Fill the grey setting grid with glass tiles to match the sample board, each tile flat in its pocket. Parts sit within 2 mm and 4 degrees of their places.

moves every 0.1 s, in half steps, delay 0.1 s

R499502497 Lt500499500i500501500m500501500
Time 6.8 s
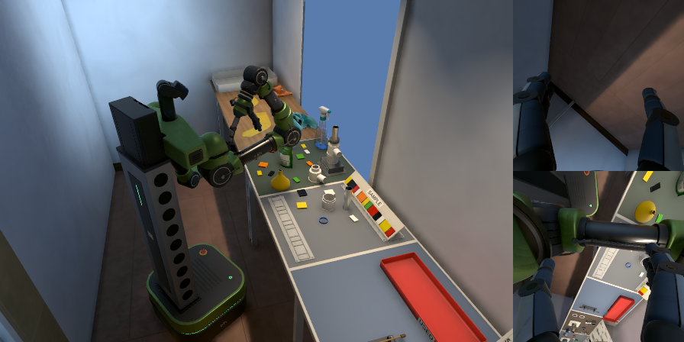C535 R476673575500600500574500567126t500425646i512574647m488574647e522694608 L430841755522588543432545443126t500575645i512426647m488426647e386793667

L501500496500504500500t500491500i500509500m500509500
L504498491500510500500t500488500i500512500m500512500
L510494480502524501500t500489500i500511500m500511500
L517490468503540503500t500489500i500511500m500511500
L522482451504560506500t500489500i500511500m500511500
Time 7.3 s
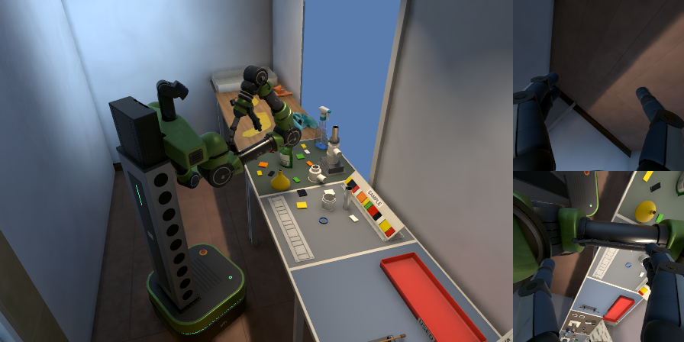C535 R476673575500600500574500567126t500425646i512574647m488574647e522694608 L430840753525588541428545448107t500563646i512439647m488439647e385794665

L525476432505578509500t500489500i500511500m500511500
L518470417505594515500t500489500i500511500m500511500
L511468403503604519500t500497500i500502500m500502500
L498466396503608525500t500488500i500509500m500509500
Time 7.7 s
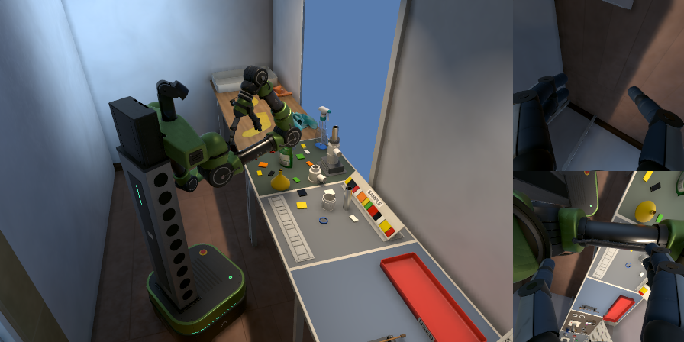C535 R476673575500600500574500567126t500425646i512574647m488574647e522694608 L434836743535588531411542483081t500550646i512451647m488451647e382797657

L484464393503608529500t500498500i500502500m500502500
L469462393504606534500t500489499i500509499m500509499
L455458396502604539500t500502500i500499500m500499500
L442456402500600543500t500503500
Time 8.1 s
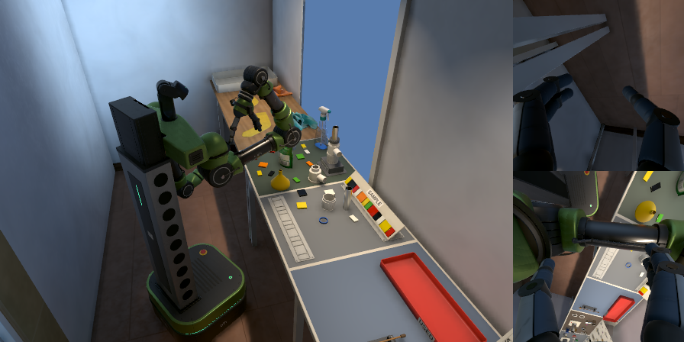C535 R476673575500600500574500567126t500425646i512574647m488574647e522694608 L432830726534593512411527537068t500542646i512457647m488457647e376799647

L432454411501596546500t500505500i500497500m500497500
L431456425502584544500
L434460439502570539500
L446466457502552533500
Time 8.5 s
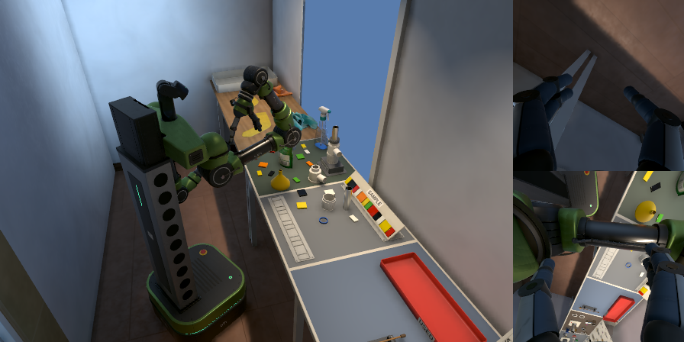C535 R476673575500600500574500567126t500425646i512574647m488574647e522694608 L422823712513599501436508577074t500546646i512455647m488455647e370799639

L460476471501538524500
L474486483500522515500
hold
L493498495
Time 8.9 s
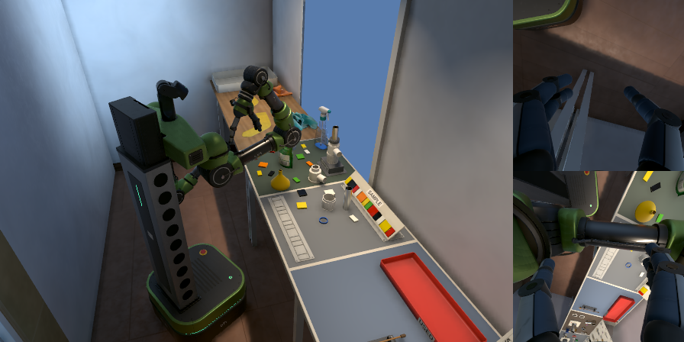C535 R476673575500600500574500567126t500425646i512574647m488574647e522694608 L415819708501600500453500588075t500547646i512455647m488455647e367799636

hold
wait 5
L499504497
hold
hold
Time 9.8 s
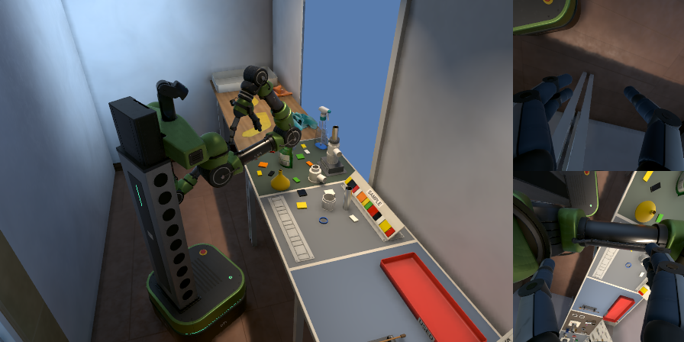C535 R476673575500600500574500567126t500425646i512574647m488574647e522694608 L415819707500600500453500588075t500547646i512455647m488455647e367799636

hold
hold
R498498499 L500498500
R498494499e499490502 L500492500e502492501
R498484499e499480502 L500484500e502482501
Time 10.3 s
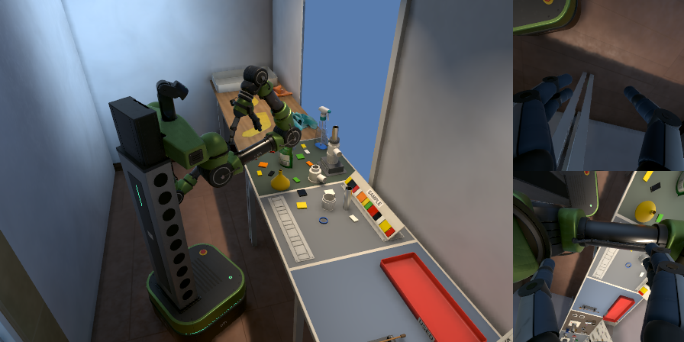C535 R476673575500600500574500567126t500425646i512574647m488574647e522694608 L415819707500600500453500588075t500547646i512455647m488455647e367799636

R496474499e500470500 L498474499e500470500
R496464499e500458500 L498462499e500460500
R496452499e500448500 L498452499e500452500
R498442499e500438500 L498442499e501446503
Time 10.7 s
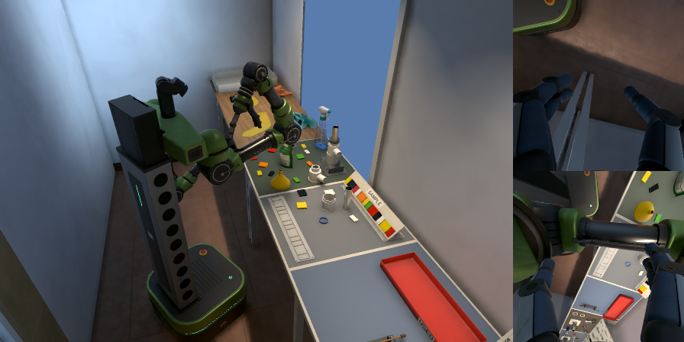C535 R476669575500600500574500567126t500425646i512574647m488574647e522691608 L415815707500600500453500588075t500547646i512455647m488455647e367796636

R498432499e498430499 L498434499e505444504
R498436499e498434499 L498436499e503444503
R499438497e500436500 L498438499e503444503
R499444497e500440500 L500442500e502444501
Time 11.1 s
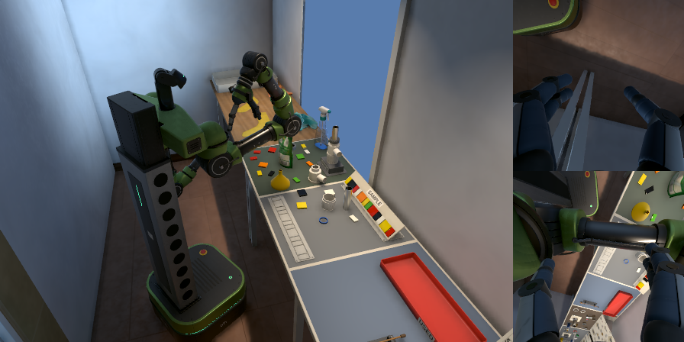C535 R476657575500600500574500567126t500425646i512574647m488574647e522678608 L415803707500600500453500588075t500547646i512455647m488455647e367785637

R499444497e501440498 L500442500e502442501
R498444499e500440500 L500442500e502442501
R498446499e500442500 L498446499e500442500
R498444499e500440500 L498444499e500442500
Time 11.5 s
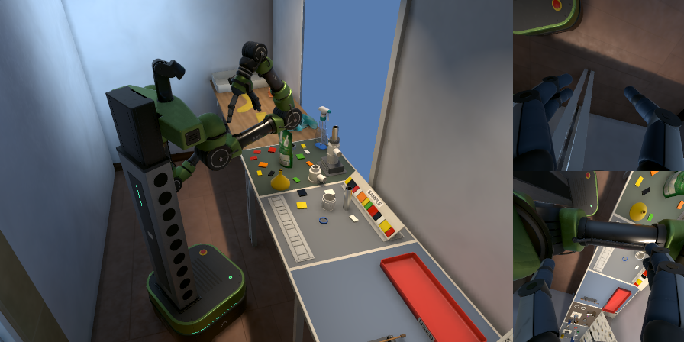C535 R476648575500600500574500567126t500425646i512574647m488574647e522669608 L415794707500600500453500588075t500547646i512455647m488455647e368776637

R498446499e500442500 L498446499e498442499
R496442499e500438500 L499442497e500442500
R497444497e500440500 L499444497e500442500
R497444497e500440500 L499446497e500442500
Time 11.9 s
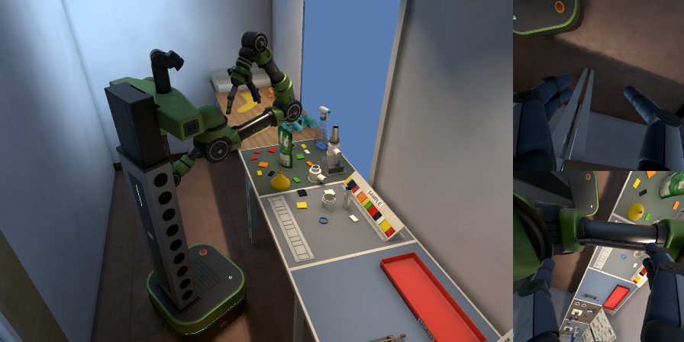C535 R476639575500600500574500567126t500425646i512574647m488574647e522660608 L415785707500600500453500588075t500547646i512455647m488455647e367767637

R499444497e500440500 L498444499e500442500
R498444499e500442500 L500444500e500442500
R498442499e500440500 L500442500e502442501
R498444499e500440500 L500444500e500442500
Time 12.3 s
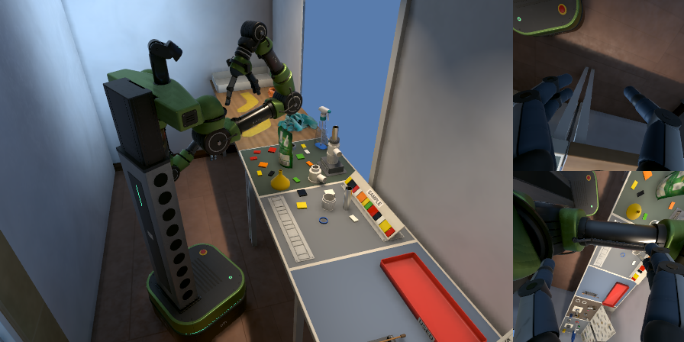C535 R476630575500600500574500567126t500425646i512574647m488574647e522651608 L415776707500600500453500588075t500547646i512455647m488455647e367758637

R498444499e500440500 L498444499e500442500
R496444499e500440500 L498442499e500442500
R497442497e500438500 L498442499e500442500
R497442497e500438500 L498442499e500442500
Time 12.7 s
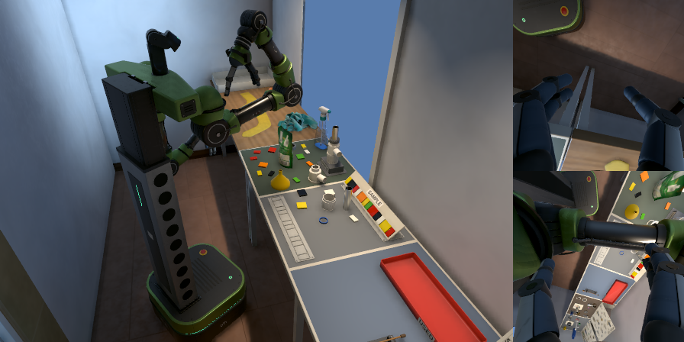C535 R476621575500600500574500567126t500425646i512574647m488574647e522642608 L415767707500600500453500588075t500547646i512455647m488455647e367749637

R499444497e500440500 L498444499e500442500
R498444499e500440500 L498444499e500442500
R498444499e500440500 L499444497e500442500
R498444499e500442500 L499444497e500442500
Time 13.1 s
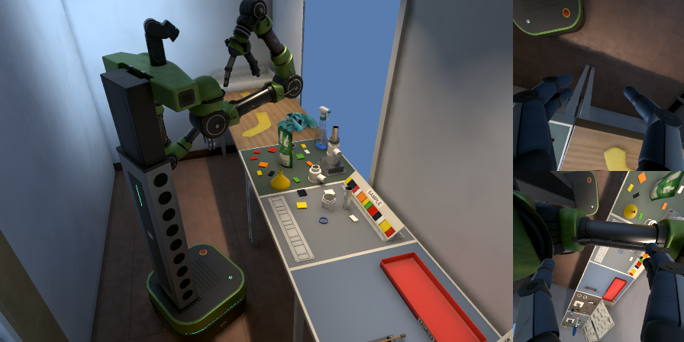C535 R476612575500600500574500567126t500425646i512574647m488574647e522633608 L415758707500600500453500588075t500547646i512455647m488455647e367740637

R496446499e500442500 L499446497e500442500
R496446499e500442500 L498446499e500442500
R497448497e500444500 L498448499e500442500
R499452497e500448500 L498450499e498442499
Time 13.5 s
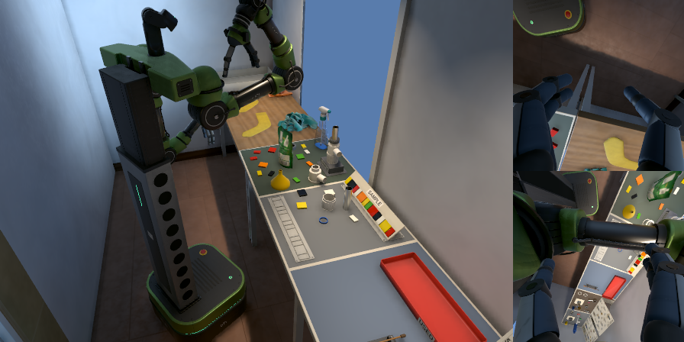C535 R476603575500600500574500567126t500425646i512574647m488574647e522624608 L415749707500600500453500588075t500547646i512455647m488455647e367731637

R499460497e502454501 L498458499e497446497
R498468499e500464500 L498468499e497458497
R498480499 L498480499e498472499
hold
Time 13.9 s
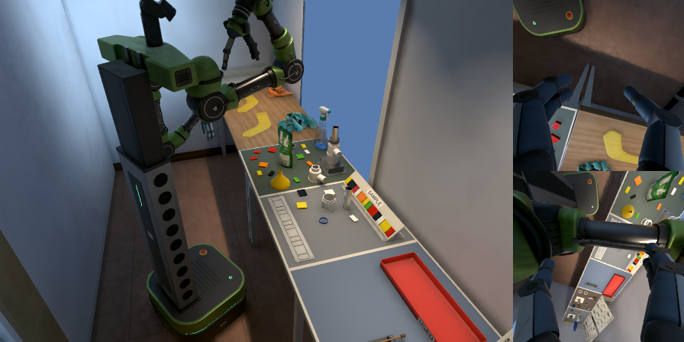C535 R476597575500600500574500567126t500425646i512574647m488574647e522618608 L415743707500600500453500588075t500547646i512455647m488455647e367723636

hold
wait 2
R496504505500502506500t500507500i500493500m500493500 L501500509
R495508517500502515500t500512500i500488500m500488500 L502500522500496500500
R495518539498506532500t500511500i500489500m500489500 L506502550500488500500
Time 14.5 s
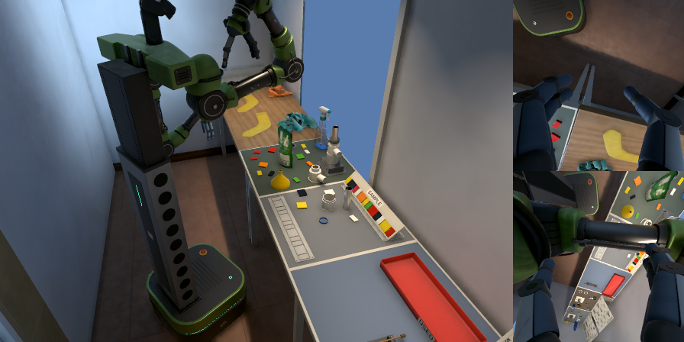C535 R476597575500600500574500567126t500427646i512572647m488572647e522618608 L415743707500600500453500588075t500547646i512455647m488455647e367723636

R497528561498508549500t500511499i500490499m500490499 L509504575500478500500
R497540589496514569500t500511500i500489500m500489500 L513508608500466500500
R498550613495520584500t500511500i500489500m500489500 L515510635500454500500
R501558632493528594500t500512500i500489500m500489500 L517512653500448500500
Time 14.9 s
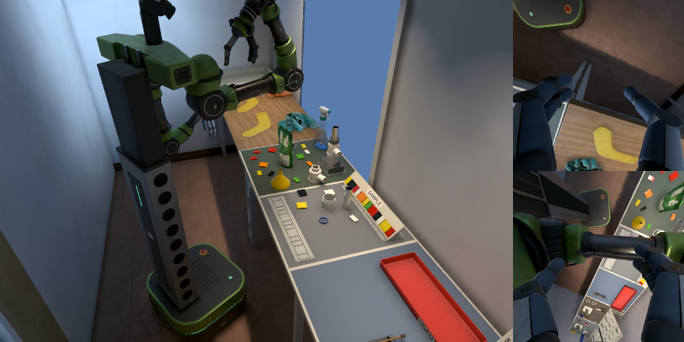C535 R475601585472596499574522563095t500444646i512555647m488555647e521639609 L417744720500600500443500582075t500547646i512455647m488455647e377722648

R504566641491534598500t500506500i500496500m500496500 L515514657500446500500
R507574645490538597500t500501500i500498500m500498500 L513516641502452501500
R509582646488542594500t500504500i500496500m500496500 L511516618503462499500
R512590644488544590500t500513499i500489500m500489500 L507514585503474499500
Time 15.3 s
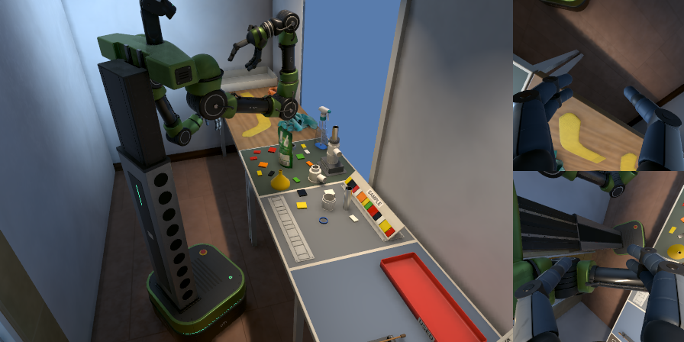C535 R475610607428569503562562549081t500451646i512549647m488549647e512672605 L419746743500600499422500563075t500547646i512455647m488455647e388717666

R512598643485548587500t500503500i500498500m500498500 L504512555503484499500
R512606638483550581500t500498500i500501500m500501500 L502508529
R511612634481552581500
R509616630479554580500
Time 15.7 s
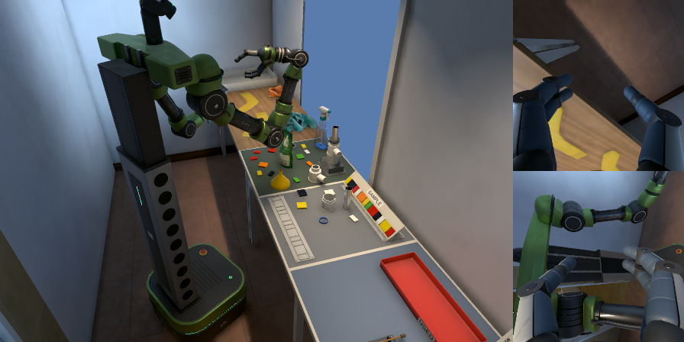C535 R477624630407530520535588531073t500455646i512545647m488545647e494698595 L420748753500600500417500556075t500547646i512455647m488455647e390714672

R507618628477556579500
R504622624476560577500
R504626620473562573500
R503630613470566570500
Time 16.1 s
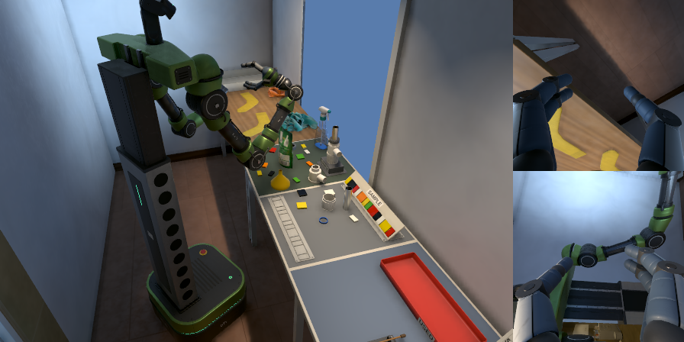C535 R478641651411494546501599514075t500453646i512545647m488546647e472715581 L420748753500600500417500556075t500547646i512455647m488455647e390714672

R501634606467568567500
R500638599460570564500
R499644590455570560500
R501650580447568552500
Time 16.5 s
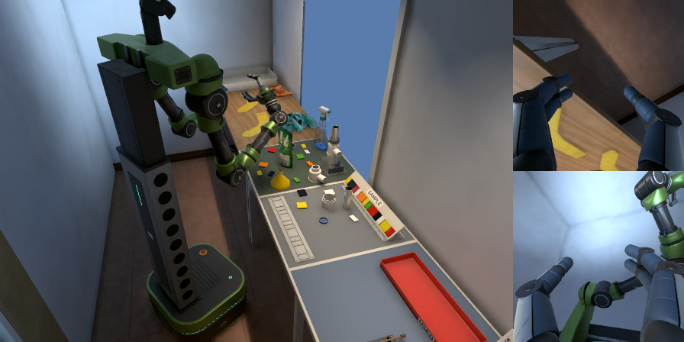C535 R479658667434478572471596504075t500453646i512546647m488546647e456721570 L420748753500600500417500556075t500547646i512455647m488455647e390714672

R504654572440566547500
R505658564434562541500 L500500500
R507654559433556534500
R505628543443544525500
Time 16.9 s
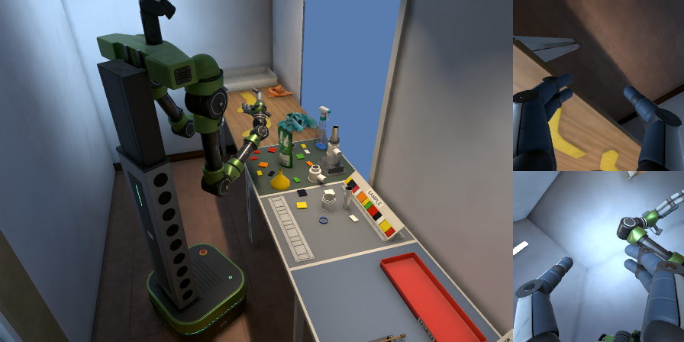C535 R481685681473492596443582490075t500453646i512546647m488546647e441723553 L421748753500600500417500556075t500547646i512455647m488455647e390714672

R501594530455530516500
R498566521468520511500
R497550518473516509500
R496546516476512507500
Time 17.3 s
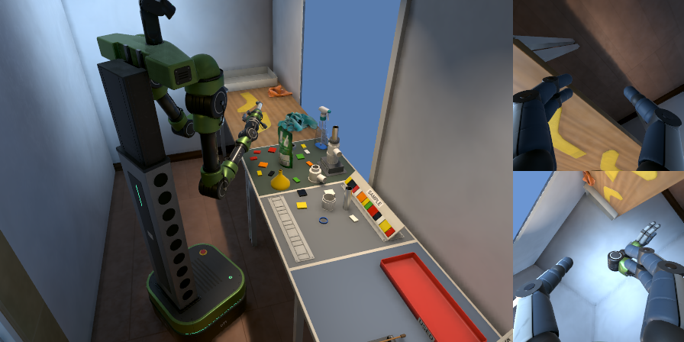C535 R482700687489514598433572482075t500453646i512546647m488546647e441723552 L421748753500600500417500556075t500547646i512455647m488455647e391714672

R495546517476512507500
R495550517473512509500
R500578526459518512500
R506612535442524516500
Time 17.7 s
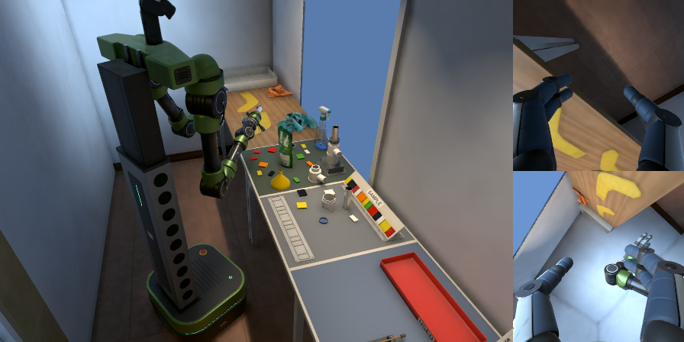C535 R482708690495527596428566477075t500453646i512546647m488546647e442723554 L421748753500600500417500556075t500547646i512455647m488455647e390714672

R509642538428530519500
R510658534418532521500
R509662521412534521500
R505660509407536523500
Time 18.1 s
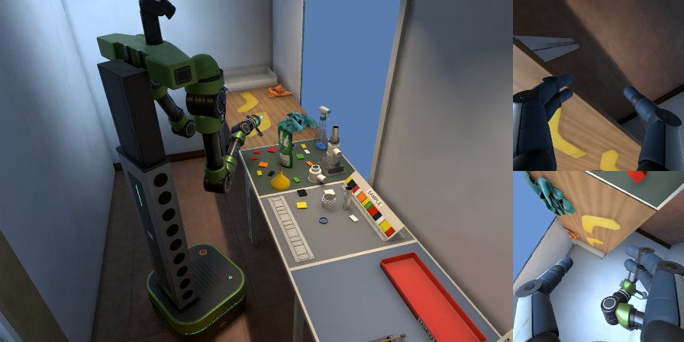C535 R484727695503556583420551469075t500453646i512546647m488546647e445723562 L421748753500600500417500556075t500547646i512455647m488455647e390714672

R500648489402538524500
R493630476401538523500
R486598464406534521500
R479566460415530518500
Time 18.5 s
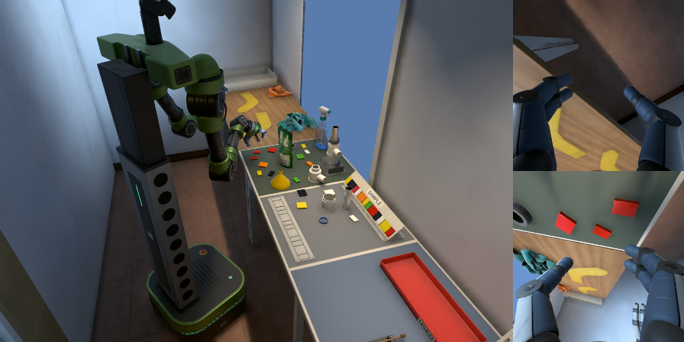C535 R484754694506592539407519468075t500453646i512546647m488546647e449718585 L421748753500600500417500556075t500547646i512455647m488455647e390714672

R481536462434524515500
R484518470453518509500
R490508481472510506500
hold
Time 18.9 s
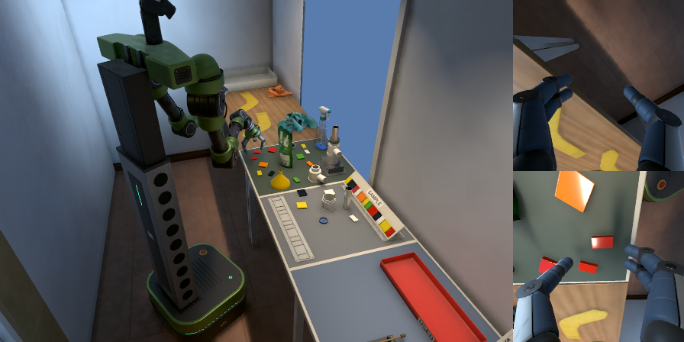C535 R481761688501600504403502477075t500453646i512546647m488546647e450714597 L421748753500600500417500556075t500547646i512455647m488455647e390714672

hold
hold
hold
hold
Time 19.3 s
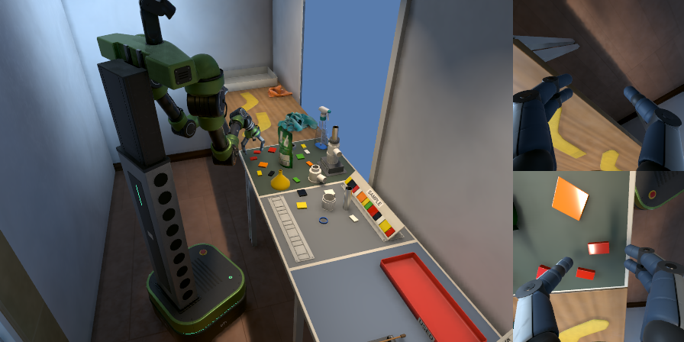C535 R481761687500600500403500478075t500453646i512546647m488546647e450713598 L421748753500600500417500556075t500547646i512455647m488455647e390714672

hold
hold
R500500496
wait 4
R500510500t500507500i500493500m500493500
R499518502500502500500t500512500i500488500m500488500
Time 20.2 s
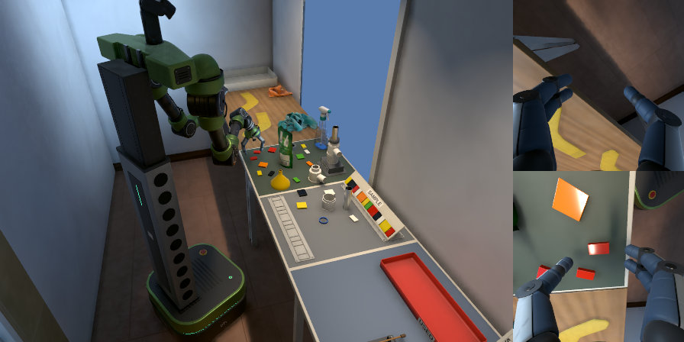C535 R481761687500600500403500478075t500453646i512545647m488545647e450713598 L421748753500600500417500556075t500547646i512455647m488455647e390714672

R497528501
R498534499t500503500i500497500m500497500
R499534497t500503500i500497500m500497500
R499530497t500503499
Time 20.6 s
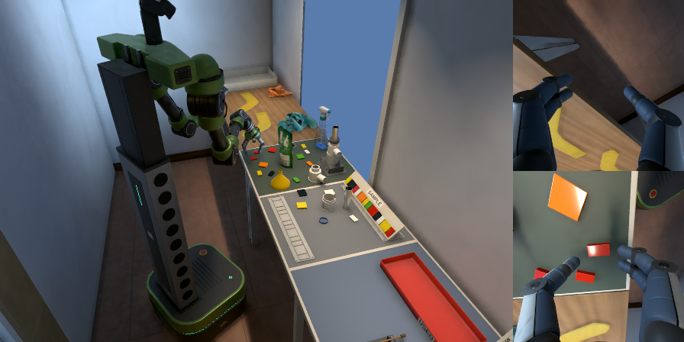C535 R481765687500600500402500478055t500464646i512536647m488536647e450713598 L421748753500600500417500556075t500547646i512455647m488455647e390714672

Rt500506499i500496499m500496499
Rt500502500i500498500m500498500
Rt500499501
hold
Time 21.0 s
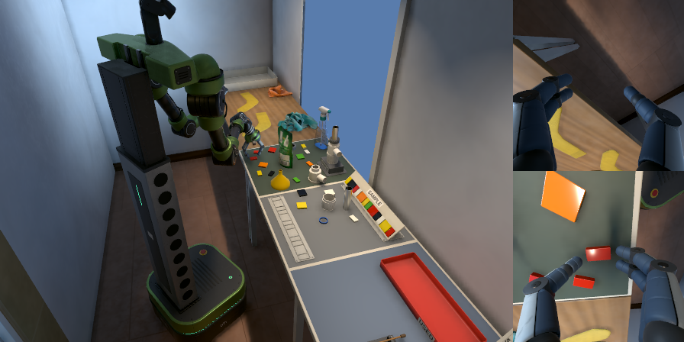C535 R481768687500600500402500478049t500466646i512533647m488533647e450713598 L421748753500600500417500556075t500547646i512455647m488455647e390714672

Rt500499500
hold
R501504498
R501512498
R501520498
R501524498
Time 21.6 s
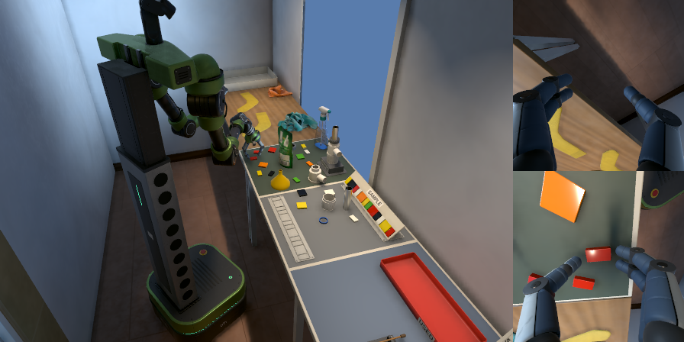C535 R481769687500600500402500478050t500466645i512533647m488533647e450713598 L421748753500600500417500556075t500547646i512455647m488455647e390714672

R501524498
R499520497
R499516497
hold
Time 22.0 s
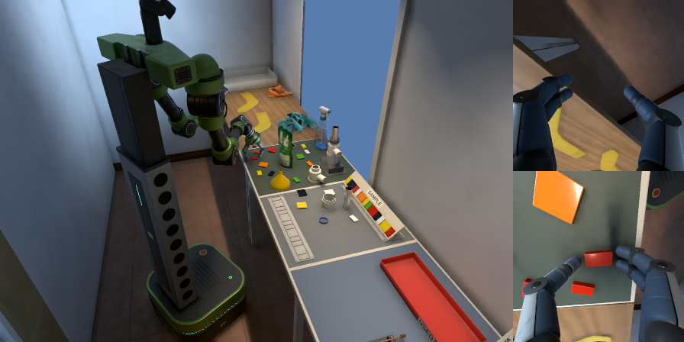C535 R481772687500600500402500479050t500466645i512533647m488533647e450713598 L421748753500600500417500556075t500547646i512455647m488455647e390714672

hold
hold
Rt500504500i500496500m500496500
Rt500505500i500495500m500495500
Rt500505500i500495500m500495500
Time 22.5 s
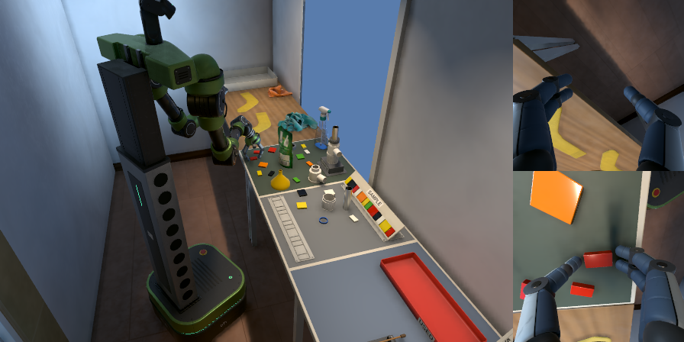C535 R481772687500600500402500478047t500468646i512532647m488532647e450713598 L420748753500600500417500556075t500547646i512455647m488455647e390714672

Rt500505500i500495500m500495500
Rt500505500i500495500m500495500
Rt500505500i500495500m500495500
Rt500501500i500499500m500499500
Rt500505499i500496499m500497499
hold
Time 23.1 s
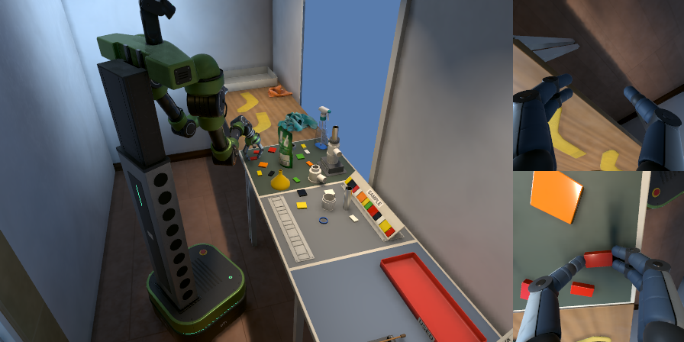C535 R481772687500600500402500478038t500473646i512527647m488527647e450713598 L421748753500600500417500556075t500547646i512455647m488455647e390714672

Ri500495499m500495499
Rt500505498
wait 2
R501492498
R500478496502502501500
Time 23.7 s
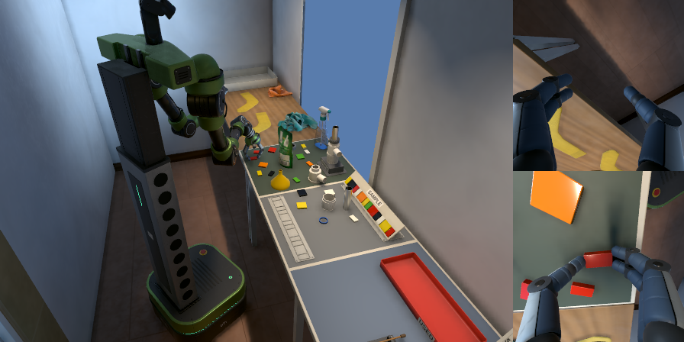C535 R481772687500600500402500478037t500473645i512527647m488527647e450713598 L421748753500600500417500556075t500547646i512455647m488455647e390714672

R502452490504514500500
R505426483510532497500
R515404474523552496500
R527392465537570493500
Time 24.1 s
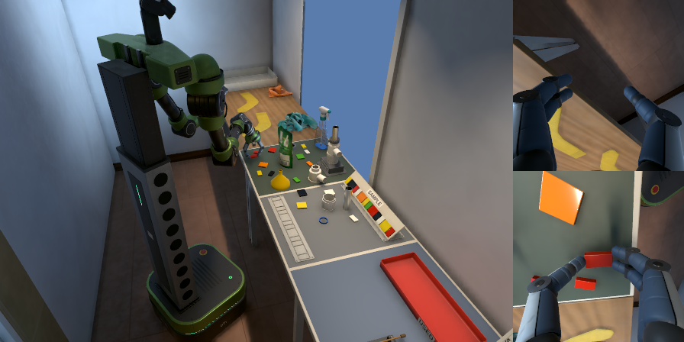C535 R481767686500600502401501484037t500473645i512527647m488527647e450714597 L421748753500600500417500556075t500547646i512455647m488455647e390714672

R546398456552582493500
R560412446562588495500
R569436430564594502500
R570456416562600512500
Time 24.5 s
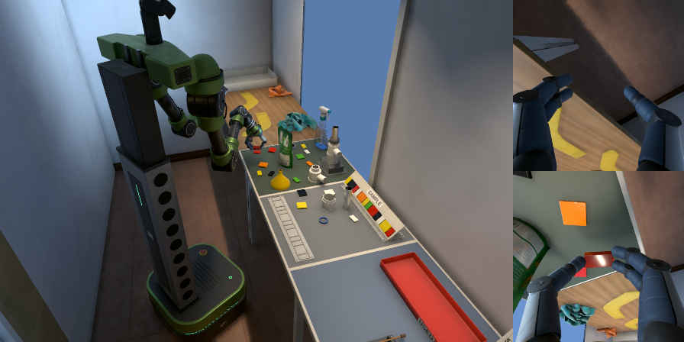C535 R488749680510595528405501531037t500473645i512527647m488527647e450718586 L420748753500600500417500556075t500547646i512455647m488455647e390714672

R563476407558602521500
R555488404555604528500
R543498407554602537500
R535502411555602541500
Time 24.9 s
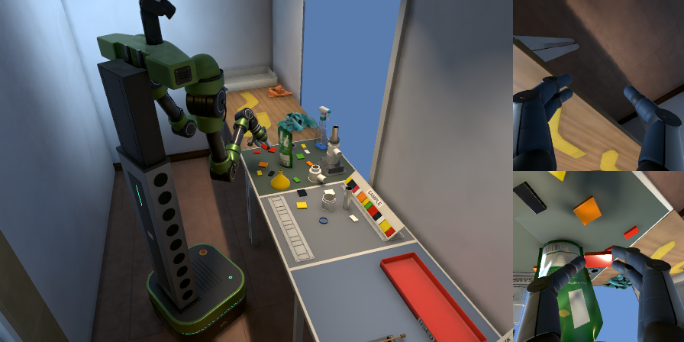C535 R498745667522584549435475572037t500473645i512527647m488527647e449721573 L421748753500600500417500556075t500547646i512455647m488455647e390714672

R528504414555602546500
R522504418554602549500
R519504419552602553500
R517504419550602554500
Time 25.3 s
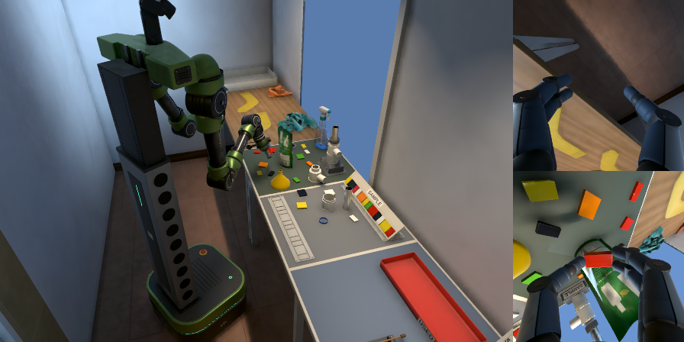C535 R503745655531576558482445582037t500473645i512527647m488527647e447722564 L421748753500600500417500556075t500547646i512455647m488455647e390714672

R518504412545602554500
R516502405542602556500
R521502394539602554500
R524502385533602552500
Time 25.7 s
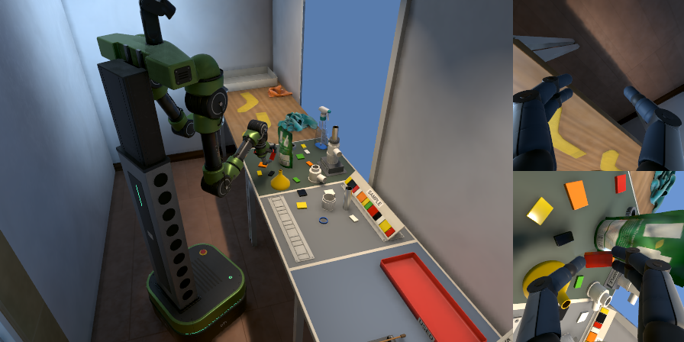C535 R506745640543571556547430553037t500473645i512527647m488527647e440723553 L421748753500600500417500556075t500547646i512455647m488455647e390714672

R529502372528602548500
R531502362525600544500t500504500i500496499m500497499
R536504351521596540500
R536506344516594534500
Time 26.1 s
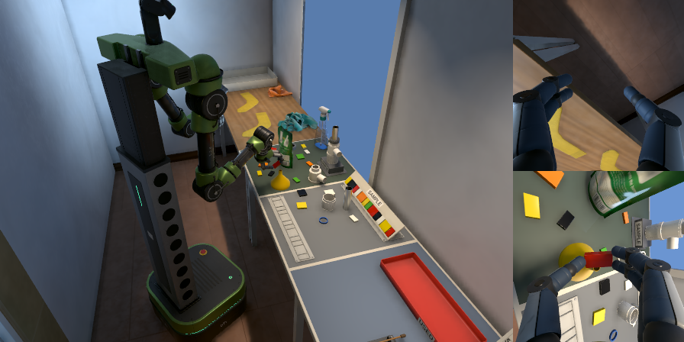C535 R510745623550575544579440512037t500473645i512527647m488527647e434722549 L421748753500600500417500556075t500547646i512455647m488455647e390714672

R538506339514592529500i500497499
R535506335511590526500
R536504334513588522500t500505499i500496499
R532504332512588520500m500496499
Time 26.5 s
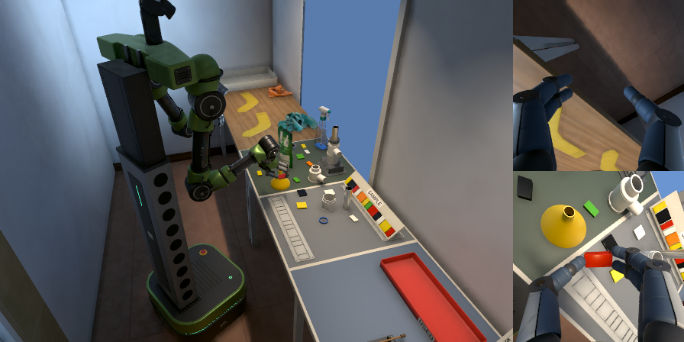C535 R517746595553582522581458460037t500472646i512527646m488527646e423720551 L421748753500600500417500556075t500547646i512455647m488455647e390714672

R530504331512590518500
R528504332515590517500
R525502334517594516500
R523500335522596515500
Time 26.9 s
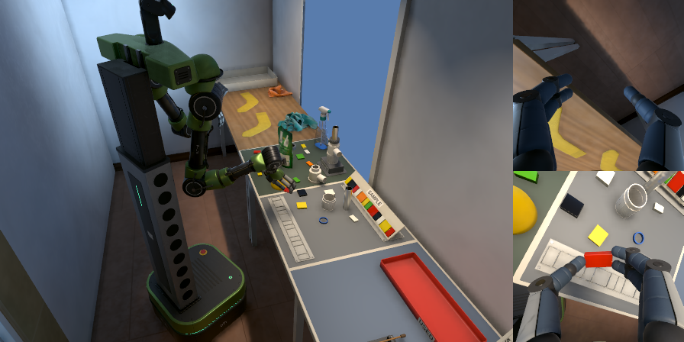C535 R522746568551586504557470423037t500473646i512527646m488527646e422720560 L421748753500600500417500556075t500547646i512455647m488455647e390714672

R521498338524598516500
R520498342528600516500
R520500347532602517500
R523498350535604516500
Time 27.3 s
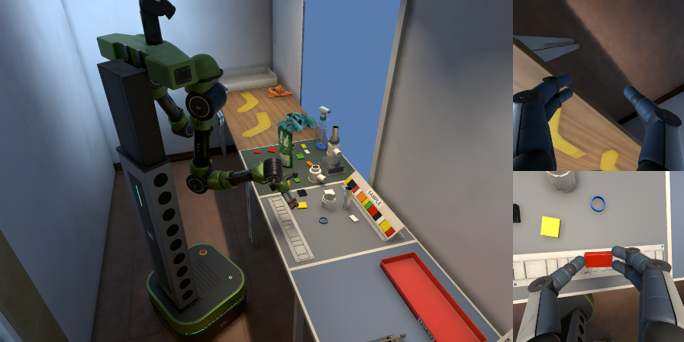C535 R525746543541591492511486402037t500473646i512527646m488527646e430722563 L421748753500600500417500556075t500547646i512455647m488455647e390714672

R525500355536606518500
R526506360535608520500
R525516366533610524500
R522530373532610528500
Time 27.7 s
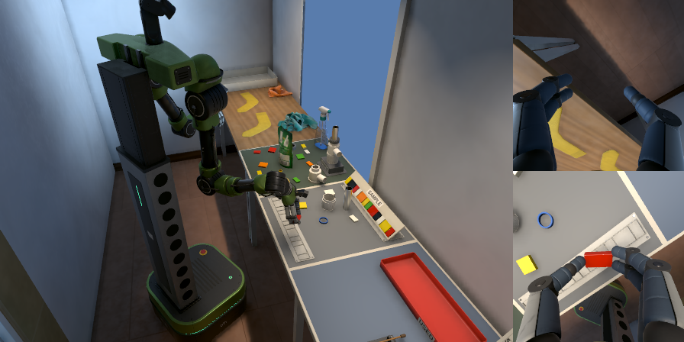C535 R528746521527596491456504410037t500473646i512527646m488527646e442723558 L421748753500600500417500556075t500547646i512455647m488455647e390714672

R522554384528606533500
R520574400523600533500
R521588425518588526500
R520590445510572517500
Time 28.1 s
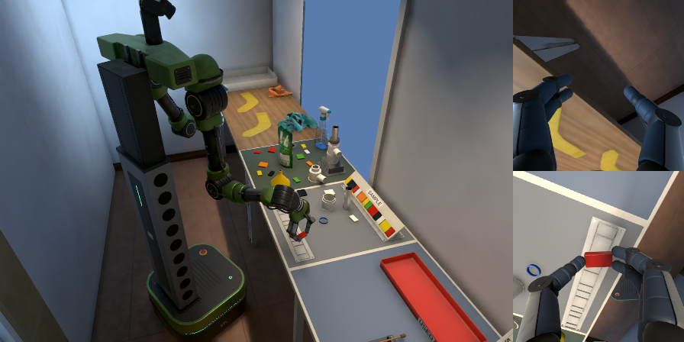C535 R531754503506600498414504449037t500473646i512527646m488527646e451722550 L421748753500600500417500556075t500547646i512455647m488455647e390714672

R514576469503550510500 L498502499
R508558484499528504500
R502536494
Rm500497500
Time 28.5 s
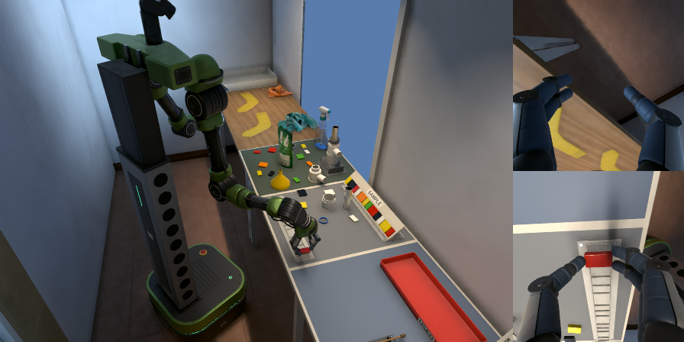C535 R533766498500600501403500474037t500473646i512527646m488527646e452722550 L421748753500600500417500556075t500547646i512455647m488455647e390714672

Rt500504499i500497500m500498500
R500504500500500500500
hold
Ri500496499m500497499
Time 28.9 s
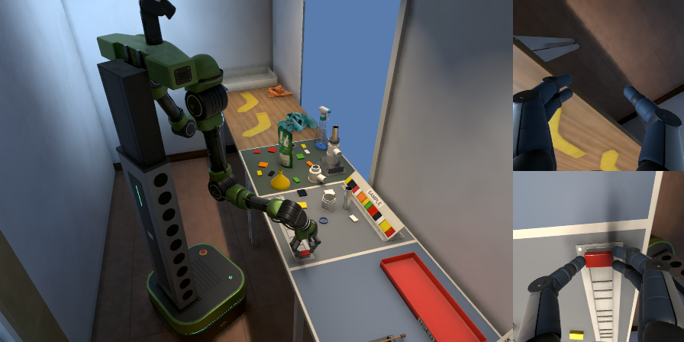C535 R533767498500600500403500475038t500473646i512527647m488527647e452722550 L421748753500600500417500556075t500547646i512455647m488455647e390714672

hold
R496506500
R495510502
R495516502500502500500
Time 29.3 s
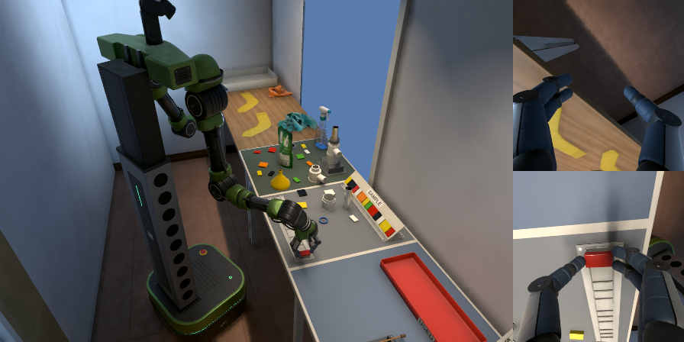C535 R533767498500600500403500475037t500473646i512527647m488527646e451722550 L421748753500600500417500556075t500547646i512455647m488455647e390714672

R496520500
R498520499
R498518499
R498512499
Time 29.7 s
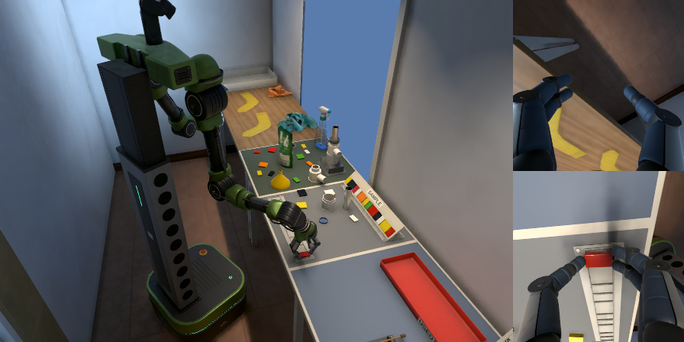C535 R533770498500600500403500476037t500473646i512527647m488527646e451722550 L421748753500600500417500556075t500547646i512455647m488455647e390714672

R498508499
hold
Rt500504499
Rm500497500
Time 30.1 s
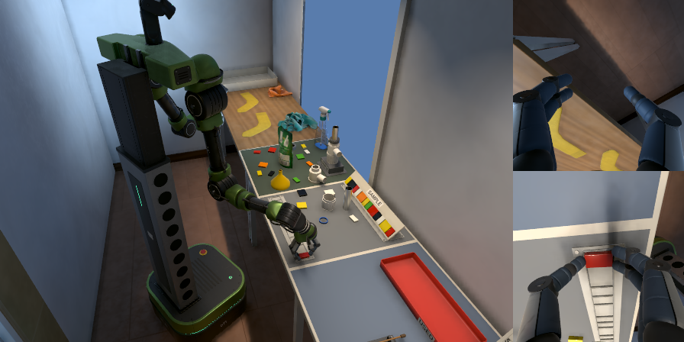C535 R532771498500600500403500476037t500473645i512527647m488527646e451722551 L421748753500600500417500556075t500547646i512455647m488455647e390714672

hold
hold
hold
hold
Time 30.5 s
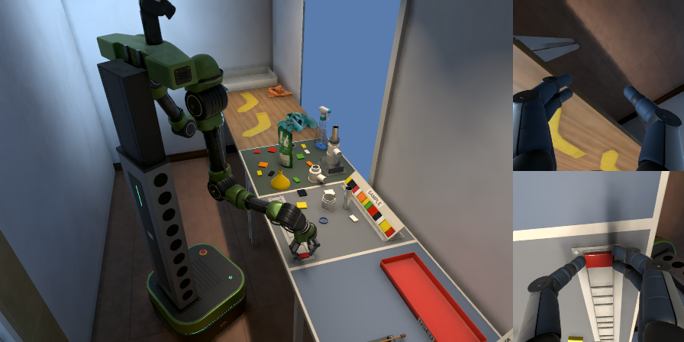C535 R532771498500600500403500476037t500473645i512527647m488527647e451722551 L421748753500600500417500556075t500547646i512455647m488455647e390714672

R499504502
hold
hold
R497506501t500503500i500497500
Rt500501500i500499500m500499500
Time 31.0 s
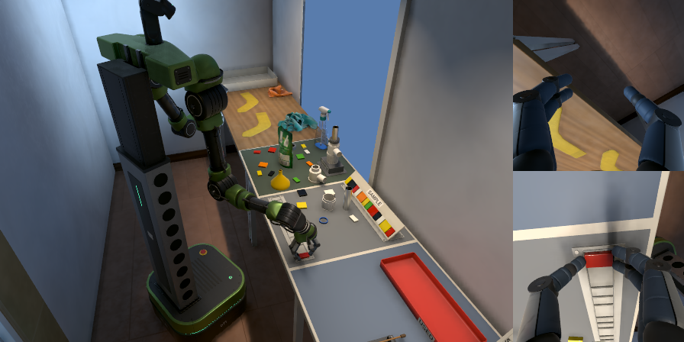C535 R532771498500600500403500476038t500473645i512527647m488527647e451722551 L421748753500600500417500556075t500547646i512455647m488455647e390714672

Rt500499500i500501500m500501500
Rt500498500i500502500m500502500
R498504499t500497500i500504500m500504500
R500500500t500495500i500505500m500505500
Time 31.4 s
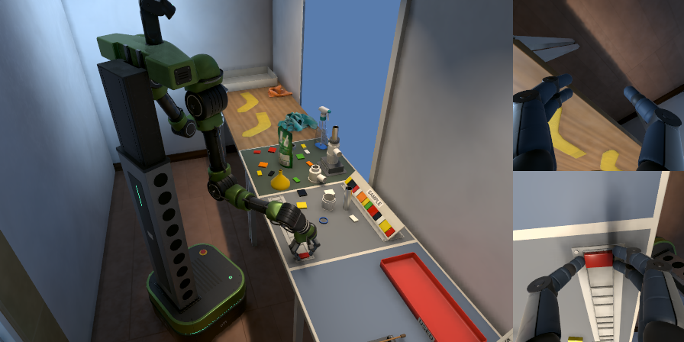C535 R532771498500600500403500476041t500471645i512529647m488529647e451722551 L421748753500600500417500556075t500547646i512455647m488455647e390714672

R500492500t500490500i500510500m500510500
R503480503t500489500i500510500
R515460512501498498500t500494500i500505500m500504500
R532442528t500499500i500501500
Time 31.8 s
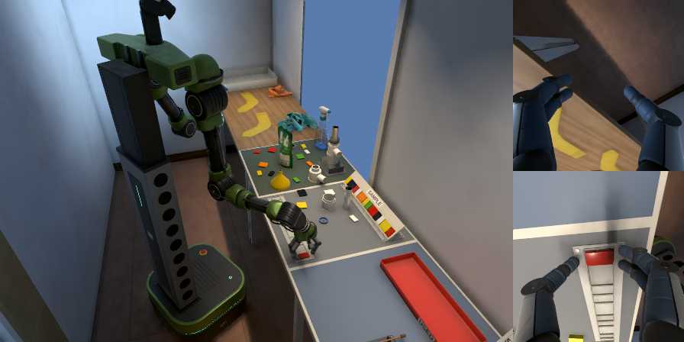C535 R533769499500600500403500476060t500461646i512538647m488537647e451722551 L421748753500600500417500556075t500547646i512455647m488455647e390714672

R561436552500496500500i500498500m500499500
R589438574500494500500
R612452596500492500500t500501500
R625466608502492501500
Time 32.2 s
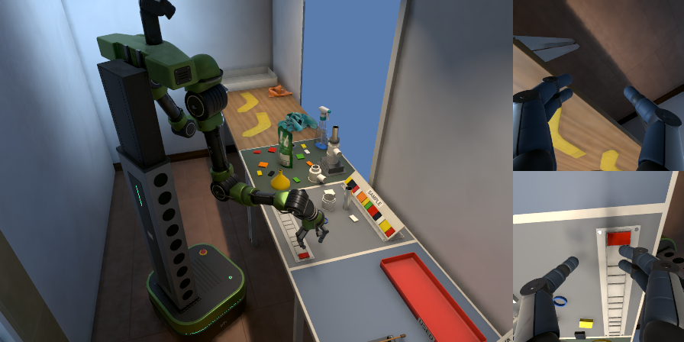C535 R545759509500600500404500473058t500462646i512537647m488537647e456722549 L421748753500600500417500556075t500547646i512455647m488455647e390714672

R633478615500492500500
R636488618501490498500
R635496620501490498500
R635502620501490498500
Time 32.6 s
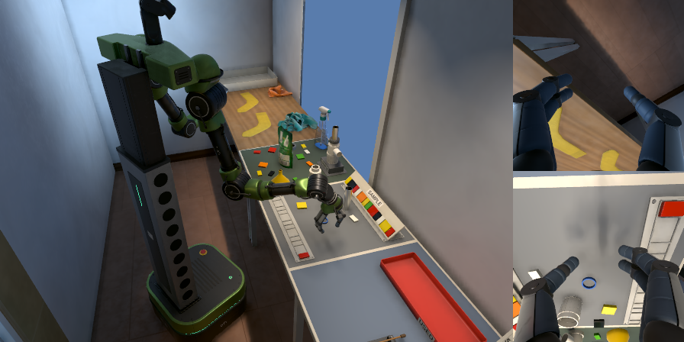C535 R563756524499600500405499469057t500462646i512537647m488537647e466720548 L421748753500600500417500556075t500547646i512455647m488455647e390714672

R632508617501492498500
R626512610501492498500
R610520597
R591524579501494498500
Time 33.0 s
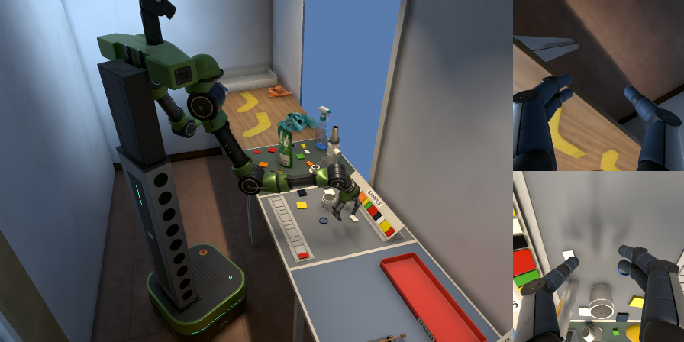C535 R586758544499600500407499464057t500462646i512537647m488537647e485713551 L421748753500600500417500556075t500547646i512455647m488455647e390714672

R562528555
R537526532
R516520515
R504512506
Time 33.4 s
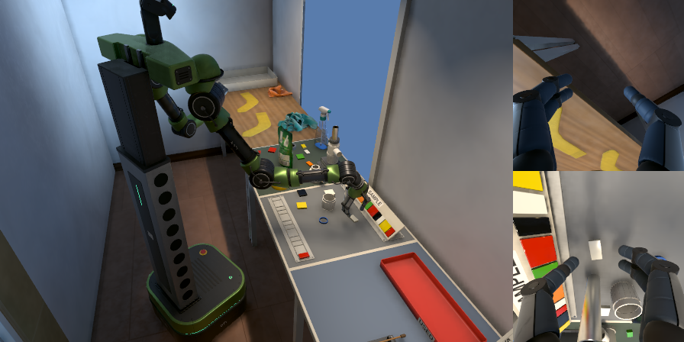C535 R595762551500600500407500463057t500462646i512537647m488537647e493709552 L421748753500600500417500556075t500547646i512455647m488455647e390714672

hold
hold
hold
R499514502500498500500t500504500i500496500m500496500
R500528504500494500500t500505500i500495500m500495500
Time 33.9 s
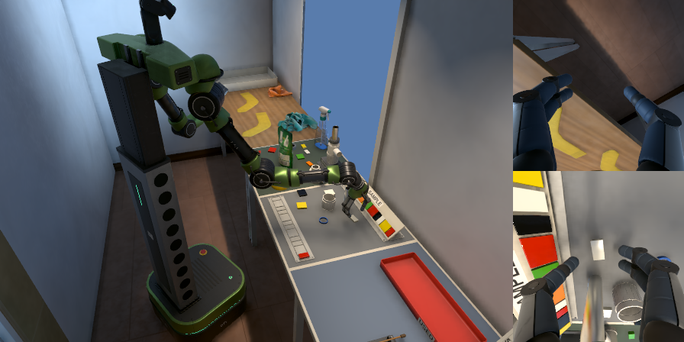C535 R595762552500600500407500462057t500462646i512536647m488537647e493709553 L421748753500600500417500556075t500547646i512455647m488455647e390714672

R500542504t500505500i500495500m500495500
R499548502t500505500i500495500m500495500
R499546502t500505500i500495500m500495500
R498538499t500505500i500495500m500495500
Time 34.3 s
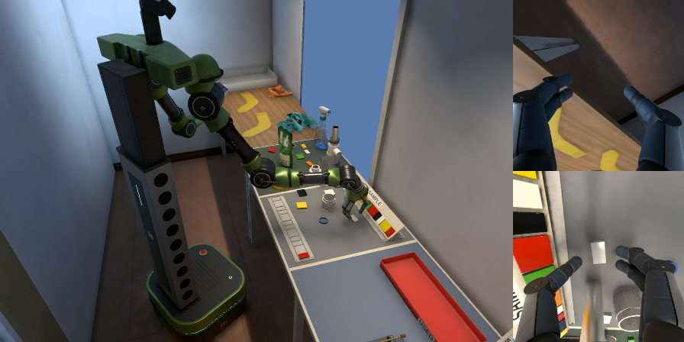C535 R595769552500600500408500460046t500468646i512531647m488531647e493709553 L421748753500600500417500556075t500547646i512455647m488455647e390714672

R498524499t500505500i500494500m500495500
R498514499t500505500i500494500m500495500
Rt500505500i500495500m500495500
Rt500505500i500494500m500495500
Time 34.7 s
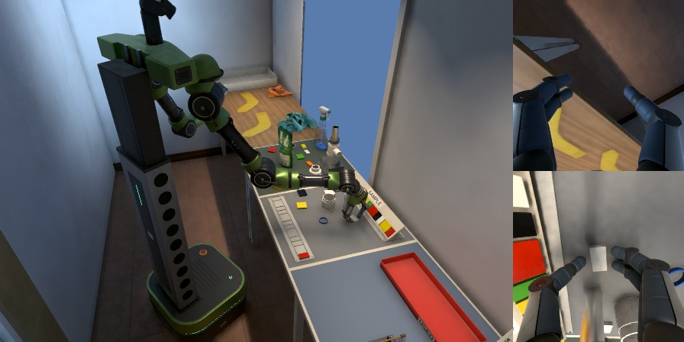C535 R595772552500600500408500460034t500474646i512524647m488525647e493708553 L421748753500600500417500556075t500547646i512455647m488455647e390714672

Rt500505500i500494500m500495500
Rt500505500i500494500m500495500
Rt500505500i500494500m500495500
Rt500505500i500494500m500495500
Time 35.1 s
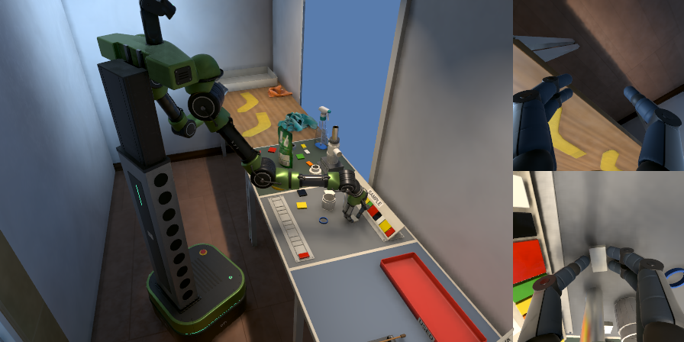C535 R595772552500600500408500460022t500480646i512518647m488520647e493708553 L421748753500600500417500556075t500547646i512455647m488455647e390714672

Rt500501500i500499500m500494500
Rt500504499i500497499m500498499
Rt500505498i500496498m500497498
hold
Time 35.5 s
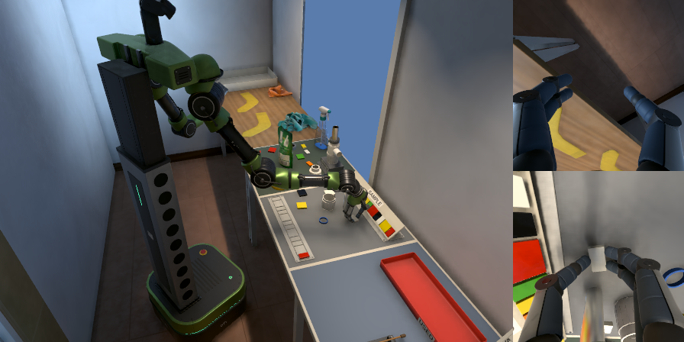C535 R595772552500600500408500460020t500480646i512517647m488518647e493708553 L421748753500600500417500556075t500547646i512455647m488455647e390714672

R498502499t500507498i500495499m500496499
R496492499i500495499
R494480498500496500500
R490462494501478498500
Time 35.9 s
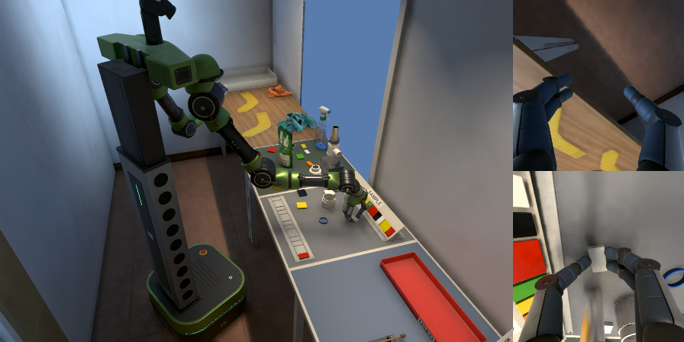C535 R595772552500600500408500460019t500481646i512517647m488518647e493708553 L421748753500600500417500556075t500547646i512455647m488455647e390714672

R483448489501456498500
R475442477498428495500
R470440467497404490500
R476446458493388484500
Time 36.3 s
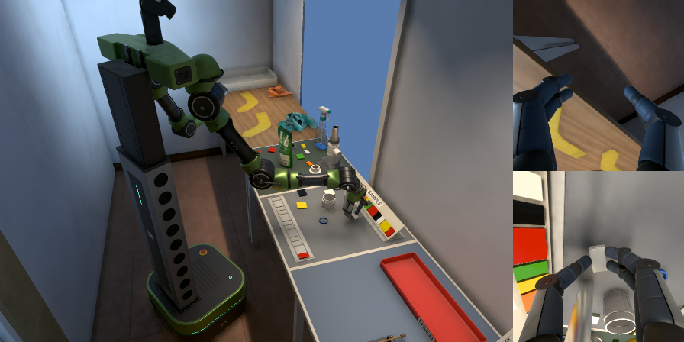C535 R593766551501600500417501444019t500481646i512517647m488518647e492709551 L421748753500600500417500556075t500547646i512455647m488455647e390714672

R484454453490380477500
R496466451481378471500
R505476450476378469500
R508488454467380470500
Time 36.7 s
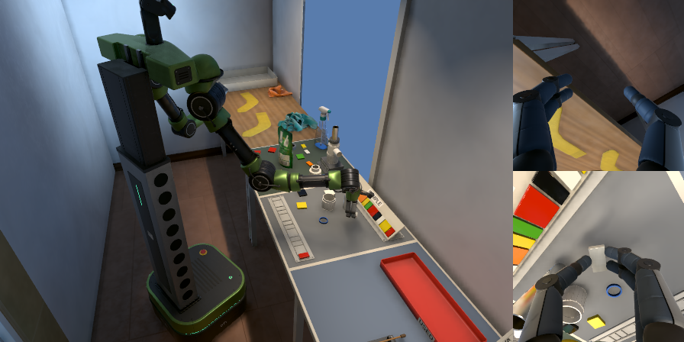C535 R591757543515599497472501404019t500481646i512517647m488518647e494708546 L421748753500600500417500556075t500547646i512455647m488455647e390714672

R507496455460380471500
R503502460455382473500
R498504462451382478500
R491506464446384483500
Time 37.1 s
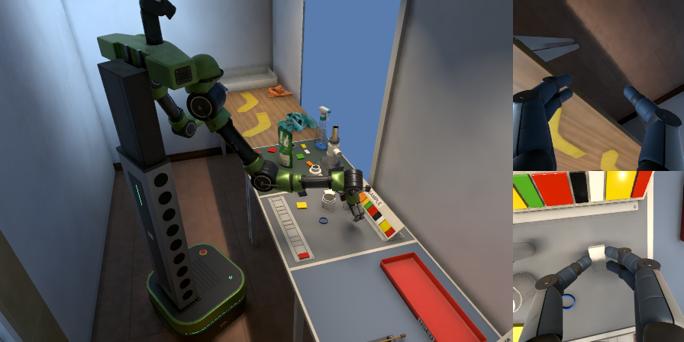C535 R592757536534594491534479408019t500481646i512517647m488518647e495706545 L421748753500600500417500556075t500547646i512455647m488455647e390714672

R484506464445384487500
R476506463443384492500
R471504460442386499500
R462502461442386505500
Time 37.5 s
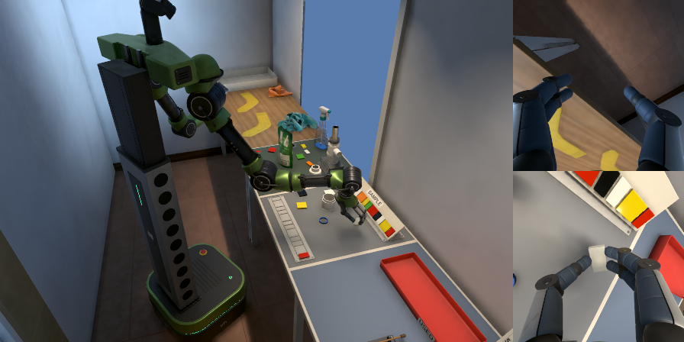C535 R590757530547588490576454455019t500481646i512517647m488518647e493708546 L421748753500600500417500556075t500547646i512455647m488455647e390714672

R453500462443386514500
R443496465442386520500
R432494465445388525500
R421492466447388531500
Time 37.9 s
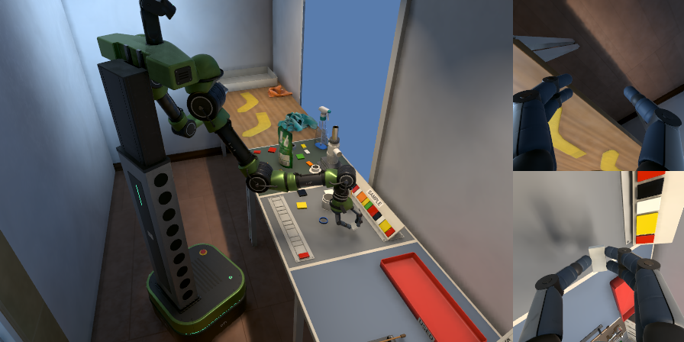C535 R583757524547588492587455522019t500481646i512517647m488518647e487712549 L421748753500600500417500556075t500547646i512455647m488455647e390714672

R407492469451390537500
R389496475455392542500
R374498480463394545500
R358504484471398547500
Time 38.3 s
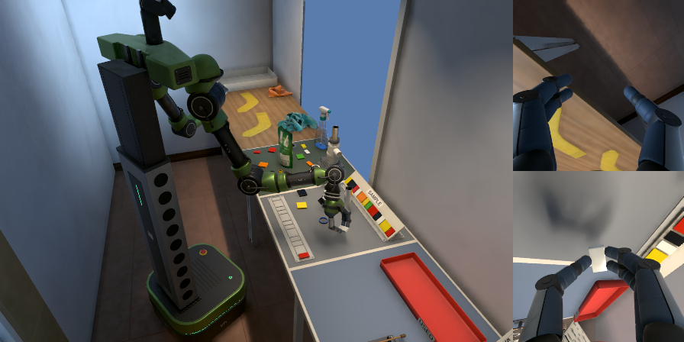C535 R569756520534594493563483576019t500481646i512517647m488518647e475717551 L421748753500600500417500556075t500547646i512455647m488455647e390714672

R347512489480402546500
R340522492489408543500
R343530494496414542500t500505499i500494498m500495499
R365538494502420533500
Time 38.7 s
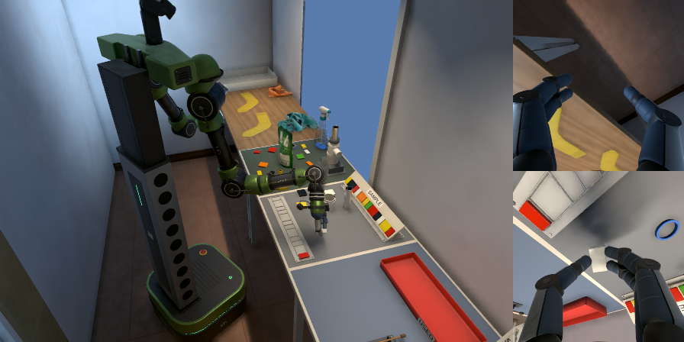C535 R545758518514599496517502599019t500481646i512517647m488518647e455722554 L421748753500600500417500556075t500547646i512455647m488455647e390714672

R395542493503430525500
R432544492503448514500
R461538495502468507500
R482528497501484503500
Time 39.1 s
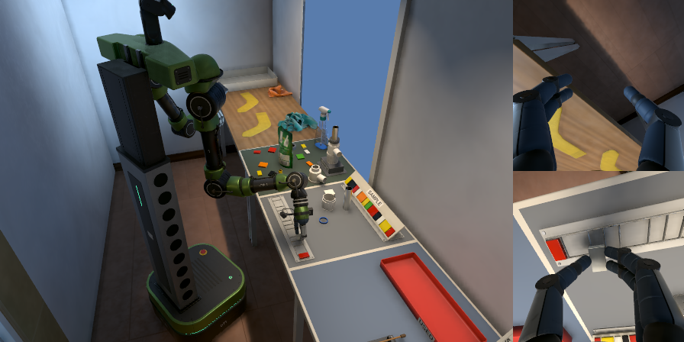C535 R529764518501600500481500598019t500481646i512517647m488518647e442723557 L421748753500600500417500556075t500547646i512455647m488455647e390714672

hold
hold
hold
hold
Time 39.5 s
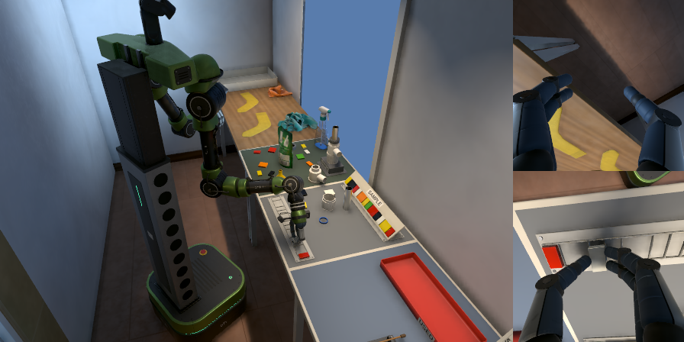C535 R528767517500600500476500597019t500481646i512517647m488518647e441723558 L421748753500600500417500556075t500547646i512455647m488455647e390714672

R499506497500506500500
R499512497500510500500
R499518497
R498522499
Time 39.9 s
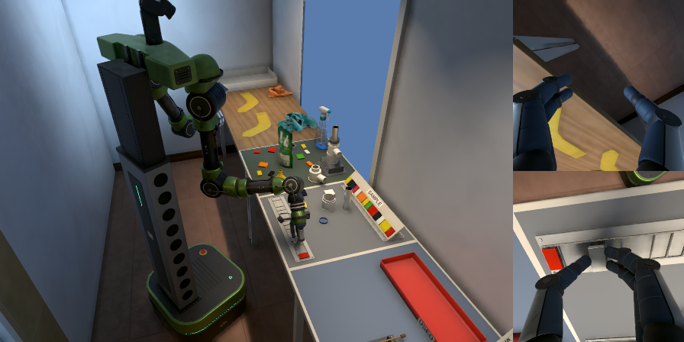C535 R528768517500600500480500598019t500481646i512517647m488518647e442723557 L421748753500600500417500556075t500547646i512455647m488455647e390714672

R498520499
R498518499
R498514499
R498510499
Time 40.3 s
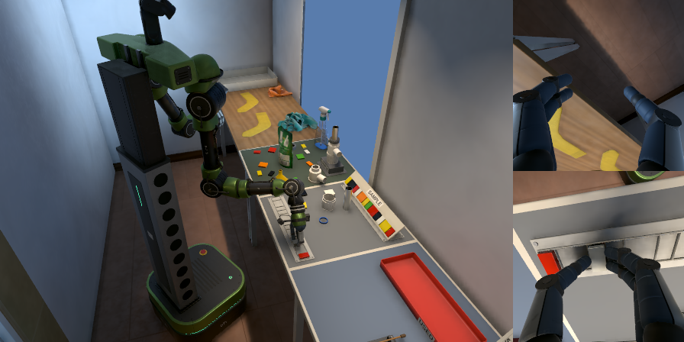C535 R527771517500600500481500598019t500481646i512517647m488518647e441723558 L421748753500600500417500556075t500547646i512455647m488455647e390714672

hold
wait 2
R499506497t500503499i500497499m500498499 L503492499
Rt500501500i500500501m500499500 L506482500
Rt500498500i500502500m500502500 L521464502
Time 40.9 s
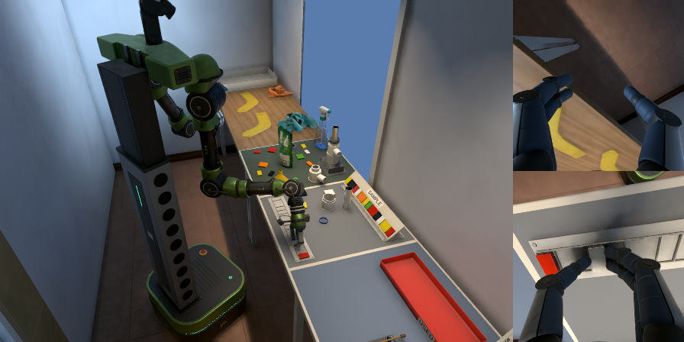C535 R527771517500600500481500598020t500481646i512517647m488518647e441723558 L421747753500600500417500556075t500547646i512455647m488455647e391714673

Rt500497500i500503500m500503500 L533450503
R500504500t500495500i500504500m500504500 L550446505
R500500500t500491500i500509500m500508500 L560448507
R500490500t500482499i500519499m500517499 L555464507
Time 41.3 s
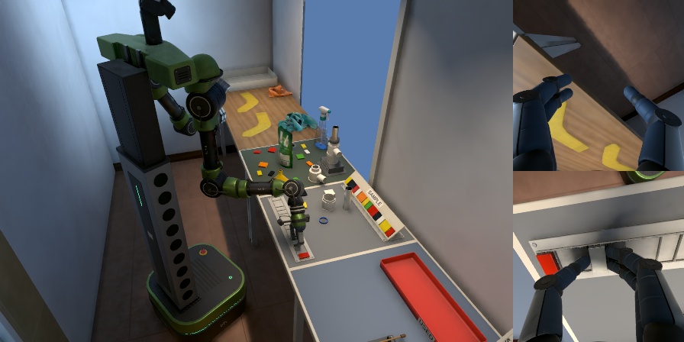C535 R528771517500600500481500598025t500478646i512519647m488521647e441723558 L426740754500600500417500556075t500547646i512455647m488455647e395711676

R499478502t500473498i500525498m500525498 L543476504
R497450512500496500500t500479499i500522499m500520499 L525488503
R496428531500490500500t500489500i500512500m500512500
R495420571500482500500t500498501 L503500499500498500500
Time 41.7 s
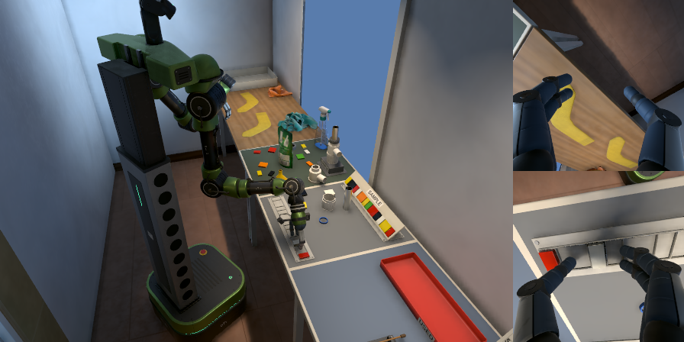C535 R528767518500600500480500598074t500453645i512544646m488544646e441723558 L433736755500600500417500556075t500547646i512455647m488455647e399708679

R494426614500474500500
R488448650500466500500 L500502500
R478470670502462501500t500501500
R451488672502460501500
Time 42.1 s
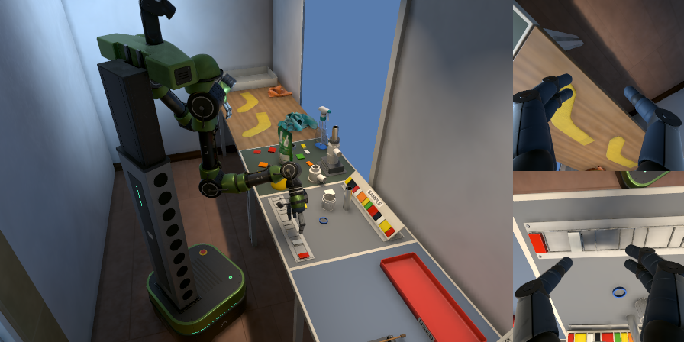C535 R527756535500600499466501594077t500453646i512546647m488546647e437723557 L433736755500600500416500555075t500547646i512455647m488455647e399708679

R424498664502460501500
R390502637502460501500
R368502609502464501500
R368502577502470501500
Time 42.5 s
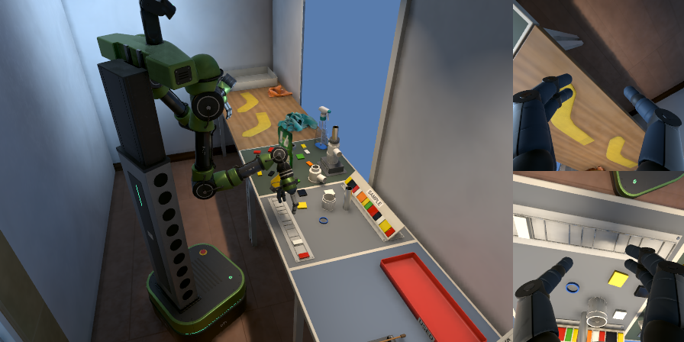C535 R516755560500600499447501585076t500453646i512546647m488546647e424720550 L433736755500600500416500555075t500547646i512455647m488455647e399708679

R386502554504476501500
R415502535504484501500
R444502521502490501500
R468502511
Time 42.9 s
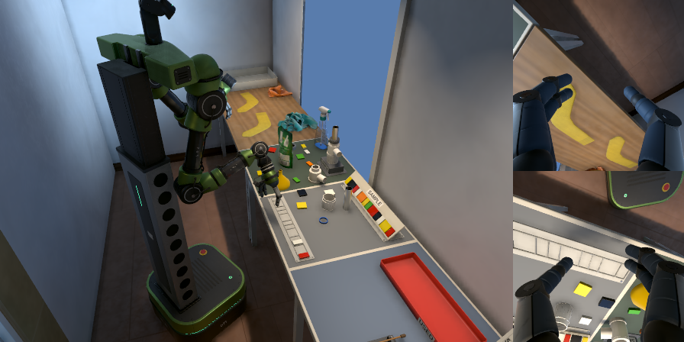C535 R499754570500600500437500577076t500453646i512546647m488546647e415716539 L433736755500600500416500555075t500547646i512455647m488455647e399708679

hold
hold
hold
hold
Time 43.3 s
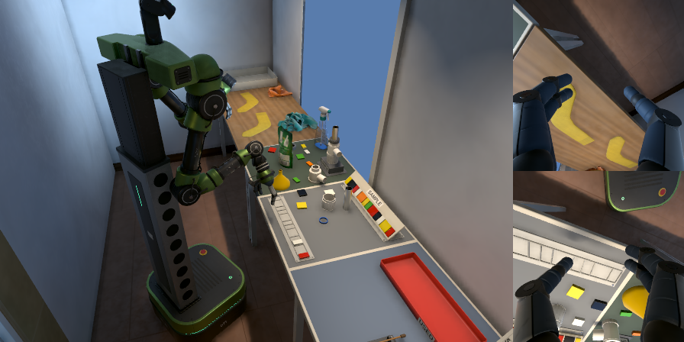C535 R496754571500600500436500577076t500453646i512546647m488546647e414716537 L433736755500600500416500555075t500547646i512455647m488455647e399708679

hold
B501503495
B502508486
B503515475
L497502501 B504521465
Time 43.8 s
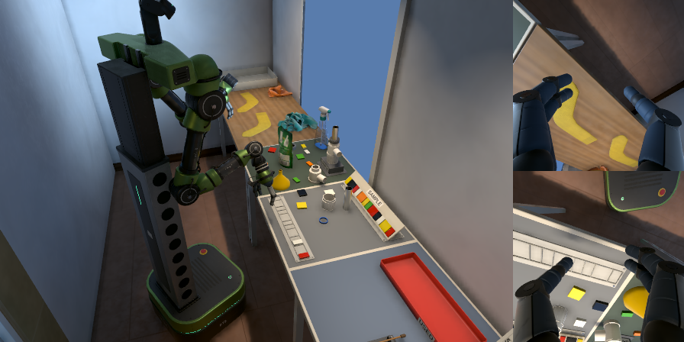C535 R495755569500600500438500578076t500453646i512546647m488546647e413716538 L437736755500600500418500557075t500547646i512455647m488455647e400708680

B506526456
B508531447
B509535439
B510539432
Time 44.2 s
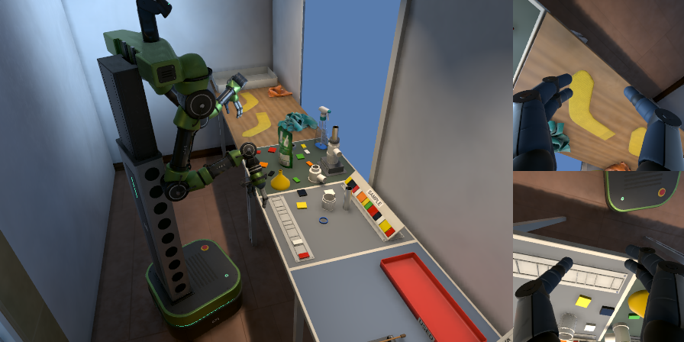C535 R485755566500600500451500587076t500453646i512546647m488546647e398716548 L457736758500600500428500569075t500547646i512455647m488455647e410708690

B511542427
B512545422
B512547419
B513548417
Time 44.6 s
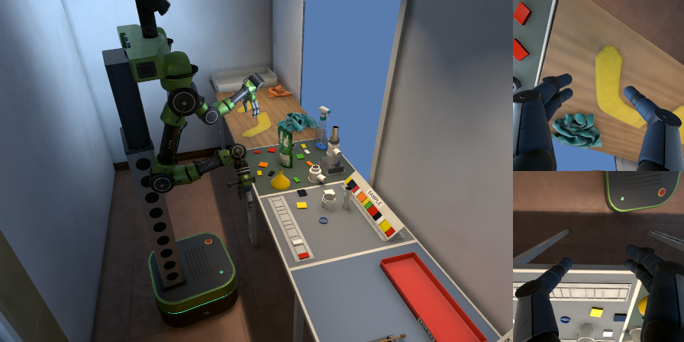C535 R470754563500600500471500596076t500453646i512546647m488546647e382716565 L486736757500600500445500584075t500547646i512455647m488455647e425708701

B513548416
B513547417
B513546419
B512545423
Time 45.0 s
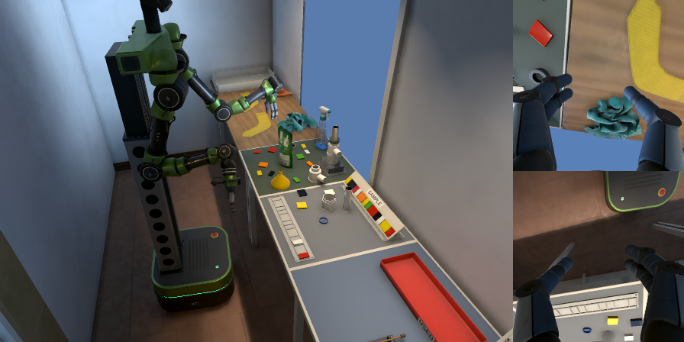C535 R454754563500600500495500600076t500453646i512546647m488546647e369716586 L516736748500600500467500594075t500547646i512455647m488455647e443708708

B511542428
B510538434
B509534440
B507530448
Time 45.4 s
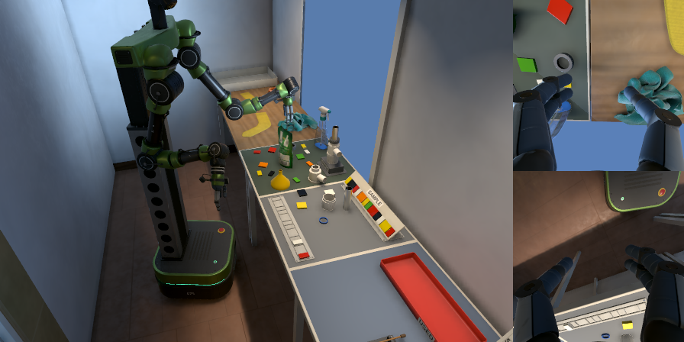C535 R441754567500600500515500599076t500453646i512546647m488546647e362716606 L538736736500600500486500599075t500547646i512455647m488455647e459708711

B505524457
B504519467
B503513478
B502507488
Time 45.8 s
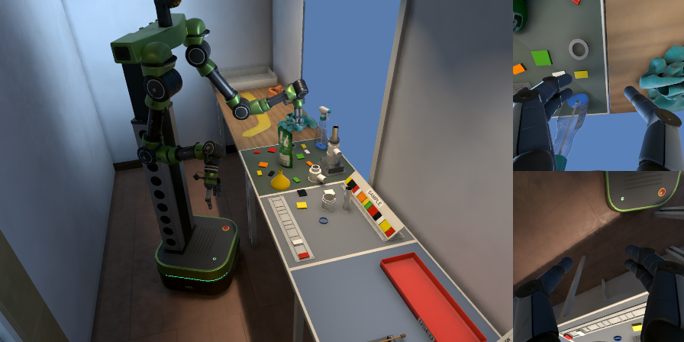C535 R435754570500600500525500597076t500453646i512546647m488546647e360716617 L549736728500600500496500600075t500547646i512455647m488455647e467708711

hold
hold
hold
hold
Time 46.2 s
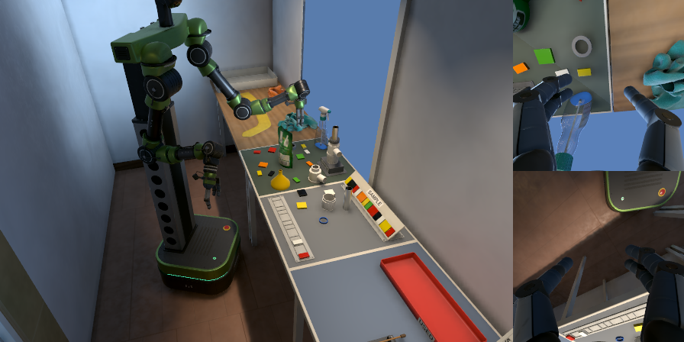C535 R435755569500600500526500597076t500453646i512546647m488546647e360716617 L549736726500600500497500600075t500547646i512455647m488455647e468708711

hold
L494502494501502497500
L486500483501502494500
L475496462504506488500
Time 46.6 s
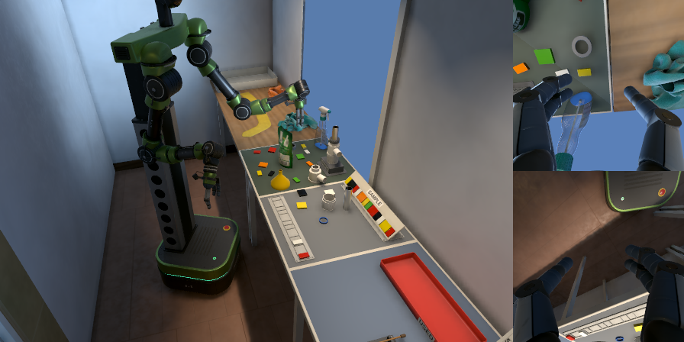C535 R435754569500600500526500597076t500453646i512546647m488546647e360716617 L549736726501600500497500600075t500547646i512455647m488455647e467709710

L463494440507510481500
L445494412507510478500
L440494398505508478500
L489498428501498487500
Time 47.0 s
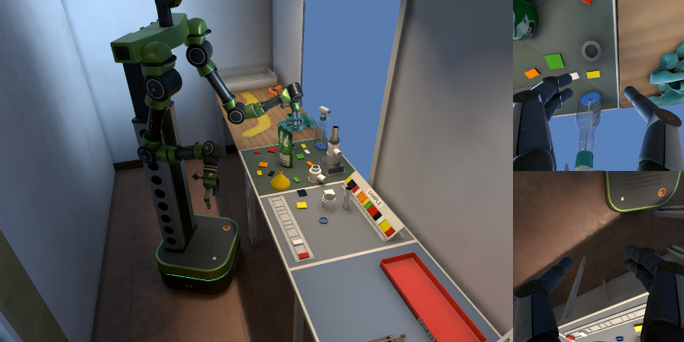C535 R435754569500600500526500597076t500453646i512546647m488546647e360716617 L542735714511599503502496600075t500547646i512455647m488455647e457714706

L550506474496488498500
L593528518494478509500
L597554539491472515500
L572588541493470519500
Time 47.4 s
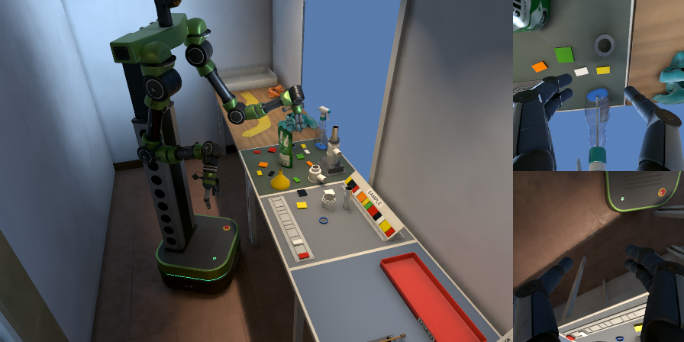C535 R435755569500600500526500597076t500453646i512546647m488546647e360716617 L552738713510600502493498600075t500547646i512455647m488455647e466709705

L544612534493472519500
L520618523495478515500
L509610513498484508500
L502586506
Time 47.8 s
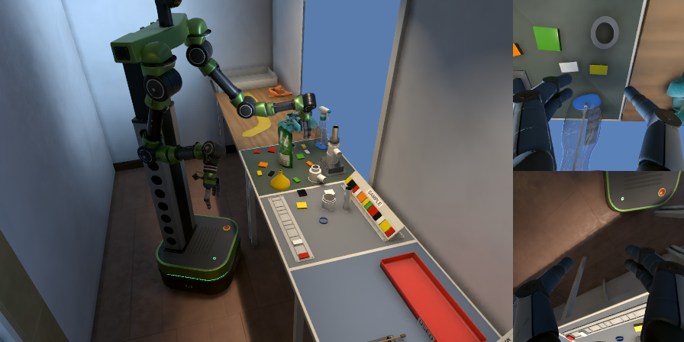C535 R435754569500600500526500597076t500453646i512546647m488546647e360716617 L557755717500600500480500598075t500547646i512455647m488455647e475703707

L499560503
L498534501
hold
hold
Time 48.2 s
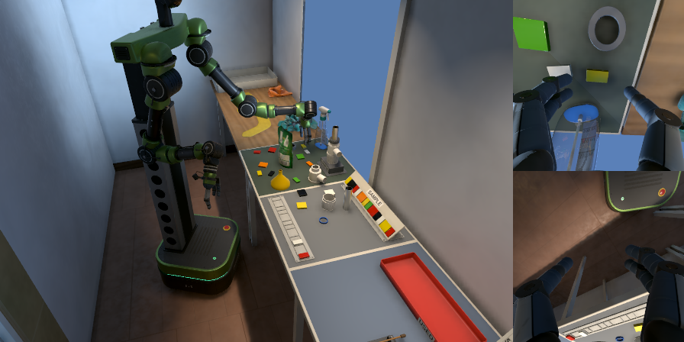C535 R435754569500600500526500597076t500453646i512546647m488546647e360716617 L557762717500600500478500598075t500547646i512455647m488455647e475702707

hold
hold
L496514498t500495500i500505500m500505500
L494528494498498501500
L494544494t500495500i500505500m500505500
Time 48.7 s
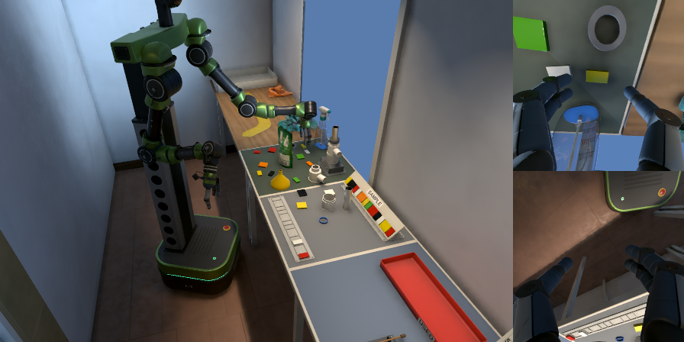C535 R435755569500600500526500597076t500453646i512546647m488546647e360716617 L557763717500600500478500598071t500545646i512457647m488457647e475703707

L498548497t500495500i500505500m500505500
L499546498t500495500i500505500m500505500
L500538500t500495500i500505500m500505500
L498526501t500495500i500505500m500505500
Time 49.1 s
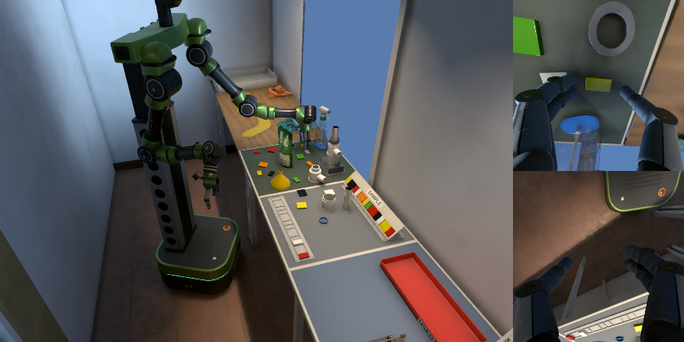C535 R435754569500600500526500597076t500453646i512546647m488546647e360716617 L557770716499600500477500597059t500539646i512462647m488462647e476702707

Lt500495500i500505500m500505500
Lt500495500i500505500m500505500
Lt500495500i500505500m500505500
Lt500495500i500505500m500505500
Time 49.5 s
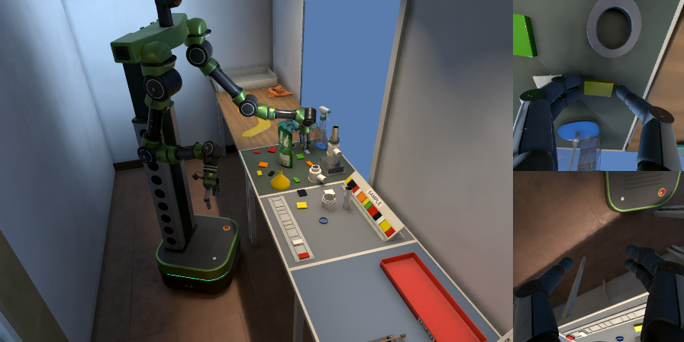C535 R435754569500600500526500597076t500453646i512546647m488546647e360716617 L557772717500600500477500597049t500533646i512468647m488467647e477701707

Lt500495500i500505500m500505500
L499504498t500494500i500505500m500505500
Lt500494500i500505500m500505500
Lt500498500i500505500m500505500
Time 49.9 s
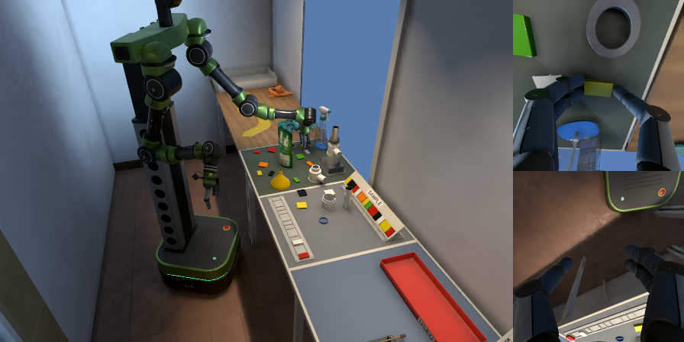C535 R435755569500600500526500597076t500453646i512546647m488546647e360716617 L557772717500600500477500597040t500529646i512472647m488472647e477701707

Lt500497499i500502499m500501499
Lt500495498i500503499m500503499
Lm500502499
L498502501t500494499m500503500
L498492501500502500500
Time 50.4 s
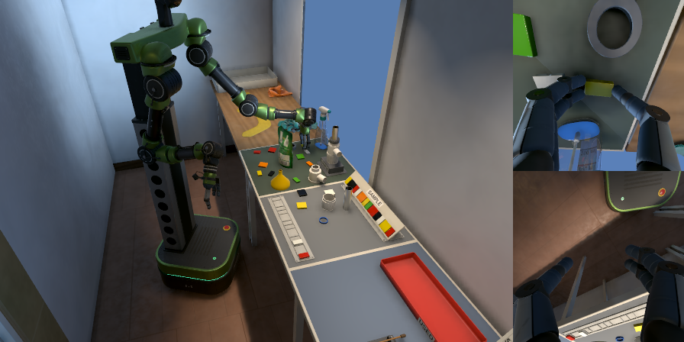C535 R435755569500600500526500597076t500453646i512546647m488546647e360716617 L557773716500600500477500597037t500528645i512474646m488473646e477701707

L497478499
L499450498500506500500
L499420496499510498500
L501384490501518497500
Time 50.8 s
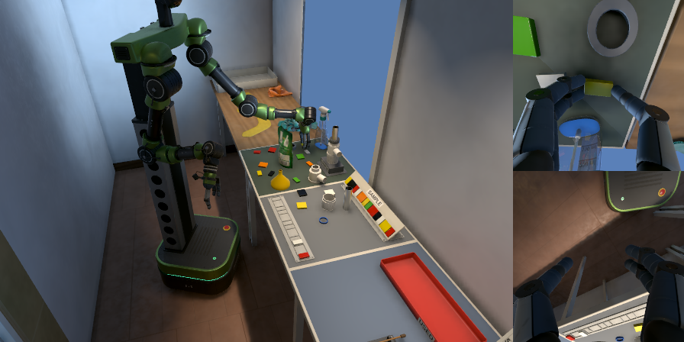C535 R435755569500600500526500597076t500453646i512546647m488546647e360716617 L557768716500600500479500598037t500527645i512473647m488472647e475703707

L501358483501526497500
L504338469501532497500
L504332455502538496500
L506336432502542496500
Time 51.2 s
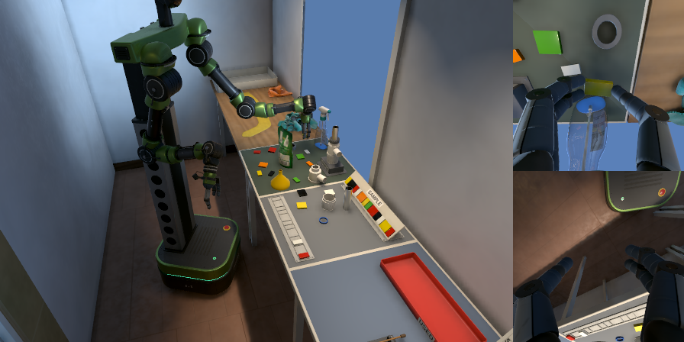C535 R435754569500600500526500597076t500453646i512546647m488546647e360716617 L558746713501600500493500600037t500527645i512473647m488472647e474704705

L506348407504544495500
L503376376502546496500
L496408352502544496500
L489444333502544499500
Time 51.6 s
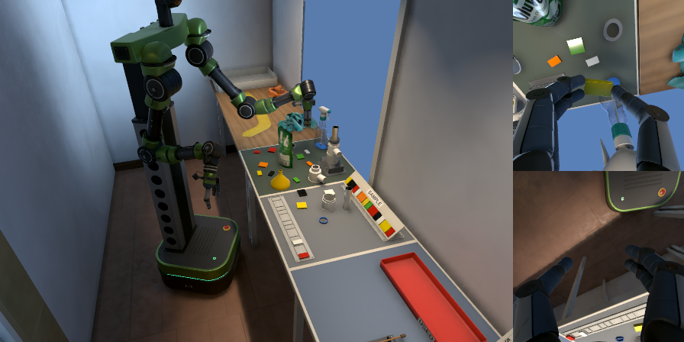C535 R435754569500600500526500597076t500453646i512546647m488546647e360716617 L559723699504600501516498599037t500527645i512473647m488472647e476701697

L480472324500542500500
L467490321499542503500
L457498320498542504500
L443502325499542506500
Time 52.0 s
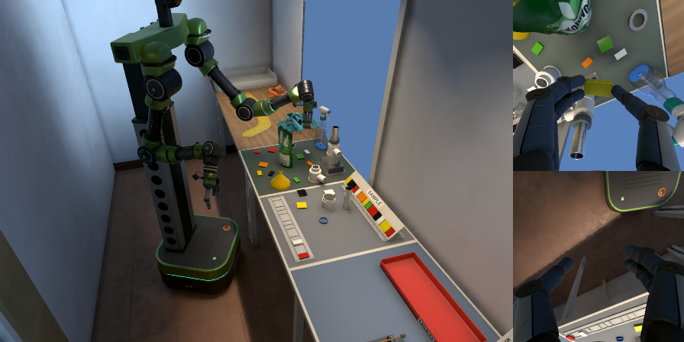C535 R435755569500600500526500597076t500453646i512546647m488546647e360716617 L556718671504600501539498592037t500527645i512473647m488472647e474699685

L432502327499542506500t500496499i500504499m500505499
L423502331501544504500
L414500336499544503500
L406500342499544503500
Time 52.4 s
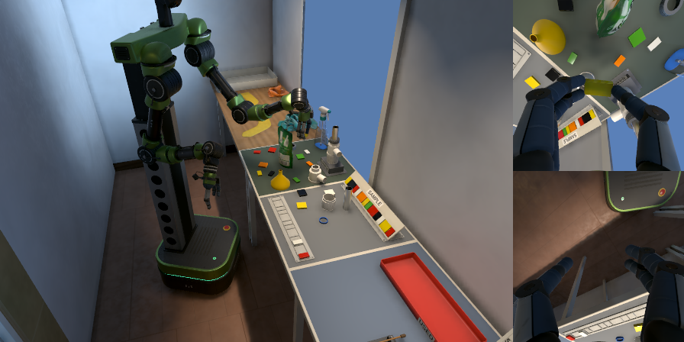C535 R435755569500600500526500597076t500453646i512546647m488546647e360716617 L545718644501600500559499581037t500527645i512473647m488473647e468698674

L398502347499544503500
L393510350498544501500
L390524354498544501500
L393550362498542501500
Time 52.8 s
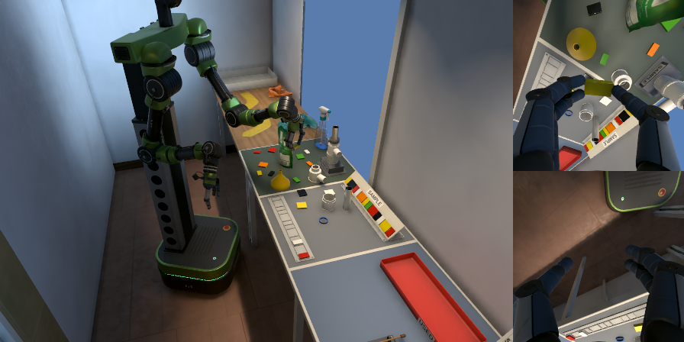C535 R435755569500600500526500597076t500453646i512546647m488546647e360716617 L530719620500600500576499565037t500528645i512473647m488473647e460698665

L401578374498542501500
L415612393498540501500
L431638413500540500500
L449658437500538500500
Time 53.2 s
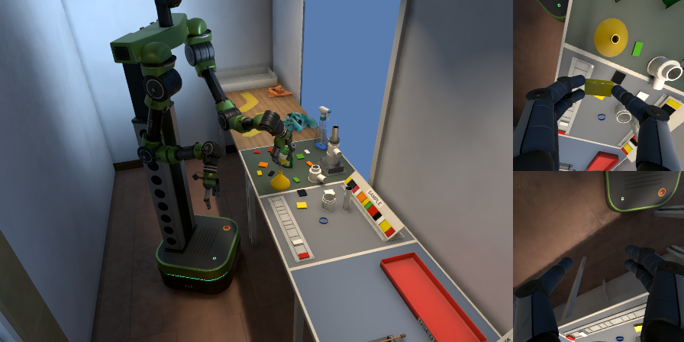C535 R435755569500600500526500597076t500453646i512546647m488546647e360716617 L515731600500600500589500546037t500528645i512473647m488473647e451700661

L464664456498534501500
L476654475497528499500
L487634487497522499500
L494600494497514499500
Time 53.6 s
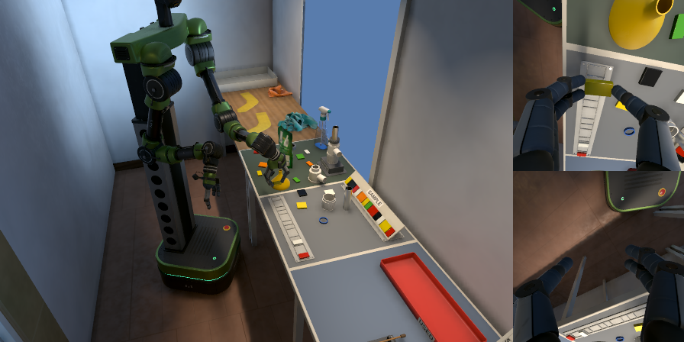C535 R435755569500600500526500597076t500453646i512546647m488546647e360716617 L509755593500600501596500529037t500528645i512473647m488473647e447702662

L497568499497510499500
L498538501
hold
L499508503500500500500
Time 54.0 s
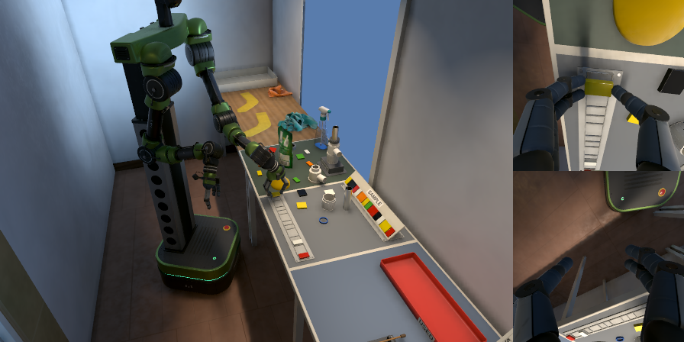C535 R435755569500600500526500597076t500453646i512546647m488546647e360716617 L509766592500600500597500524037t500528645i512473647m488473647e447703662

hold
hold
hold
L501506502
L503512501500498500500
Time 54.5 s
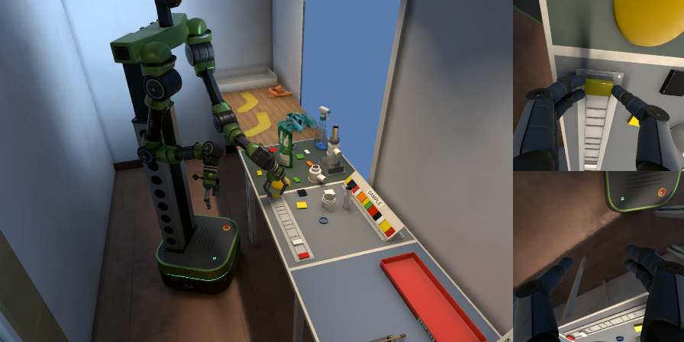C535 R435755569500600500526500597076t500453646i512546647m488546647e360716617 L509767592500600500597500524037t500528645i512473647m488473647e447702662

L503518501
L501522502
L499522503
L499518503
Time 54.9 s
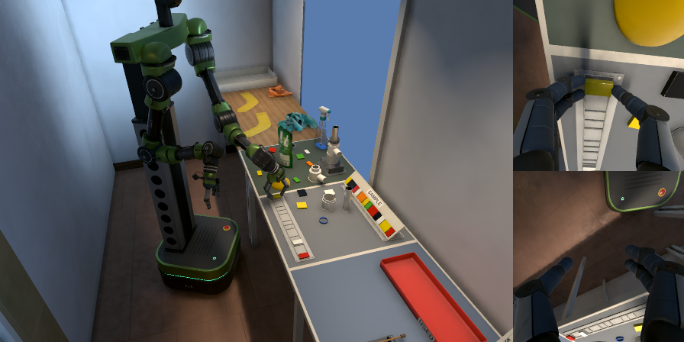C535 R435755569500600500526500597076t500453646i512546647m488546647e360716617 L509769592500600500597500525037t500528645i512473647m488473647e448702661

L498514501
L500508500
hold
L500504500
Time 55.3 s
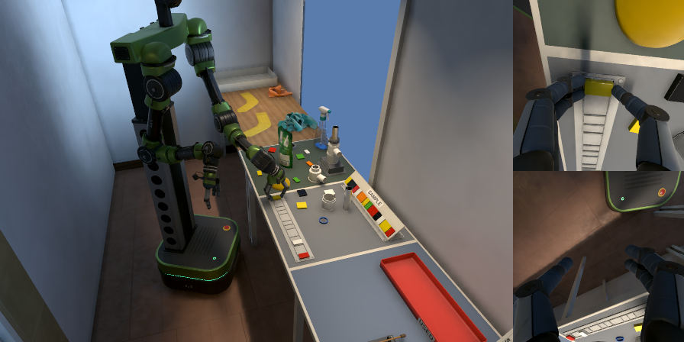C535 R435755569500600500526500597076t500453646i512546647m488546647e360716617 L509771592500600500597500525037t500528645i512473646m488473647e448702661

hold
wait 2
Lt500498500i500502500m500502500
L498504501t500499500i500500501m500500501
Lt500502500i500498500m500498500
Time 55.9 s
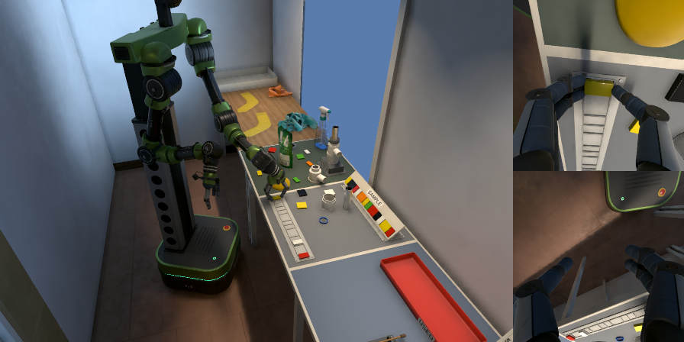C535 R435755569500600500526500597076t500453646i512546647m488546647e360716617 L509771592500600500597500525037t500528645i512473647m488473647e448701661

Lt500503500i500497500m500497500
L498502501t500504500i500496500m500496500
L498498501t500508500i500491500m500491500
L499490503t500518499i500482499m500481499
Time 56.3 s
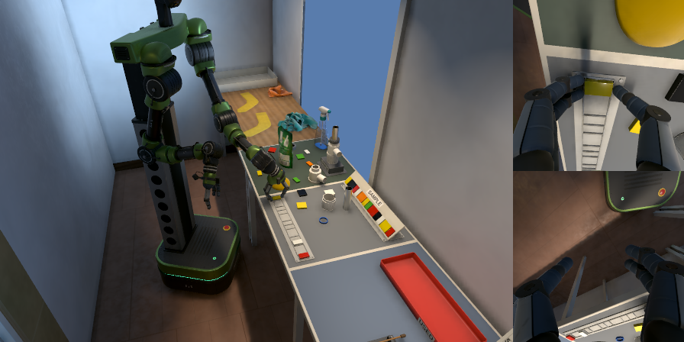C535 R435755569500600500526500597076t500453646i512546647m488546647e360716617 L509771592500600500597500525044t500531646i512470647m488470647e448702661

L498476504t500515499i500483499m500481499
L495450510499494498500t500510500i500490500m500489500
L492422520499488498500i500497500m500497500
L484400541498480497500m500501500
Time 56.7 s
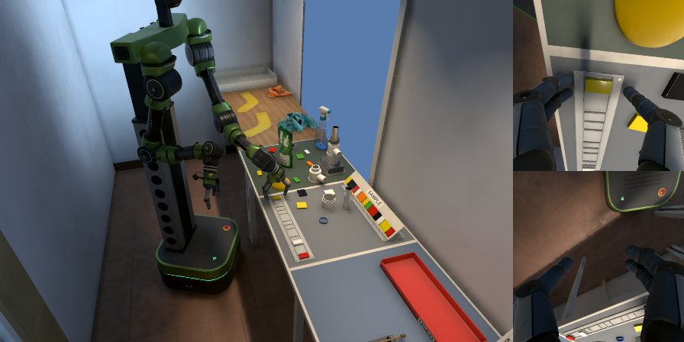C535 R435755569500600500526500597076t500453646i512546647m488546647e360716617 L509767593500600500597500526076t500547645i512454646m488453646e447703663

L477388563497474495500
L469390592493470493500
L465400614491468489500m500501500
L461418641488464486500
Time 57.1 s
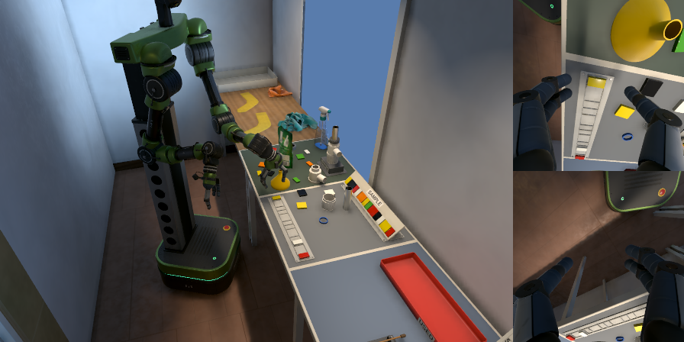C535 R435755569500600500526500597076t500453646i512546647m488546647e360716617 L506750603504600497592498539076t500547646i512454646m488454646e442710672

R499500503 L459436661487460484500
R500494507499498498500 L456454677489456483500
R503486515499494498500 L454470685490454485500
R510480529498490497500 L455482690492452488500
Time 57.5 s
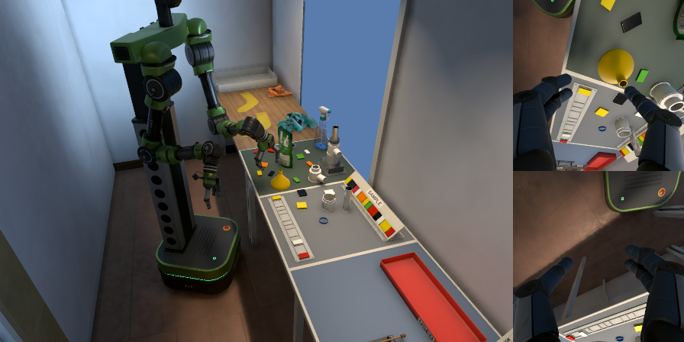C535 R435754570500600500525500597076t500453646i512546647m488546647e360716617 L500739627513599491582494557076t500547646i512454646m488454646e432719690

R520478545497484495500 L456490692493450490500
R537478564496478493500 L458496692495448492500
R551480581496472491500 L462500690496448493500
R565482599497468488500 L467502691497446495500
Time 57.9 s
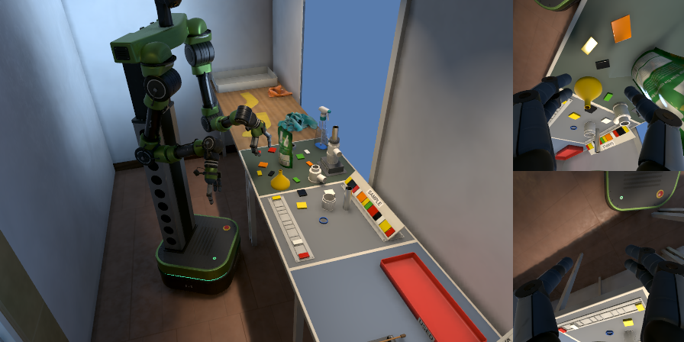C535 R439750577503600498517502599076t500453646i512546647m488546647e358716610 L494737656521597491564493577076t500547646i512454646m488454646e420723709

R572484613497462485500 L470502692498446497500
R577486629500460486500 L470504692499446498500
R576490642503458486500 L470504692500446500500
R573492655504456488500 L471504689502444503500
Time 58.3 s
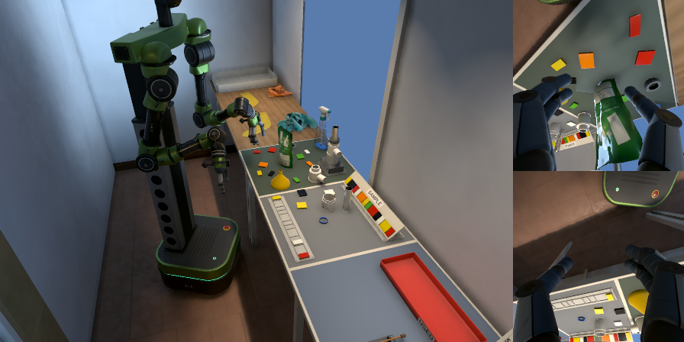C535 R450748594511599497497503600076t500453646i512546647m488546647e364718597 L489737686524597495539495592076t500547646i512454646m488454646e406722720

R570494665503454491500 L473506685503444505500
R565494673503454493500 L473506678504444507500
R563496676502454496500 L474506672504446509500
R560498679502454499500 L475506667504446509500
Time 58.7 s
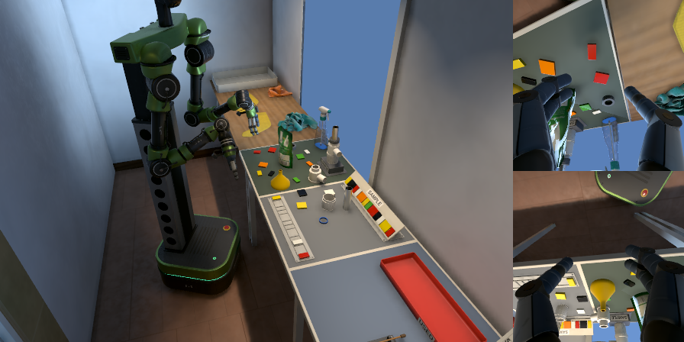C535 R461746619516599501473503596076t500453646i512546647m488546647e380721596 L485737714522598502511495599076t500547646i512454646m488454646e396720718

R556500681500454500500 L479508665502446511500
R553500680501454502500 L485508663500442512500
R552500681499452503500 L491510666498440511500
R552502681498452504500 L503510673495438510500
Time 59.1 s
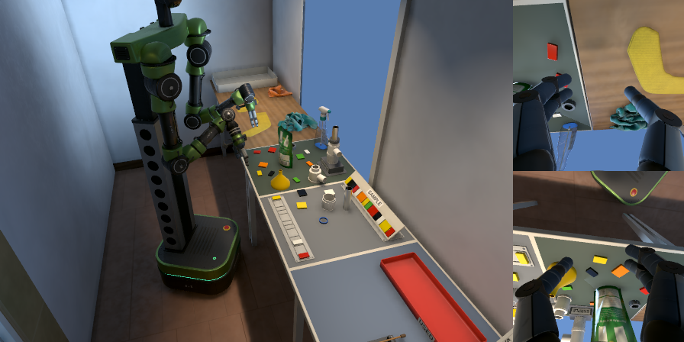C535 R470746647515599504451504587076t500453646i512546647m488546647e396723607 L483738740515599508482495598076t500547646i512454646m488454646e402721710

R552502681496454505500 L516512681494436509500
R552504681495454508500 L529514687494438506500
R555504682497456509500 L537520688495440503500
R560504679495456510500 L541532686495442503500
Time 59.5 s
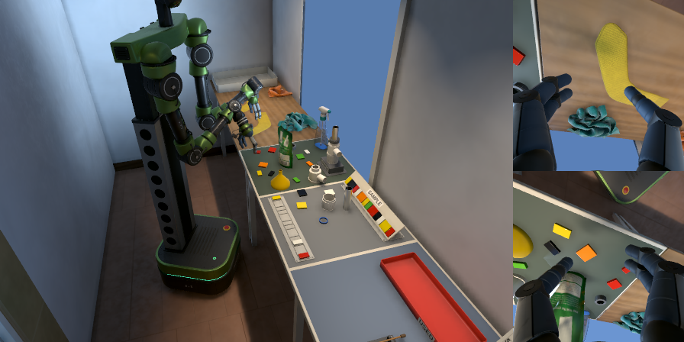C535 R478746675511599505431504572076t500453646i512546647m488546647e410719625 L485740767508599507451498587076t500547646i512454646m488454646e422723715

R563504674493458512500 L540544675492442503500
R574504660492460510500 L531560642491448504500
R586506639492464510500 L521570606491454504500
R609520589494466509500 L508568564493468504500
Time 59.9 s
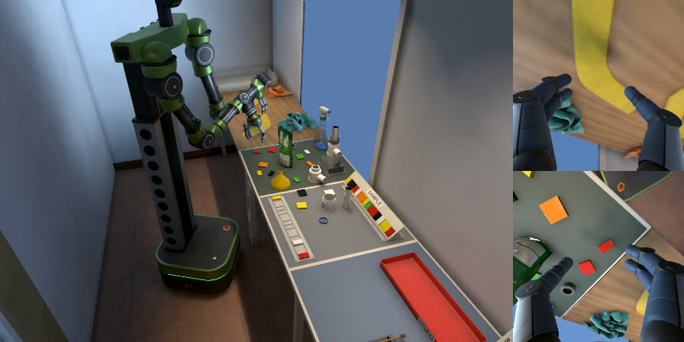C535 R488747702504600502416502554076t500453646i512546647m488546647e423708645 L491747792504600504428501569076t500547646i512454646m488454646e438719729

R622538540497466507500 L502554532497478502500
R606562502499470503500 L498534511
R578580487501476502500
R543578486502484499500
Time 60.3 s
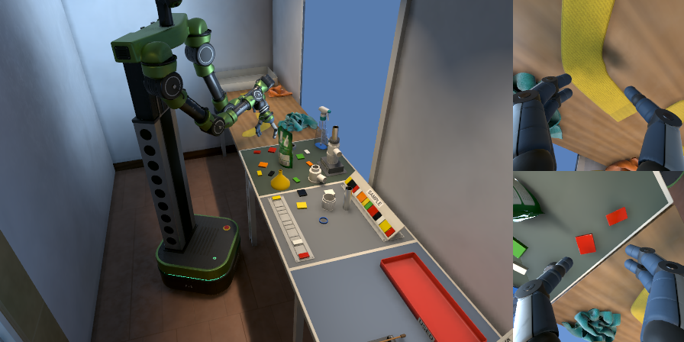C535 R505753711499600499408500539076t500453646i512546647m488546647e434699652 L492755798502600502420501560076t500547646i512454646m488454646e440718732

R521562491
R508538495
R502520496
hold
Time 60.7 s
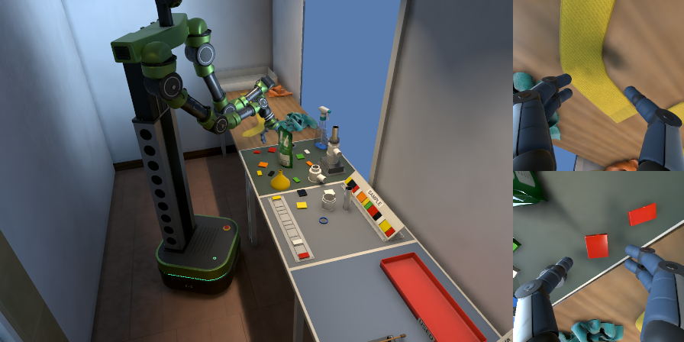C535 R509762710500600500406500534076t500453646i512546647m488546647e435699651 L492755798503600502420501560076t500547646i512454646m488454646e440718732

L499500498
hold
hold
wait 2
R498500497
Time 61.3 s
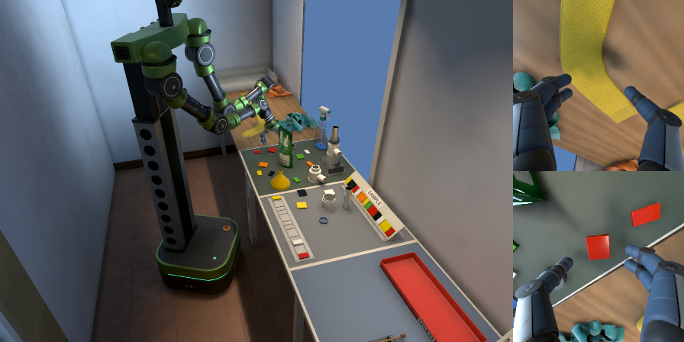C535 R509763709500600500406500534076t500453646i512546647m488546647e435699651 L492755798502600502420501560076t500547646i512454646m488454646e440718732

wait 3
R498512497500498500500t500504500i500496500m500496500
R498526497t500505500i500495500m500495500
R497542495t500505500i500495500m500495500
R498548497t500505500i500495500m500495500
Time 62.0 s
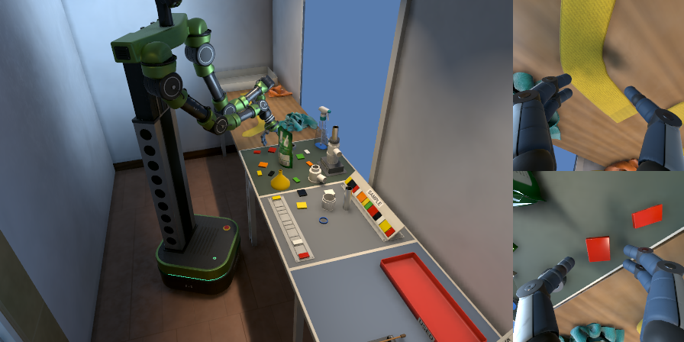C535 R509766709500600500406500533068t500457646i512542647m488542647e435699651 L492755798502600502420501560076t500547646i512454646m488454646e440718732

R496546498t500505500i500495500m500495500
R497538499t500505500i500495500m500495500
R497524499t500505500i500495500m500495500
R500514500t500505500i500495500m500495500
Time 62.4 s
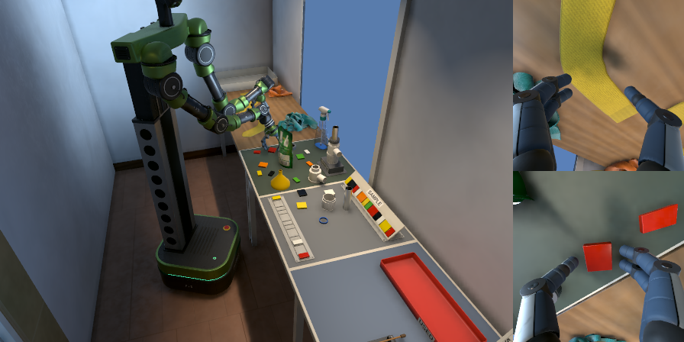C535 R509772709500600500406500533057t500463646i512537647m488537647e436698652 L492755798502600502420501560076t500547646i512454646m488454646e440718732

Rt500505500i500495500m500495500
Rt500505500i500495500m500495500
Rt500505500i500495500m500495500
Rt500505500i500495500m500495500
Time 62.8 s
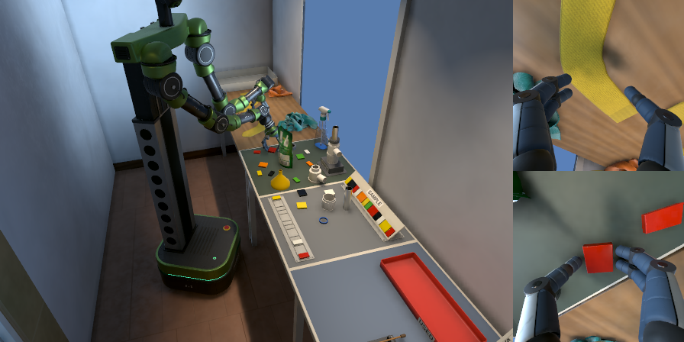C535 R509772709500600500406500533046t500468646i512531647m488532647e436698652 L492755798502600502420501560076t500547646i512454646m488454646e440718732

Rt500505500i500495500m500495500
Rt500505500i500495500m500495500
Rt500505500i500495500m500495500
Rt500501500i500499500m500499500
Rt500505498i500497499m500497499
hold
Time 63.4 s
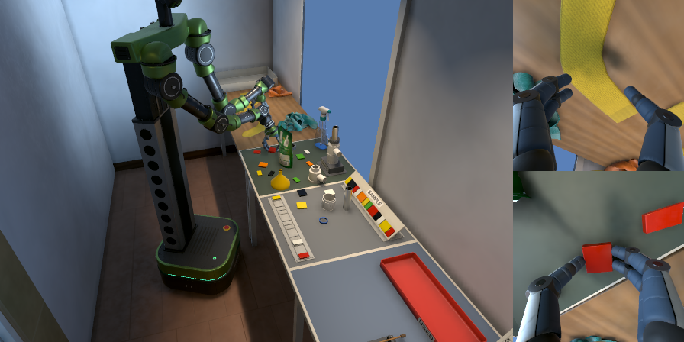C535 R509772709500600500406500533038t500472646i512527647m488527647e436698652 L492755798502600502420501560076t500547646i512454646m488454646e440718732

R496502498t500506498i500496499m500496499
R496492498
R496480498t500505499
R497452499
R497424499500502500500 L499498496
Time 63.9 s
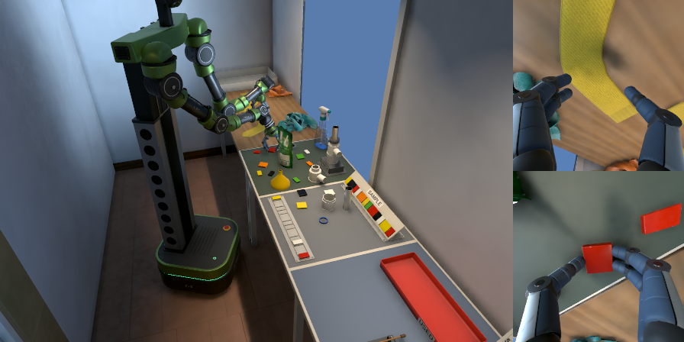C535 R509771709500600500406500533038t500473645i512527647m488527647e435699651 L492755798502600502420501560076t500547646i512454646m488454646e440718732

R496388498500504500500 L505500490
R491360494500506500500 L515500478502504499500
R486338490500508500500 L535500458503508498500
R480328484500508500500 L558500438505514497500
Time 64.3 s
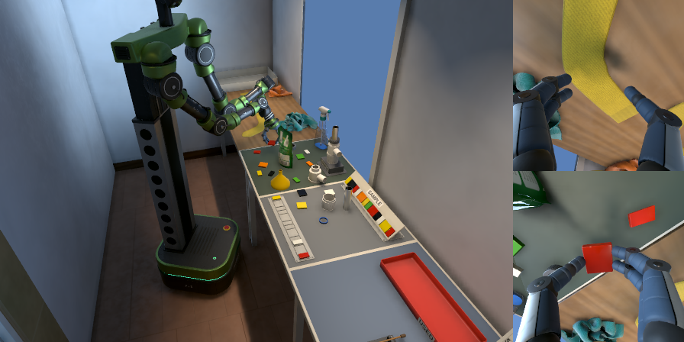C535 R509757709500600500406500535038t500473645i512527647m488527647e434700650 L493755797502600502420501560076t500547646i512454646m488454646e441718731

R465328473498508501500 L585498411506522494500
R448338457498508501500 L606500392507528493500
R427380426498510501500 L618500373507532493500
R418426393498510501500 L623500362505534492500
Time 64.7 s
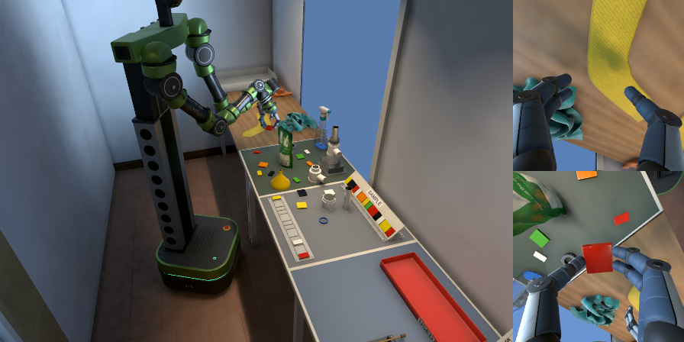C535 R503727704501600500408500539038t500473645i512527647m488527647e433702649 L507755783505600505428500569076t500547646i512454646m488454646e444718726

R433466357498510501500 L622500353501534494500
R461488334498510501500 L618500348499532496500
R490498320498510501500 L614500346498532497500
R513502315498512501500 L612502343498530497500
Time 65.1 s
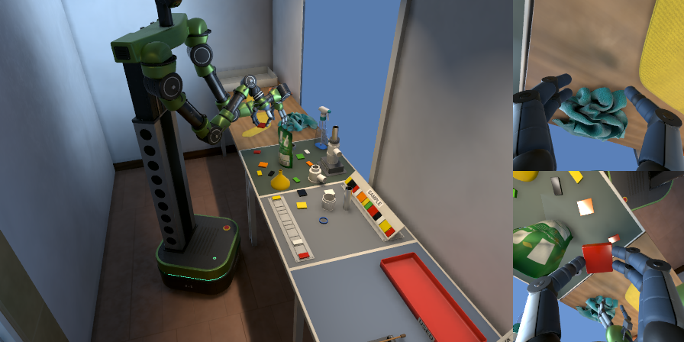C535 R494721687501600500410500544038t500473645i512527647m488527647e427709640 L524755764509599506440501580076t500547646i512454646m488454646e449717722

R527502315498510501500 L608502341497528499500
R535502317498510501500 L605502338496528501500
R541504318498510501500 L598504336495526503500
R543506321500510500500 L592508334496522505500
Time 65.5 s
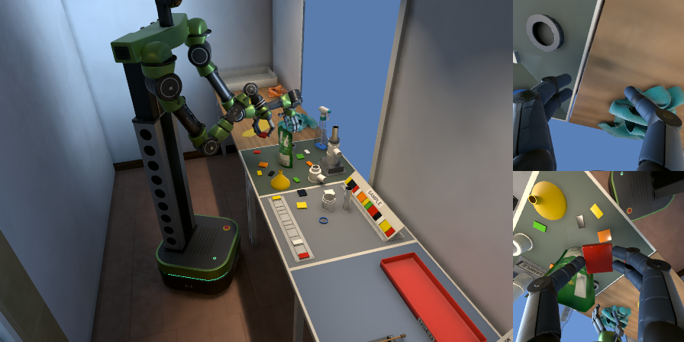C535 R498721655500600500413500549038t500473645i512527647m488527647e424716623 L544755736509600503455502589076t500547646i512454646m488454646e462711713

R546510322499510498500 L586514336495518508500
R545516325499510498500 L575518344496514512500
R546528329499510498500 L558524369496510512500
R541542339 L538526401498506511500
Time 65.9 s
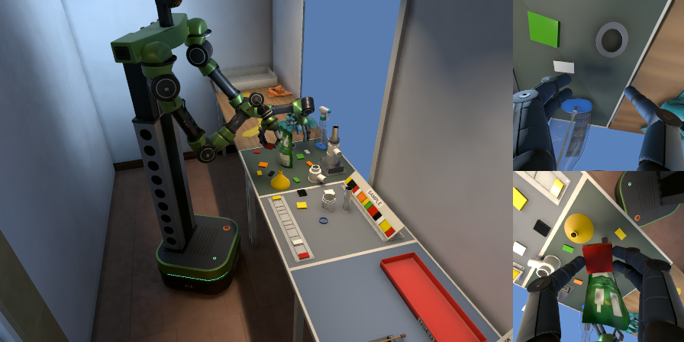C535 R506722627500600500416500554038t500473645i512527647m488527647e424717613 L557758711504600500463501593076t500547646i512454646m488454646e477701704

R533558368497506499500 L522528438
R524564401499506498500 L509524466
R513560439
R505550468 L499510496500500500500
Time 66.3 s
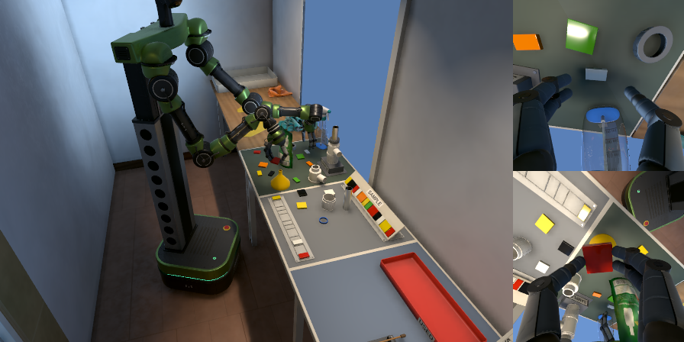C535 R511731607500600500418500557038t500473645i512527647m488527647e422718607 L561762700500600500465500594076t500547646i512454646m488454646e482695700

R501532487
hold
hold
hold
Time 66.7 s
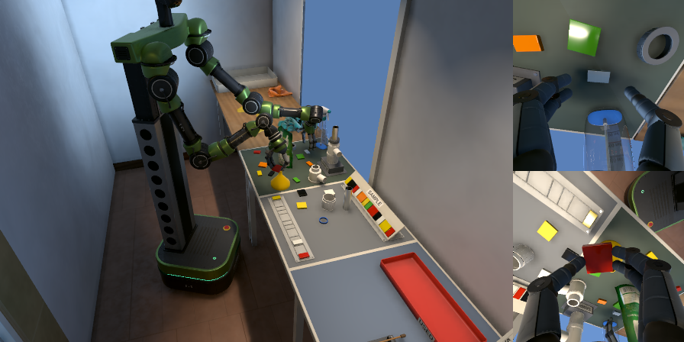C535 R512735604500600500418500557038t500473645i512527647m488527647e420719607 L561762700500600500465500594076t500547646i512454646m488454646e483695699

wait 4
R498500501
hold
hold
L496514501t500495500i500505500m500505500
L494528499
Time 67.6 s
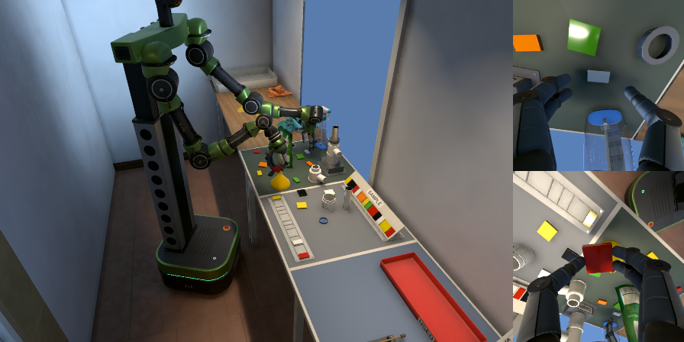C535 R512736604500600500418500557038t500473645i512527647m488527647e420719607 L561762700500600500465500594076t500547646i512454646m488454646e483695699

L494544499500498500500t500495500i500505500m500505500
L494550499t500495500i500505500m500505500
L497546499t500495500i500505500m500505500
L497538499t500495500i500505500m500505500
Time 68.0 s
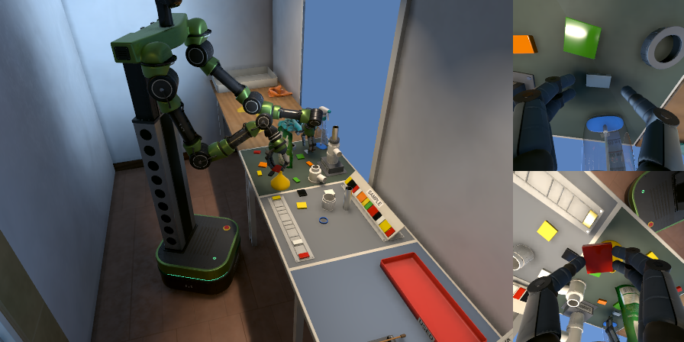C535 R512736604500600500418500557038t500473645i512527647m488527647e420719607 L560769700500600500464500593063t500541646i512460646m488460646e484694699

L498526501t500495500i500505500m500505500
Lt500495500i500505500m500505500
L498508501t500495500i500505500m500505500
Lt500495500i500505500m500505500
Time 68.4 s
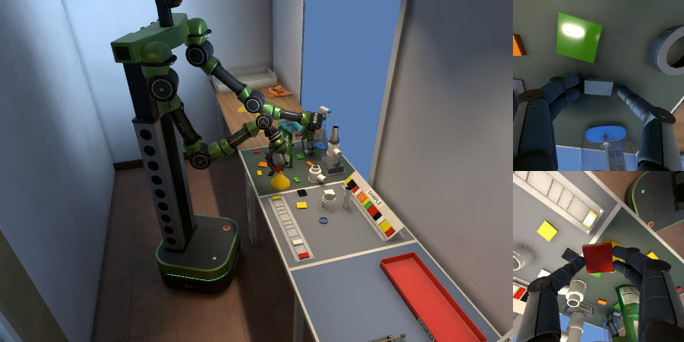C535 R512736604500600500418500557038t500473645i512527647m488527647e420719607 L560772700500600500464500593052t500535646i512465646m488466646e485692699

Lt500495500i500505500m500505500
L497504499t500495500i500505500m500505500
Lt500495500i500505500m500505500
Lt500495500i500505500m500505500
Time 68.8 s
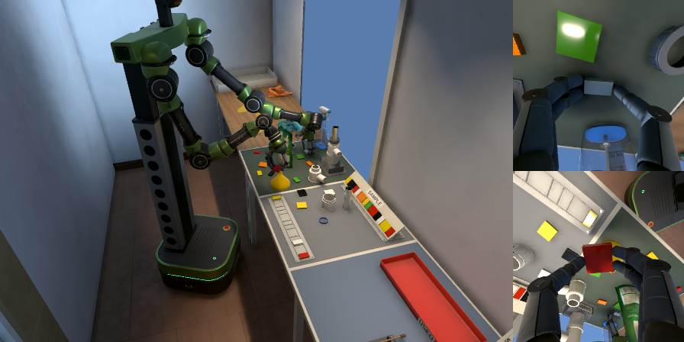C535 R512736604500600500418500557038t500473645i512527647m488527647e420719607 L560772700500600500464500593042t500530646i512470646m488471646e485692699

Lt500495500i500505500m500505500
Lt500499500i500505500m500500501
Lt500496499i500502500m500502500
Lt500495498i500502499m500503499
Lt500494498
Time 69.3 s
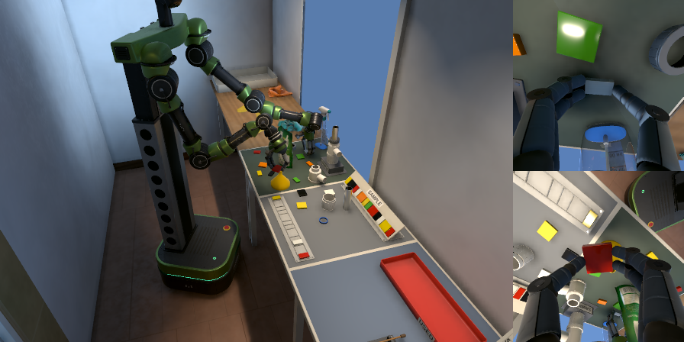C535 R512736604500600500418500557038t500473645i512527647m488527647e420719607 L560772700500600500464500593038t500529646i512474647m488473647e485692699

L496496501500502500500i500503499m500504499
L496486501
L497466499500506500500
L497444499500512500500
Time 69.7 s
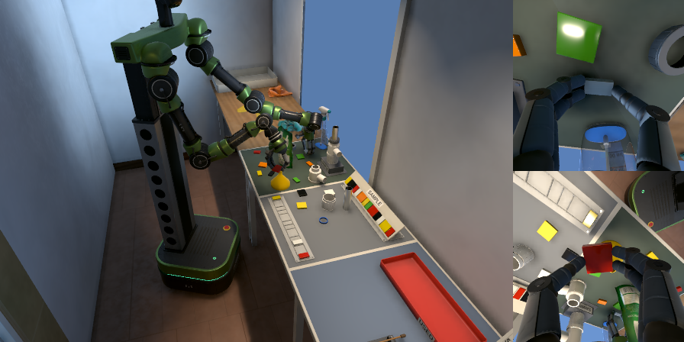C535 R512736604500600500418500557038t500473645i512527647m488527647e420719607 L560772700500600500465500594037t500528645i512473646m488473646e484694699

L497414499500526500500
L496388501500542500500
L494360499500558500500
L492342498500572500500
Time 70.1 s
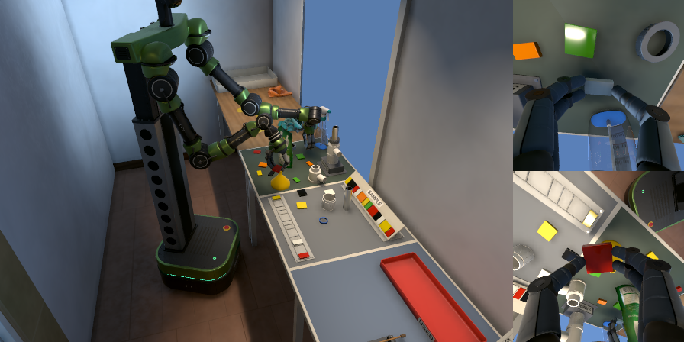C535 R512736604500600500418500557038t500473645i512527647m488527647e420719607 L560758700500600500479500598037t500528645i512473646m488473646e478699700

L488332496500582500500
L484326494502588499500
L480326492502594499500
L473326489502596499500
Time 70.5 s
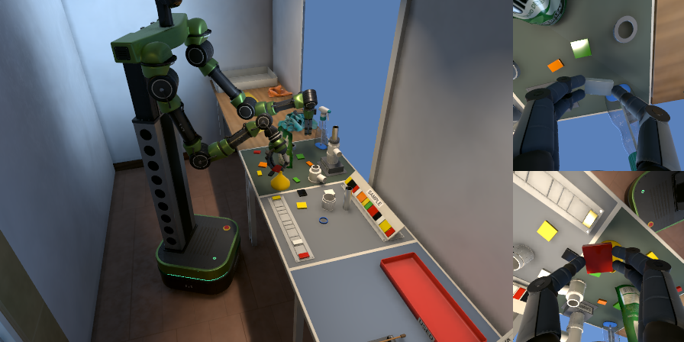C535 R512736604500600500418500557038t500473645i512527647m488527647e420719607 L559732699501600499522501598037t500528645i512473646m488473646e474703700

L463330484502596499500
L448340475502594499500
L418378458502590499500
L391420443502584499500
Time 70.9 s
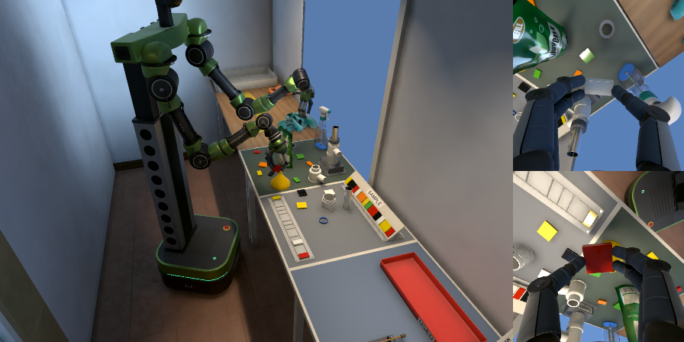C535 R512736604500600500418500557038t500473645i512527647m488527647e420719607 L553706696501600499567500574037t500528645i512473646m488473646e473703699

L380460437502572499500
L388482442500558500500
L413496454501540502500
L439502468499526503500
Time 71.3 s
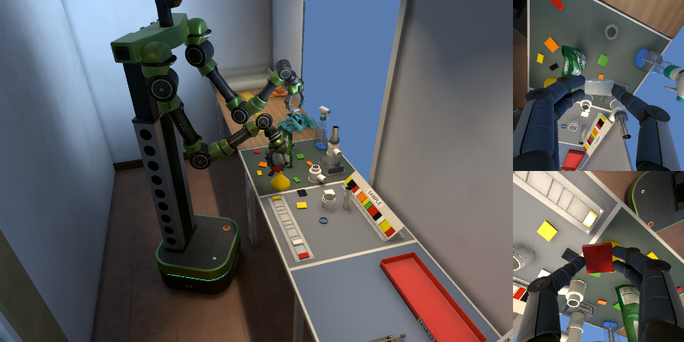C535 R512736604500600500418500557038t500473645i512527647m488527647e420719607 L536698687502600500590498544037t500528645i512473646m488473646e464709696

L465502483499514503500
hold
hold
hold
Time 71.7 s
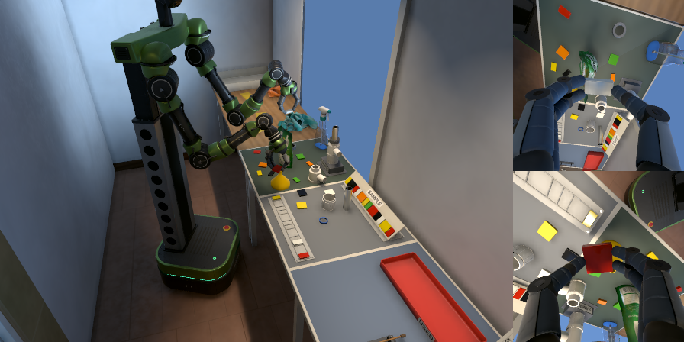C535 R512736604500600500418500557038t500473645i512527647m488527647e420719607 L530698684501600500593499536037t500528645i512473646m488473646e462710696

hold
hold
B500498500
B502493502
B504485505
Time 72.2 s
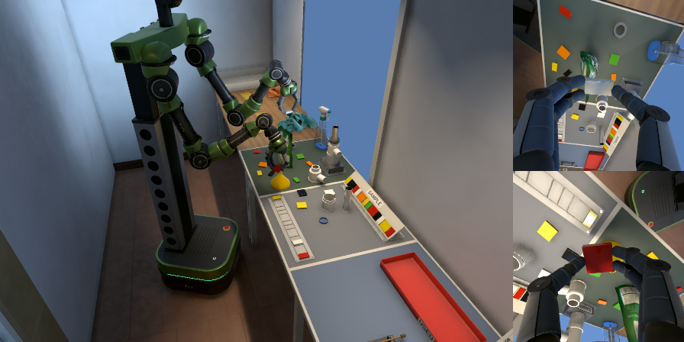C535 R512735604500600500418500557038t500473645i512527647m488527647e420719606 L530698683501600499593500536037t500528645i512473646m488473646e462710695

B506476508
B507468510
B509461512
B511455514
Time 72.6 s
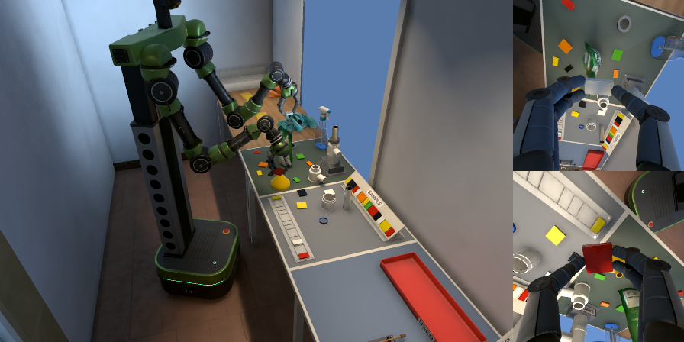C535 R514736595500600500416500555038t500473645i512527647m488527647e422719594 L530698674501600499592500538037t500528645i512473646m488473646e461710685

B513449516
B514443518
B516438519
B517434521
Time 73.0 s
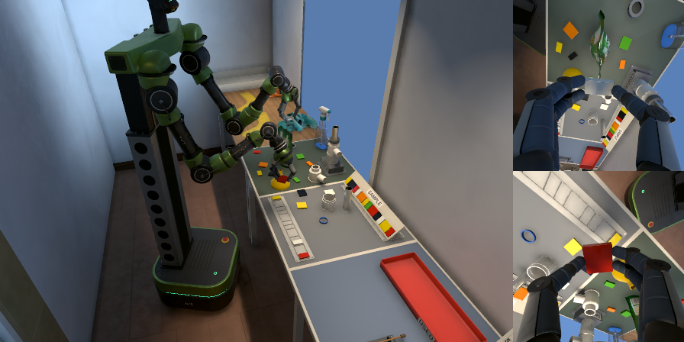C535 R517736580500600500414500551038t500473645i512527647m488527647e425719579 L530698660501600499591500542037t500528645i512473646m488473646e461710670

B517432522
B517430522
B518429522
B519428523
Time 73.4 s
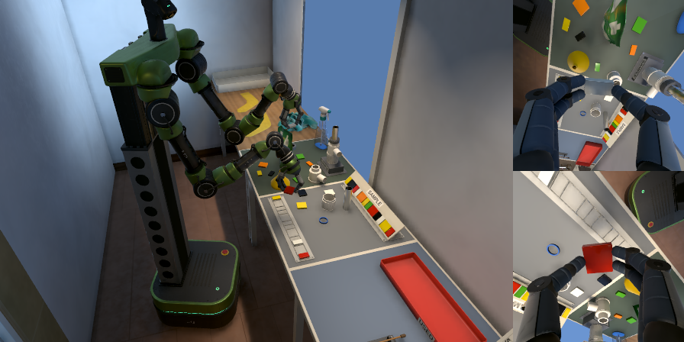C535 R524735556500600500411500545038t500473645i512527647m488527647e433719545 L531698637501600499587500549037t500528645i512473646m488473646e462710639

L499502498 B518429523
B517431522
B517434520
B516437519
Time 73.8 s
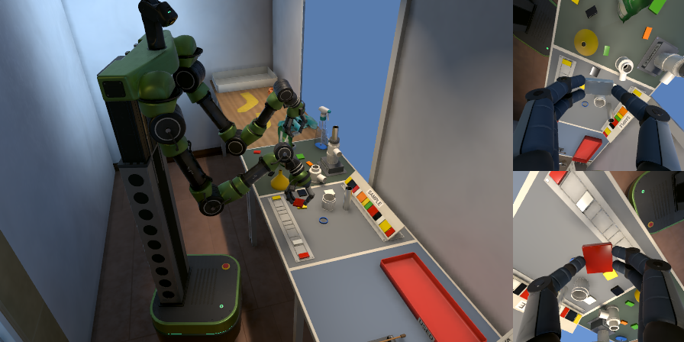C535 R532736535500600500408500539038t500473645i512527647m488527647e442719518 L534698616501600500584500554037t500528645i512473646m488473646e465710614

B515442518
B513447517
B512453515
B510460513
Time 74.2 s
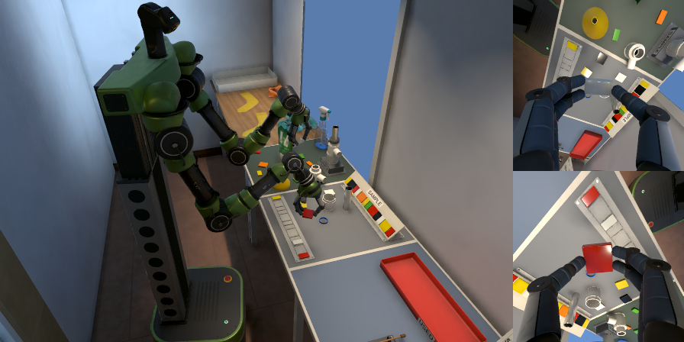C535 R539736520500600500406500535038t500473645i512527647m488527647e449719502 L537698601501600500582500558037t500528645i512473646m488473646e467710599

R497500503 B508467511
B506474508
B504482506
B502491503
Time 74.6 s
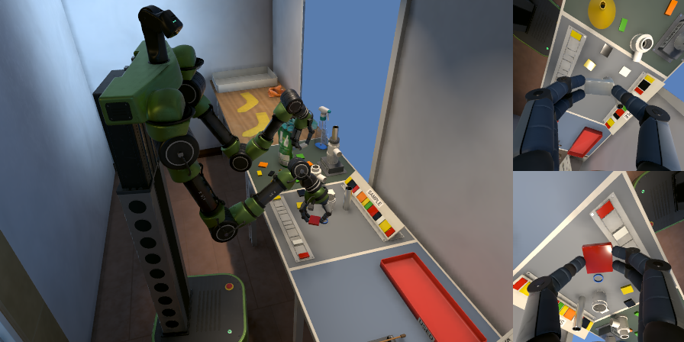C535 R543736511500600500405500532038t500473645i512527647m488527647e455719488 L539698592501600500580499560037t500528645i512473646m488473646e470710585

hold
hold
hold
hold
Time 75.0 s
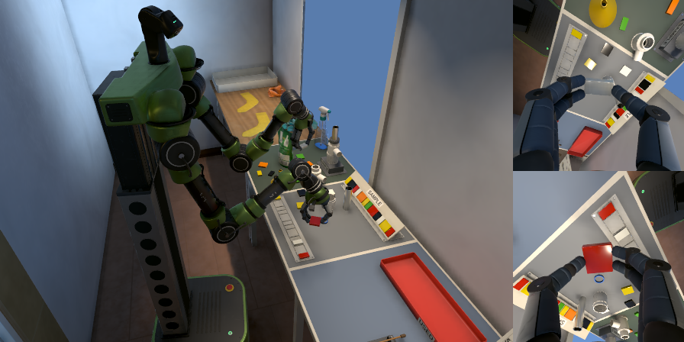C535 R543736511500600500405500532038t500473645i512527647m488527647e455719487 L539698592501600499580500561037t500528645i512473646m488473646e470710585

hold
R490502507500498500500
R479500521500494500500
R457500544500484500500
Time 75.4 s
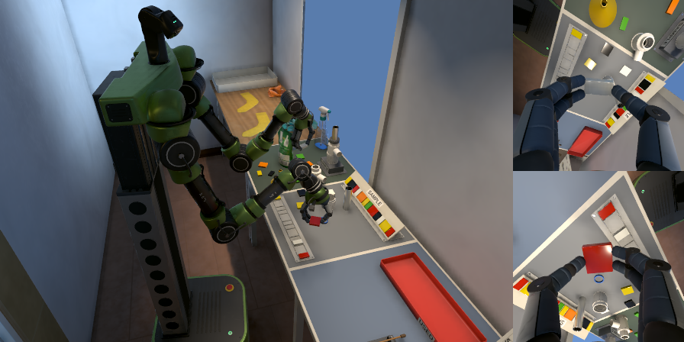C535 R543736512500600500405500531038t500473645i512527647m488527647e454719488 L539698592501600500580500561037t500528645i512473646m488473646e470710585

R438504565500474500500
R418520588500460500500
R408544597500448500500
R420588587500442500500
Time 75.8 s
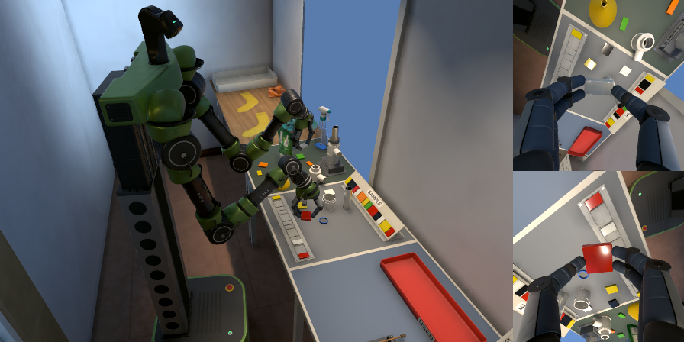C535 R532738524500600500401501513038t500473645i512527647m488527647e447721487 L539698592501600500580500561037t500528645i512473646m488473646e470710585

R438626565501440502500
R462642539501446502500
R477636520502456501500
R488606508502470499500
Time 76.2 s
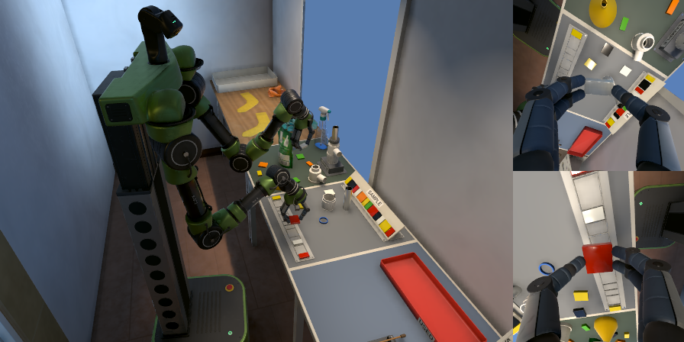C535 R524757532500600499401499483038t500473645i512527647m488527647e438722483 L539698592501600500580500561037t500528645i512473646m488473646e470710585

R494576502
R496542501
R498522501
hold
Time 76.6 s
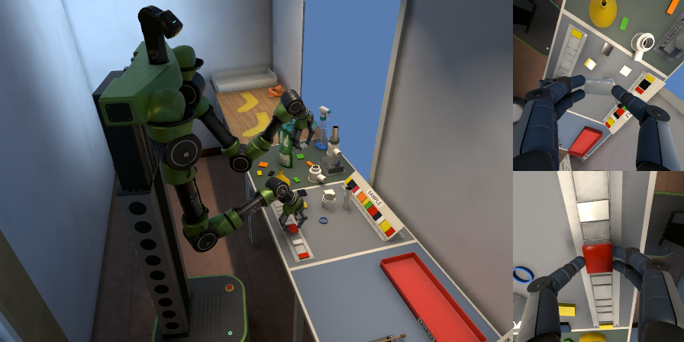C535 R524766533500600500403500477038t500473645i512527647m488527647e436723481 L539698592501600500580500561037t500528645i512473646m488473646e470710585

hold
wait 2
R498506501
R498512501500502500500
R498518501
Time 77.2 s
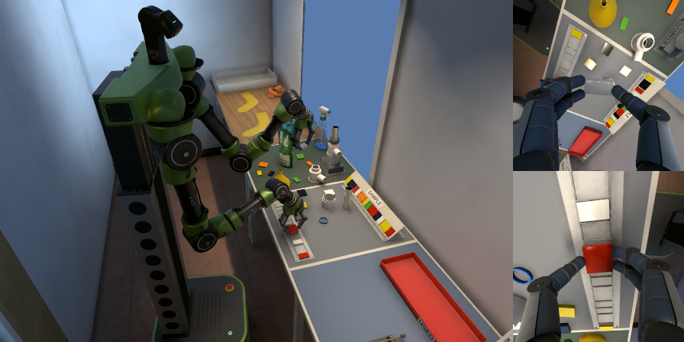C535 R524767533500600500403500477038t500473645i512527647m488527647e436723481 L539698592501600500580500561037t500528645i512473646m488473646e470710585

R498520501
R498518501
R498516501
R498512501
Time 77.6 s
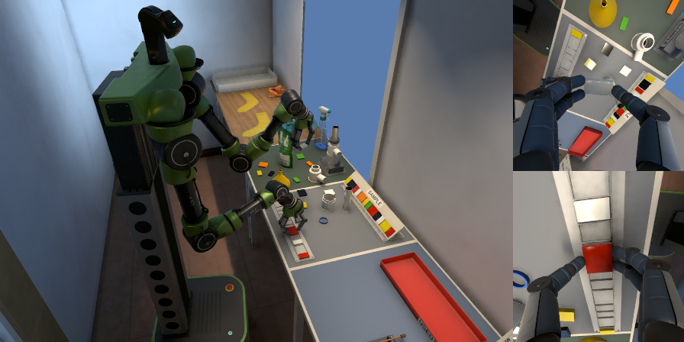C535 R524770533500600500403500477038t500473645i512527647m488527647e435723481 L539698592501600500580500561037t500528645i512473646m488473646e470710585

R498510499
hold
hold
hold
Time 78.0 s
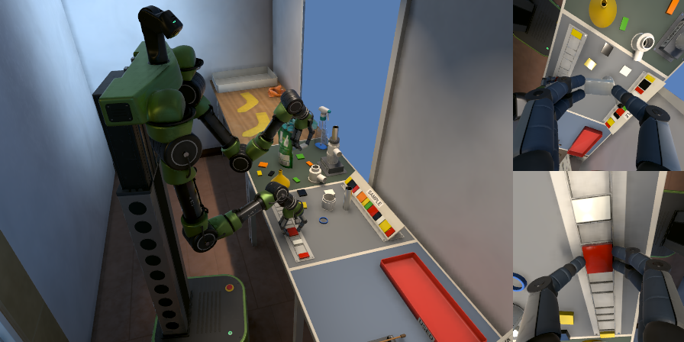C535 R524771533500600500403500477038t500473645i512527647m488527647e435723481 L539698592501600500580500561037t500528645i512473646m488473646e470710585

Rt500503500 L491500490499502498500
R500504500t500501500i500499500m500499500 L483498478501504498500
Rt500499500i500501500m500501500 L468496455502508493500
Rt500498500i500502500m500502500 L452496433505514488500
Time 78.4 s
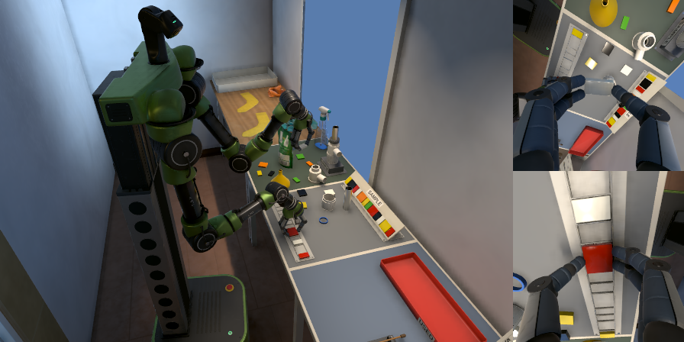C535 R524771533500600500403500477038t500472645i512527647m488527647e435723481 L538698590502600500580499560037t500528645i512473646m488473646e469710584

R498500499t500497500i500504500m500504500 L433510411505518488500
R498498499t500495500i500505500m500505500 L419530399502522493500
R498490499t500486500i500513500m500514500 L416574408500522500500
R498478494t500483500i500516500m500516500 L424614427498522507500
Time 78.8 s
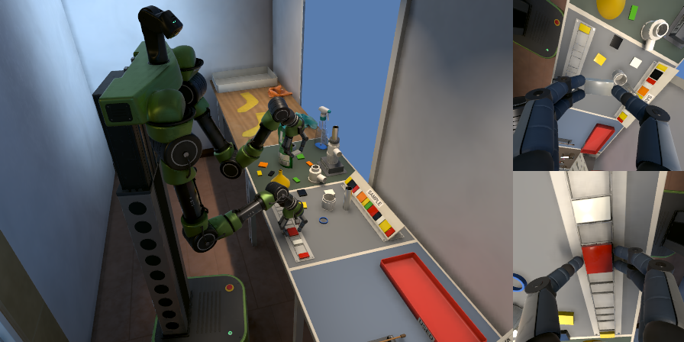C535 R524771533500600500403500477051t500466645i512533647m488534647e435723481 L527702575507600501586493550037t500528645i512473646m488473646e456716579

R500456479500508500500t500487500m500512500 L435650451499522511500
R502440458500516500500t500494500i500507500 L448668468499524511500
R507432419500530500500 L462678478498524509500
R510434382500542500500 L472682483498524507500
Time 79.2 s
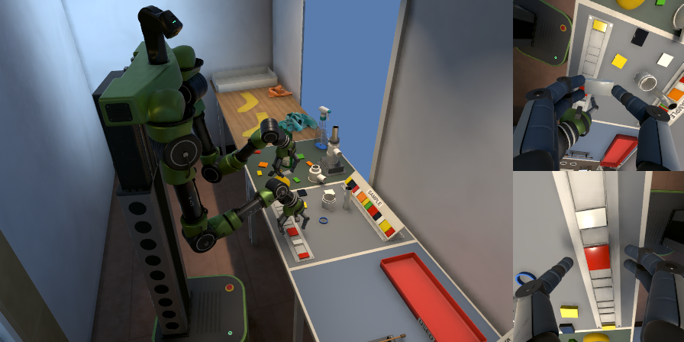C535 R524763527500600500401500484075t500454645i512545647m488545647e434723480 L518726569502600501592498539037t500528645i512473646m488473646e435722583

R511448350500554500500 L479682487499524502500
R512462331500562500500 L485676492499522502500
R511478323500566500500 L491656497500518500500
R513488321498570501500 L495632497500514500500
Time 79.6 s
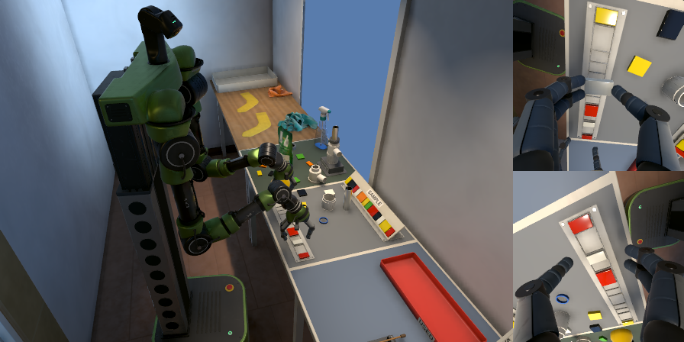C535 R526755503500600501401500514075t500454645i512545647m488545647e430723477 L515753567499600500596500528037t500528645i512473646m488473646e421723588

R512496319498572501500 L498598499499510498500
R512500319498572501500 L498568501
R513502316498572501500 L498538501
R513504316498570501500
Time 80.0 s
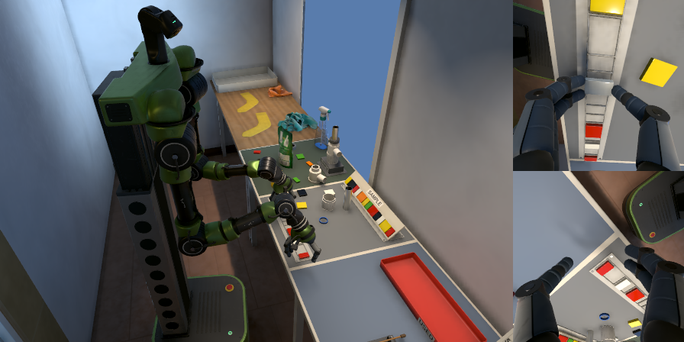C535 R528755475500600502414499550075t500454645i512545647m488545647e430723477 L515766567500600500597500524037t500528645i512473646m488473646e417723589

R512504319496566501500
R512504325496562501500
R511502344496552501500
R510502367498542499500
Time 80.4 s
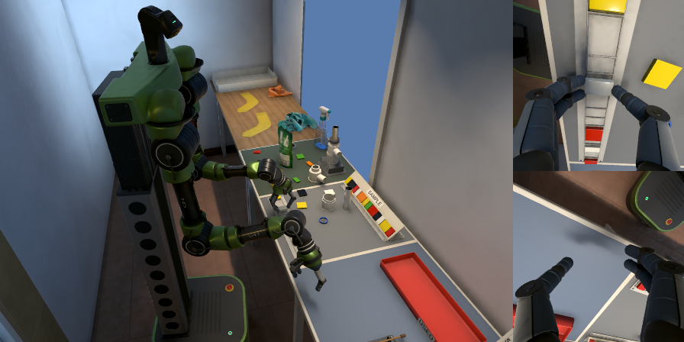C535 R530755451500600501433499574075t500454645i512545647m488545647e435723477 L515767567500600500597500524037t500528645i512473646m488473646e417723589

R506502402498530499500
R504502432498520499500 L498502501
R501500462
hold
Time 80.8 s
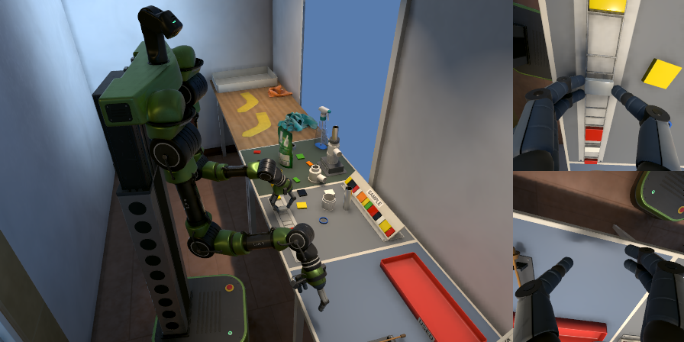C535 R531755435500600501447500585075t500454645i512545647m488545647e442722474 L515767567500600500597500524037t500528645i512473646m488473646e417723589

hold
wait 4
R499502502
hold
hold
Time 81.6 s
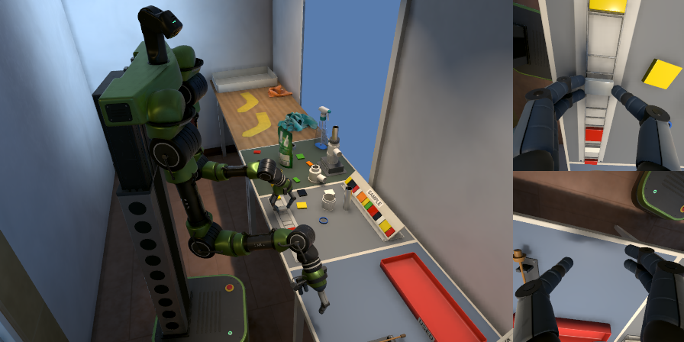C535 R531755434500600500447500585075t500454645i512545647m488545647e442722474 L515767567500600500597500524037t500528645i512473646m488473646e417723589

hold
L500506500
L501512502
L501518502
R500502500 L501522502
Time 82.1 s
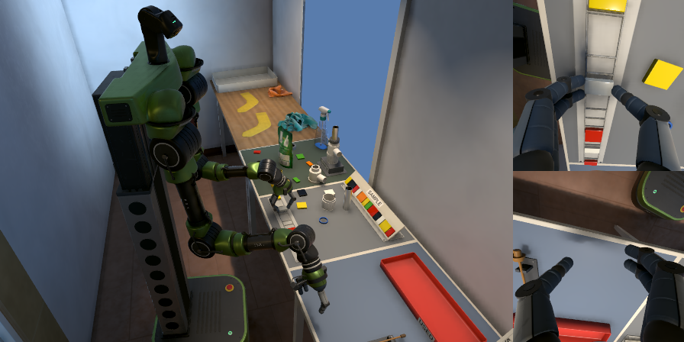C535 R531755434500600500447500585075t500454645i512545647m488545647e442722474 L515768567500600500597500524037t500528645i512473646m488473646e417723589

L500520500
L500518500
R498502501 L498514501
L498510501
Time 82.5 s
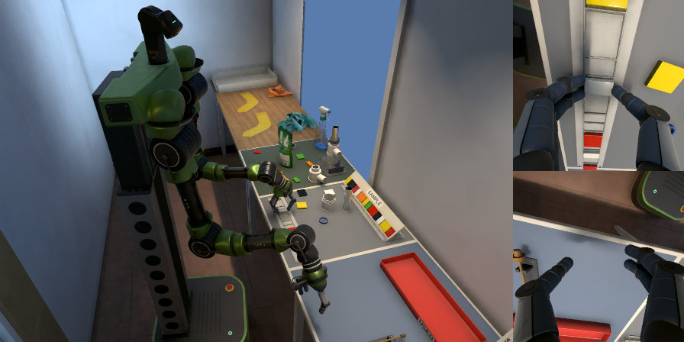C535 R531755434500600500447500585075t500454645i512545647m488545647e442722474 L516771567500600500597500524037t500528645i512473646m488473646e416723589

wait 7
L500504500t500498500i500502500m500502500
Lt500499500i500501500m500501500
Lt500502500i500498500m500498500
Lt500503500i500497500m500497500
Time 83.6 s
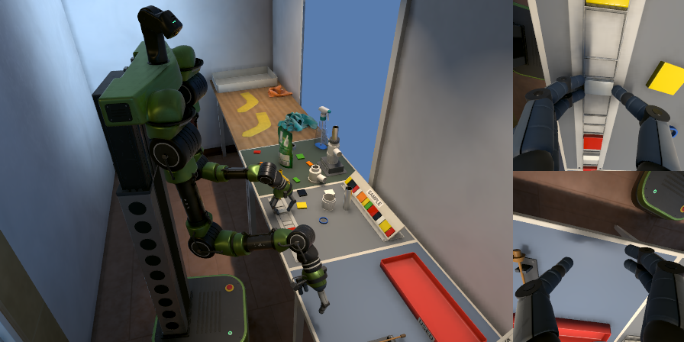C535 R531755434500600500447500585075t500454645i512545647m488545647e442722474 L516771567500600500597500524039t500528645i512472647m488473647e416723589

L499502502t500504500i500496500m500496500
L499498502t500508500i500492500m500491500
L499490502t500515500i500482500m500481500
L497476503500498500500t500514500i500485500m500482500
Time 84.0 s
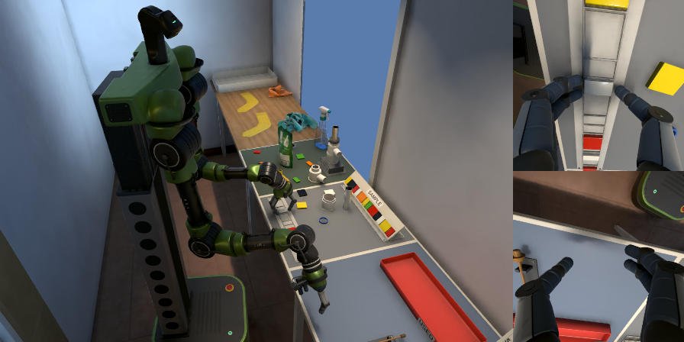C535 R531755434500600500447500585075t500454645i512545647m488545647e442722474 L516771567500600500597500524050t500534645i512467647m488467647e416723589

L493452511500488500500i500490500m500490500
L486430523500476500500i500497500
L471410550500458500500m500501500
L456406582500442500500
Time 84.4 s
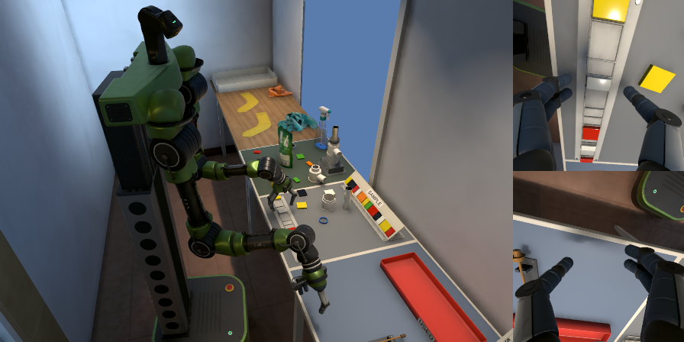C535 R531755434500600500447500585075t500454645i512545647m488545647e442722474 L514762570500600500594500533075t500546645i512454647m488454647e416723589

L440418612500428500500
L427438633500420500500
L421460645501414502500
L418478650501410502500
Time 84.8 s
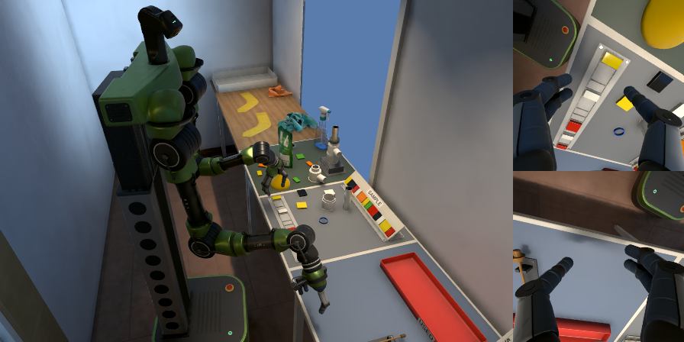C535 R531755434500600500447500585075t500454645i512545647m488545647e442722474 L504750589501600499574500568075t500546645i512454647m488454647e410722589

L421490653502406501500
L426498654502404501500
L432500656502402501500
L439502658502402501500
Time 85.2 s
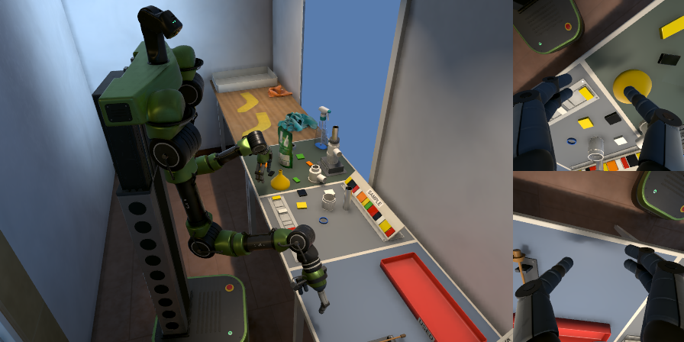C535 R531755434500600500447500585075t500454645i512545647m488545647e442722474 L493748613501600499532501595075t500546645i512454647m488454647e407721585

L447502662502402501500
L456502664502402499500
L465502667504404499500
L474502671504404499500
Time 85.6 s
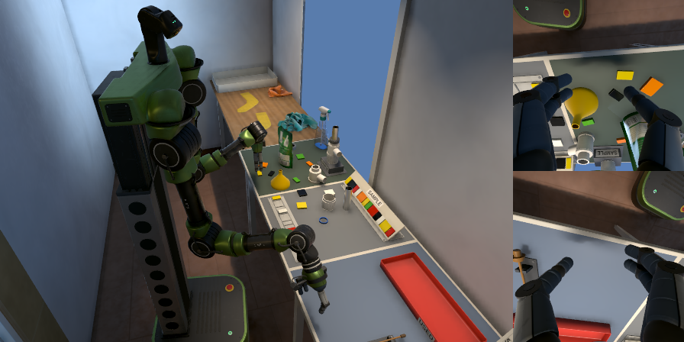C535 R531755434500600500447500585075t500454645i512545647m488545647e442722474 L486748638501600499480501598075t500546645i512454647m488454647e417723585

L484502674506408500500
L491502678506410498500
L498502680506412498500
L505504680505414496500
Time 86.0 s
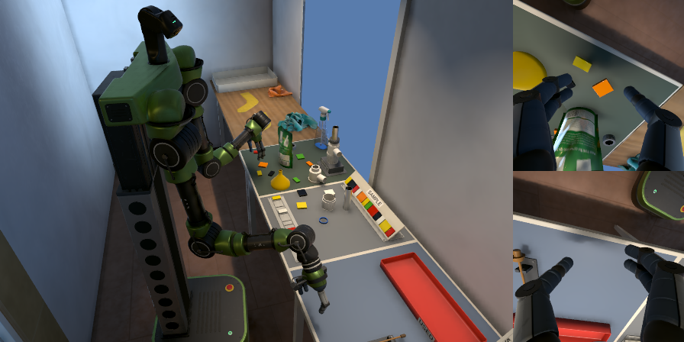C535 R531755434500600500447500585075t500454645i512545647m488545647e442722474 L485749665502600502436500577075t500546645i512454647m488454647e433722597

L508510679505418496500
L509518675503420497500
L509530660501426498500
L506542636499432498500
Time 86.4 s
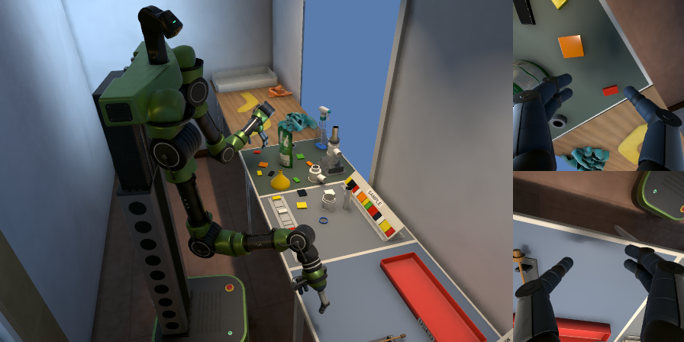C535 R531755434500600500447500585075t500454645i512545647m488545647e442722474 L487751692502600504409500542075t500546645i512454647m488454647e448714618

L500554598496442499500
L496558562494452502500
L492552528494466502500
L491542505495478504500
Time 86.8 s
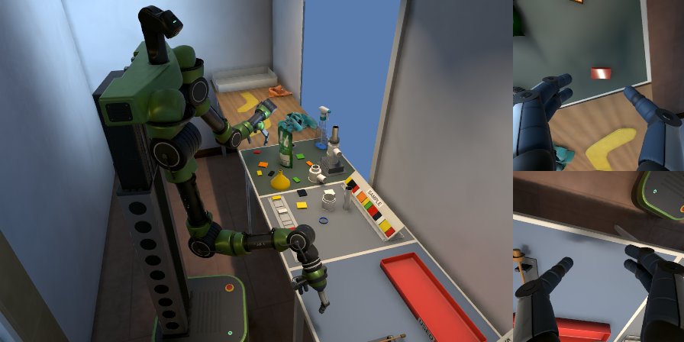C535 R531755435500600500447500585075t500454645i512545647m488545647e442722474 L487759705501600501401501515075t500546645i512454647m488454647e454706631

L493528496
hold
hold
hold
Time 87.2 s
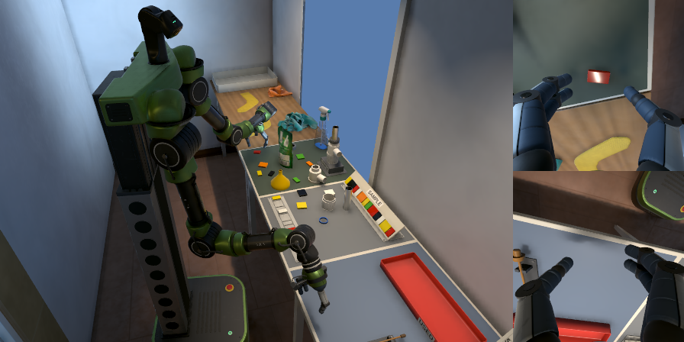C535 R531755435500600500447500585075t500454645i512545647m488545647e442722474 L486763705500600500401500510075t500546645i512454647m488454647e454705632

hold
L499514498t500495500i500505500m500505500
L499528496499502498500
L499542496t500495500i500505500m500505500
L499548498t500495500i500505500m500505500
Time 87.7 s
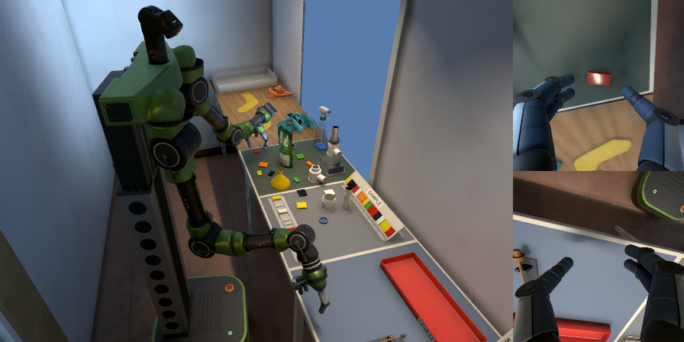C535 R531755435500600500447500585075t500454645i512545647m488545647e442722474 L487766704500600500401500511066t500542645i512459647m488459647e454705632

L498544499t500495500i500505500m500505500
L498538501t500495500i500505500m500505500
L498526499t500495500i500505500m500505500
Lt500495500i500505500m500505500
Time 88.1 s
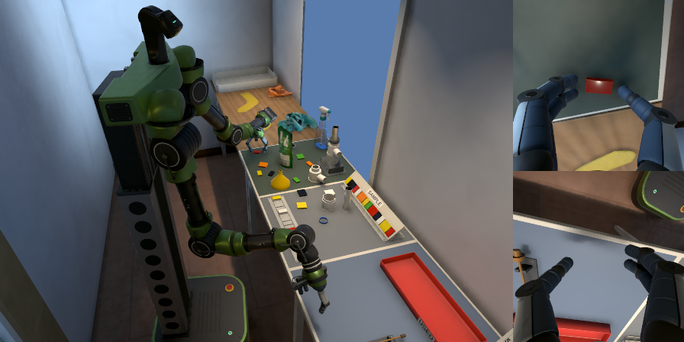C535 R531755435500600500447500585075t500454645i512545647m488545647e442722474 L486772704500600500401500511055t500536645i512464647m488464647e454705633

L499508498t500495500i500505500m500505500
Lt500495500i500505500m500505500
Lt500495500i500505500m500505500
Lt500495500i500505500m500505500
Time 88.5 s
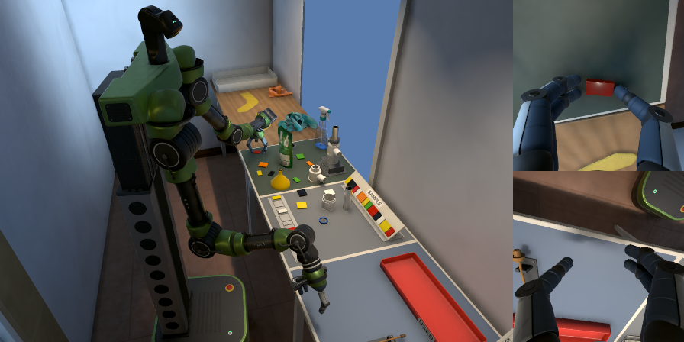C535 R531755434500600500447500585075t500454645i512545647m488545647e442722474 L487772704501600500401501511045t500531645i512468647m488469647e454705633

Lt500495500i500505500m500505500
Lt500495500i500505500m500505500
Lt500495500i500505500m500505500
L498504499t500499500i500501500m500501500
Lt500496499i500503499m500503499
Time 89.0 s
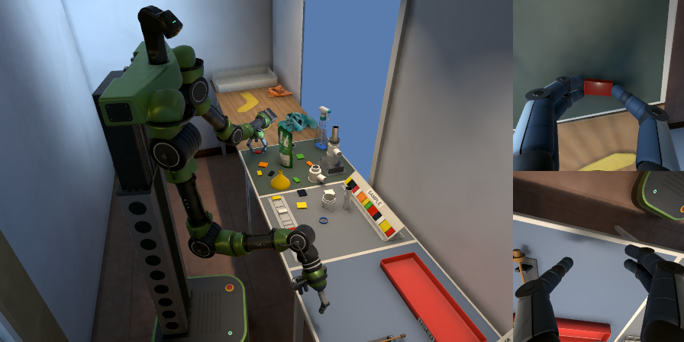C535 R531755434500600500447500585075t500454645i512545647m488545647e442722474 L486772704500600500401500511038t500527646i512472647m488472647e454705633

Lt500495499m500504499
L498502499i500504499m500505499
L498494499t500495499
L499480498500502500500
L500458494500508500500
L502436487500518500500
L507416469502534499500
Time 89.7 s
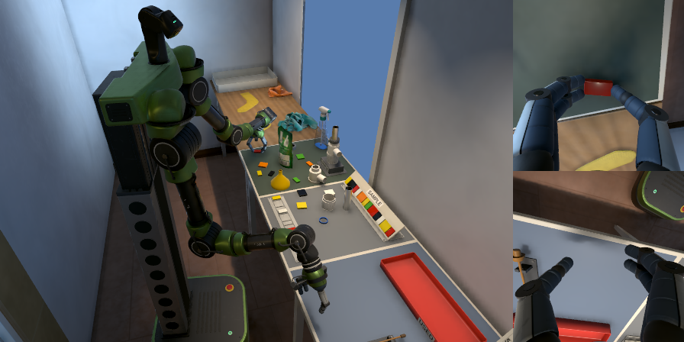C535 R531755435500600500447500585075t500454645i512545647m488545647e442722474 L487769704500600500401500513037t500527646i512472647m488472647e454706631

L511404447502548499500
L519402417502562499500
L523406391502570499500
L526420367501578502500
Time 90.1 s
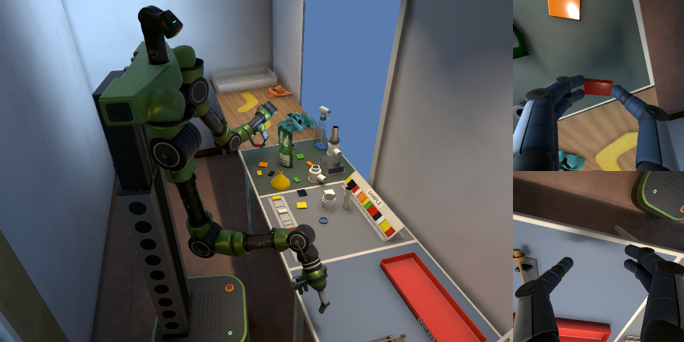C535 R531755435500600500447500585075t500454645i512545647m488545647e442722474 L489754696501600501407501538037t500527646i512472647m488472647e450712620

L528436351501584502500
L529452341499588502500
L528464339499592502500
L528474339498594501500
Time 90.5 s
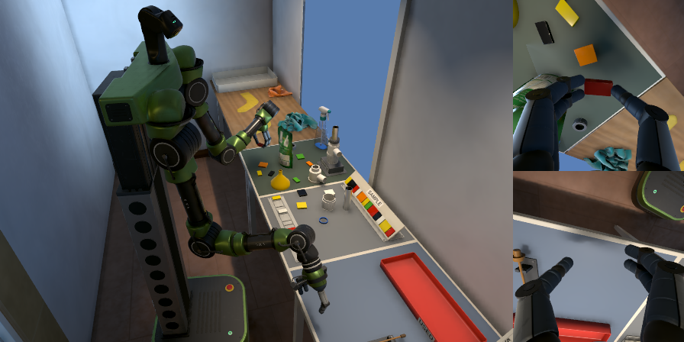C535 R531755434500600500447500585075t500454645i512545647m488545647e442722474 L494744673501600501433499574037t500527646i512472647m488472647e443719604

L528484339498594501500
L530490338498596501500
L531496340498596501500
L531500340498596501500
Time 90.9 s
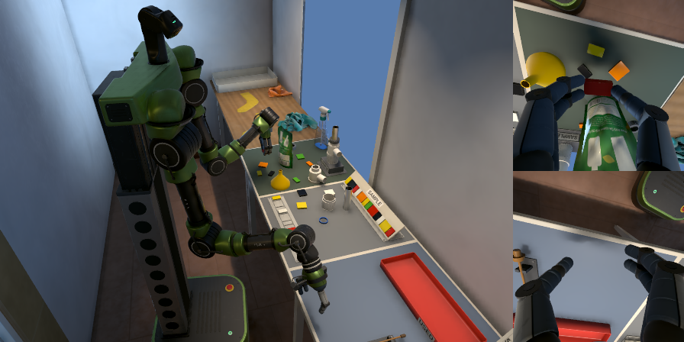C535 R531755434500600500447500585075t500454645i512545647m488545647e442722474 L499741648500600501478499598037t500527646i512472647m488472647e432722592

L531504340498596499500
L531508340498596499500
L533512340498596499500
L533520340498594499500
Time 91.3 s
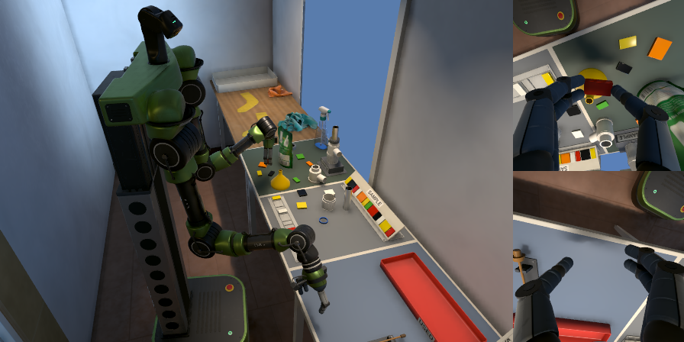C535 R531755434500600500447500585075t500454645i512545647m488545647e442722474 L504741623500600501530499596037t500527646i512472647m488472647e421723587

L533526340498594499500
L533538340498592501500
L533548341498588501500
L532568350498584501500
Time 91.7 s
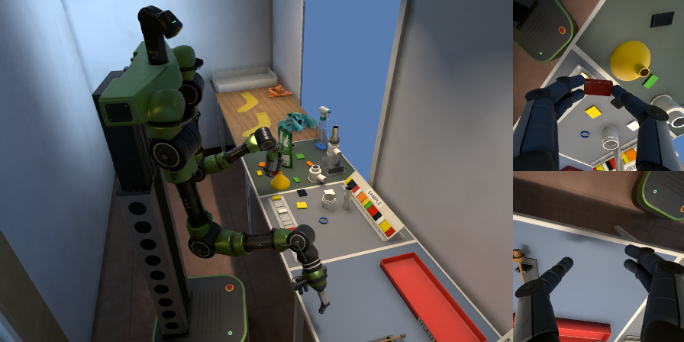C535 R531755434500600500447500585075t500454645i512545647m488545647e442722474 L509745598500600501572499569037t500527646i512472647m488472647e416723588

L530582364498576499500
L522594393496566499500
L515596424496552499500
L508582456496534499500
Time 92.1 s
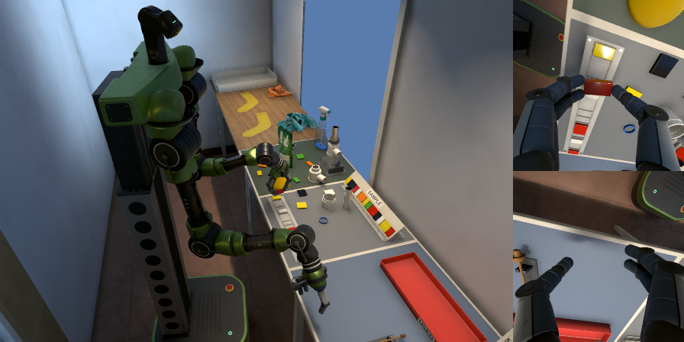C535 R531755434500600500447500585075t500454645i512545647m488545647e442722474 L513757578500600501594500535037t500527646i512472647m488472647e414722589

L504562478498520499500
L502538491
hold
hold
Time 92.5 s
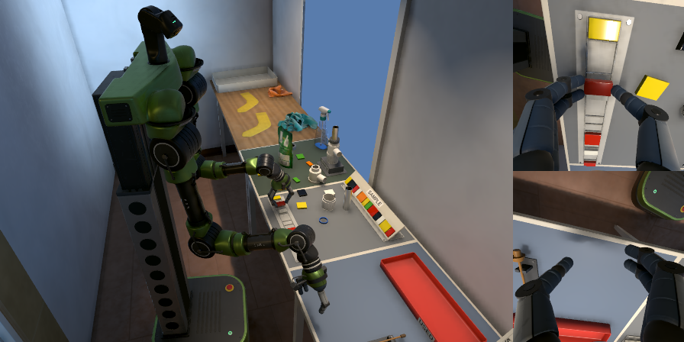C535 R531755434500600500447500585075t500454645i512545647m488545647e442722474 L514766574500600500597500523037t500527646i512472647m488472647e413722590

hold
L498502501
hold
L498502501
L498506501
L500512500500498500500
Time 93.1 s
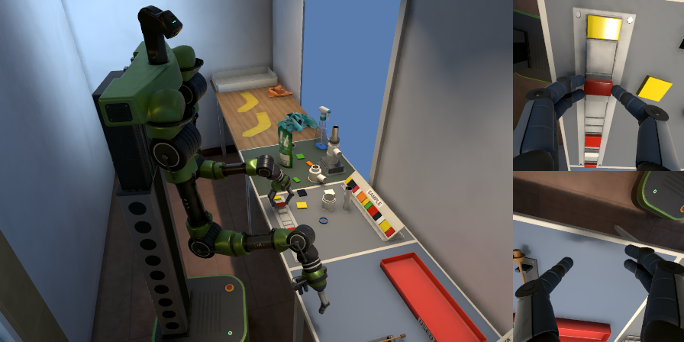C535 R531755434500600500447500585075t500454645i512545647m488545647e442722474 L514767574500600500597500523037t500527646i512472647m488472647e413722590

L500520500
L500522500
L498522501
L498518501
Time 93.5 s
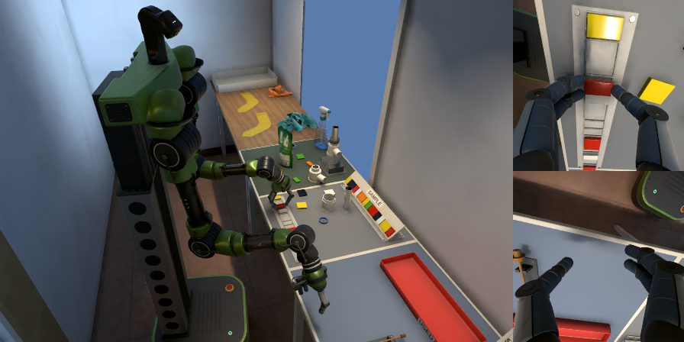C535 R531755434500600500447500585075t500454645i512545647m488545647e442722474 L514769574500600500597500524037t500527646i512472647m488472647e413722590

L498514501
L498510501
hold
hold
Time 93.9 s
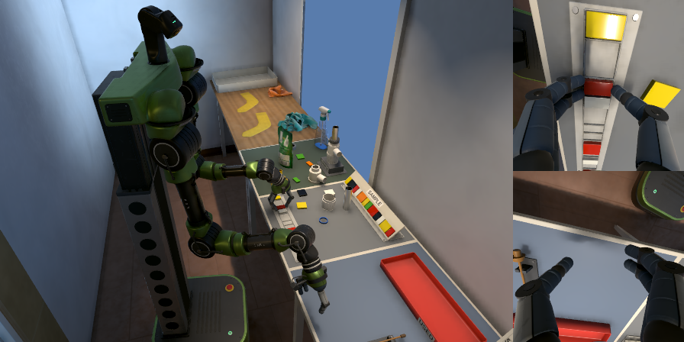C535 R531755434500600500447500585075t500454645i512545647m488545647e442722474 L514771574500600500597500524037t500527646i512472647m488472647e413722590

hold
L500504500t500496499i500503499m500503499
Lt500499500i500501500m500501500
Lt500501500i500499500m500499500
Lt500502500i500498500m500498500
L498502501t500504500i500496500m500496500
L498498501t500505500i500495500m500495500
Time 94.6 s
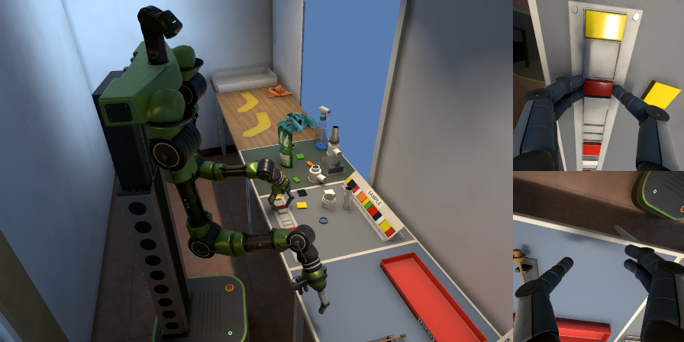C535 R531755434500600500447500585075t500454645i512545647m488545647e442722474 L514771574500600500597500524040t500528646i512471647m488471647e413722590

L498488501t500514500i500487500m500487500
L495476504t500518500i500484500m500483500
L487452519500494500500t500513500i500488500m500487500
L474434539500488500500m500494500
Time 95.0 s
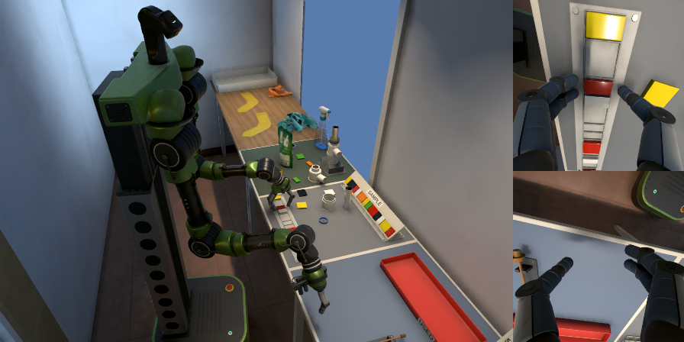C535 R531755434500600500447500585075t500454645i512545647m488545647e442722474 L514769574500600500597500524068t500543646i512458647m488458647e412722590

L452428575500476500500
L428436607500466500500
L410456636500454500500
L402474651500444500500
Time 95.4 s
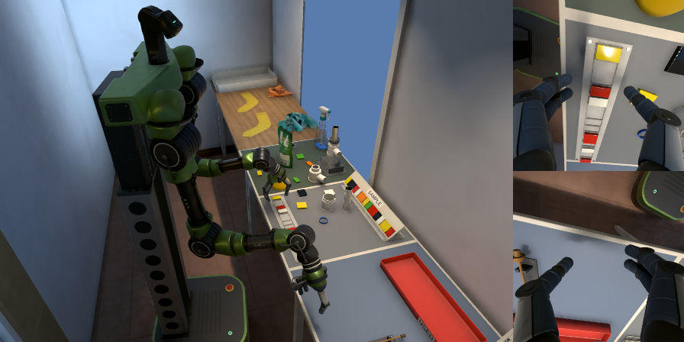C535 R531755434500600500447500585075t500454645i512545647m488545647e442722474 L506758586500600500593500536075t500547646i512455647m488454647e404721589

L407490662501438502500
L417498667501432502500
L433502673502432501500
L450504680502432501500
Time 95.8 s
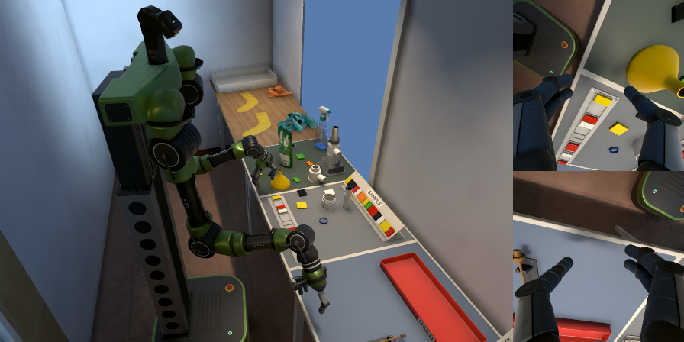C535 R531755434500600500447500585075t500454645i512545647m488545647e442722474 L494756608501600499579500561075t500547646i512455647m488454647e397719583

L473504686502438501500
L493504690502444501500
L512506691502452501500
L523510687502460501500
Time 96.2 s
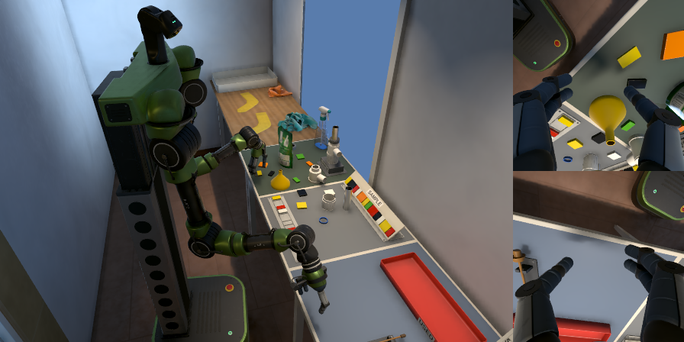C535 R531755434500600500447500585075t500454645i512545647m488545647e442722474 L489756639501600499551501586075t500547646i512455647m488454647e412722580

L526518668502470501500
L523528639502478501500
L517534597502486499500
L512534559502490499500
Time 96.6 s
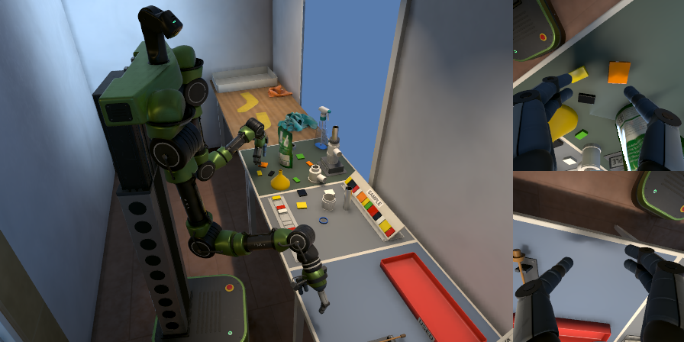C535 R531755434500600500447500585075t500454645i512545647m488545647e442722474 L493759664500600499536501593075t500547646i512455647m488454647e426723591

L505524530
L502514512
hold
hold
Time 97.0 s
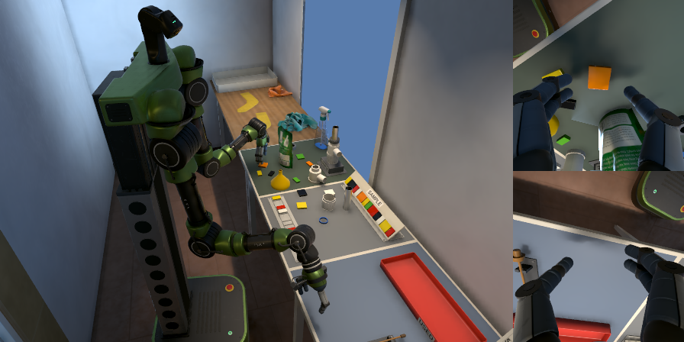C535 R531755434500600500447500585075t500454645i512545647m488545647e442722474 L494762669500600499533500594075t500547646i512455647m488454647e428722593

hold
L502516499t500496500i500504500m500504500
L502528499i500505500m500505500
L502544499t500495500
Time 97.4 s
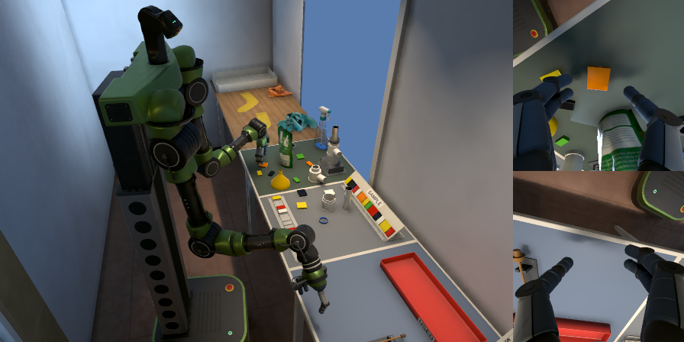C535 R531755434500600500447500585075t500454645i512545647m488545647e442722474 L494764670500600500533500594070t500544646i512457647m488457647e428722593

L500550500t500495500i500505500m500505500
L500548500t500495500i500505500m500505500
L500538500t500495500i500505500m500505500
L500526500t500495500i500505500m500505500
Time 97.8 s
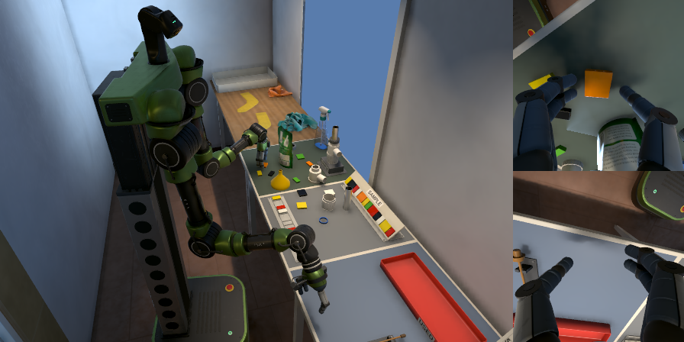C535 R531755434500600500447500585075t500454645i512545647m488545647e442722474 L495771670500600500533500594059t500539646i512462647m488462647e428723593

L499516498t500495500i500505500m500505500
Lt500495500i500505500m500505500
Lt500495500i500505500m500505500
Lt500495500i500505500m500505500
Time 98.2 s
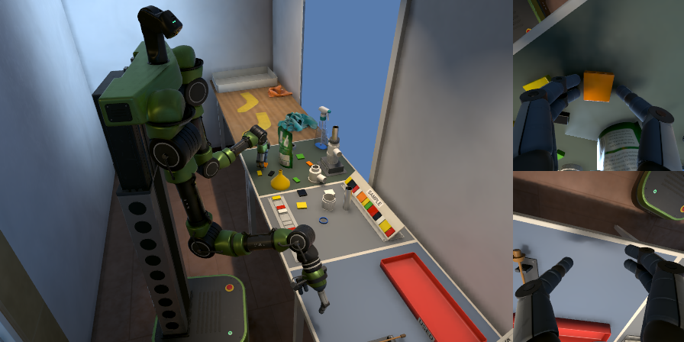C535 R531755434500600500447500585075t500454645i512545647m488545647e442722474 L495773669500600500533500594049t500533646i512467647m488467647e427723592

L498506501t500494500i500505500m500505500
Lt500494500i500505500m500505500
Lt500494500i500505500m500505500
Lt500494500i500505500m500505500
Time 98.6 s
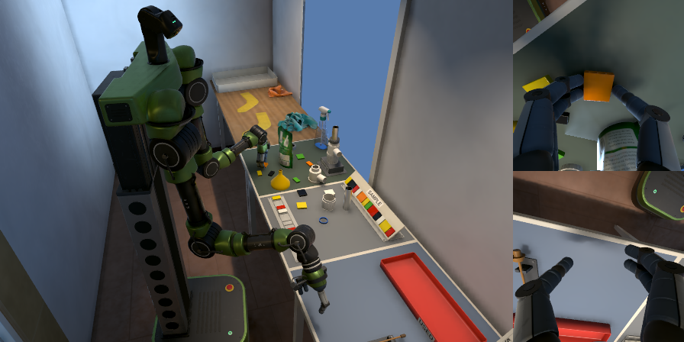C535 R531755434500600500447500585075t500454645i512545647m488545647e442722474 L495772670500600500533500594039t500528646i512472647m488472647e427723592

Lt500499500i500501500m500505500
Lt500496498i500502499m500502499
L498506499t500494498i500504499m500503499
L498504499
L498494499
L499478496m500503499
L501448489
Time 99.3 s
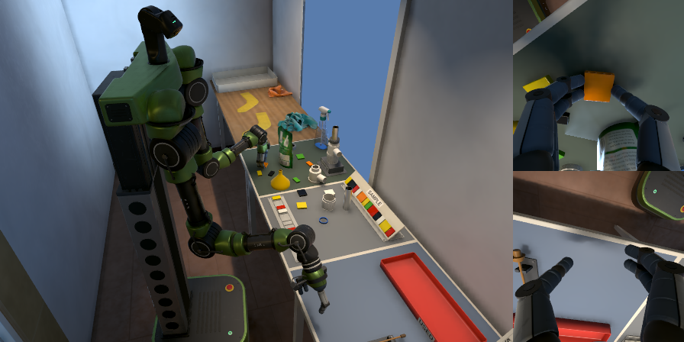C535 R531755434500600500447500585075t500454645i512545647m488545647e442722474 L495772669500600500533500594037t500527645i512472647m488472647e427723592

L504418478500504500500
L510394449500508500500
L517382418500516500500
L523388382500524500500
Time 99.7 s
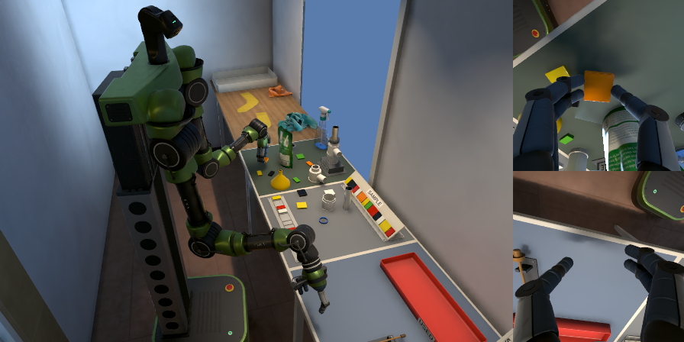C535 R531755434500600500447500585075t500454645i512545647m488545647e442722474 L496757663500600500536500593037t500527645i512472647m488472646e427723591

L529404353500532500500
L533426333498538501500
L536448322498544501500
L537466318498548501500
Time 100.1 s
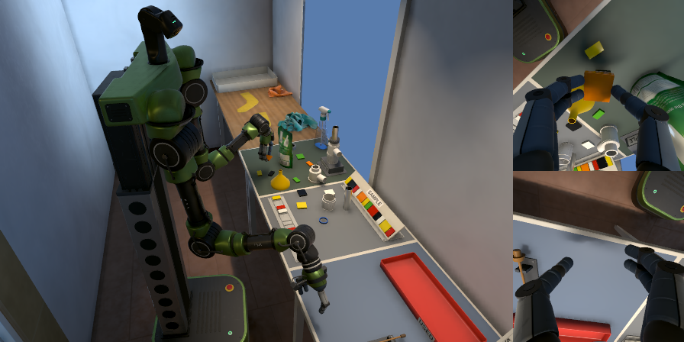C535 R531755434500600500447500585075t500454645i512545647m488545647e442722474 L501744640500600501553499585037t500527645i512472647m488472646e422723587

L536480316498550501500
L537492313498554501500
L537500313498554501500
L537510311498556501500
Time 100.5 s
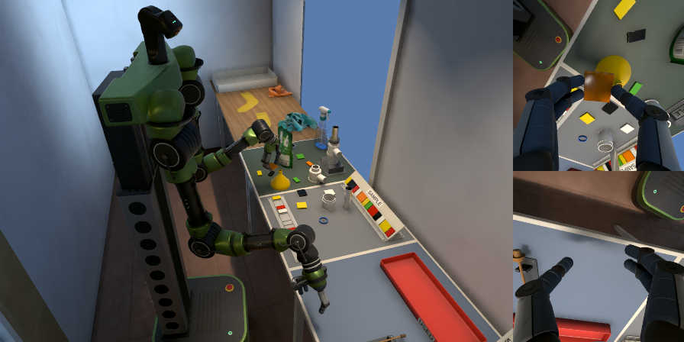C535 R531755434500600500447500585075t500454645i512545647m488545647e442722474 L507741611500600501574499567037t500527645i512472647m488472646e417723587

L537518311498556499500
L537532313498554499500
L537544318498552499500
L536566328498546501500
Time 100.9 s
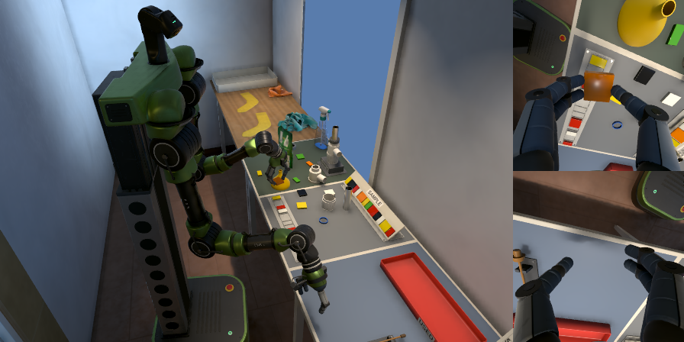C535 R531755434500600500447500585075t500454645i512545647m488545647e442722474 L513745582500600501590499543037t500527645i512472647m488472646e418723588

L532586344498540501500
L524600378498530501500
L516604414498520499500
L508588452
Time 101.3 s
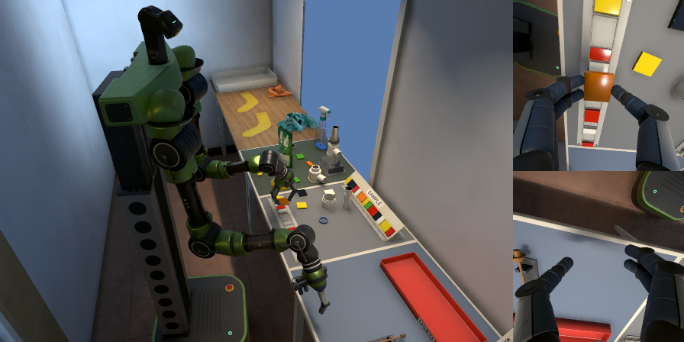C535 R531755434500600500447500585075t500454645i512545647m488545647e442722474 L517758561499600501597500526037t500527645i512472647m488472646e422723587

L503568476498506499500
L502542491
hold
hold
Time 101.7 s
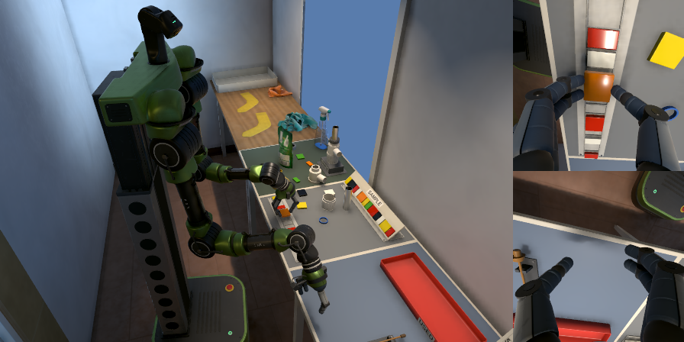C535 R531755434500600500447500585075t500454645i512545647m488545647e442722474 L518767558500600501597500523037t500527645i512472647m488472646e422723588

hold
hold
L498506501500498500500
L499512498500496500500
L499518498
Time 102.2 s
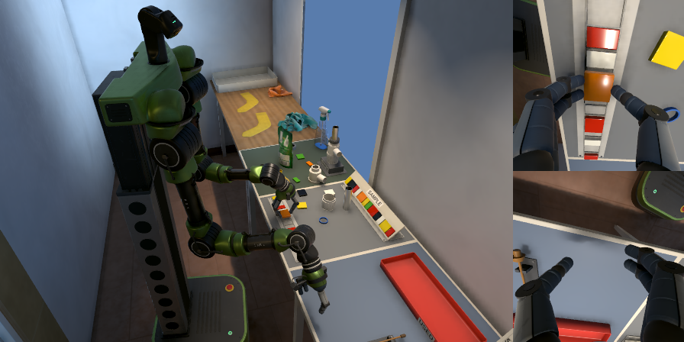C535 R531755434500600500447500585075t500454645i512545647m488545647e442722474 L518767558500600500597500524037t500527645i512472647m488472646e422723588

L499520498
L500520500
L498516501
L498512501
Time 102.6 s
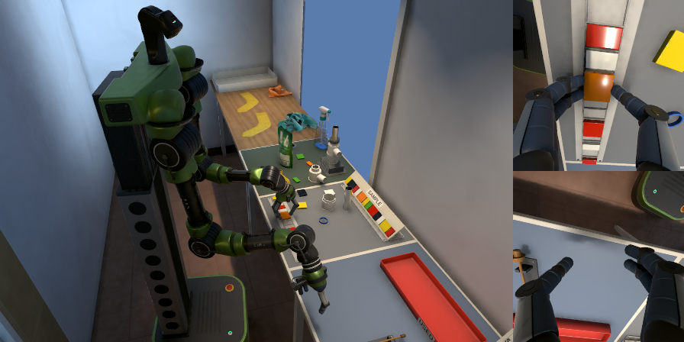C535 R531755434500600500447500585075t500454645i512545647m488545647e442722474 L518770558500600500597500525037t500527645i512472647m488472646e422723588

L498510501
hold
hold
hold
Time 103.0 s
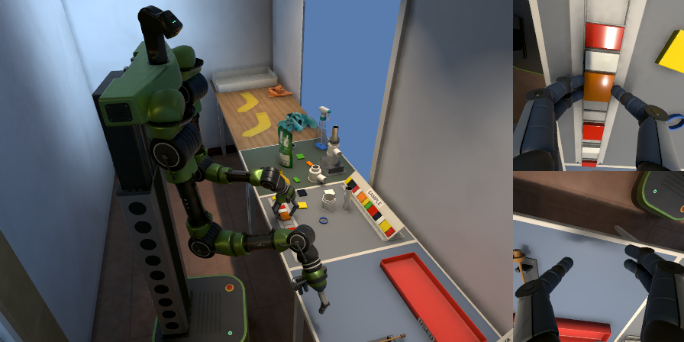C535 R531755434500600500447500585075t500454645i512545647m488545647e442722474 L518771558500600500597500525037t500527645i512472647m488472646e422723588

Lt500497500m500503500
L498504501t500499500i500501500m500501500
Lt500501500i500499500m500499500
Lt500502500i500498500m500498500
L498502501t500504500i500496500m500496500
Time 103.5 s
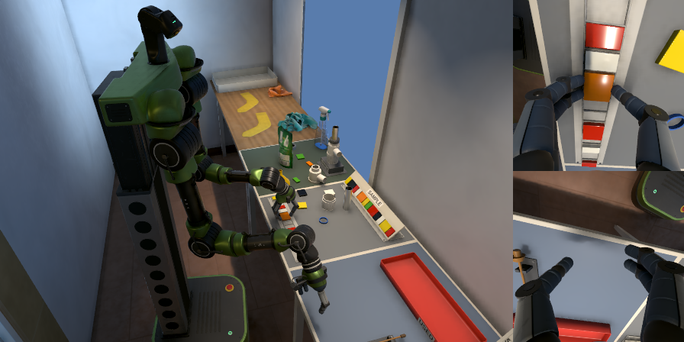C535 R531755434500600500447500585075t500454645i512545647m488545647e442722474 L518771558500600500597500525039t500528645i512471647m488471646e422723588

L498498501t500505500i500495500m500495500
L499490502t500515500i500486500m500486500
L499478502t500519500i500484500m500485500
L497458511499492498500t500514500i500488500m500489500
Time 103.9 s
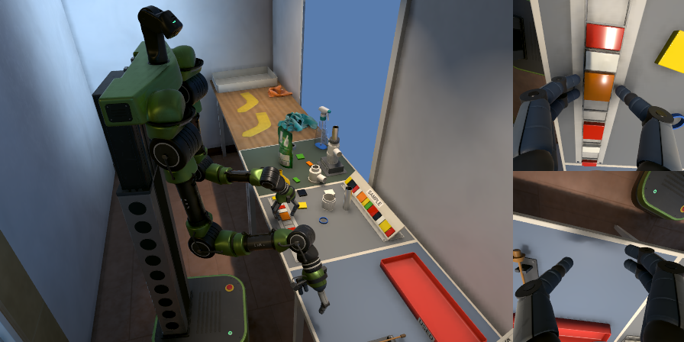C535 R531755434500600500447500585075t500454645i512545647m488545647e442722474 L518770558500600500597500525064t500541646i512460647m488460647e422723588

L492436523499484498500t500506500
L483418553500470500500
L471412582500458500500
L460420615500446500500
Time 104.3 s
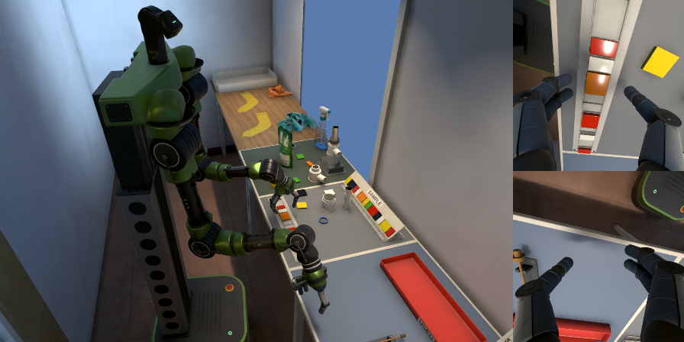C535 R531755434500600500447500585075t500454645i512545647m488545647e442722474 L516759564500600500593500537075t500547646i512454647m488455647e421723588

L451436636500436500500
L448454652501430502500
L445470657501426502500
L446484660501424502500
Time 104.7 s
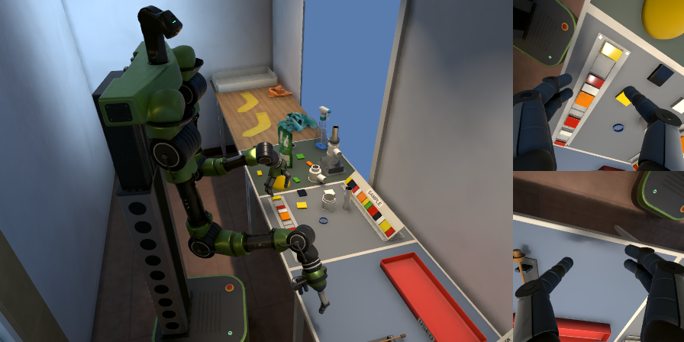C535 R531755434500600500447500585075t500454645i512545647m488545647e442722474 L510750583500600499578500563075t500547646i512454647m488455647e416723589

L444492661502424501500
L444500661502424501500
L444506661502424501500
L445512663502424501500
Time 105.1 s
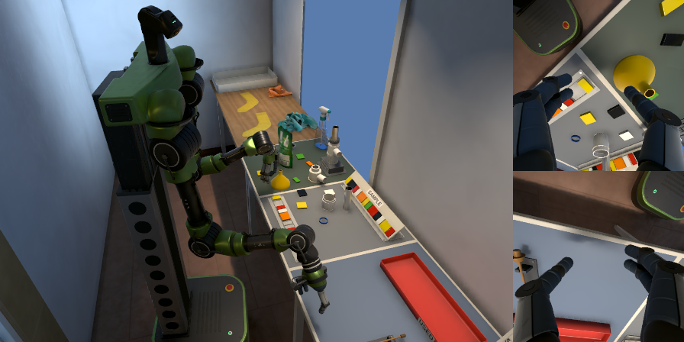C535 R531755434500600500447500585075t500454645i512545647m488545647e442722474 L501749611500600499542501591075t500547646i512454647m488455647e413722586

L445520663502426501500
L446530659502432501500
L449542647502438501500
L458554623502448499500
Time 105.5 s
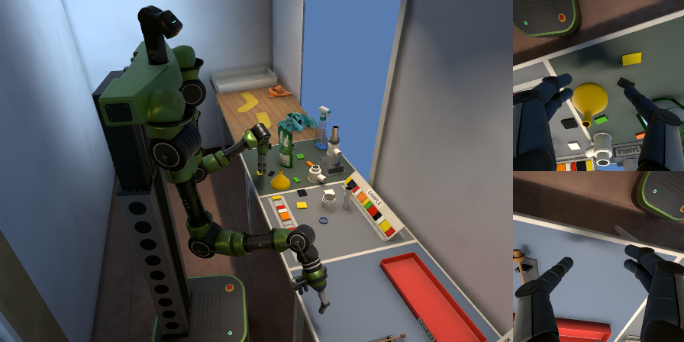C535 R531755434500600500447500585075t500454645i512545647m488545647e442722474 L493752636500600499505501600075t500547646i512454647m488455647e417723585

L468562595502460499500
L479558561502474501500
L487548533502486501500
L494530514
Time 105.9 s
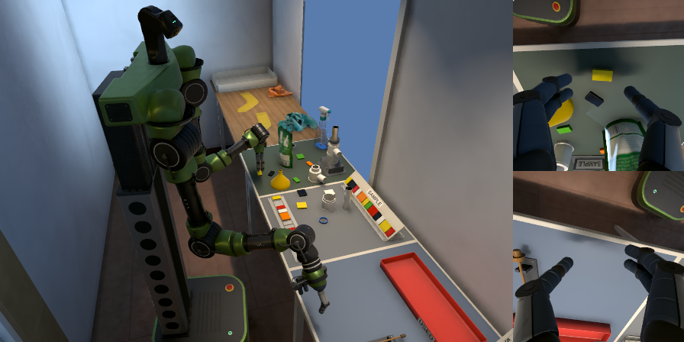C535 R531755434500600500447500585075t500454645i512545647m488545647e442722474 L489761648500600499487501599075t500547646i512454647m488455647e420723586

hold
hold
hold
hold
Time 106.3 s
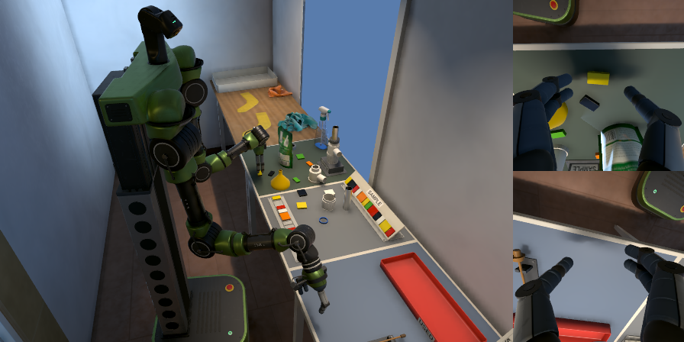C535 R531755434500600500447500585075t500454645i512545647m488545647e442722474 L489762649500600500486500599075t500547646i512454647m488455647e420723586

L500516500500498500500t500496500i500504500m500504500
L502530499i500505500m500505500
L502544499t500495500m500505500
L500550500500498500500t500495500i500505500m500505500
L498548501t500495500i500505500m500505500
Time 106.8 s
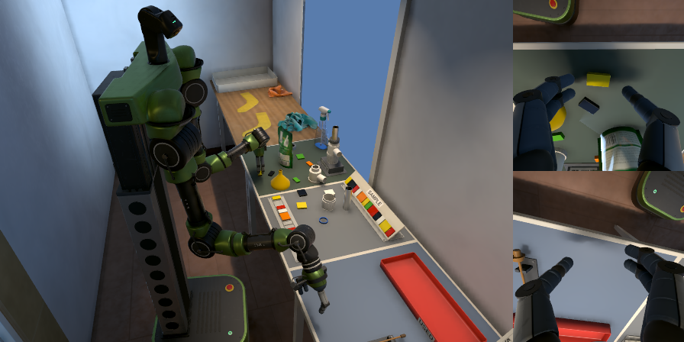C535 R531755434500600500447500585075t500454645i512545647m488545647e442722474 L489767649500600500486500599066t500542646i512459647m488459647e419723586

L498540501t500495500i500505500m500505500
L498526501t500495500i500505500m500505500
L500516500t500495500i500505500m500505500
Lt500495500i500505500m500505500
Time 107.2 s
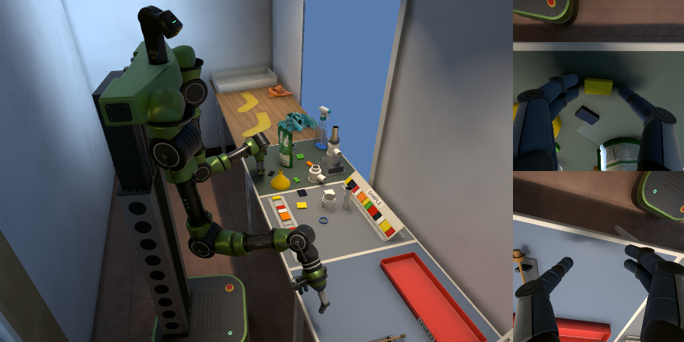C535 R531755434500600500447500585075t500454645i512545647m488545647e442722474 L489773649500600500485500599055t500537646i512464647m488465647e419723585

Lt500495500i500505500m500505500
Lt500495500i500505500m500505500
Lt500494500i500505500m500505500
Lt500494500i500505500m500505500
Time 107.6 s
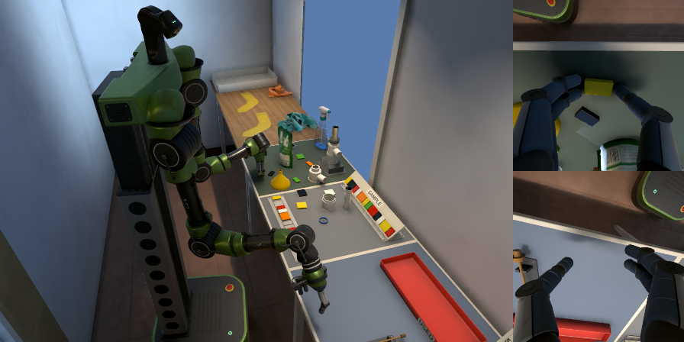C535 R531755434500600500447500585075t500454645i512545647m488545647e442722474 L489773649500600500485500599046t500532646i512468647m488469647e419723585

Lt500494500i500505500m500505500
Lt500494500i500505500m500505500
L498506499t500499500i500505500m500501500
Lt500497499i500502499m500502499
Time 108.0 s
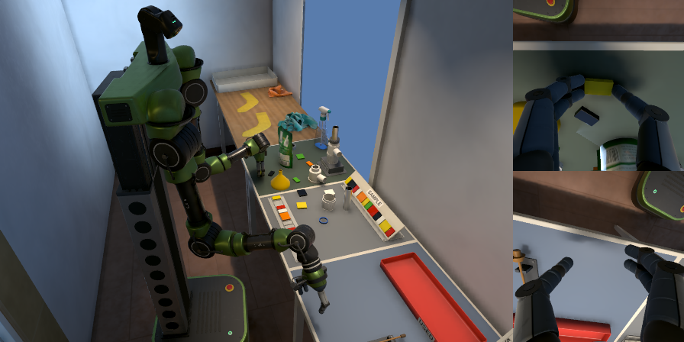C535 R531755434500600500447500585075t500454645i512545647m488545647e442722474 L489772649500600500485500599038t500528646i512473647m488473647e419723585

Lt500494498i500503499m500504499
L498504499
L498494499
L499478496500502500500
L502450487500508500500
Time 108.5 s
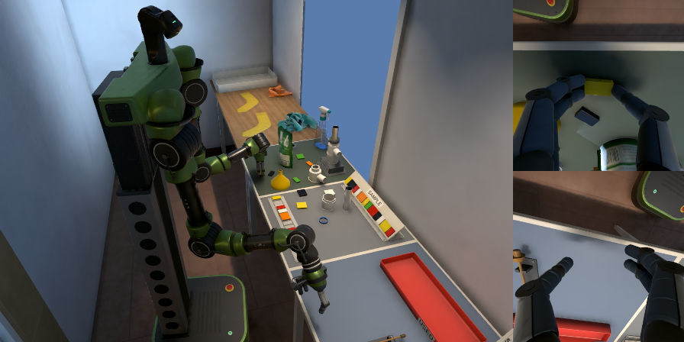C535 R531755434500600500447500585075t500454645i512545647m488545647e442722474 L489772649500600500485500599037t500527645i512473647m488473647e419723585

L508426470500518500500
L518410436500532500500
L529406401500546500500
L540416369500556500500
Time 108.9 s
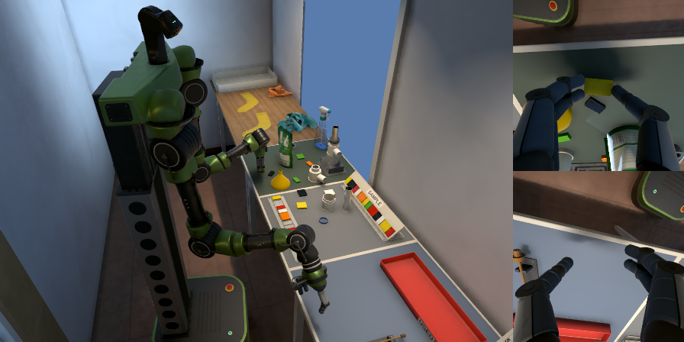C535 R531755434500600500447500585075t500454645i512545647m488545647e442722474 L490763645500600500492500600037t500527645i512473647m488473647e418723585

L547432346500564500500
L550454334498570501500
L552470327498572501500
L554484325498574499500
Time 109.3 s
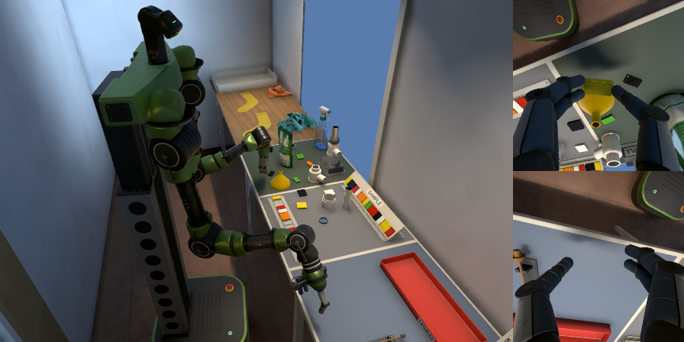C535 R531755434500600500447500585075t500454645i512545647m488545647e442722474 L498750620500600501529499596037t500527645i512473647m488473647e413722586

L553492323498576499500
L554502321498576499500
L554508321498576501500
L554516321496576501500
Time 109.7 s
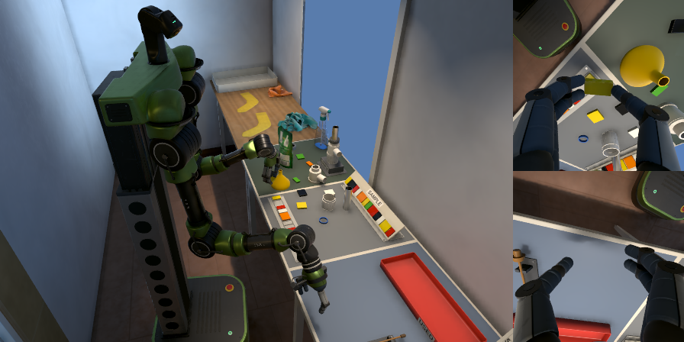C535 R531755434500600500447500585075t500454645i512545647m488545647e442722474 L507749593500600501564499577037t500527645i512473647m488473647e415723589

L553524323496574501500
L552540327496570499500
L549554339498564499500
L541570366498552499500
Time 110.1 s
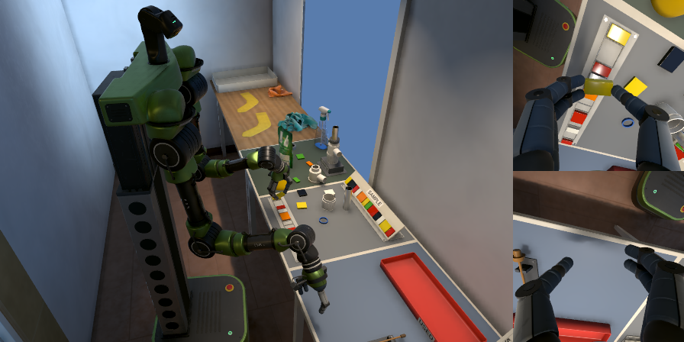C535 R531755434500600500447500585075t500454645i512545647m488545647e442722474 L515753565499600501589500546037t500527645i512473647m488473647e424723587

L530578399498542499500
L518572436498528499500
L509560466
L504538486498508499500
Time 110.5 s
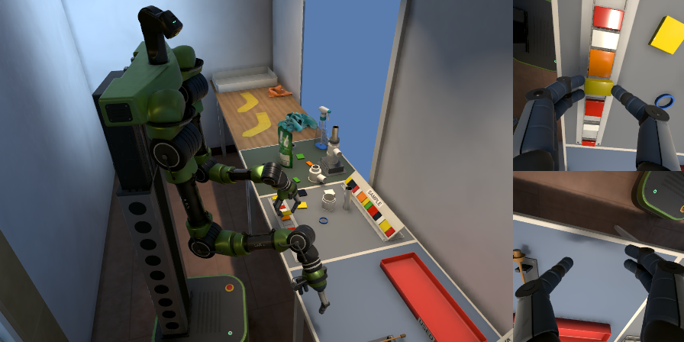C535 R531755434500600500447500585075t500454645i512545647m488545647e442722474 L520763550500600501597500526037t500527645i512473647m488473647e427723585

hold
hold
hold
hold
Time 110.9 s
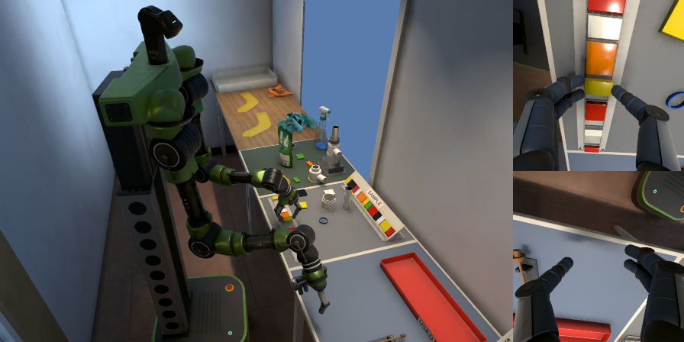C535 R531755434500600500447500585075t500454645i512545647m488545647e442722474 L520767549500600500597500524037t500527645i512473647m488473647e427723585

L498506501
L500512500
L499518498
L499522498
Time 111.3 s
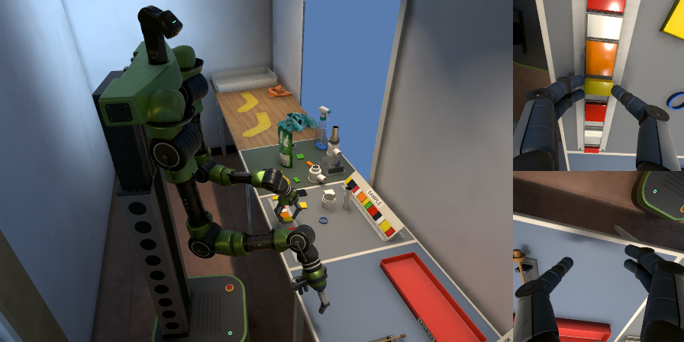C535 R531755434500600500447500585075t500454645i512545647m488545647e442722474 L520768549500600500597500524037t500527645i512473647m488473647e427723585

L498520501
L498518501
L498514501
L498510501
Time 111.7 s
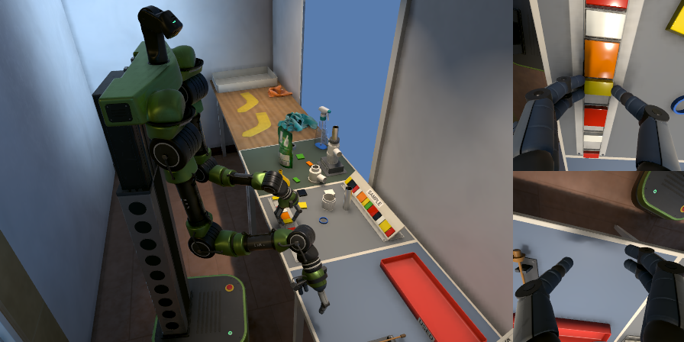C535 R531755434500600500447500585075t500454645i512545647m488545647e442722474 L520771549500600500597500524037t500527645i512473647m488473647e427723585

hold
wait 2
L498504501t500498500i500502500m500502500
Lt500499500i500500501m500500501
Lt500502500i500498500m500498500
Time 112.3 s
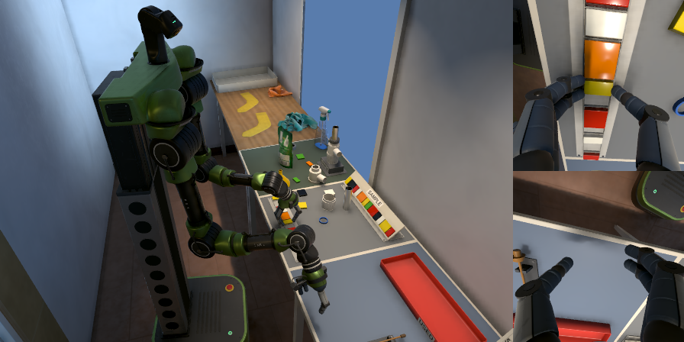C535 R531755434500600500447500585075t500454645i512545647m488545647e442722474 L520771549500600500597500524038t500528646i512472647m488473647e427723585

Lt500503500i500497500m500497500
L498502501t500504500i500495500m500495500
L498498501t500508500i500491500m500491500
L499490502t500517500i500481500m500481500
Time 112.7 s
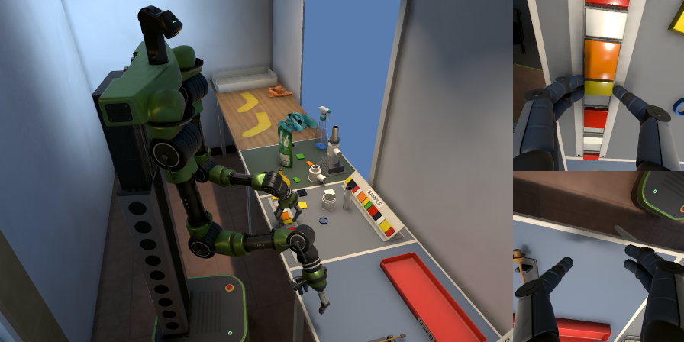C535 R531755434500600500447500585075t500454645i512545647m488545647e442722474 L520771549500600500597500524044t500531646i512470647m488470647e427723585

L499478504500498500500
L502452514500488500500i500490500m500490500
L504428528500474500500i500498500m500498500
L512410559500452500500t500501500
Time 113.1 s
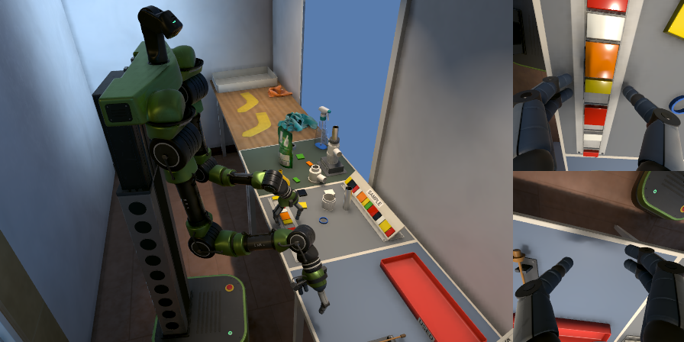C535 R531755434500600500447500585075t500454645i512545647m488545647e442722474 L520767550500600500596500527075t500546646i512454647m488454647e427723585

L517408591500434500500
L523420623500418500500
L527438644502408499500
L531458656502400501500
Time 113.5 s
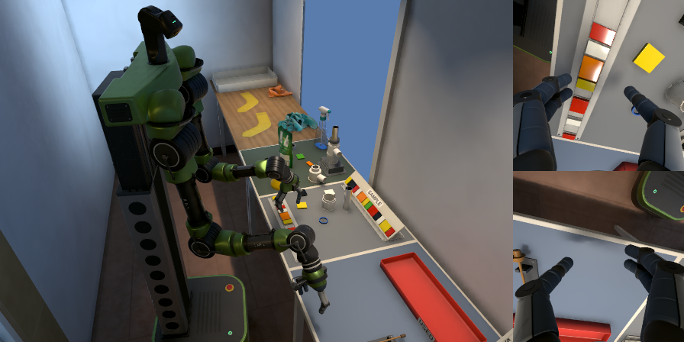C535 R531755434500600500447500585075t500454645i512545647m488545647e442722474 L523753563500600499582500558075t500547646i512454647m488454647e432722584

L530476660502398501500
L530488662502396501500
L531498664502396499500
L531506664502396499500
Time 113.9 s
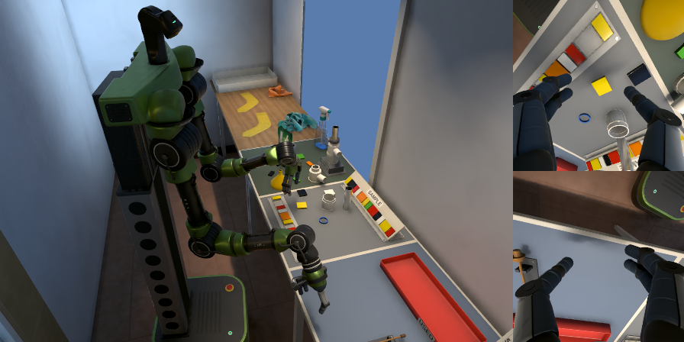C535 R531755434500600500447500585075t500454645i512545647m488545647e442722474 L528749588500600499540501592075t500547646i512454647m488454647e442721585

L532514666502398499500
L531524664502402501500
L529536656502408501500
L524552633502422501500
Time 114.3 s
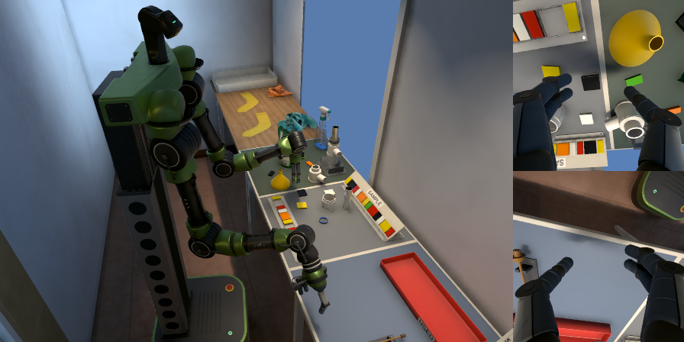C535 R531755434500600500447500585075t500454645i512545647m488545647e442722474 L534751613500600499487501599075t500547646i512454647m488454647e455717591

L517562606502438499500
L510560568502460499500
L505548538502476499500
L500532515
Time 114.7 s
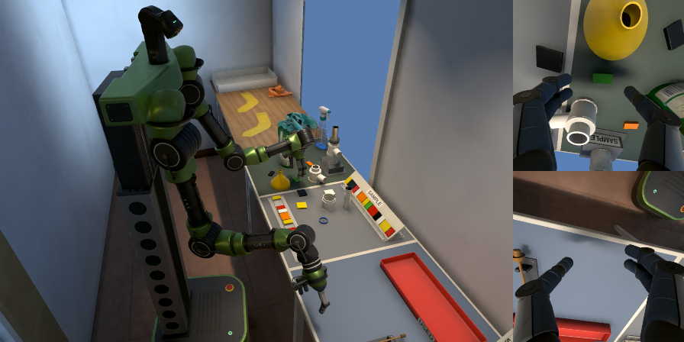C535 R531755434500600500447500585075t500454645i512545647m488545647e442722474 L537760629500600500455500589075t500547646i512454647m488454647e461714596

hold
hold
hold
hold
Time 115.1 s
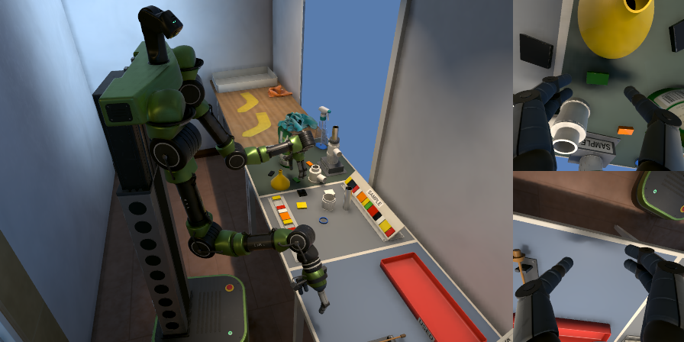C535 R531755434500600500447500585075t500454645i512545647m488545647e442722474 L537763630500600500452500588075t500547646i512454647m488454647e462714596

L500514500499502498500t500496500i500504500m500503500
L502528499t500495500m500504500
L502544499i500505500m500504500
L500550500t500495500i500505500m500504500
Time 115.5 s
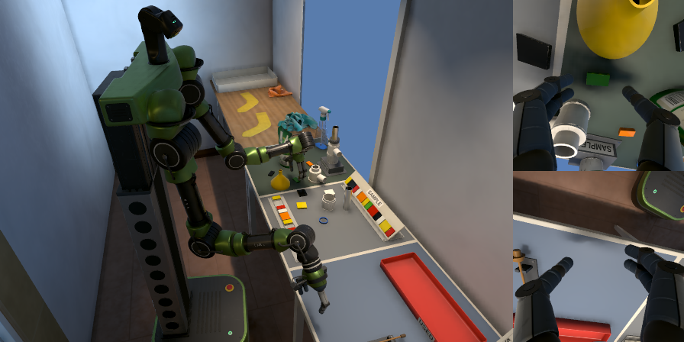C535 R531755434500600500447500585075t500454645i512545647m488545647e442722474 L538766630500600500453500588068t500543646i512458647m488457647e461714596

L500546500t500495500i500505500m500505500
L498538501t500495500i500505500m500505500
L498526501t500495500i500505500m500505500
Lt500495500i500505500m500505500
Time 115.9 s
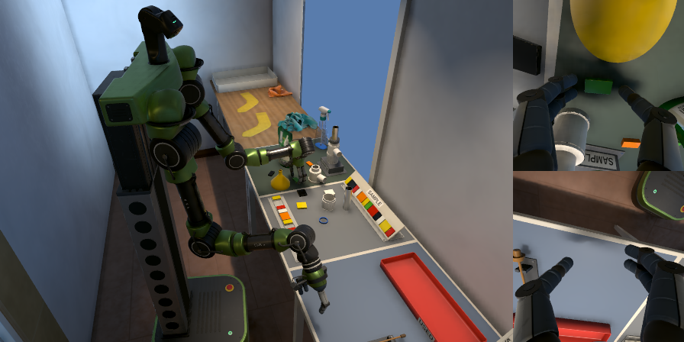C535 R531755434500600500447500585075t500454645i512545647m488545647e442722474 L538772630500600500453500588058t500538646i512462647m488462647e461714596

Lt500495500i500505500m500505500
Lt500495500i500505500m500505500
Lt500495500i500505500m500505500
L498504501t500495500i500506500m500506500
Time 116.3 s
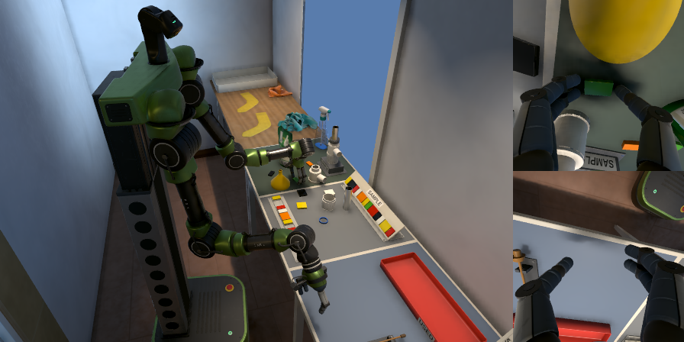C535 R531755434500600500447500585075t500454645i512545647m488545647e442722474 L538772630501600500453500588047t500531646i512467647m488467647e461714596

Lt500494500m500506500
Lt500494500i500506500m500506500
Lt500494500i500506500m500506500
Lt500499500i500502500m500501500
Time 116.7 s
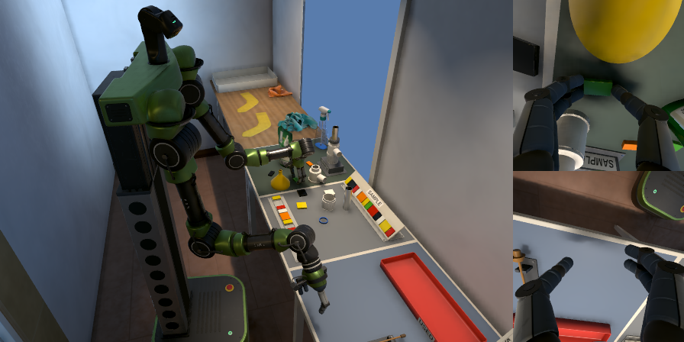C535 R531755434500600500447500585075t500454645i512545647m488545647e442722474 L538772630501600500453500588038t500527646i512472647m488472647e461714596

Lt500496499i500503499m500503499
Lt500495498m500504499
L498504499t500494498i500504499m500505499
L498494499
L496480493500502500500
L494456479500514500500
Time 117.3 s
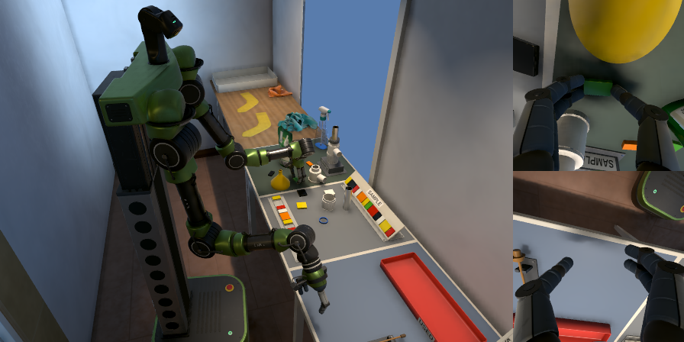C535 R531755434500600500447500585075t500454645i512545647m488545647e442722474 L538772630500600500453500588037t500526645i512472647m488472647e461714596

L491436457500528500500
L484430421500548500500
L478434386500566500500
L472448360500580500500
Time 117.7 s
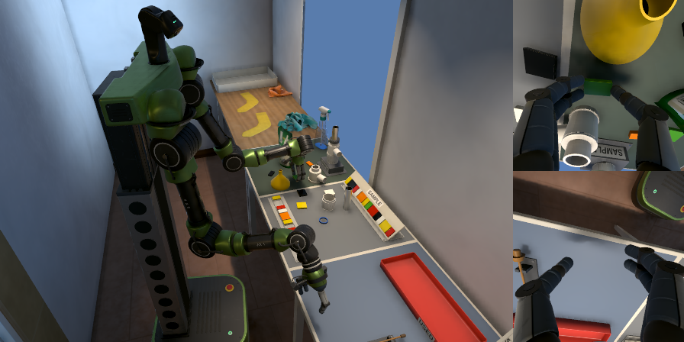C535 R531755434500600500447500585075t500454645i512545647m488545647e442722474 L536763623501600500468500595037t500526645i512472647m488472647e455717592

L470462346501590502500
L469476342500598500500
L468486340500600500500
L468494340500602500500
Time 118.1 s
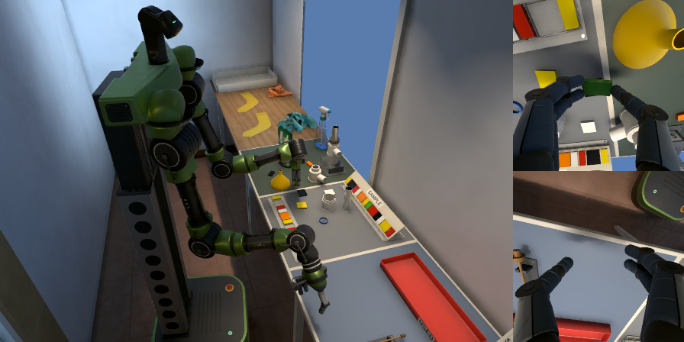C535 R531755434500600500447500585075t500454645i512545647m488545647e442722474 L532757599500600500516500599037t500526645i512472647m488472647e443720586

L468498338500602500500
L470504338498602501500
L470510338498602501500
L470518338498596501500
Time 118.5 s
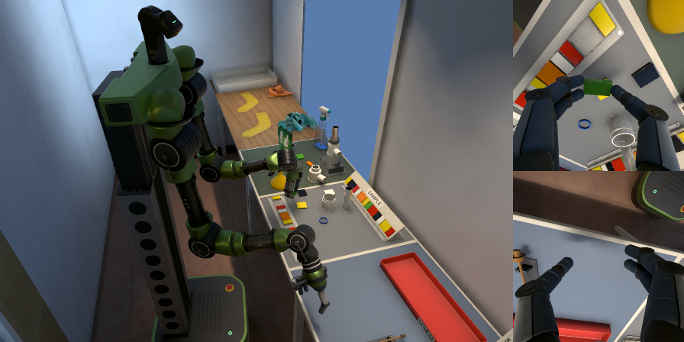C535 R531755434500600500447500585075t500454645i512545647m488545647e442722474 L527756574500600501565499576037t500526645i512472647m488472647e435722584

L469528342498590501500
L472538360498576501500
L478546386498562499500
L485548423498542499500
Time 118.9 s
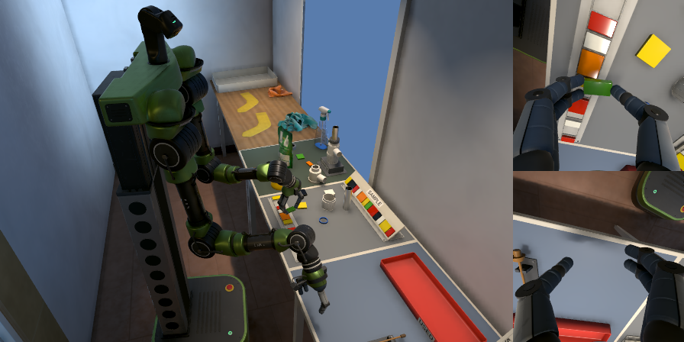C535 R531755434500600500447500585075t500454645i512545647m488545647e442722474 L523760550500600501593499537037t500526645i512472647m488472647e431722582

L490544455
L494530481498510501500
hold
L499508498
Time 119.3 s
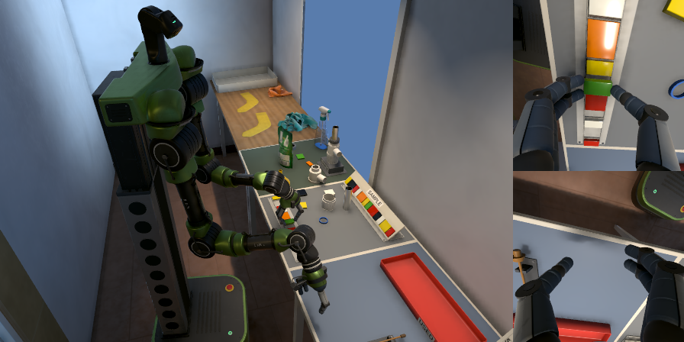C535 R531755434500600500447500585075t500454645i512545647m488545647e442722474 L521766543500600501597499524037t500526645i512472647m488472647e431722582

hold
hold
hold
L500506500
L501512502
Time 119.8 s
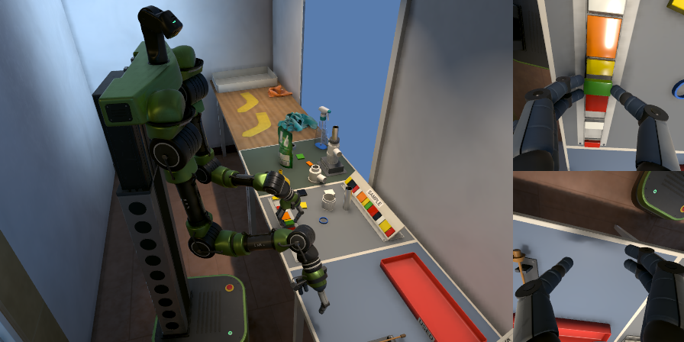C535 R531755434500600500447500585075t500454645i512545647m488545647e442722474 L522767542500600500597500524037t500526645i512472647m488472647e431722582

L501518502
L501522502
L498520501
L498518501
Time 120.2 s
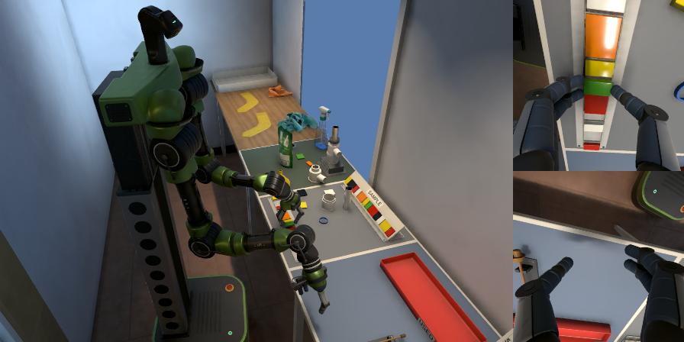C535 R531755434500600500447500585075t500454645i512545647m488545647e442722474 L522769542500600500597500524037t500526645i512472647m488472647e431722582

L498512501
L498510501
hold
hold
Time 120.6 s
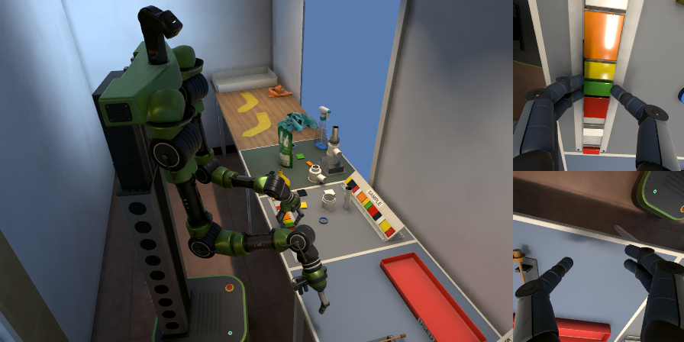C535 R531755434500600500447500585075t500454645i512545647m488545647e442722474 L522771542500600500597500524037t500526645i512472647m488472647e431722582

hold
Lt500496499m500504499
L498504501t500499500i500501500m500501500
Lt500501500i500499500m500499500
Lt500502500i500498500m500498500
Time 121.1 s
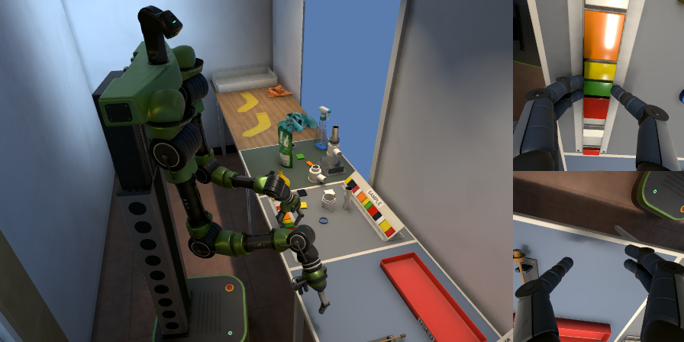C535 R531755434500600500447500585075t500454645i512545647m488545647e442722474 L522771542500600500597500524038t500527646i512471647m488472647e431722582

L498502501t500503500i500496500m500496500
L498498501t500504500i500495500m500495500
L499490502t500513500i500486500m500486500
L499480504500498500500t500517500i500483500m500482500
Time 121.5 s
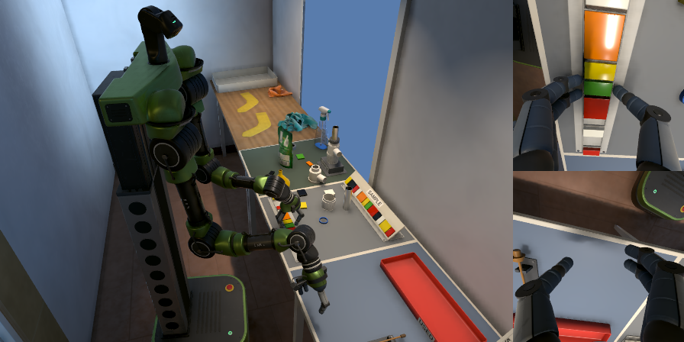C535 R531755434500600500447500585075t500454645i512545647m488545647e442722474 L522771542500600500597500524050t500533646i512466647m488466647e431722583

L504462513500488500500i500488500m500488500
L509446529500476500500i500495500
L517438557500456500500
L524438585500436500500
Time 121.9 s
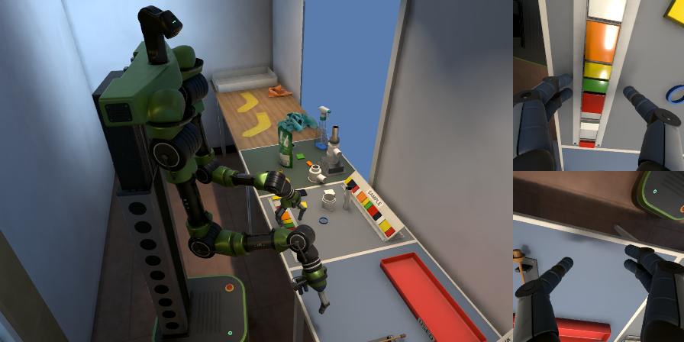C535 R531755434500600500447500585075t500454645i512545647m488545647e442722474 L523764546500600500594500534075t500546646i512454647m488454647e432722582

L531450610500420500500
L537462622500408500500
L538478631500402500500
L540488632500398500500
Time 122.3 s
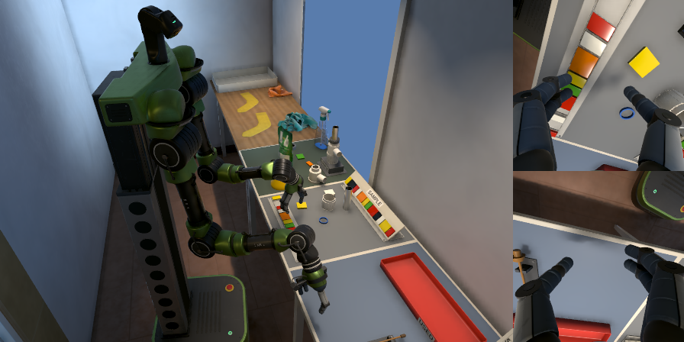C535 R531755434500600500447500585075t500454645i512545647m488545647e442722474 L528757561500600499574501567075t500546646i512454647m488454647e436722582

L539498635502398499500
L539502635502398499500
L539508635502402499500
L537514629502410499500
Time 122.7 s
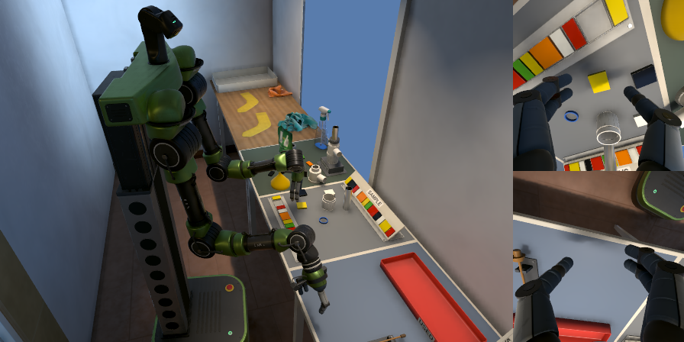C535 R531755434500600500447500585075t500454645i512545647m488545647e442722474 L534756582500600499528501596075t500546646i512454647m488454647e445720582

L533520615502424501500
L527526596502440501500
L518528566502462501500
L510528541502478499500
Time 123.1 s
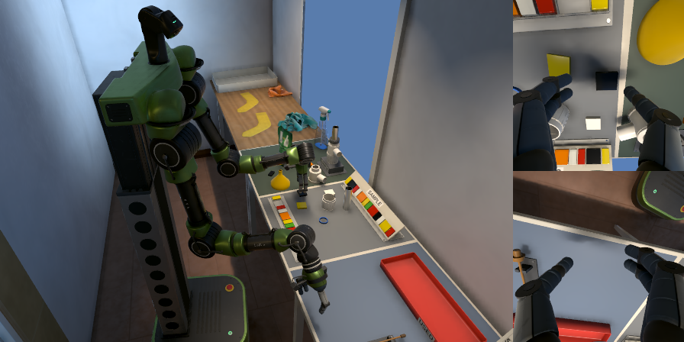C535 R531755434500600500447500585075t500454645i512545647m488545647e442722474 L540760601500600500485500599075t500546646i512454647m488454647e457716586

L504520520
hold
L499506502
hold
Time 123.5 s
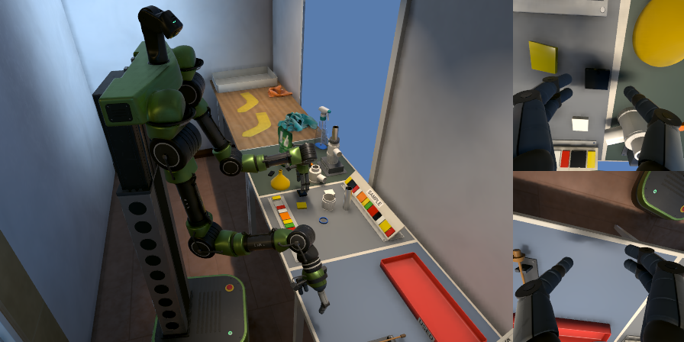C535 R531755434500600500447500585075t500454645i512545647m488545647e442722474 L541762603500600500481500598075t500546646i512454647m488454647e458716587

hold
hold
L501514498500498500500t500496500i500504500m500504500
L505528496500494500500t500495500i500510500m500510500
L508544498t500495500i500505500m500505500
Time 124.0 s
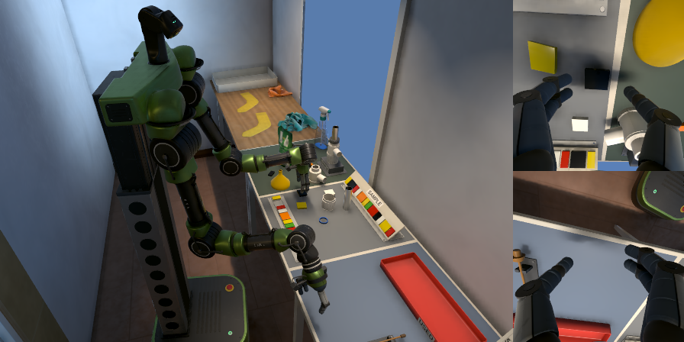C535 R531755434500600500447500585075t500454645i512545647m488545647e442722474 L541763603500600500481500598072t500545646i512456647m488456647e458716587

L506550498t500495500i500505500m500505500
L502546499t500495500i500504500m500504500
L498538501t500499500i500502500m500502500
L498524501t500496499i500504499m500504499
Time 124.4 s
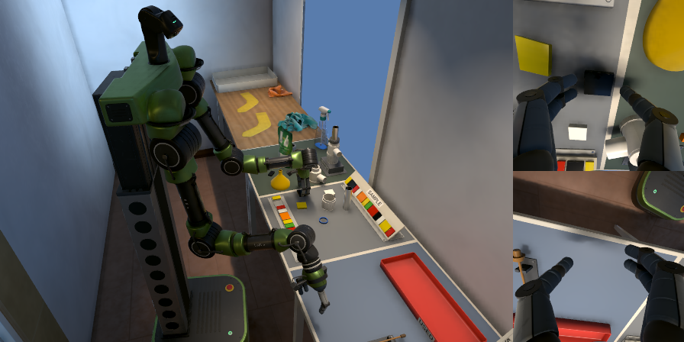C535 R531755434500600500447500585075t500454645i512545647m488545647e442722474 L542770603500600500479500598059t500539646i512463647m488463647e459715587

L498516501t500498500i500502500m500501500
Lt500495499i500504499m500504499
Lt500500501i500499500m500500501
Li500499500
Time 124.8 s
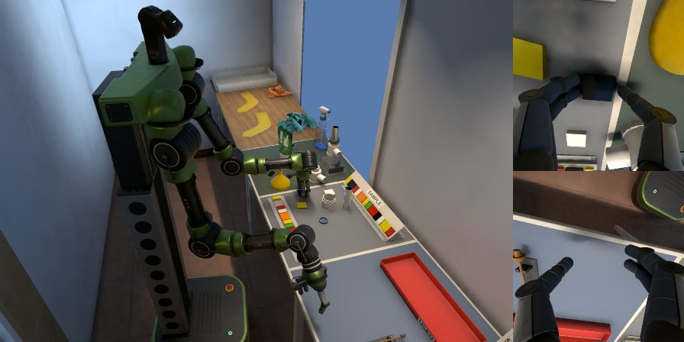C535 R531755434500600500447500585075t500454645i512545647m488545647e442722474 L542773603500600500479500598053t500536645i512465646m488465646e459715587

Lt500501500m500499500
L498504501500500500500m500499500
hold
Lt500496500i500504500m500504500
Lt500495500i500505500m500505500
hold
Lt500495500i500505500m500505500
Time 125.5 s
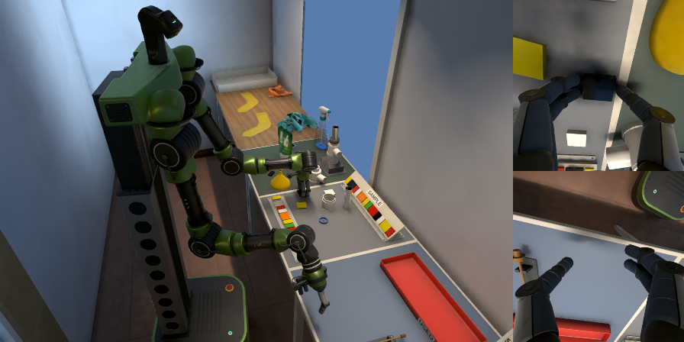C535 R531755434500600500447500585075t500454645i512545647m488545647e442722474 L542773603500600500479500598049t500533645i512467646m488468646e459715587

Lt500495500i500505500m500505500
hold
Lt500500501i500500501m500500501
Lt500497500i500502500m500502500
Lt500495499m500503500
Lt500494498i500504499m500504499
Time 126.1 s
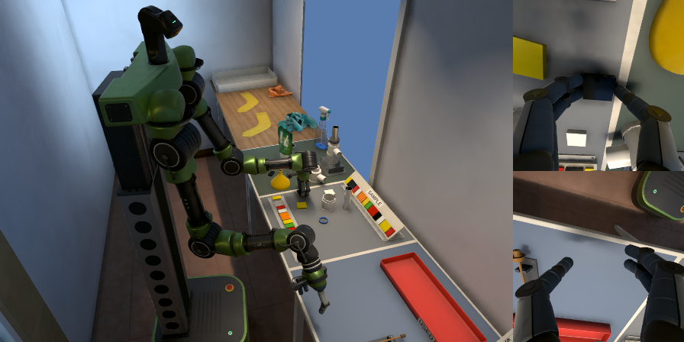C535 R531755434500600500447500585075t500454645i512545647m488545647e442722474 L542773603500600500479500598042t500530645i512470647m488470647e459715587

hold
Lt500495499
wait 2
L498494501500502500500
L498486501500506500500
L501478502500524500500
L502476501500546500500
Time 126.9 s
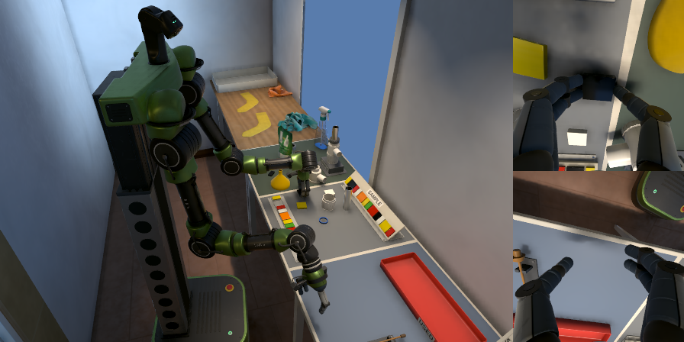C535 R531755434500600500447500585075t500454645i512545647m488545647e442722474 L542771603500600500482500598042t500530645i512470646m488470646e459716587

L505476503500574500500
L509476503500594500500
L516480506502610499500
L521488506502618499500
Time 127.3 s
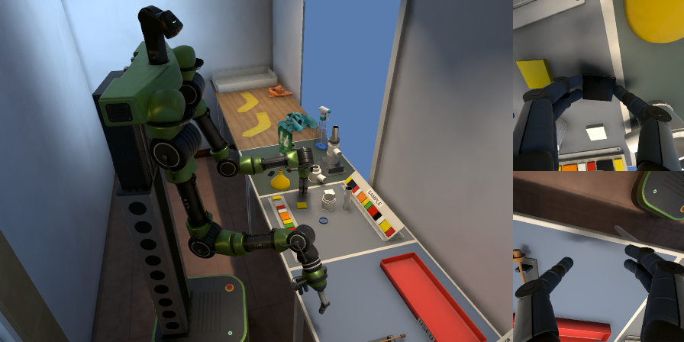C535 R531755434500600500447500585075t500454645i512545647m488545647e442722474 L544767603499600499526501596042t500530645i512470646m488470646e453718587

L523498508501620498500
L521508508501616498500
L517516507501602498500
L512520505501586498500
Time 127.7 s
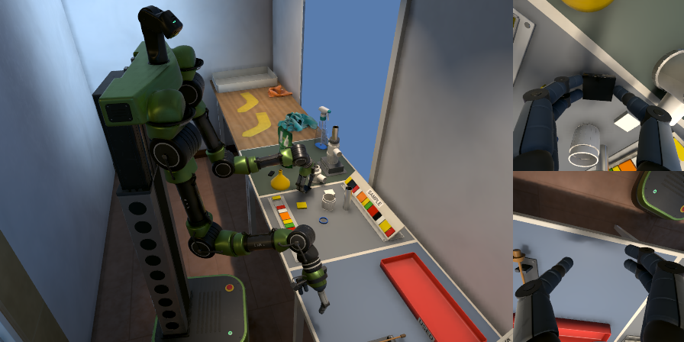C535 R531755434500600500447500585075t500454645i512545647m488545647e442722474 L547768604499600500578501563042t500530645i512470646m488470646e448719589

L507522504499562498500
L503522503499538498500
L499520502
L498516501499508498500
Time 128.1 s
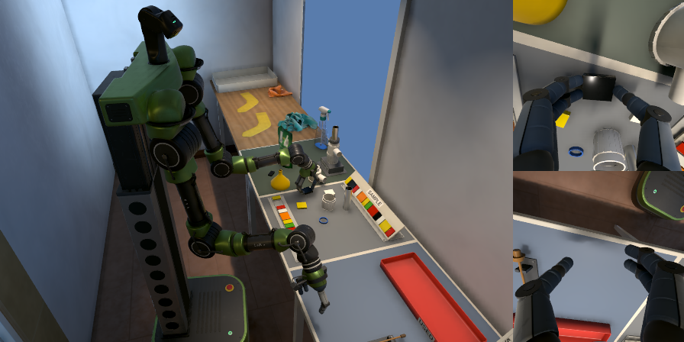C535 R531755434500600500447500585075t500454645i512545647m488545647e442722474 L548771604500600500592500539042t500530645i512470646m488470646e446720590

L498512501
hold
L498506499
hold
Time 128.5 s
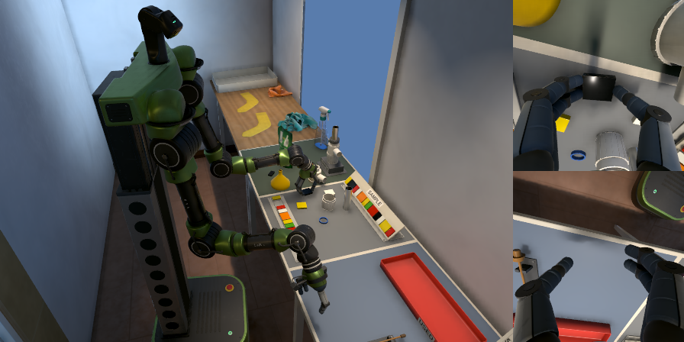C535 R531755434500600500447500585075t500454645i512545647m488545647e442722474 L548772604500600500593500538042t500530645i512470646m488470646e446720590

hold
hold
L498502501t500497500i500503500m500503500
L498504501501500502500t500499500i500501500m500501500
Lt500501500i500499500m500499500
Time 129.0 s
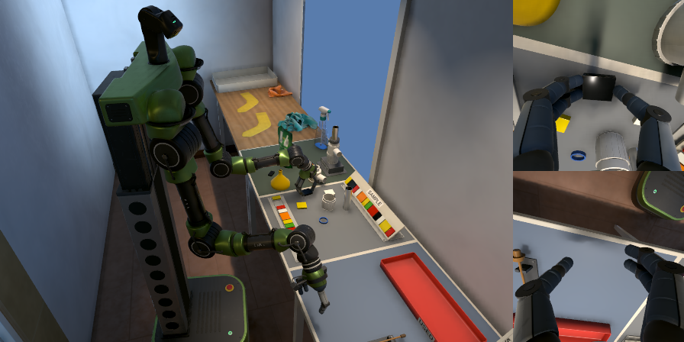C535 R531755434500600500447500585075t500454645i512545647m488545647e442722474 L548773604500600500592500538043t500530646i512470647m488470647e446720590

L498502501t500502500i500498500m500498500
L498500501500500500500t500503500i500496500m500496500
L498496501t500505500i500495500m500495500
L498488501t500514500i500488500m500488500
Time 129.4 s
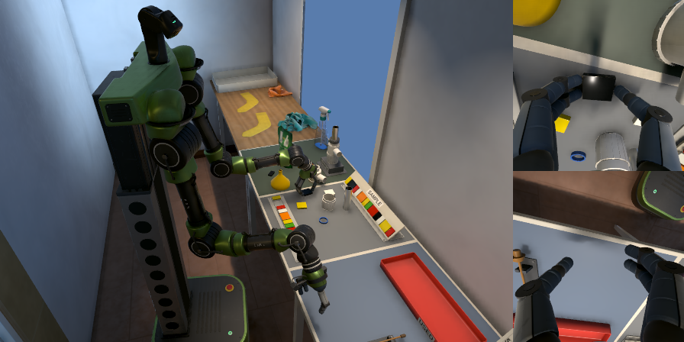C535 R531755434500600500447500585075t500454645i512545647m488545647e442722474 L548772604500600500593500538049t500533645i512467647m488467647e446720590

L498478501500496500500t500514500i500488500m500487500
L498472501500478500500m500490500
L500468500500456500500i500495500
L500472500500422500500
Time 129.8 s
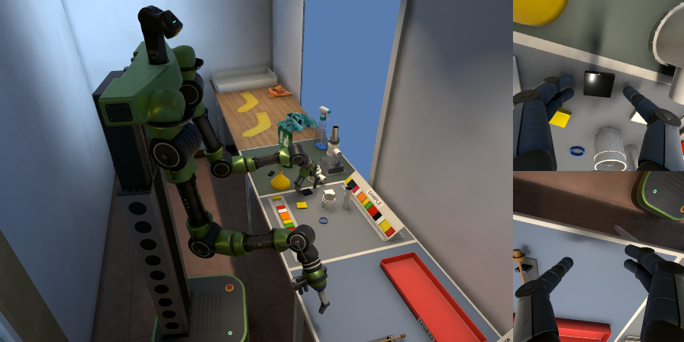C535 R531755434500600500447500585075t500454645i512545647m488545647e442722474 L548769604500600500589500546074t500546645i512456647m488455647e447720589

L500476500500392500500
L500484500502370499500
L500488500502358499500
L501494502502354499500
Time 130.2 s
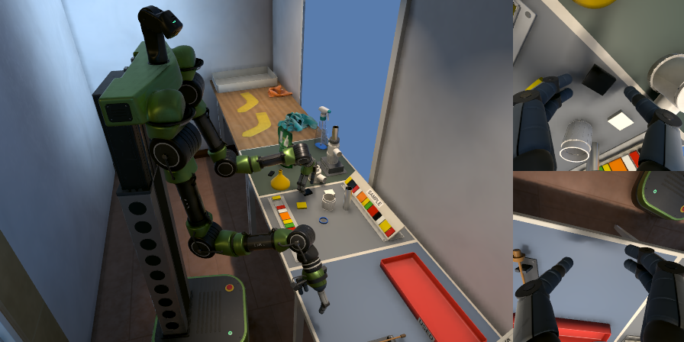C535 R531755434500600500447500585075t500454645i512545647m488545647e442722474 L548766604499600499545501589075t500547645i512455647m488455647e454717588

L501496502502358499500
L501498502502376499500
L501498502502398501500
L499500502502432501500
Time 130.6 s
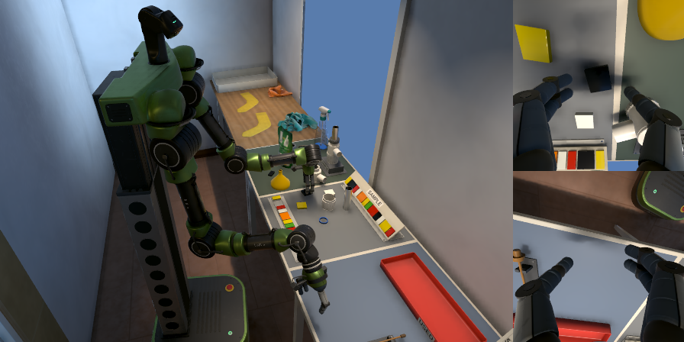C535 R531755434500600500447500585075t500454645i512545647m488545647e442722474 L548765604500600499477501597075t500547645i512455647m488455647e466712587

hold
hold
hold
hold
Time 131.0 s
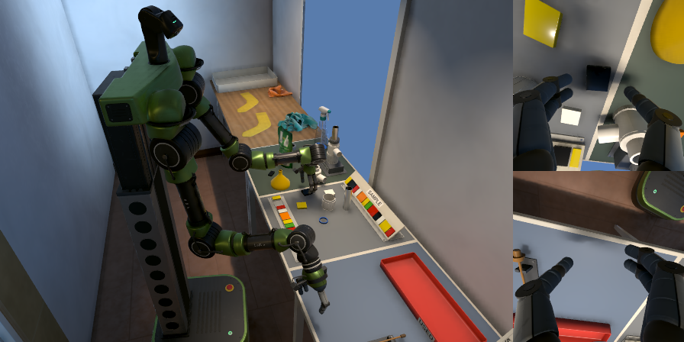C535 R531755434500600500447500585075t500454645i512545647m488545647e442722474 L548765605500600500462500592075t500547645i512455647m488455647e469711588

hold
L498512499t500496500i500504500m500504500
L497522497t500495500i500505500m500505500
L497534497t500495500m500505500
L498538499t500495500i500505500m500505500
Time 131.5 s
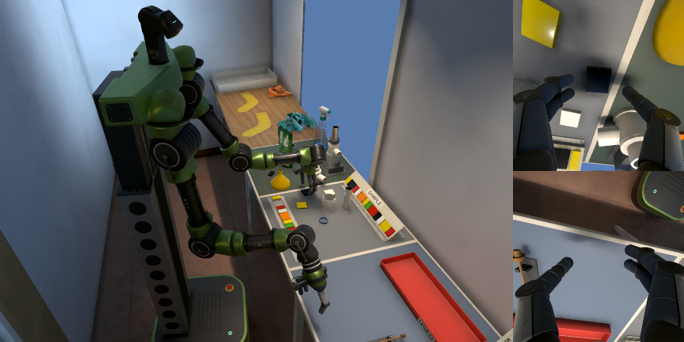C535 R531755434500600500447500585075t500454645i512545647m488545647e442722474 L548768604500600500462500592067t500543645i512459647m488459647e469711588

L498536501t500495500i500505500m500505500
L498528501t500495500i500505500m500505500
L498520501t500495500i500505500m500505500
Lt500495500i500505500m500505500
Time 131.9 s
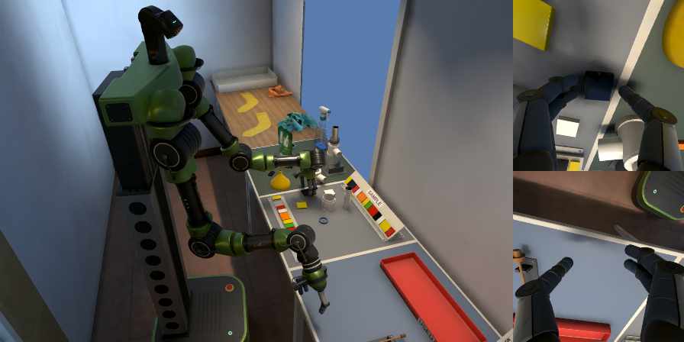C535 R531755434500600500447500585075t500454645i512545647m488545647e442722474 L548772604500600500462500592056t500537645i512464647m488464647e469711588

Lt500495500i500505500m500505500
Lt500495500i500505500m500505500
L498504501500498500500t500495500i500505500m500505500
Lt500495500i500505500m500505500
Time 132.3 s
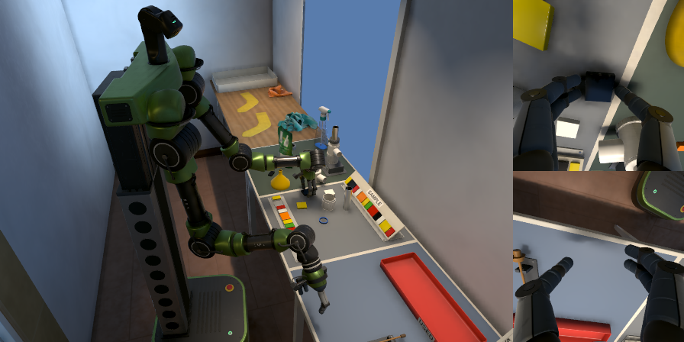C535 R531755434500600500447500585075t500454645i512545647m488545647e442722474 L548773604500600500462500592046t500531646i512468647m488469647e469711588

Lt500495500i500505500m500505500
Lt500495500i500505500m500505500
Lt500495500i500505500m500505500
Lt500500499i500505500m500501500
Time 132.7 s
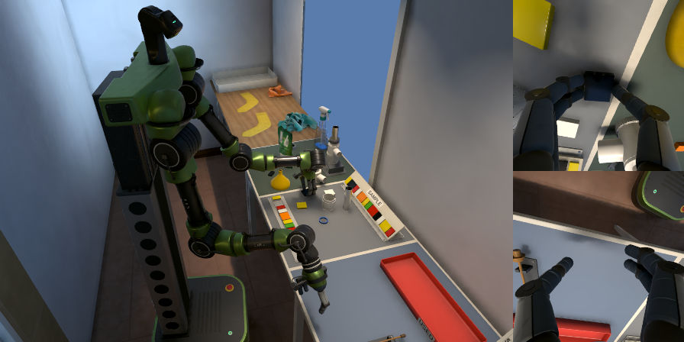C535 R531755434500600500447500585075t500454645i512545647m488545647e442722474 L548772604500600500461500592038t500528646i512473647m488473647e469711588

Lt500497499i500502499m500502499
Lt500495499i500503499m500504499
Lt500494499i500502499m500503499
L496494501t500495499
L496482499500502500500
L493464496500514500500i500503499
L486448494500528500500
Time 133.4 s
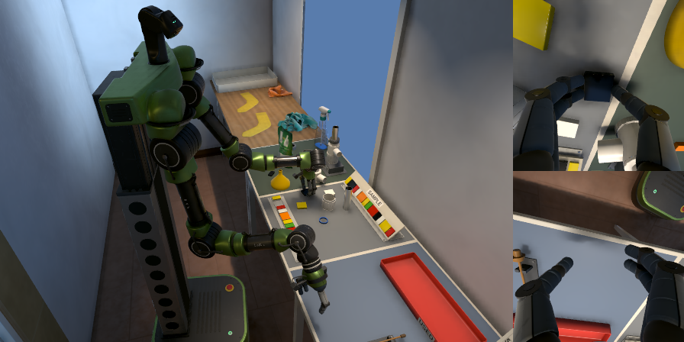C535 R531755434500600500447500585075t500454645i512545647m488545647e442722474 L548771604500600500462500592038t500527645i512472646m488472647e468711588

L471436486500550500500
L458432477500570500500
L438440467500588500500
L425452458500602500500
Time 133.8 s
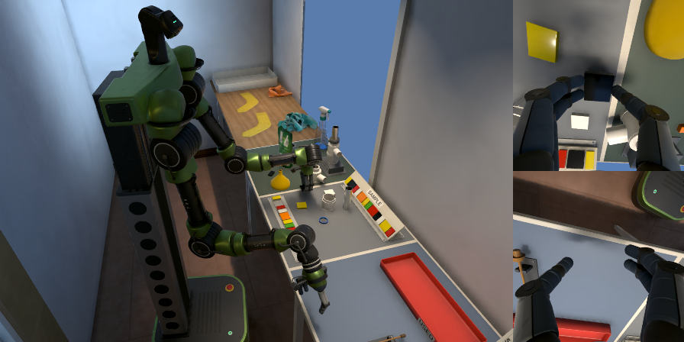C535 R531755434500600500447500585075t500454645i512545647m488545647e442722474 L544762602500600500488500599037t500527645i512472646m488472647e458716586

L415468453500608500500
L410482450500612500500
L407494449500614500500
L407504449500614500500
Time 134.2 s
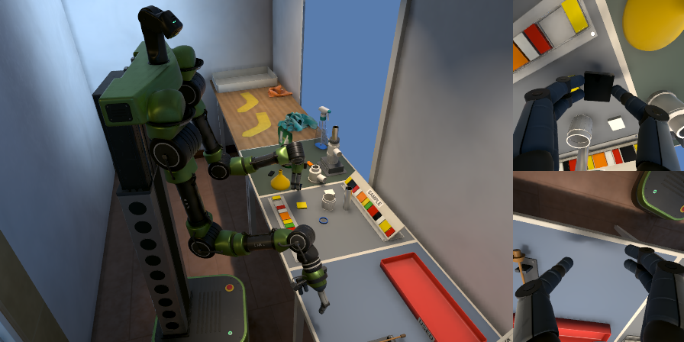C535 R531755434500600500447500585075t500454645i512545647m488545647e442722474 L531756594500600499544501590037t500527645i512472646m488472647e437722586

L410514450500610500500
L413526453499604498500
L427538459499590498500
L443548469499574498500
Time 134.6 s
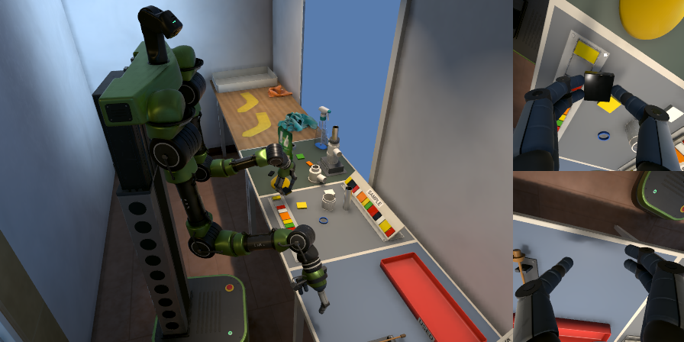C535 R531755434500600500447500585075t500454645i512545647m488545647e442722474 L517759586499600500587501550037t500527645i512472646m488472647e417723588

L465548481499548498500
L480542489500528500500
L491528497
hold
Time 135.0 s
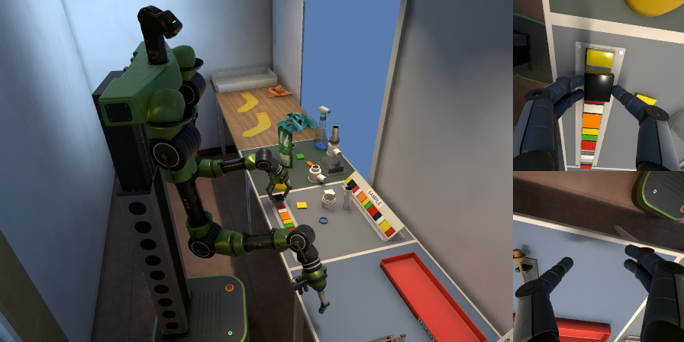C535 R531755434500600500447500585075t500454645i512545647m488545647e442722474 L512766583500600500597500525037t500527645i512472646m488472647e410722589

hold
hold
hold
L498508499
L499514498
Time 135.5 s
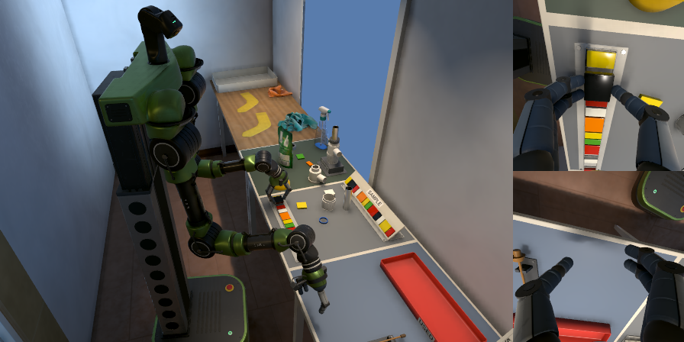C535 R531755434500600500447500585075t500454645i512545647m488545647e442722474 L511767583500600500597500524037t500527645i512472646m488472647e409722589

L499520498
L500522500
L498520501
L498518501
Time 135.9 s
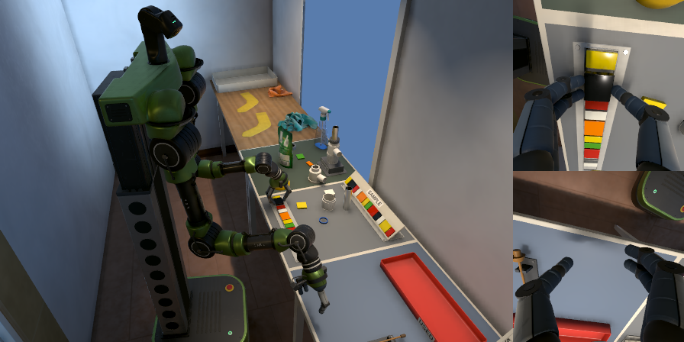C535 R531755434500600500447500585075t500454645i512545647m488545647e442722474 L512770583500600500597500524037t500527645i512472646m488472647e409722589

L498514501
hold
hold
L500504500
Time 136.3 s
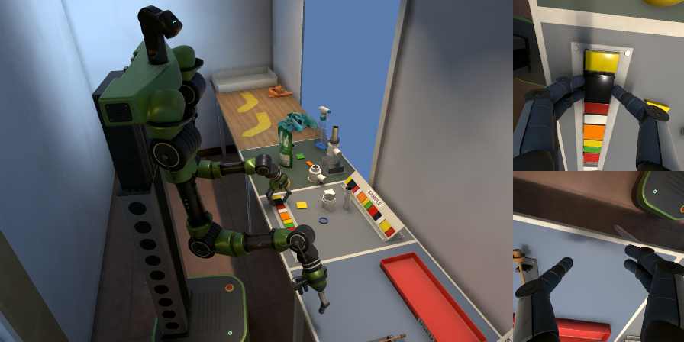C535 R531755434500600500447500585075t500454645i512545647m488545647e442722474 L512771583500600500597500524037t500527645i512472646m488472646e409722589

hold
hold
L498504501t500497499i500502500
Lt500499500i500501500m500501500
Lt500501500i500499500m500499500
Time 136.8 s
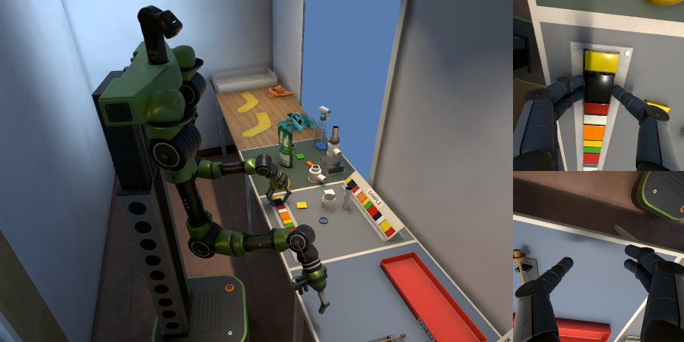C535 R531755434500600500447500585075t500454645i512545647m488545647e442722474 L512771583500600500597500524038t500527645i512472646m488472646e409722589

Lt500502500i500498500m500498500
L498502501t500504500i500496500m500496500
L498498501t500505500i500495500m500495500
L498492501t500515500i500486500m500486500
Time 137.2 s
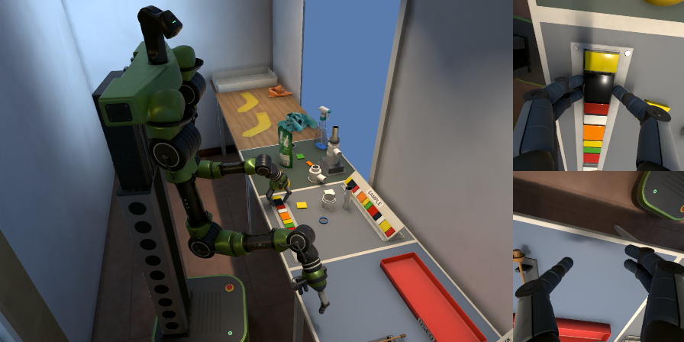C535 R531755434500600500447500585075t500454645i512545647m488545647e442722474 L511771583500600500597500524044t500530645i512469646m488469646e409722589

L499480502499498498500t500518500i500485500m500484500
L492460509499494498500t500513500i500489500m500488500
L483440520500488500500
L462428547500476500500
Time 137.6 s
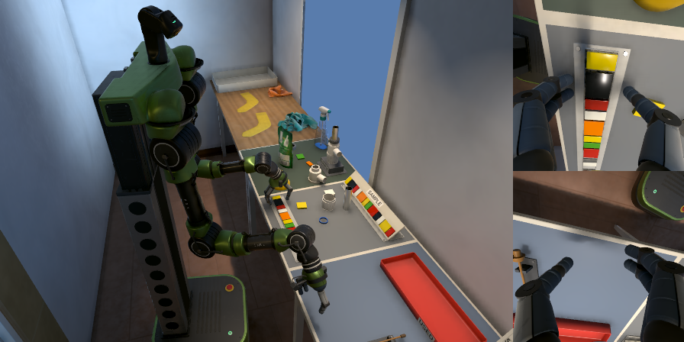C535 R531755434500600500447500585075t500454645i512545647m488545647e442722474 L511766584500600500597500526074t500546645i512455647m488455647e408722589

L441430574500466500500
L423448603500456500500
L414470624500450500500
L421488641501444502500
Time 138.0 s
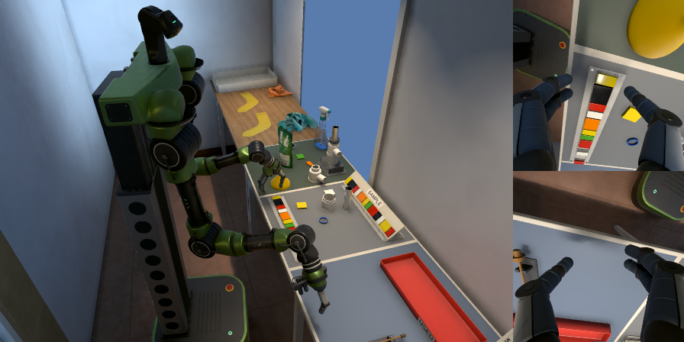C535 R531755434500600500447500585075t500454645i512545647m488545647e442722474 L501757598501600499589500545075t500547645i512455646m488455646e401720586

L440496652501442502500
L473500659501442502500
L505502661502442501500
L534506659502446501500
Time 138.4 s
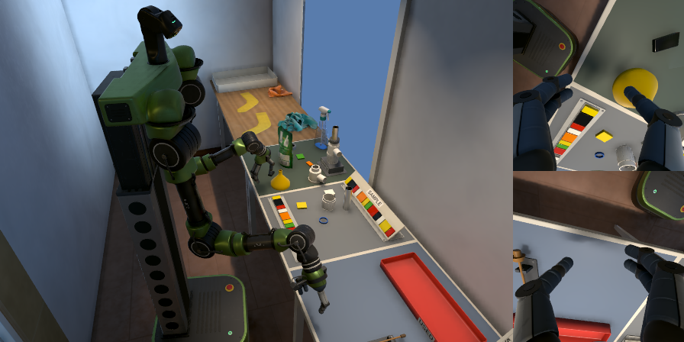C535 R531755434500600500447500585075t500454645i512545647m488545647e442722474 L495756622500600499571501570075t500547645i512455646m488455646e403721580

L550512650502450501500
L553522628502458499500
L546530603502468499500
L531534568502480499500
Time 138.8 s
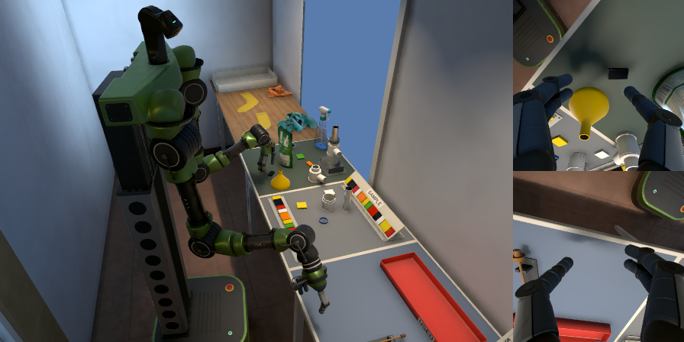C535 R531755434500600500447500585075t500454645i512545647m488545647e442722474 L502759642500600499552501585075t500547645i512455646m488455646e420723586

L518532538
L508524519
hold
L501506502
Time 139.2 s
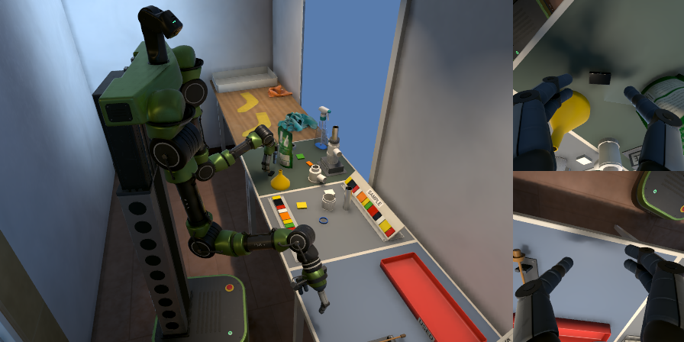C535 R531755434500600500447500585075t500454645i512545647m488545647e442722474 L505763647500600500548500588075t500547645i512455646m488455646e423723588

L500502500500498500500
hold
hold
hold
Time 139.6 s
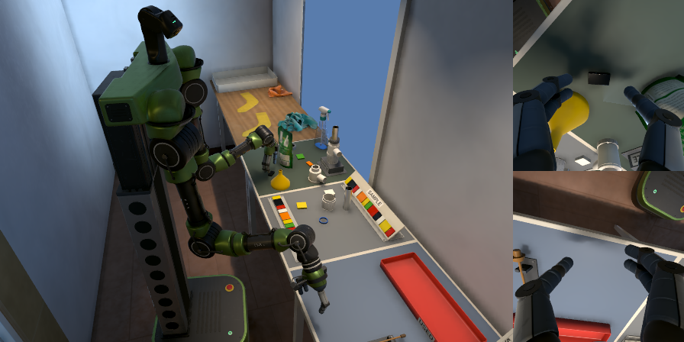C535 R531755434500600500447500585075t500454645i512545647m488545647e442722474 L505763647500600500547500588075t500547645i512455646m488455646e424723588

L500514500500498500500t500495500i500504500m500504500
L502528501500494500500i500505500m500505500
L502542499t500495500i500505500m500505500
L500550500t500495500i500505500m500505500
L500546500t500495500i500505500m500505500
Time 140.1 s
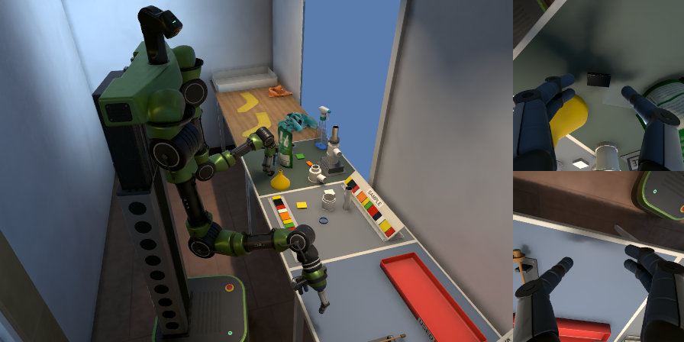C535 R531755434500600500447500585075t500454645i512545647m488545647e442722474 L505767648500600499545501589065t500542645i512459646m488459646e424723588

L498538501t500495500i500505500m500505500
L498526501t500495500i500505500m500505500
L498516501t500495500i500505500m500505500
Lt500495500i500505500m500505500
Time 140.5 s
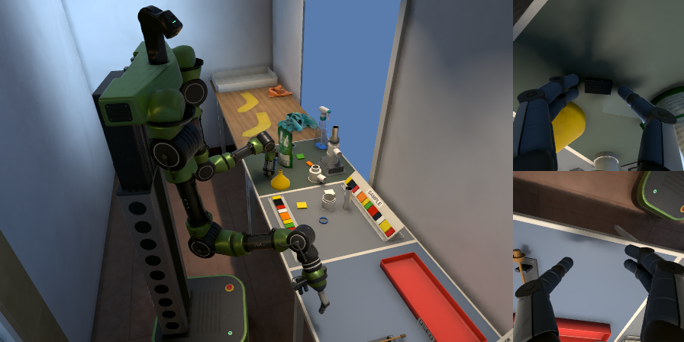C535 R531755434500600500447500585075t500454645i512545647m488545647e442722474 L505772648500600499545501589054t500536645i512465647m488464647e423723588

Lt500495500i500505500m500505500
Lt500495500i500505500m500505500
Lt500495500i500505500m500505500
Lt500495500i500505500m500505500
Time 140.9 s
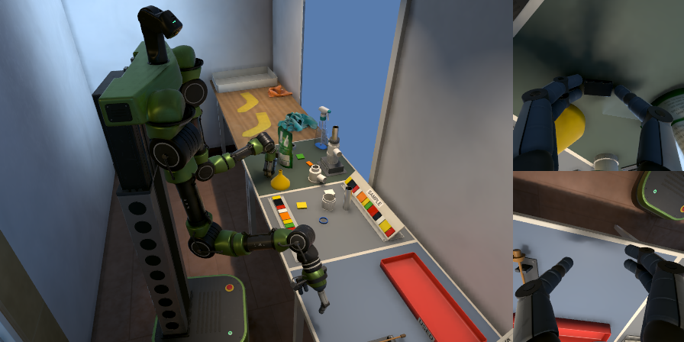C535 R531755434500600500447500585075t500454645i512545647m488545647e442722474 L505773648500600500545500589044t500531645i512470647m488470647e423723588

Lt500495500i500505500m500505500
Lt500495500i500505500m500505500
Lt500498500i500501500m500501500
Lt500495499i500503499m500503499
hold
L498504499t500494499i500504499m500504499
L498494499
L497478497500500500500
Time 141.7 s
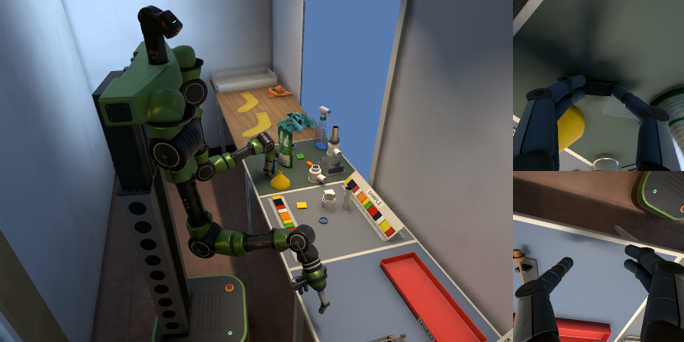C535 R531755434500600500447500585075t500454645i512545647m488545647e442722474 L505773648500600500545500589037t500528646i512473647m488473647e423723588

L497450490500504500500
L496422478500508500500
L492400446500514500500
L486392412500520500500
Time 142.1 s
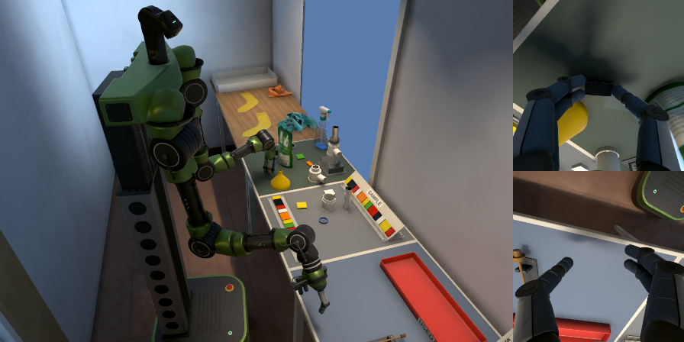C535 R531755434500600500447500585075t500454645i512545647m488545647e442722474 L505765646500600500547500588037t500528646i512473647m488473647e422723587

L480406372500526500500
L474430347500528500500
L473458328498532501500
L475478320498532501500
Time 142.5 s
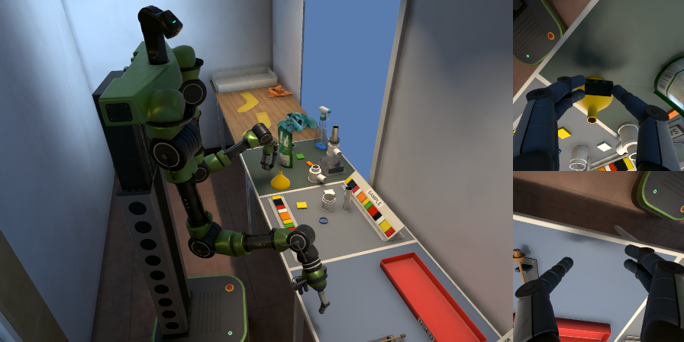C535 R531755434500600500447500585075t500454645i512545647m488545647e442722474 L502750627500600501558499581037t500528646i512473647m488473647e413722584

L483492319498534501500
L492500321498534501500
L505502323498534501500
L515504322498536501500
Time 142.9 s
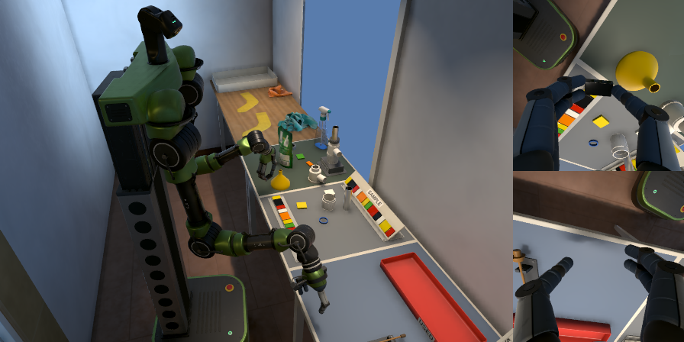C535 R531755434500600500447500585075t500454645i512545647m488545647e442722474 L500748602500600501570499571037t500528646i512473647m488473647e406721587

L529502320498536501500
L543504318498536501500
L558502317498536499500
L567504321498536499500
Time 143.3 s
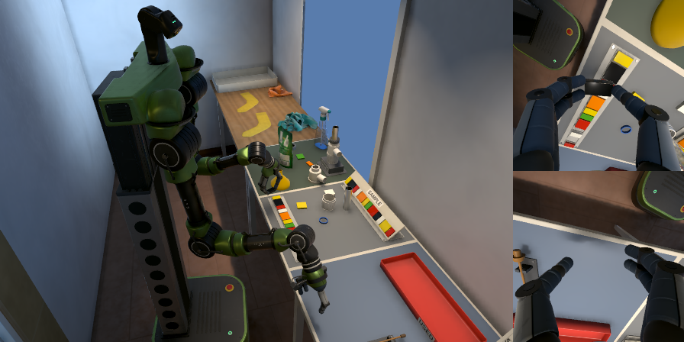C535 R531755434500600500447500585075t500454645i512545647m488545647e442722474 L504748571500600501584499555037t500528646i512473647m488473647e416723590

L576508322498534499500
L579516328498534501500
L580536336498532501500
L575556348498528501500
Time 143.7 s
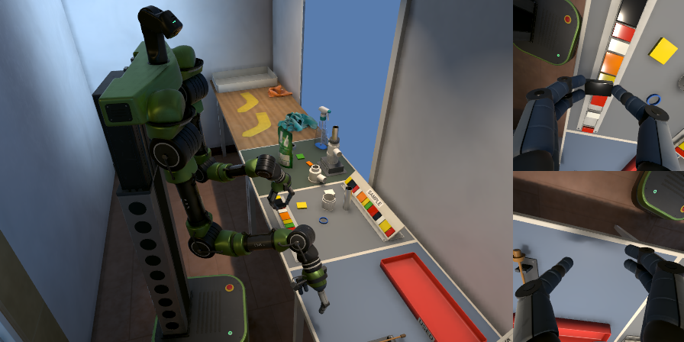C535 R531755434500600500447500585075t500454645i512545647m488545647e442722474 L516750544500600501592500538037t500528646i512473647m488473647e433722580

L560576380498524499500
L541584414498520499500
L522578449
L511562474498508499500
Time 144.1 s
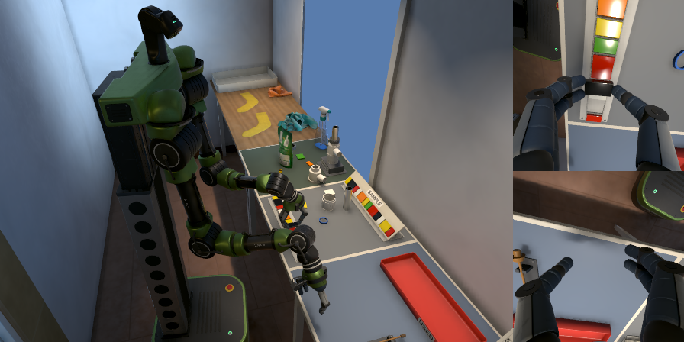C535 R531755434500600500447500585075t500454645i512545647m488545647e442722474 L525761526500600501597500526037t500528646i512473647m488473647e441720573

L505538490
hold
L500508500
hold
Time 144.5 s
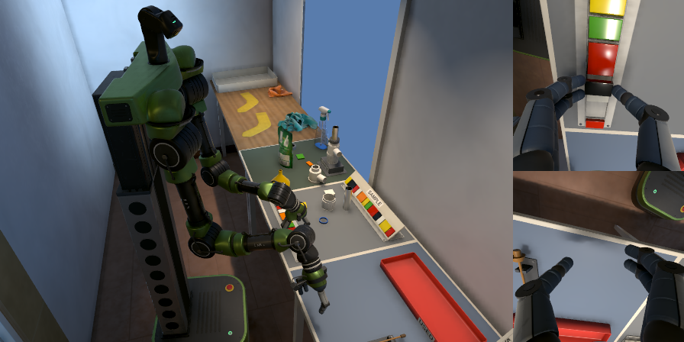C535 R531755434500600500447500585075t500454645i512545647m488545647e442722474 L526766524500600500597500524037t500528646i512473647m488473647e441720573

hold
hold
L498506501
L500512500
L500518500
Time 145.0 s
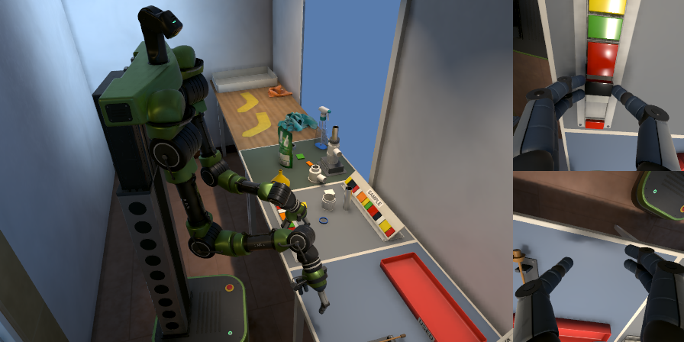C535 R531755434500600500447500585075t500454645i512545647m488545647e442722474 L526767524500600500597500524037t500528646i512473647m488473647e441720573

L500522500
L498520501
L498518501
L498514501
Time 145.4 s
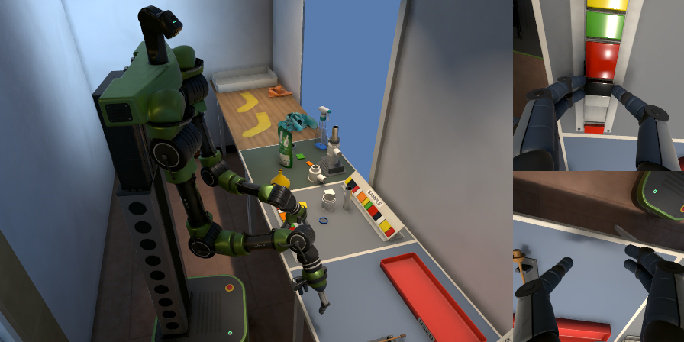C535 R531755434500600500447500585075t500454645i512545647m488545647e442722474 L526770524500600500597500524037t500528646i512473647m488473647e441720573

L498510501
hold
hold
L498504501t500496499i500503500m500503500
Lt500499500i500501500m500501500
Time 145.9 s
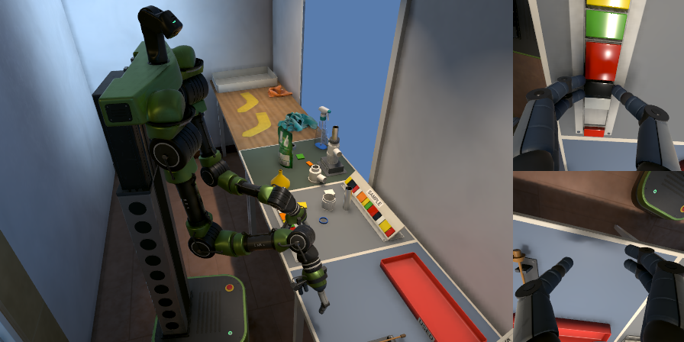C535 R531755434500600500447500585075t500454645i512545647m488545647e442722474 L526771524500600500597500524037t500528646i512473647m488473647e441720573

Lt500501500i500499500m500499500
Lt500502500i500498500m500498500
L498502501t500504500i500496500m500496500
L498498501t500505500i500495500m500495500
L499490502t500513500i500486500m500486500
L499478504500496500500t500517500i500483500m500482500
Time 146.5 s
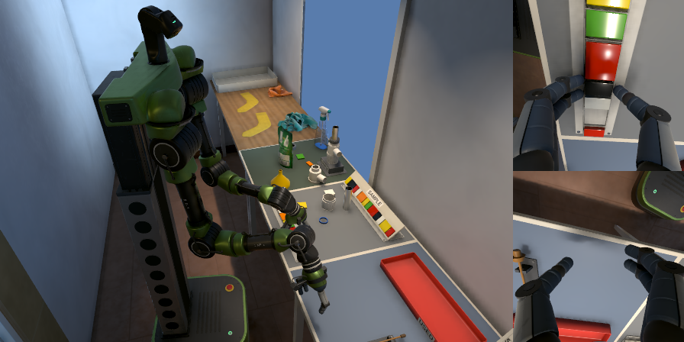C535 R531755434500600500447500585075t500454645i512545647m488545647e442722474 L526771524500600500597500524046t500532646i512469647m488469647e441720573

L503458516500486500500t500513500i500487500m500487500
L506440534500470500500
L513434565500448500500
L518436595500428500500
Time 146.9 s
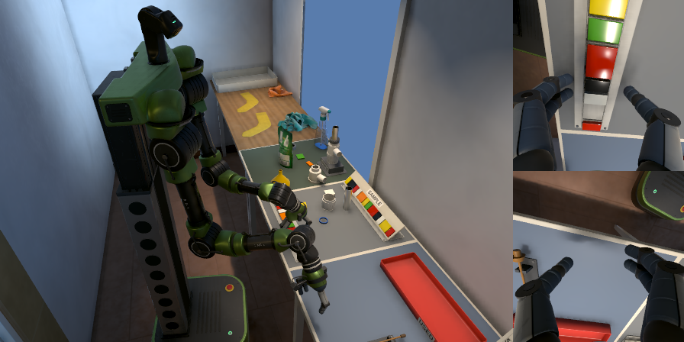C535 R531755434500600500447500585075t500454645i512545647m488545647e442722474 L527764526500600500595500532075t500547646i512455647m488454647e442720573

L524452620500412500500
L528466634500402500500
L530484639500396500500
L530494641502394499500
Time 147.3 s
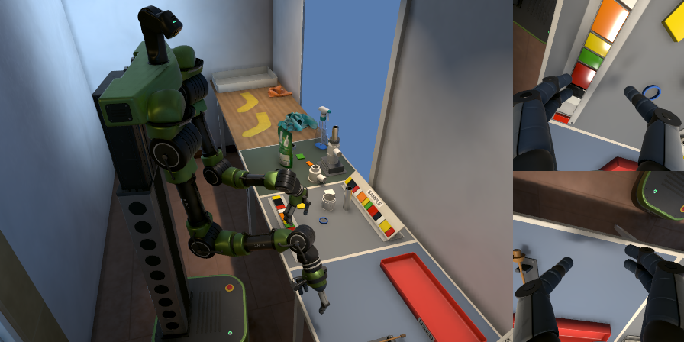C535 R531755434500600500447500585075t500454645i512545647m488545647e442722474 L531757544500600499570501571075t500547646i512454647m488454647e446719575

L529504644502396501500
L528512640502402501500
L526520626502416501500
L520528607502432499500
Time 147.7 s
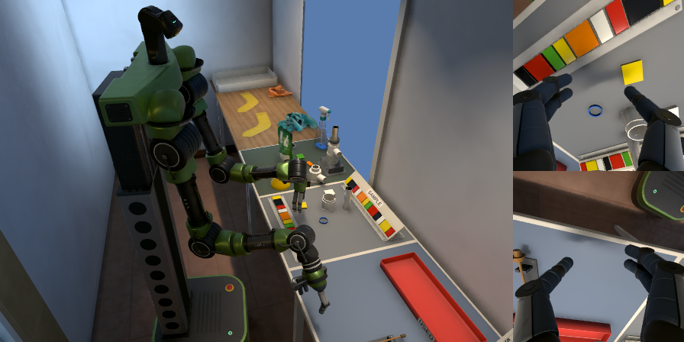C535 R531755434500600500447500585075t500454645i512545647m488545647e442722474 L535757564500600499528501596075t500547646i512454647m488454647e451718577

L514530575502454499500
L508530546
L503522522
L500514508500496500500
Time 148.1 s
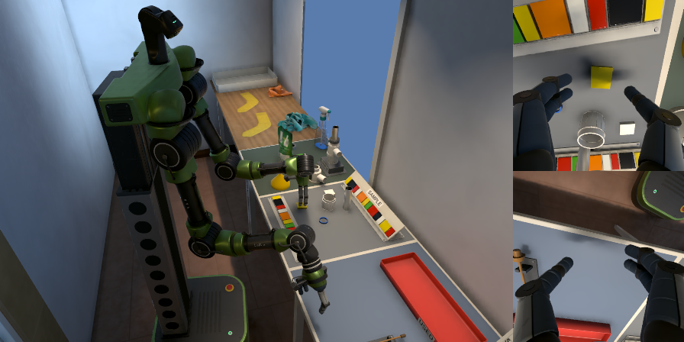C535 R531755434500600500447500585075t500454645i512545647m488545647e442722474 L538762578500600500497500600075t500547646i512454647m488454647e455717580

L499506502
hold
hold
L500514500t500497500i500504500m500504500
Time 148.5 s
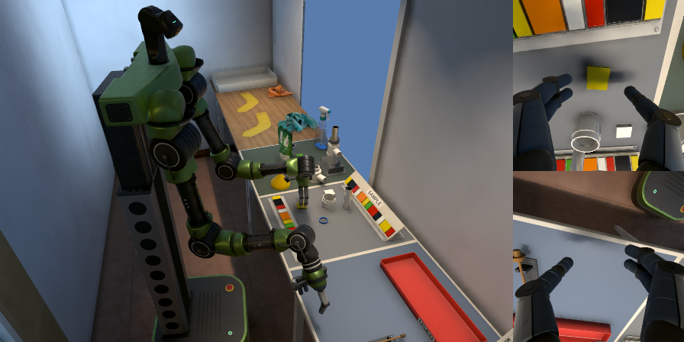C535 R531755434500600500447500585075t500454645i512545647m488545647e442722474 L538763579500600500496500600075t500547646i512454647m488454647e455717580

L500528500t500496500i500505500m500505500
L500542500
L500548500t500496500i500505500m500505500
L500546500t500495500i500505500m500505500
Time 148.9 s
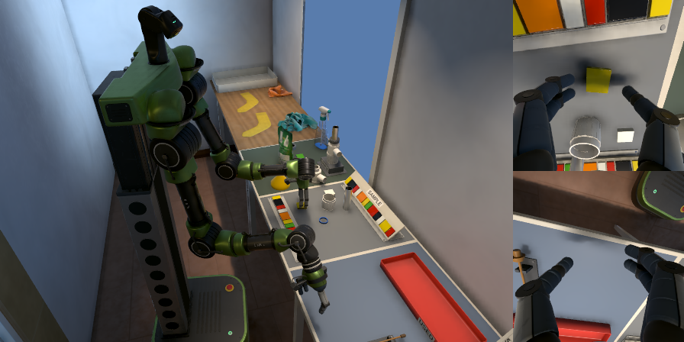C535 R531755434500600500447500585075t500454645i512545647m488545647e442722474 L539768578500600500496500600067t500543646i512459647m488459647e455717580

L498538501i500505500m500505500
L498526501t500495500i500505500m500505500
L498516501t500495500i500505500m500505500
Lt500495500i500505500m500505500
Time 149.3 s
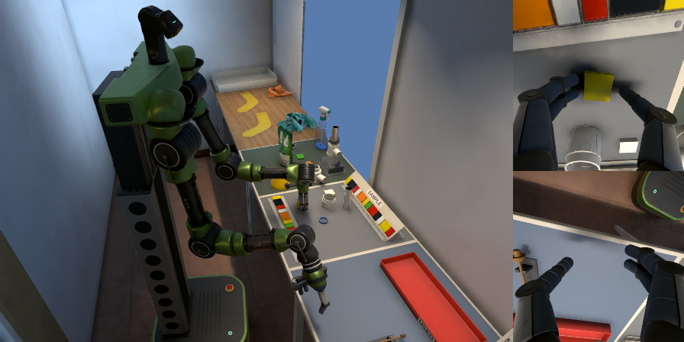C535 R531755434500600500447500585075t500454645i512545647m488545647e442722474 L539772578500600500496500600055t500537646i512465647m488465647e455717580

Lt500495500i500505500m500505500
L498504501t500495500i500505500m500505500
Lt500494500i500505500m500505500
Lt500494500i500505500m500505500
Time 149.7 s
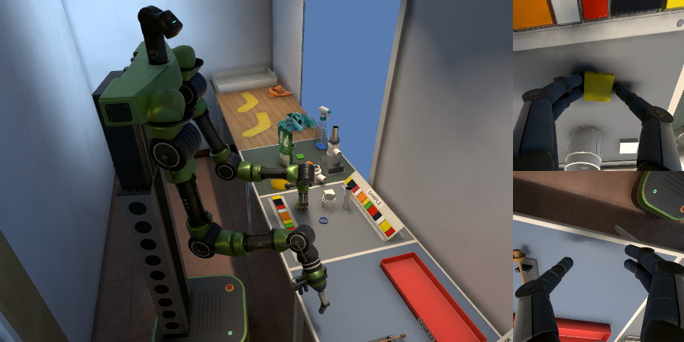C535 R531755434500600500447500585075t500454645i512545647m488545647e442722474 L539772578500600500496500600046t500533646i512470647m488470647e455717580

Lt500494500i500506500m500506500
Lt500494500i500506500m500506500
Lt500494500i500506500m500506500
Lt500496499i500502499m500502499
Lt500494498i500503499m500503499
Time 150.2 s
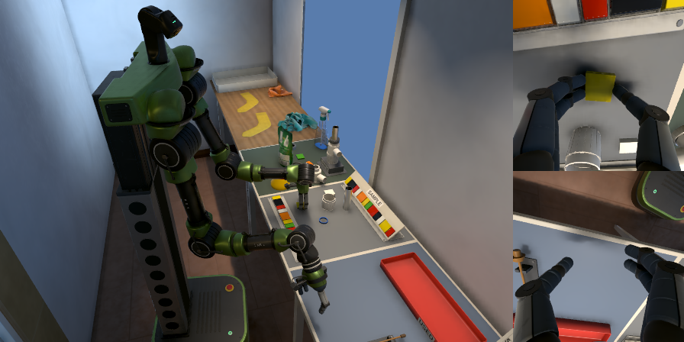C535 R531755434500600500447500585075t500454645i512545647m488545647e442722474 L539772578500600500496500600038t500529646i512474647m488474647e455717580

L498504499
L498494499
L497482497500502500500
L495458485500510500500
L494438466500522500500
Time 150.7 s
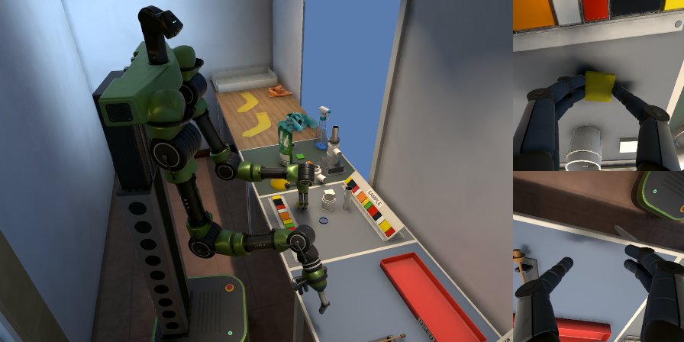C535 R531755434500600500447500585075t500454645i512545647m488545647e442722474 L539770578500600500498500600037t500528645i512474647m488474647e455717580

L490428432500540500500
L484430400500556500500
L482444372500572500500
L479458354500582500500
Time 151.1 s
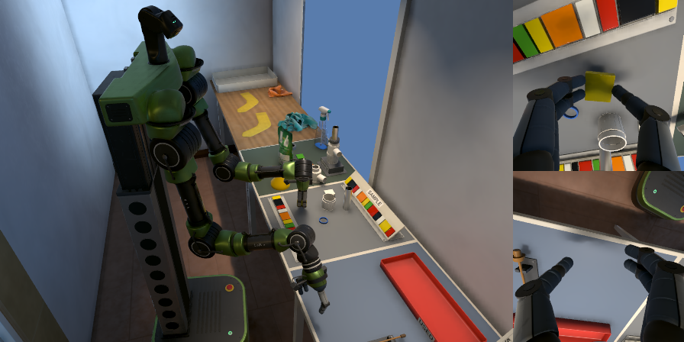C535 R531755434500600500447500585075t500454645i512545647m488545647e442722474 L537759565500600500523500597037t500528645i512474647m488474647e453717577

L478476346500590500500
L477488342500592500500
L477498342500592500500
L477506340498592501500
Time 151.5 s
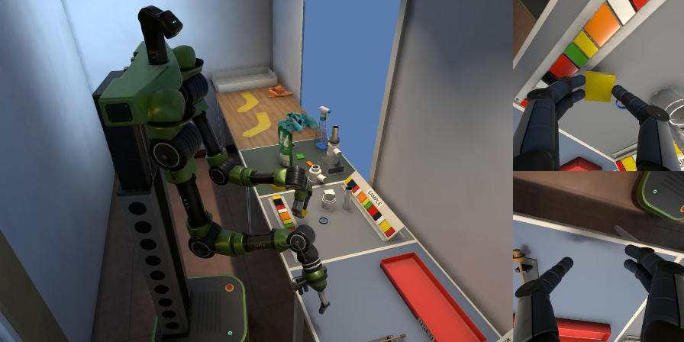C535 R531755434500600500447500585075t500454645i512545647m488545647e442722474 L534756540500600501566500575037t500528645i512474647m488474647e450717571

L478516344498588499500
L478526350498582499500
L482538372498568499500
L486548398498554501500
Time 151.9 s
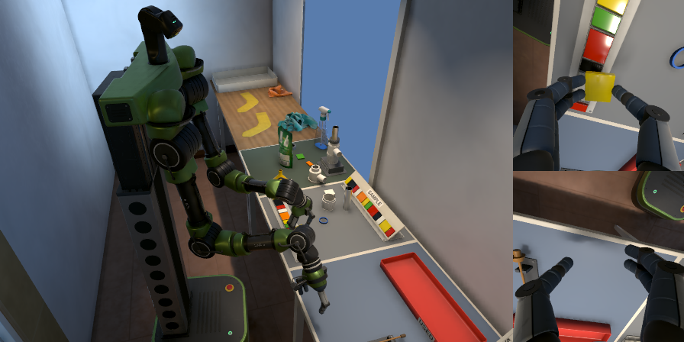C535 R531755434500600500447500585075t500454645i512545647m488545647e442722474 L531759517500600501592500539037t500528645i512474647m488474647e449716565

L490548434498534501500
L493542464
L495528485498508499500
hold
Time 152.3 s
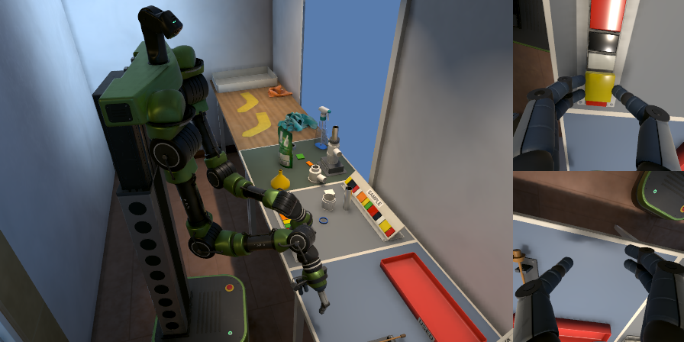C535 R531755434500600500447500585075t500454645i512545647m488545647e442722474 L529766508500600501597500524037t500528645i512474647m488474647e449715563

hold
hold
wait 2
L500506500
L500512500500498500500
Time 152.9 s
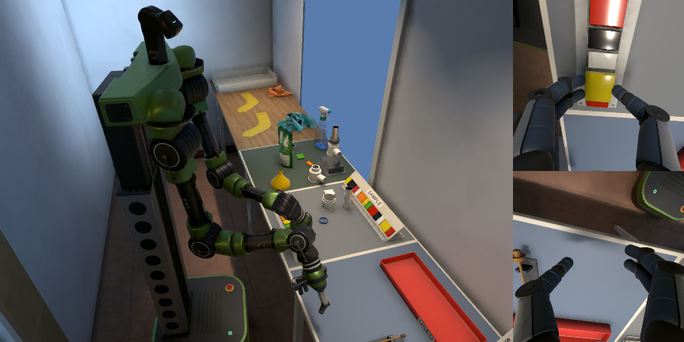C535 R531755434500600500447500585075t500454645i512545647m488545647e442722474 L529767508500600500597500524037t500528645i512474647m488474647e449716563

L502518499
L500520500
L500520500
L498518501
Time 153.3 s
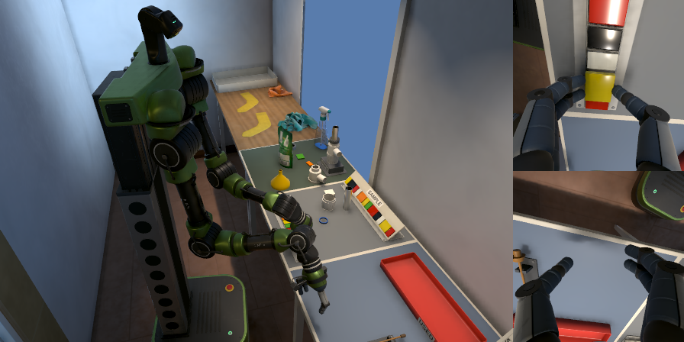C535 R531755434500600500447500585075t500454645i512545647m488545647e442722474 L530769508500600500597500524037t500528645i512474647m488474647e449715562

L498512501
L498508501
hold
hold
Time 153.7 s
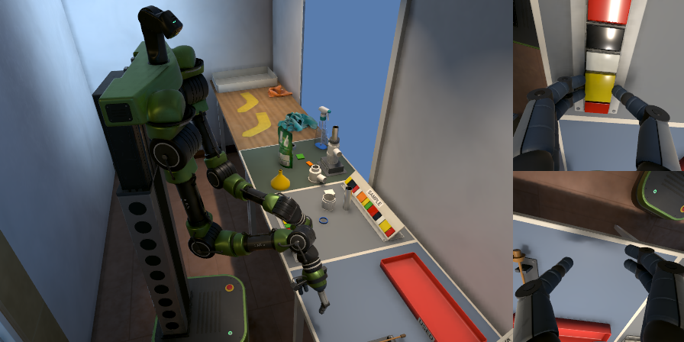C535 R531755434500600500447500585075t500454645i512545647m488545647e442722474 L530771508500600500597500524037t500528645i512474647m488474647e449715562

hold
L498504501t500497499
Lt500499500i500501500m500501500
Lt500501500i500499500m500499500
Lt500502500i500497500m500497500
L499502502t500503500i500496500m500496500
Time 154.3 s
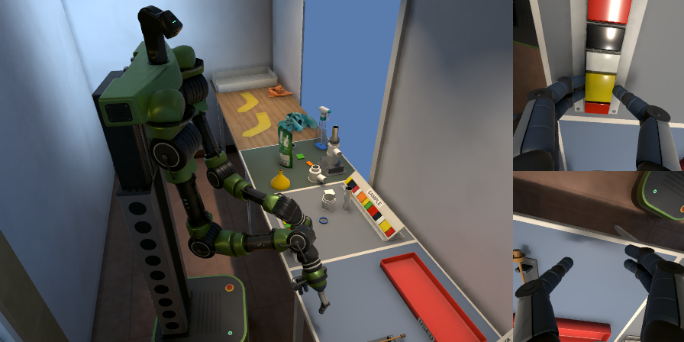C535 R531755434500600500447500585075t500454645i512545647m488545647e442722474 L530771508500600500597500524040t500530646i512473647m488473647e449715562

L499498502t500504500i500495500m500495500
L497490503t500511500i500486500m500486500
L497476503t500515500i500481500m500481500
L492448507500496500500i500486500m500486500
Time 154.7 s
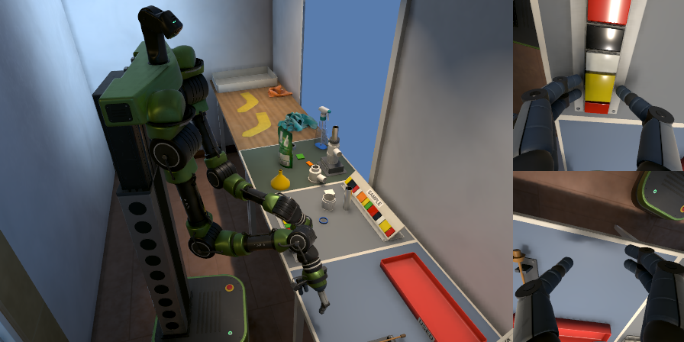C535 R531755434500600500447500585075t500454645i512545647m488545647e442722474 L530770508500600500597500524061t500540646i512461647m488461647e449715563

L482422516500492500500
L459400537500486500500i500498500m500498500
L436392563500480500500
L408404590500476500500
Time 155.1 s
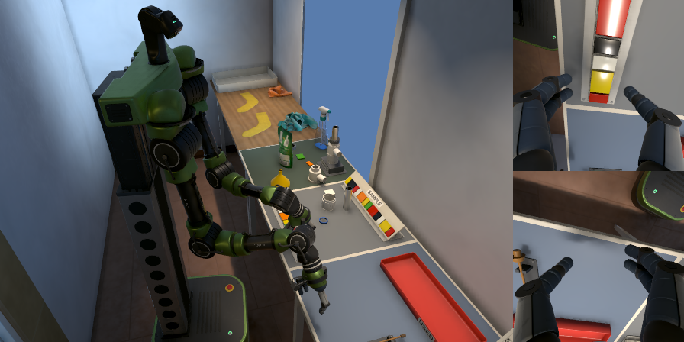C535 R531755434500600500447500585075t500454645i512545647m488545647e442722474 L525756512500600500595500530075t500546646i512454647m488454647e446717565

L387426611501472502500
L373454624501470502500
L364476631501468502500
L361490634502468501500
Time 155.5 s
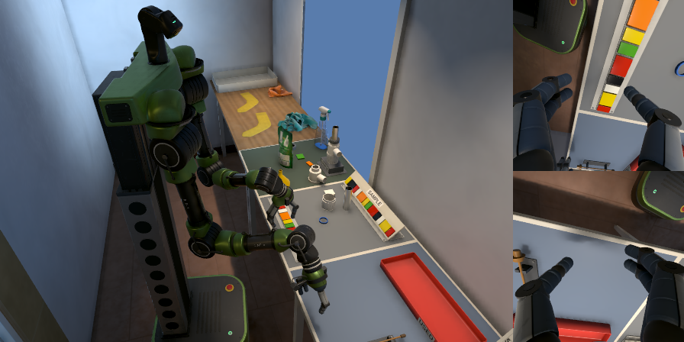C535 R531755434500600500447500585075t500454645i512545647m488545647e442722474 L507747530501600499590500544075t500546646i512454647m488454647e432722578

L362498636502468501500
L363500634502470501500
L368502630501472502500
L382502615501476502500
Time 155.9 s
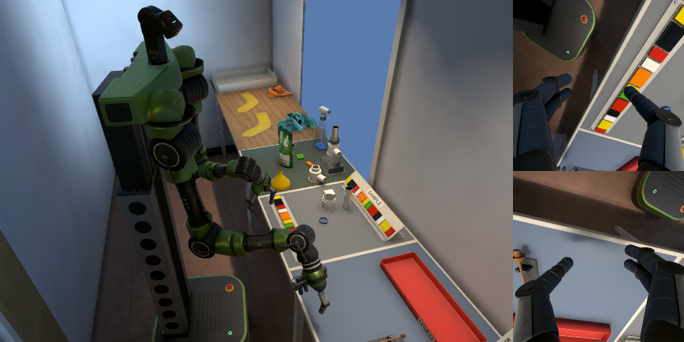C535 R531755434500600500447500585075t500454645i512545647m488545647e442722474 L487746551500600499581500558075t500546646i512454647m488454647e413722596

L400502599501480502500
L428500572502486501500
L450502549
L473502527502496499500
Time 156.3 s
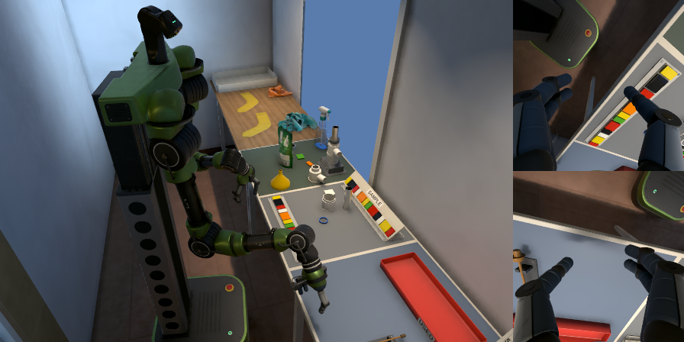C535 R531755434500600500447500585075t500454645i512545647m488545647e442722474 L473746564500600500576500565075t500546646i512454647m488454647e400718608

L485502513500498500500
hold
hold
hold
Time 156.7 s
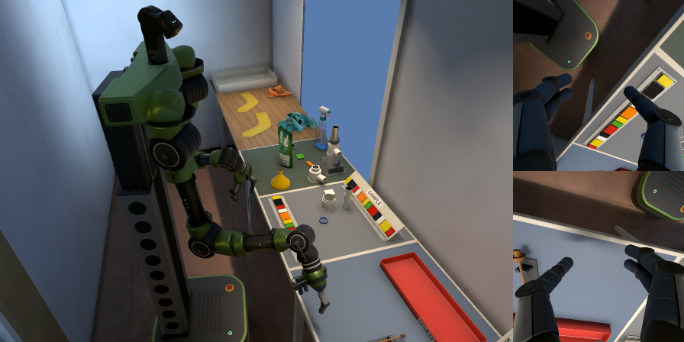C535 R531755434500600500447500585075t500454645i512545647m488545647e442722474 L472746566500600500575500566075t500546646i512454647m488454647e398717610

hold
hold
hold
hold
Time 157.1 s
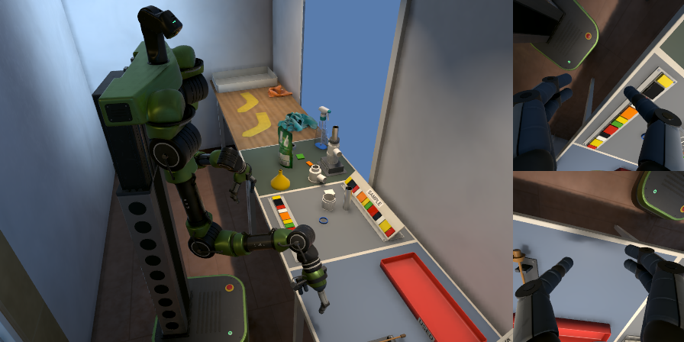C535 R531755434500600500447500585075t500454645i512545647m488545647e442722474 L472746566500600500575500566075t500546646i512454647m488454647e398717610

hold
hold
hold
hold
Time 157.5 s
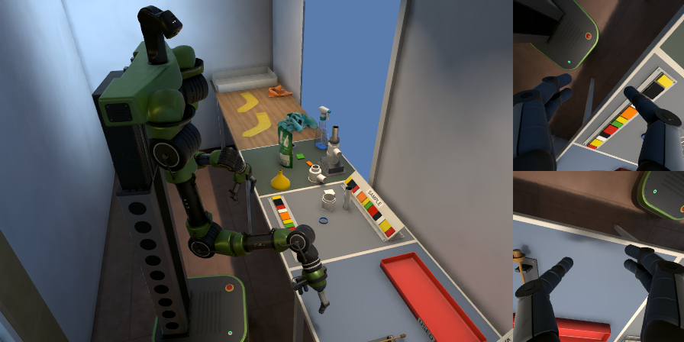C535 R531755434500600500447500585075t500454645i512545647m488545647e442722474 L472746566500600500575500566075t500546646i512454647m488454647e398717610

done
